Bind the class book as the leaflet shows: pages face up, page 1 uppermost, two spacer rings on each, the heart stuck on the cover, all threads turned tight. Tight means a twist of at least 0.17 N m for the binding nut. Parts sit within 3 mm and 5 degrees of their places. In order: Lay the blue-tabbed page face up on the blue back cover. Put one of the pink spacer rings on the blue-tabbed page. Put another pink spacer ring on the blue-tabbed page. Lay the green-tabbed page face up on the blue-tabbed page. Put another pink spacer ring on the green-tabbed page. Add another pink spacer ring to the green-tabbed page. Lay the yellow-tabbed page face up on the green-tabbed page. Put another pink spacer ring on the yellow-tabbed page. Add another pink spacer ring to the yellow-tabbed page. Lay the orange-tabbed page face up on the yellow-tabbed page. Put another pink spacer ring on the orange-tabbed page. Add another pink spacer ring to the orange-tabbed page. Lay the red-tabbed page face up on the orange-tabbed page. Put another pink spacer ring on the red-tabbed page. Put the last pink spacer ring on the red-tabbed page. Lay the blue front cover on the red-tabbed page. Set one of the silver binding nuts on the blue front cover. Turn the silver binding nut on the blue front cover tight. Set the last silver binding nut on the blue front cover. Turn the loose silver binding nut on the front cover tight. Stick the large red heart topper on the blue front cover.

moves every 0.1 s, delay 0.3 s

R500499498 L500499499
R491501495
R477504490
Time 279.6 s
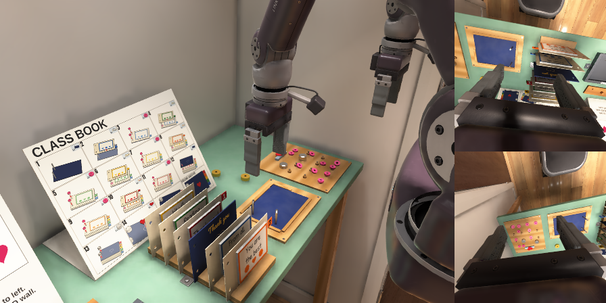C529 R595591461500600501440500420094e603471432 L521604417500600499440500420094e536492376

R463507485
R455509482
R452510480
R451511479
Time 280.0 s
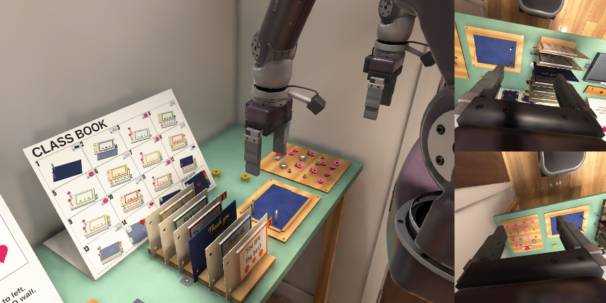C529 R586593458500600501440501420094e597472432 L521604417500600499440500420094e536492376

R452511479 L501499498
R451510480500500501500
R451510480
R451510480
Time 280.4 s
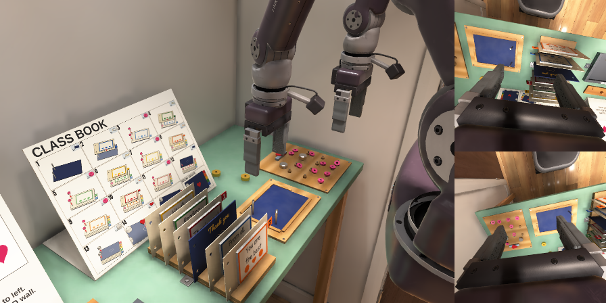C529 R566598450501600501440501420094e583476430 L521604417500600499440500420094e537492376

R456509482
R463508484
R476505489
R490502494
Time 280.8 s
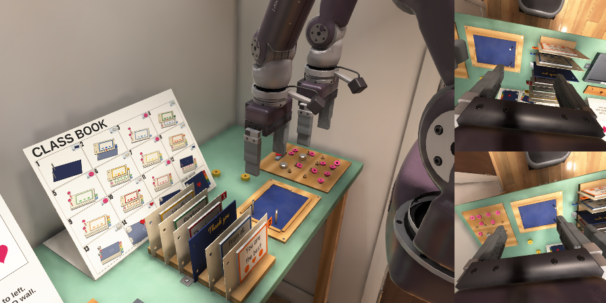C529 R548602444501600501440501420094e573481426 L521604416500600499440500420094e537492376

R497499498
R499499499
hold
B501495497
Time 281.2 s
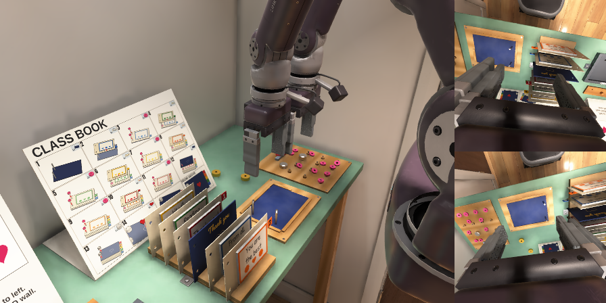C529 R540604441500600500440500420093e566484424 L521604416501600499441500419093e536492376

B502483489
B503468478
B504455469
B505446464
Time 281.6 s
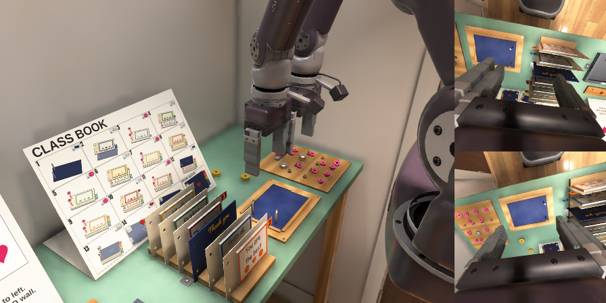C529 R542603442500600501439500421093e569484427 L522604418501600500440501420093e538492379

B505444463
B504449465
B503460472
B502475482
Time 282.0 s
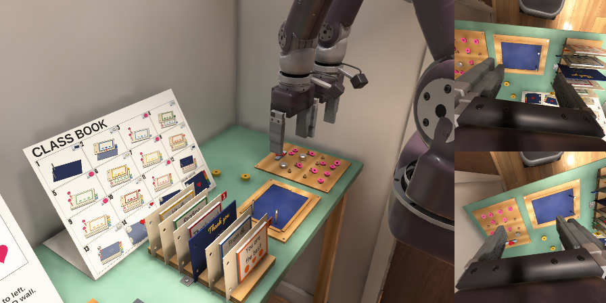C529 R564604467499600500432499427093e588484447 L542604445501600499432500426093e553492402

hold
hold
hold
hold
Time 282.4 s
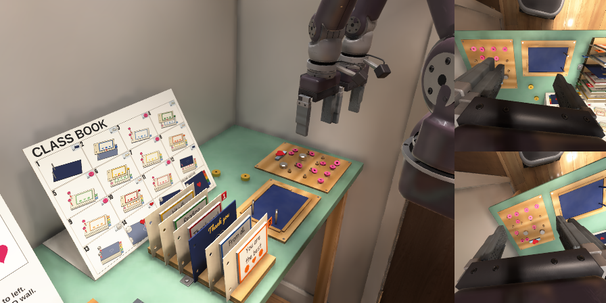C529 R578604479499600500428499431093e600484457 L555604458500600499428499431093e562491414

hold
hold
hold
hold
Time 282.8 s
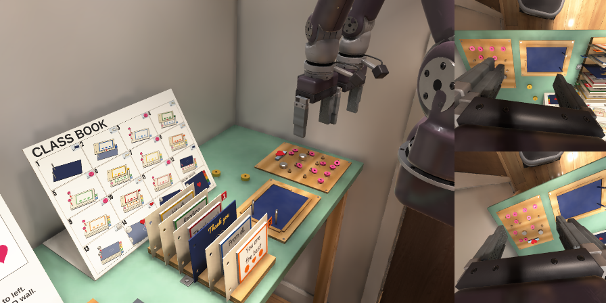C529 R576604477500600500428500431093e600484457 L553604456501600499428500430093e562492414

hold
R498500498 L501500499
R499505499e498507499 L502506500e501507501
R500514500e499516499 L502514500e501516501
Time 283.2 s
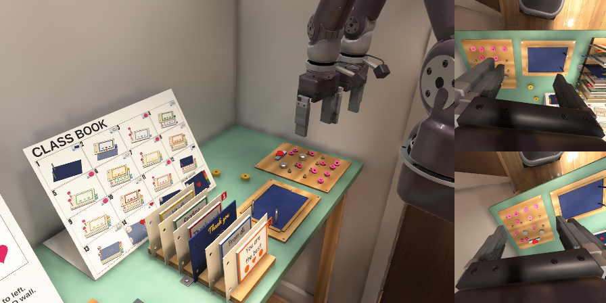C529 R577604478500600500428500431093e600484457 L553604457501600499428500430093e562492414

R499521499e498523500 L502521500e501523501
R499524499e497525501 L502524500e501525502
R499524499e497524501 L502524500e501524502
R499520499e499522499 L502520500e501521501
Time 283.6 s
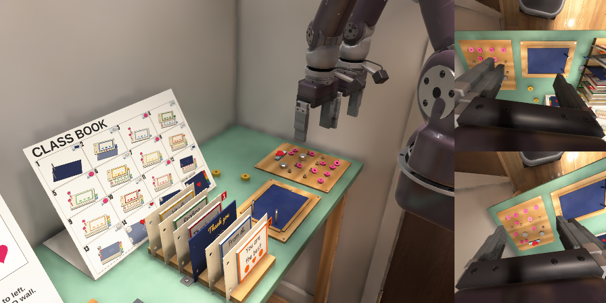C529 R577608478500600500428500431093e600487457 L553608457501600499428500430093e562495415

R499511499e501515497 L501511500e501515498
hold
L502499500
hold
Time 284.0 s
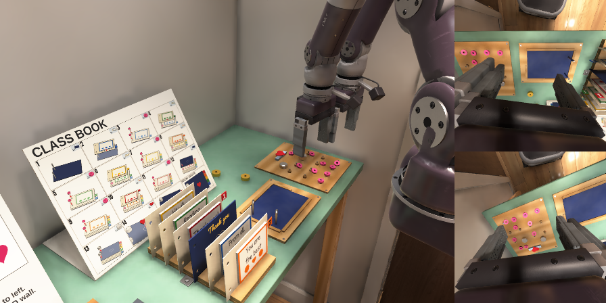C529 R577618478500600500428500431093e599497457 L553618457501600499428500430093e562504415

hold
hold
R488499509496500501500 L490499487500508500460
R475499518490500503500 L478499472500515500460
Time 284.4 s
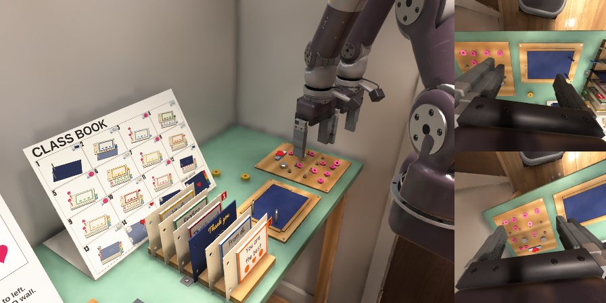C529 R577618478500600500428500431093e600498457 L553618457501600499428500430093e562506414

R464499522485500505500 L469499463500520499460
R459499518482499508500 L467500460500522499467
R456500504480498512500 L466499458500523499500
R456500488479498516500 L466499457500523499500
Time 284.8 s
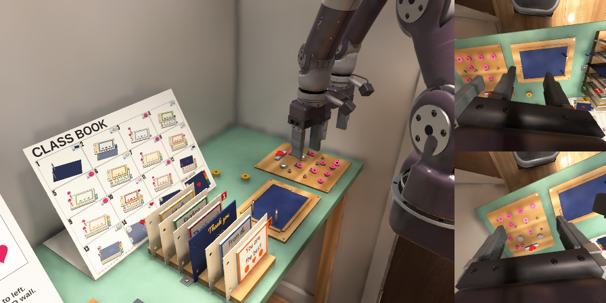C529 R568618484496599488428489432094e598504463 L546618448502600500417501444032e557503410

R461500470481498518500 L466499457499523499500
R469500457485499518500 L466499457499522499500
R476500449488499517500 L465499458500522500500
R483500449491500515500 L466499457500523500500
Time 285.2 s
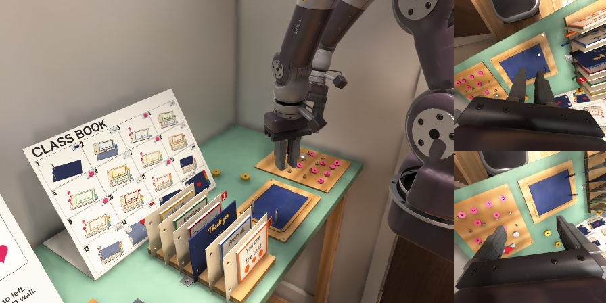C529 R552618483481591463434460436094e595513470 L533618433504600500405504470020e550500403

R489501454493500513500 L466499457499523499500
R494501461495500510500 L466501458499523499500
R496501464496500509500 L466504458499523500500
R497500468496500508500 L466506458499522500500
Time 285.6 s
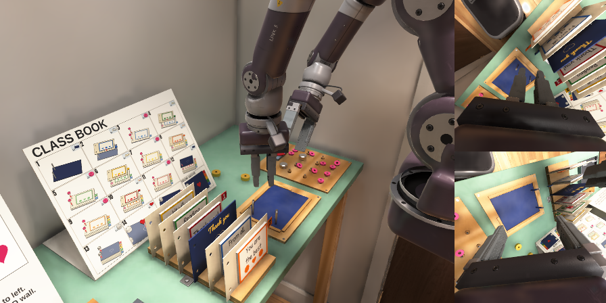C529 R542618463463577449447437443094e592516468 L519618416505600499400505502020e540499394

R499500479 L467508458499522500500
L468509460499522499500
L472510464499519499500
L478508472499515500500
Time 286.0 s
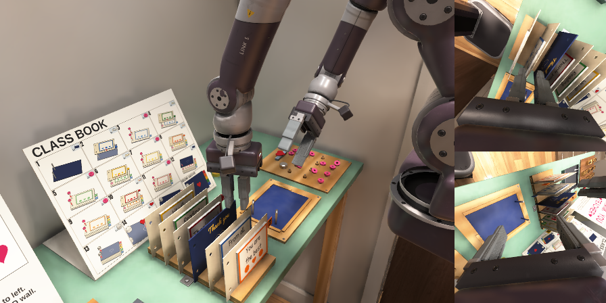C529 R539619449454569444456428447094e589517463 L503620397507600497408507537020e527501383

L487505483500509501500
hold
hold
L501498500499500501500
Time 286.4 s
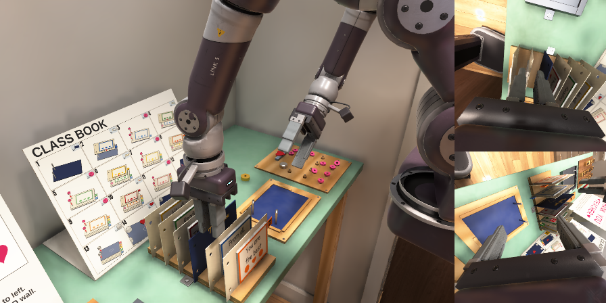C529 R539619448454569444456428447094e589517463 L494624386508600495418509556020e521504377

hold
hold
hold
hold
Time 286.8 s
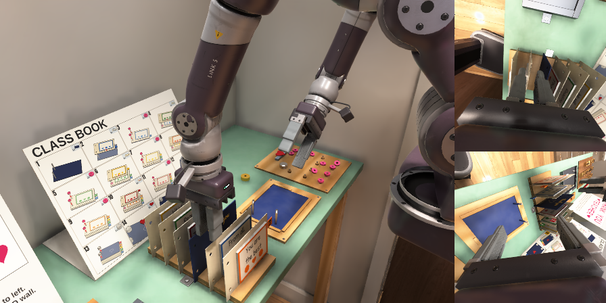C529 R539619448454569444456427447094e589517463 L493624385507600495418509557020e520505376

R502498499 L502499500
L502498500
hold
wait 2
L503519500501500500500
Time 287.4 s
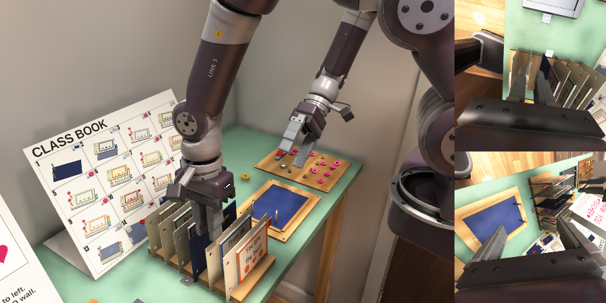C529 R539619448454569444456428447094e589517463 L493624386507600495418508557020e520505376

R502499500 L504536500
L504532499501500499500
L502516499501500500480
L502505499
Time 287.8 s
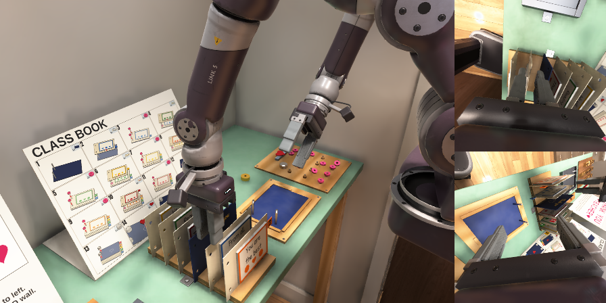C529 R540619448454569444456428447094e589517463 L494629386507600495418508557020e519506377

hold
L501500500
L501498500
L500489500
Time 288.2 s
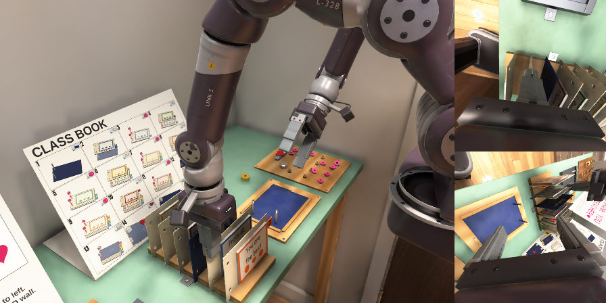C529 R540619448454569444456428447094e589516463 L494635385507600496418508557001e515513378

L499477501
L498464502499500499500
L497454503497500497500
L495448504496500495500
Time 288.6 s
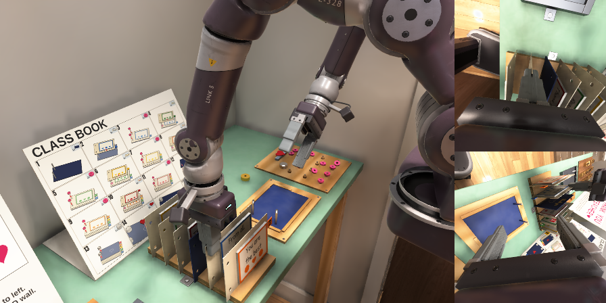C529 R539619448454569444455428447094e589517463 L494631386507600496418508557001e517510377

L495446504497499494500
L501455501498492493500
L508467497498483493500
L515481493499476493500
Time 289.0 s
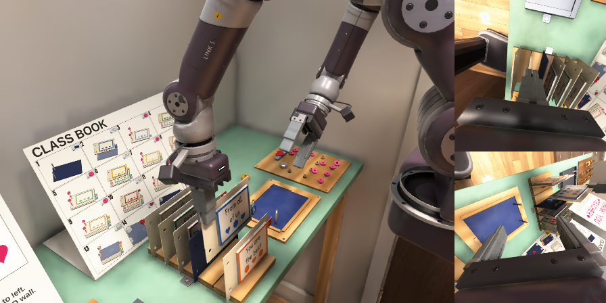C529 R540619448454569444456427447094e589517463 L492611387513599492419515556001e524499375

L519491490500472493500
L521497491501471492500
L521498493501471492500
L520498496500471493500
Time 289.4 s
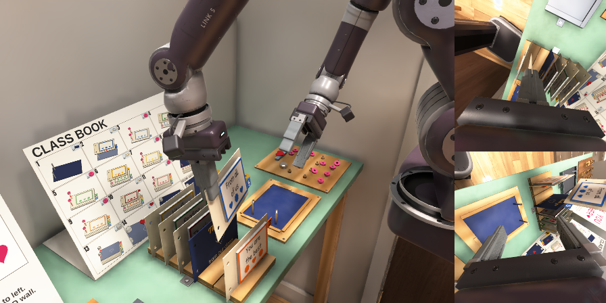C529 R540619448454569444456427447094e589517463 L496602385522597496409523534001e527495373

L520498498500471493500
L521499500501472493500
L521500503501472493500
L522501507501472493500
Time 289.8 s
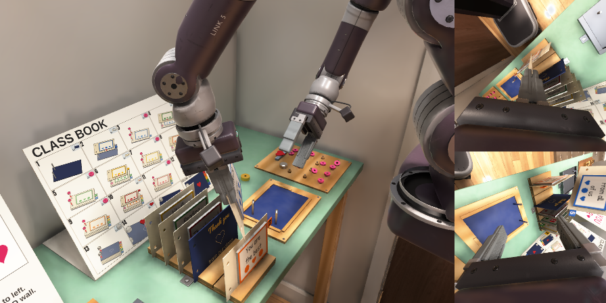C529 R540619448454569444456428447094e589517463 L505602383533594510407534488001e528493367

L524503513501472492500
L527507524502475492500
L531511536504479491500
L531514544506486492500
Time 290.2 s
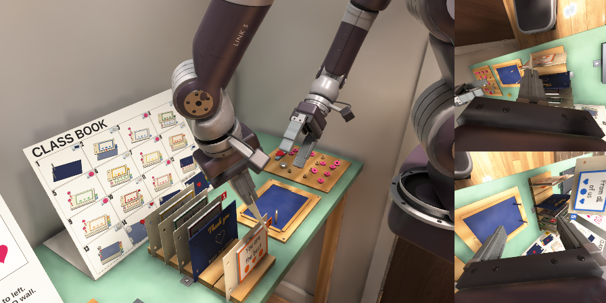C529 R540619448454569444456428447094e589517463 L513603386535590525423543453001e530492364

L530515548507492493500
L528515549507495494500
L528515550507496495500
L529516549508496495500
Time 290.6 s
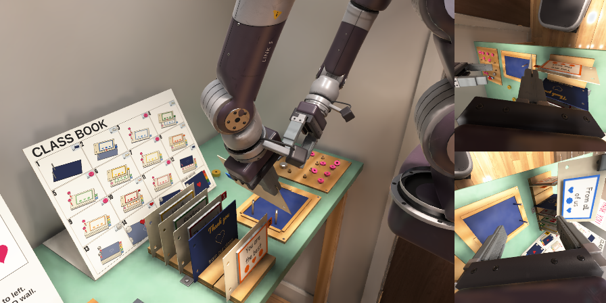C529 R540619448454569444455428447094e589517463 L526608403538584538441554440001e529496371

L528515548508496495500
L525513543507496495500
L520510535506497496500e503517525
L512506520e501511515
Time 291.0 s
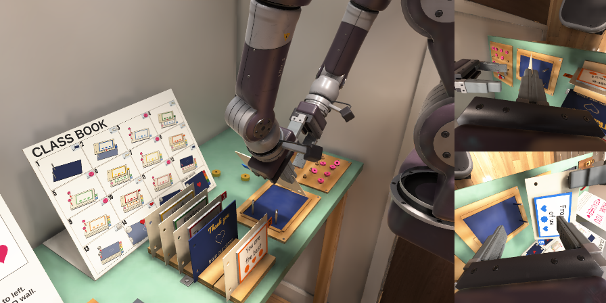C529 R540619448454569444455428447094e589517463 L536615421541578547449562441001e529502381

Le500504506
L501499501
L500498500501500500500
L501499500
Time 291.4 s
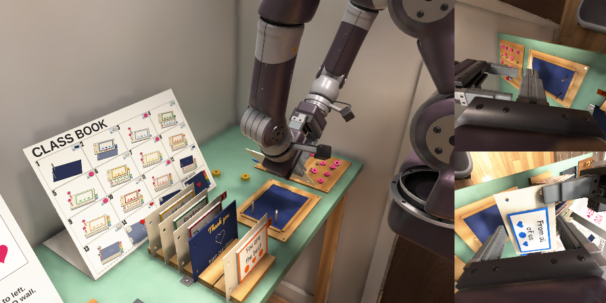C529 R540619448454569444456427447094e589516463 L542619433543573552454568443001e531509391

R500501499
R498508493499500501500
R496514488499500502500
R497511490
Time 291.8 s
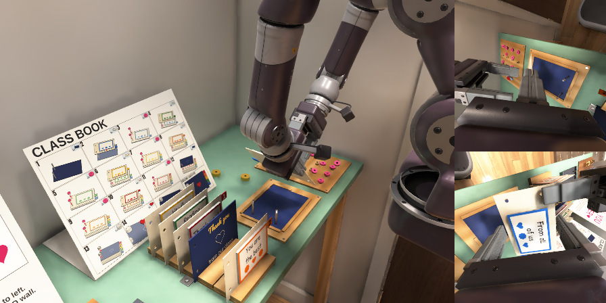C529 R540619448454569444456427447094e589516463 L542619433543573553454568443001e531509391

R499505495500500501460
R501500499500500500460
R501499500500500500460
R501499500500500500490
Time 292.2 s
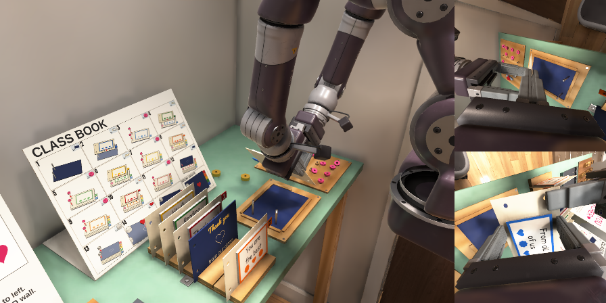C529 R538623445453567443457426448080e586521462 L542619433543573553454568443001e531509391

R501500500500500500490 L500499499500500500519
R501500500500500500490
hold
R501499500
hold
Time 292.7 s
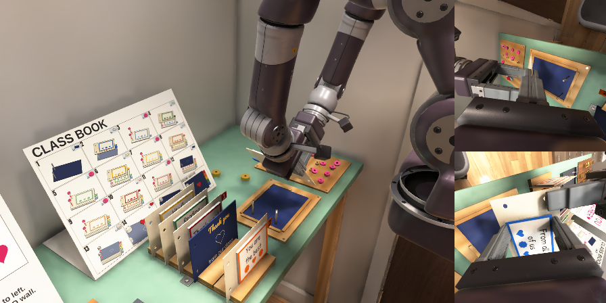C529 R538623445453567443457426448079e586521462 L542619433543573553454568443001e531509391

hold
L500497498
L494487491
R501499499500501499500 L486476482500501501500
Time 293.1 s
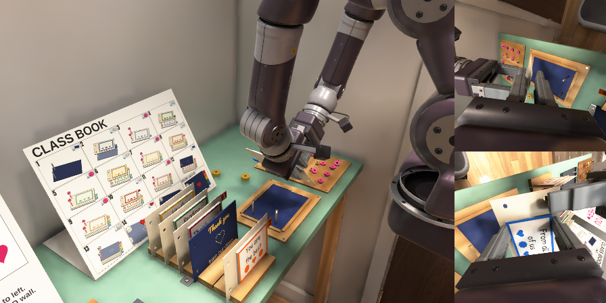C529 R538623445453567443457426448079e586521462 L542619433543573553454568443020e530509391

R500501500500506493500 L476474476500506504500
R499503501501512486500 L469479476499512506500
R498505502501517481500 L465490479498519509500
R498505502501519479500 L463500483498523512500
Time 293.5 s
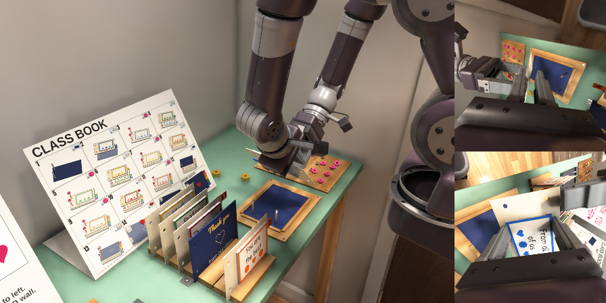C529 R538624445453568444455427449079e586520462 L538612428543573553453568444020e530503384

R499505503501519479500 L462505486498525513500
R499505503501519479500 L462506486498525513500
R499506502501520480500 L462506486498525513500
R499505501502521480500 L461507486497525513500
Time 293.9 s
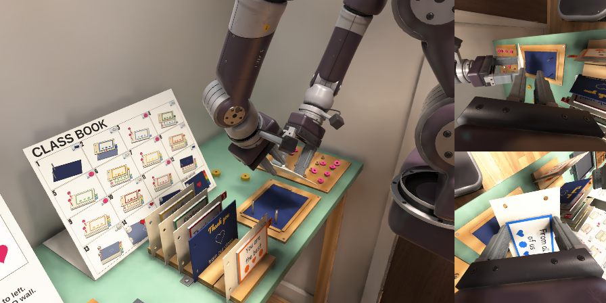C529 R537626446461580455426444463079e584516456 L523609420545580540430559459020e525502381

R499506501503522481500 L461507486497525514500
R498506501504522482500 L461507487498525514500
R497507500505523484500 L460508487498525514500
R496508500506524485500 L461508487498524513500
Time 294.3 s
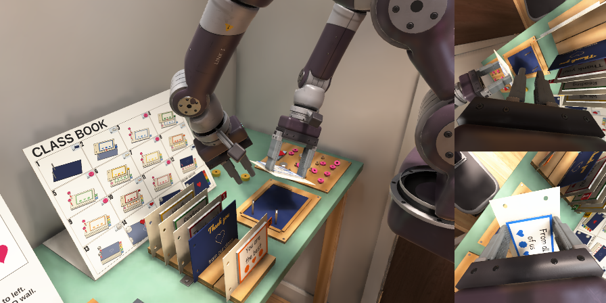C529 R536628447473589464407466484079e581516452 L509612415542587524413547483020e521505382

R496509500508525486500 L460508487498525513500
R496509500509525488500 L459509487498525514500
R495509500511525490500 L459509488498525514500
R495510500512524492500 L461510489498524514500
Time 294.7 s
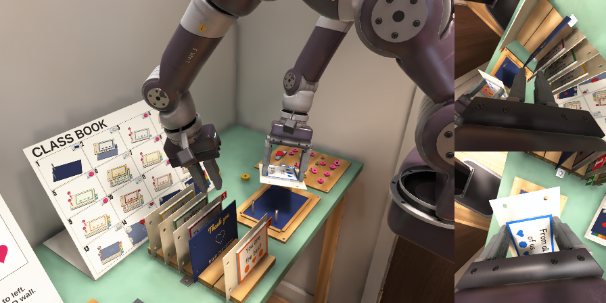C529 R534632447486596477402490515079e576517447 L492615410531595509406530515020e517510383

R496515499510519494500 L470515491498519511500
R498518499508514496500 L480518494499514508500
R500513500 L490513497
hold
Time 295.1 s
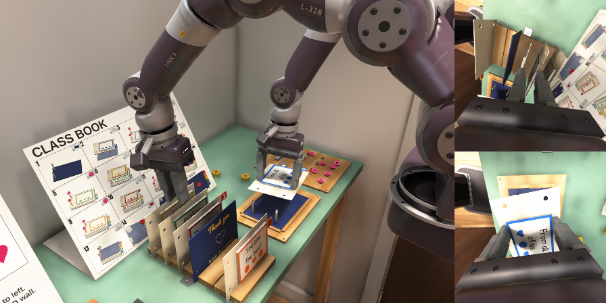C529 R532636447497600494412500547079e571521440 L475619405515599499413514547020e513515384

hold
hold
hold
hold
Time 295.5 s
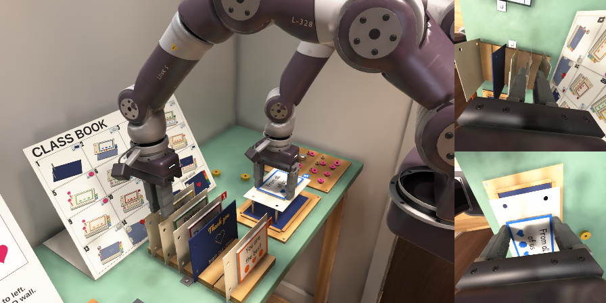C529 R531641447500600501418499558079e569526437 L469625403508600496418509557020e511519384

hold
R501501499
R501502498
R500503497501500501500
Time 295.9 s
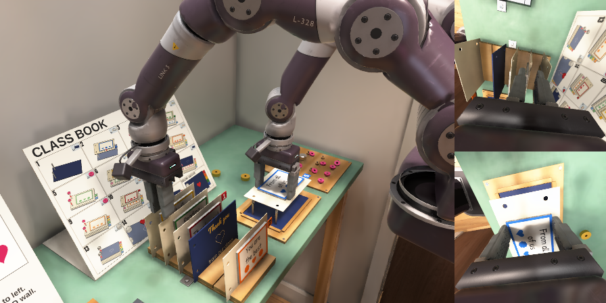C529 R531641447500600501418499558079e569526437 L469625403508600496418508557020e511519384

R500504498
R501505499
R501505500
R501499500
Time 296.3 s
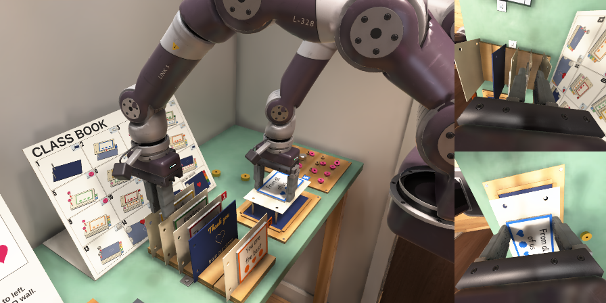C529 R530643446500600502418498558079e568527436 L469625403508600496418508557020e511519384

hold
hold
hold
hold
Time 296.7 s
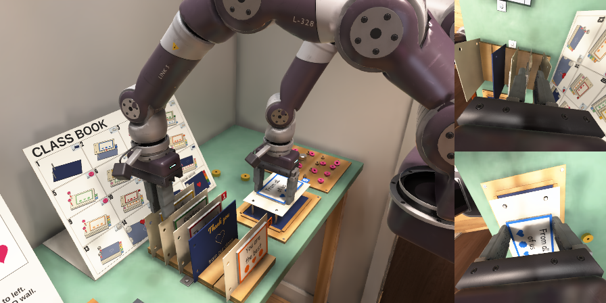C529 R530644446499600502418498558079e568528436 L469625403508600496418508557020e511519384

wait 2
R501498501
R502496501
R502498500501500500500
R502502500
R501505500
R501505500
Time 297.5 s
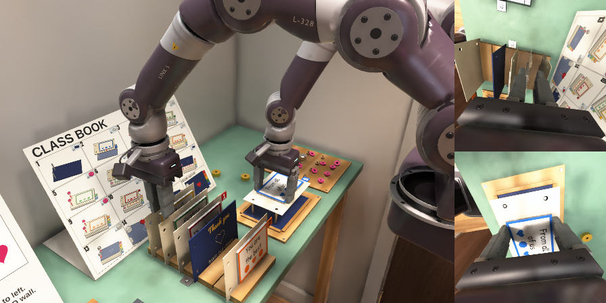C529 R530643446499600502418498558079e568527436 L469625403508600496418508557020e511519384

R501505500
R502505500
R502505500
R502505500
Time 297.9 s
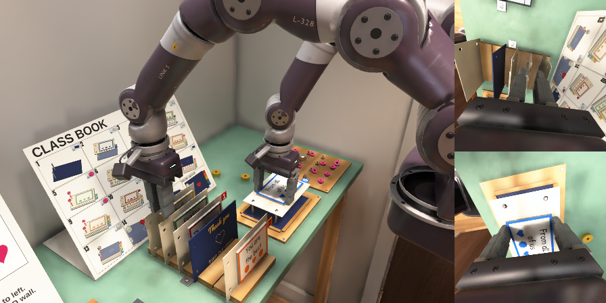C529 R530645446500600503418498558079e567529436 L469625403508600496418508557020e511519384

R501505500
R501505500
R501505500
R502505500
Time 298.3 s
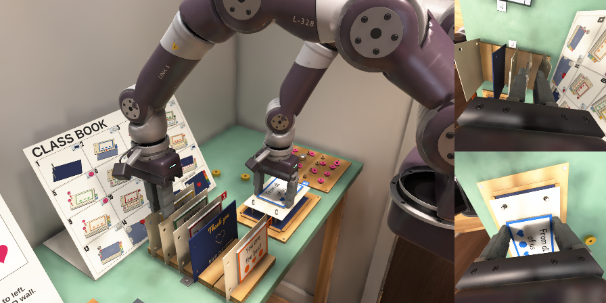C529 R530647446500600503418498558079e567531436 L469625403508600496418508557020e511519384

R501505500
R501505500
R501505499
R502505500
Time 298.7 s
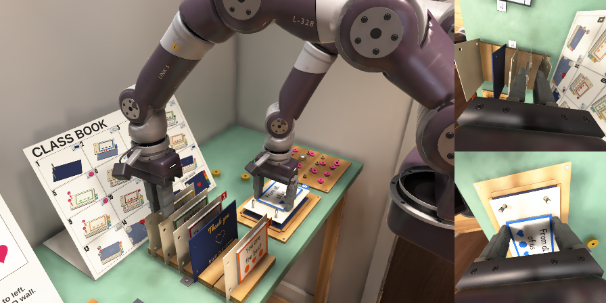C529 R530650446500600503418498558079e566533436 L469625403508600496418508557020e511519384

R502504500
R501504500
R501504500
hold
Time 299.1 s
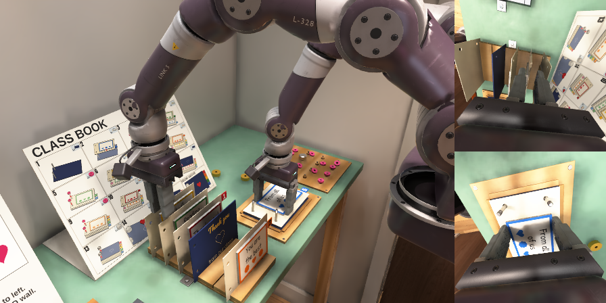C529 R530653446500600503418498558079e566536437 L469625403508600496418508557020e511519384

hold
R501500500500500500510
R501500500500500500509
R501499500
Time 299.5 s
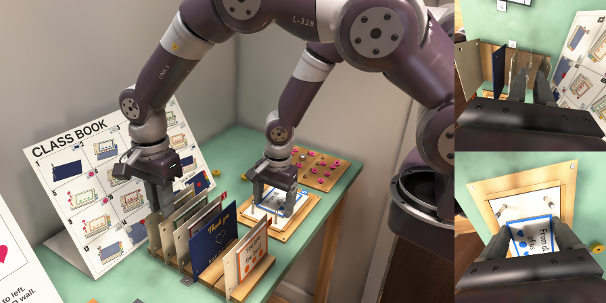C529 R530654446500600503418498558079e566537437 L469625403508600496418508557020e511519384

R501485500
R501463500500500500460
R510457507500496500460
R525468520500489500467
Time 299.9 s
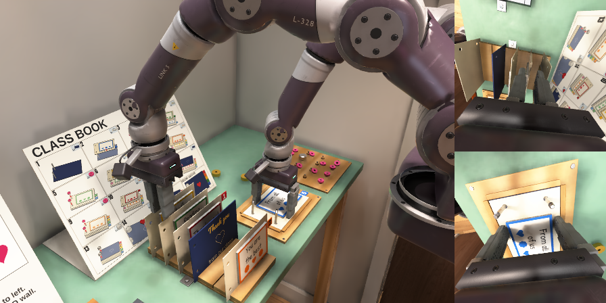C529 R530654446500600503418498558088e566536437 L469625403508600496418508557020e511519384

R534485528499481499500
R535497529499474499500
R533502528500471499500
R532503527500470499500
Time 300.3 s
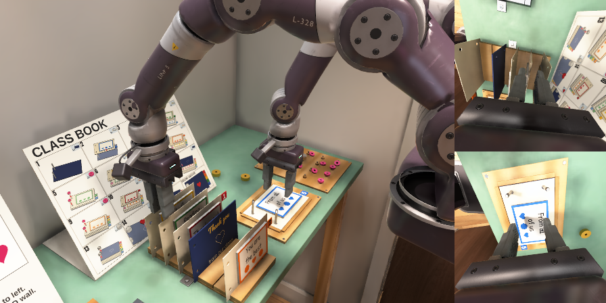C529 R536640451499600503413498549030e572522441 L469625403508600497418508557020e511519384

R533504526500470499500
R533504526500471499500
R532504527500471499500
R532504527500471499500
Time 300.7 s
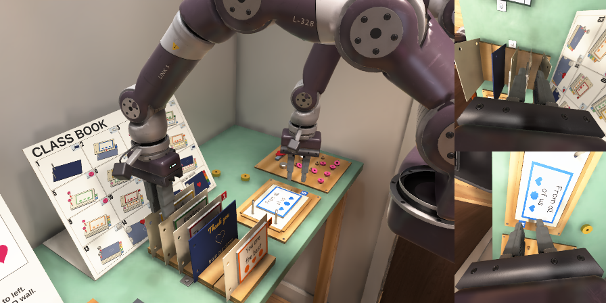C529 R548641462499600502401499515025e575520449 L469625403508600496418508557020e511519384

R531507525500474499500
R528512522500481499500
R519512515500489499500
R509506507
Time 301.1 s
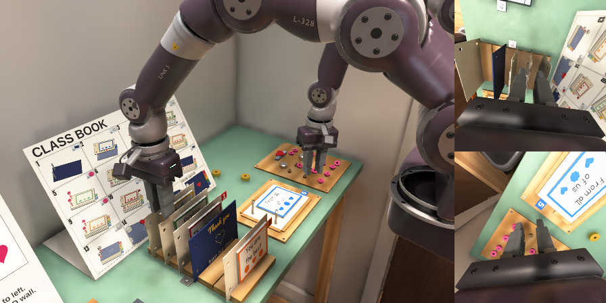C529 R563643474500600501405500468025e583521462 L469625403508600496418508557020e511519384

R502500502501499500500
hold
R501499499
hold
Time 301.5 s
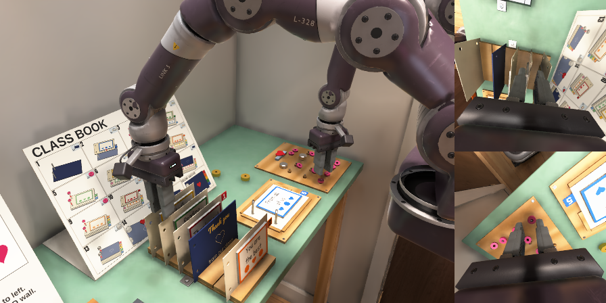C529 R569647479500600501411501455025e585523466 L469625403508600496418508557020e511519384

R500508500 L502509500
R499521499 L503526499
R499523499499499500500 L503530499
R499514500500499501475 L502520499500500500480
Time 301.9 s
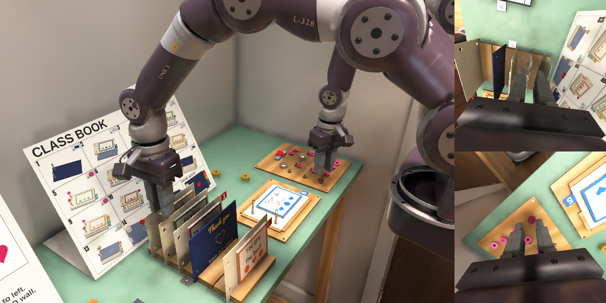C529 R569647479500600502411501455025e584524466 L469625403508600496418508557020e510520384

R500504500500500501500 L501508500
hold
hold
hold
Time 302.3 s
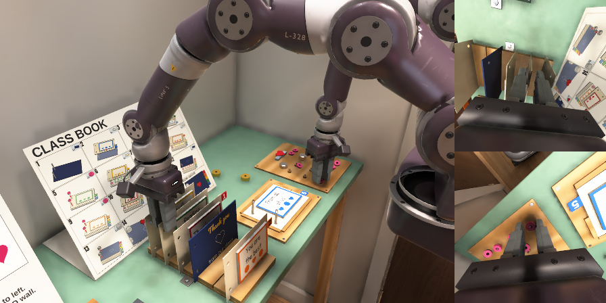C529 R568654479500600501411501454017e583530467 L470635403508600496418509557005e508526385

R501495500 L500493500
R501488500 L500483500
R497476495500499500500 L501469500501500503500
R491464486500498500500 L503459498504500506500
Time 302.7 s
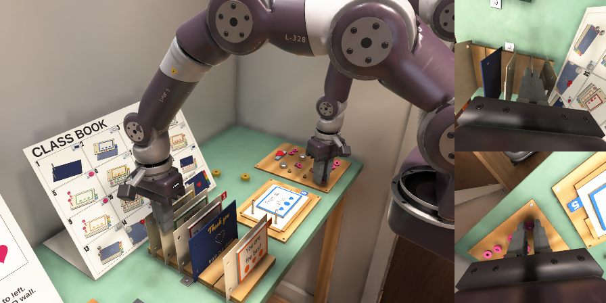C529 R569654479500600501411500455017e583530467 L470635403508600496418509557001e508526385

R482466475500495500500 L506452496506500509500
R474479464500491500500 L506448495507500510500
R469493458500488499500 L510451494506497507500
R465499456500487500500 L515459491505491503500
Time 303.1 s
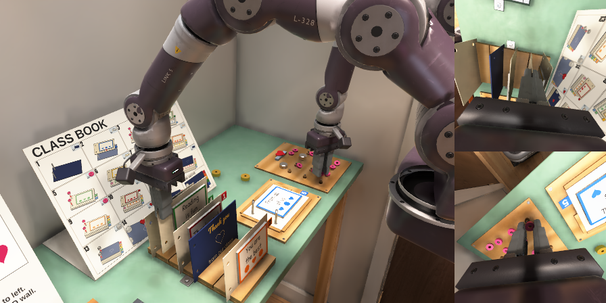C529 R566646477500600501411500454017e584522463 L470625403504600499418504557001e512517383

R465502456499486500500 L522473486503484497500
R466502456499486500500 L528487482502479491500
R466502455499486501500 L532495481501476487500
R466502455499486501500 L533498482501475486500
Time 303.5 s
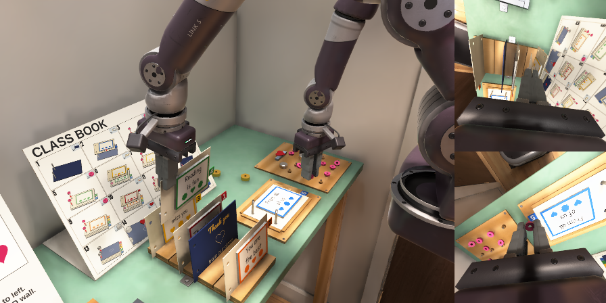C529 R554640461501600502420502441017e577519449 L474605400493599507415490552001e524499376

R469502459499487501500 L533499483501475486500
R473502465499489501500 L533499485501475486500
R482501476500493501500 L533499488500475486500
R493500489500497500500 L532499491500475487500
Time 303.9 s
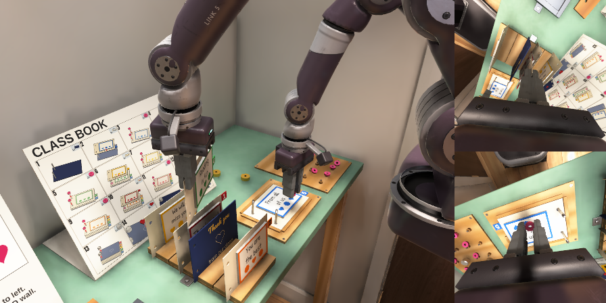C529 R537642440501600502435502424017e569524432 L487602392506599510402505518001e529493370

L532500494501475487500
L530500496501475487500
L529500498501476486500
L529500499501476486500
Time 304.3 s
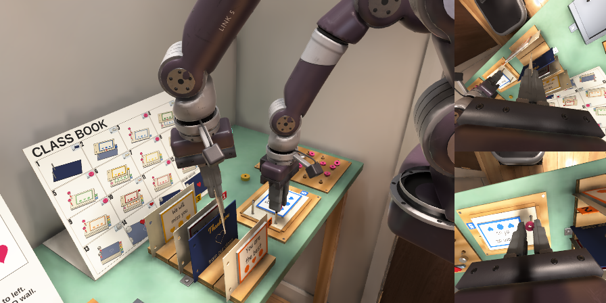C529 R531642432501600502441502419017e567526427 L500602387520597515404523482001e531492366

L527500499501478488500
L523500499501481490500
R501499500 L515499500500487493500
L507499501
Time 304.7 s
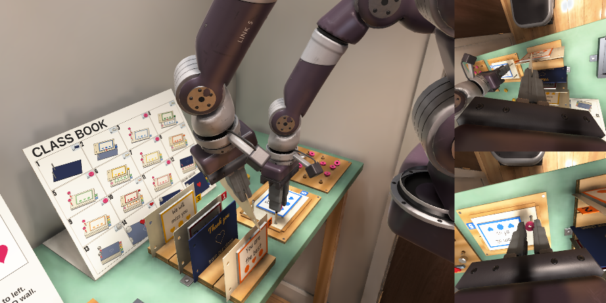C529 R531642432500600501441501419017e567526427 L510602386530592524420538454001e531491364

hold
hold
hold
hold
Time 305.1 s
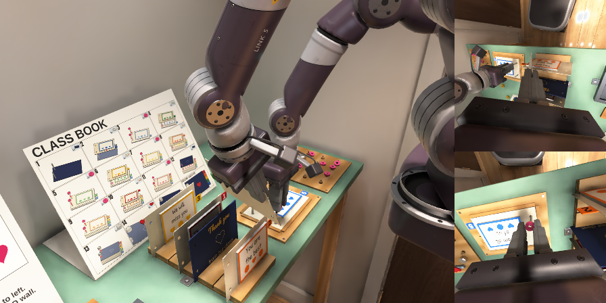C529 R531642432500600502441502419017e567526427 L516602386534589531435546440001e532491362

hold
R501500500
R500502500
R499503500499499501500
R499504500
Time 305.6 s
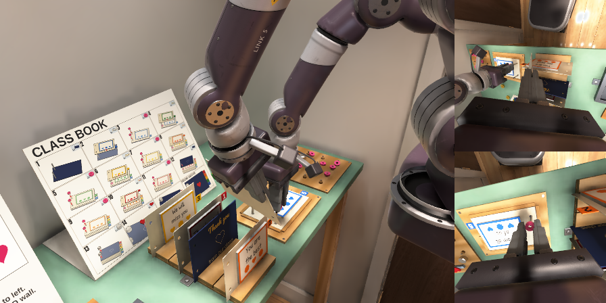C529 R531642432500600502441502419017e567526427 L516602386534589531434546440001e532491362

R500505501
R501505500
R502505500
R501505500
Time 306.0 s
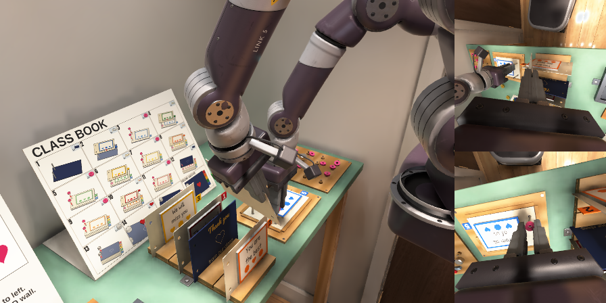C529 R530644432500600501442500418017e567527428 L516602386534589531434546440001e532491362

R501505500
R501505500
R502505500
R502505500
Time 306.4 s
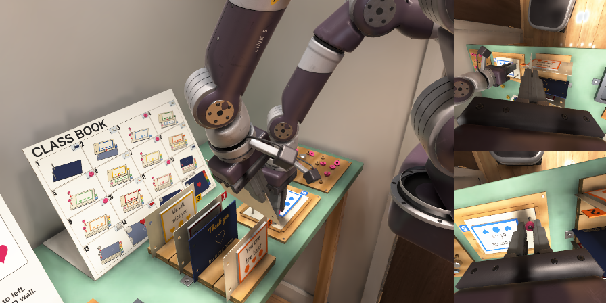C529 R530647432500600501442500418017e566530428 L516602386534589531434546440001e532491362

R501505500
R501505500
R501505500
R502505500
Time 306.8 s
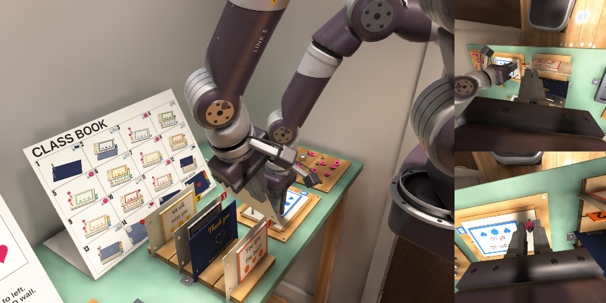C529 R530649432500600501442500418017e566532428 L516602386534589531434546440001e532491362

R502505500
R501505500
R501505500
R501505500
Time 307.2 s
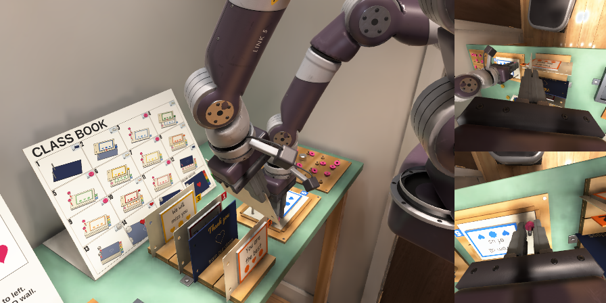C529 R530652432500600501442500418017e565534428 L516602386534589531434546440001e532491362

R501505500
R501504500
R502502500
hold
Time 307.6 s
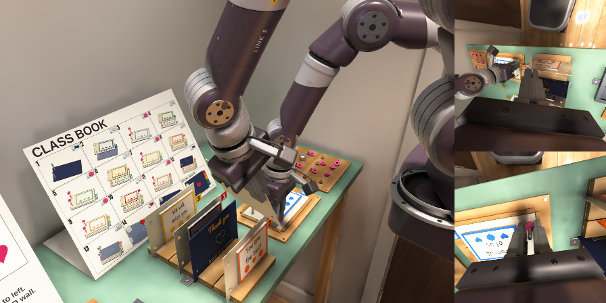C529 R530654432500600501442500418017e565537428 L516602386534589531434546440001e532491362

L501499500
hold
R501499500
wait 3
R501499500500500501510
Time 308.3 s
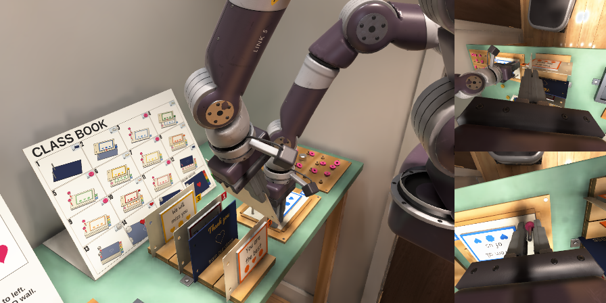C529 R530654432500600501442500418017e565537428 L516602386534589531434546440001e532491362

R501499500500500500508
R501497500
R501480500
R503461502
R513460514
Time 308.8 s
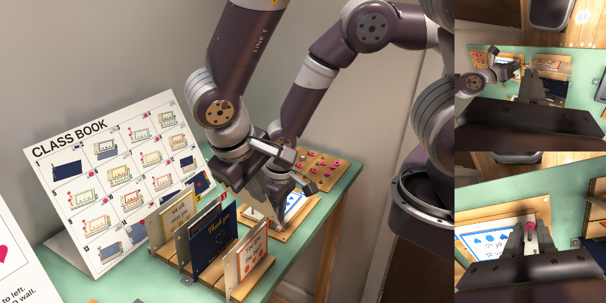C529 R530654432500600501442500418025e565537428 L516602386534589531434546440001e532491362

R525474528
R532489538
R533499541
R534503542 L501499500
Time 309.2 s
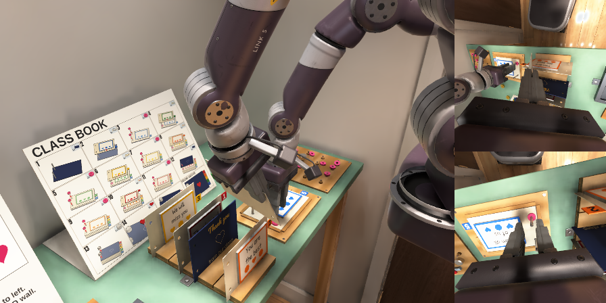C529 R533642436499600501442500418025e569523432 L516602386534589531434546440001e532491362

R534504541
R535504541
R535504541
R535504542
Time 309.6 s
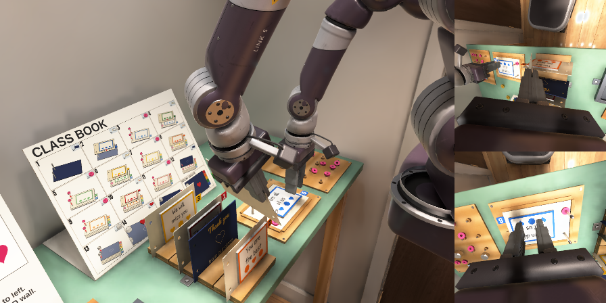C529 R546641453500600500442500418025e575521445 L516602386534589531434546440001e532491362

R535504542
R534505542
R533506541
R529509536
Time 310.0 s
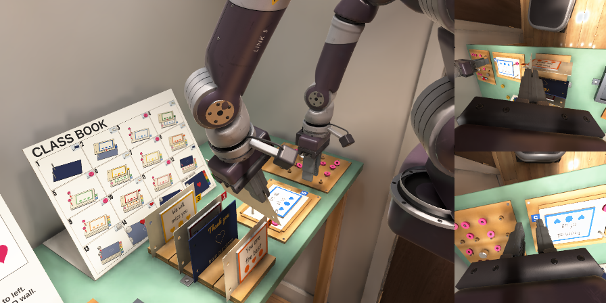C529 R560643470500600500442500418025e582521459 L516602386534589531434546440001e532491362

R523512527
R514510516
R506504506
hold
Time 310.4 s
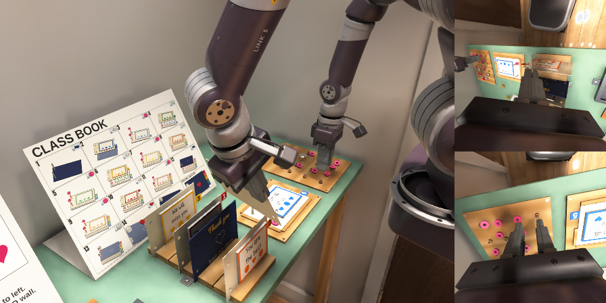C529 R572646484500600500442500418025e589523469 L516602386534589531434546440001e532491362

hold
R501509499
R501518499
R501516499
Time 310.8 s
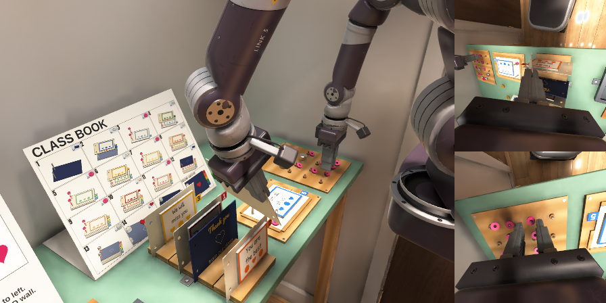C529 R575649488500600501442500418025e591525472 L516602386534589531434546440001e532491362

R500507499
hold
hold
R501499500
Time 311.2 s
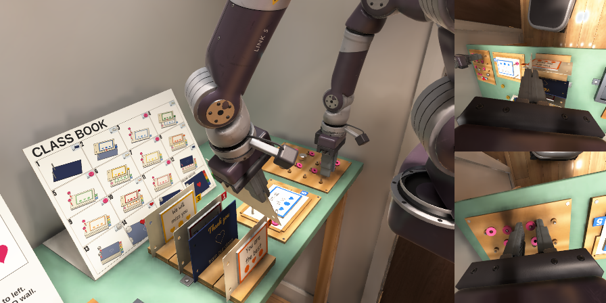C529 R575654488500600501442501418025e589531473 L516602386534589531434546440001e532491362

R501499500500500500475
hold
R501499500
hold
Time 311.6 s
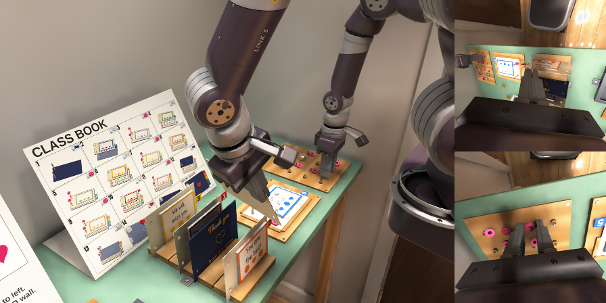C529 R575654488500600501442501418025e589531473 L516602386534589531434546440001e532491362

R501495500
R501488500
R496477496
R487467488
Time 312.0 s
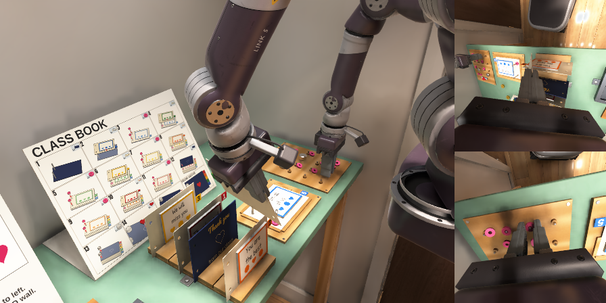C529 R575654488500600501442501418017e589531473 L516602386534589531434546440001e532491362

R475468479
R465480471
R459492465
R456499464
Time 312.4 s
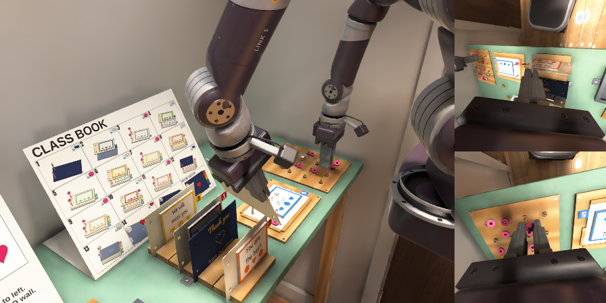C529 R570643484500600501442501419017e588520467 L516602386534589531434546440001e532491362

R455502464
R456502463
R456502463
R455502463
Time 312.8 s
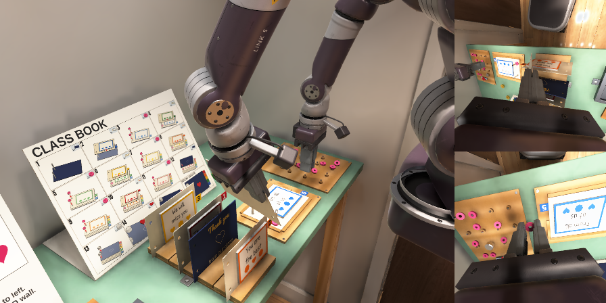C529 R551641469501600501442502419017e578522454 L516602386534589531434546440001e532491362

R455502463
R455502463
R459502466
R465502470
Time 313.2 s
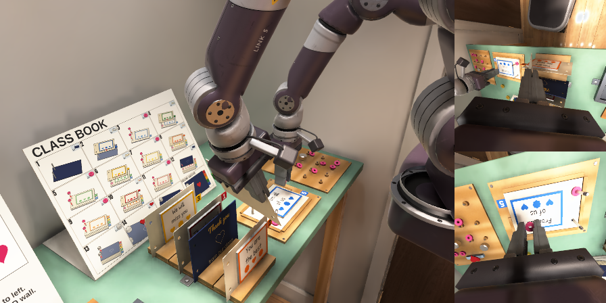C529 R535642456501600501442501418017e572526445 L516602386534589531434546440001e532491362

R476501479
R489500490
hold
hold
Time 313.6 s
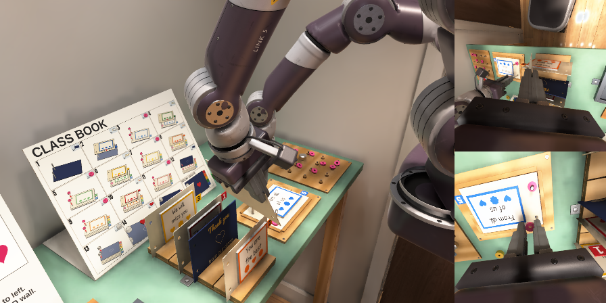C529 R517642442501600501442501419017e565536433 L516602386534589531434546440001e532491362

hold
hold
hold
hold
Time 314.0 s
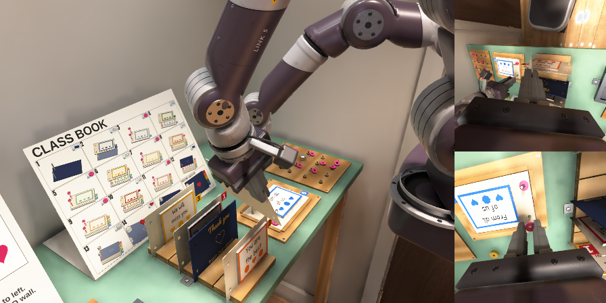C529 R517642442500600501442501418017e565536433 L516602386534589531434546440001e532491362

hold
R501500500
R502501501
R502502501
R502503500
R501505500
R501505500
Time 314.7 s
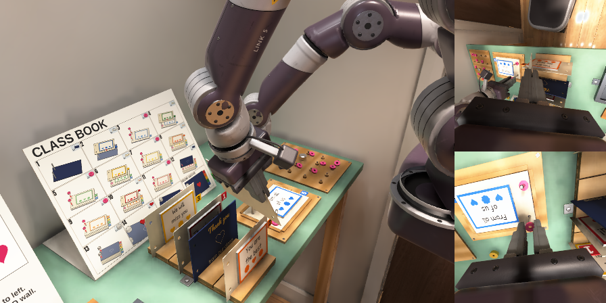C529 R517643442500600501442501418017e565537433 L516602386534589531434546440001e532491362

R501505500
R502505500500500501500
R502505500
R501505500
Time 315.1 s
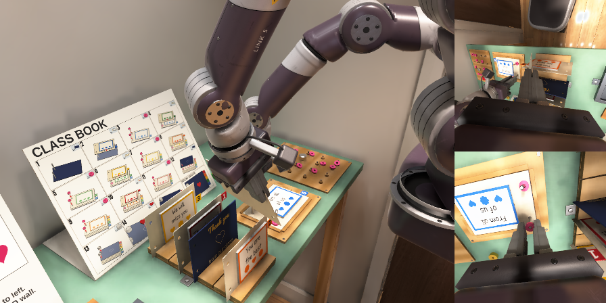C529 R517645442500600501442501418017e565539433 L516602386534589531434546440001e532491362

R501505500
R501505500
R501504500
R501504500
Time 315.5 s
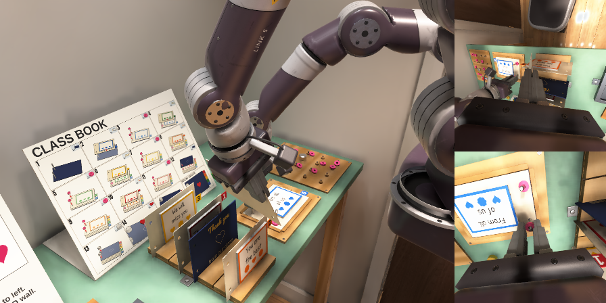C529 R517648442500600501442500418017e565540433 L516602386534589531434546440001e532491362

R502505500
R502505500
R501505500
R501505500
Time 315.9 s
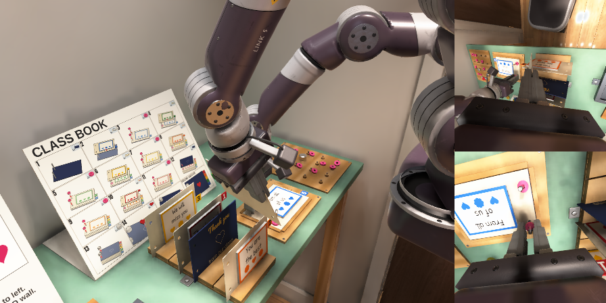C529 R517650442500600501442500418017e564543433 L516602386534589531434546440001e532491362

R501505500
R502505500
R501504500
R501502500
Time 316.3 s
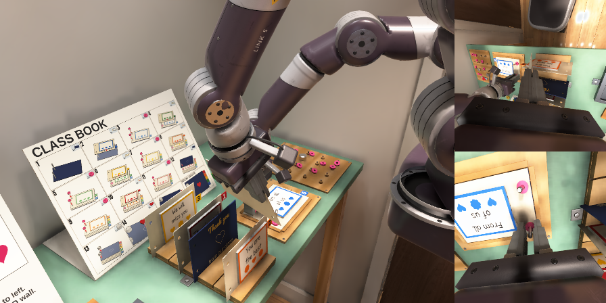C529 R517653442500600501442500418017e564545433 L516602386534589531434546440001e532491362

hold
hold
R501501500500500500510
R501501500500500500509
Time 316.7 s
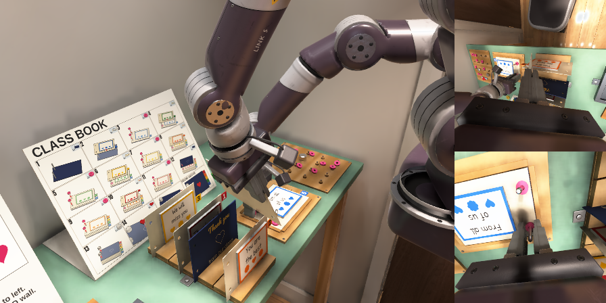C529 R517654442499600501442500418017e564546433 L516602386534589531434546440001e532491362

hold
R502500500
R502490500
R502468500
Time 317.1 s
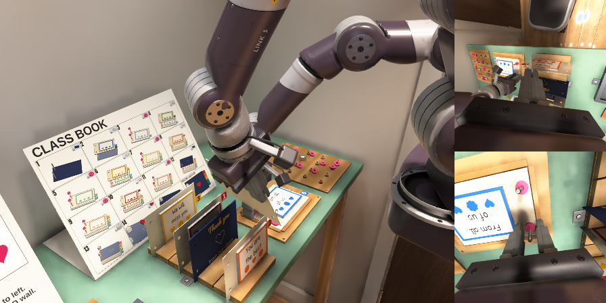C529 R517654442500600501442500418025e564547433 L516602386534589531434546440001e532491362

R506454502495501501540
R518459506486503503540
R528469510478504506540
R532473512476504508535
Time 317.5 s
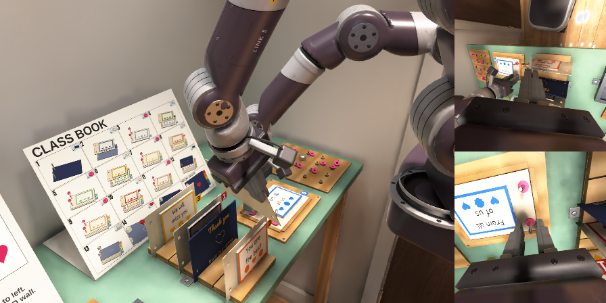C529 R517647442499600500442500418026e564542433 L516602386534589531434546440001e532491362

R530474510476503511500 L505501508501499500500
R528474507477503514500e524478537 L514506523503498498500e501501503
R525474505480504517500 L522511537505497496500e497510518
R522475505482504519500 L527514546506496495500e493513523
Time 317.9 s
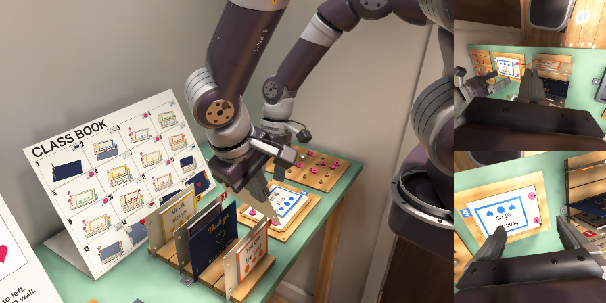C529 R528634446489595472440471426094e572526445 L516602386534589531435546440001e532491362

R519479503485504519500 L529515550507495494500
R514482501488503517500 L529515551508495494500
R510487500492502513500 L528516550508495494500
L528516549507495494500
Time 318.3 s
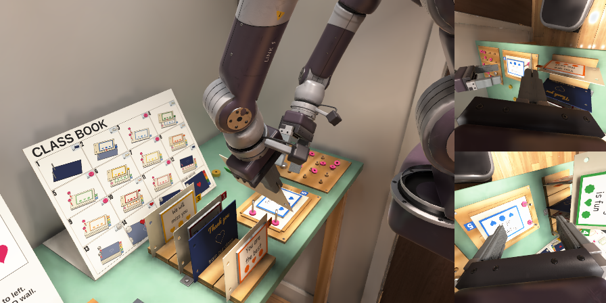C529 R538623448462576447450435443094e585517461 L527608405538584539442555440001e530496372

L527515547507495495500
R501499499500500500500 L523514540506496495500
L516510529505497497500
L509504514
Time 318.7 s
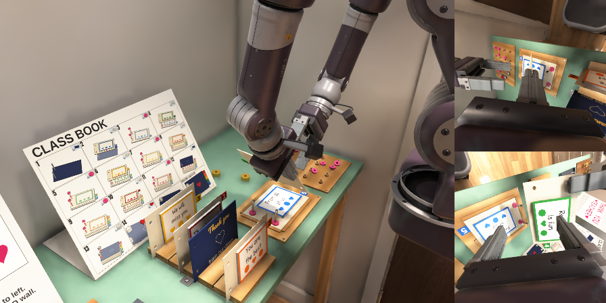C529 R541620448453567443457426448094e589518464 L537614423542577548449563442001e530503381

hold
hold
hold
hold
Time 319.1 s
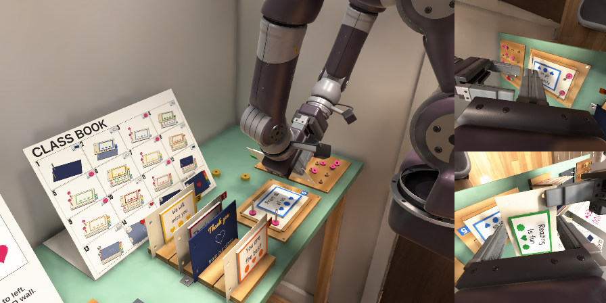C529 R541620448453567443457426448094e589517464 L542618433543573553453568443001e532509390

hold
L500499500
hold
hold
hold
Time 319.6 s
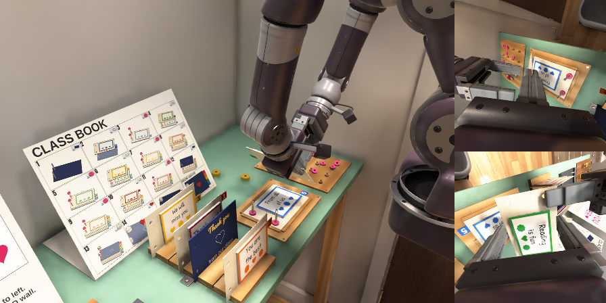C529 R541620448453567443457426448094e589517464 L542618433543573553454568443001e532509390

R496505495
R492510491
R494508492
R498503497500500500460
R500500499500500500460
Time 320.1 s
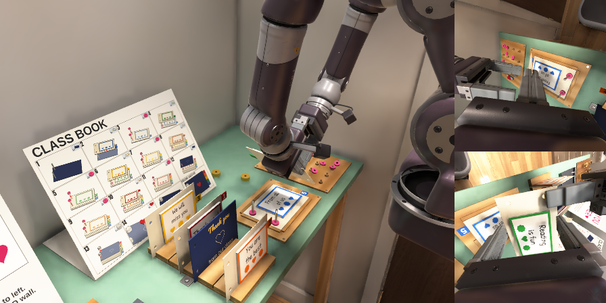C529 R539621447453567443457426448094e587520463 L542618433543573553454568443001e532509390

R501500500501501500460
R501500500501501500490 L501499499
R501500499500500500490 L501499499500500499519
R501500499500500500490
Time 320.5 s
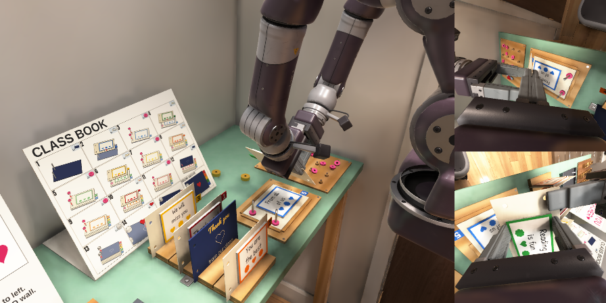C529 R538623445453567443457426448079e586520463 L542618433543573553454568443001e532509390

hold
hold
L500497498
L493487490
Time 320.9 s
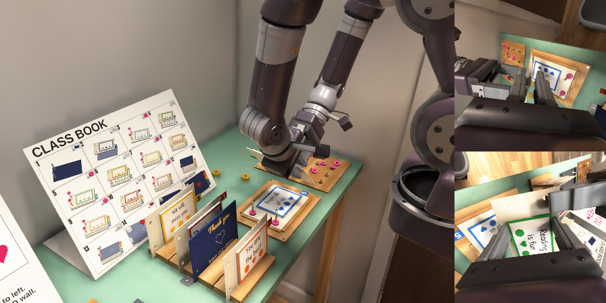C529 R538623445453567443457426448079e586520463 L542618433544573553454569443020e532509390

R500499500500501499500 L485476481500501501500
R499501500500507493500 L475474477500506503500
R499503500501512486500 L468480478499512506500
R499505502501516482500 L462491482498518509500
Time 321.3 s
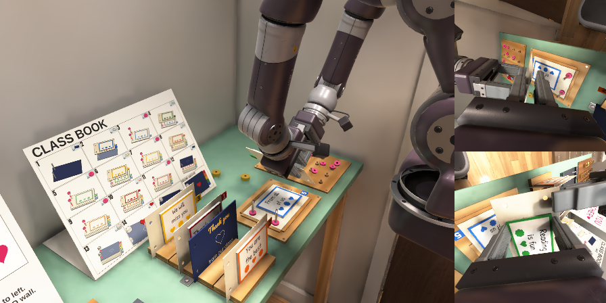C529 R538623445453567443457426448079e586520463 L541616432543573553454569443020e532508388

R498506503501518480500 L459500487498522512500
R498506502501519479500 L457505489498524513500
R498505501501520479500 L456506489498525513500
R499505501501520479500 L457506489498525513500
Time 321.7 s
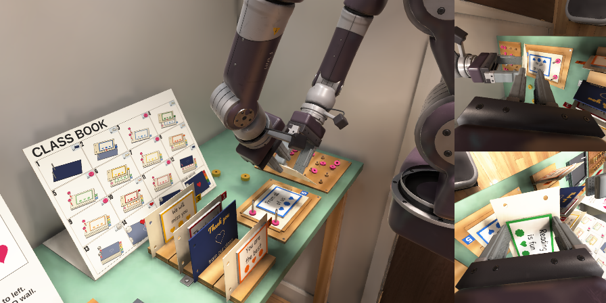C529 R537625446458577452434438458079e584517458 L526608422545578544438563453020e527503381

R499506501502521480500 L457506489498525514500
R498506501503522481500 L456507490497525514500
R498507500503523482500e495501492 L456508490497525514500e483513509
R497508500504523484500e496504493 L456508490498525514500e482511509
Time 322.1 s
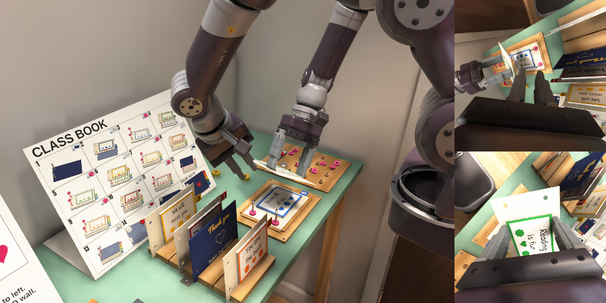C529 R536628447471588463409462481079e580515453 L508611418543586527415549479020e520507383

R496508500506524485500e496505492 L455508490498525514500e483513507
R496509499508524486500e496505491 L455509491498525513500e486516506
R496510498510525487500 L454509491498525514500
R494510498511525489500 L454509491498525514500
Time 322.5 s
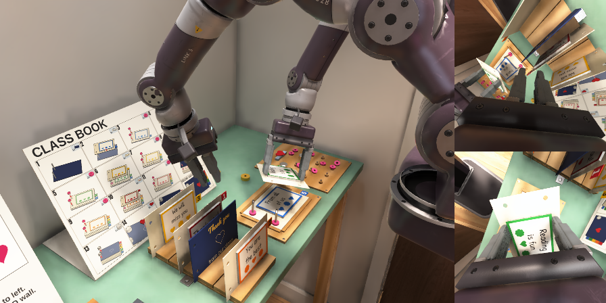C529 R535631447484595474402487511079e577517447 L489614414533594510406532510020e514512386

R494511498512524491500 L456510492498524514500
R496516499510519494500 L466515494498519511500
R498519499508514497500 L477518496499514508500
R500513500504507499500 L489512498
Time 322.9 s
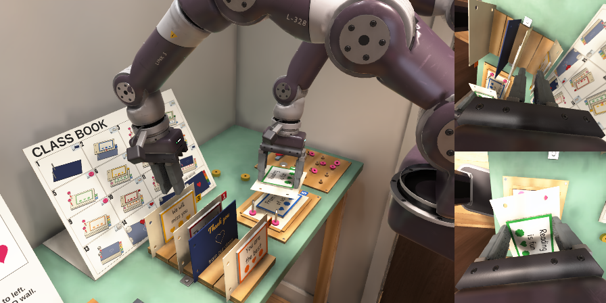C529 R532635447494599489408499540079e573521441 L472618411519598500410518539020e510518387

R502504500
R502499500
hold
hold
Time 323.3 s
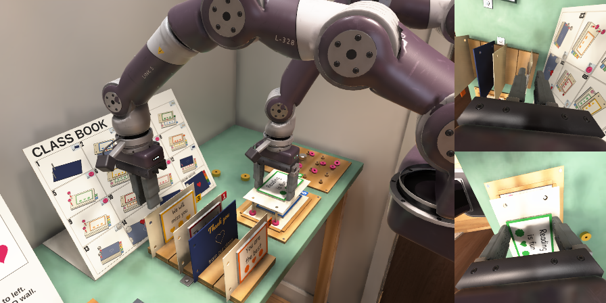C529 R530642446500600501419499558079e569527437 L461625409509600496418509557020e507525387

hold
hold
hold
L502499500
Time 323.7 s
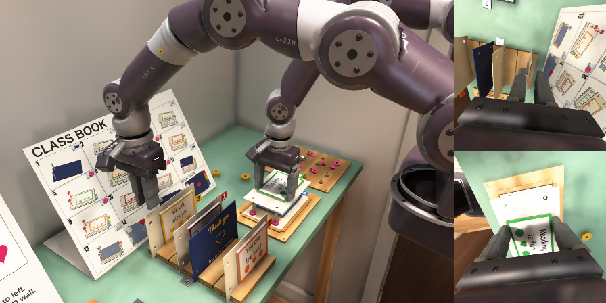C529 R530642446499600501419499558079e569527437 L461625409508600496418509557020e507525387

L503498500
hold
hold
hold
R501500500
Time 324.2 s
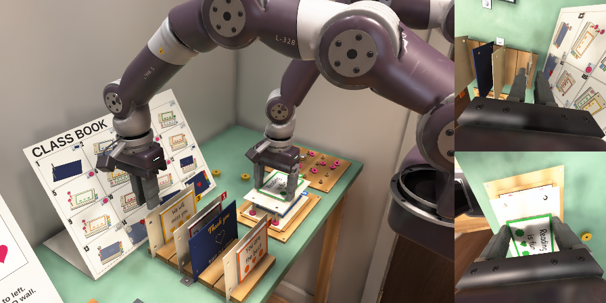C529 R530642446499600501419499558079e569527437 L461624409508600496418509557020e507525387

R501501500
R501502500500500501500
R502504500
R502505500
R501505500
R501505500
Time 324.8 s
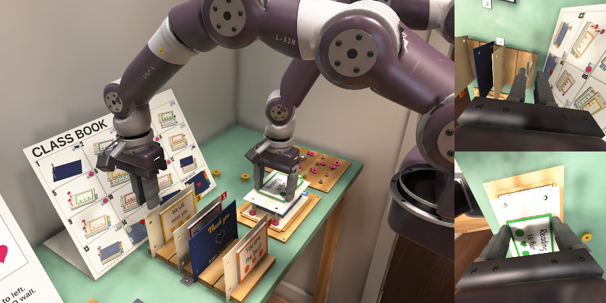C529 R530642446499600501419499558079e569527437 L461624409508600496418509557020e507525387

R502505500
R502505500
R502505500
R501505500
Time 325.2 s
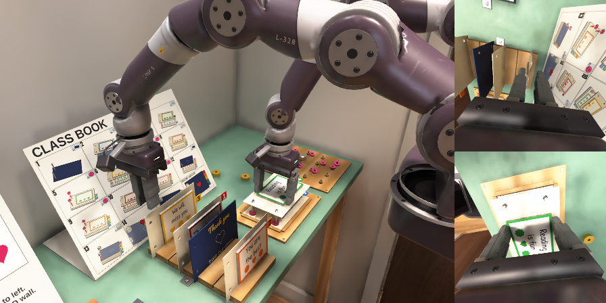C529 R530645446499600501419499558079e568530437 L461624409508600496418509557020e507525387

R501504500
R501504500
R501505500
R501505500
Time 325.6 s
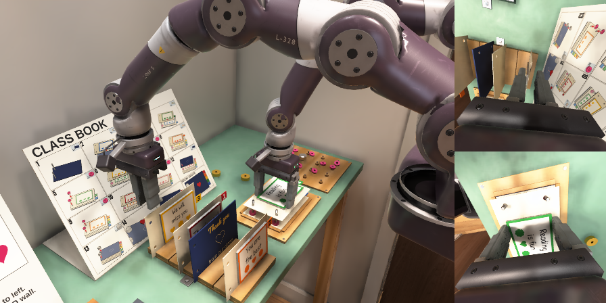C529 R531648446499600501419499558079e568532437 L461624409508600496418509557020e507525387

R502505500
R501505500
R501505500
R501503500
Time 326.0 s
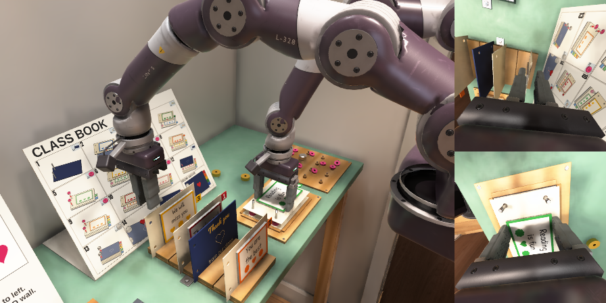C529 R530650446499600501419499558079e567534437 L461624409508600496418509557020e507525387

hold
hold
hold
hold
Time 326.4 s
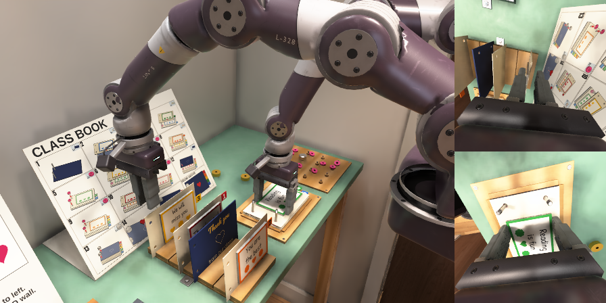C529 R530652446499600501419499558079e567536437 L461624409508600496418509557020e507525387

R501499500500500500510
R501499500500500500509
hold
hold
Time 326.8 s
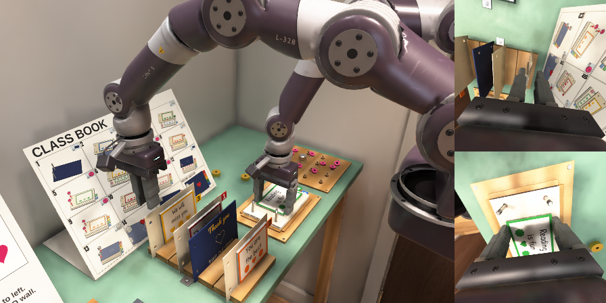C529 R530652446499600501419499558079e567536437 L461624409508600496418509557020e507525387

R502489500
R501472500
R507465508500496500460
R519471523500490500460
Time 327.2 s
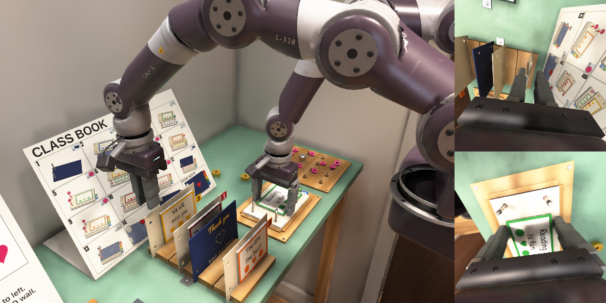C529 R530652446499600501419499558088e567536437 L461624409508600496418509557020e507525387

R527484533500482500467 L502499500
R527496535500476499500
R527503534500473499500
R526504532500471499500
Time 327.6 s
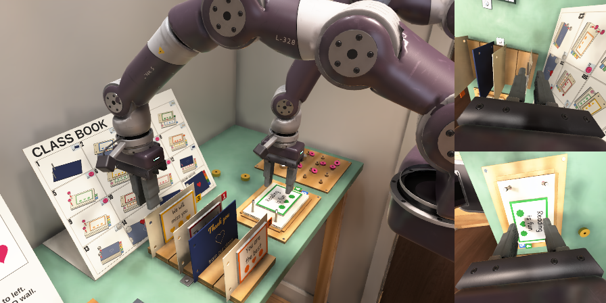C529 R536640454498600501411498546036e572523442 L461624409508600496418509557020e507525387

R526504532500471499500
R526504532501471500500
R526504532501471500500
R526504532501471500500
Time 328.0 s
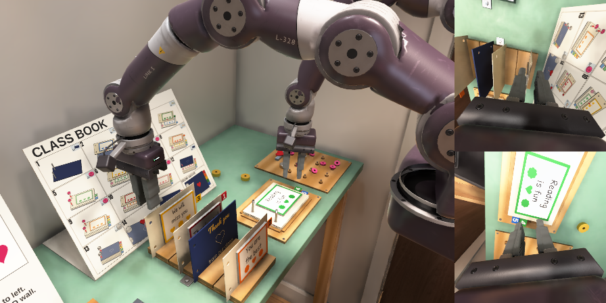C529 R547641468499600500400499507025e577523453 L461625409508600496418509557020e507525387

R526505532500472499500
R526505533500472499500
R524508531501475500500
R521514526501482500500
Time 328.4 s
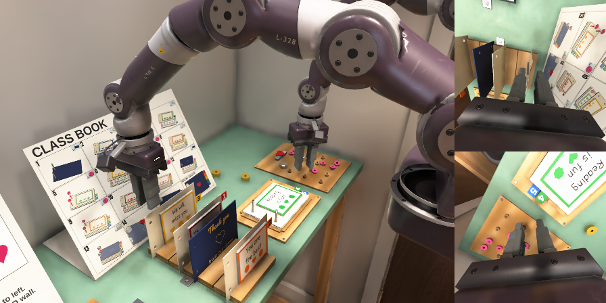C529 R556643480499600500404499471025e581523460 L461624409508600496418509557020e507525387

R515514518501489500500
R508507509
hold
hold
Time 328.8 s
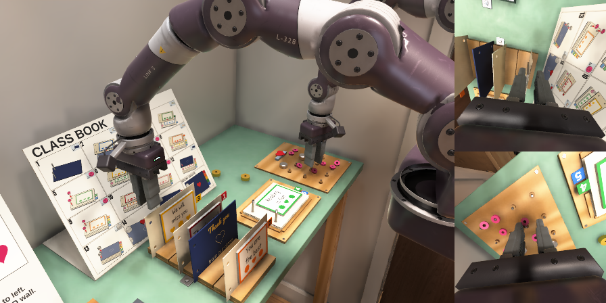C529 R566648492500600500418500443025e587527470 L461624409508600496418509557020e507525387

hold
hold
hold
hold
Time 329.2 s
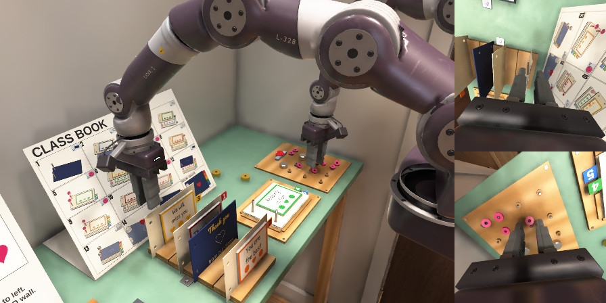C529 R567649493500600501419500441025e588529472 L461624409508600496418509557020e507525387

R500500500
hold
R501499500
hold
R502501500500498500500 L501502500
R502511500500491500500 L502516499
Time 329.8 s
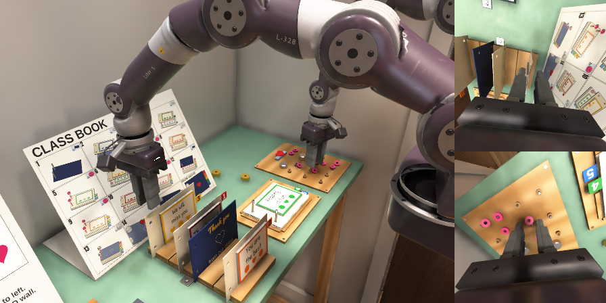C529 R566649493500600501419500441025e588529472 L461624409508600496418509557020e507525387

R502520501500485500500 L503530499
R502517501500488500500 L503528499
R502508500500495500475 L502516499500500501480
R501502500500499500500 L502505499
hold
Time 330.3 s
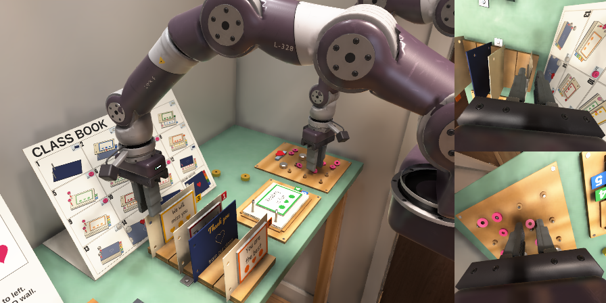C529 R567654493500600501426500432025e588533473 L461631409508600496418509557020e505529388

hold
R501499499
R503499498
R505498496
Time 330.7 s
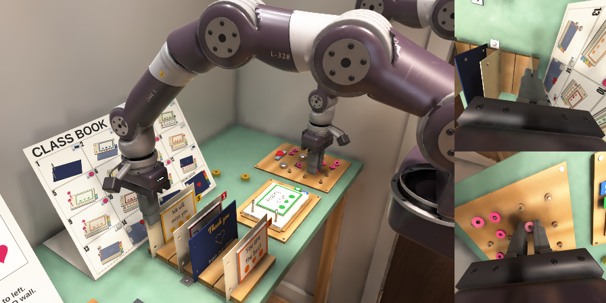C529 R567656494500600501430500429017e587535473 L462636408507600496418508557001e505532388

hold
R502499498500500500510
R501500500500500500508
hold
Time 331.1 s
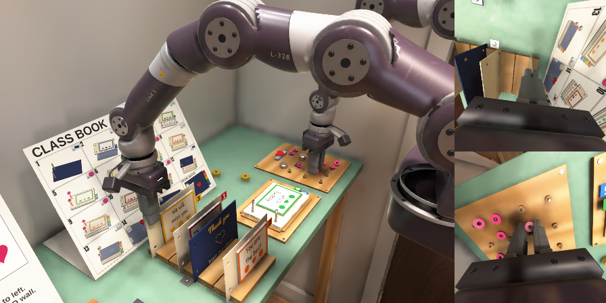C529 R568656493500600501430500429017e588535473 L462636409508600496418509557001e505532388

R501499500
hold
hold
R501500500500500500475
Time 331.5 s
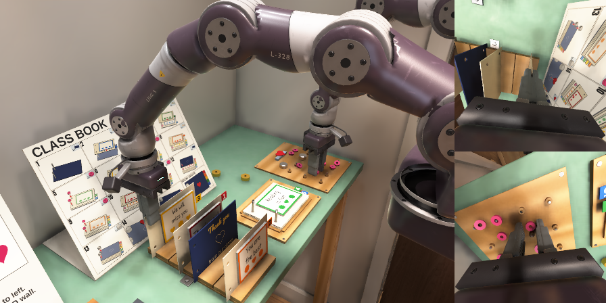C529 R568656493500600501430500429025e588535473 L462636409508600496418509557001e505532388

hold
hold
hold
R501499499 L501497500
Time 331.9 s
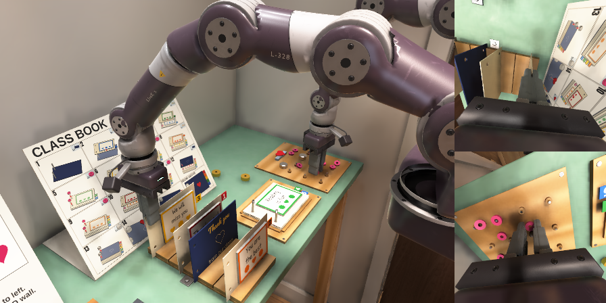C529 R568656493500600501430500429016e588535473 L462636409507600496418508557001e505532388

R501492499 L501488500
R500483499 L500476500501500501500
R496470492 L503464498504500506500
R491462483500499500500 L508457495508500511500
R484468470500498500500 L510451493510500514500
R477481459500497500500 L512449492510499514500
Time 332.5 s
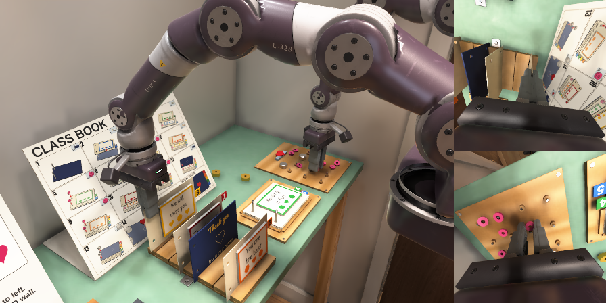C529 R567649492500600501430501429016e588528471 L461627409504600498418504557001e507524387

R473493453499497500500 L517455489509494509500
R471499452499496500500 L523465484507488502500
R471502452499496500500 L530480481504482494500
R471502452499496501500 L534492479502478488500
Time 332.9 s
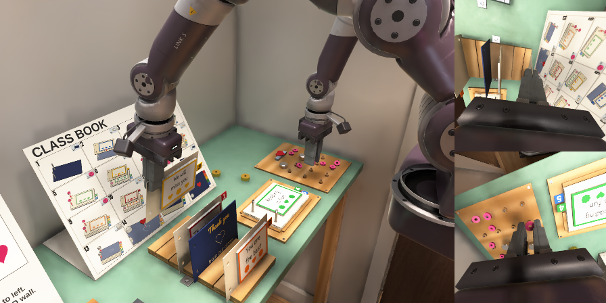C529 R558640476500600501432501426016e583520459 L467608405485598512418481553001e520501379

R471502452499496501500 L536497478501476485500
R471502452500496501500 L537498478501476484500
R471502452500496501500 L537498480501475483500
R472502453499497501500 L537499483501475483500
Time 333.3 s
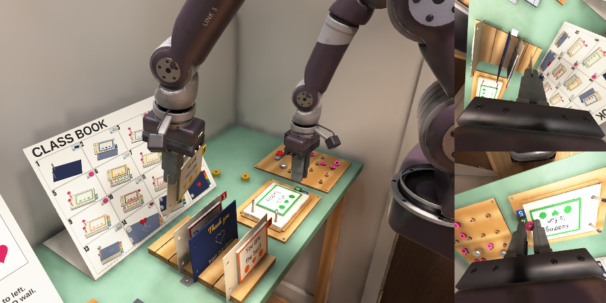C529 R547641459500600501436501423016e576521448 L477602398491599513406488530001e526494374

R476502458499497500500 L536499487500476483500
R480501466499497501500 L535499490500476484500
R488501480 L534500493501476484500
L534500495501475484500
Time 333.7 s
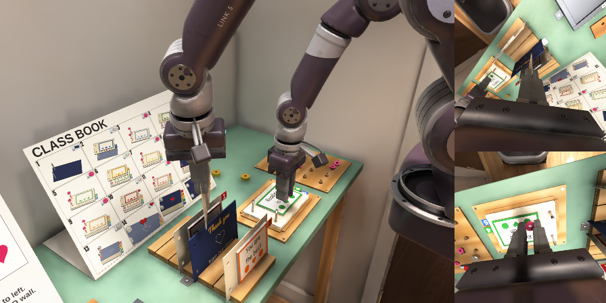C529 R534642437500600501440501420016e569525431 L494602389511598515401512491001e529490368

L534500497501475484500
L533500497501477484500
R501499500 L528500498501480486500
L522500498501483489500
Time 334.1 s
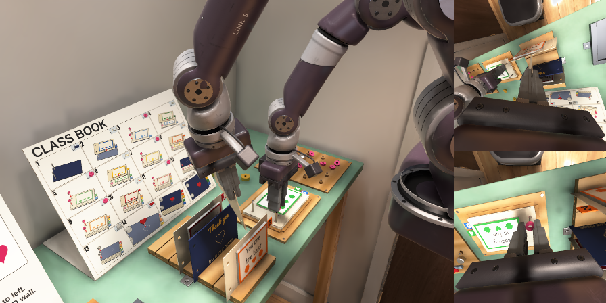C529 R530642432500600500442500419016e568527428 L507602387525594523416533458001e530489365

L514499499501490494500
hold
R502499500
hold
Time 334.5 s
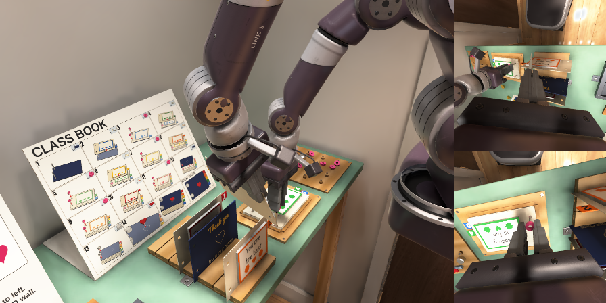C529 R530642432500600500442500419016e568527428 L516602386533589530433545441001e530490363

hold
hold
hold
R501500500
R500502501
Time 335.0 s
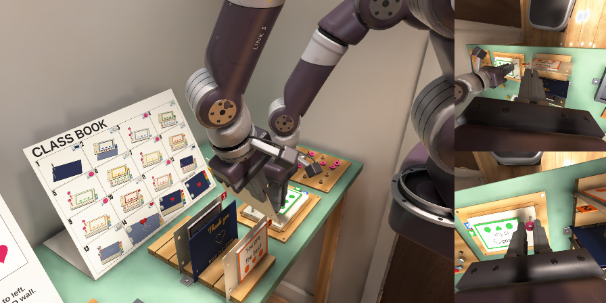C529 R530642432499600500442500419016e568527428 L516602386534589531434546440001e530490362

R500504501
R501504500
R501504500
R501505500
R501506500
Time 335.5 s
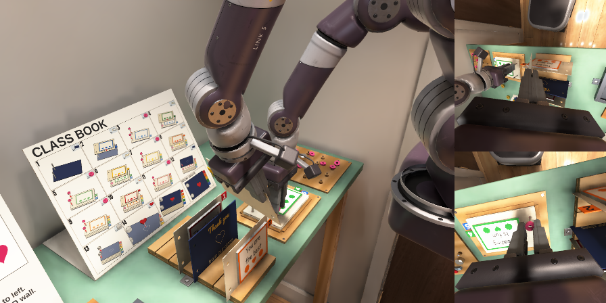C529 R530644432500600500442500419016e568528428 L516602386534589531434546440001e530490362

R502505500
R502505500
R501505500
R501505500
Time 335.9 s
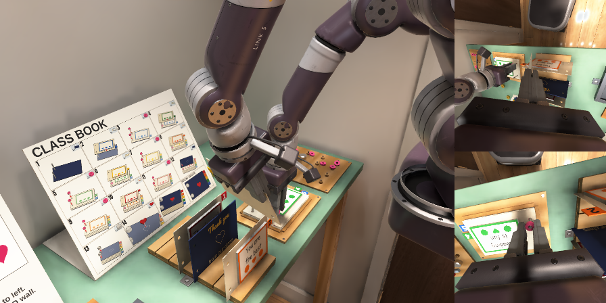C529 R530646432500600500442500419016e567530428 L516602386534589531434546440001e530490362

R501505500
R501505500
R501505500
R502505500
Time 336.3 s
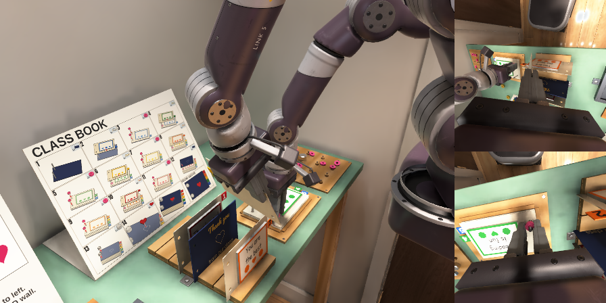C529 R530648432500600500442500419016e567532428 L516602386534589531434546440001e530490362

R502505500
R501505500
R501505500
R501503500
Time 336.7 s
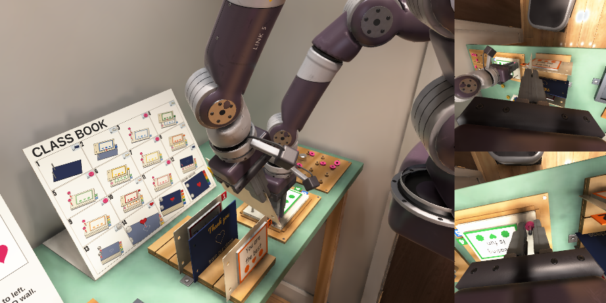C529 R530651432500600500442500419016e566534428 L516602386534589531434546440001e530490362

hold
hold
R501499500
hold
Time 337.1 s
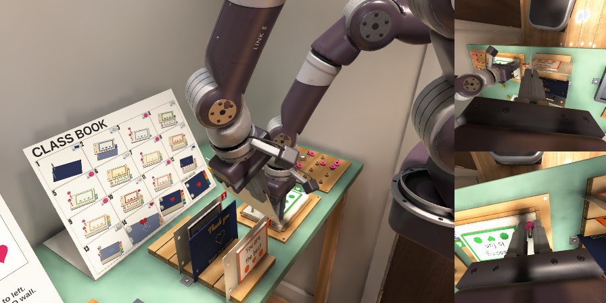C529 R530653432499600501442500419016e566536428 L516602386533589531434546440001e530489362

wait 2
R501499500500500500510
R501499500500500500509
R501498500
R502484500
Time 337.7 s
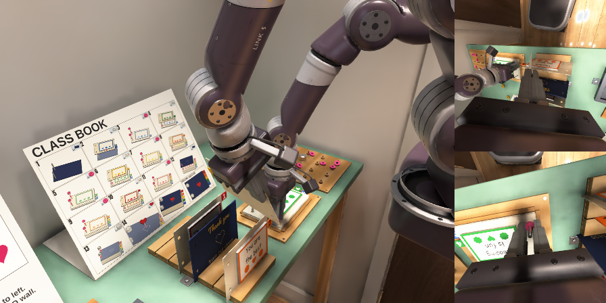C529 R530653432499600500442500419016e566536428 L516602386534589531434546440001e530490362

R502467501
R507465515
R514475533500501500500
R519488546500502499500
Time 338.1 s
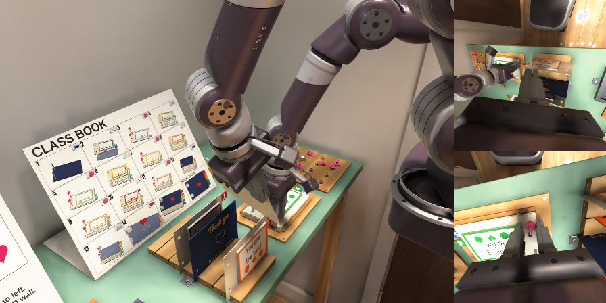C529 R530648433499600500442500419025e567530428 L516602386534589531434546440001e530490362

R520498550500503499500
R520503551500503500500
R521504550500503500500
R521504551501502500500
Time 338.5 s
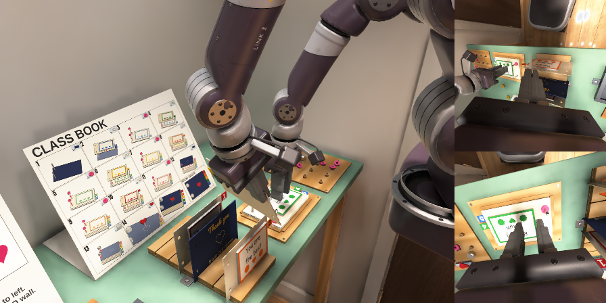C529 R534640444499600500441500420025e571524436 L516602386534589531434546440001e530490362

R521504551501503500500
R521504551501503500500
R521505551501503500500
R521506551501503500500
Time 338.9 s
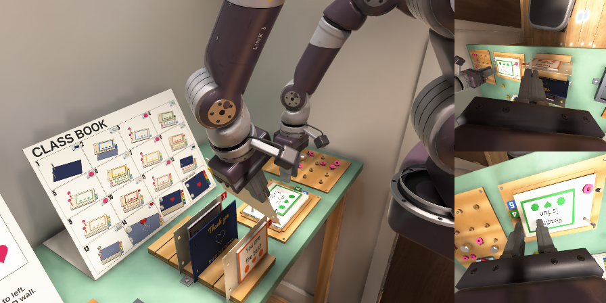C529 R544642468500600500437500422025e577525454 L516602386534589531434546440001e530490362

R520506550
R518510543501502500500
R514514534
R509512520
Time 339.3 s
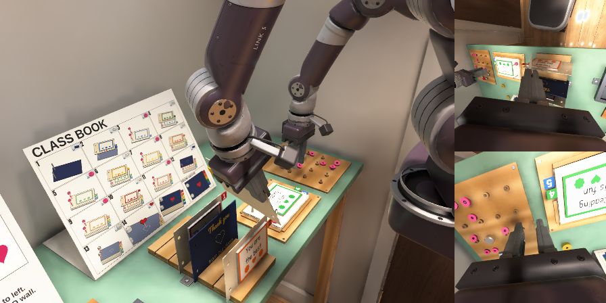C529 R551644486500600500434500425025e582528464 L516602386534589531434546440001e530490362

hold
hold
hold
R500511501
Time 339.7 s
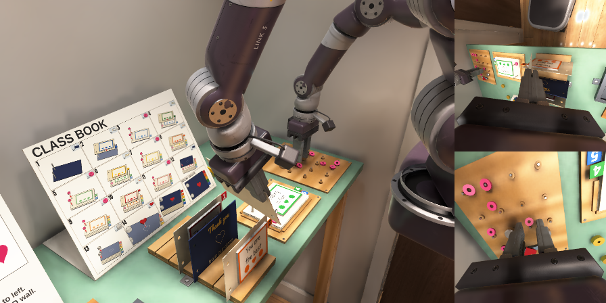C529 R557649500500600500433500426025e586535472 L516602386533589531434546440001e530490362

R499521501
R500519501
R500508500500500500500
hold
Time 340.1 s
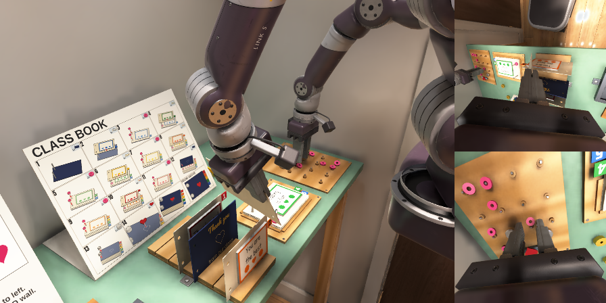C529 R557652501500600501433500426025e586539473 L516602386533589531434546440001e530490362

hold
R501499500500500500475
hold
hold
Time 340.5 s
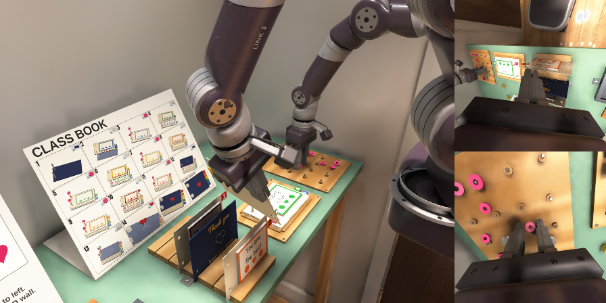C529 R557656501500600501433501426025e586542473 L516602386534589531434546440001e530490362

hold
R502499499
R503499498
R505498496
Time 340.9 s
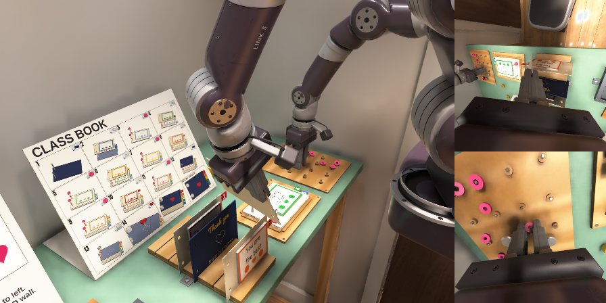C529 R557656501500600500433501426016e586542473 L516602386534589531434546440001e530490362

hold
R502499498500500500510
R501499500500500500509
R501499500
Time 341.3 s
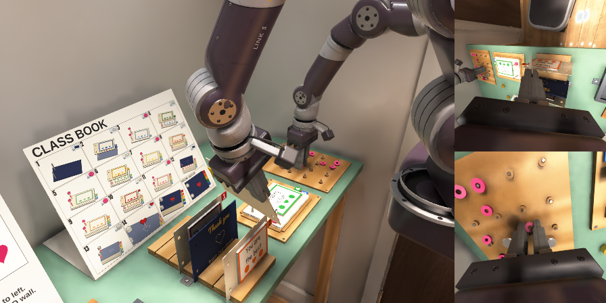C529 R558655500500600501433501426016e586541473 L516602386534589531434546440001e530490362

hold
hold
R501500499
R501500499500500500475
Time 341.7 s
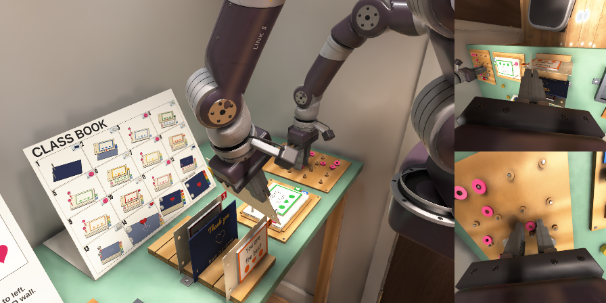C529 R558655500500600501433501426025e586540473 L516602386534589531434546440001e530490362

R501500500
hold
hold
R501499500
R501492500
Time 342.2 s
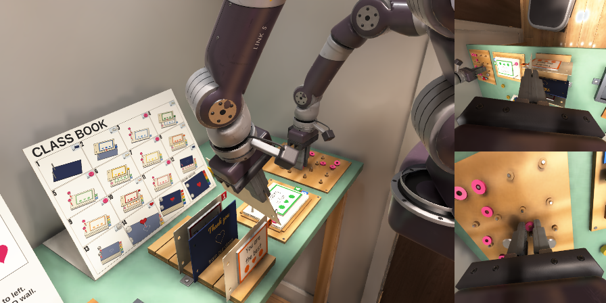C529 R558656500500600501433501426016e586541473 L516602386534589531434546440001e530490362

R500483498
R496470491
R490462483
R481469471500499500500
R473482461500498500500
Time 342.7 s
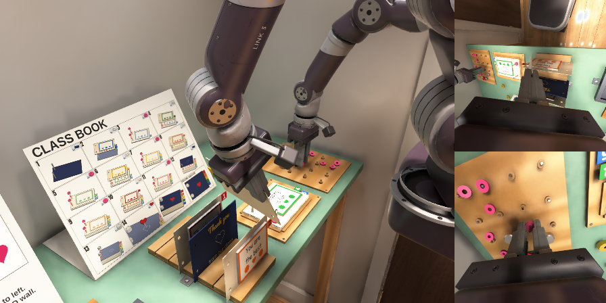C529 R557651500500600501433501426016e586538473 L516602386534589531434546440001e530490362

R469493455499497500500
R469499453499497500500
R469501453499497501500
R469502454500497501500
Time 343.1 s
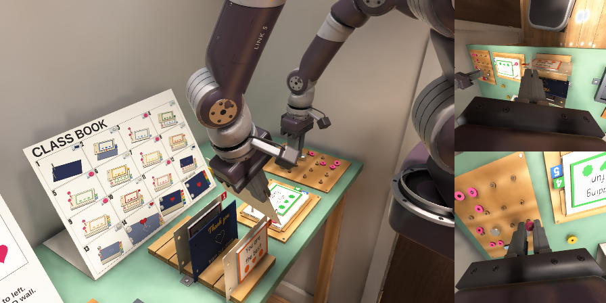C529 R547640484500600501435501424016e580527461 L516602386534589531434546440001e530490362

R469501453500497501500
R469502453499497500500
R469502453499497500500
R469502455499497501500
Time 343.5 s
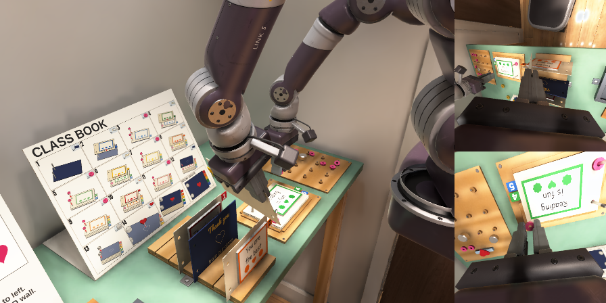C529 R533641465500600502438501422016e573529448 L516602386533589531434546440001e530490362

R473501459499497501500
R478501466
R488500480500499501500
R496499493
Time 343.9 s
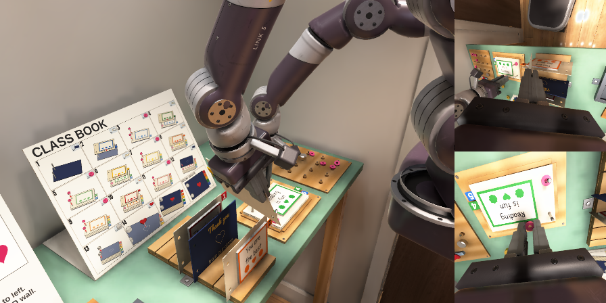C529 R520642447501600501441501419016e567535436 L516602386534589531434546440001e530489362

hold
hold
hold
hold
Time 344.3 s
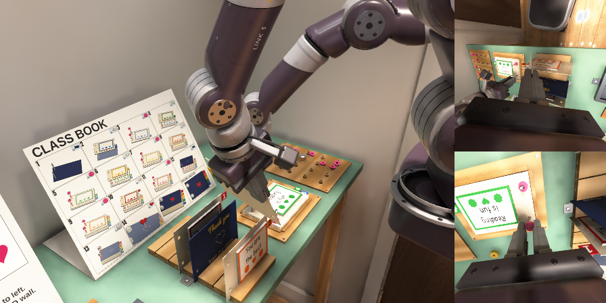C529 R517642442500600501442501419016e566536433 L516602386534589531434546440001e530489362

hold
R501500500
R501501501
R501502501
R501504501
R501505500
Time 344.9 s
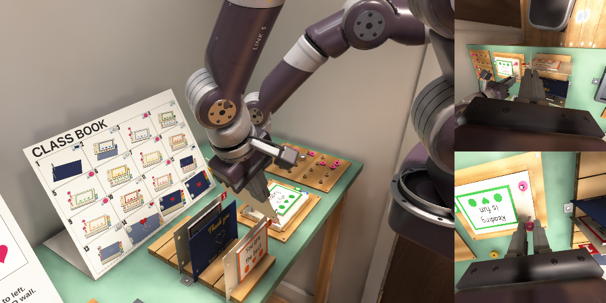C529 R517643442500600501442500419016e566537433 L516602386534589531434546440001e530489362

R502505500
R502505500
R502505500
R501505500
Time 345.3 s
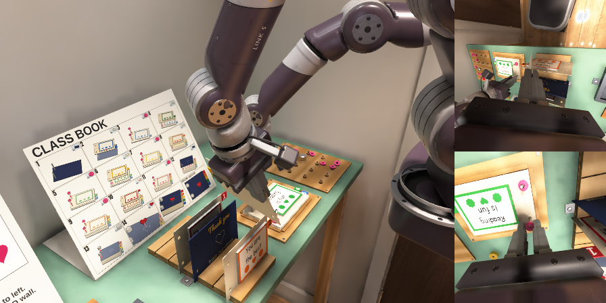C529 R516644442500600501442500419016e565538433 L516602386534589531434546440001e530489362

R501505500
R501505500
R501504500
R502504500
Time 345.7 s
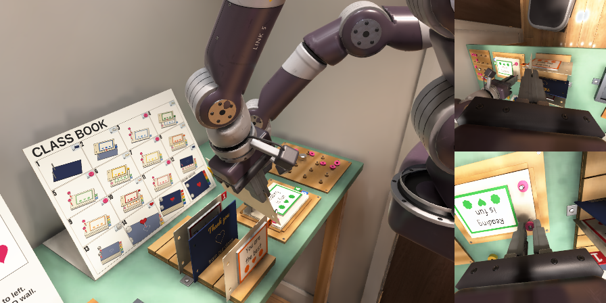C529 R517647442500600501442500419016e565540433 L516602386534589531434546440001e530489362

R502505500
R502505500
R501505500
R501505500
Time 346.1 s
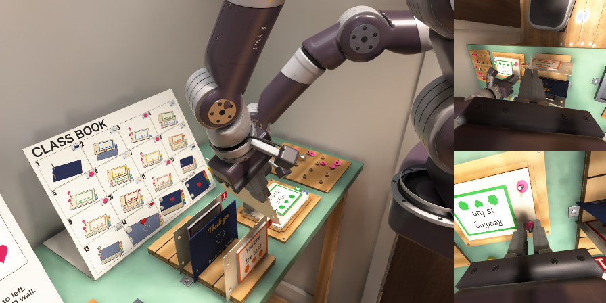C529 R516649442500600501442500419016e565542433 L516602386534589531434546440001e530489362

R501505500
R501503500
hold
hold
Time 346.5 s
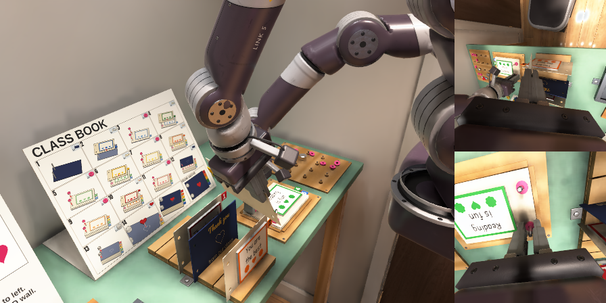C529 R517652442500600501442500419016e565545433 L516602386534589531434546440001e530489362

R501501500500500500510
hold
hold
hold
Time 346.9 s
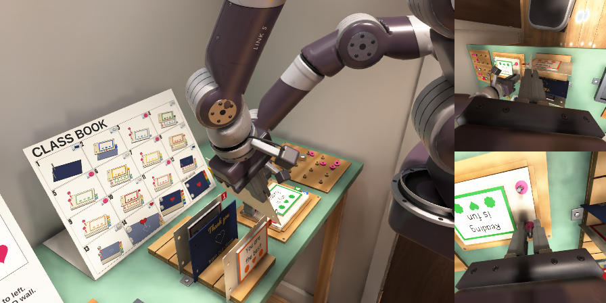C529 R516652442500600501442500419016e564546433 L516602386534589531434546440001e530490362

R502488500
R501470500
R508460502494501502540
R520464507485502504540
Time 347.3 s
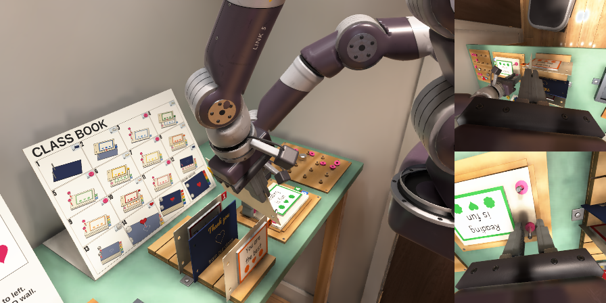C529 R516653442500600501442501419026e564546433 L516602386534589531434546440001e530490362

R530470511478503506540
R532473512476504508535
R530473510476504511500 L506502509501499499500
R527473507478504514500 L514507524503498497500
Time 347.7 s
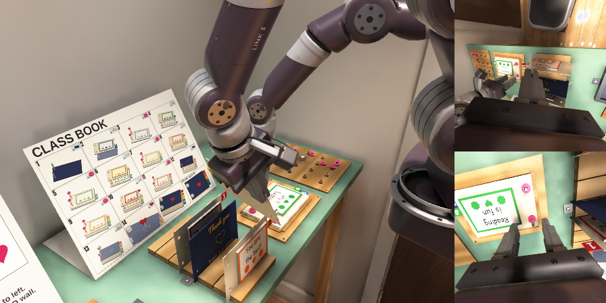C529 R521639444496599488441487421066e570529441 L516602386534589531434546440001e530490362

R525474505480503517500e527485532 L522511538505496496500
R523475504482503519500e526488530 L527514547506496495500
R519478503485504519500 L529515550507495494500
R514482502489504517500 L529516551507495494500
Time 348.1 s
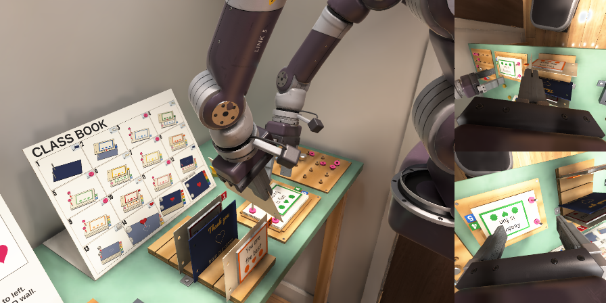C529 R532629447480590461441457431094e579521452 L519603391535588533436548440001e529491365

R509488500493502512500 L528516550507495495500
R505494499496501506500 L528517550508495495500
R502498499 L526515547508495495500
L522513540506496495500
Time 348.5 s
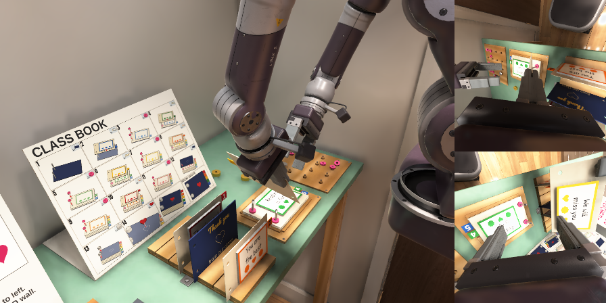C529 R540620449456572445454430446094e589517462 L530610411540582542444558440001e528497376

L516509527505497497500
L508504512
hold
hold
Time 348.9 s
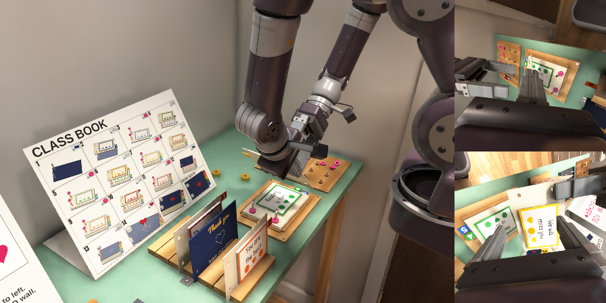C529 R541619449452567443457426448094e591518463 L540617430543575551452566443001e529507390

hold
hold
hold
L500499500
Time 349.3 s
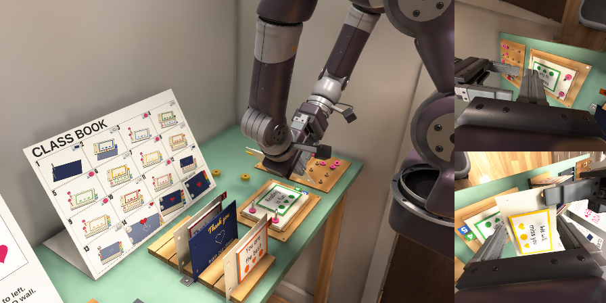C529 R541619448452567443457426448094e591518463 L542618433543573553454568444001e530509392

hold
L500500500
L500500500500500499500
hold
R500501499 L501499499500500500500
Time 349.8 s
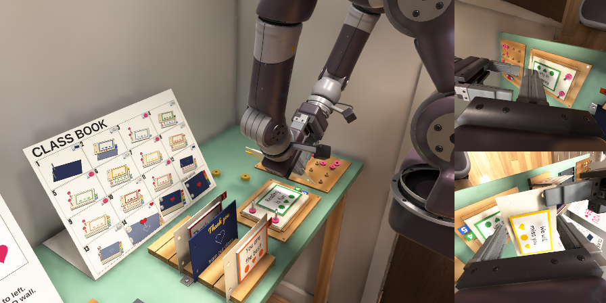C529 R541619449452567443457426449094e591518463 L542618433543573553454568444001e530509392

R496506494501499500500
R492512489
R493510491
R497504496500500500460
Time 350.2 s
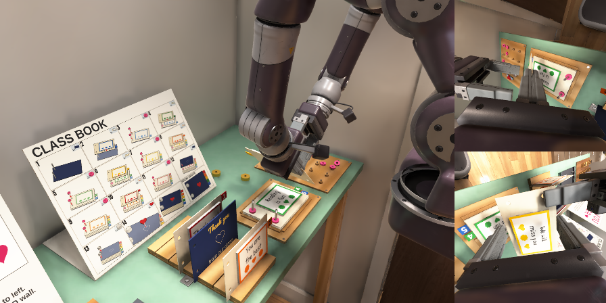C529 R540620448453567443457426448094e590519463 L542618433543573553454569444001e529509392

R500500499500500500460
R501499500500500500460
R501499500501500500490
R501499500501500500490 L501499499500500500519
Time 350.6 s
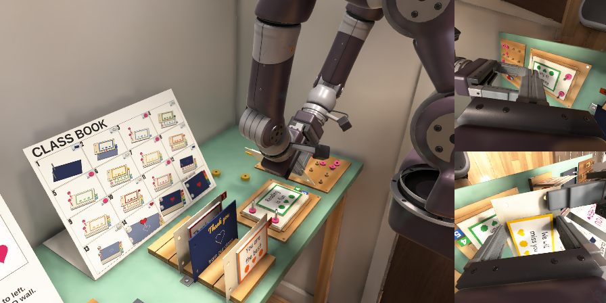C529 R538623445453568443457426448089e588521462 L542619433543573553454569444001e529509392

R501499500500500500490
hold
hold
L500497498
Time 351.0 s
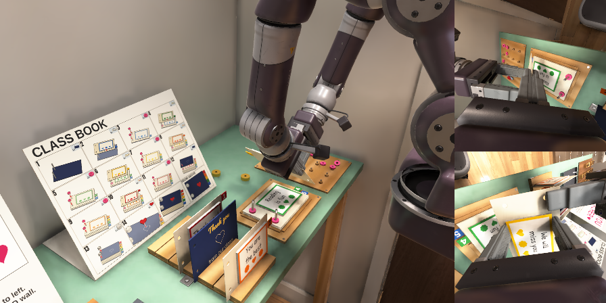C529 R538623446453568443457427447079e588521461 L542619433543573553454569444016e529509392

L493486490
R501500499501501499500 L486476481500501501500
R500502499501507493500 L481474473500506504500
R499503500500513486500 L479479468499513506500
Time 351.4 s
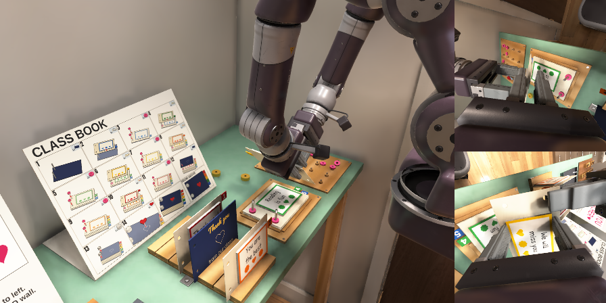C529 R538623446453568443457426448079e588521462 L542618433543573553454569443020e529507390

R498504502500517482500 L479490468498519509500
R498506502501518480500 L480500472498523512500
R499506502501519479500 L482505473498525513500
R500505502501519479500 L482506473497525513500
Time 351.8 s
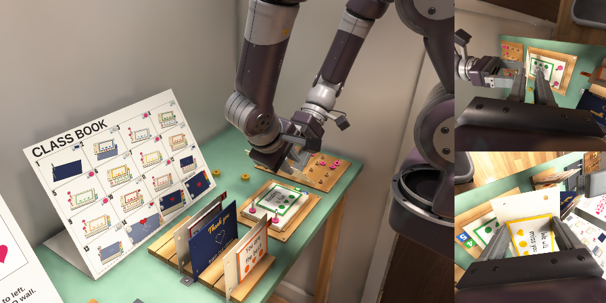C529 R537624446456574449441433454079e586519459 L533608421545576548444565449020e528499381

R499505501501520480500 L482506472497525513500
R499506500502521480500 L481506472498525513500
R498506500503522481500 L480507473498525513500
R497507500503522482500 L481508473497525513500
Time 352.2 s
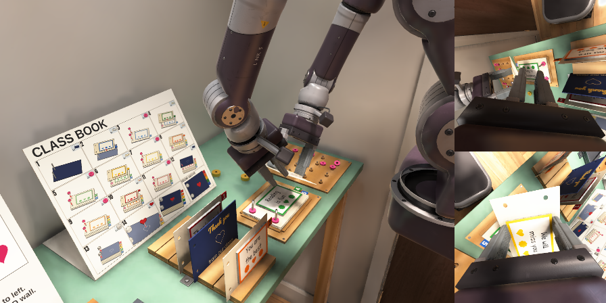C529 R536627447466585459417453471079e583516455 L526610411545583533422554469020e527499379

R497508500504523484500 L480508473497525514500
R497508500506524485500 L479508474498525514500
R496508499508525487500 L479508474498525513500
R495509499509526488500 L479508474498525513500
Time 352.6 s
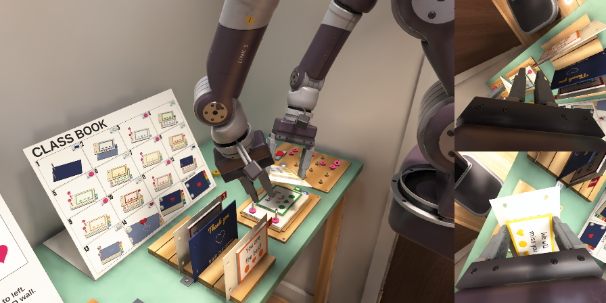C529 R535630447480593470402479498079e578516450 L518613400538591516408538498020e526499377

R495510499511525490500 L479509474498525514500
R495511499512524491500 L480510475497524513500
R496516498510519494500 L485514480498520511500
R498519499507514497500 L490518487499514508500
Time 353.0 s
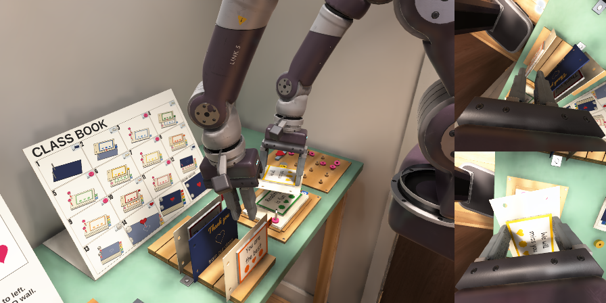C529 R533634447492598484405497532079e574519443 L509617389524597503407522531020e525499375

R500514500504507499500 L496513494499507504500
hold
L501499500
hold
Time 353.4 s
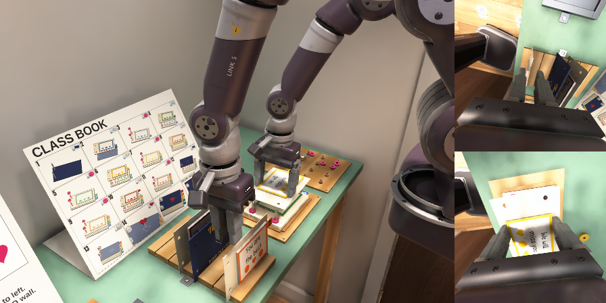C529 R531640446499600499417500556079e569526437 L502623381509600497417509556020e523502374

hold
hold
hold
R501500500
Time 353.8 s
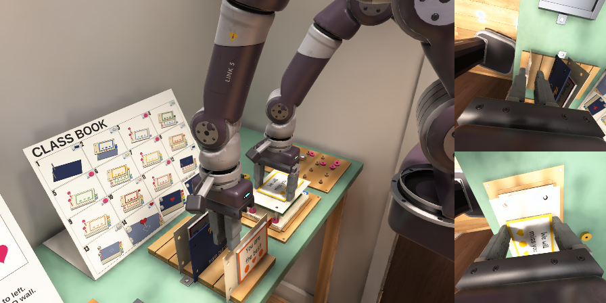C529 R530642446499600501418499558079e568527437 L502625380508600496418509557020e522503374

R501501500
R501503500
R501504501
R501505501
R502505500
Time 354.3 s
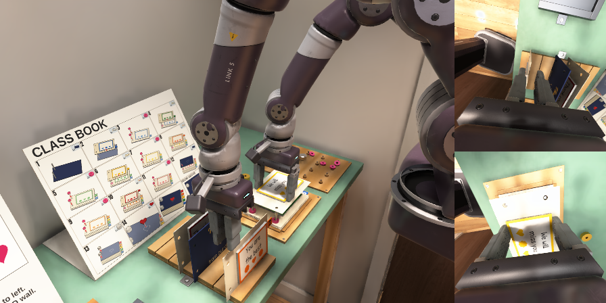C529 R530642446499600501418499558079e568527437 L502625380508600496418509557020e522503374

R502505500
R502505500
R501505500
R501505500
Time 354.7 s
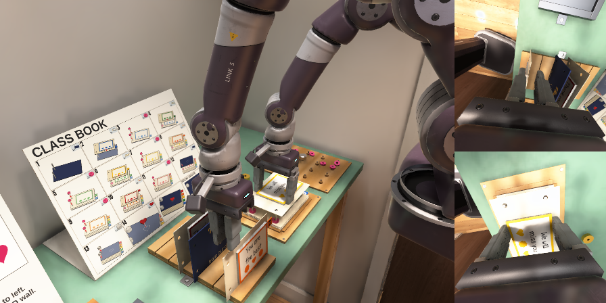C529 R530645447499600501418499558079e568529437 L502625380508600496418509557020e522503374

R501505500
R502505500
R501504500
R501504500
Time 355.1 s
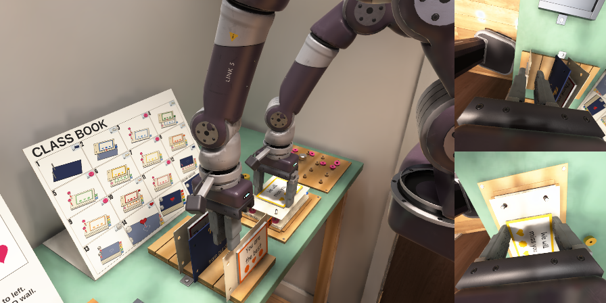C529 R530647447499600500418499558079e567532438 L502625380508600496418509557020e522503374

R501505499
R502505499
hold
hold
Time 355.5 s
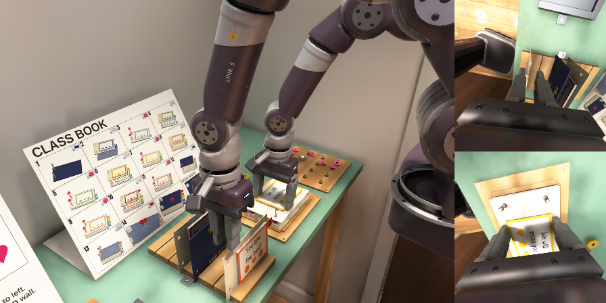C529 R530649447499600500418499558079e567533438 L502625380508600496418509557020e522503374

hold
hold
R501499500500500500510
R501499500500500501509
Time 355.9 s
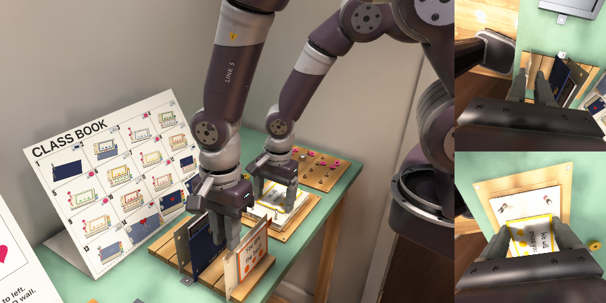C529 R530651446499600500418499558079e566534438 L502625380508600496418509557020e522503374

hold
hold
R502496500
R501482500
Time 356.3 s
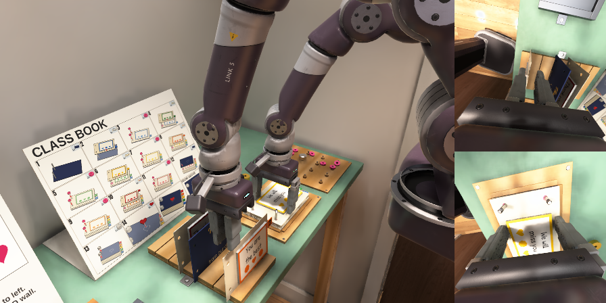C529 R530651446499600500418499558088e566534438 L502625380508600496418509557020e522503374

R504470504500500500460
R516471516500497500460
R530480528500494499467
R537491536500491499500
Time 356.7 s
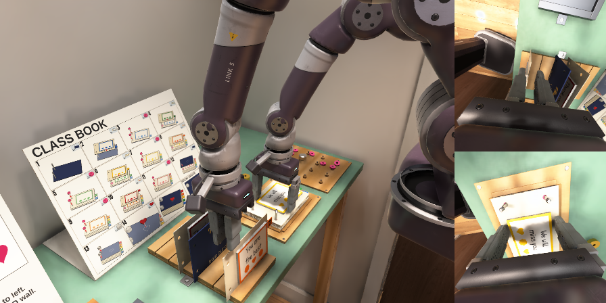C529 R530646446498600501418498558073e568528438 L501625380508600496418509557020e522503374

R538500538500488499500
R539504538500486499500
R539504537501486499500
R539504538501486500500
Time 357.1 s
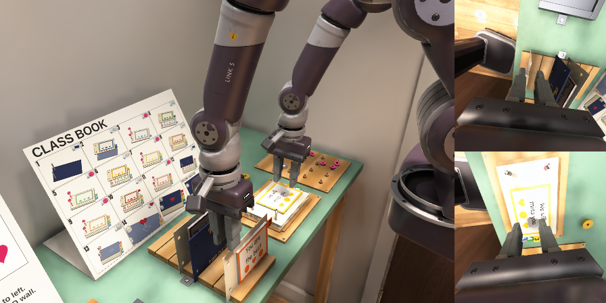C529 R540639456498600500414498551025e573522444 L502625380508600496418509557020e522503374

R539505538500486500500
R539505538500486499500
R539505538501487499500
R538505538501487499500
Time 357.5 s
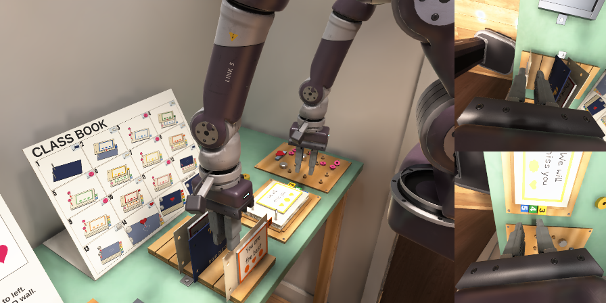C529 R558642474499600500405499531025e582520461 L502625380508600496418509557020e522503374

R537506536501487499500
R531510531501490500500
R524513523500494500500
R513509513
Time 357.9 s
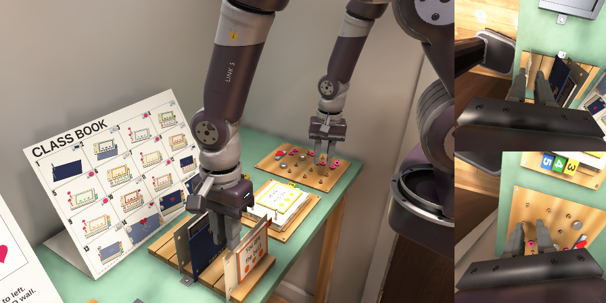C529 R572644487499600500401499515025e590521470 L502625381508600496418509557020e522503374

R505503504
hold
R501499499501500500500
hold
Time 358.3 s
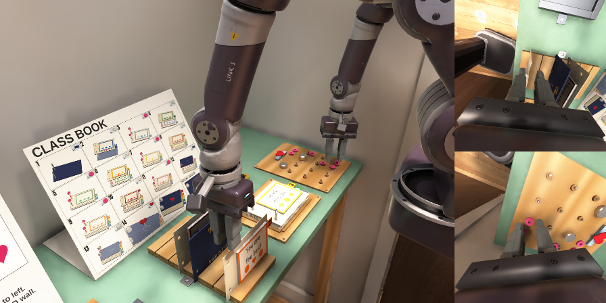C529 R582648497500600500400500505025e597526478 L502625381508600496418509557020e522503374

hold
R501510500 L503517498500500501500
R502519500 L504532497
R502517500 L503529497
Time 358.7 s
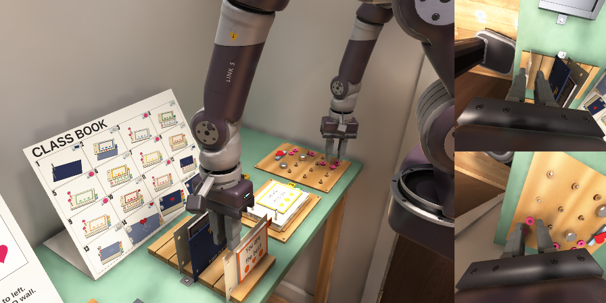C529 R582648497500600501400500505025e597526478 L502625380508600496418509557020e522503374

R500507500500500500475 L501515499500500501480
R501502499 L502505499
hold
hold
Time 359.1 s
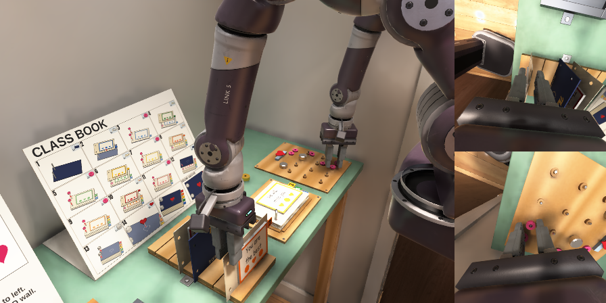C529 R582654498500600501400500505025e596531480 L502634380507600496418508557020e518510375

R501498500 L501498500
R501492500 L500489500
R500483498 L499477501
R494471490500498500500 L497464502499500498500
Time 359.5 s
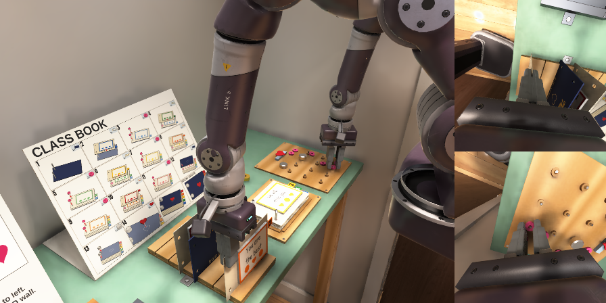C529 R582654498500600500400500505016e596531480 L503635380507600496418508557001e517511376

R487464482500496500500 L496455502498500496500
R478472470500490500500 L495448503497500495500
R471485461499484500500 L494446504497499495500
R467495457499481500500 L498455502498492494500
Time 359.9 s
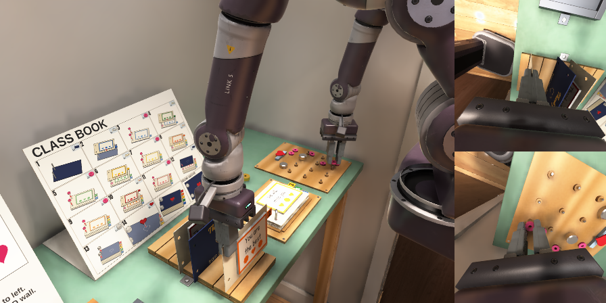C529 R581648496500600501400500504016e596525477 L502627380507600495418509557001e521504374

R466500455499480500500 L504467499499483493500
R466501455500480501500 L509482497500476492500
R466501455500479501500 L512492496500473492500
R466501455499479501500 L513497496500471492500
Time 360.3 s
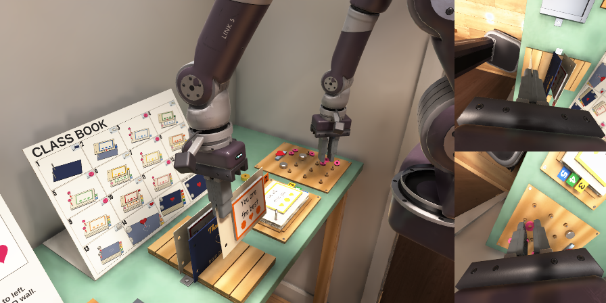C529 R568640480500600501402500481016e585518462 L500605382516598492415517551001e530492371

R466502455499479500500 L513497497500471492500
R466502455499480500500 L514498500501471493500
R466502456499480501500 L515499502501472493500
R466501455499479501500 L515499505501472493500
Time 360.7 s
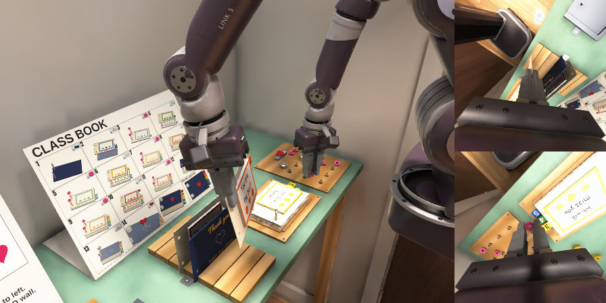C529 R553641461500600501412500453016e576520448 L504602380528596501405527514001e529491367

R468501456500480501500 L516499507500472493500
R471501461500482501500 L516500508500471493500
R477501469499486500500 L516501509501472493500
R487501481499491500500 L514500509501475494500
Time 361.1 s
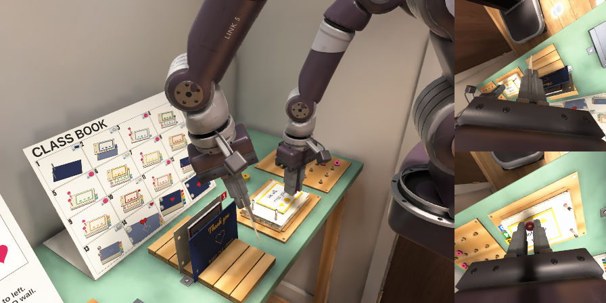C529 R539641443500600501429501430016e570523434 L510602382534593515410537476001e530491364

R496500493 L511500507501480495500
L508499504500489497500
R501499501 L504499502500496499500
hold
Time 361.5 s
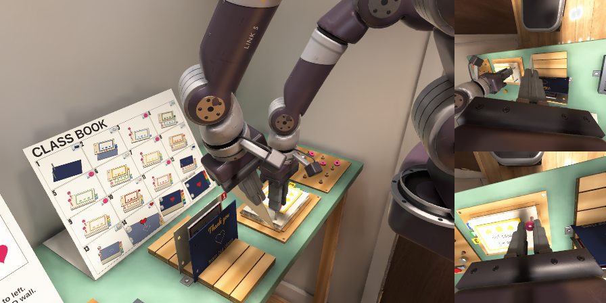C529 R530642432500600501442501419016e568526428 L515602385534590528430544444001e531491362

L501499500
hold
hold
hold
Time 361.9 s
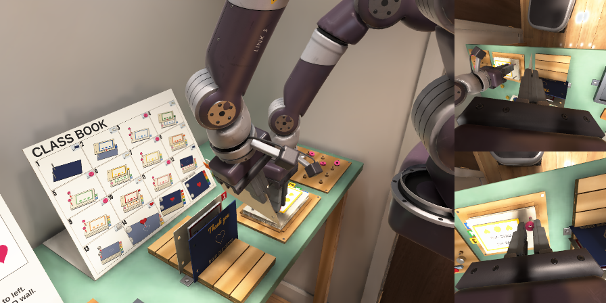C529 R530642432500600501442500419016e568526428 L516602386534589531435546440001e531491362

hold
hold
L502499500
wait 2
L502499500
hold
R501500500
R500501500
R500503501
R500504501
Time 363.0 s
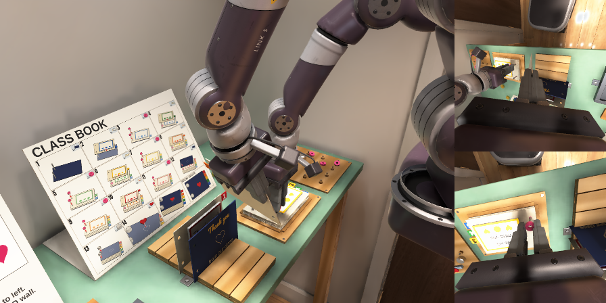C529 R530642432500600501442500419016e568526428 L517602386534589531435546440001e531490362

R501505500
R501505500
R502506500
R501505500
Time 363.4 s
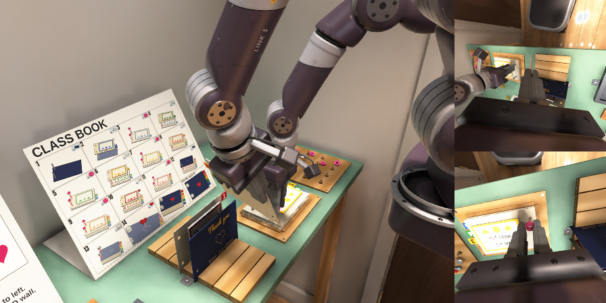C529 R530644432500600501442500419016e567528428 L517602386534589531435546440001e531490362

R501505500
R501505500
R502505500
R502505500
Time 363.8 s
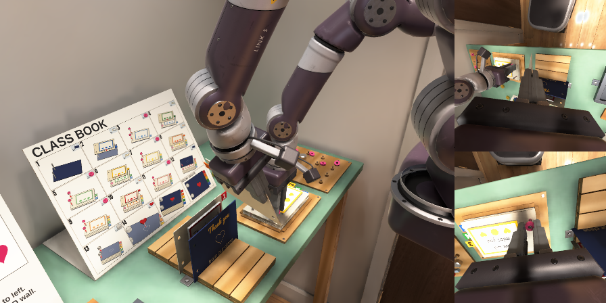C529 R530646432500600501442500419016e567530428 L517602386534589531435546440001e531490362

R501505500
R501505500
R501505500
R501505500
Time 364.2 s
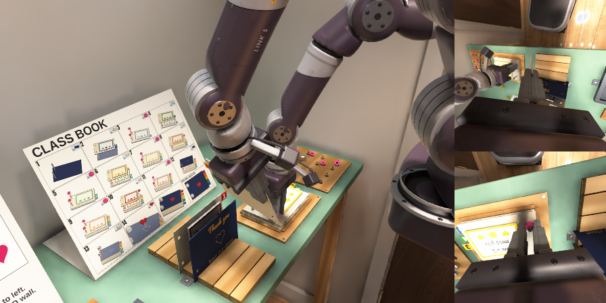C529 R530649432500600501442500419016e566533428 L517602386534589531435546440001e531490362

R501503500
hold
hold
R501499500
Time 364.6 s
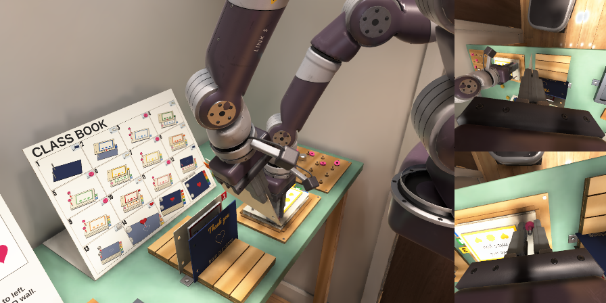C529 R530651432500600501442500419016e565534428 L517602386534589531435546440001e531490362

hold
hold
hold
R501499500500500500510
R501499500500500500509
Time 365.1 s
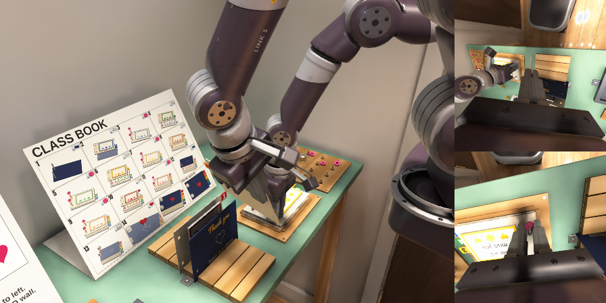C529 R530651432500600501442500419016e565534428 L516602386534589531435546440001e531490362

hold
hold
R502498500
R502485500
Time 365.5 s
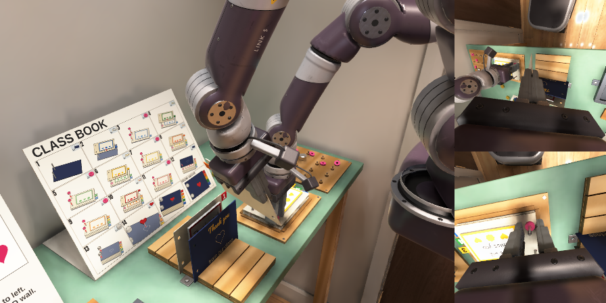C529 R530651432500600501442500419025e565534428 L517602386534589531435546440001e531490362

R502471502
R508469516
R517478534500501500500
R522489545
R523498548500501500500
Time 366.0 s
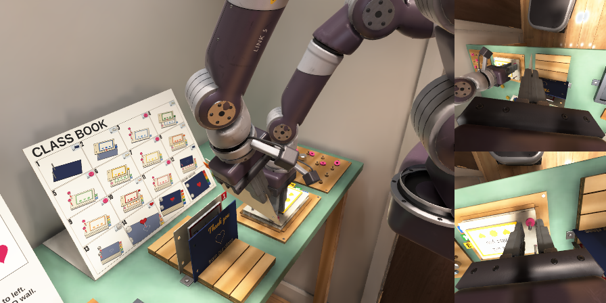C529 R530645433500600501442500419025e567529428 L516602386534589531435546440001e531490362

R524502549500501500500
R524503549500502500500
R524503549
R524503549
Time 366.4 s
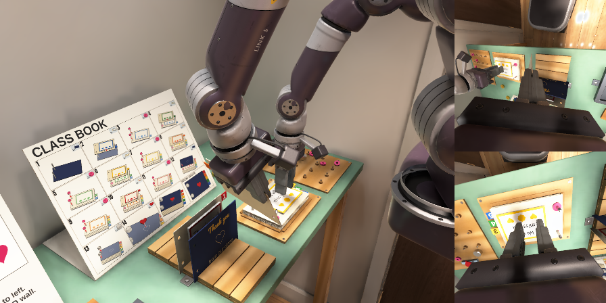C529 R539640452499600500441500419025e573523443 L517602386534589531435546440001e531490362

R524503549501501500500
R524503549501502500500
R524504549500502499500
R524504549500502499500
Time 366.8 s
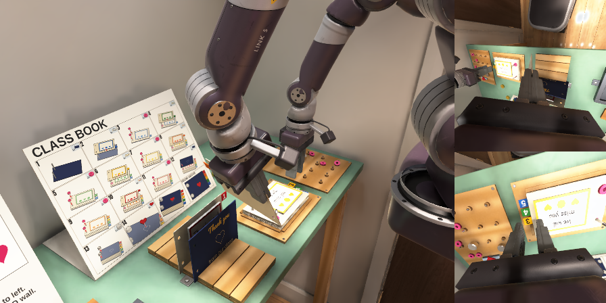C529 R547641470499600500440499420025e577523454 L517602386534589531435546440001e531490362

R524504549
R524503550501501500500
R523504549501501500500
R523505548501502500500
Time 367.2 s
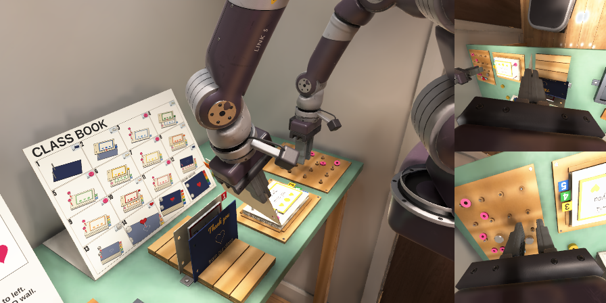C529 R557643490500600499438499422025e585526467 L517602386534589531435546440001e531490362

R520510541
R515515532
R509512518
hold
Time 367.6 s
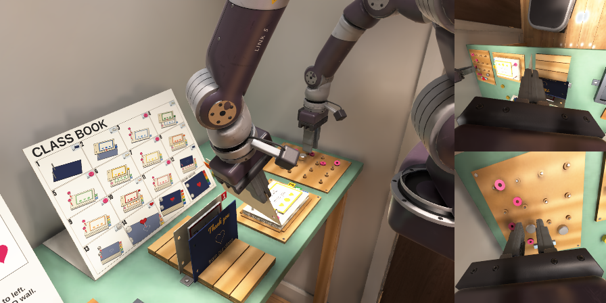C529 R568645512500600499436499423025e595534481 L517602386534589531435546440001e531490362

hold
hold
L501499499
R500501500
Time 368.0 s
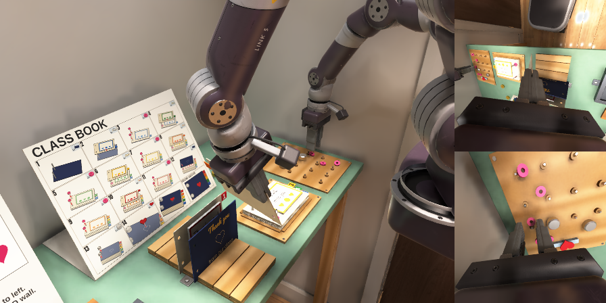C529 R571649519500600500436500423025e597538483 L517602386534589531435546440001e531490362

R499511500500504500500
R498521500500508500500
R499519499500507500500
R500509500
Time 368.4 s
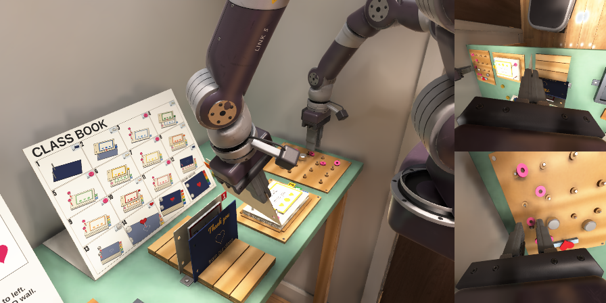C529 R571649519500600500436500423025e597538483 L517602386534589531435546440001e531490362

hold
hold
hold
R501499499500500500475
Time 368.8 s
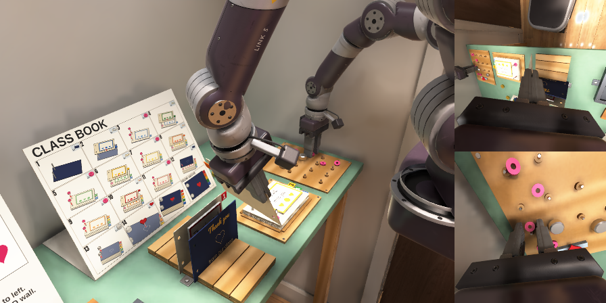C529 R570656519500600500430500429025e596545484 L517602386534589531435546440001e531490362

hold
hold
hold
hold
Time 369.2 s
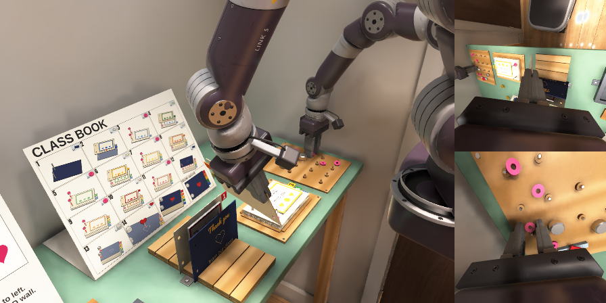C529 R570656519500600500430500429017e596545484 L517602386534589531435546440001e531490362

R502499498
R504498496
hold
R502499499500500501510
R501499500500500500508
R501499500500500500500
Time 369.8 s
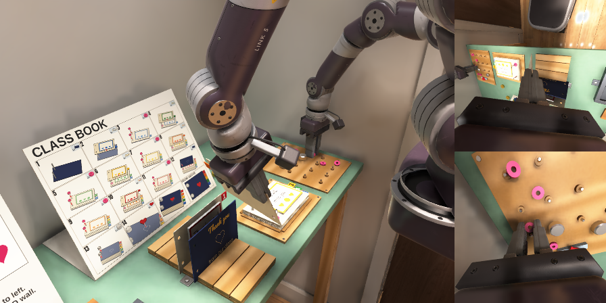C529 R571656518500600500430500429017e596544484 L517602386534589531435546440001e531490362

hold
hold
R501500499
R501500499500500500475
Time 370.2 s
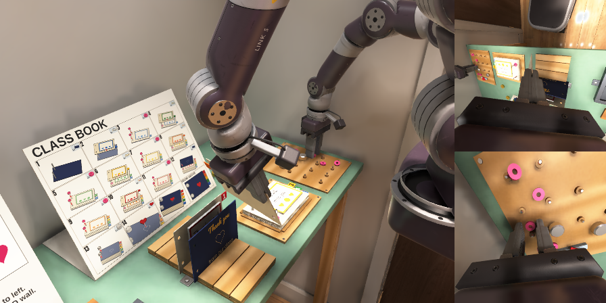C529 R571656518500600500430500429025e596544484 L517602386534589531435546440001e531490362

hold
hold
R501492500
R500484499
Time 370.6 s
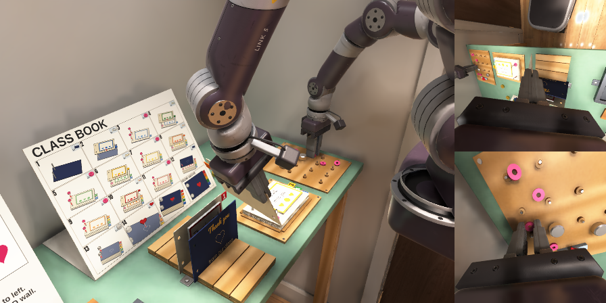C529 R571656518500600500430500429017e596544484 L517602386534589531435546440001e531490362

R496471493
R490462484
R482467472500499500500
R475480461500498500500
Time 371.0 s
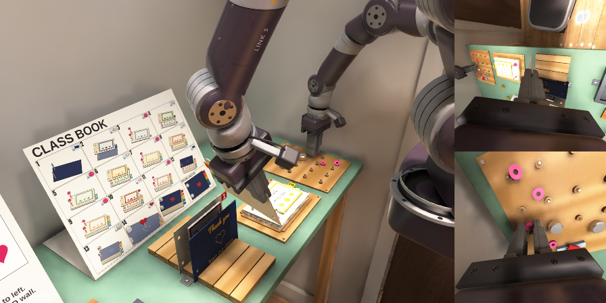C529 R571653518500600500430500429017e596541483 L517602386534589531435546440001e531490362

R470492455499497500500
R469498454499497500500
R469501454499497500500
R469501453500497500500
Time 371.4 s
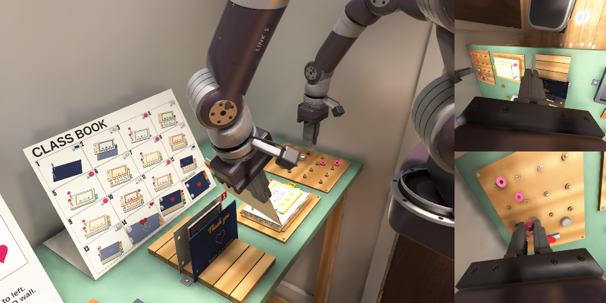C529 R562640506500600501431501428017e590527473 L517602386534589531435546440001e531490362

R469501454500497500500
R469501454499497501500
R469501454499497501500
R470501454500497501500
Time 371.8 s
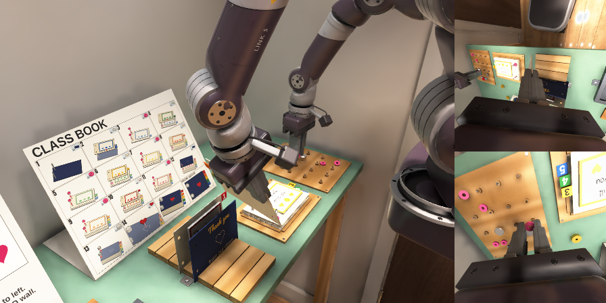C529 R548641487500600501434501425017e580527461 L517602386534589531435546440001e531490362

R470501454500497500500
R469501454499497500500
R469501454499497501500
R470501455499497501500
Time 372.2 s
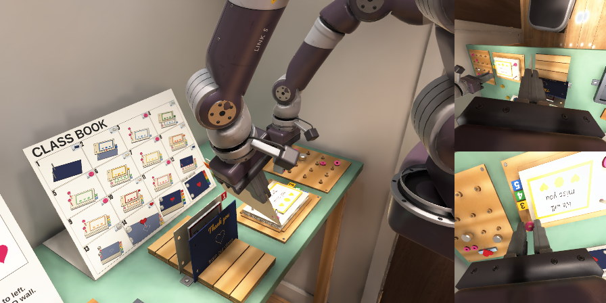C529 R537641470500600501437501422017e574528452 L517602386534589531435546440001e531490362

R473501460500497501500
R478500467
R487500480
hold
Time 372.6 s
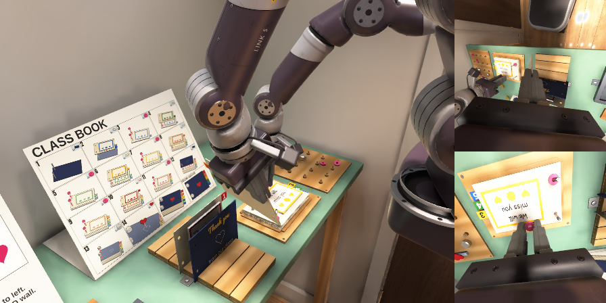C529 R522642449500600501441501419017e567534436 L517602386534589531435546440001e531490362

hold
R502499500
hold
hold
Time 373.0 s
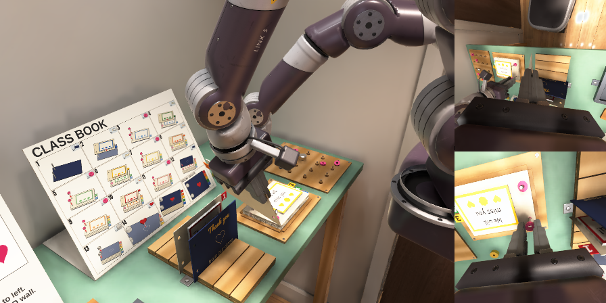C529 R516642442500600501442501419017e565536433 L517602386534589531435546440001e531490362

hold
hold
hold
hold
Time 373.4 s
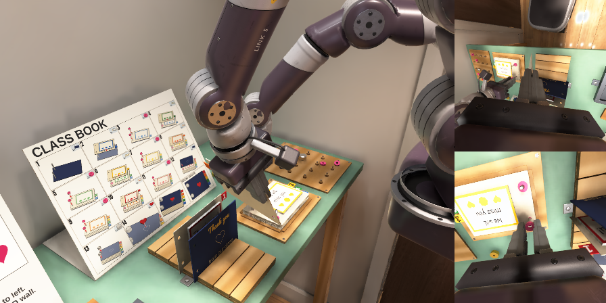C529 R517642442499600501442500419017e565536433 L517602386534589531435546440001e531490362

hold
R502499501
hold
hold
R501499500
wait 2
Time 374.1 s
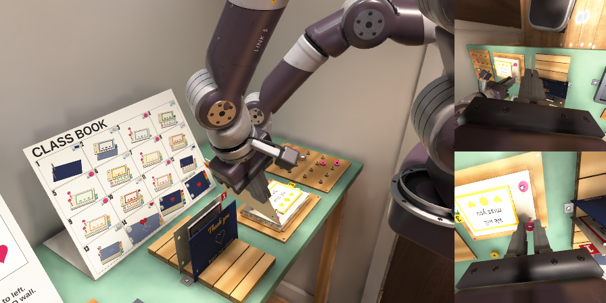C529 R517642442500600501442500419017e566536433 L517602386534589531435546440001e531490362

R501500500
R501501500
R501503501
R501504500
R501505500
R501505500
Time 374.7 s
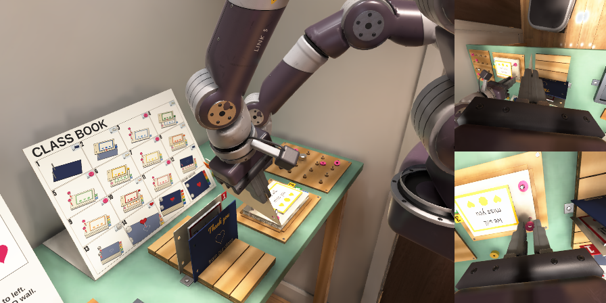C529 R517643442500600501442500419017e565537433 L517602386534589531435546440001e531490362

R501505500
R502505500
R502505500
R501505500
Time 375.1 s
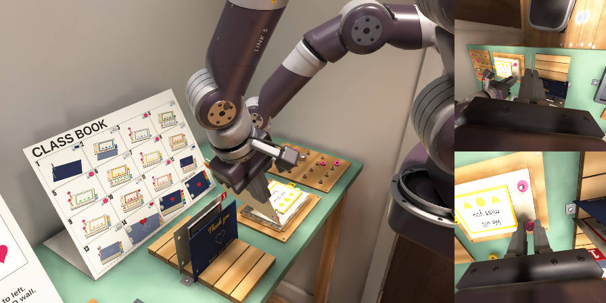C529 R516646442500600501442500419017e565539433 L517602386534589531435546440001e531490362

R501505500
R501504500
R502505500
R502505500
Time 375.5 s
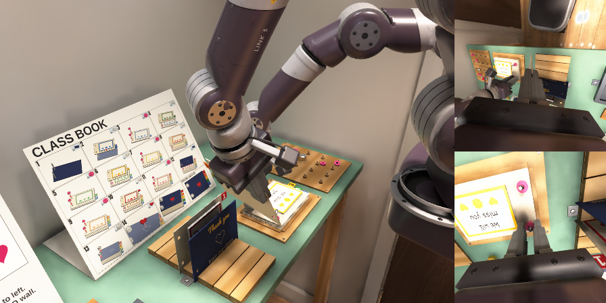C529 R517648442500600501442500419017e565541433 L517602386534589531435546440001e531490362

R501505500
R501503500
R501501500
hold
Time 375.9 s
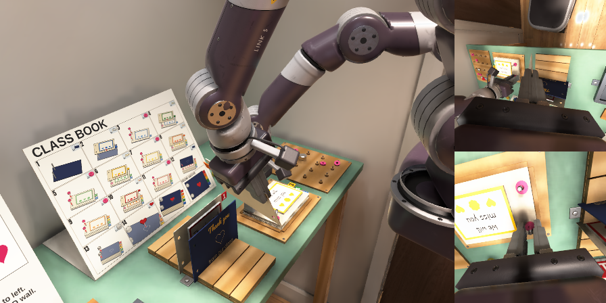C529 R517650442500600501442500419017e565543433 L517602386534589531435546440001e531490362

hold
R501499500500499500510
R501499500500499500508
hold
hold
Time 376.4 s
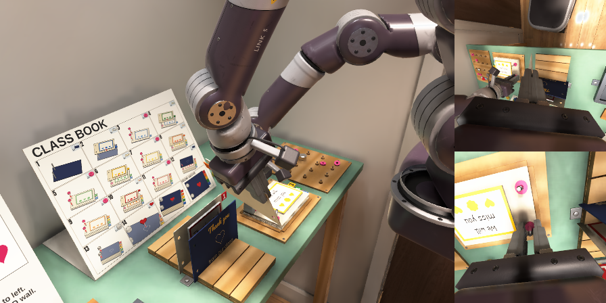C529 R517651442500600501442500419025e564544433 L517602386534589531435546440001e531490362

R502491500
R501475500
R507465503494501502540
R520467507485503504540
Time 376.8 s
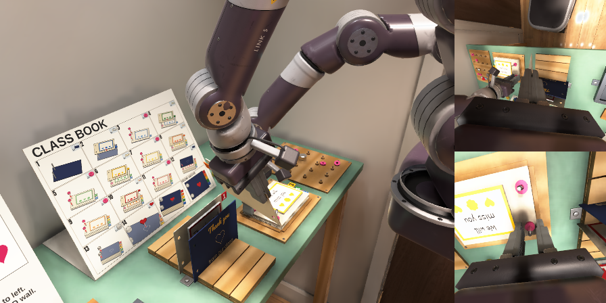C529 R517650442500600501442500418025e565543433 L517602386534589531435546440001e531490362

R530472511478504506540
R532473512476504508539
R529474510476503511500e523475538 L506502509501499500500e500500500
R527474507478503514500 L515507524503498498500
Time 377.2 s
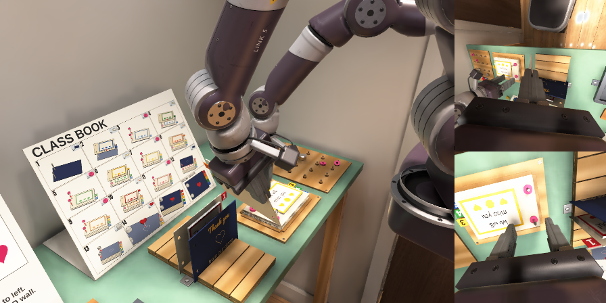C529 R523637444494598483440483422065e570528441 L517602386534589531435546440001e531490362

R525474506480503517500 L523511539505497496500
R523476505482503519500 L527514547506496495500
R519478503485503519500 L528515550507495494500
R514483501489503516500 L529516550507495494500
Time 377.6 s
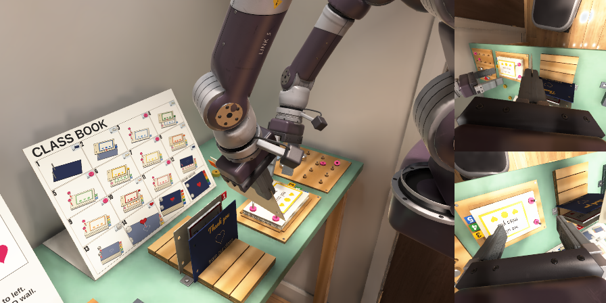C529 R533628447477588458443453433094e578520453 L520604392535587534437549440001e531491364

R509488500493502512500 L529516551508495494500
L528516550508495494500
R502498499 L526515546507495495500
L522513539506496496500
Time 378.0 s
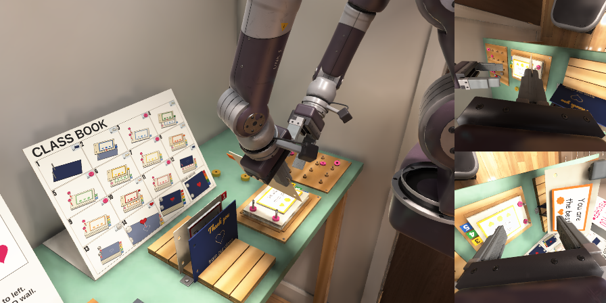C529 R540620449454569444457428446094e589517463 L533612416541580544446560441001e530500379

L516509527505497497500
L508504513
hold
L501499499
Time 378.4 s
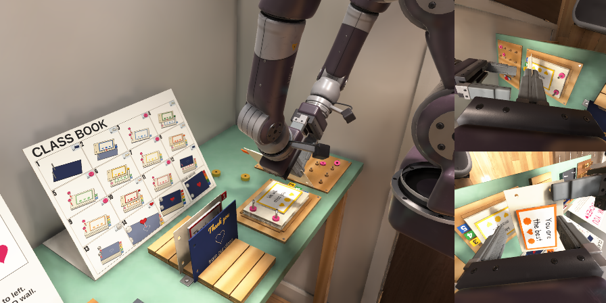C529 R540619449453568443458427447094e590518464 L542618431543574551453567443001e531507388

hold
hold
hold
L500499499
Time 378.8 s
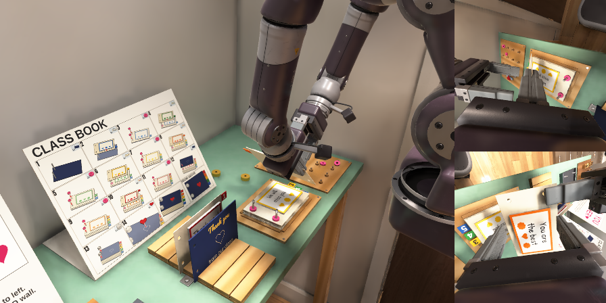C529 R540619449453568443458427447094e590518464 L543618433543573553454568443001e532509390

hold
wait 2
R497505492
R494511486
R494509489
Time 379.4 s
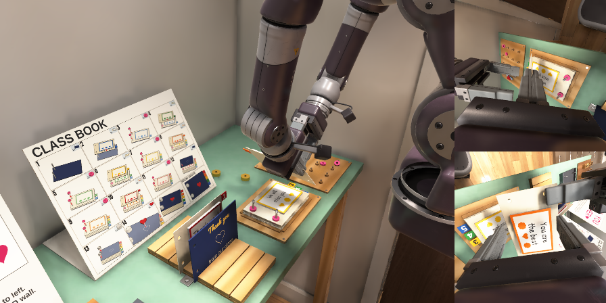C529 R540619449453568443458427447094e590518464 L542618433543573553454568443001e532509390

R498503495500500501460
R500500499500500501460
R501499499500500500460
R501499500500500500490
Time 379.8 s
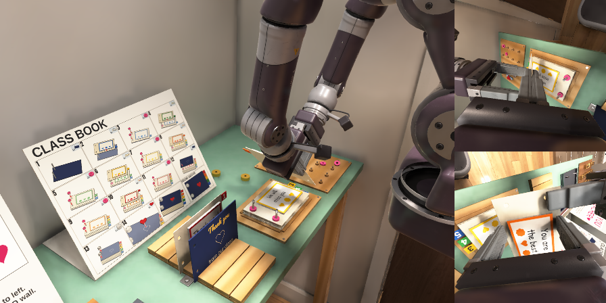C529 R538623445453568443458427447094e587520462 L542618433543573553454568443001e532509390

R501500500500500500490 L501499499500500500519
R501500500500500500490
hold
hold
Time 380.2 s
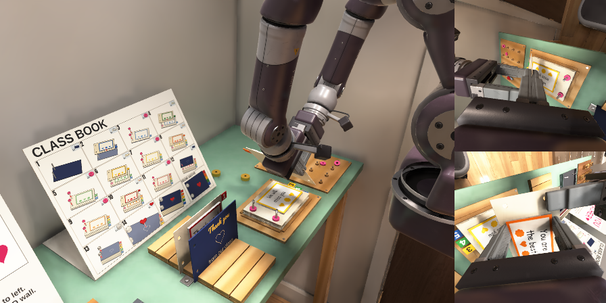C529 R538623445453567443458426447079e587521462 L542618433543573553454568443018e532509390

L499497498
L493487490
R501499499500502499500 L486476481500501500500
R500501500501507493500 L477474476500506503500
R499503501501512486500 L471479474499512506500
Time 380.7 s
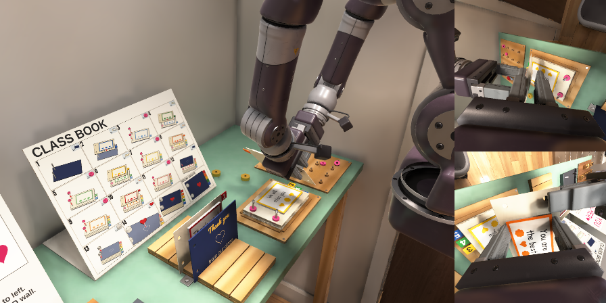C529 R538623445453567443458426447079e587521462 L542618432543573553454568443020e532509390

R498505502501516481500 L468490477498518510500
R498506502500519479500 L467500480498523512500
R498506502500520479500 L467505483498525513500
R499506502501520479500 L467506483497525513500
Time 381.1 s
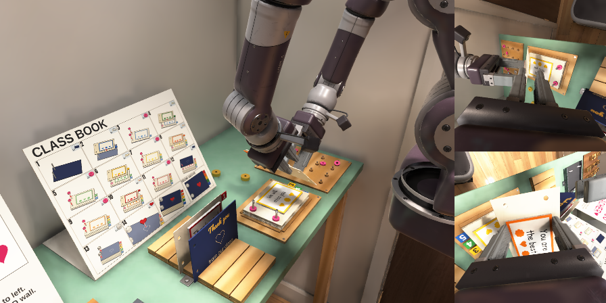C529 R538624445455572447446431451079e586519460 L533609424544575550447566447020e530501381

R499505501502520479500 L467506483497525513500
R499506501502521480500 L466506483498525514500
R498506501502522482500 L466507483498525514500
R498507501503522483500 L466507483498525514500
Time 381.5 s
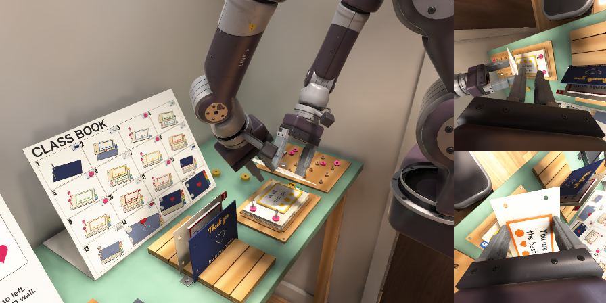C529 R536627446466584458417452471079e583516455 L519610416545583533422554468020e525502380

R497508500505523484500 L465508483497525513500
R496508500506524485500 L464508484497525513500
R495509500507525486500 L464508484498525514500
R495509500509525488500 L465508484498525514500
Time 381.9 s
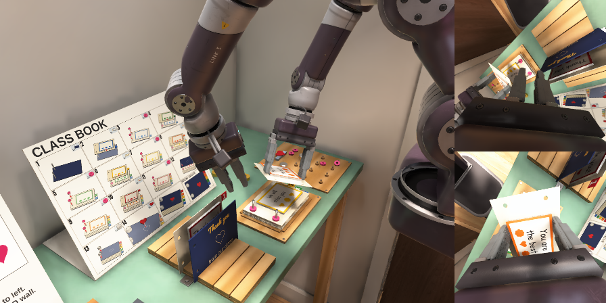C529 R535630447481594471402481502079e577516448 L503614408536592514407536503020e521506381

R495510499511525490500 L465509484498525514500
R495511499512524492500 L466510485498524513500
R497516498510520494500 L473514489498519511500
R497519499507514496500 L482518492499513508500
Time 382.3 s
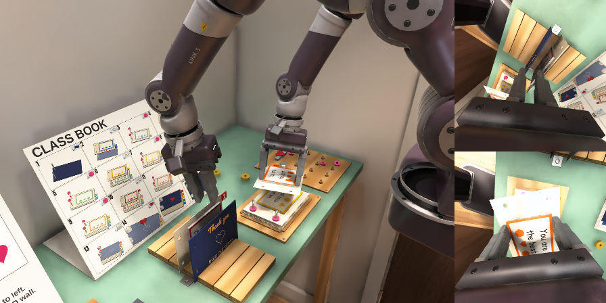C529 R533634447492598484405497531079e573519444 L490617402523597503407521531020e518508381

R499513500504507498500 L491513496499507505500
R501504500
hold
hold
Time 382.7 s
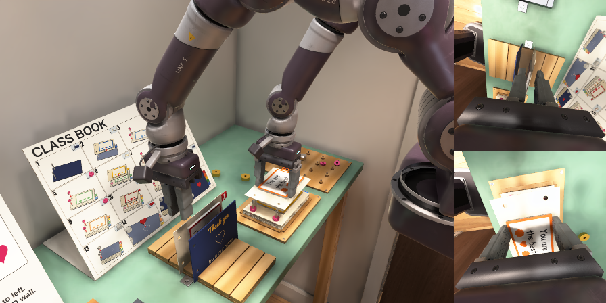C529 R531641446499600499417500556079e569525438 L478623397509600497417509555020e515513381

hold
hold
hold
R501500501
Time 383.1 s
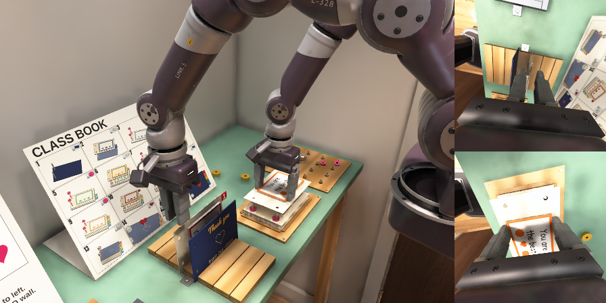C529 R531642446499600500418499558079e568526437 L478625397507600496418508557020e515514381

R501501500500500501500
R501503500
R501504500
R501505500
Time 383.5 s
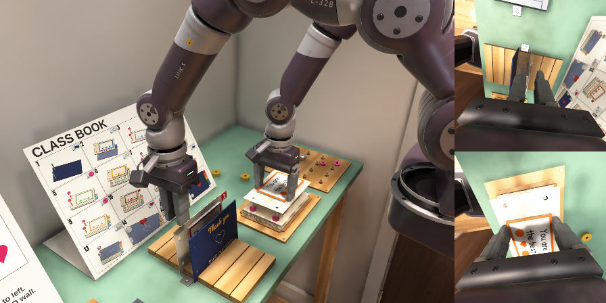C529 R530642446500600500418499558079e568527437 L477625397507600496418508557020e515514381

R502505500
R502505500
R501504500
R501505500
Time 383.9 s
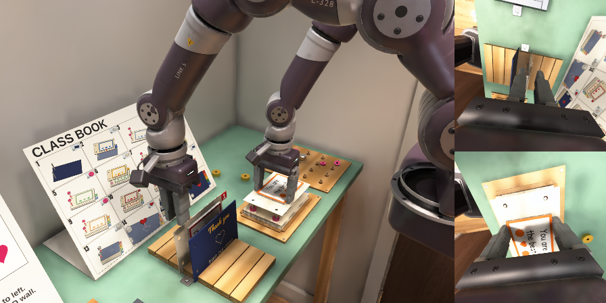C529 R530644446499600500418499558079e568528437 L477625397507600496418508557020e515514381

R501505500
R501505500
R502505500
R502505500
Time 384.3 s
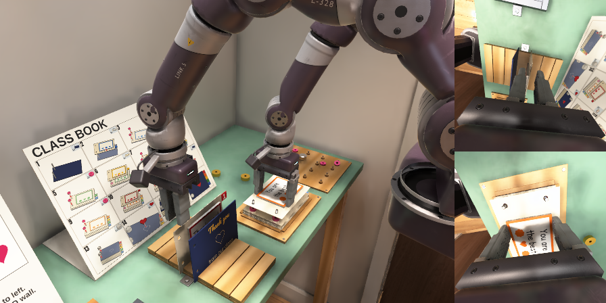C529 R530647446499600500418499558079e567531437 L477625397507600496418508557020e515514381

R501503500
hold
hold
R502499500500500500510
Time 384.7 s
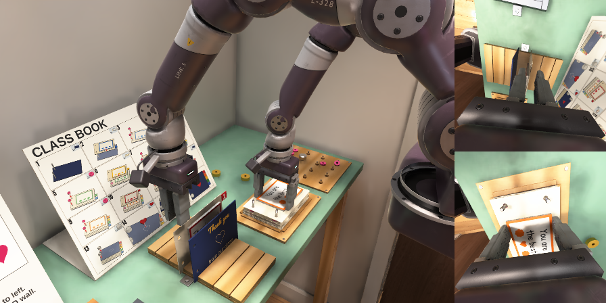C529 R530649446499600500418499558079e566533437 L477625397507600496418508557020e515514381

R502499500500500500509
hold
R501490500
R501478500500500500460
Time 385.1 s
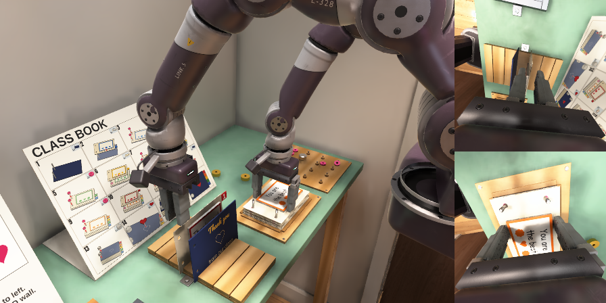C529 R530649446499600500418499558088e566533438 L477625397507600496418508557020e515514381

R511473510500499500460
R524478523500499500467
R533488533
R537497537500499500500
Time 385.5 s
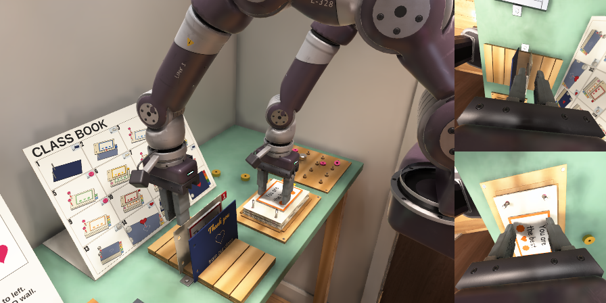C529 R532642448499600501418499557048e569526438 L477625397507600496418508557020e515514381

R538502538500498499500
R537504537500498499500
R537504536 L501499500
R538504537500498499500
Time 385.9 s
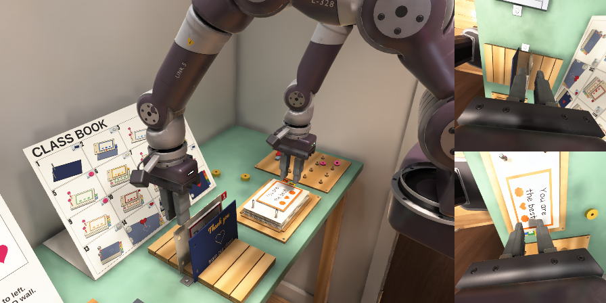C529 R546640462498600500417499556025e575520449 L477625397507600496418508557020e515514381

R537503538
R537504538501498500500
R537504537501498500500
R537504537
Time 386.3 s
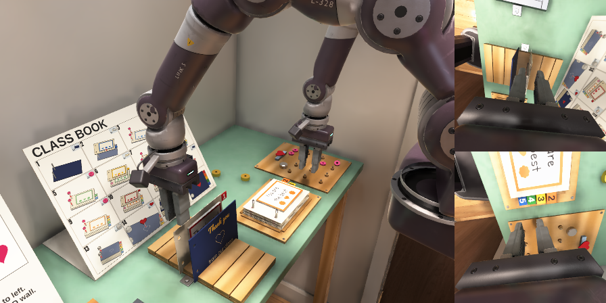C529 R561642477499600499416500554025e583520462 L477625397507600496418508557020e515514381

R537505537500499499500
R537506537500498499500
R532510532
R526514526501499500500
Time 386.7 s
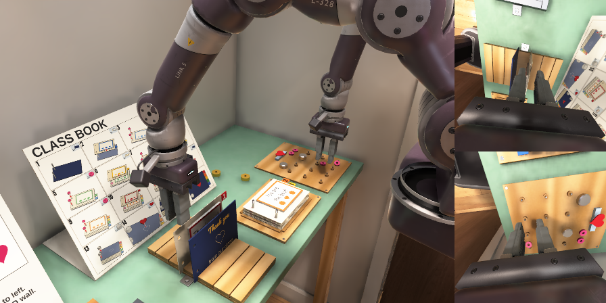C529 R574643491499600500415499552025e590521471 L477625397507600496418508557020e515514381

R516512515
R507506506
hold
hold
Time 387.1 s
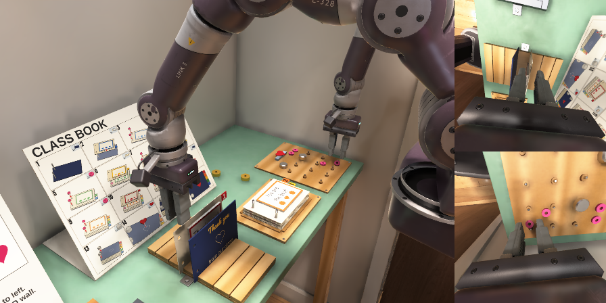C529 R586648503499600499414500551025e600525482 L478625397507600496418508557020e515514381

hold
hold
hold
R500499499
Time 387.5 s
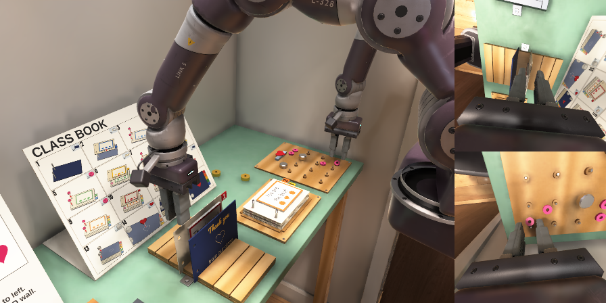C529 R587649504500600500414500551025e601527483 L477625397507600496418508557020e515514381

hold
hold
hold
R503512501 L501516499
R504522503 L502531499
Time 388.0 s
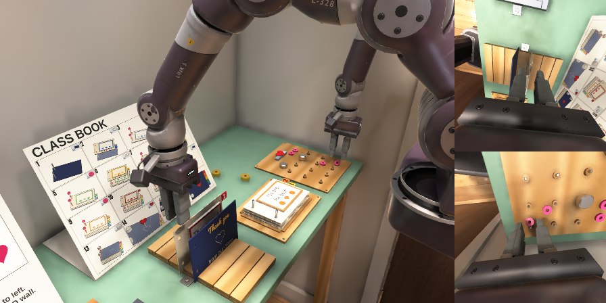C529 R587649504500600500414500551025e601527483 L477625397507600496418508557020e515514381

R503519502 L502529499
R501508501500500500475 L502516499500500500480
hold
hold
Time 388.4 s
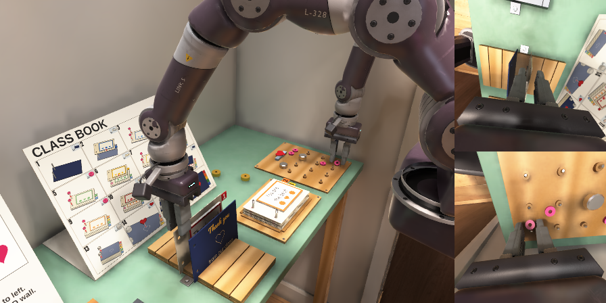C529 R588655505500600500414500551025e601533485 L478634397507600496418508557020e512520383

hold
R499499499
R498499496
R497498493
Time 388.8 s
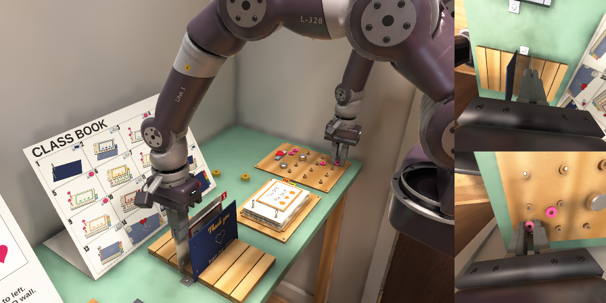C529 R588656505500600500414500551017e601533485 L478635397507600496418508557001e512521383

hold
R500499498500500500510
R501500499500500500508
hold
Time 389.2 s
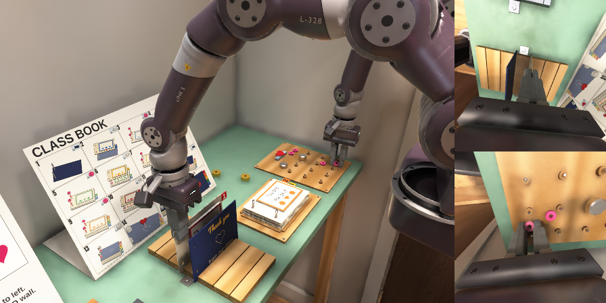C529 R587656503500600500414500551017e600533484 L478635397507600496418508557001e512521383

hold
R501499499500500500475
hold
hold
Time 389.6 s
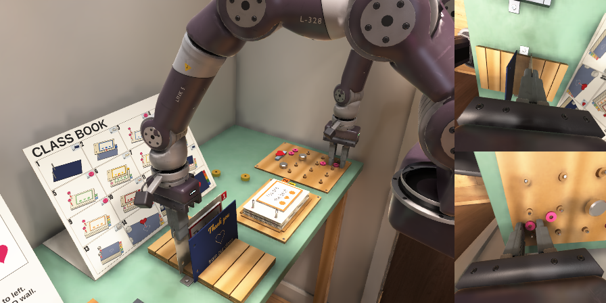C529 R587656503500600500414500551025e600533484 L478635397507600496418508557001e512521383

R500500500
R500498500 L500499500
R500492500 L500490500
R500483498 L499477500
R496470493500499500500 L500462500502500502500
R490463485500496500500 L501453499503500504500
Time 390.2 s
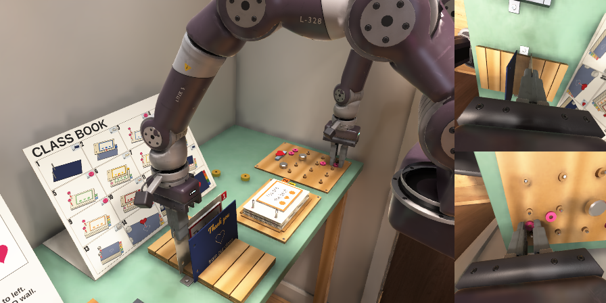C529 R586655503500600500414500551016e600532483 L478634397507600496418509557001e512520383

R481468473500488500500 L502446498503500505500
R474481464500481500500 L504445497503499504500
R469492460500477500500 L510455493503491500500
R467498458499474500500 L518469488502483495500
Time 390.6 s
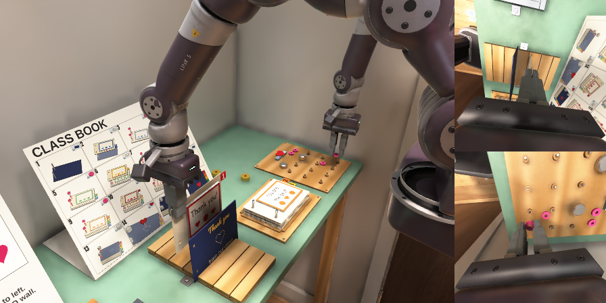C529 R582642497500600501410499544016e598520477 L478616397502600499418502557001e519506379

R467501457499473500500 L525484484502477491500
R467501456499473501500 L529493483501473489500
R468501456499473501500 L531498483501471488500
R468501456500473501500 L531499485501471488500
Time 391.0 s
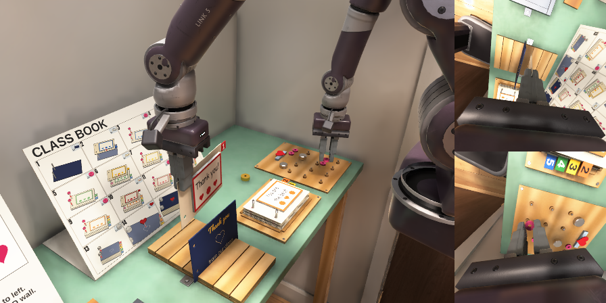C529 R570640482500600501401500514016e590518468 L483602394504600503410503543001e526497374

R468502457500473500500 L531499488501472488500
R467502457499474500500 L530499491500472488500
R466501457499473501500 L530499495500472487500
R467501457499473501500 L530500498501472487500
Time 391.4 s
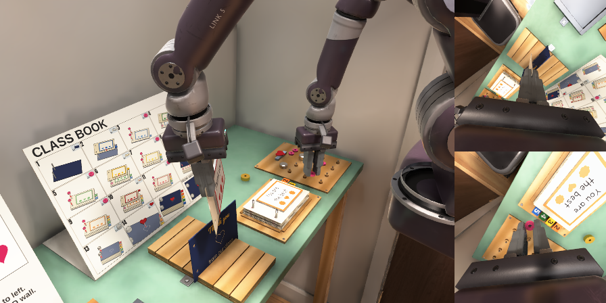C529 R554641462500600501404501471016e577519451 L496602387520598510402520500001e529493368

R467501457499473501500 L529500500501472488500
R468501457499473501500 L529500501501473489500
R472501462500477501500 L525500501501476490500
R477501470500481500500 L521500501501481491500
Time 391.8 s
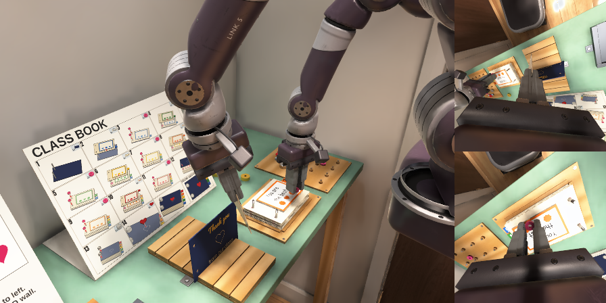C529 R540642445500600501422500437016e571522437 L508602385530593521415536461001e531492364

R487501482499489500500 L513500501500489495500
R496500494499496501500 L505499501500496498500
hold
hold
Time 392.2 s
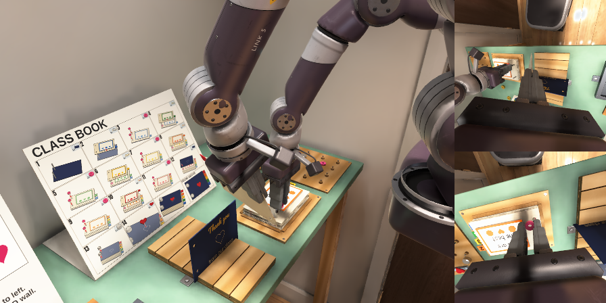C529 R531642433500600501441501419016e568526429 L516602386534589530433545441001e532491362

hold
R501499499
hold
hold
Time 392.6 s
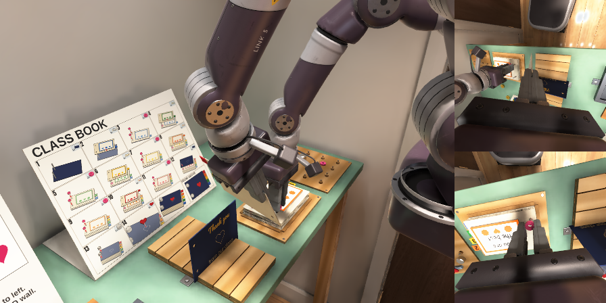C529 R530642432499600500442500419016e567526428 L516602386534589531434546440001e532491362

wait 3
L502499500
R502499501
hold
L502499500
hold
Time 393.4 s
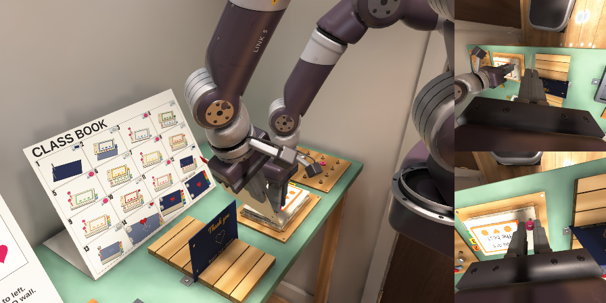C529 R530642432499600500442500419016e567526428 L516602386534589531434546440001e532491362

hold
R500501500
R499503500
R499505500
R500505500
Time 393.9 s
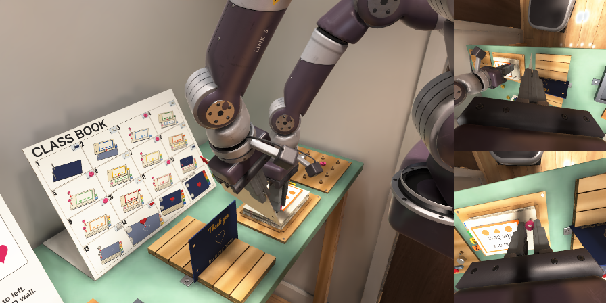C529 R530642432499600500442500419016e567526428 L516602386534589531434546440001e532491362

R501505500
R502505500
R502505500
R501505500
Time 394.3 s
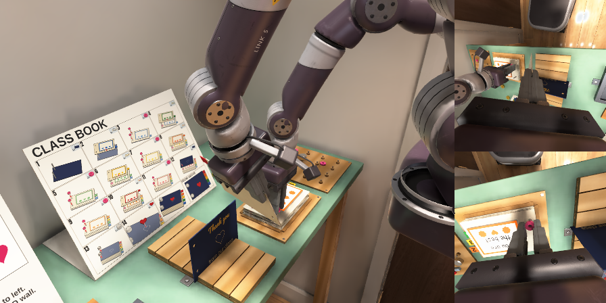C529 R530645432499600500442500419016e567529428 L516602386534589531434546440001e532491362

R501505500
R501505500
R501505500
R502505500
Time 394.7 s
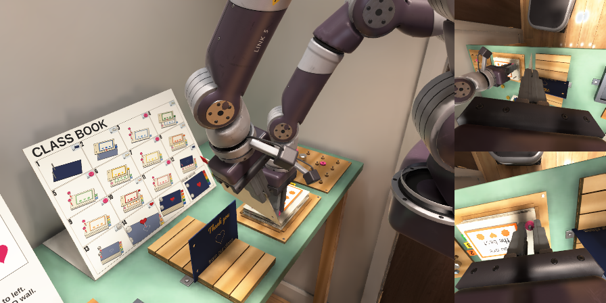C529 R530647432499600500442500419016e566530428 L516602386534589531434546440001e532491362

R502504500
hold
R501501500
hold
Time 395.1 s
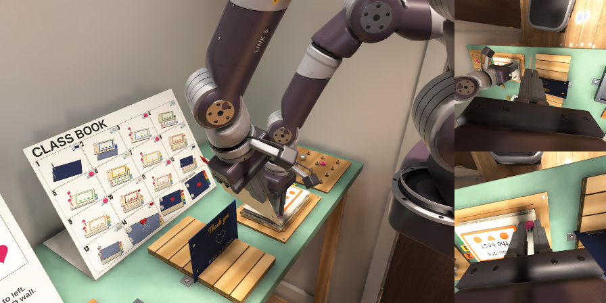C529 R530649432499600500442500419016e566532428 L516602386534589531434546440001e532491362

hold
R501499500
hold
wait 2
R501499500500500500510
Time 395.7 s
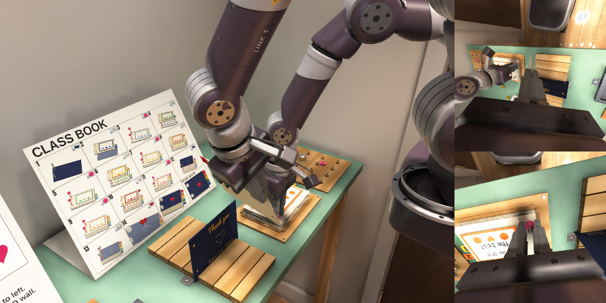C529 R530650432499600500442500419016e566533428 L516602386534589531434546440001e532491362

R501499500500500500509
hold
hold
R501497500
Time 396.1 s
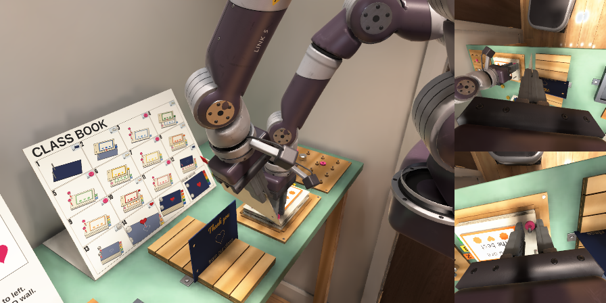C529 R530650432499600500442500419026e566533428 L516602386534589531434546440001e532491362

R502487500
R504476503
R512474518500497500500
R522481534500494500500
R529491544500491500500
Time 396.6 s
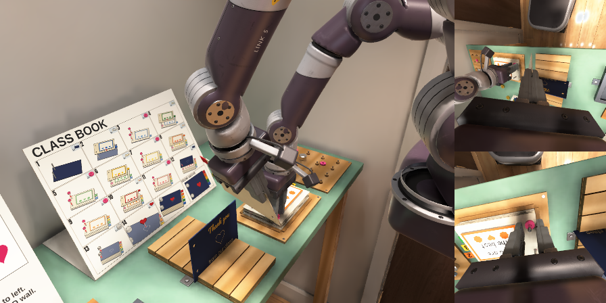C529 R530646433499600500442500419025e567528428 L516602386534589531434546440001e532491362

R531499547500489499500
R531503547500487499500
R531503547500487500500
R531503546501487500500
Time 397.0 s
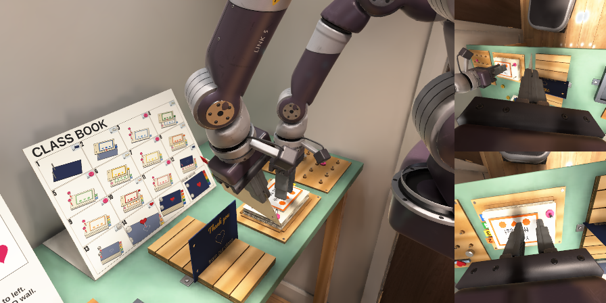C529 R537640444499600500448499415025e571522436 L516602386534589531434546440001e532491362

R531504546501487500500
R532504547501487500500
R531504547500487500500
R531504548500487499500
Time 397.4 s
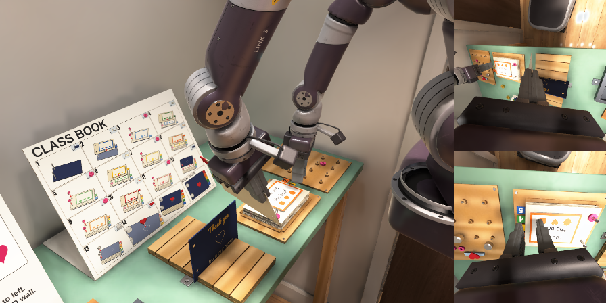C529 R550641464499600500465499406025e577521451 L516602386534589531434546440001e532491362

R531504547501487499500
R531505547501487500500
R530507545501487500500
R525513538501491500500
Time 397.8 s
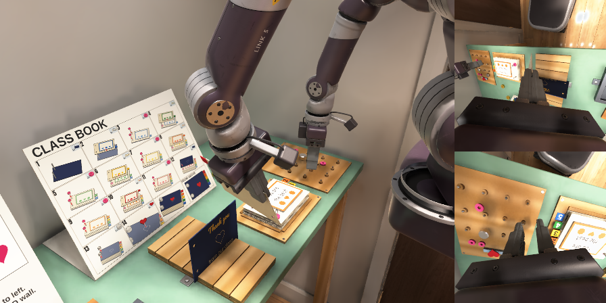C529 R564643486499600499485499401025e588523469 L516602386534589531434546440001e532491362

R519517528501495500500
R511513515501497500500
R504505506
hold
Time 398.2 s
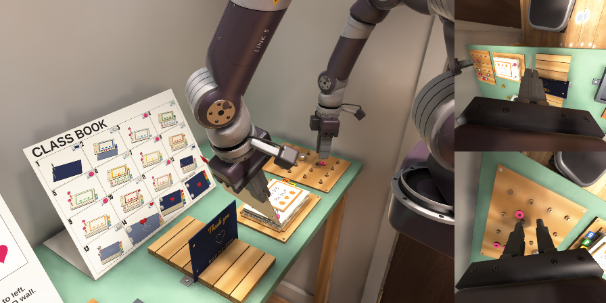C529 R575647502499600499500499400025e596529479 L517602386534589531434546440001e532491362

hold
hold
hold
hold
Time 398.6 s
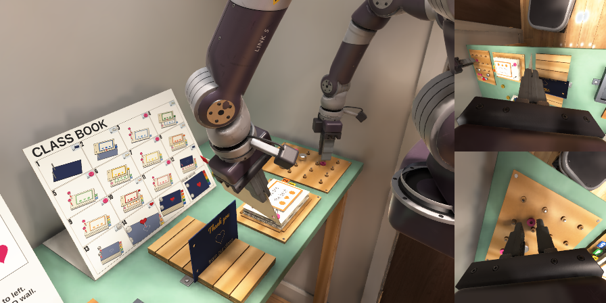C529 R577650505499600500502500400025e596531480 L516602386534589531434546440001e532491362

R500500499
hold
hold
hold
R500509499
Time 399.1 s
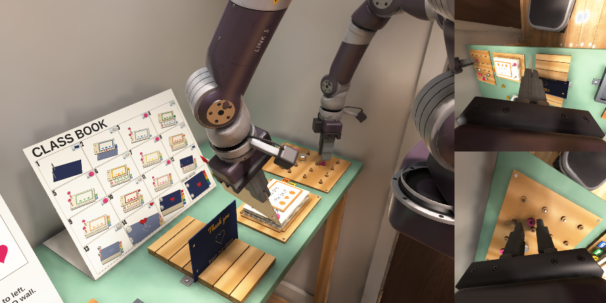C529 R577650505499600500502500400025e596531480 L516602386534589531434546440001e532491362

R499518499
R499516499
R499508500
hold
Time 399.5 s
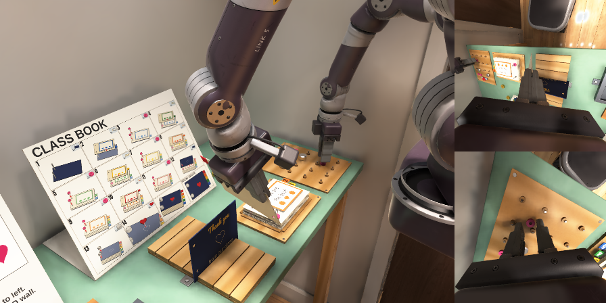C529 R576654505500600500502500400025e595534480 L516602386534589531434546440001e532491362

R501499499
R501499499500500500475
hold
hold
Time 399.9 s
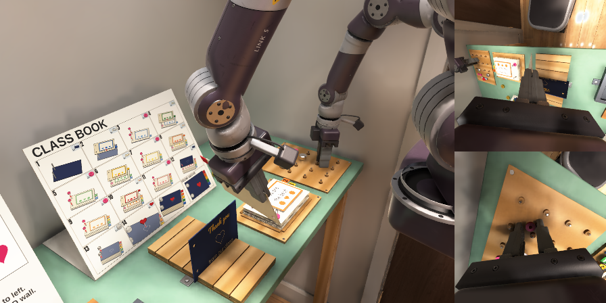C529 R576656505500600500502500400025e595536481 L516602386534589531434546440001e532491362

hold
R501498500
R501491500
R500482498
R494470492500501500500
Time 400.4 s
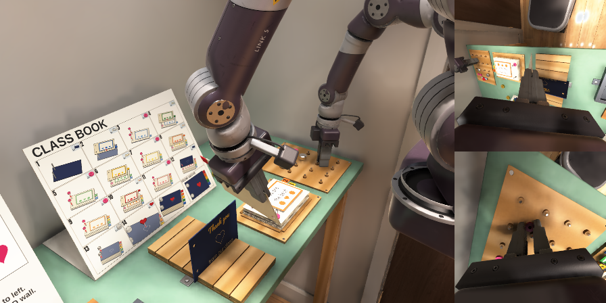C529 R576656505500600500502500400017e595536481 L516602386534589531434546440001e532491362

R486461484500502500500
R476469473500506499500
R467483463499510499500
R462494458499512500500
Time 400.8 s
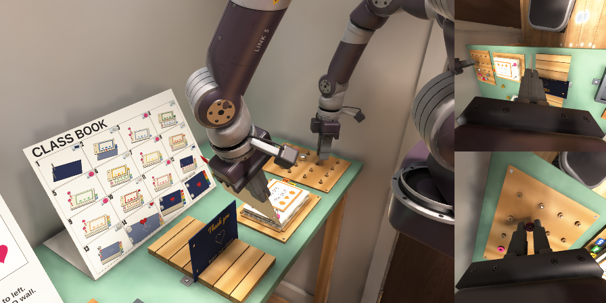C529 R573645502499600501501501400017e594526477 L517602386534589531434546440001e532491362

R461499456499513501500
R462501456500513501500
R462501456500513500500
R461501456499513501500
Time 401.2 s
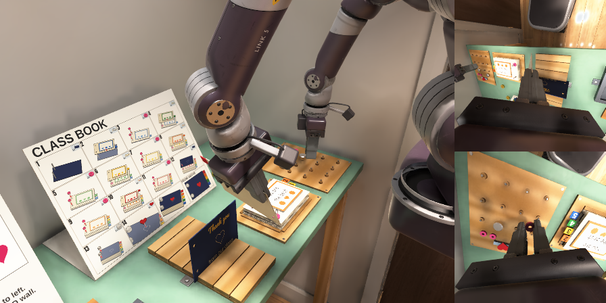C529 R560640488500600501487501401017e587522468 L516602386534589531434546440001e532491362

R461502456499513501500
R461502457499513501500
R461502457499513500500
R461501456500513501500
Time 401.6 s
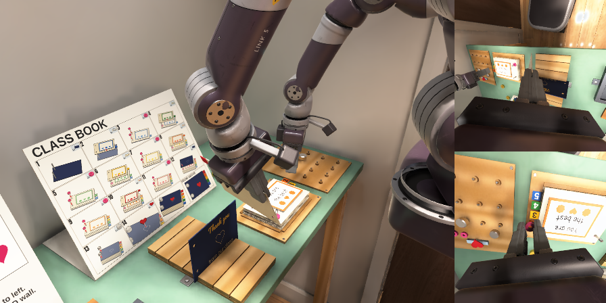C529 R541641468500600501466501406017e575525451 L516602386534589531434546440001e532491362

R462501457500513501500
R466501462499512501500
R473501469499509501500
R484501482500505501500
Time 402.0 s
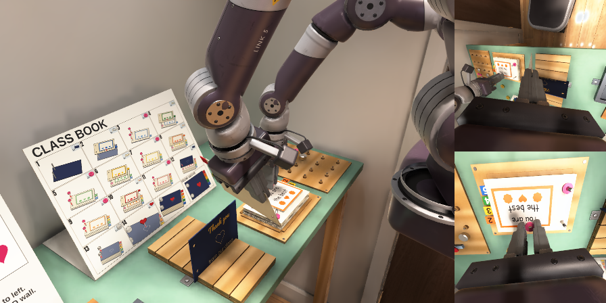C529 R526642452500600501451501413017e569530442 L516602386534589531434546440001e532491362

R495500493
hold
hold
hold
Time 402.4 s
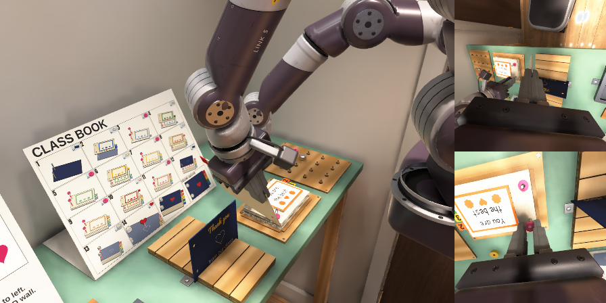C529 R516642442500600501442501418017e565536433 L516602386534589531434546440001e532491362

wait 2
R502500500
R502501500
R502502500
R501504501
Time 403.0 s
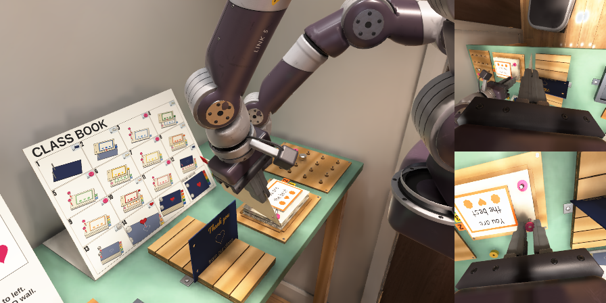C529 R517642442500600501442500418017e565536433 L516602386534589531434546440001e532491362

R501505500
R502505500
R502505500
R501505500
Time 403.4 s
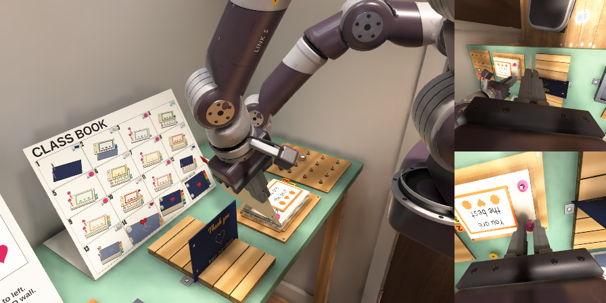C529 R517644442500600501442500418017e565537433 L516602386534589531434546440001e532491362

R501505500
R501505500
R502505500
R501505500
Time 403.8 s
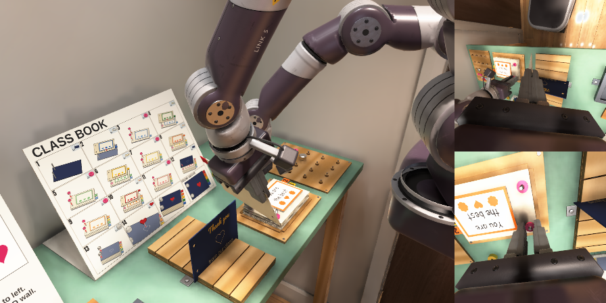C529 R517646442500600501442500418017e565539433 L516602386534589531434546440001e532491362

R501504500
R501503500
hold
hold
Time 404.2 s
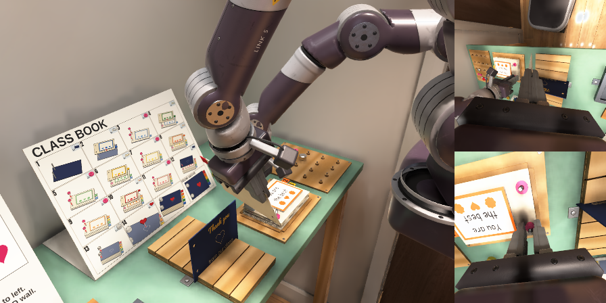C529 R517649442500600501442501418017e564541433 L516602386534589531434546440001e532491362

hold
hold
R502499500
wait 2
R502499500500500500510
R502499500500500500509
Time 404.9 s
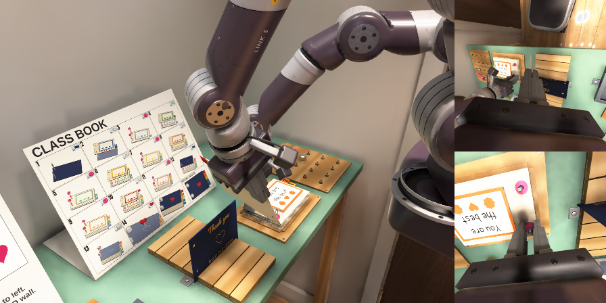C529 R517650442500600501442500418017e564542433 L516602386534589531434546440001e532491362

hold
R501489500
R501476500499501501540
R509469504493502502540
R523471509483503504540
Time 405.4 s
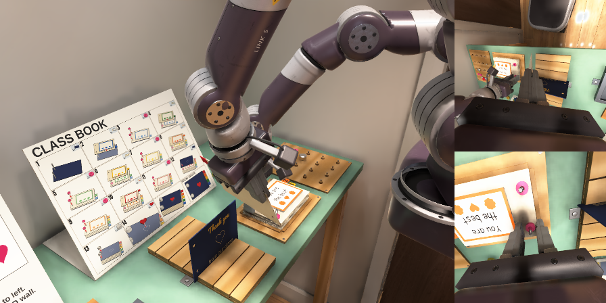C529 R517650442500600501442500418026e564542433 L516602386534589531434546440001e532491362

R531473511477503507530
R531473511476503509500
R529473509477503512500 L508502512502499499500
R527473507478503514500e525480536 L516508527504497497500e500503505
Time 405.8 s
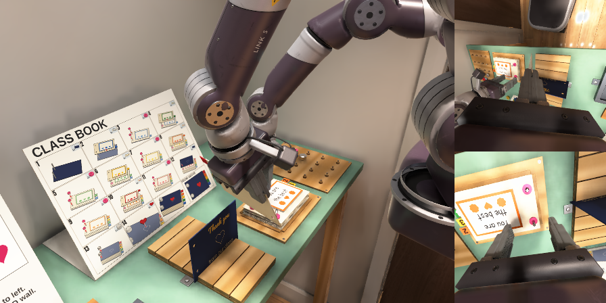C529 R523638444495599485440485421089e571527442 L516602386534589531434546440001e532491362

R524474505480503517500 L524512541505496496500e498511520
R522476504483503519500 L528514549506496495500e495512525
R517480502486503519500e515497515 L529516551507495494500e496517527
R513483501489503517500 L529516551507495494500
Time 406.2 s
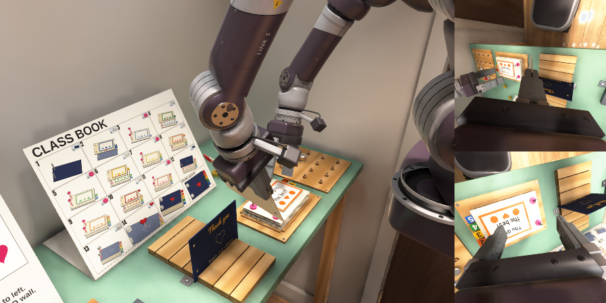C529 R533629447479589459442456432094e579520453 L519604391535587533436549440001e532493364

R508489500494502511500 L528516550507495494500
L529516550508495494500
R501499499499500501500 L526515544507495495500
R501500499 L521513537506496496500
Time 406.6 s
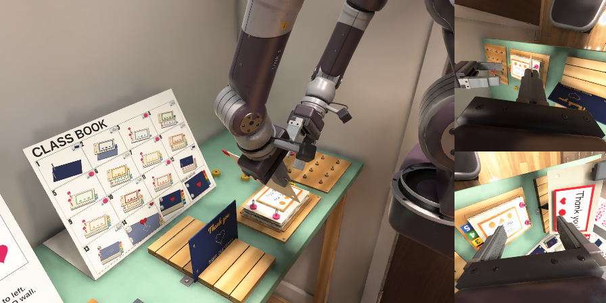C529 R540620448454569444456428446094e589517464 L532612414540581543445559441001e531501379

L514508525505497497500
hold
L502499502
L501499499
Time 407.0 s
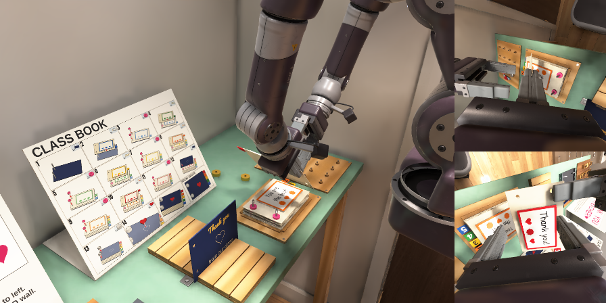C529 R541619448453568443458426447094e589517464 L542618432543574551453567443001e533509389

R501499499
hold
hold
L500499500
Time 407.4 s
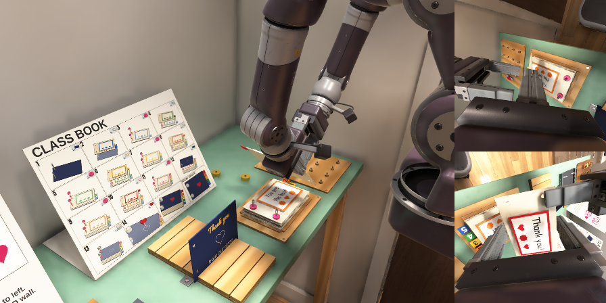C529 R541619448453568443458426447094e589517464 L542618433543573553454568443001e533510389

hold
L500499499
hold
hold
R496506495
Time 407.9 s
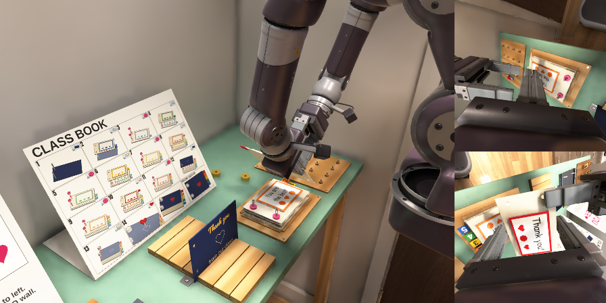C529 R541619448453568443458426447094e589517464 L542618433543573553454569443001e533510389

R492513491
R493511492
R497504496500500500460
R500500498500500500460
R501499499500500500460
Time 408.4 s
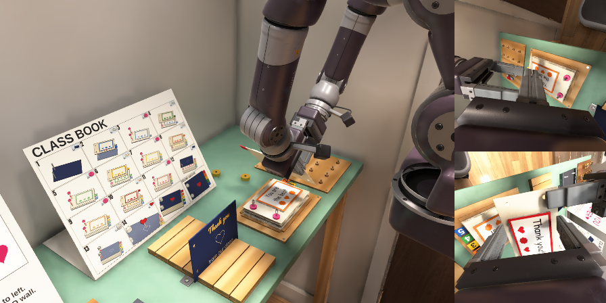C529 R539622446453568443458426447094e587519463 L542618433543573553454568443001e533510389

R502500500500500500490
R501500500500500500490 L501499500500500500519
R501500500501501500490
L500499499
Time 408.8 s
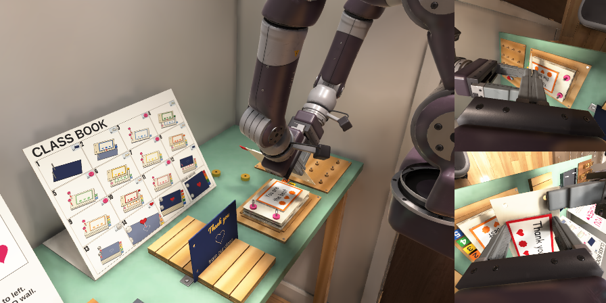C529 R538623445453567443458426447079e586521463 L542618433543573553454569443001e533510389

R501499499500500500500
L500497498
L494487490
R501499500500501499500 L486476481500501501500
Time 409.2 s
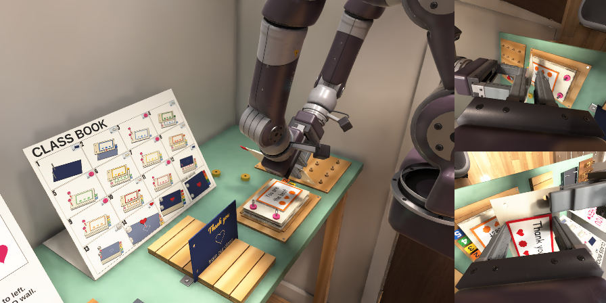C529 R538623446453568444457427447079e586520463 L542618433543573553454569443020e533510389

R500501500500506493500 L478473475500506504500
R499503500501512486500 L474479473499513506500
R499505501501517481500 L472491474498519509500
R498505502501519479500 L471500477498523512500
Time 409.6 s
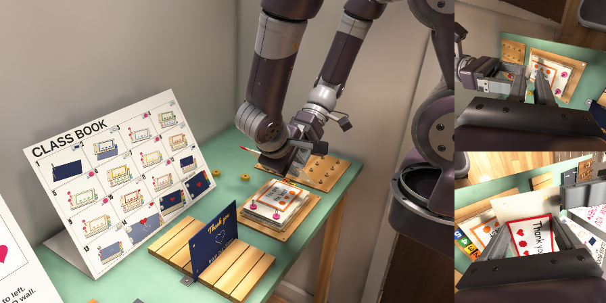C529 R538623446453568443457427448079e586520463 L539614429543573553454568444020e532506385

R498505502501519479500 L472505479497525513500
R499505502501519479500 L472506479497525513500
R499506501501520480500 L472506479498525513500
R499506501501521481500 L472506479498525513500
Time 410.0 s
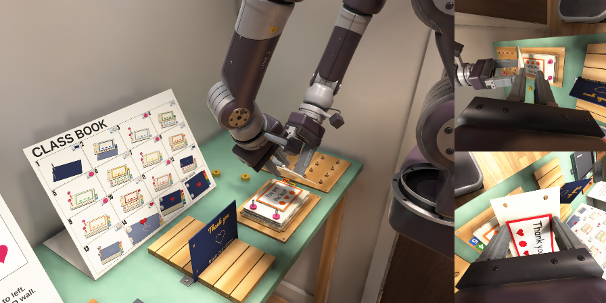C529 R537625446460579453430441460079e584517458 L527609419545579542434561457020e529501379

R498506500502522481500 L471507479497525513500
R497507500504523482500 L470507480497525513500
R497507500505524484500 L470507480498525513500
R496507500506524485500 L470508480498525514500
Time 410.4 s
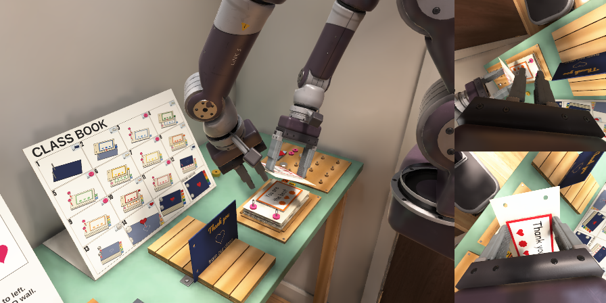C529 R536628447473589464408465483079e580516453 L515612410542588524413546483020e526503379

R496509499507524486500 L470508480498525514500
R496510498509525488500 L470508481498525514500
R495510498511525490500 L470509481498525513500
R494510499512524492500 L471510482498524513500
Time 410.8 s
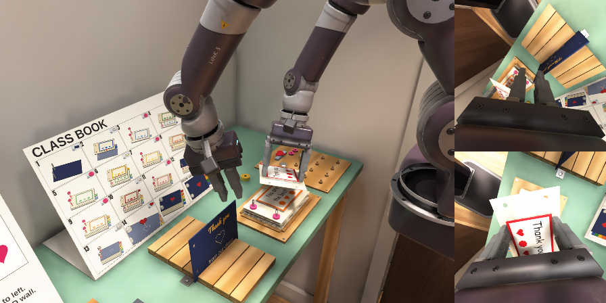C529 R534632447488597478402492519079e574518445 L501616401529595507406527519020e522505379

R496516499510520494500 L477515486498519511500
R498519499507514496500 L485518490498513508500
R500513500504507498500 L493513495499507504500
hold
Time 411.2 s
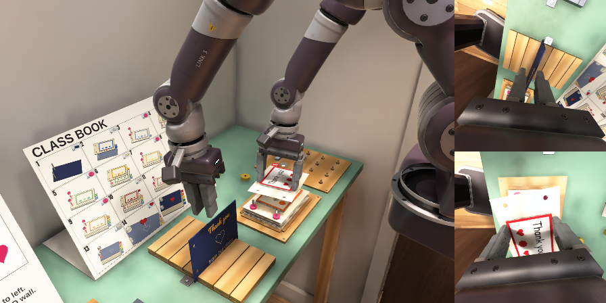C529 R532636446496600493412500547079e571521440 L490619394515599499413514547020e521507378

R502499500 L501499500500501501500
hold
hold
hold
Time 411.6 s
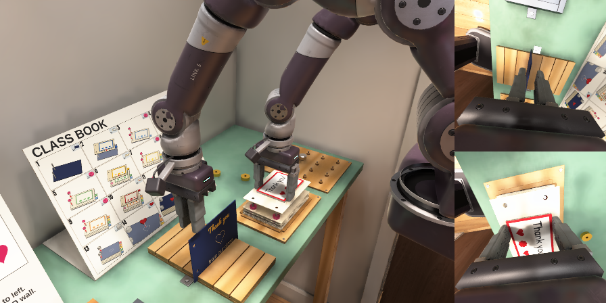C529 R530642446500600500419500558079e568526437 L485625392508600496418509557020e519510378

hold
R501500500
R501501501500500501500
R501502501
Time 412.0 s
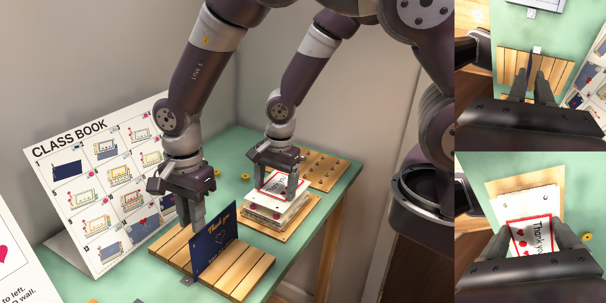C529 R531642446500600500419500558079e568526437 L485625392507600496419508557020e519510378

R501504501
R501505500
R502505500
R502505500
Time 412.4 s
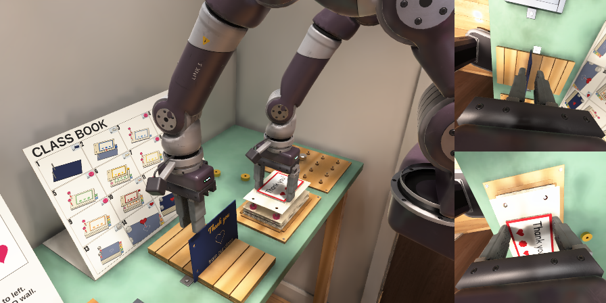C529 R530642446499600500419499558079e568527437 L485625392507600496419508557020e519510378

R501505500
R501505500
R502505500
R502504500
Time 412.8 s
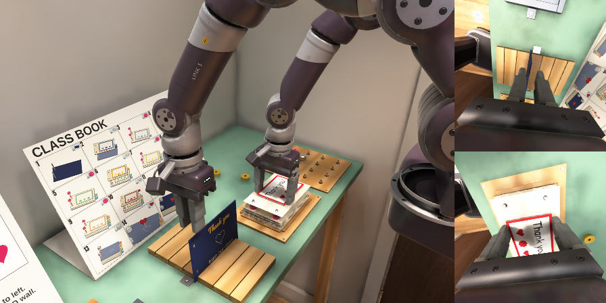C529 R531645446499600500419499558079e567529437 L485625392507600496419508557020e519510378

R501502500501500501500
hold
hold
R502499500500500500510
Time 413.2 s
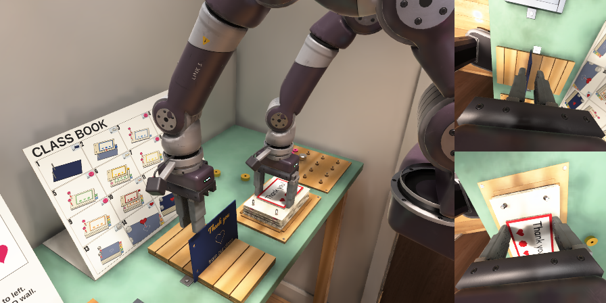C529 R531648446499600500419499558079e567531437 L485625392507600496419508557020e519510378

R502499500500500500509
hold
R501492500
R501483500500499500460
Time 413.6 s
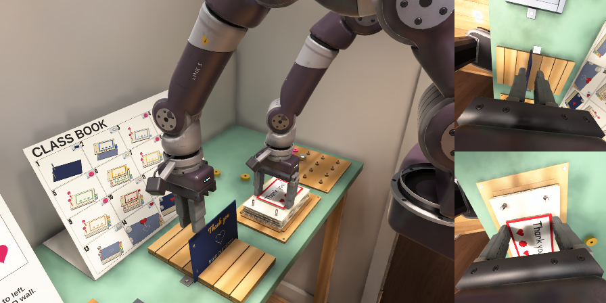C529 R530648446498600501419498558089e567531437 L485625392507600496419508557020e519510378

R506479513500499500460
R512481532499499500467
R516488546499499500500
R517497551500498500500
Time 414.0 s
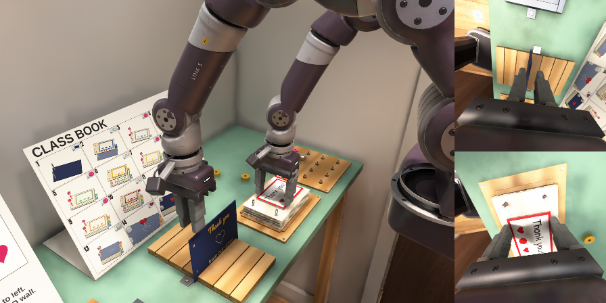C529 R531643447498600501418498557048e568526438 L485625392507600496419508557020e519510378

R518503551500497499500
R519504551
R518504551501498500500
R518504551501497500500
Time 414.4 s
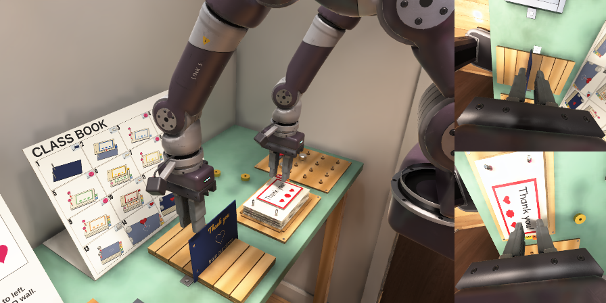C529 R536640463498600500417498556025e573524448 L485625392507600496419508557020e519510378

R518504552501497500500
R518504551500497500500
R518504551
R518504551501498500500
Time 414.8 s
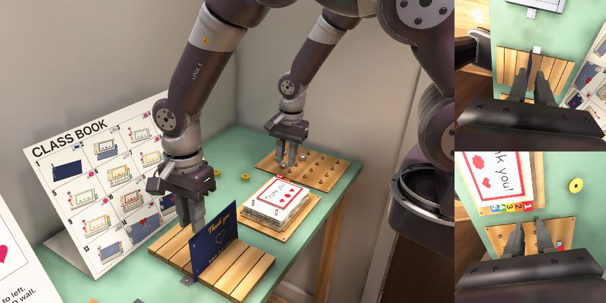C529 R544642484499600500415499553025e578528462 L485625392507600496419508557020e519510378

R518505552501497500500
R518506551501497500500
R515511544501498500500
R512517534
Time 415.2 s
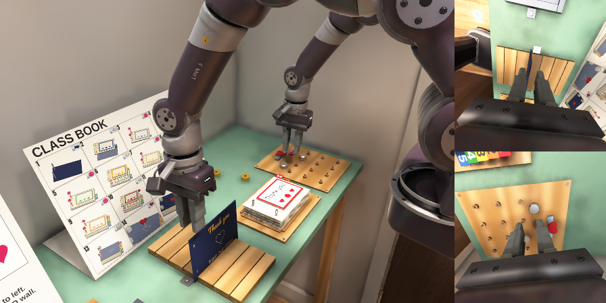C529 R552644509499600500413500549025e587537476 L485625392507600496419508557020e519510378

R507515520 L501499499
R503507507
hold
hold
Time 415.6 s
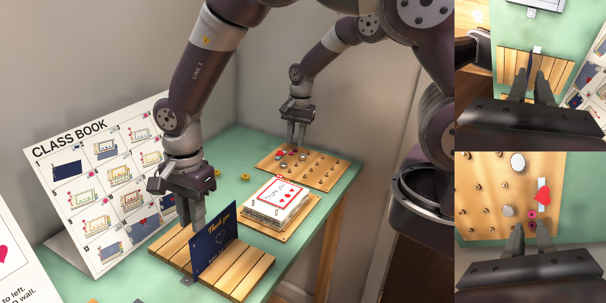C529 R558649525500600499412500547025e592550483 L485624392507600496419508557020e519510378

hold
hold
hold
R500499499
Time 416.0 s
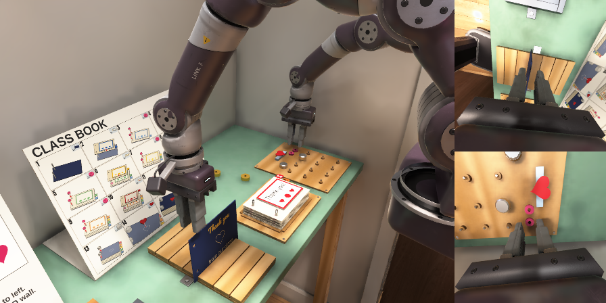C529 R558650526499600500412499547025e592550483 L485624392507600496419508557020e519510378

hold
hold
hold
R503509500 L502517499
R504517500 L503532498
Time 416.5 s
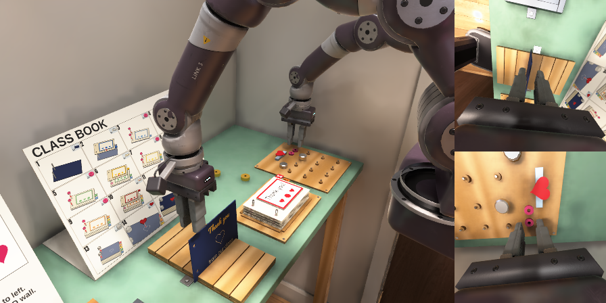C529 R558650526499600500412499547025e592550483 L485624392507600496419508557020e519510378

R503515500 L503529498
R501506500500500500475 L501515499500500501480
R501501499 L501505499
hold
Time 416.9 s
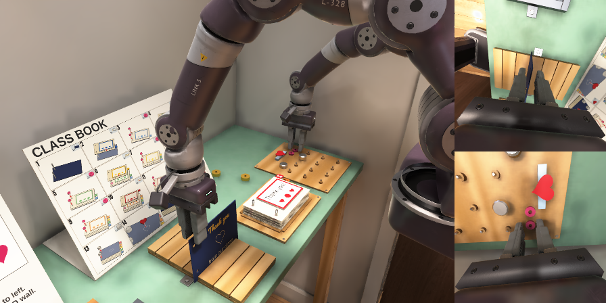C529 R559655526500600500412500547025e593554483 L486633391508600496419509557020e516515379

L501500500
R500498500 L501499500
R501492500 L501493500
R501482498500499500500 L501485499
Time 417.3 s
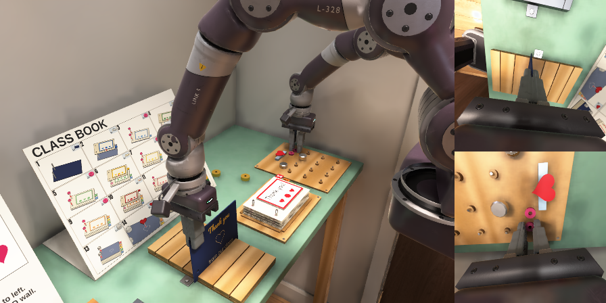C529 R559656526500600500412500547016e593556483 L486635391507600496418508557002e515518380

R499469490500498500500 L506476493504497499500
R495460478500495500500 L512472485508495499500
R491467463500488500500 L516480478510493498500
R488481451500481499500 L518491476511493498500
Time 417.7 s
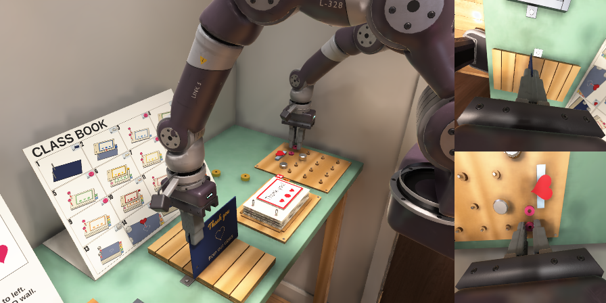C529 R558649525499600500411499546016e592548482 L487630390507600498418507556002e517513378

R486494445499477499500 L512498484507495499500
R484499444499475500500
R484501444499474500500
R485501444499475500500
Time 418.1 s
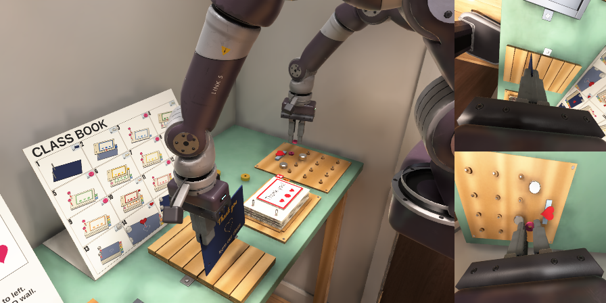C529 R554640510500600501404499528016e588534477 L492625383508599512413502550002e520507369

R486501443499474500500
R486500443500474500500 L501498499501500500500
R485501443500474500500
R485501443499474500500
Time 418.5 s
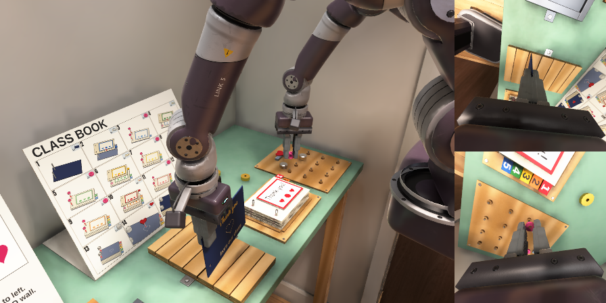C529 R546641484500600501401500487016e579526461 L493625382509599512413502549002e521507368

R485501444499475500500
R484501444499475500500
R485501444499474500500 L502499500
R486501445499474500500
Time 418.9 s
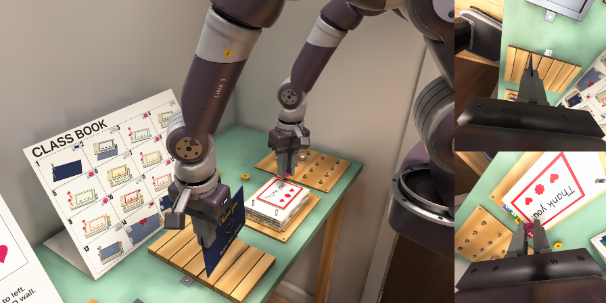C529 R540641463500600501410501456016e574525450 L492625382509599512413502549002e521507367

R487501451499478501500
R489501460499482501500
R494500477499489500500
R498500491
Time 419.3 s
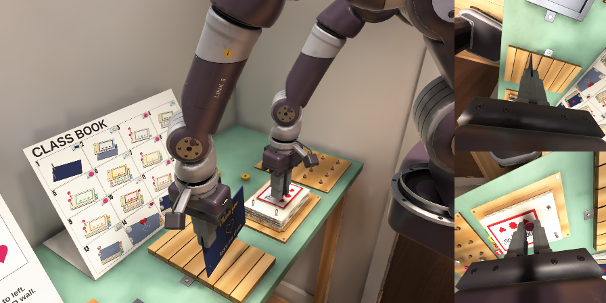C529 R533642441500600501432501427016e569525435 L493625382509599512413502549002e521507367

R501500499
hold
hold
hold
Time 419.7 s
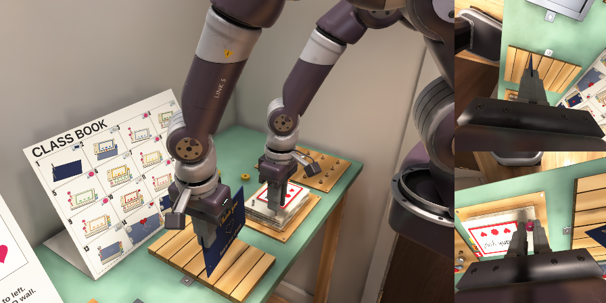C529 R530642432500600500442500419016e567526428 L493625382509599512413502549002e521507367

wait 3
R502499501 L502498500
hold
R502499500 L502499500
hold
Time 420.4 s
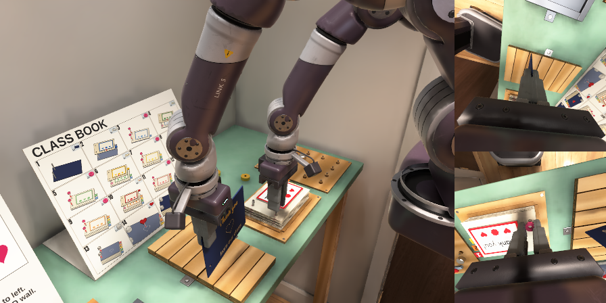C529 R530642432500600500442500419016e567526428 L493625382509599512413502549002e521507367

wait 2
R501501500
R501503500
R501505499
R501505499
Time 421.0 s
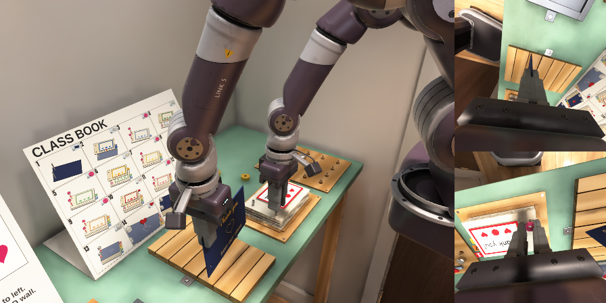C529 R530642432500600500442500419016e567526428 L493625382509599512413502549002e521507367

R502505500
R502505500
R501505500
R501505500
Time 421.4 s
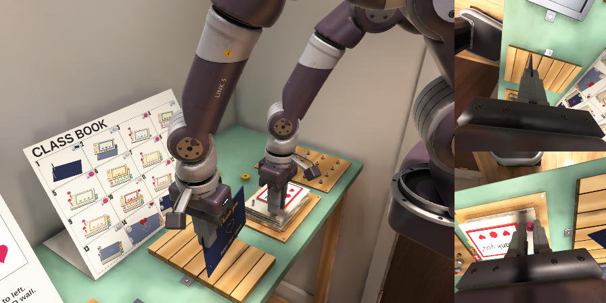C529 R530644432500600500442500419016e567528428 L493625382509599512413502549002e521507367

R501505500
R501505500
R501503500
hold
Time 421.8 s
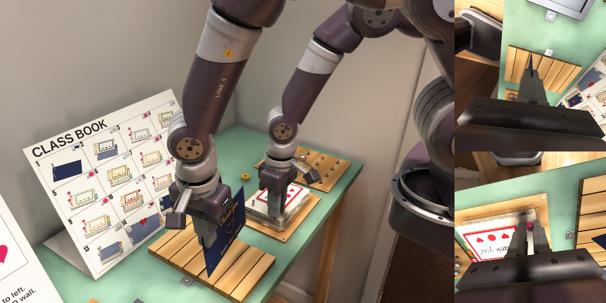C529 R530647432500600500442500419016e566530428 L493625382509599512413502549002e521507367

hold
R502500500500500501510
R502500500500500501509
hold
hold
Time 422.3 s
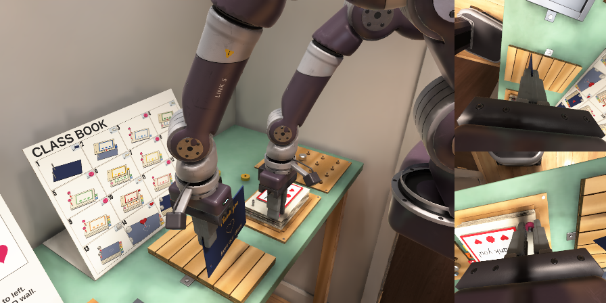C529 R530648432500600500442500419016e566531428 L493625382509599512413502549002e521507367

hold
hold
R501495500
R501486500
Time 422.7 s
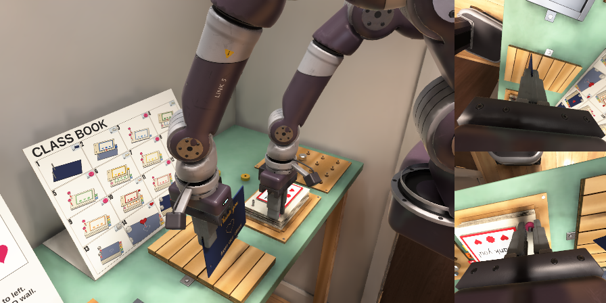C529 R530648432499600500442500419024e566531428 L493625382509599512413502549002e521507367

R503479508500499500500
R508478528500496500500
R513484546500493500500
R515493555500491500500
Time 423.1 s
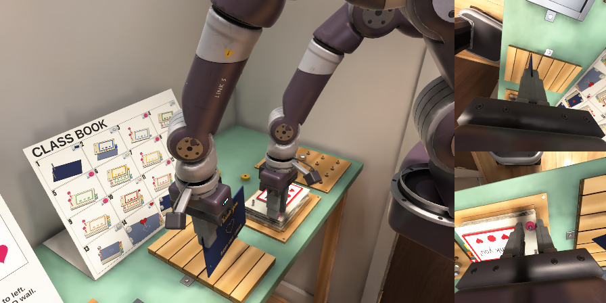C529 R530645432499600500442500419025e567527429 L493625382509599512413502549002e521507367

R516501557500489499500
R516503557501488500500
R516503557501488500500
R516503556501488500500
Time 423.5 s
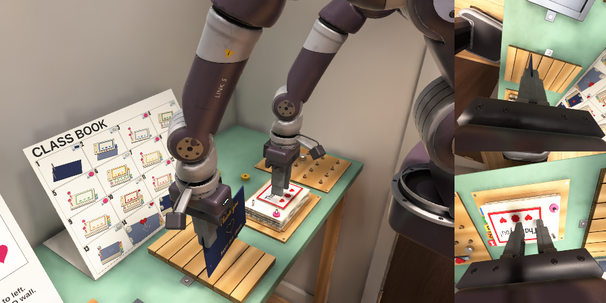C529 R535640451499600500451499413025e572524443 L493625382509599512413502549002e521507367

R517504557501488500500
R516504558501488500500
R516504558500487500500
R516503557500487500500
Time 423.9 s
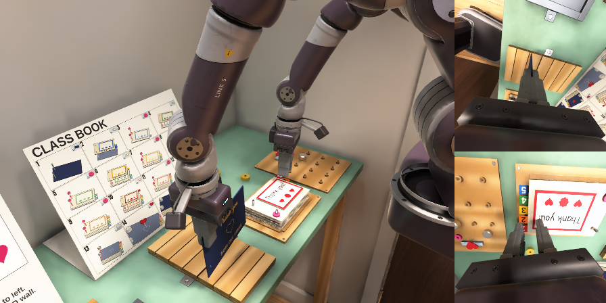C529 R542641475499600500466500406025e577527458 L493625382509599512413502549002e521507367

R516504557501488500500
R516505557501488500500
R515508553501489500500
R513515544501492500500
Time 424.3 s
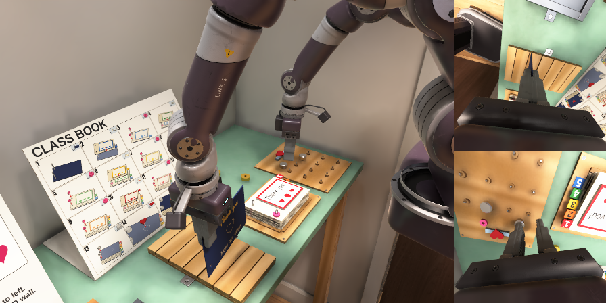C529 R548643496500600499482499402025e582532468 L493625382509599512413502549002e521507367

R509517531
R504510515501498500500
R501503504
hold
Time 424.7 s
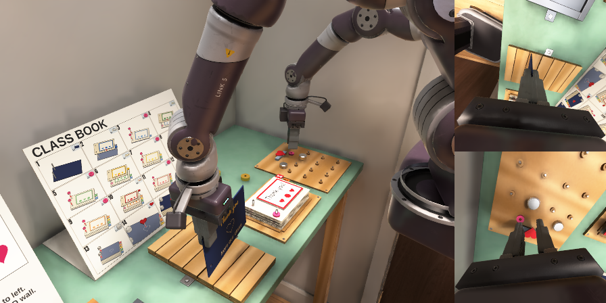C529 R554647517500600499496499400025e589544479 L493625382509599512413502549002e521507367

R501499499
R500503499
R499513499
R499518498
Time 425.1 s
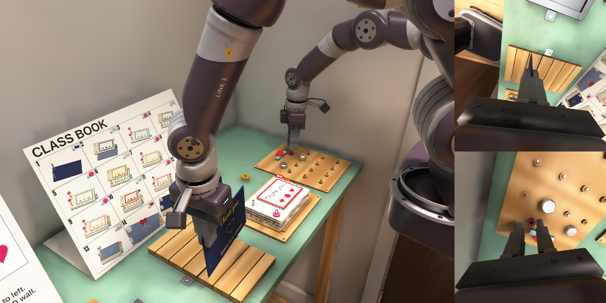C529 R555650521500600500498500400025e590549480 L493625382509599512413502549002e521507367

R500514498
R500505499
hold
hold
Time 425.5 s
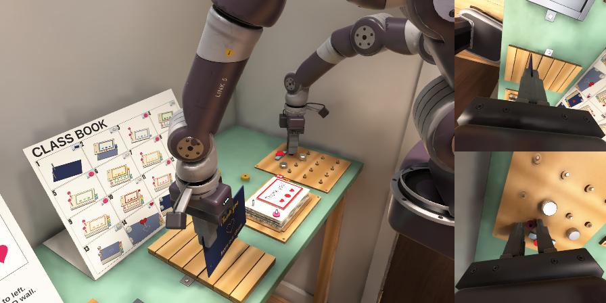C529 R554654521500600500498500400025e590554480 L493625382509599512413502549002e521507367

R501499500501500500475
hold
hold
hold
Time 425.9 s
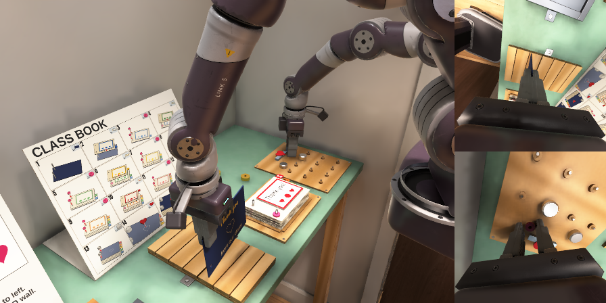C529 R554656521500600500498500400025e589555480 L493625382509599512413502549002e521507367

R501497499
R501490499
R499478496
R495465487500501500500
R490462475499504500500
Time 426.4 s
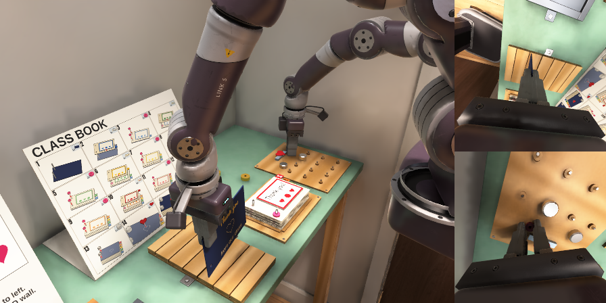C529 R554654521500600501498501400017e589553480 L493625382509599512413502549002e521507367

R484473461499507500500
R480487451499510500500
R477496447499511500500
R477499445499512500500
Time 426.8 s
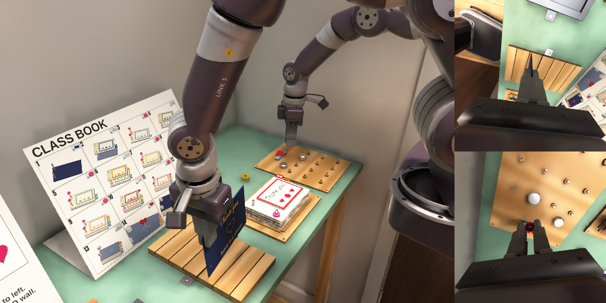C529 R549641511500600501493501400017e586538475 L493625382509599512413502549002e521507367

R477501446500512500500
R477501446500512500500
R477501446499512500500
R477501446499512501500
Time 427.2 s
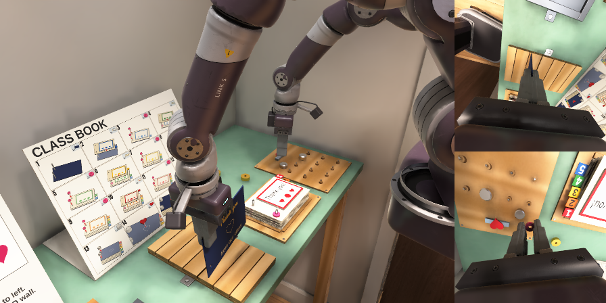C529 R539641489500600501476501403017e578532463 L493625382509599512413502549002e521507367

R477501446499512501500
R477501446499513501500
R477501447499513500500
R478501449500511500500
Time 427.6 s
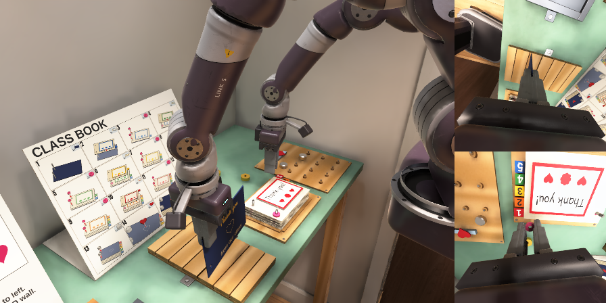C529 R529642467500600501460501409017e571532449 L493625382509599512413502549002e521507367

R481501455500510501500
R486501466499508501500
R492500482
hold
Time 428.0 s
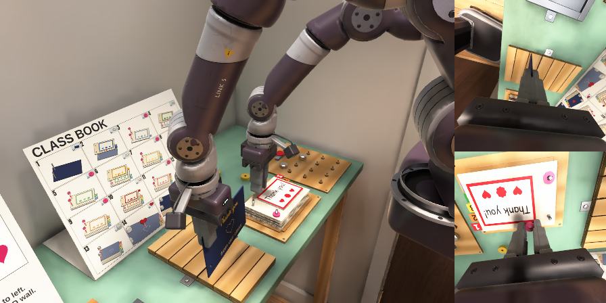C529 R519642446500600501445501417017e566535436 L493625382509599512413502549002e521507367

hold
hold
hold
hold
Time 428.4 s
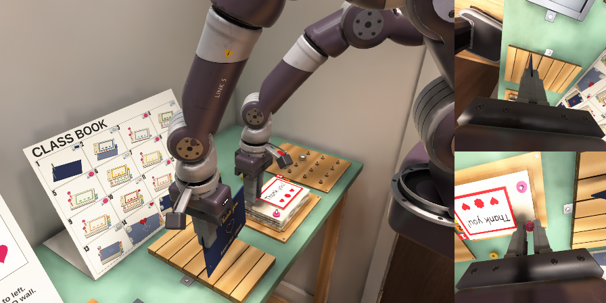C529 R517643442499600500442500419017e565536433 L493625382509599512413502549002e521507367

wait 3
R502500500
R502501500
R502503500
R501505501
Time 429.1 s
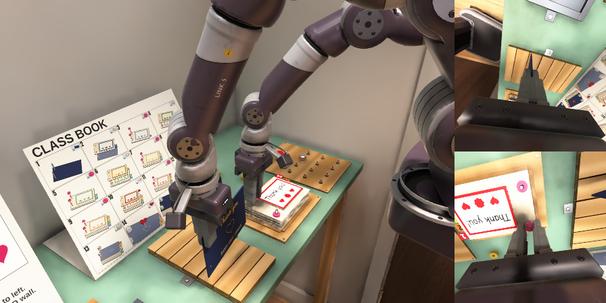C529 R517643442499600500442500419017e565536433 L493625382509599512413502549002e521507367

R501505500
R502505500
R502505500
R501505500
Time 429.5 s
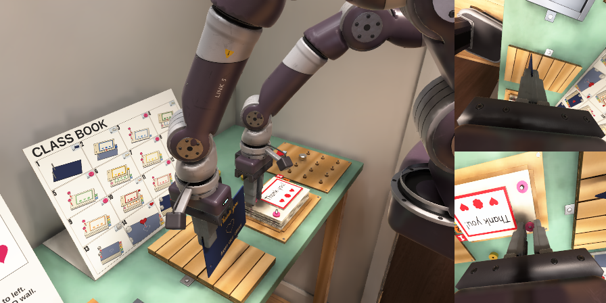C529 R517644442499600500442500419017e565537433 L493625382509599512413502549002e521507367

R501505500
R501504500
hold
R502500500
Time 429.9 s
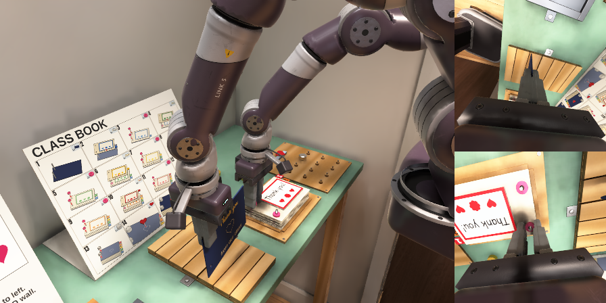C529 R517647442499600500442500419017e565539433 L493625382509599512413502549002e521507367

R502500500
hold
R502500500500500500510
R502500500500500500508
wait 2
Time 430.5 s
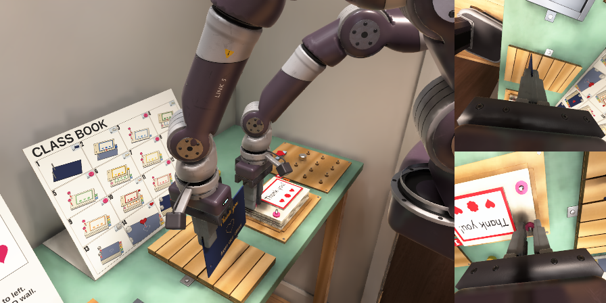C529 R517648442499600500442500419017e565540433 L493625382509599512413502549002e521507367

R501497500
R501488500
R500480505501501503500
R496481524504503513500
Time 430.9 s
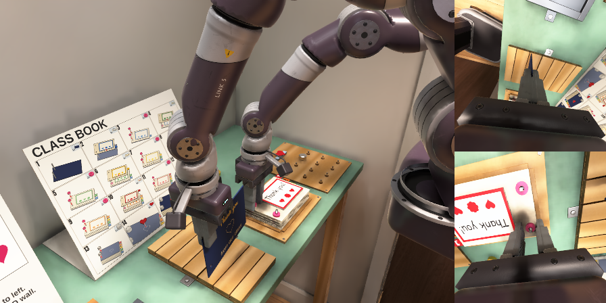C529 R517648442499600500442500419025e565541433 L493625382509599512413502549002e521507367

R495486544506504523500
R499487554507505526500
R503486555508505524500
R505486551511500520500
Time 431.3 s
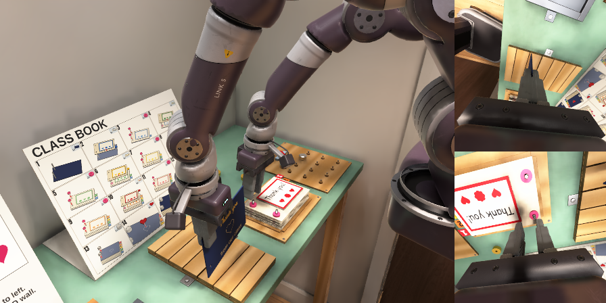C529 R515641451483598505440493420025e568531438 L493625382509599512413502549002e521507367

R505486547513495518500
R505487537514486516500
R504488524514478515500
R504491509512472512500
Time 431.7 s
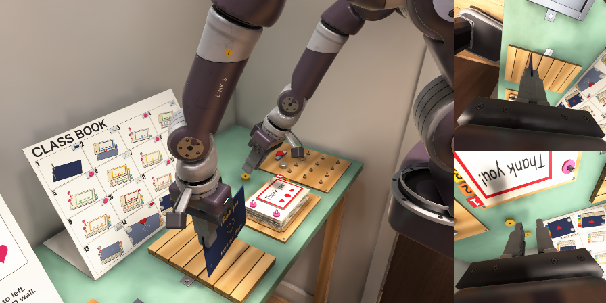C529 R517636472454587518443487419025e575526448 L493625382509599512413502549002e521507367

R504493498510470510500
R506495489508469511500
R510496484505469513500
R515495480501470514500
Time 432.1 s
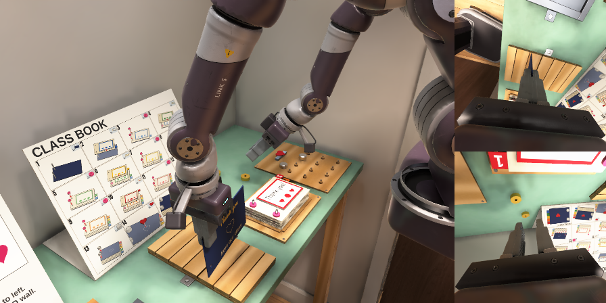C529 R518632478434574511478496402025e580526457 L493625382509599512413502549002e521507367

R521494477498471515500 L502498501
R527493475494472517500 L511494513502502499500
R532490475491473519500 L523488527506505497500
R539488478488474520500 L533485539509507495500
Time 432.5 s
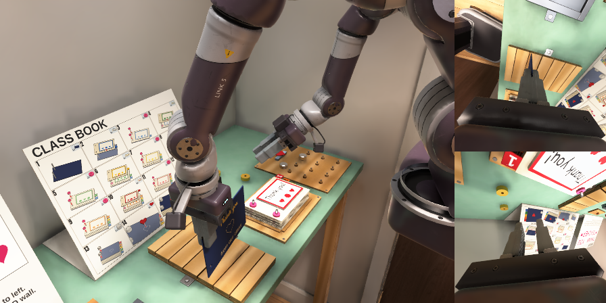C529 R523630470422560482522500402025e585530467 L493625382509599512413502549002e521507367

R544485483487477522500 L537485545510507494500
R549483491485480524500 L539487548511507494500
R551481498485483525500 L540490549512508494500
R546482504486487522500 L540492549512508494500
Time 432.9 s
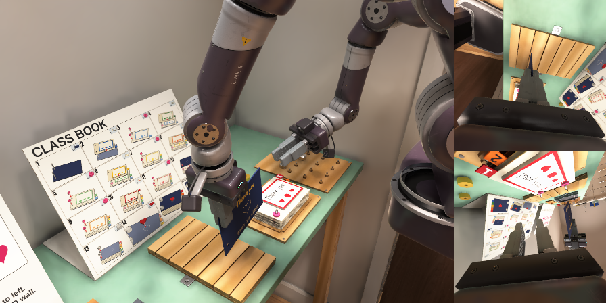C529 R536627461421537450553498415025e592537476 L502621394514597520416501555002e525504371

R539484507487490518500 L539495548512508494500
R524490505492494512500 L535498542511507495500
R510496502 L529499535509506496500
L518499521506503497500
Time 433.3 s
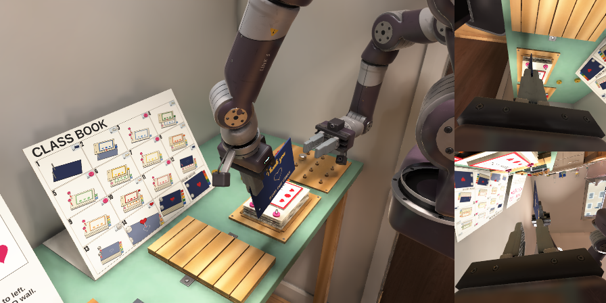C529 R558619461430497429571503430025e607554488 L520617417526591533424498565002e534503380

L508499508
R499500499
hold
hold
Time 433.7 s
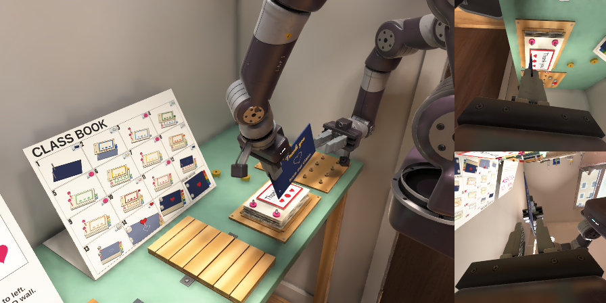C529 R560618462432491427572505431025e608557489 L528617427531587539427496568002e536506384

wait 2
R499499499 L500499498
hold
L500500499
hold
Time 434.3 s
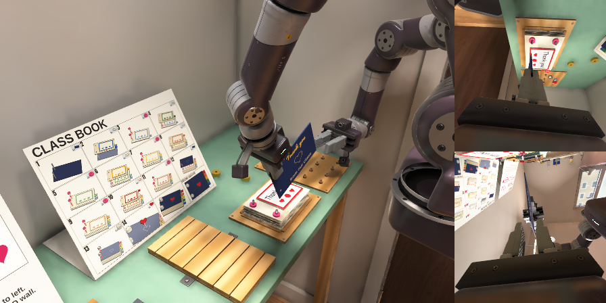C529 R560618462432491428572505431025e608557489 L528617427531587539427496568002e536506384

hold
R490499487
R482499476
R484499479
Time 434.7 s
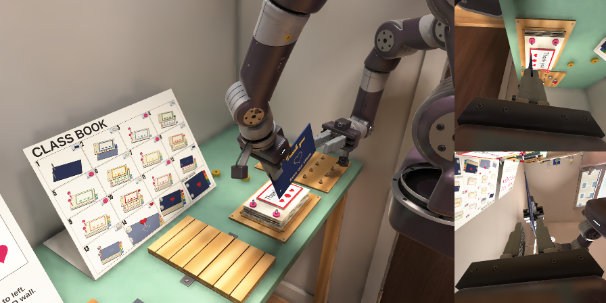C529 R560618462432492428572505431025e608557488 L528617427531587539427496568002e536506384

R491499489500500501475
hold
R501499499500500500500
hold
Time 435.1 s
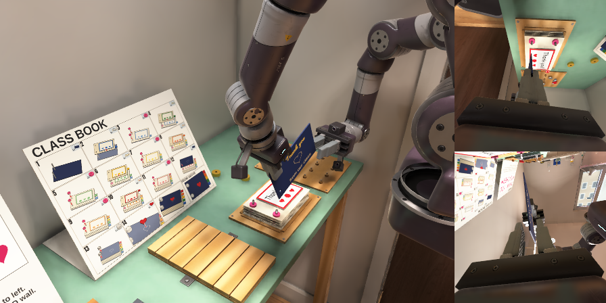C529 R554618455432491427573505431025e602556485 L528617427531587539427496568002e536506384

hold
hold
L500499499500500500518
hold
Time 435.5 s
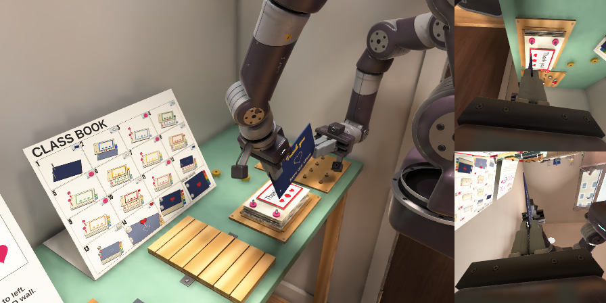C529 R554618455432491427572505431001e601556485 L528617427531587539427496568002e536506384

hold
hold
L500496498
R500499499 L495484492
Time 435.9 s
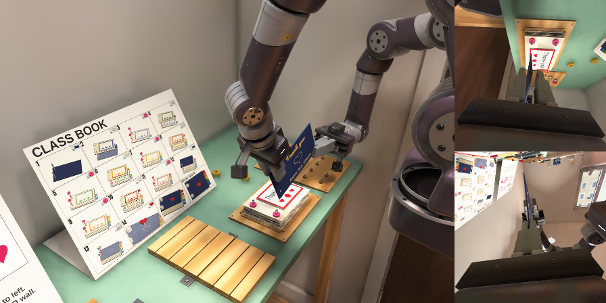C529 R554618455432491427573505431001e601556485 L528617427531587539427496568020e536506384

R500499499499500499500 L491473487
R500501499493502494500 L493477491498500502500
R499502500485505488500 L496489499495499503500
R499504501480507484500 L498495504494498504500
R498505502478507482500 L499498505494498504500
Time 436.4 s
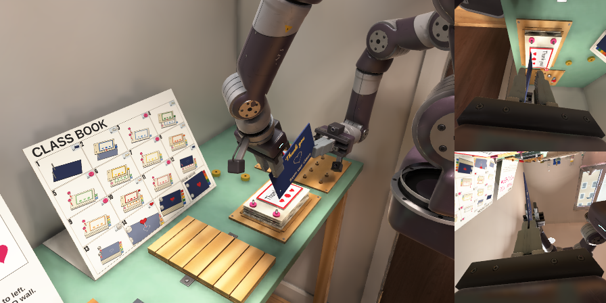C529 R553618455432491428572503431001e601557485 L525610424531587539427495568020e538500380

R498505501477507481500 L501505509493497505500
R499506501477507481500 L503513512491497506500
R499507501478508481500 L504517514490497507500
R499508501478508481500 L503517515490496507500
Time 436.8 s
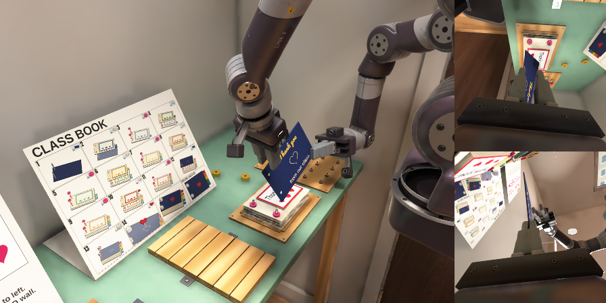C529 R553619455424489436564472429001e602559485 L524608425526591533426497567020e540498382

R499508501478507481500 L503517515491496506500
R499509501477507482500 L504518514492497506500
R499510501477507482500 L504518514493497506500
R499511500478507481500 L504517513493497506500
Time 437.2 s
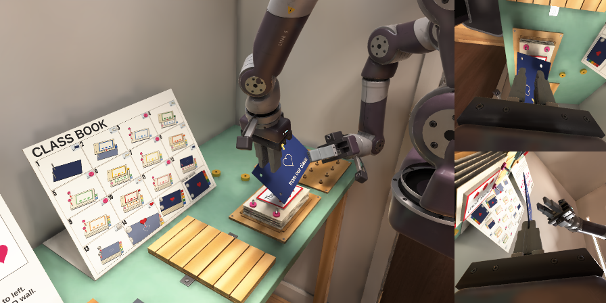C529 R552623456413493450540430441001e603559485 L526616432515597519422500563020e541502394

R499511500478507481500 L503515510493497506500
R499513500478507482500 L502513508494497505500
R500520499483506486500 L503512507495497504500
R500524499488504490500 L502511507496498503500
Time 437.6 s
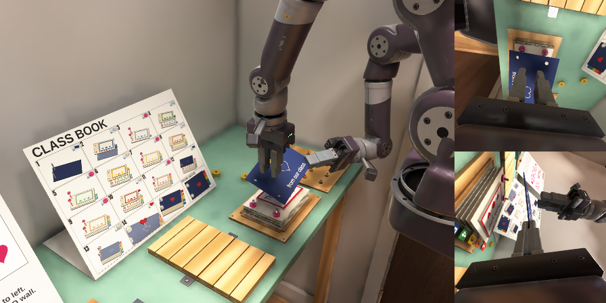C529 R551627457409501460516409462001e602559484 L527623437507599509420500560020e543506402

R500516499494502495500 L502507504497499502500
R500506499
R501500499
hold
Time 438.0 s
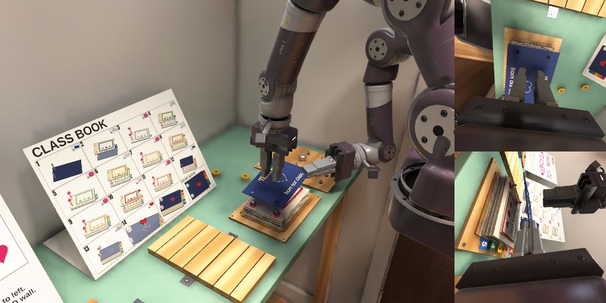C529 R551636457407511466492401488001e601563483 L528629441500600500418500558020e545512410

L500499499
hold
hold
hold
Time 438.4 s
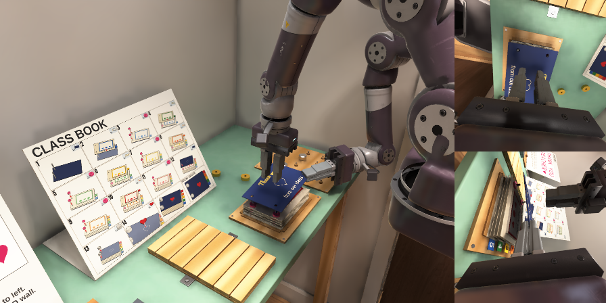C529 R551637457406511466492401489001e601563483 L528629441500600500418500557020e545512410

R501500499
R502502500
R503504501501500500500
R503504501
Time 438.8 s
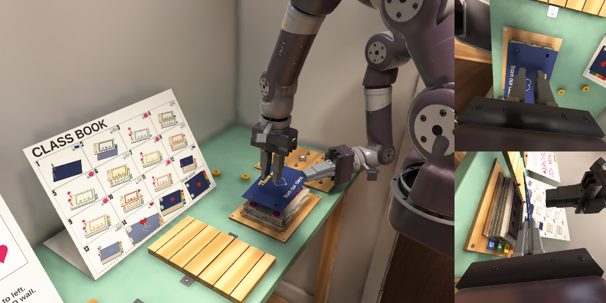C529 R551637457407511466492401489001e601563483 L528629441500600500418500557020e545512410

R501504500
R501505499
R500505498
R500505499
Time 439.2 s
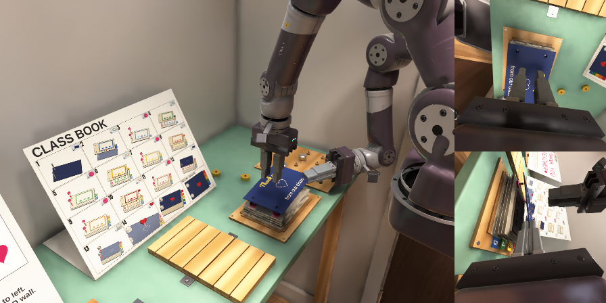C529 R552639457407512467492401488001e602564484 L528629441500600500418500557020e545512410

R500505499
R501505499
hold
hold
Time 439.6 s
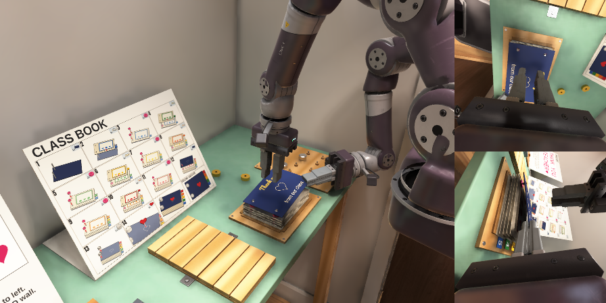C529 R552642457407512466492401488001e602567483 L528629441500600500418500557020e545512410

hold
hold
R500499499500501500514
hold
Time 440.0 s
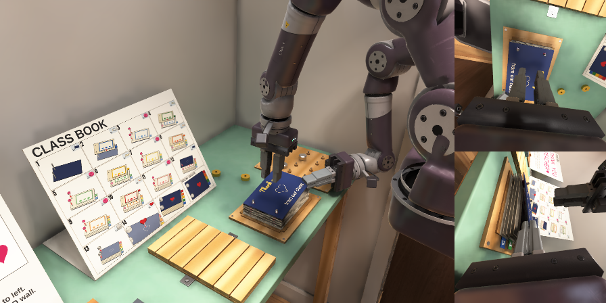C529 R552642457407512466492401488001e603568483 L528629441500600500418500557020e545512410

hold
hold
R503500501501500498500
R506501504503500493500
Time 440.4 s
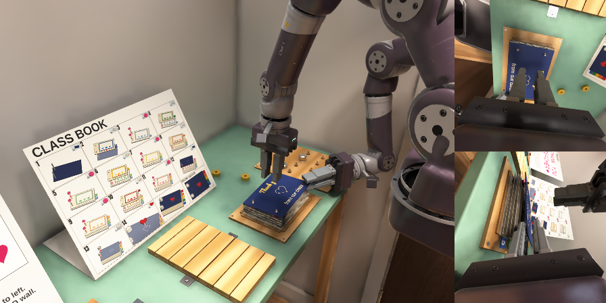C529 R552642457406512467492401488015e602568483 L528629441500600500418500557020e545512410

R509502506503500492500
R509502505
R510501506 L497498491
R513499509 L489496477
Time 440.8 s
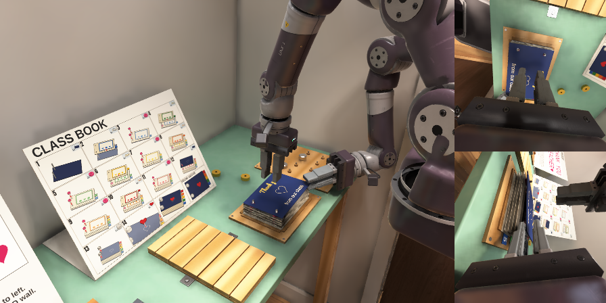C529 R553643459407518468486402486015e603566484 L528629441500600500418500557020e545512410

R513496511504499497520 L483494465
R510493513510498492500 L479493458
R504497516516497486500 L477493454
R496505520522497482500 L477493453
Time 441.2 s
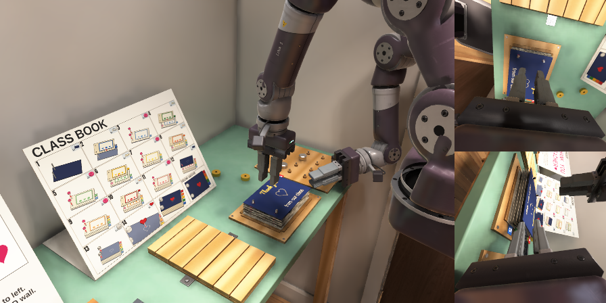C529 R559643463408522468482403483024e610562488 L524628433500600500418500557020e542509405

R491510527525498480500 L477493453
R490509534526500479500 L477493454
R493506541526503478500 L477493454
R496502548525506477500 L477493454
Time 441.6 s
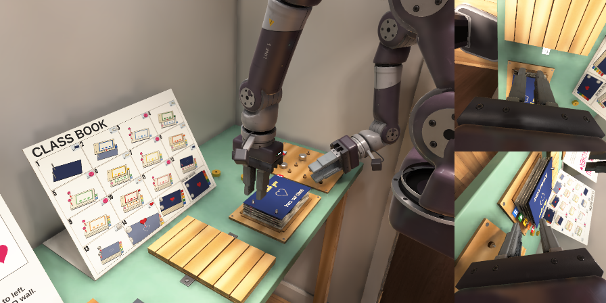C529 R558645472418551476462418457035e606547487 L514625415500600501418500557020e535504394

R500497552522510477500 L479493457
R503493555519515477500 L483494463
R505490550513520477500 L488496475
R505489540506524479500 L495498488
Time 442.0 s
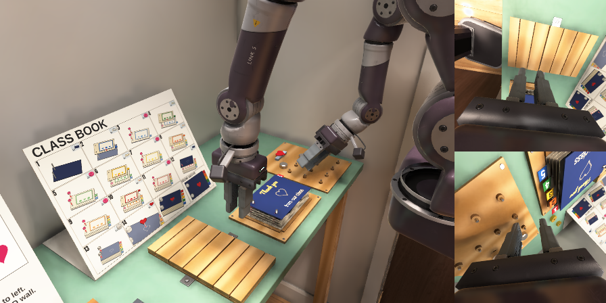C529 R556646492438578504437453438035e599533480 L505623397501600501418500557020e529501382

R497488527502518480500
R484489513500501480500
R476491502498486480500
R475495494495477482500
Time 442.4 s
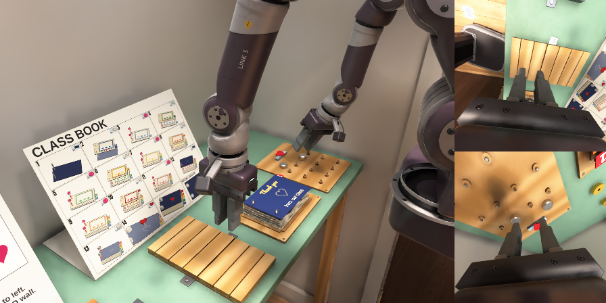C529 R558642508465590526414479454035e595526475 L502622390500600501418500557020e527501378

R479500485491474484500
R485503478488473485500
R492510480489479487500
R497521486492487492500
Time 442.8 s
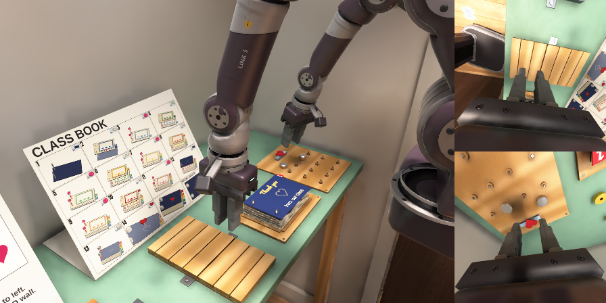C529 R548640508486598516422500437035e588527470 L502622390500600500418500557020e528501378

R500523493496494496500
R501513498
hold
hold
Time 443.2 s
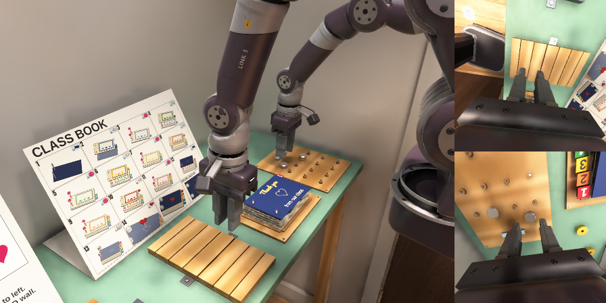C529 R545646501500600501441500419035e582537470 L502622390500600500418500557020e528501378

hold
hold
hold
hold
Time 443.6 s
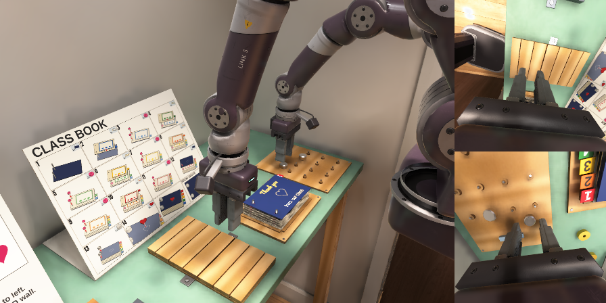C529 R545648501500600500442500419035e581540470 L502622390500600500418500557020e528501378

R502499500
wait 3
R501512500
R501523500
R501520499
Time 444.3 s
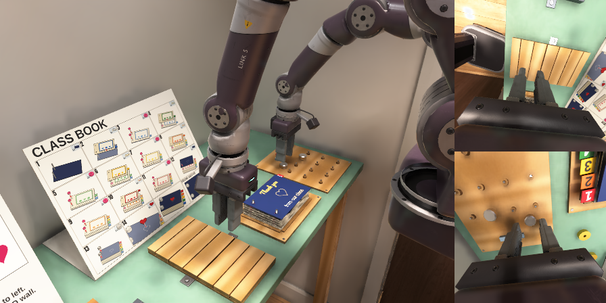C529 R545648501500600501442500419035e582540470 L502622390500600500418500557020e528501378

R501508500
R501501500
hold
R501499499500500500465
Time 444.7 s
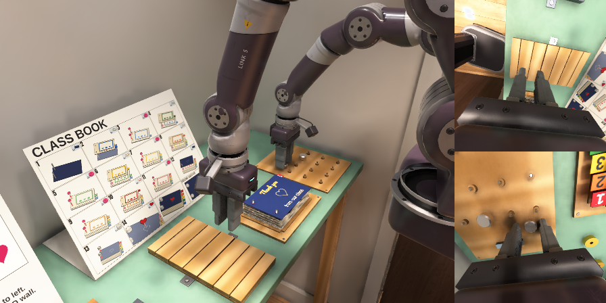C529 R545655501500600500442500419035e581547470 L502622391500600500418500557020e528501378

hold
hold
hold
R501498500
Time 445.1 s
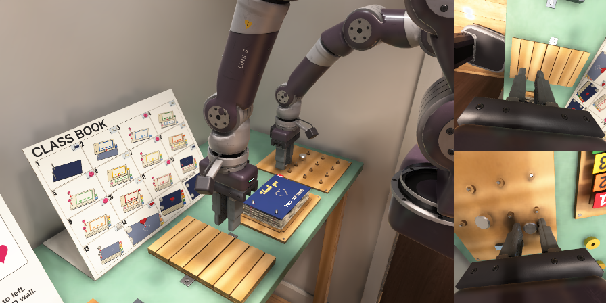C529 R545655501500600500442501419024e581547470 L502622390500600500418500557020e528501378

R501492500
R501483498
R499470490
R497462480
R494468466
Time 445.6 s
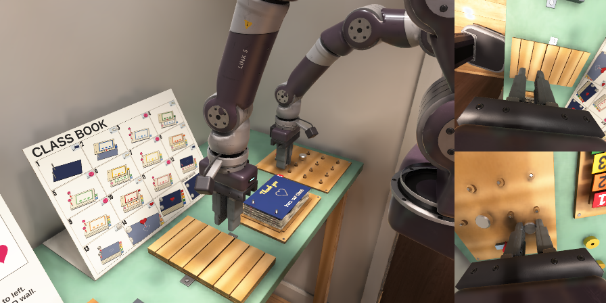C529 R545654501500600500442501419023e581546470 L502622390500600500418500557020e528501378

R492482454
R491493447
R491499446
R490501445
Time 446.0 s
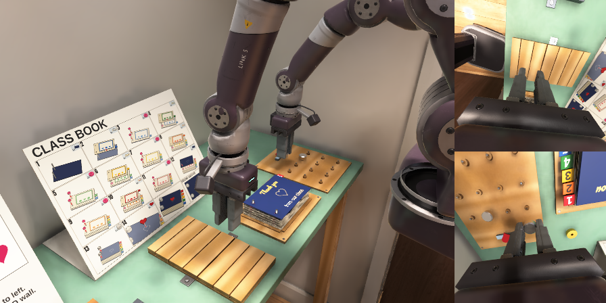C529 R543641493500600501442501419023e580532465 L502622390500600500418500557020e528501378

R490501445
R491501445
R491501445
R490502445
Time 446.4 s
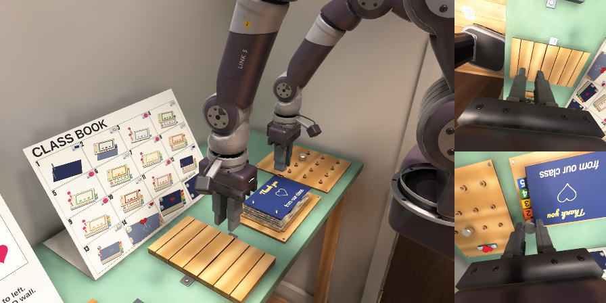C529 R538640471500600501442501419023e575527452 L502622390500600500418500557020e528501378

R491502447500500501500
R492501453 L501499500
R494501462
R497500477
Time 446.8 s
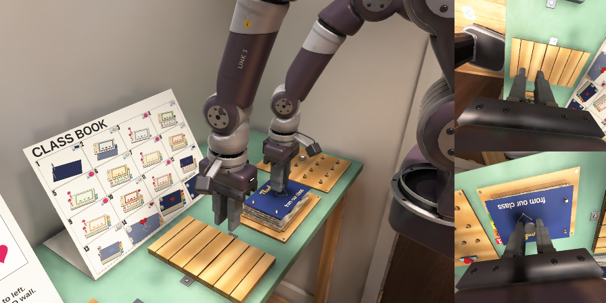C529 R533641448500600501442501419023e570526438 L502622390500600500418500557020e528501378

hold
hold
R501500501
hold
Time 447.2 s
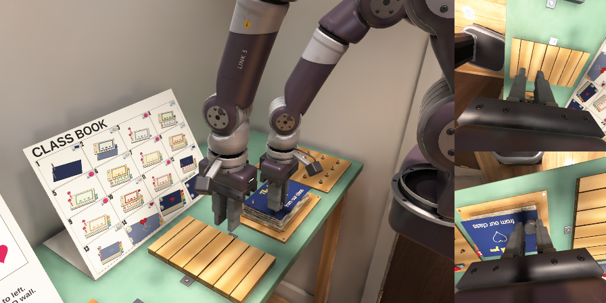C529 R530641432499600501442501419023e568526427 L501622390500600500418500557020e528501378

hold
hold
hold
hold
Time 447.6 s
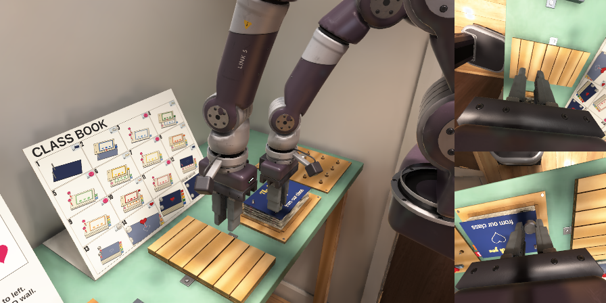C529 R530642432499600501442500419023e568526428 L502622390500600500418500557020e528501378

R501501500
R501503500
R501504500
R501504500
R501505500
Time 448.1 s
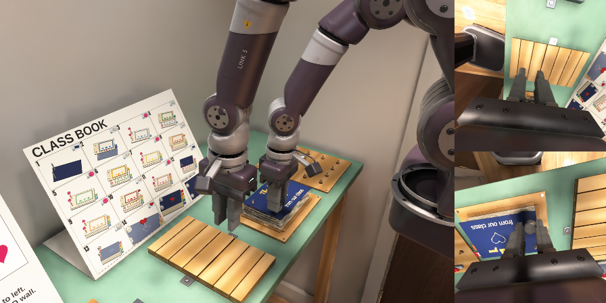C529 R530642432499600501442500419023e568527428 L502622390500600500418500557020e528501378

R501506500
R501504500
R501499500
hold
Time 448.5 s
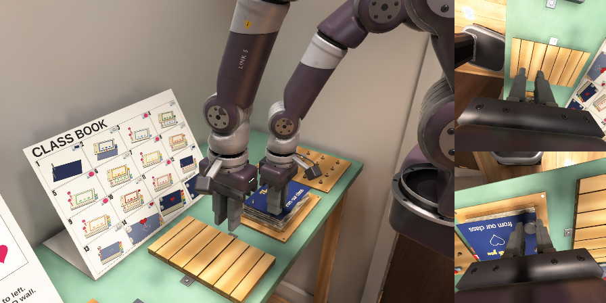C529 R530644432500600501442500419023e568529428 L502622390500600500418500557020e528501378

hold
hold
hold
hold
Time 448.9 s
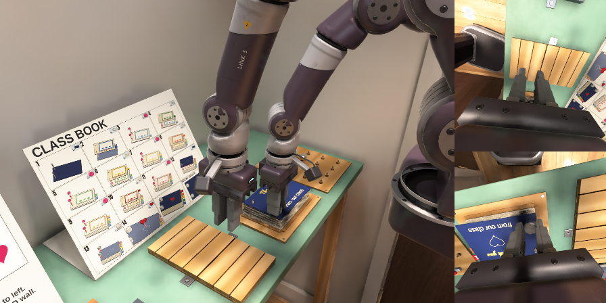C529 R530644432499600501442500419023e568528428 L502622390500600500418500557020e528501378

R501499500500522500500
R501499500500543500500
R501499500500553501500
R501499500500554501500
R501499500500553501500
R500499500500554501500
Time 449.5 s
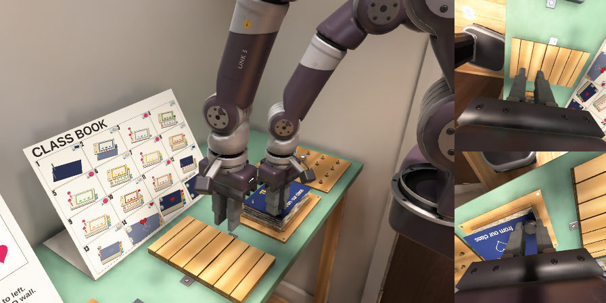C529 R530644432500600501415500447023e568529428 L502622390500600500418500557020e528501378

R500499500500553501500
R500499500500554501500
R500499500500554501500
R500499501500554501500
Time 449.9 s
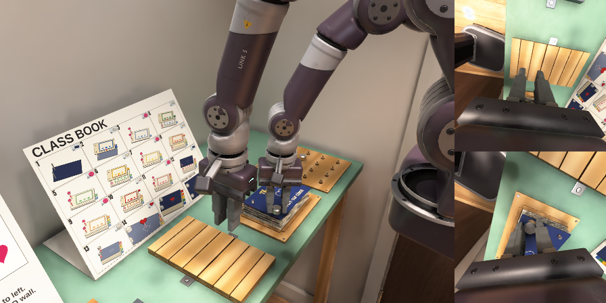C529 R530644432500600501401500513023e568529428 L502622390500600500418500557020e528501378

R500499501500553501500
R500499501500550501500
R500499501500533501500
hold
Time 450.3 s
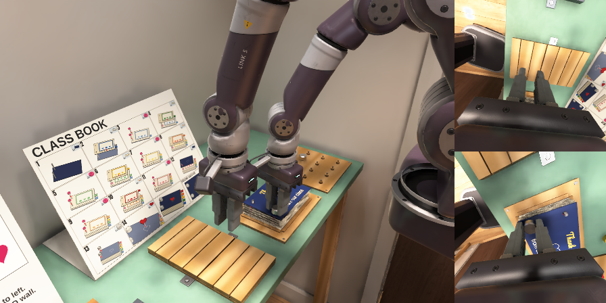C529 R530644432500600500438500579023e568529428 L502622390500600500418500557020e528501378

hold
hold
R501499500
hold
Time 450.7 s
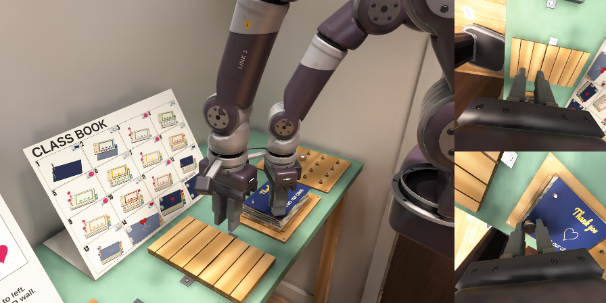C529 R530644432500600500482500598023e568529428 L502622390500600500418500557020e528501378

hold
R501499500500500500500
R501499500500491500512
R500499501500468500500
R500500501501448500500
R501500500500439501500
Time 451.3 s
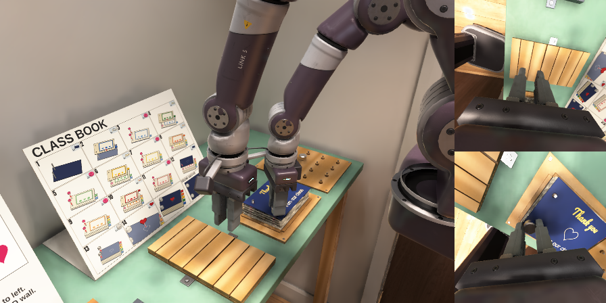C529 R530644432500600500478500597032e568529428 L502622390500600500418500557020e528501378

R501499500500438500500
R501499500500438500500
R502499500500438500500
R502499500500438500500
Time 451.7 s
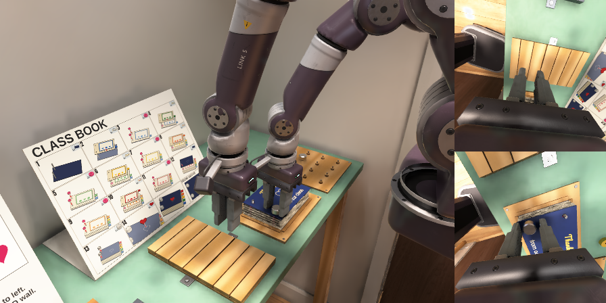C529 R530645432499600500420499560035e568529428 L501622390500600500418500557020e528501378

R502499500500438500500
R501499500500438500500
R501499500500438500500
R501499500500439500500
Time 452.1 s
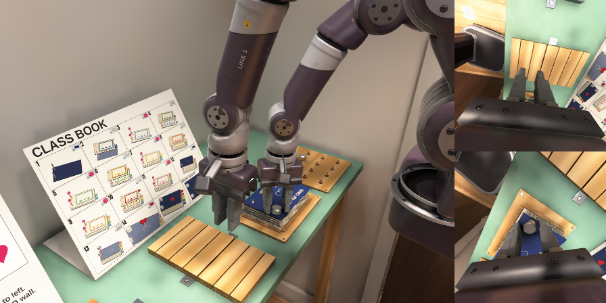C529 R530644432499600501403499475035e568529428 L502622390500600500418500557020e528501378

R501499500500438500500
R501499500500438500500
R501499500500438500500
R501499500501438500500
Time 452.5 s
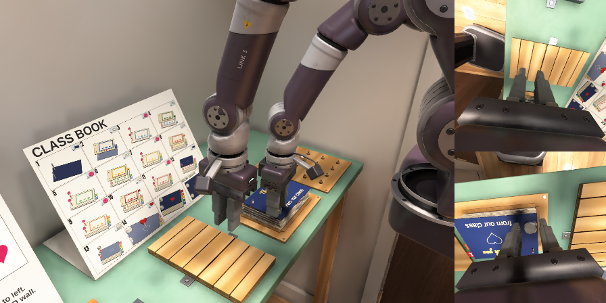C529 R530644432499600500470500405035e568529428 L502622390500600500418500557020e528501378

R501499500501438500500
R501499500500438500500
R502499500500438500500
R502499500500438500500
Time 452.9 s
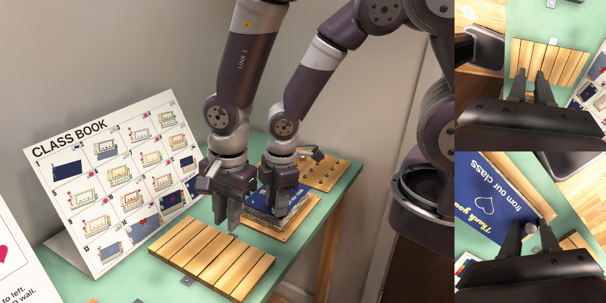C529 R530644432499600501556501417035e568529428 L502622390500600500418500557020e528501378

R501499500500438500500
R501499500500438500500
R502500500500438500500
R502499500500438500500
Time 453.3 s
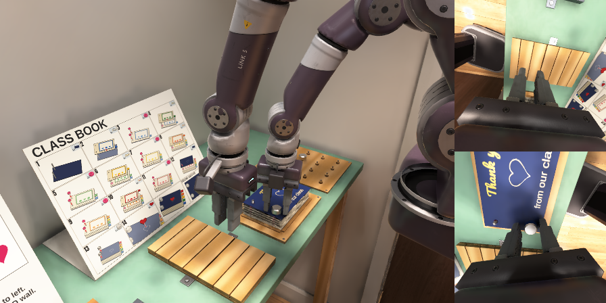C529 R530644432500600500598501480035e568529428 L502622390500600500418500557020e528501378

R501499500500457500483
R501499500500503501500
R501500500500542501500
R501499500500560500500
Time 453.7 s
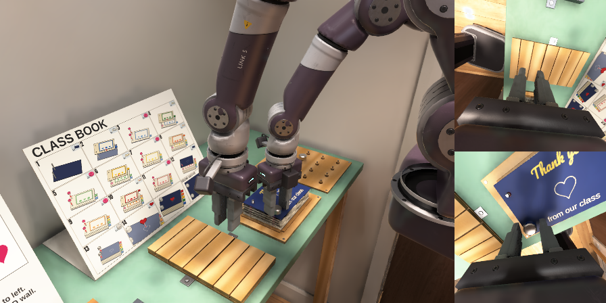C529 R530644432500600501578500563035e568529428 L502622390500600500418500557020e528501378

R501499500500563500500
R501500500500562500491
R501499500500562501500
R500499500500562501500
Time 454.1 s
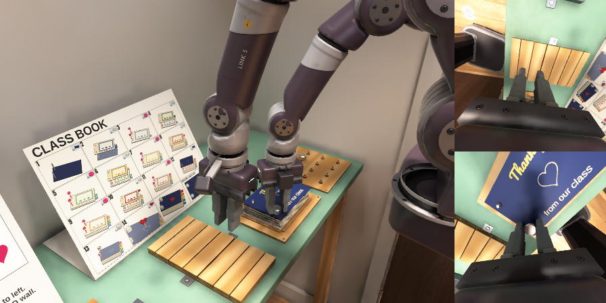C529 R530644432500600501599500511024e569529428 L502622390500600500418500557020e528501378

R500500500500562500500
R500500500500562500500
R500500500500563501500
R500499501500562501500
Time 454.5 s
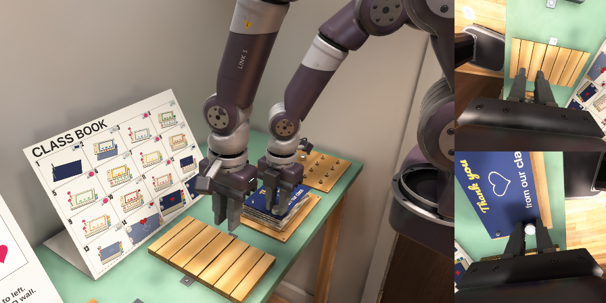C529 R530645432500600501563501422023e569529428 L502622390500600500418500557020e528501378

R500499501500562501500
R499500501500562501500e497499501 Le501500500
R499500501500562501500
R499500501500562501500
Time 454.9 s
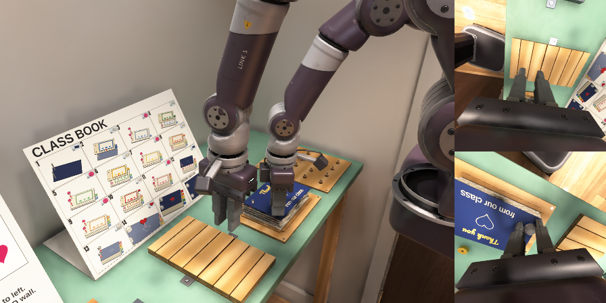C529 R531645432500600500488500401023e569529428 L502622390500600500418500557020e527501378

R499500501500561501500
R500499502500562500500
R500499502500562500500
R500500502501562501500
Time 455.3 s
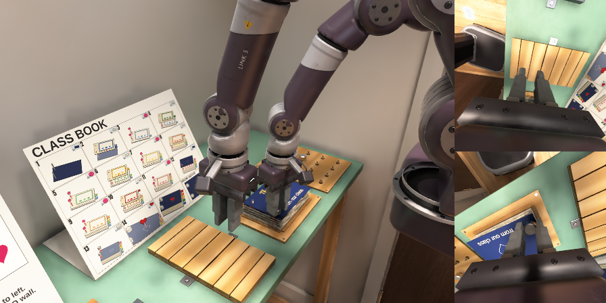C529 R530645432500600500410500457023e568529428 L502622390500600500418500557020e528501378

R501500502501562501500
R501500502501563500500
R501500502500562500500
R501500501500562500500
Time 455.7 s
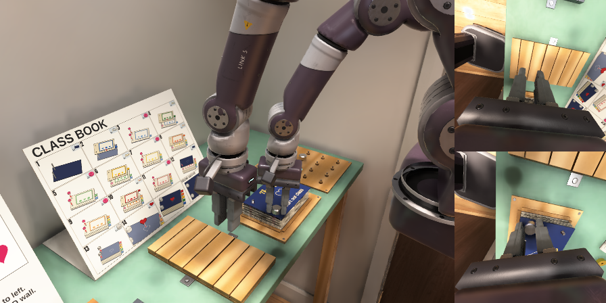C529 R530645432499600500410499543023e568529428 L502622390500600500418500557020e528501378

R501500501500553500500
R501500501501530500500
hold
hold
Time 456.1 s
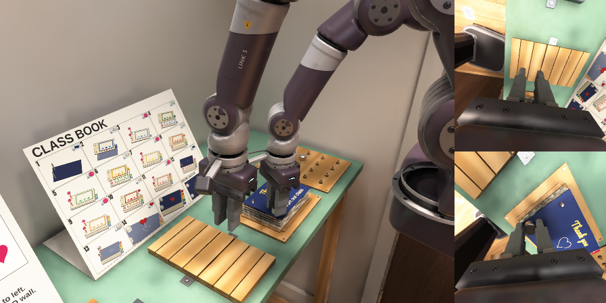C529 R530645432499600500466500594023e568529428 L502622390500600500418500557020e528501378

hold
R501499501500475500512
R501499501500450500500
R502500501500438500500
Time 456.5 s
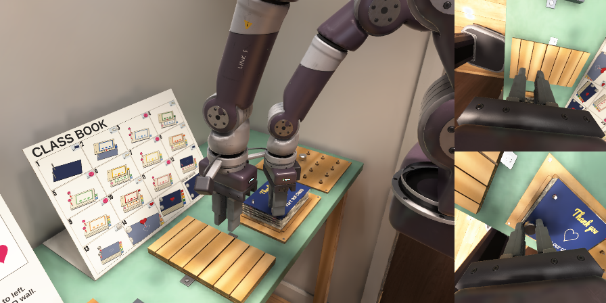C529 R530645432500600500482500598023e568529428 L502622390500600500418500557020e528501378

R502500500500438501500
R501499499500438501500
R501498499500438500500
R501499500500438500500
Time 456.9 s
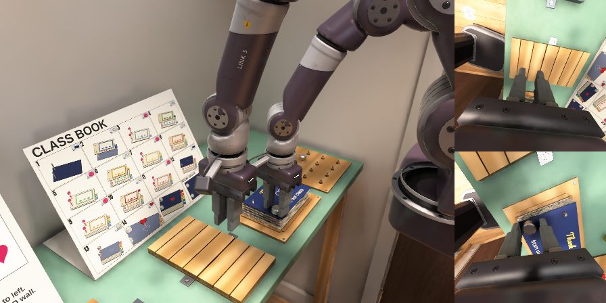C529 R530645432500600500424500565035e568529428 L501622390500600500418500557020e528501378

R501499500500438500500
R501499500500439500500
R501499500500438500500
R502499500500438500500
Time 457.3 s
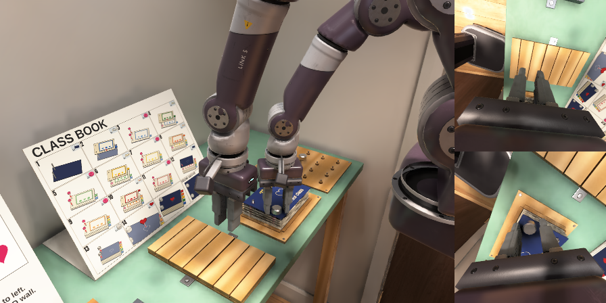C529 R530645432499600500404499471035e568529428 L502622390500600500418500557020e528501378

R502499500500438500500
R501499500500438500500
R501499500500438500500
R501499500500438500500
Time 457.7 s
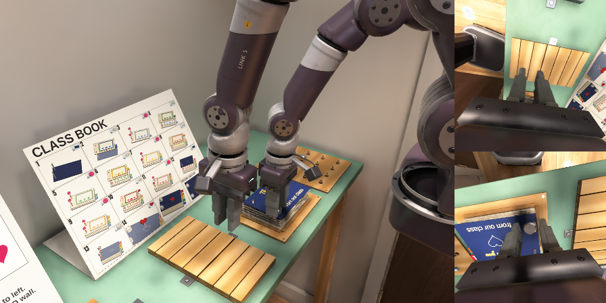C529 R530645432500600500463500407035e568529428 L502622390500600500418500557020e528501378

R501499500500438500500
R502499500500438500500
R502500500500438500500
R501499500500438500500
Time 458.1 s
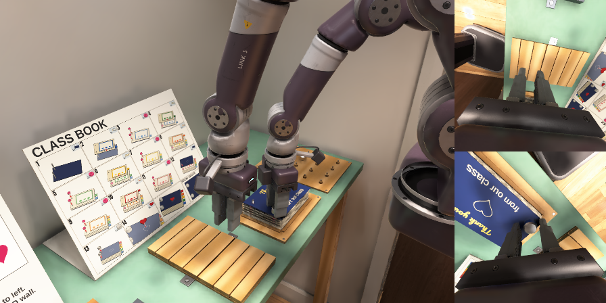C529 R530645432500600500550500414035e568530428 L502622390500600500418500557020e528501378

R501499500500438500500
R501499500500439501500
R502499500500438501500
R502499500500439500500
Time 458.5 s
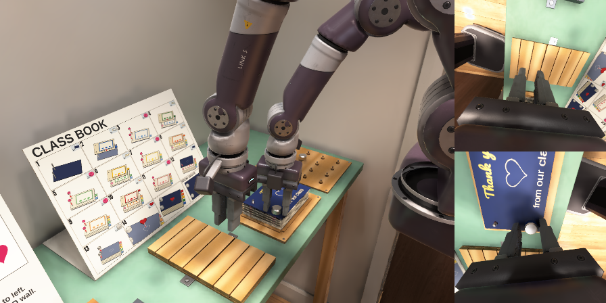C529 R530645432500600500597500474035e568530428 L502622390500600500418500557020e528501378

R501499500500447500483
R501500500500488500500
R501499500500533500500
R501499500500557500500
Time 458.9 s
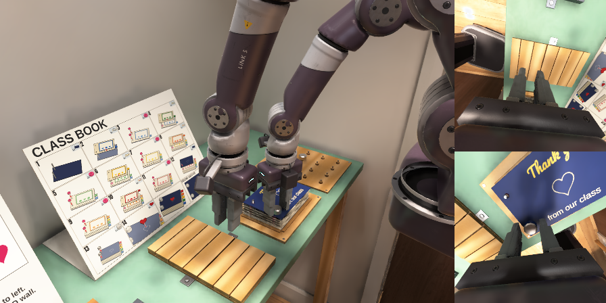C529 R530645432500600500576500565030e569530428 L502622390500600500418500557020e528501378

R501499500500562501500
R501499500500563501500
R501500500500563500490
R500500500500562500500
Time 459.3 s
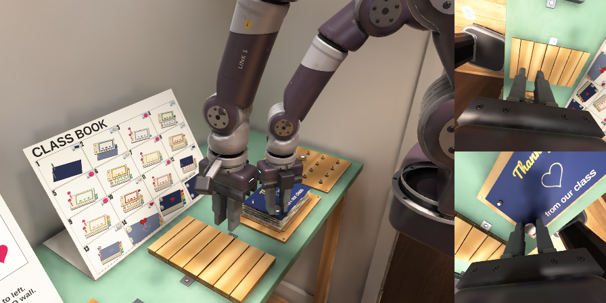C529 R530645432499600500600501507024e569530428 L502622390500600500418500557020e528501378

R500500500500562500500
R500500500500561500500
R500500501500562500500
R500500501500562501500
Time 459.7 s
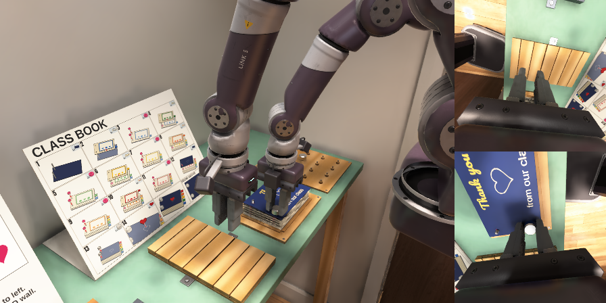C529 R530645432500600501567501426024e569530428 L502622390500600500418500557020e528501378

R500500501500563501500
R500499501500563501500
R500499501500562501500
R500500501500562501500
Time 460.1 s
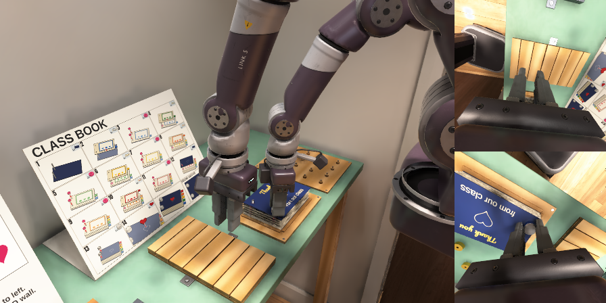C529 R530645432500600500495500400024e569530428 L502622390500600500418500557020e528501378

R500500501500562501500
R500499501500562501500
R500499502500562500500
R500500502500562500500
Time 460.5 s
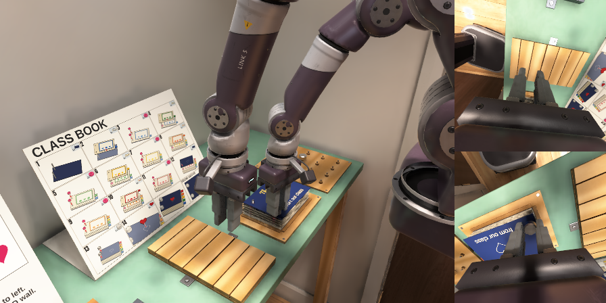C529 R530645432500600500419500441024e569530428 L502622390500600500418500557020e528501378

R500500501501563501500
R500500501501562501500
R500499501500562500500
R501500501500562501500
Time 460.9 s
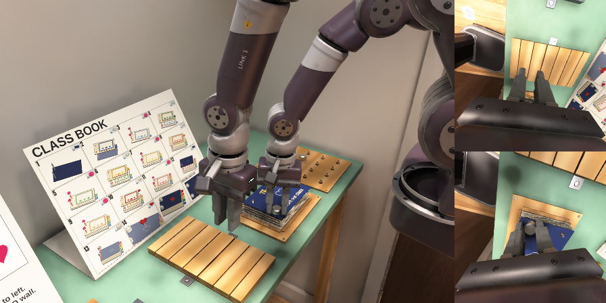C529 R530645432500600500407500537024e569530428 L502622390500600500418500557020e528501378

R501500501500559501500
R501499501500538500500
hold
hold
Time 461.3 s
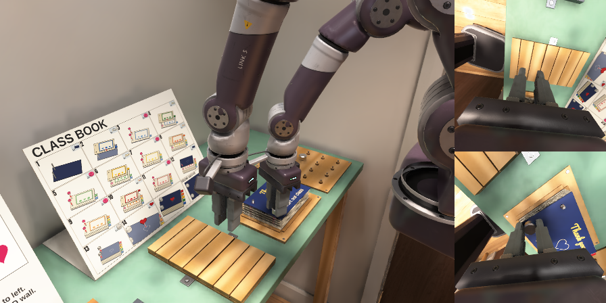C529 R530645432499600500470500595024e569530428 L502622390500600500418500557020e528501378

hold
R501500500500475500511
R501500500500450500500
R501500501500438500500
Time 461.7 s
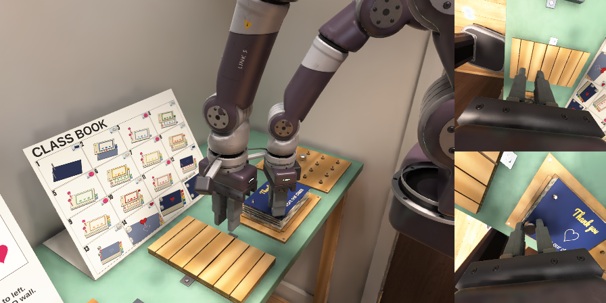C529 R530645432500600500482500598024e569530428 L502622390500600500418500557020e528501378

R502499500500437500500
R502499500500438500500
R501499500500438500500
R501499500500438500500
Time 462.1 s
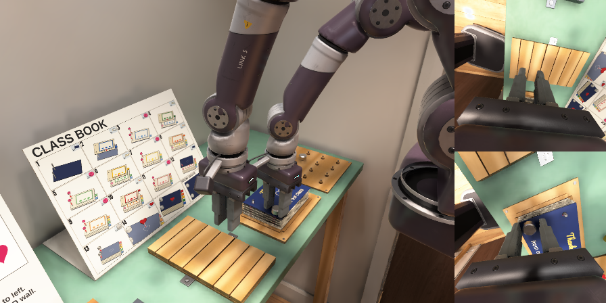C529 R530645432500600500417500556035e569530428 L501622390500600500418500557020e528501378

R501499500500438500500
R501499500500438500500
R501499500500439500500
R502499500500438500500
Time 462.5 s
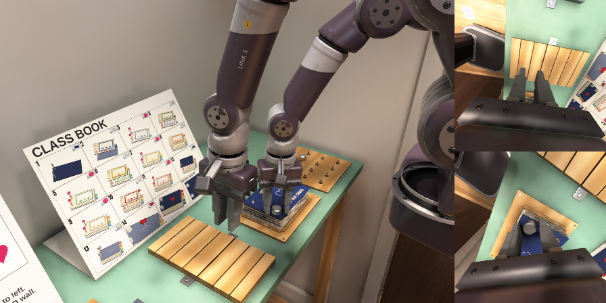C529 R530645432500600501402500481035e569530428 L502622390500600500418500557020e528501378

R502499500500437500500
R501499500500437500500
R501499500500438500500
R501499500500438500500
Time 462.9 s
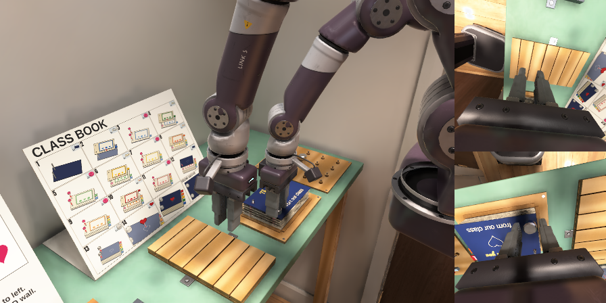C529 R530645432499600501463500407035e569530428 L502622390500600500418500557020e528501378

R501499500500438500500
R501499500500438500500
R501499500500438500500
R501499500500439500500
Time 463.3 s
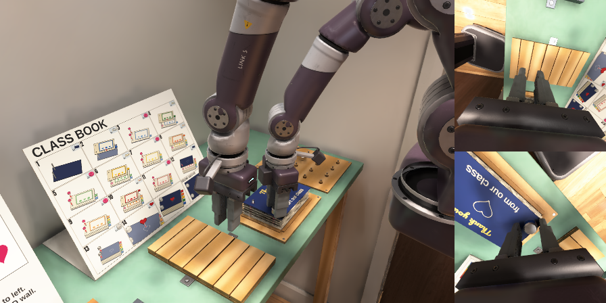C529 R530645432499600500540501408035e569530428 L502622390500600500418500557020e528501378

R502499500500438500500
R502499500500437500500
R501499500500438500500
R501499500500438500500
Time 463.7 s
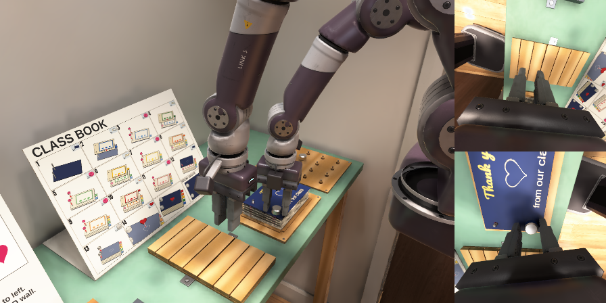C529 R530645432500600500597500474035e569530428 L502622390500600500418500557020e528501378

R501499500500447501483
R501499500500488501500
R501499500500533500500
R501499500500557500500
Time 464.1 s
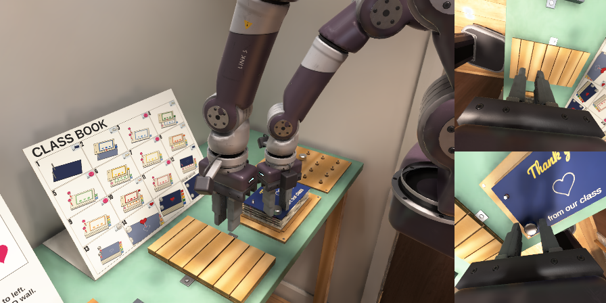C529 R530645432500600500576500565024e569530428 L502622390500600500418500557020e528501378

R501499500500562500492
R501499500500562500500
R501499500500563500500
R500499500500562500500
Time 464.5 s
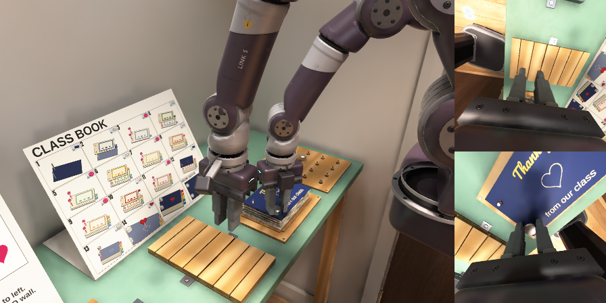C529 R530645432500600500600500507023e569530428 L502622390500600500418500557020e528501378

R500499500500562500500
R500500500500562501500
R500500500501563501500
R499499500500563500500
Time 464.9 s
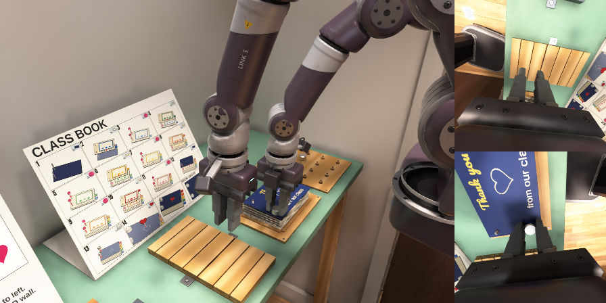C529 R530645432500600500576500434023e569530428 L502622390500600500418500557020e528501378

R499499501500562500500
R499499501500562501500
R499500501501562501500
R499500501501562501500
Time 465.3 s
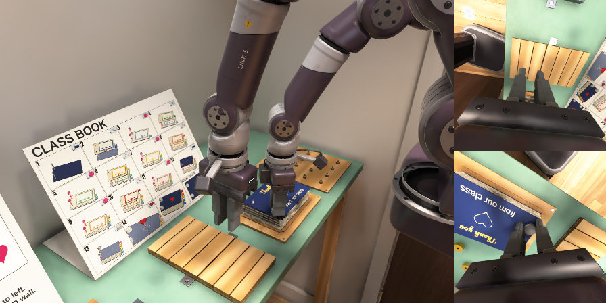C529 R531645432500600500495500400023e569530428 L502622390500600500418500557020e528501378

R500500501501563501500
R500499502500563501500
R500499502500562501500
R500500501501562501500
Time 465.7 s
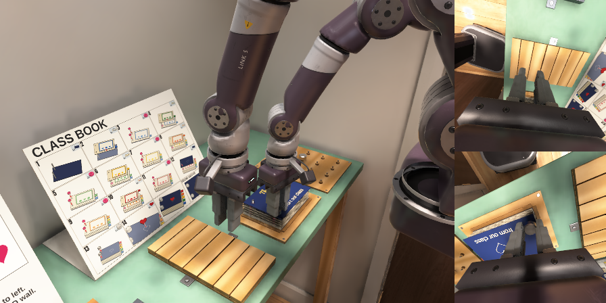C529 R530645432500600500413500451023e569531427 L502622390500600500418500557020e528501378

R500500501501562501500
R500499501500562501500
R500499501500562501500
R501499501501562500500
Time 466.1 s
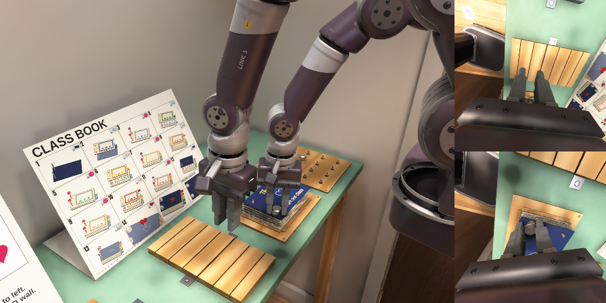C529 R530645432500600500407500538023e569531428 L502622390500600500418500557020e528501378

R501499501501558500500
R501499501500537500500
R501499501500514501500
hold
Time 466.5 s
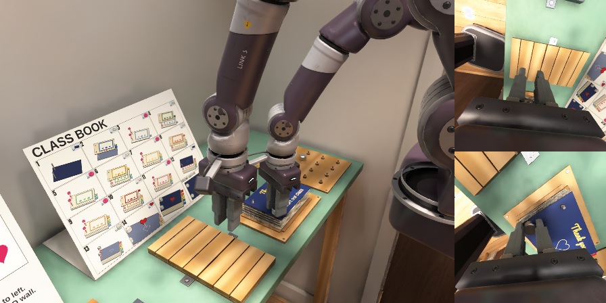C529 R530645432500600500461500592023e569531428 L501622390500600500418500557020e528501378

hold
R501499500501475500512
R501499500501450500500
R501499501500438500500
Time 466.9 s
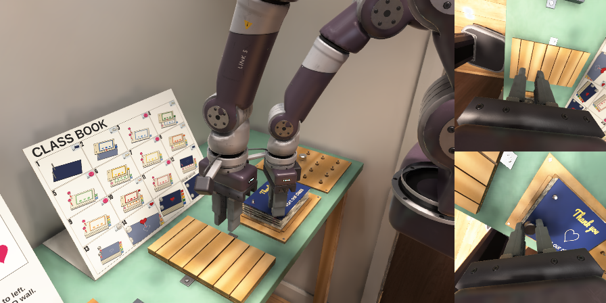C529 R530645432499600500482500598023e570531428 L502622390500600500418500557020e528501378

R502500500500437500500
R502500500500439500500
R501499500500439500500
R501499500500438500500
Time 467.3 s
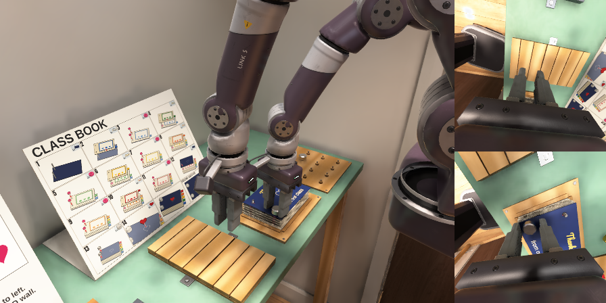C529 R530645432499600501417499556035e570531428 L502622390500600500418500557020e528501378

R501499500500438500500
R502499500500438500500
R501499500500438500500
R501499500500438500500
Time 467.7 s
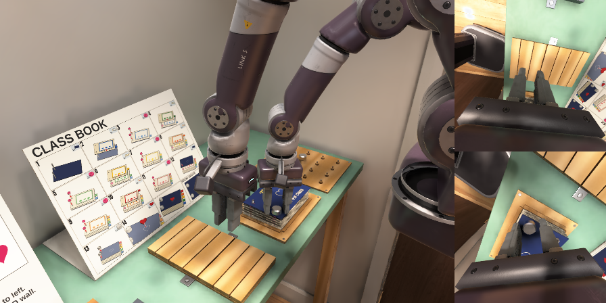C529 R530645432499600500405499470035e570531428 L502622390500600500418500557020e528501378

R501499500500438500500
R502499500500438500500
R502499500501437500500
R501499500501438500500
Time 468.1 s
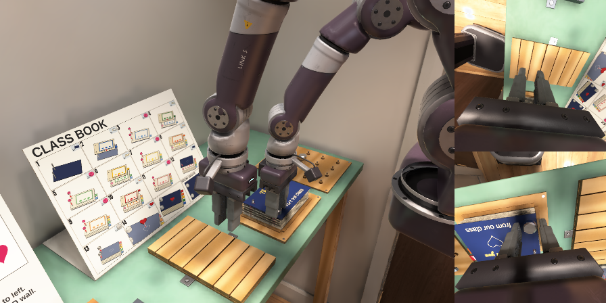C529 R530645432499600500463500407035e570531428 L502622390500600500418500557020e528501378

R501499500500439500500
R501499500500438500500
R502499500500438500500
R501499500500438500500
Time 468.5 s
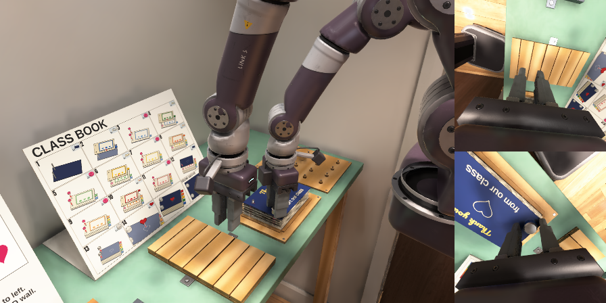C529 R530645432499600500550501414035e570531428 L502622390500600500418500557020e528501378

R501499500500438500500
R501499500500438500500e496499500 Le501500500
R502499500500438500500
R502500500500438500500
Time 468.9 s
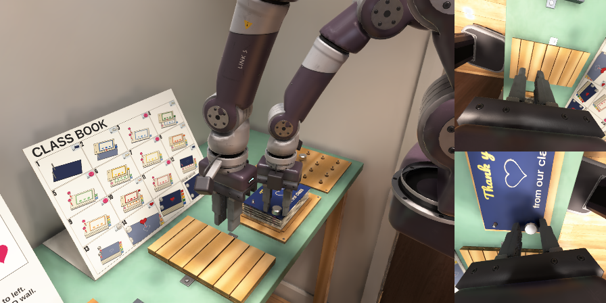C529 R530645432499600500596501474035e570531428 L502622390500600500418500557020e528501378

R501500500500446501483
R501499500500487501500
R501499500500533500500
R501499500500557500500
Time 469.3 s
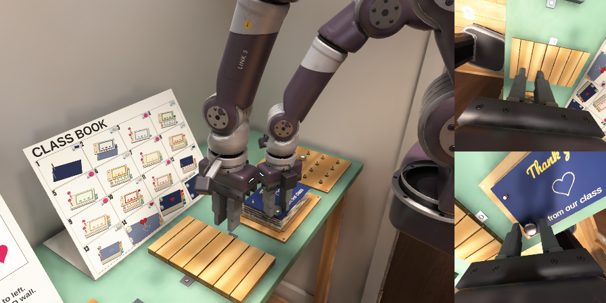C529 R530645432500600500576500565035e569530428 L501622390500600500418500557020e528501378

R501499500500562500500
R501499500500562500500
R501499500500563500490
R500499500500562500500
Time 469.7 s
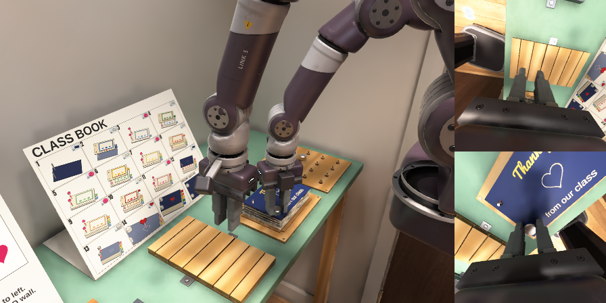C529 R530645432499600500598500518024e569530428 L502622390500600500418500557020e528501378

R500499500500562500500
R500499500500562500500
R500499500500561500500
R499499500500562500500
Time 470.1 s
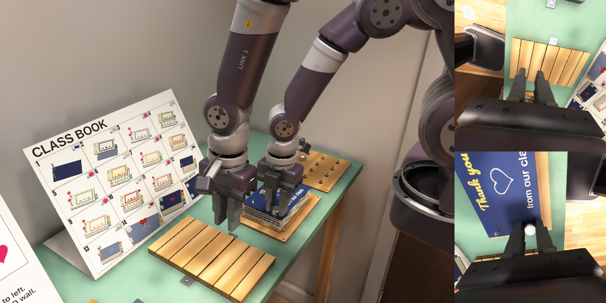C529 R530645432500600500575500434024e569530428 L502622390500600500418500557020e528501378

R499499501500563501500
R499499501501562501500
R499499501501562501500
R499499501500562501500
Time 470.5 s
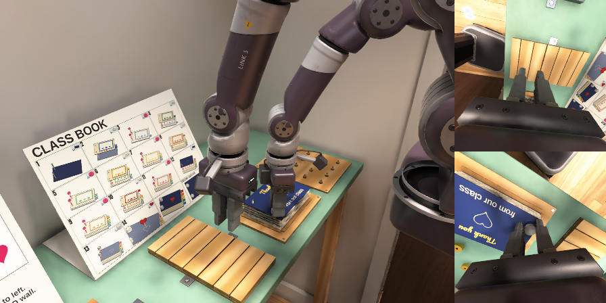C529 R531645432500600500484500401024e569530428 L502622390500600500418500557020e528501378

R499499501500562501500
R499499501500563501500
R500499502501563501500
R500499502501562501500
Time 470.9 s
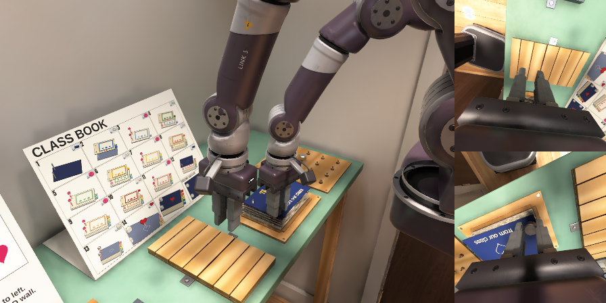C529 R530645432500600500413500450024e569531428 L502622390500600500418500557020e528501378

R500499502500562501500
R500499501500562501500
R501499501500562500500
R501499501501562500500
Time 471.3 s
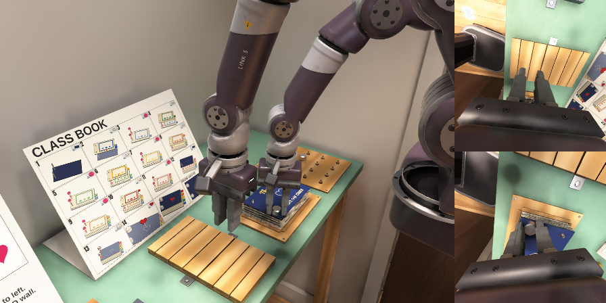C529 R530645432500600500404500527024e569531428 L501622390500600500418500557020e528501378

R501499501501558500500
R501499501501537500500
hold
hold
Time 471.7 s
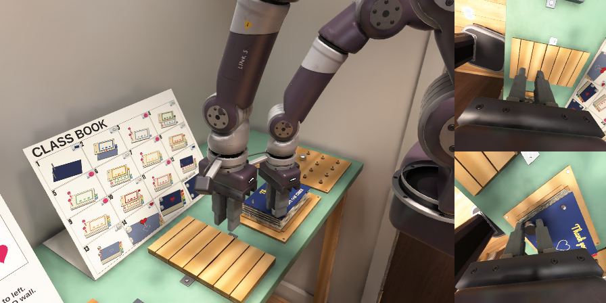C529 R530645432500600500470500595024e569531428 L501622390500600500418500557020e528501378

hold
R501499501500477500511
R501499501500454500500
R502499500500443500500
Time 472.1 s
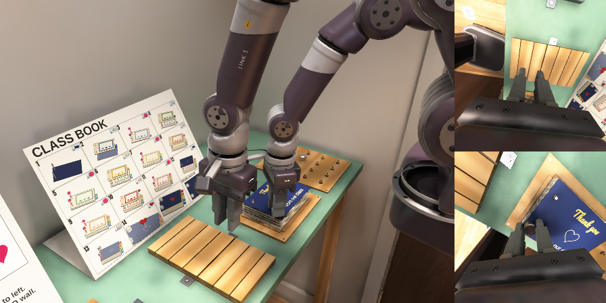C529 R530645432500600500482500598024e569531428 L502622390500600500418500557020e528501378

R502499499500442501500
R502499499500441501500
R502499500500442500500
R501499500500442500500
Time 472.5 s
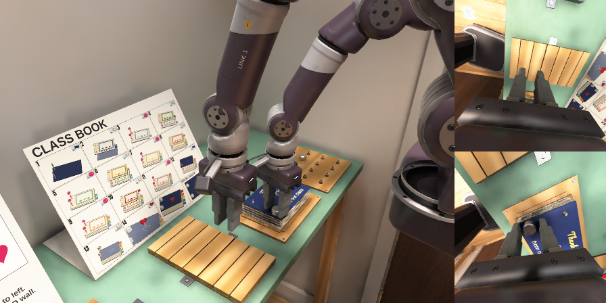C529 R530645432499600500420499560035e569531428 L501622390500600500418500557020e528501378

R501499500500442500500
R501500500500442500500
R501499500500442500500
R501499500500442500500
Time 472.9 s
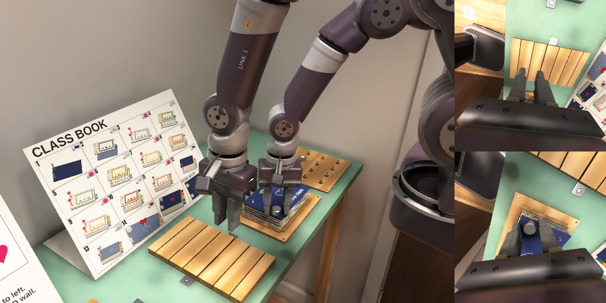C529 R530645432499600500400499491035e569530428 L502622390500600500418500557020e528501378

R501499500500442500500
R502499500500442500500
R502499500500442500500
R501499500500442500500
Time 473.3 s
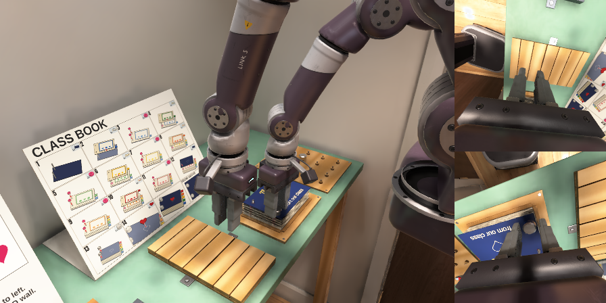C529 R530645432499600500440500420035e569531428 L502622390500600500418500557020e528501378

R501499500500442500500
R501499500500442501500
R501499500500442501500
R501499500501442500500
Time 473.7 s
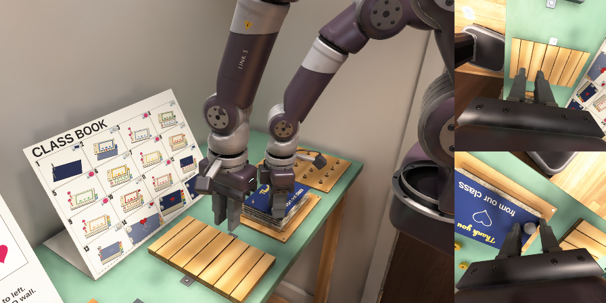C529 R530645432500600500520500402035e569531428 L502622390500600500418500557020e528501378

R501499500501442500500
R501499500500442500500
R502499501500446500500
R502499501500466500500
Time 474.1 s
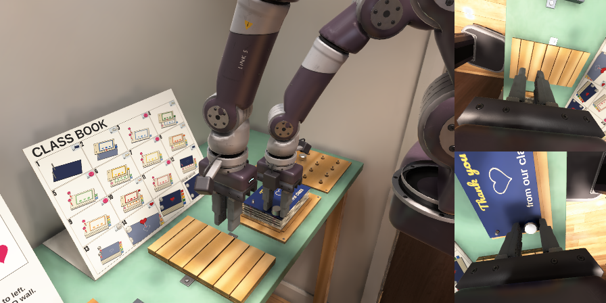C529 R530645432499600501591501459035e569531427 L502622390500600500418500557020e528501378

R501499500500487500500
hold
hold
R502500500500522501465
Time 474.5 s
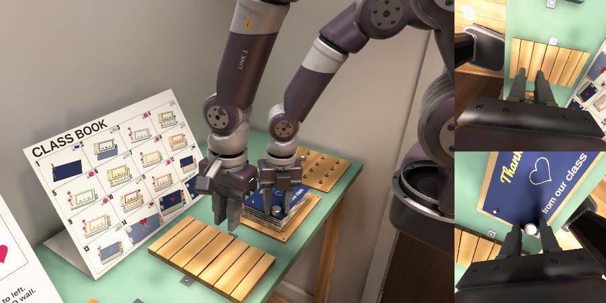C529 R530645432500600500600500509035e569531428 L502622390500600500418500557020e528501378

R502500500500543501500
R500499500500552500500
R500499500500553500500
R500499500500553500500
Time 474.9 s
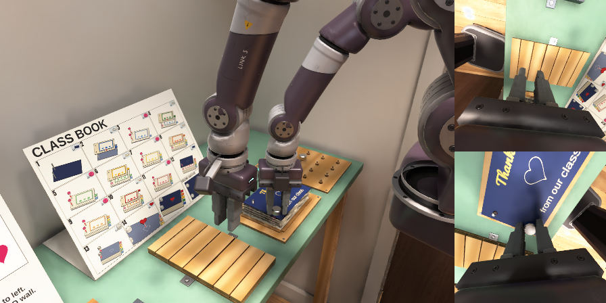C529 R530645432499600500599501489024e569531428 L502622390500600500418500557020e528501378

R500499500500553501500
R500499500500553501500
R500499500500553501500
R500499501500553500500
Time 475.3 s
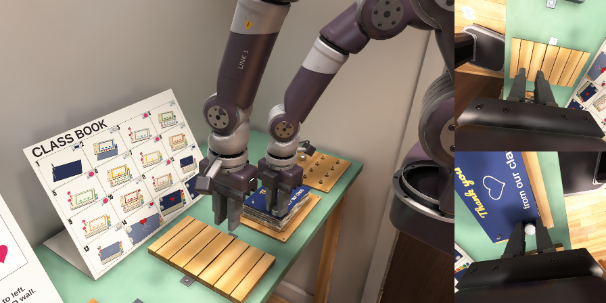C529 R530645432500600501557501418023e569531428 L502622390500600500418500557020e528501378

R500499501500551500500
R500499501500539501500
R500499501500526501500
R500499501500519501500
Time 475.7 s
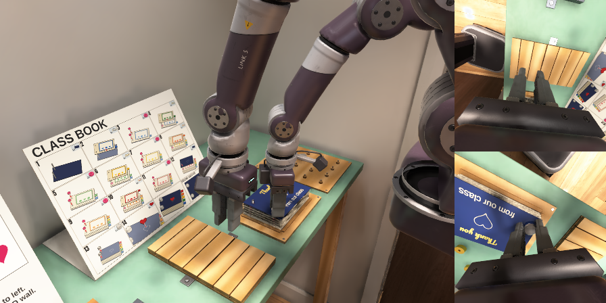C529 R530645432500600500493500400023e569531428 L502622390500600500418500557020e528501378

R500499501500518501500
R501499500500496500500
hold
hold
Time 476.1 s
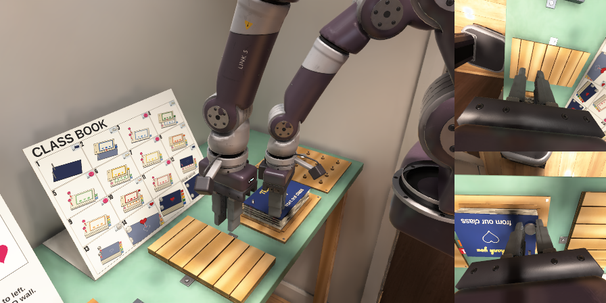C529 R530645432499600500454500411023e570531428 L502622390500600500418500557020e528501378

R502499500500500500500
hold
R502499500500503500500
R501499500500516500500
R501499500500528500500
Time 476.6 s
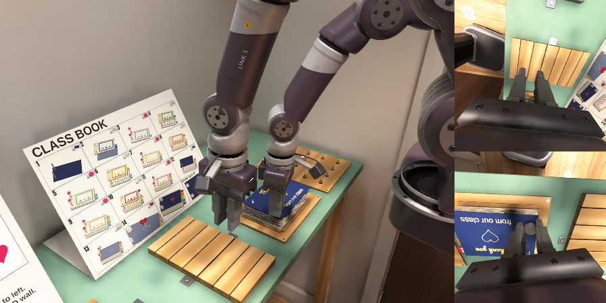C529 R530645432500600500462500407023e569531428 L501622390500600500418500557020e528501378

R501499500500535500500
R501499500500536500500
R501499500500536500500
R501499500500536500500
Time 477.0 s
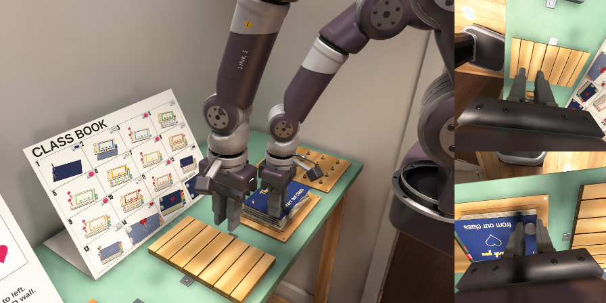C529 R530646432500600500439500421023e569531428 L502622390500600500418500557020e528501378

R501499500500536500500
R501499500500536500500
R501499500500537500500
R501499500500537500500
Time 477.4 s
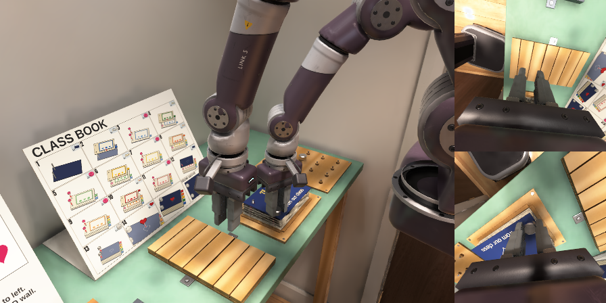C529 R530646432500600500411500455023e569531428 L502622390500600500418500557020e528501378

R501499500501537500500
R501499500501534500500
R501499500500520501500
R501499500500508501500
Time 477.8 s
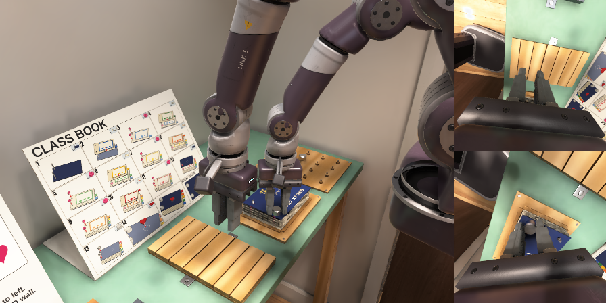C529 R530646432500600500400500505024e569531428 L502622390500600500418500557020e528501378

hold
hold
R501499500500500500511
hold
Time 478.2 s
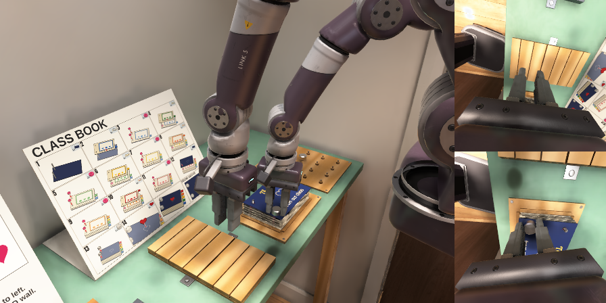C529 R530646432500600500407500536024e569531428 L502622390500600500418500557020e528501378

R501499500
hold
R501496500
R501487500
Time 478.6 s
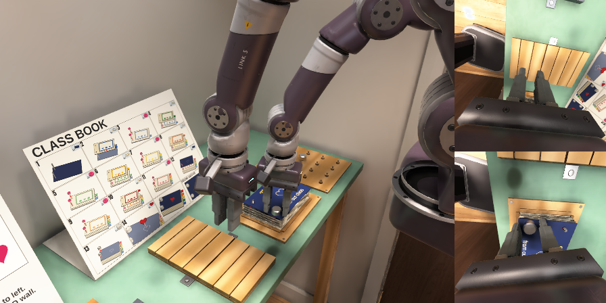C529 R530645432500600500407500536035e569531428 L502622390500600500418500557020e528501378

R503479504500498500500
R509479521500490500500
R516486539500482500500
R520495549499477500500
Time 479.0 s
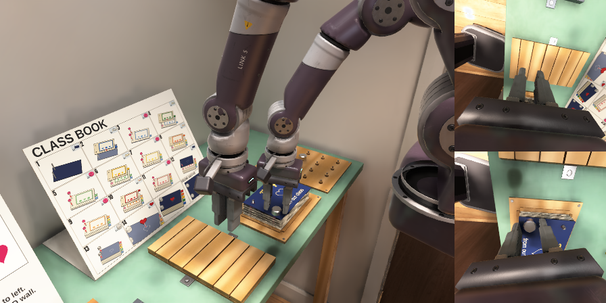C529 R530641433500600500406500535035e571527428 L501622390500600500418500557020e528501378

R520501551500475500500
R520504550500474500500
R520504549500474500500
R521504550501474500500
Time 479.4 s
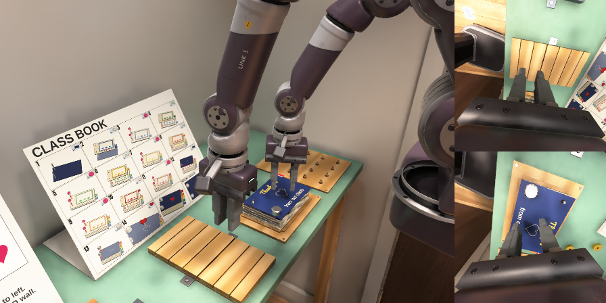C529 R537638448500600499400500510035e574523436 L502622390500600500418500557020e528501378

R521504551501474500500
R521505551501474500500
R520505551501475500500
R520504550501475500500
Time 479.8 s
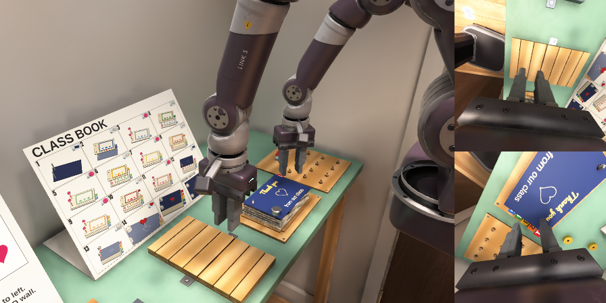C529 R545640469500600499404499473035e579524450 L502622390500600500418500557020e528501377

R520504551501476500500
R520505551501476500500
R519506549501477500500
R517508542501483500500
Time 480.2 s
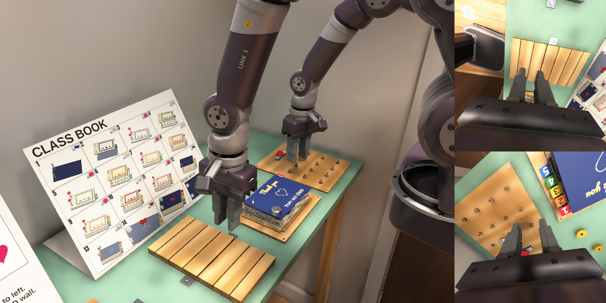C529 R554642493500600500422500437035e586529466 L502622390500600500418500557020e528501377

R513509532501489500500
R508507517
R503502506
hold
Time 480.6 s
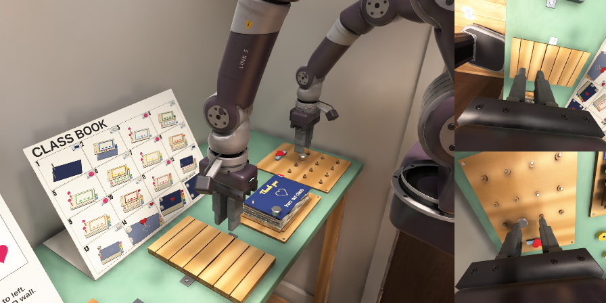C529 R560645509500600500439500420035e591534474 L502622391500600500418500557020e528501377

hold
hold
R500502500
R500513500
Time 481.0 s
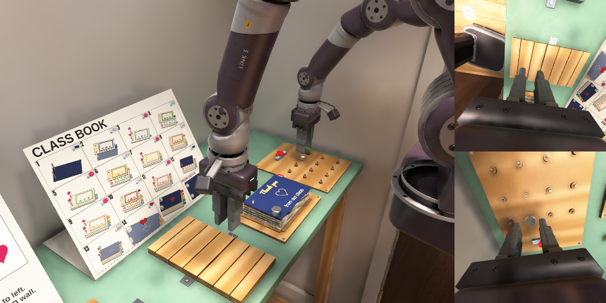C529 R562646512500600500442500419035e592537477 L502622390500600500418500557020e528501377

R500523500
R501519499
R501508499
R501501499
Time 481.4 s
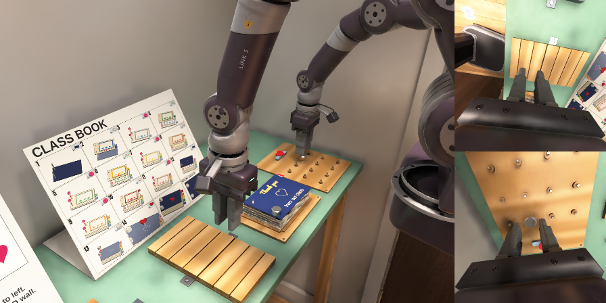C529 R561650512500600500442500419035e592539477 L502622390500600500418500557020e528501377

hold
hold
R500499500500500500465
hold
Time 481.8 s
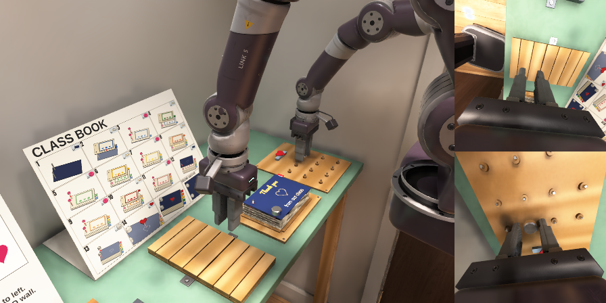C529 R561654512500600500442500419035e591544477 L502622390500600500418500557020e528501377

hold
hold
R501498499
R501491499
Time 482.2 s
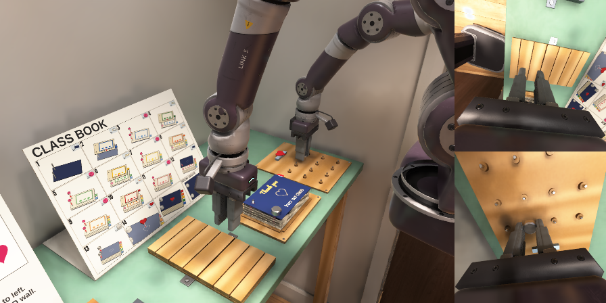C529 R561654512500600500442500419024e591544477 L502622390500600500418500557020e528501377

R500482498
R495472490
R489466480
R481473467
R475484458
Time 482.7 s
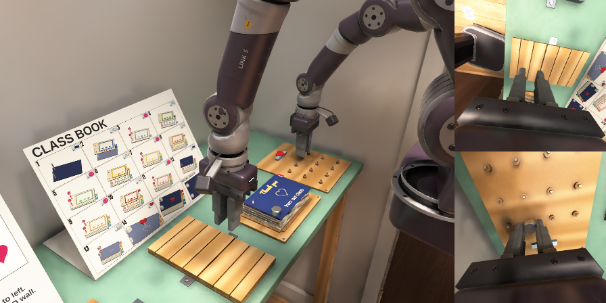C529 R561649511500600501442500419024e592541477 L502622391500600500418500557020e528501377

R472495453
R472500452
R472501452
R472501453
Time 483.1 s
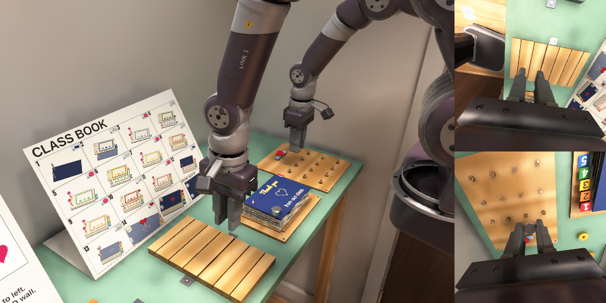C529 R552640497500600501442501419024e587530469 L502622390500600500418500557020e528501377

R472501452499499501500
R472501452
R472501453
R472501453
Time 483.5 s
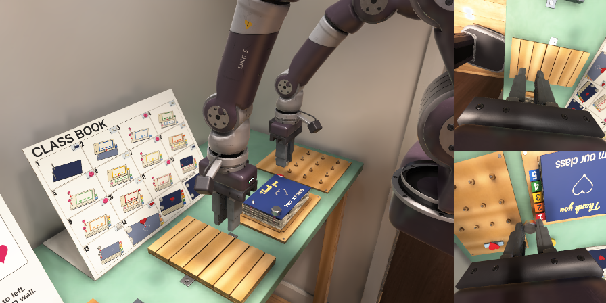C529 R538641475500600501442501419024e577530454 L502622390500600500418500557020e528501378

R472501453500500501500
R472501454
R475501459
R481501466
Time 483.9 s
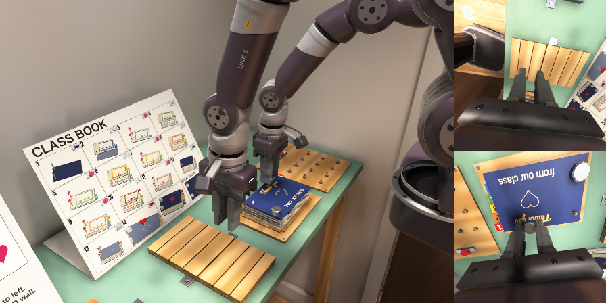C529 R526641456500600501442500418024e571533441 L502622390500600500418500557020e528501378

R489500480
hold
hold
hold
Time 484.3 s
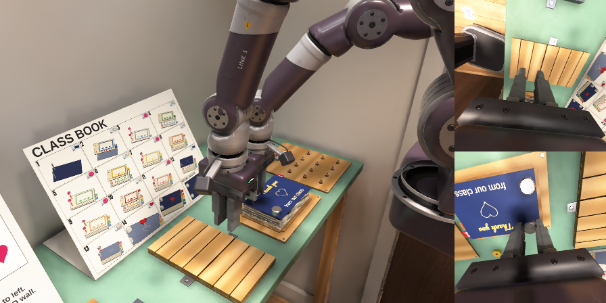C529 R517642442500600501442500418024e567537433 L501622390500600500418500557020e528501378

hold
hold
hold
hold
hold
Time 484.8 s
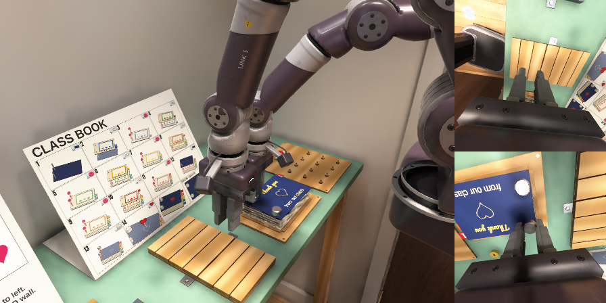C529 R517642442499600500442500418024e567537433 L502622390500600500418500557020e528501378

R501500500
R501501500
R501503500
R501504501
R501505501
R502505500
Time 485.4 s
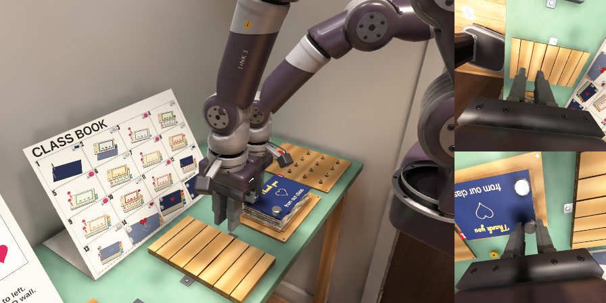C529 R517642442499600500442500418024e567537433 L502622390500600500418500557020e528501378

hold
hold
R501500500500523500500
R501500500500545500500
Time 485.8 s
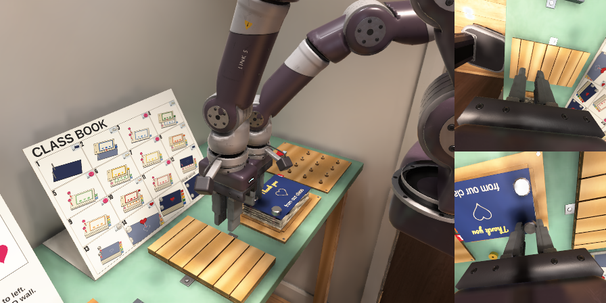C529 R517644442499600500442500418024e567539433 L502622390500600500418500557020e528501378

R501500500500555500500
R501500499500556500500
R501500499500557500500
R501500499500556500500
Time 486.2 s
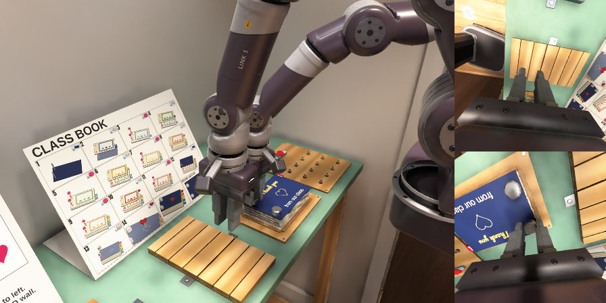C529 R517645442499600500420500440024e567540433 L502622390500600500418500557020e528501378

R501500500500556501500
R501500500500556501500
R500500500500556500500
R500500500500556500500
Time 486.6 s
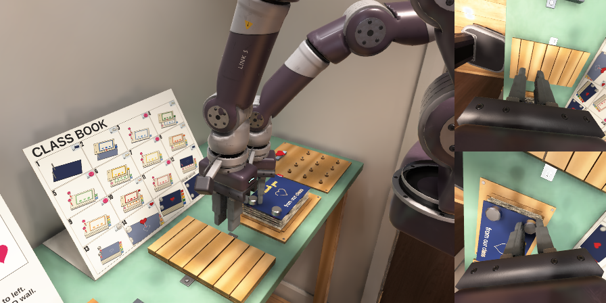C529 R517645442500600501401500516024e567540433 L502622390500600500418500557020e528501378

R500500500500557501500
R500500500500553501500
R500500500500533501500
R499500501500513501500
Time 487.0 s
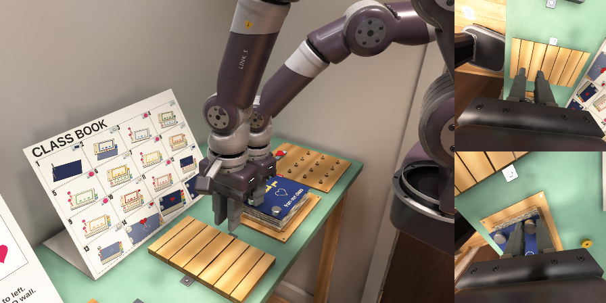C529 R517645442500600500452500588024e567540433 L502622390500600500418500557020e528501378

hold
hold
R501499500500500500500
hold
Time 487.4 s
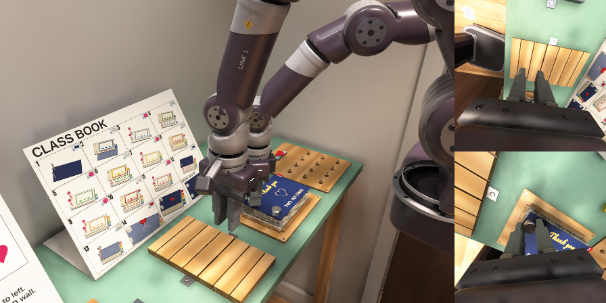C529 R517645442500600500490500599024e567540433 L502622390500600500418500557020e528501378

hold
hold
hold
hold
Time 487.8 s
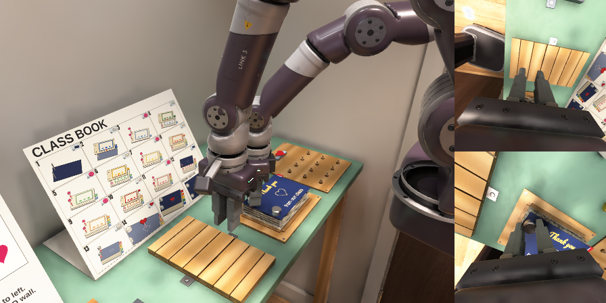C529 R517645442500600500490500599024e567539433 L501622390500600500418500557020e528501378

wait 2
R501499500500496500511
R500499500500475501500
R500500501500453501500
R501500501500441500500
R501500500500439500500
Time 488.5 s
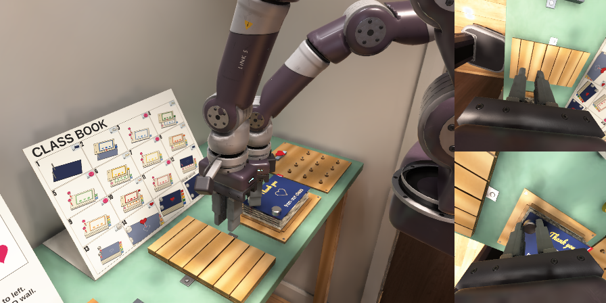C529 R517645442500600500488500599026e567539433 L502622390500600500418500557020e528501378

R501499500500438500500
R501499500500437500500
R501499500500437500500
R501499500500438500500
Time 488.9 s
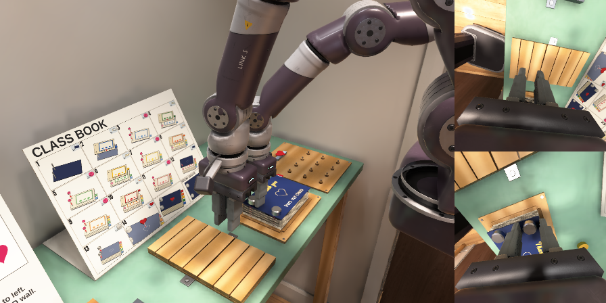C529 R517645442499600501423499563035e567540433 L502622390500600500418500557020e528501378

R501499500500439500500
R502499500500439500500
R502499500500438500500
R501499500500438500500
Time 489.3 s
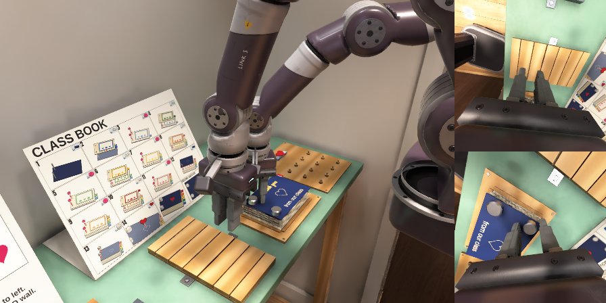C529 R517645442499600501402500478035e567540433 L502622390500600500418500557020e528501378

R501499500500438500500
R502499500500438500500
R502499500500438500500
R501499500500439500500
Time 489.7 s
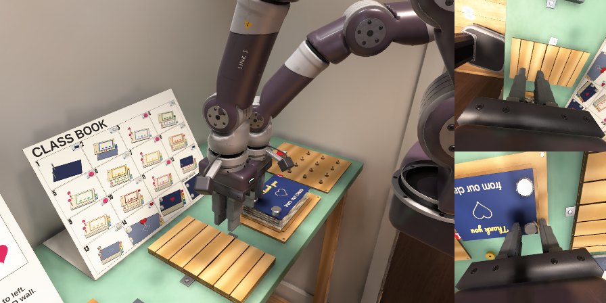C529 R517645442499600500456500410035e567540433 L502622390500600500418500557020e528501378

R501499500500438500500
R501499500500438500500
R501499500500438501500
R501499500500438501500
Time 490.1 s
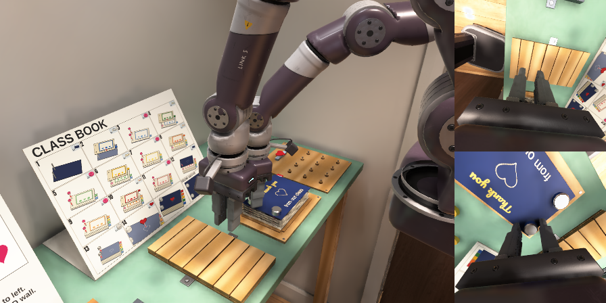C529 R517645442499600500543500410035e567540433 L502622390500600500418500557020e528501378

R502499500500438500500
R502499500501438500500
R501499500500438501500
R501499499500447501483
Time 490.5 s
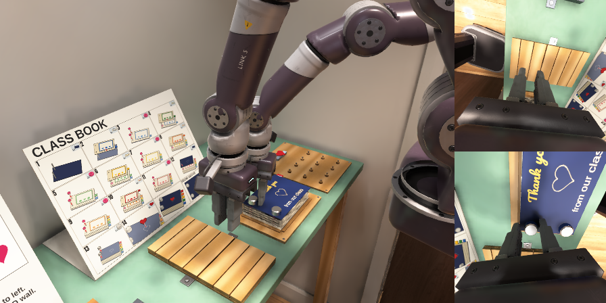C529 R517645442499600500599501489035e567540433 L502622390500600500418500557020e528501378

R501499500500488500500
R502499500500533500500
R502499500500557500500
R501499500500562500492
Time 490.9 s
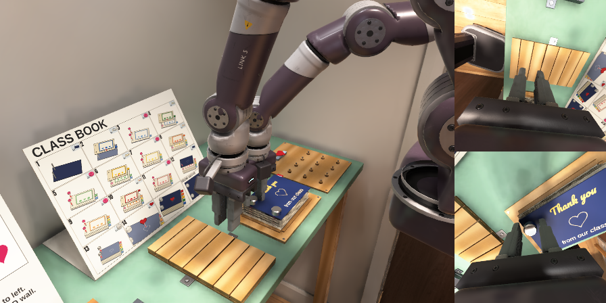C529 R517645442499600500579501562024e567540433 L502622390500600500418500557020e528501378

R501499500500563500500
R501499500500563500500
R501499500500562500500
R500499500500562500500
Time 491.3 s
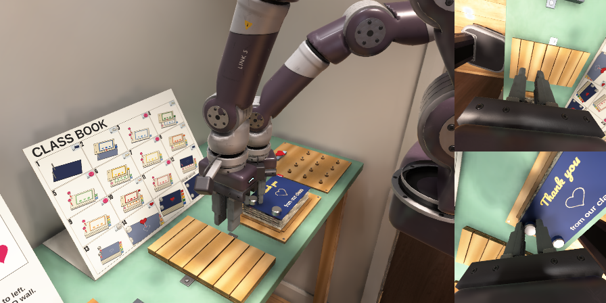C529 R517645442499600500599501488023e567540433 L502622390500600500418500557020e528501378

R500499500500563500500
R500499500500562500500
R500499500500562501500
R500499500500562501500
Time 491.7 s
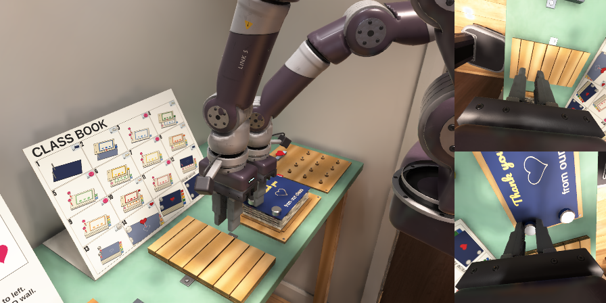C529 R517645442500600501561501421023e567540433 L502622390500600500418500557020e528501378

R500499501500562501500
R500499501500563500500
R500499501500562500500
R500500501500562501500
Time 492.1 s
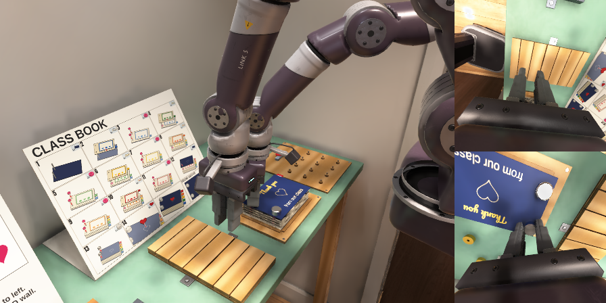C529 R517645442500600501466500406023e567540433 L502622390500600500418500557020e528501378

R501500501500562501500
R501499502500562501500
R501499502500562500500
R501499501500562500500
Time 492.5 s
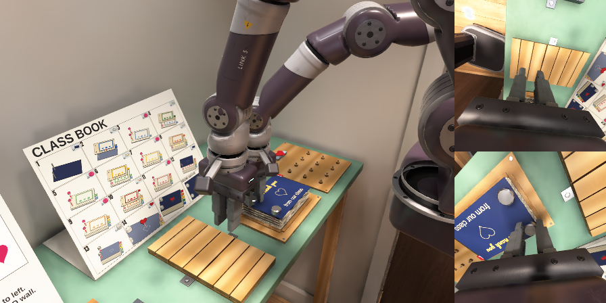C529 R517645441500600500405500468023e567540433 L502622390500600500418500557020e528501378

R501499501500562501500
R501499501501562501500
R501499501500562500500
R501499501500558500500
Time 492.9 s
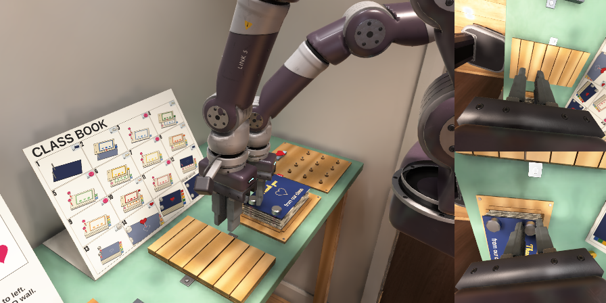C529 R517645442500600500411500545023e567540433 L501622390500600500418500557020e528501378

R501499500500538500500
hold
hold
R501499500500500500500
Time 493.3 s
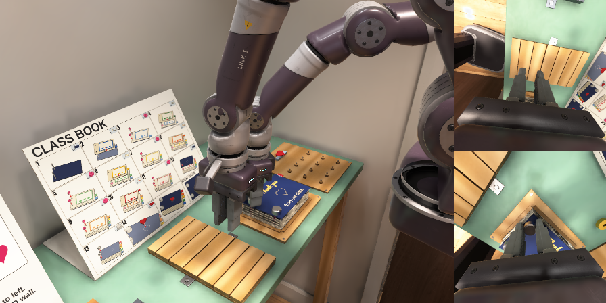C529 R517645442499600500485500599023e567540433 L502622390500600500418500557020e528501378

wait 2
R501499500500475500512
R501499500500450500500
R501499500500439500500
R502500500500438500500
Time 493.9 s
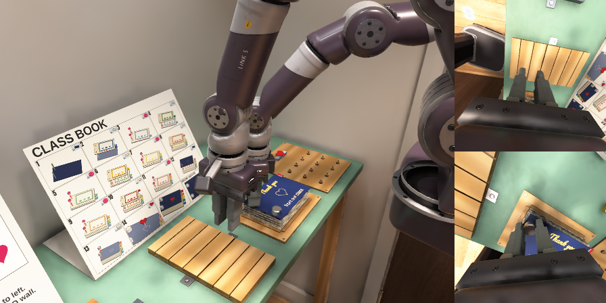C529 R517645442499600500487499599023e567540433 L502622390500600500418500557020e528501378

R502499500500438500500
R502499500500437500500
R502499500500437500500
R502499500500438500500
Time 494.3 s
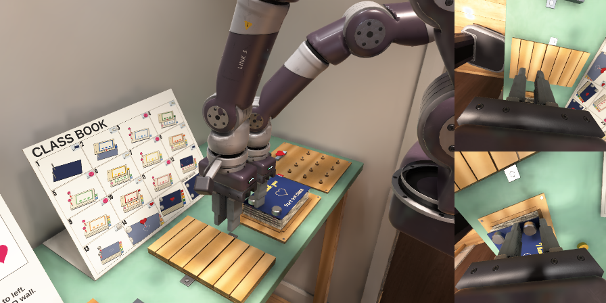C529 R517645442499600501422499563035e567540433 L501622390500600500418500557020e528501378

R501499500500438500500
R501499500500438500500
R501499500500439500500
R501499500500439500500
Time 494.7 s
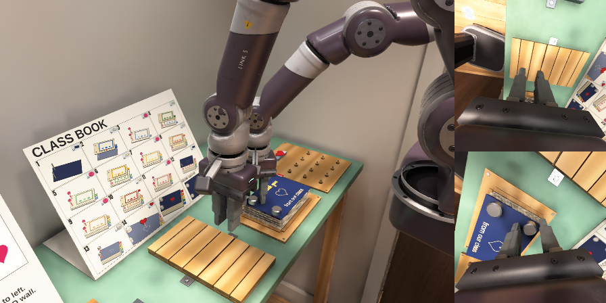C529 R517645442499600501402499478035e567540433 L502622390500600500418500557020e528501378

R501499500500438500500
R502499500500438500500
R502499500500438500500
R502499500500438500500
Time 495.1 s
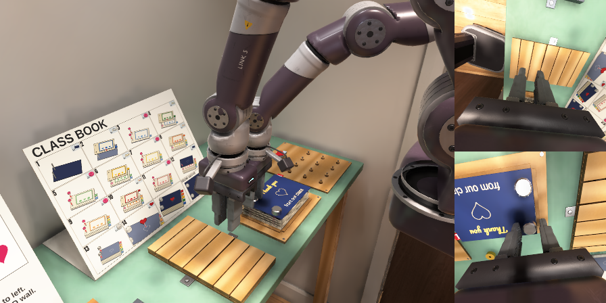C529 R517645442499600500456500410035e567540433 L502622390500600500418500557020e528501378

R501499500500438500500
R501499500500438500500
R501499500500437501500
R501499500500438501500
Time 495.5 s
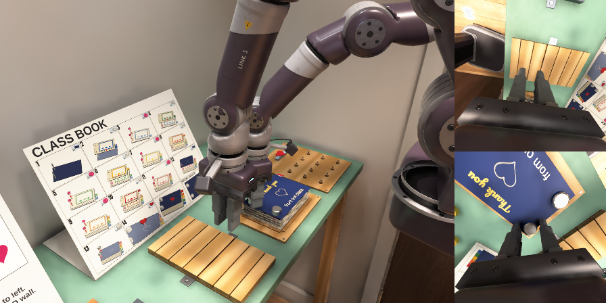C529 R517645442500600500552500415035e567540433 L502622390500600500418500557020e528501378

R502499500500439500500
R502499500501438500500
R501499500500438501500
R501499500500446501483
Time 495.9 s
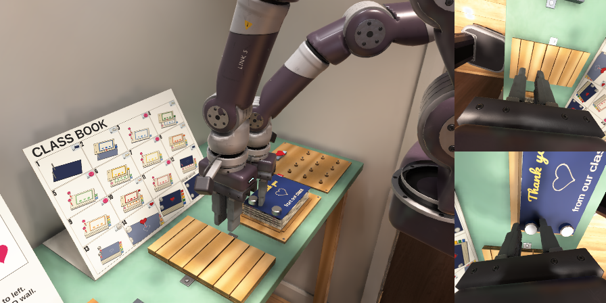C529 R517645442499600500597501477035e567540433 L502622390500600500418500557020e528501378

R501499500500488500500
R501499500500533500500
R501499500500557500500
R501499500500563500500
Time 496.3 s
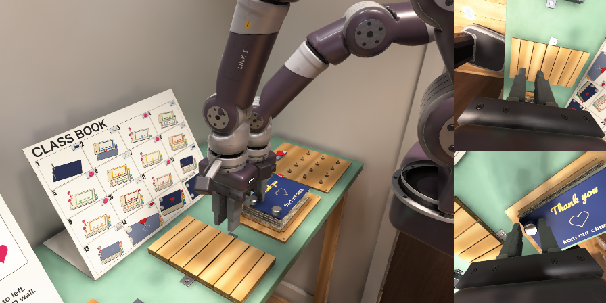C529 R517645442499600500579500562024e567540433 L502622390500600500418500557020e528501378

R501499500500563500490
R501499500500562500500
R500499500500562500500
R500499500500562500500
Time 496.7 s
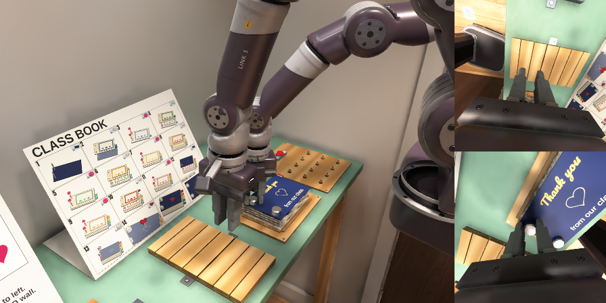C529 R517645442499600500600501498024e567540433 L502622390500600500418500557020e528501378

R500499500500562500500
R500499500500562500500
R500499500500562500500
R500499500500562501500
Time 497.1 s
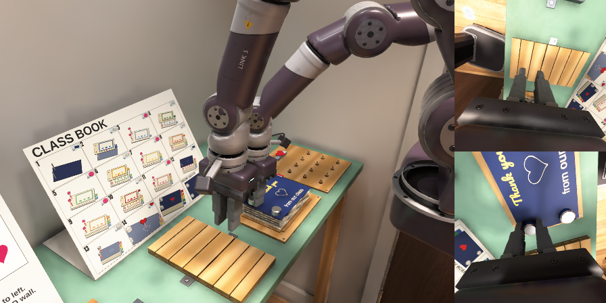C529 R517645442500600500561501421024e567540433 L502622390500600500418500557020e528501378

R500499501500563501500
R500499501500563501500
R500499501500562500500
R500499501500562501500
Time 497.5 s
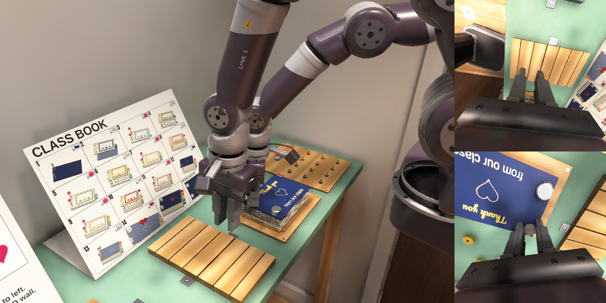C529 R517645442500600500477500403024e567540433 L502622390500600500418500557020e528501378

R500499501500562501500
R500499501500562501500
R500499501500562501500
R501499501500561501500
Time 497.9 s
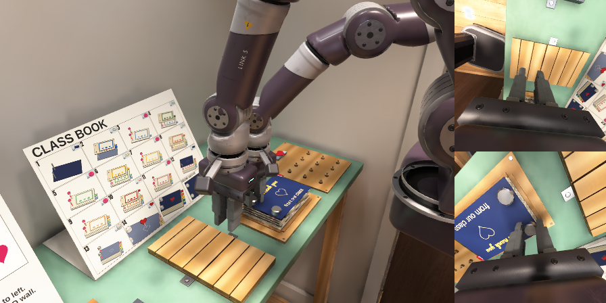C529 R517645442500600500405500468024e567540433 L502622390500600500418500557020e528501378

R501499501500562500500
R501499501500562500500
R501499501500562500500
R501499501500558500500
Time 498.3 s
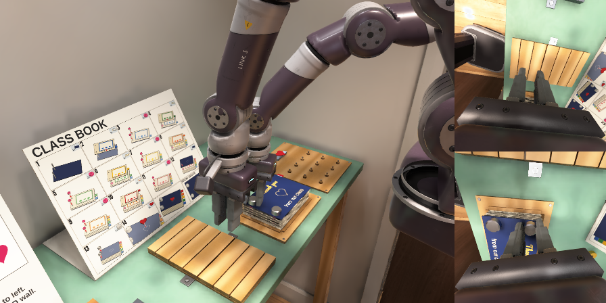C529 R517645442499600500410499545024e567540433 L502622390500600500418500557020e528501378

R501499501500538500500
hold
hold
hold
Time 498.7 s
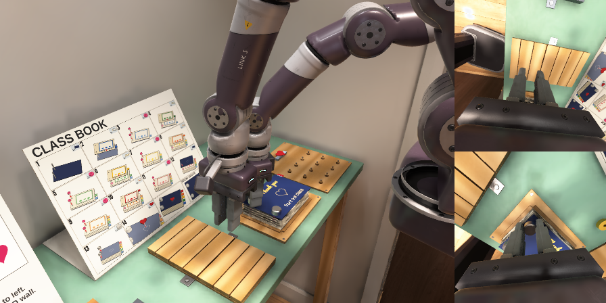C529 R517645442500600500477500597024e567541433 L502622390500600500418500557020e528501378

R501499500500475501511
R501499500500450501500
R502499500500438500500
R502499500500438500500
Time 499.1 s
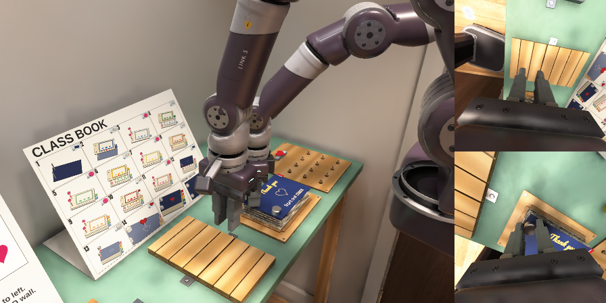C529 R517645442500600500490500600024e567541433 L502622390500600500418500557020e528501378

R501499500500438500500
R501499500500438500500
R501499500500438500500
R502499500500438501500
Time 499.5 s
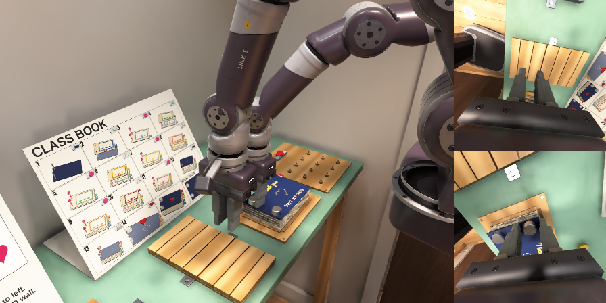C529 R517645442500600500422500563035e567540433 L502622390500600500418500557020e528501378

R502499500500438501500
R502499500500438500500
R501499500500438500500
R501499500500438500500
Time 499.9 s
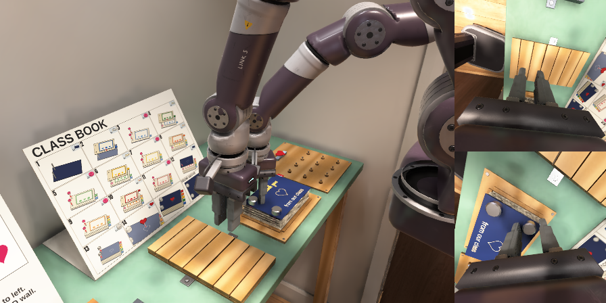C529 R517645442499600500402499478035e567540433 L501622390500600500418500557020e528501378

R501499500500438500500
R501499500500438500500
R501499500500438500500
R501499500501438501500
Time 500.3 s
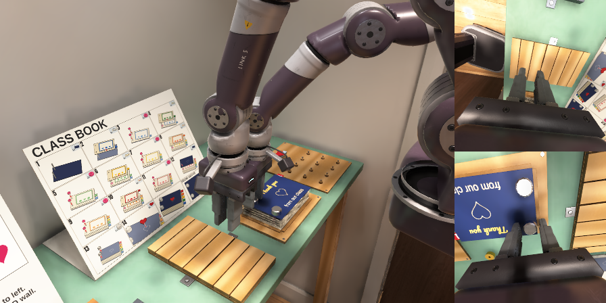C529 R517645442499600500466500406035e567540433 L502622390500600500418500557020e528501378

R502499500501438501500
R502499499500438500500
R501499500500438500500
R501499500500438500500
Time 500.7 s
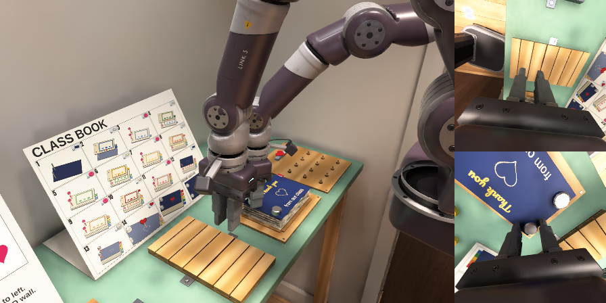C529 R517645442499600500543501410035e567540433 L502622390500600500418500557020e528501378

R501499500500438500500
R501499500500438500500
R501499500500438501500
R502499500500447501483
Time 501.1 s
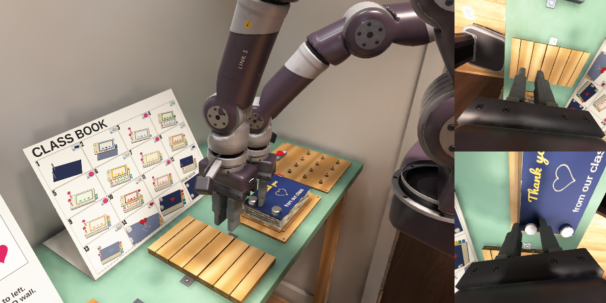C529 R517645442500600500599500488035e567541433 L502622390500600500418500557020e528501378

R502499500500488500500
R501499500500533500500
R501499500500557500500
R501499500500563500491
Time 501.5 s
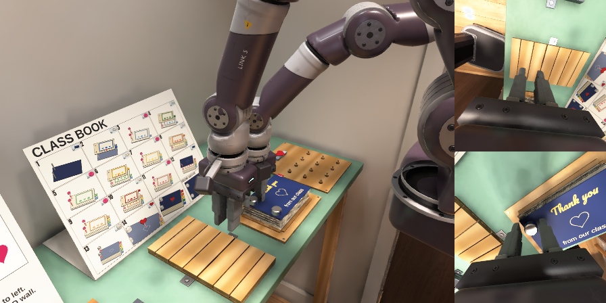C529 R517645442499600500581500559024e567540433 L502622390500600500418500557020e528501378

R501499500500563500500
R501499500500562500500
R500499500500562500500
R500499500500562500500
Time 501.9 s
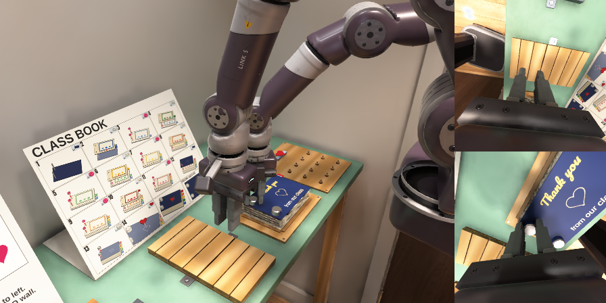C529 R517645442499600500599501487023e567540433 L502622390500600500418500557020e528501378

R500499500500562500500
R500499500500562500500
R500499500500562500500
R500499500500562501500
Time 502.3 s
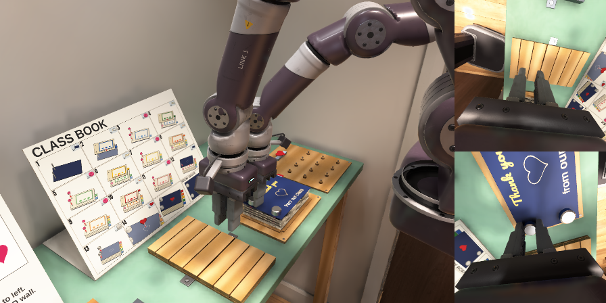C529 R517645442500600500561500421023e567540433 L502622390500600500418500557020e528501378

R500499500500562501500
R500499501500562500500
R500499501500562500500
R500499501500563501500
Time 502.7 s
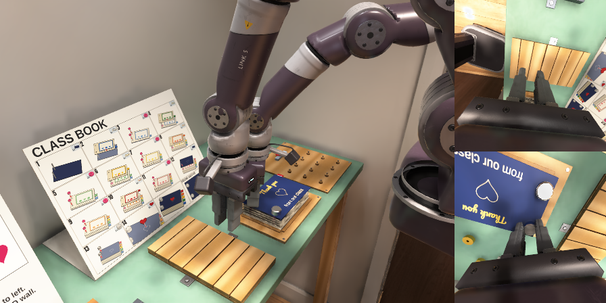C529 R517645442500600500466500406023e567540433 L502622390500600500418500557020e528501378

R500499501500562501500
R500499501500562501500
R500499501500562500500
R501499501500562500500
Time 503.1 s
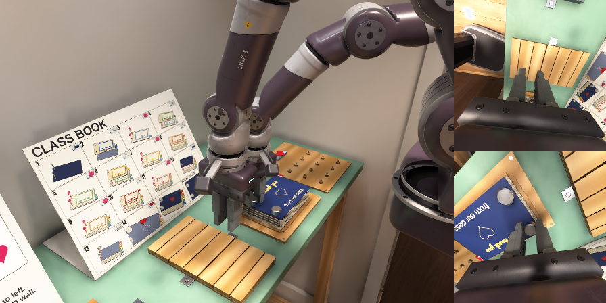C529 R517645442500600500409500458023e567541433 L502622390500600500418500557020e528501378

R501499501500562501500
R501499501501562501500
R501499501500562500500
R501499501500558500500
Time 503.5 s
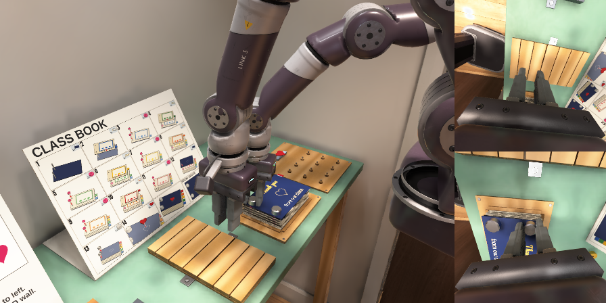C529 R517645442500600500416500555023e567540433 L501622390500600500418500557020e528501378

R501499501500537500500
R501499500500514500500
hold
hold
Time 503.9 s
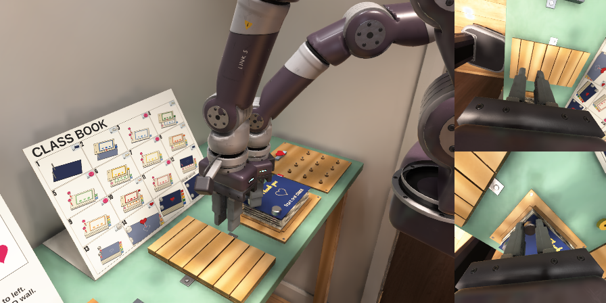C529 R517645442499600500478500597023e567541433 L502622390500600500418500557020e528501378

R501499500500475500512
R501499500500450500500
R501499500500438500500
R502499500500438501500
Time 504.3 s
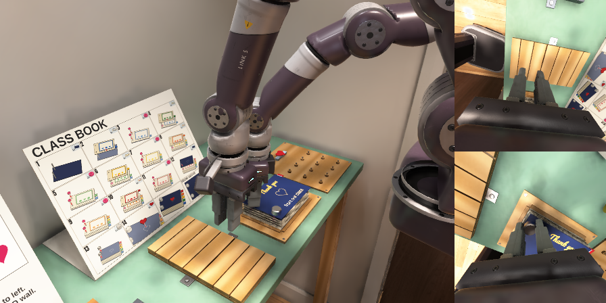C529 R517645442499600500487500599023e567541433 L502622390500600500418500557020e528501378

R502499500500439501500
R502499500500438500500
R501499500500438500500
R501499500500438500500
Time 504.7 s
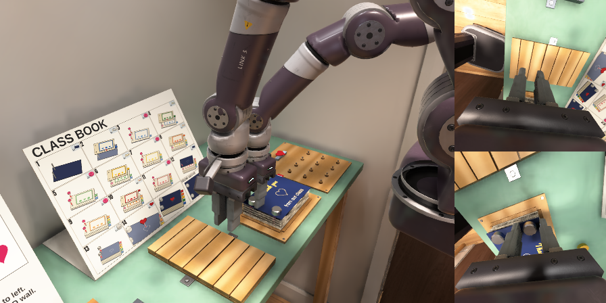C529 R517645442499600500416499554035e567540433 L501622390500600500418500557020e528501378

R501499500500438500500
R502499500500438500500
R502499500500438500500
R501499500500438501500
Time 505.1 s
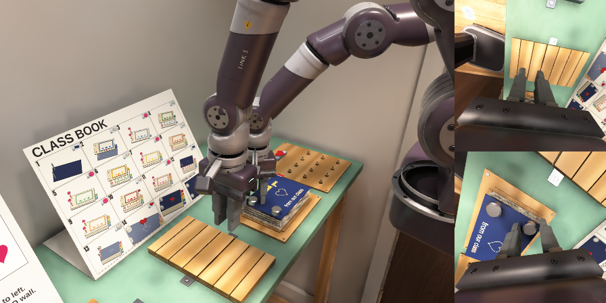C529 R517645442499600500405500467035e567541433 L501622390500600500418500557020e528501378

R501499500500439501500
R501499500500438500500
R501499500501438500500
R501499500501438500500
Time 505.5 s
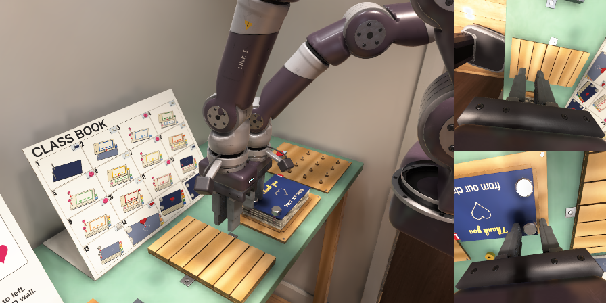C529 R517645442499600500466500406035e567540433 L502622390500600500418500557020e528501378

R502499500500438500500
R502499500500438500500
R501499500500438500500
R501499500500438500500
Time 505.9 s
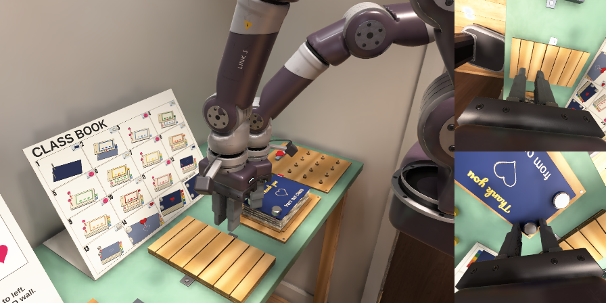C529 R517645442499600501553501415035e567541433 L502622390500600500418500557020e528501378

R501499500500439501500
R501499500500438501500
R502499500500438500500
R502499500500447500483
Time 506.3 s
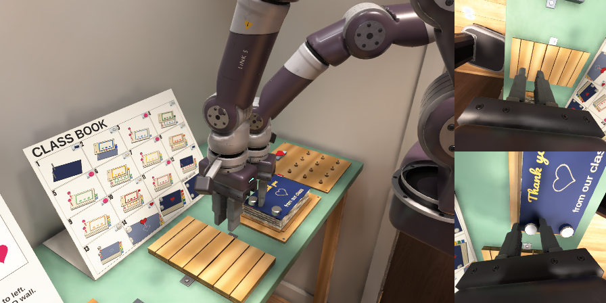C529 R517646442500600500599500488035e567541433 L502622390500600500418500557020e528501378

R501499500500488500500
R501499500500533501500
R501499500500557501500
R501499500500562500500
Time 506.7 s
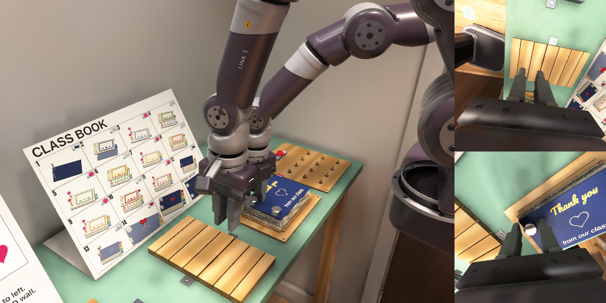C529 R517646442500600500581500559030e567541433 L502622390500600500418500557020e528501378

R501499500500563500500
R501499500500562500490
R500499500500562500500
R500499500500562500500
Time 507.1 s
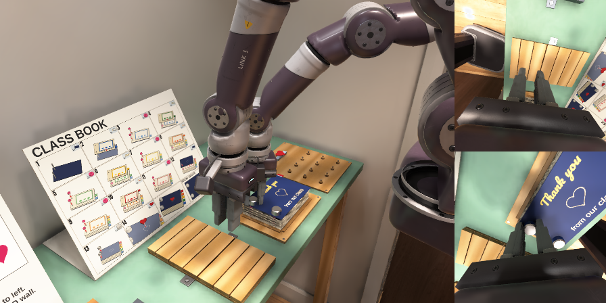C529 R517646442499600500600501498024e567540433 L502622390500600500418500557020e528501378

R500499500500562500500
R500499500500563500500
R500499500500562501500
R500499501500562501500
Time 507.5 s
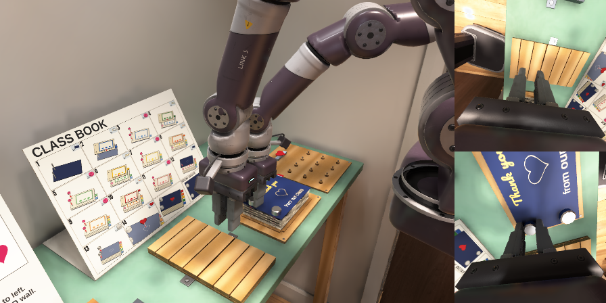C529 R517646442500600501562501421024e567541433 L502622390500600500418500557020e528501378

R500499501500562501500
R500499501500563501500
R500499501500563501500
R500499501500562501500
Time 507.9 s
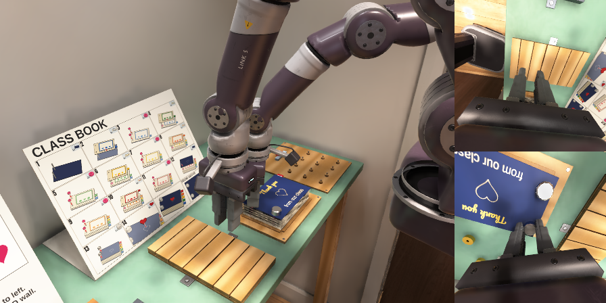C529 R517646442500600501477501403024e567541433 L502622390500600500418500557020e528501378

R500499501500562501500
R500499501500562501500
R500499501500562501500
R500499501500562501500
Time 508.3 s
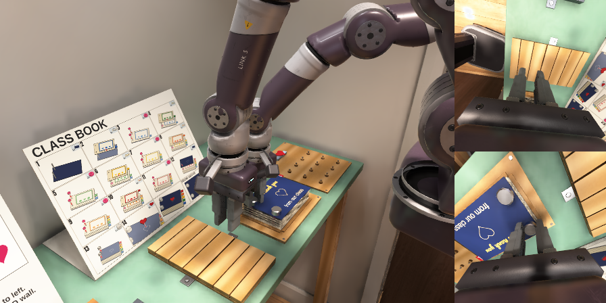C529 R517646442500600501405500469024e567541433 L502622390500600500418500557020e528501378

R501499501500562501500
R501499501500562501500
R501499501500562500500
R501499501500558500500
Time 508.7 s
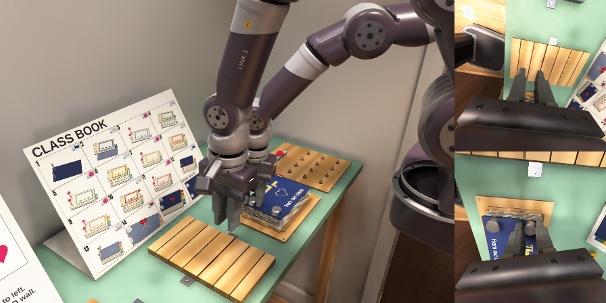C529 R517646442500600500411500545024e567541433 L502622390500600500418500557020e528501378

R501499501500537500500
hold
hold
hold
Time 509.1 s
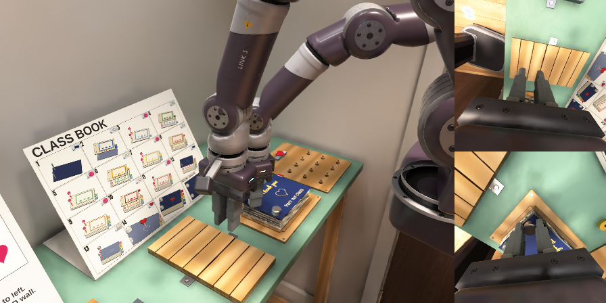C529 R517646442499600500477500597024e567541433 L502622390500600500418500557020e528501378

R501499501500477500511
R501499501501454500500
R502499500500443500500
R502499499500443500500
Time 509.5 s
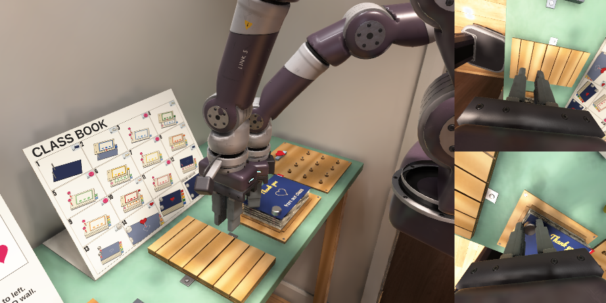C529 R517646442499600500487500599026e567541433 L502622390500600500418500557020e528501378

R501499499500443501500
R501499500500443501500
R501499500500443500500
R502499500500443500500
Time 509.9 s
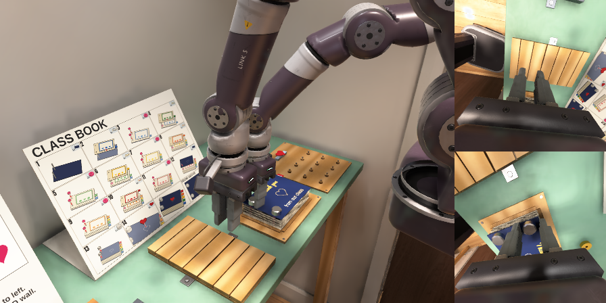C529 R517646442500600500426499567035e567541433 L501622390500600500418500557020e528501378

R502499500500443500500
R501499500500443500500
R501499500500443500500
R501499500500443500500
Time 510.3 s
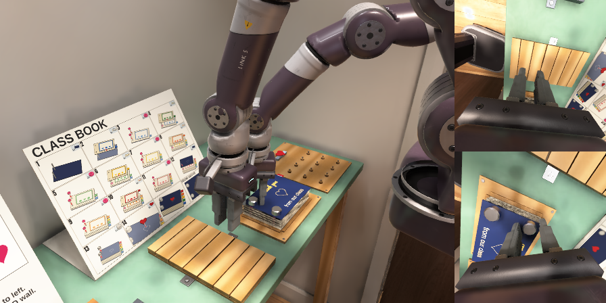C529 R517646442499600500402499481035e567541433 L502622390500600500418500557020e528501378

R502499500500443500500
R502499500500443500500
R501499500500443500500
R501499500500442500500
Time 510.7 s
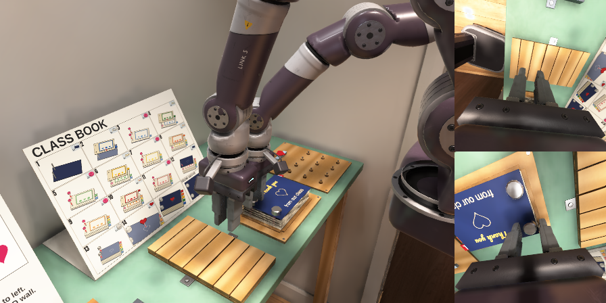C529 R517646442499600500439500421035e567541433 L502622390500600500418500557020e528501378

R501499500500442501500
R501499500500443501500
R502499500501443500500
R502499500501443500500
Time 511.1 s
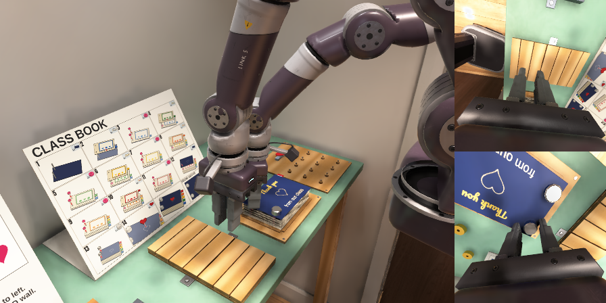C529 R517646442500600500517500402035e567541433 L502622390500600500418500557020e528501378

R501499500500443500500
R501499500500447500500
R501499500500466501500
hold
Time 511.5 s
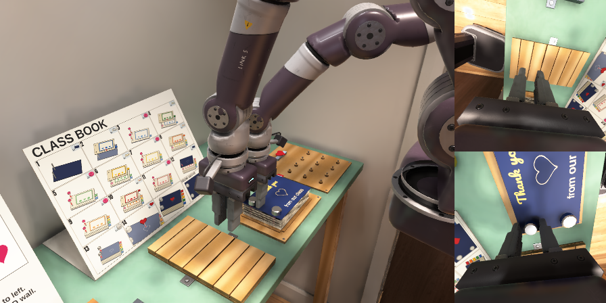C529 R517646442500600500589501455035e567541433 L502622390500600500418500557020e528501378

R502499500500498500500
hold
hold
R501499500500521500465
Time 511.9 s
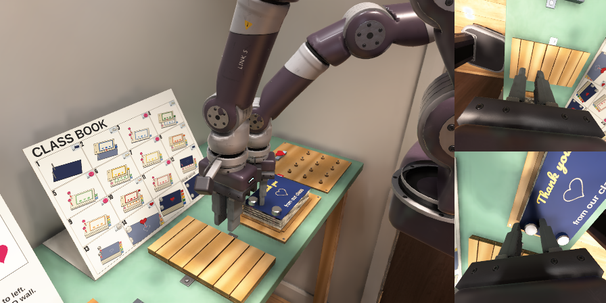C529 R517646442499600500600501494035e567541433 L502622390500600500418500557020e528501378

R501499500500542500500
R500499500500552501500
R500499500500552500500
R500499500500552500500
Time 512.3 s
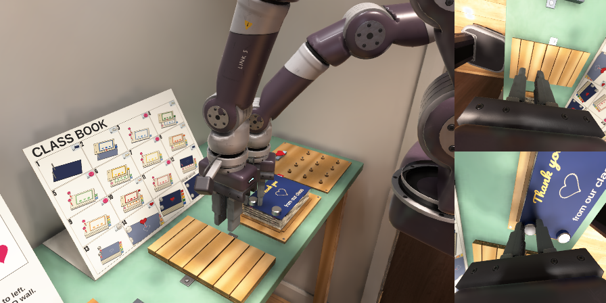C529 R517646442500600500594500466024e567541433 L502622390500600500418500557020e528501378

R500499500500552500500
R500499500500552501500
R500499500500552501500
R500499500500552501500
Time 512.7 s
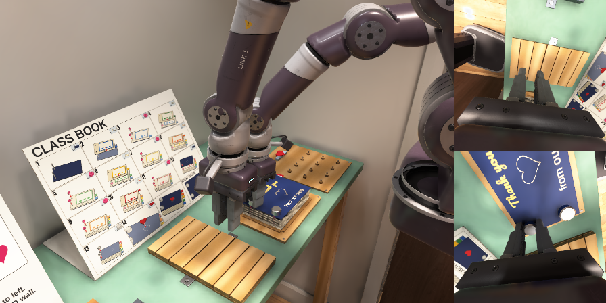C529 R517646442500600500554500416024e567541433 L502622390500600500418500557020e528501378

R500499501500552500500
R500499501500552500500
R500499501500552501500
R500499501500552501500
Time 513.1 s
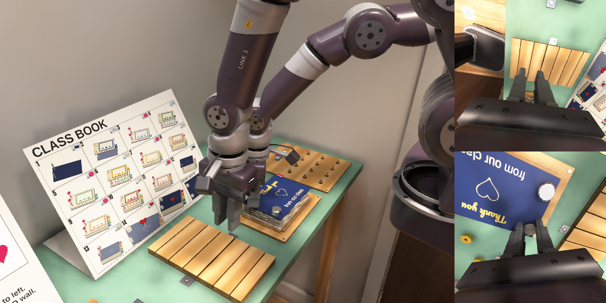C529 R517646442500600500481500402024e567541433 L502622390500600500418500557020e528501378

R500499501500550500500
R501499500500538500500
R501499499500486501500
R501499499
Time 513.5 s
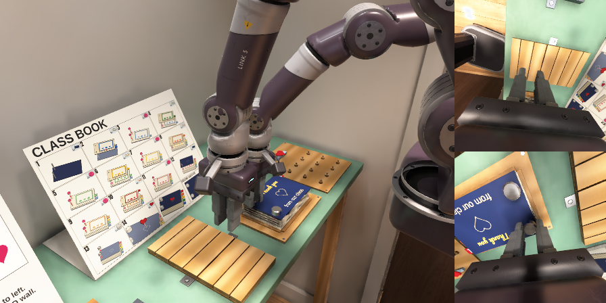C529 R517646442499600500420500440023e567541433 L501622390500600500418500557020e528501378

hold
hold
hold
R501499500500515500500
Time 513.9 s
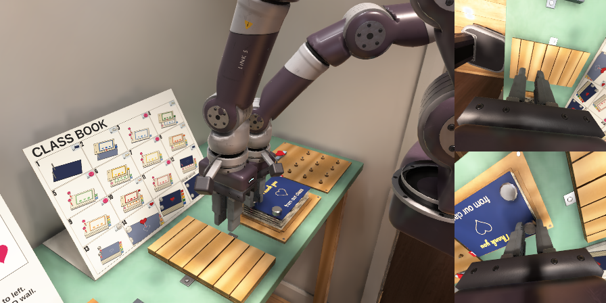C529 R517646442499600500422500438023e567541433 L502622390500600500418500557020e528501378

R501499500500530500500
R501499500500538500500
R501499500500539500500
R501499500500538500500
R501499500500538501500
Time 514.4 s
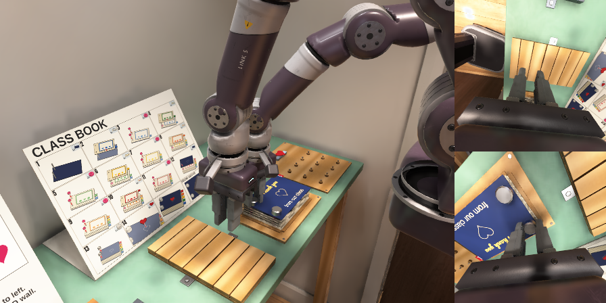C529 R517646442500600500408500461023e567541433 L502622390500600500418500557020e528501378

R500499500500539501500
R500499500500537500500
R500499500500524500500
R500499500500510501500
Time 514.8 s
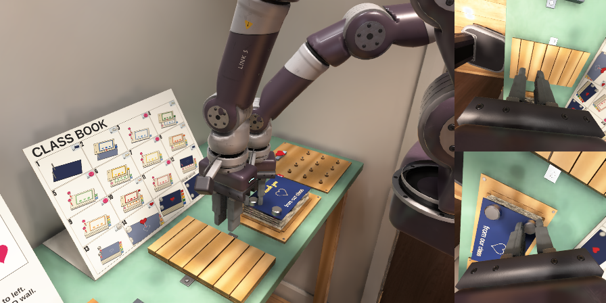C529 R517646442499600501401499514023e567541433 L502622390500600500418500557020e528501378

hold
hold
R500499500500500501511
hold
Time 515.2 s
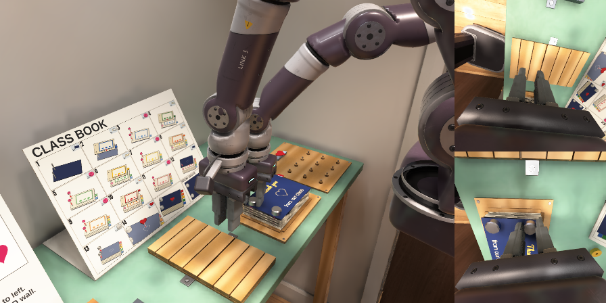C529 R517646442500600500409500540024e567541433 L502622390500600500418500557020e528501378

hold
hold
R502497500
R502491500
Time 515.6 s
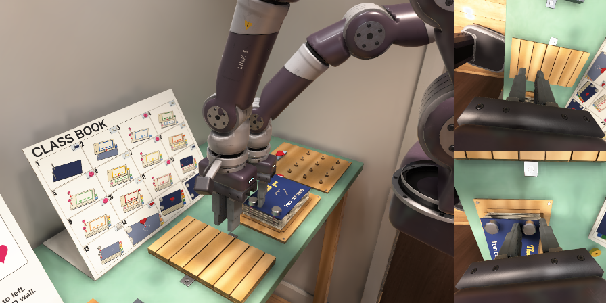C529 R517646442499600500409499541035e567541433 L501622390500600500418500557020e528501378

R504486498
R516486490
R529490481
R533496478
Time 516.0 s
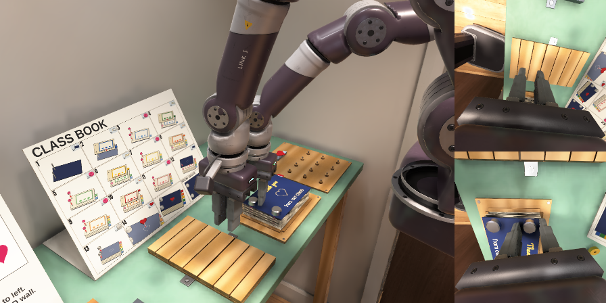C529 R517644442499600500409499541035e567540433 L502622390500600500418500557020e528501378

R530504480
R519511488
R508514495500500499465
R502510500
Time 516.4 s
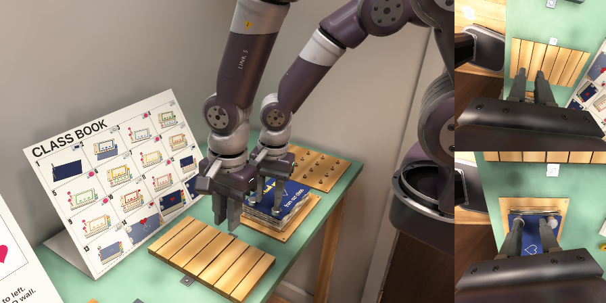C529 R527641435498600501409498541035e570530429 L502622390500600500418500557020e528501378

hold
hold
R501503501500503500500
R501503501500517500500
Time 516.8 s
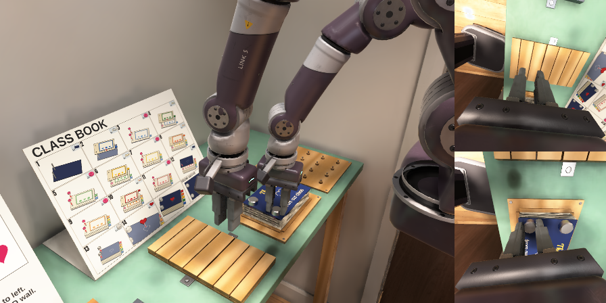C529 R530645432500600501409499541023e570531428 L502622390500600500418500557020e528501378

R501503501500532500500
R500502500500540501500
R500502500500543501500
R500501501500544501500
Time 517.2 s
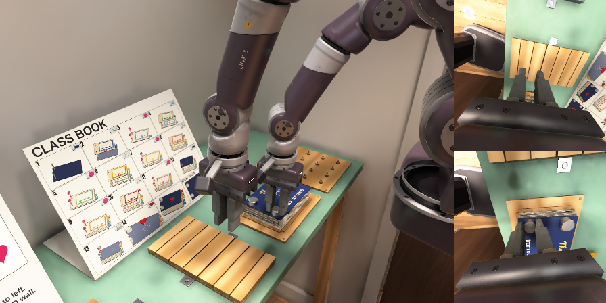C529 R530645432500600500420500560023e570531428 L502622390500600500418500557020e528501378

R500501501500541500500
R500500501500526500500
hold
hold
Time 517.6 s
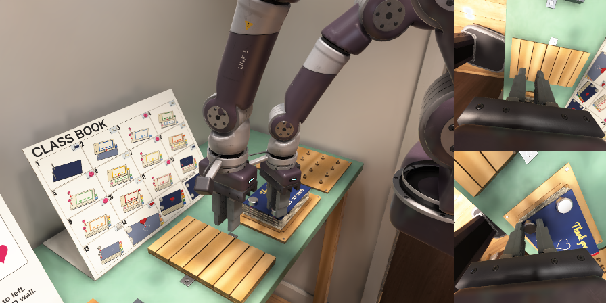C529 R530646432500600500467500594024e570532428 L502622390500600500418500557020e528501378

hold
R501499500500500500500
hold
hold
hold
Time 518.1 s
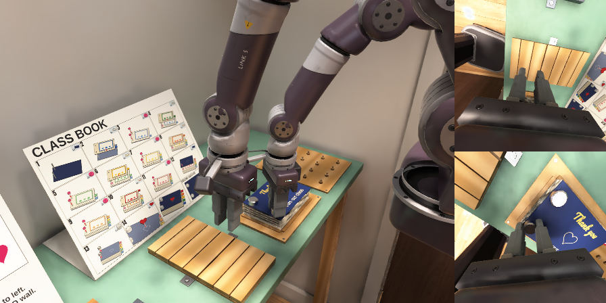C529 R530646432500600500475500597023e570532428 L502622390500600500418500557020e528501378

R501499501500476501512
R500500502500452501500
R501500501500441501500
R501500500500440500500
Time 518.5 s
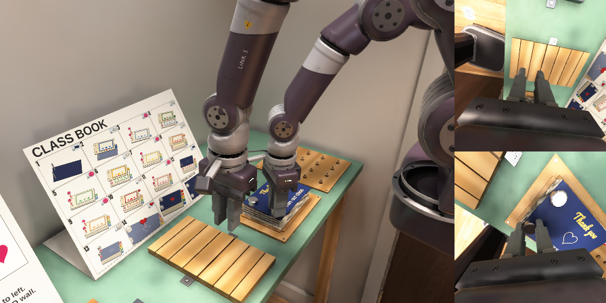C529 R530646432500600500463500593032e570531428 L502622390500600500418500557020e528501378

R501499500501440500500
R501499500500444500500
R501499500500465500500
R501499500500486500500
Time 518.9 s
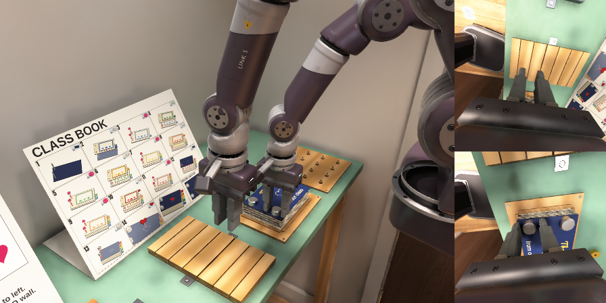C529 R530646432500600500410500543035e570532428 L501622390500600500418500557020e528501378

hold
hold
R502499500500501500465
hold
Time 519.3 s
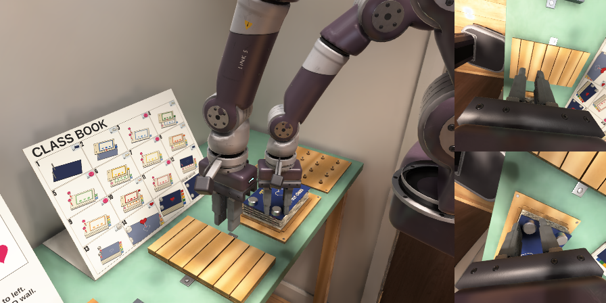C529 R530646432500600500400500501035e570532428 L502622390500600500418500557020e528501378

hold
hold
R501499500500503501500
R501499500500515501500
R501499500500526500500
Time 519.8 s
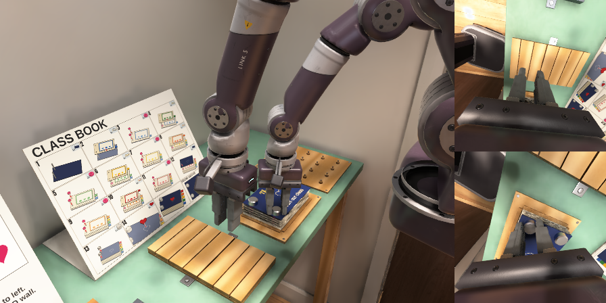C529 R530646432500600500400500502024e570532428 L502622390500600500418500557020e528501378

R501499500500493500500
hold
hold
hold
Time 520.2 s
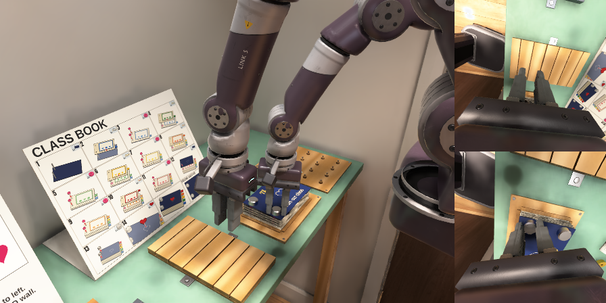C529 R530646432500600500402500521024e570532428 L502622390500600500418500557020e528501378

hold
R501499500500515500500
R501499500500530500500
R501499500500538500500
R501499500500539501500
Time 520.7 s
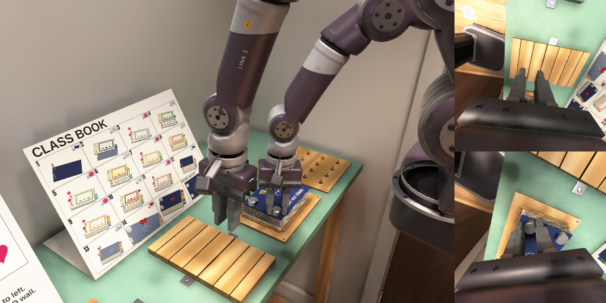C529 R530646432499600500400499505024e570532428 L502622390500600500418500557020e528501378

R501499500500538501500
R501499500500538500500
R500499500500539500500
R500499500500537500500
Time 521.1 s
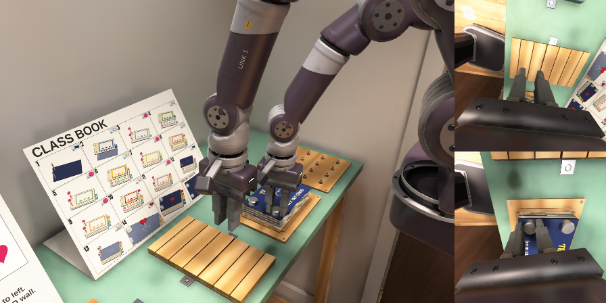C529 R530646432500600500413500550024e570532428 L502622390500600500418500557020e528501378

R500499500500524501500
hold
R501499501
hold
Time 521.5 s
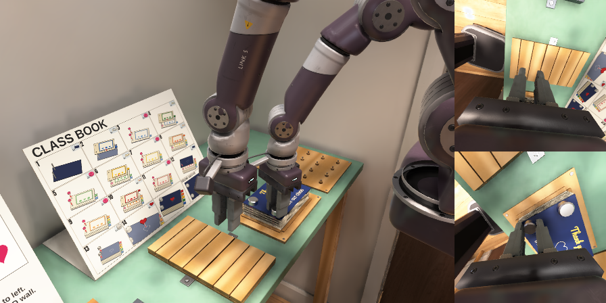C529 R530646432500600500455500589024e570532428 L502622390500600500418500557020e528501378

R501499501501500500511
hold
hold
hold
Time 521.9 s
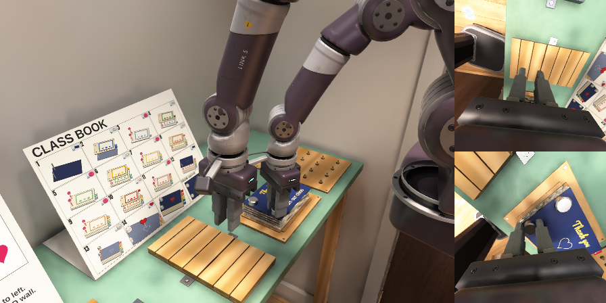C529 R530646432499600500458500591026e570532428 L502622390500600500418500557020e528501378

R502497500
R502488500
R502478503500499500507
R504478520500495500500
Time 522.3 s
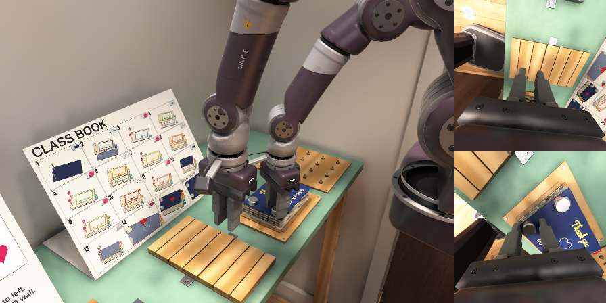C529 R530646432499600501458499591035e570532428 L501622390500600500418500557020e528501378

R507485540500491500500
R510495551499488500500
R510501553500487500500
R510504553500486500500
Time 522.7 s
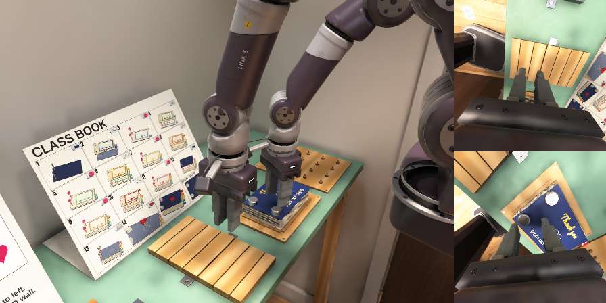C529 R532638441499600501452499588042e573525433 L502622390500600500418500557020e528501378

R509504553501486500500
R509505552501487500500
R510505553501487500500
R510505554500487500500
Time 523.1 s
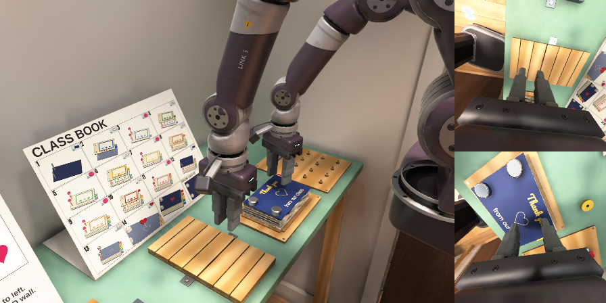C529 R535639460499600499438500578042e575526443 L501622390500600500418500557020e528501378

R509505553500487500500
R509506553501487500500
R510505553501487500500
R509505553501487500500
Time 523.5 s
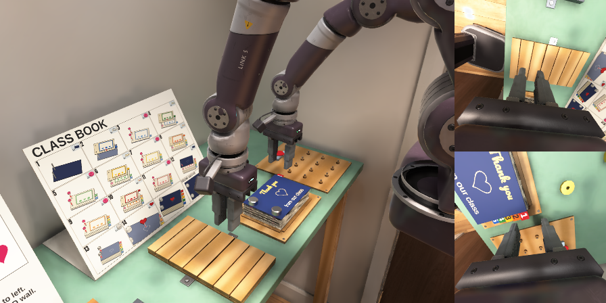C529 R539641482500600499424500565042e579532457 L502622390500600500418500557020e528501377

R509506552501488500500
R508509545501491501500
R506510535501494501500
R504507519
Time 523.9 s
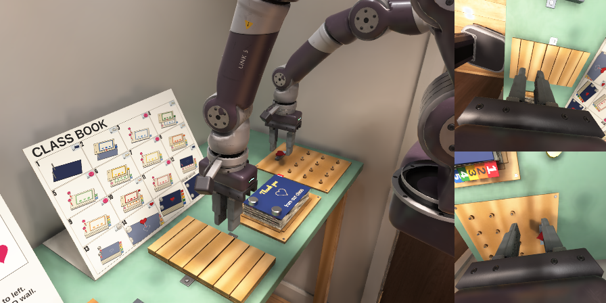C529 R543644507500600499412501548042e584544471 L502622390500600500418500557020e528501377

R502502506501499500500
hold
hold
hold
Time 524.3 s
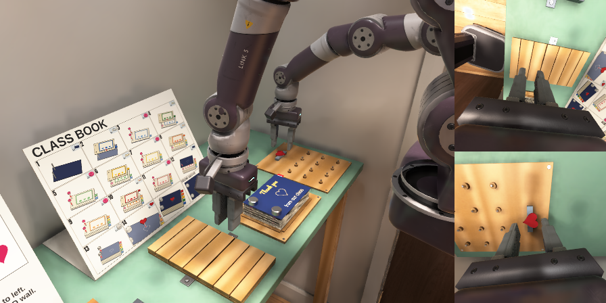C529 R545647517500600500410500543042e587552475 L502622391500600500418500557020e528501377

hold
R500500499
hold
hold
hold
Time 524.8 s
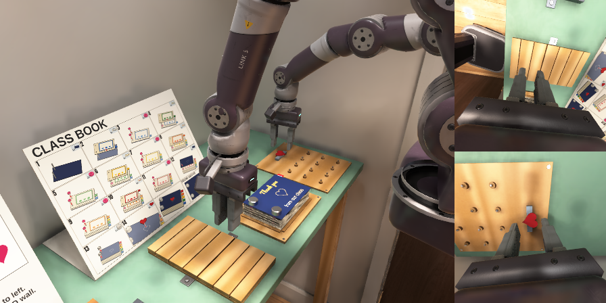C529 R545647517500600500410500543042e586553475 L502622390500600500418500557020e528501377

R502510499500499500500
R503519499
R503517499
R502507500501500501500
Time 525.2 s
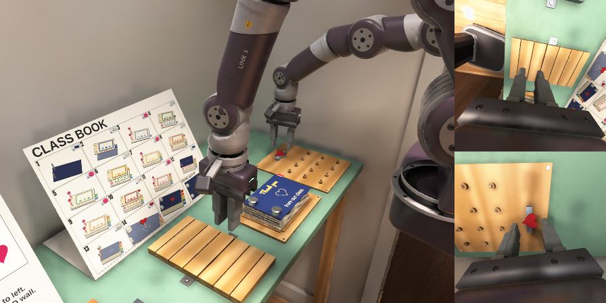C529 R545647517500600500410500543042e586553475 L502622390500600500418500557020e528501377

hold
R501499499
hold
R501500499500500500460
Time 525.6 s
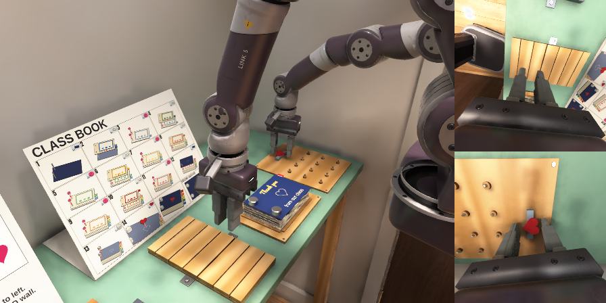C529 R545654517500600501409499542042e587558475 L502622390500600500418500557020e528501377

R501499500500500500460
R501499500500500500460
hold
R501498499
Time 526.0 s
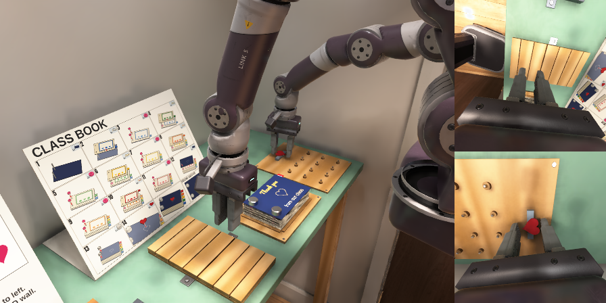C529 R545654517500600501409499542030e587558475 L502622390500600500418500557020e528501377

R501492499
R501484498
R500474490
R499467479
R497469466500502500500
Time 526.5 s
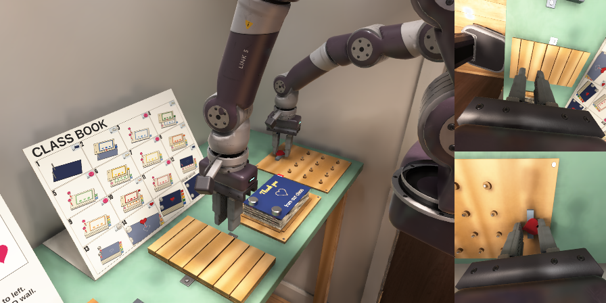C529 R545652517500600501409499542030e587555475 L502622390500600500418500557020e528501377

R496477456499503499500
R496489450499504499500
R496497449499505500500
R495500448499506500500
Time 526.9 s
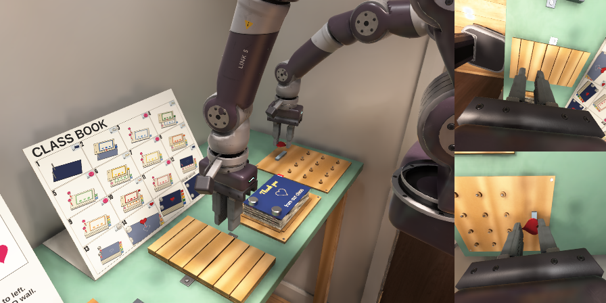C529 R544640507499600502410498544030e584537469 L502622390500600500418500557020e528501377

R495500448499506500500
R495500447499505500500
R495500447499505500500
R495501448500505500500
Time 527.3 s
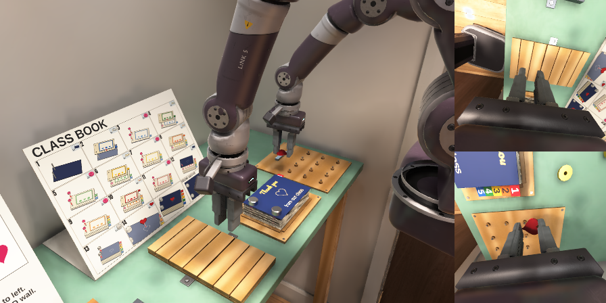C529 R541639486500600501414499550030e580530458 L502622390500600500418500557020e528501378

R496503450500505500500
R497507457499504500500
R498511467
R499508482
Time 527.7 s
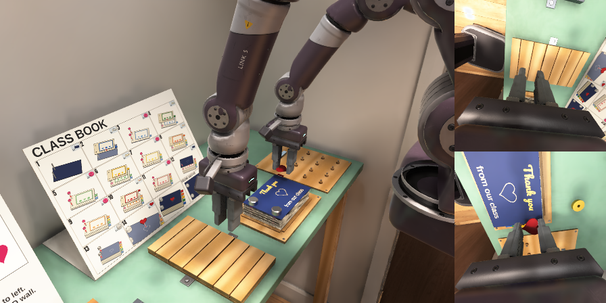C529 R538639464499600501418499557030e576526445 L502622390500600500418500557020e528501378

R500503494
hold
hold
hold
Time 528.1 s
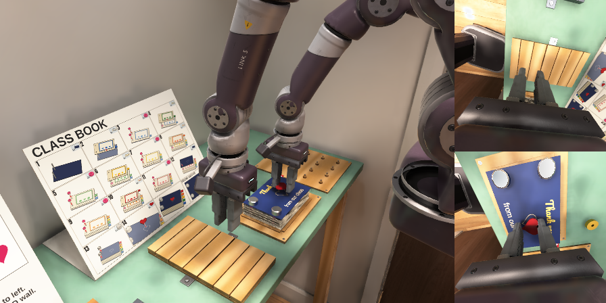C529 R537643453500600501419499559030e574528441 L501622390500600500418500557020e528501378

hold
hold
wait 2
R502499500
hold
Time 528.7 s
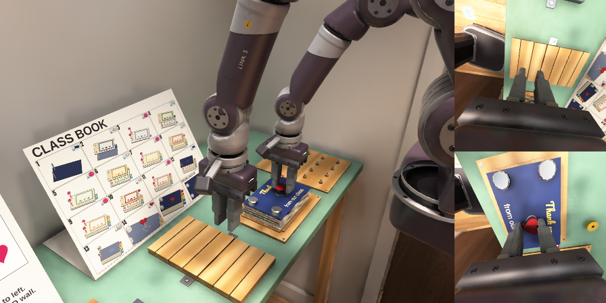C529 R537643453499600500419499559030e574528441 L502622390500600500418500557020e528501377

R502499500
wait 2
R501500500
R501502500500501500500
R501504500
R501505500
R501504500
R501504500
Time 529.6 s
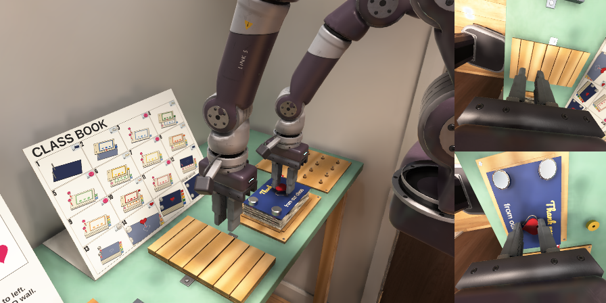C529 R537644453500600500419500559030e574529441 L502622390500600500418500557020e528501378

R502504499
hold
R501499500
hold
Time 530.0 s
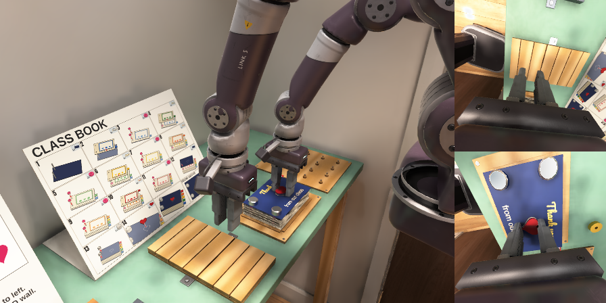C529 R537646453500600500420500559030e574530441 L502622390500600500418500557020e528501378

hold
hold
hold
hold
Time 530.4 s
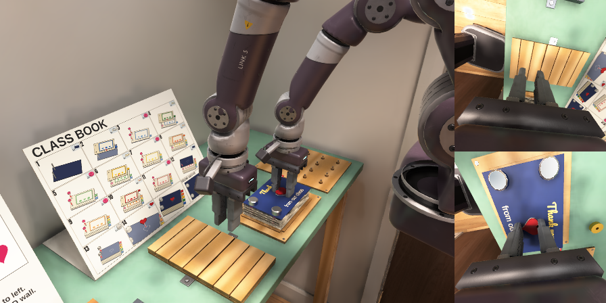C529 R537646453500600500420500559030e574531441 L502622390500600500418500557020e528501378

R501499500500500500510
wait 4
R502496500
R502492500
R501492500
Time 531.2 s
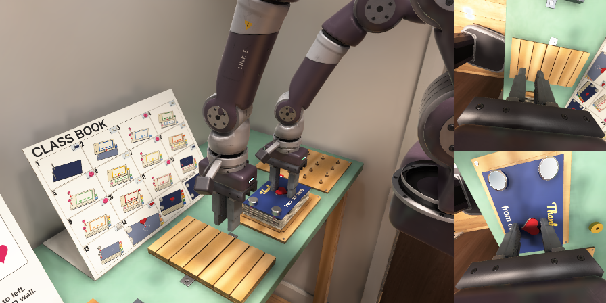C529 R537646453500600500420500559040e574531441 L502622390500600500418500557020e528501378

R501495500
hold
hold
R501499499500500500460
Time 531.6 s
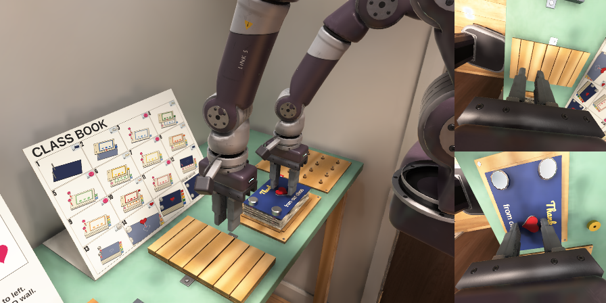C529 R537644453500600500420500559040e574529441 L502622390500600500418500557020e528501378

hold
hold
hold
hold
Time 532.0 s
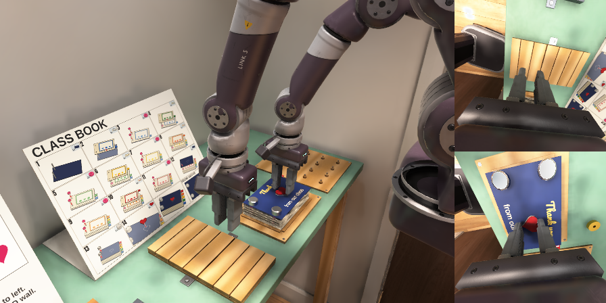C529 R537644452500600500420500559013e574529441 L502622390500600500418500557020e528501378

R502502501
R502504500
R501505500
R501504500
R501503500
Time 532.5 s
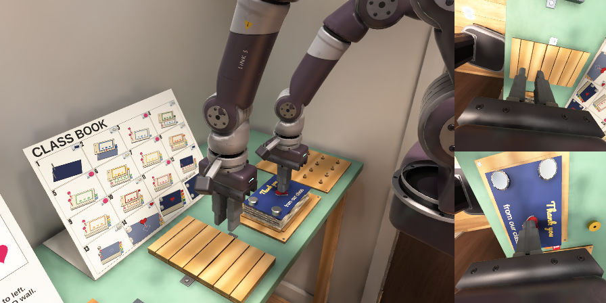C529 R537644453500600500420500559000e574529441 L502622390500600500418500557020e528501378

R501504500
R501505500
hold
hold
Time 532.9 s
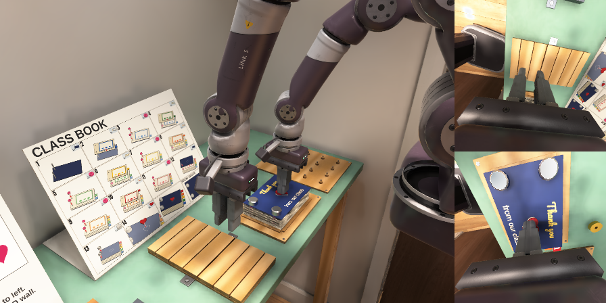C529 R537645453500600500420500559000e574530441 L502622390500600500418500557020e528501378

R501495500
R502484500500500501540
R503471502500500501540
R507464504500500500540
R513461510500500500526
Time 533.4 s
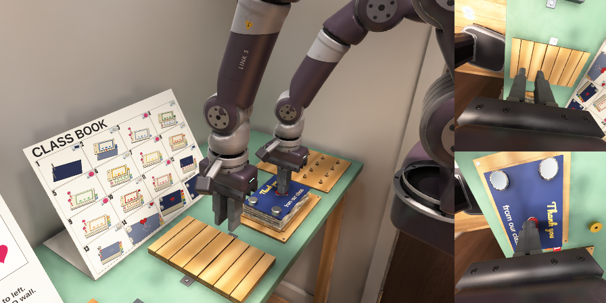C529 R537644453500600500420500559000e575528441 L501622390500600500418500557020e528501378

R518462515
R519469517
R516476514
R510486508
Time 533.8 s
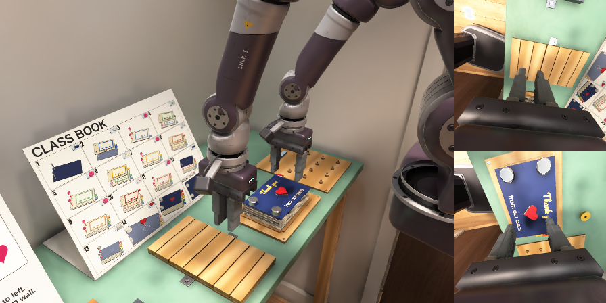C529 R540629455499600501420499559060e581515442 L502622390500600500418500557020e528501377

R504494503
hold
hold
hold
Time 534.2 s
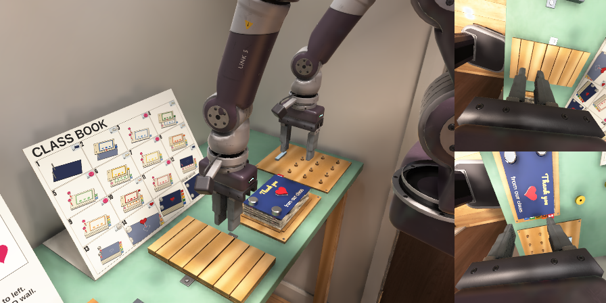C529 R546621460499600500420499559060e585509443 L502622390500600500418500557020e528501378

hold
hold
hold
hold
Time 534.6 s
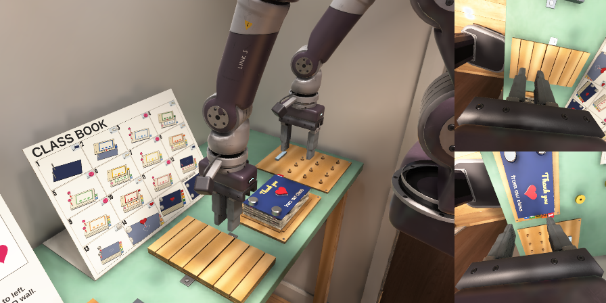C529 R545621460499600500420499559060e585509443 L502622390500600500418500557020e528501378

hold
hold
hold
hold
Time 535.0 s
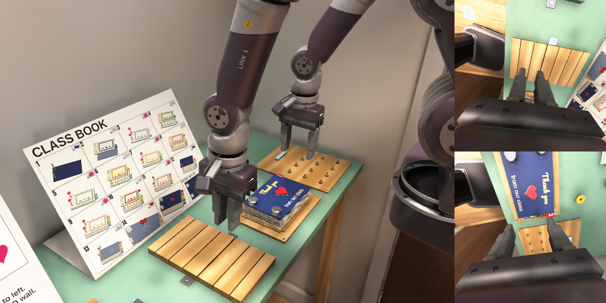C529 R546621460499600500420499559060e585509443 L502622390500600500418500557020e528501378

hold
hold
hold
hold
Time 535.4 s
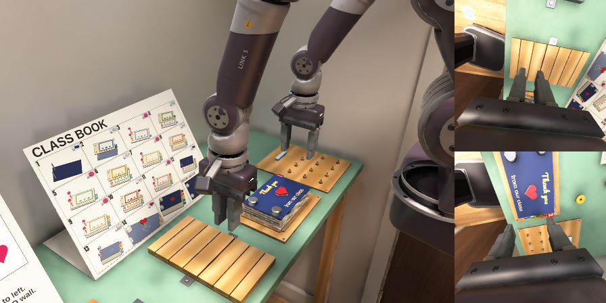C529 R546621460499600500420499559060e585509443 L502622390500600500418500557020e528501378

done
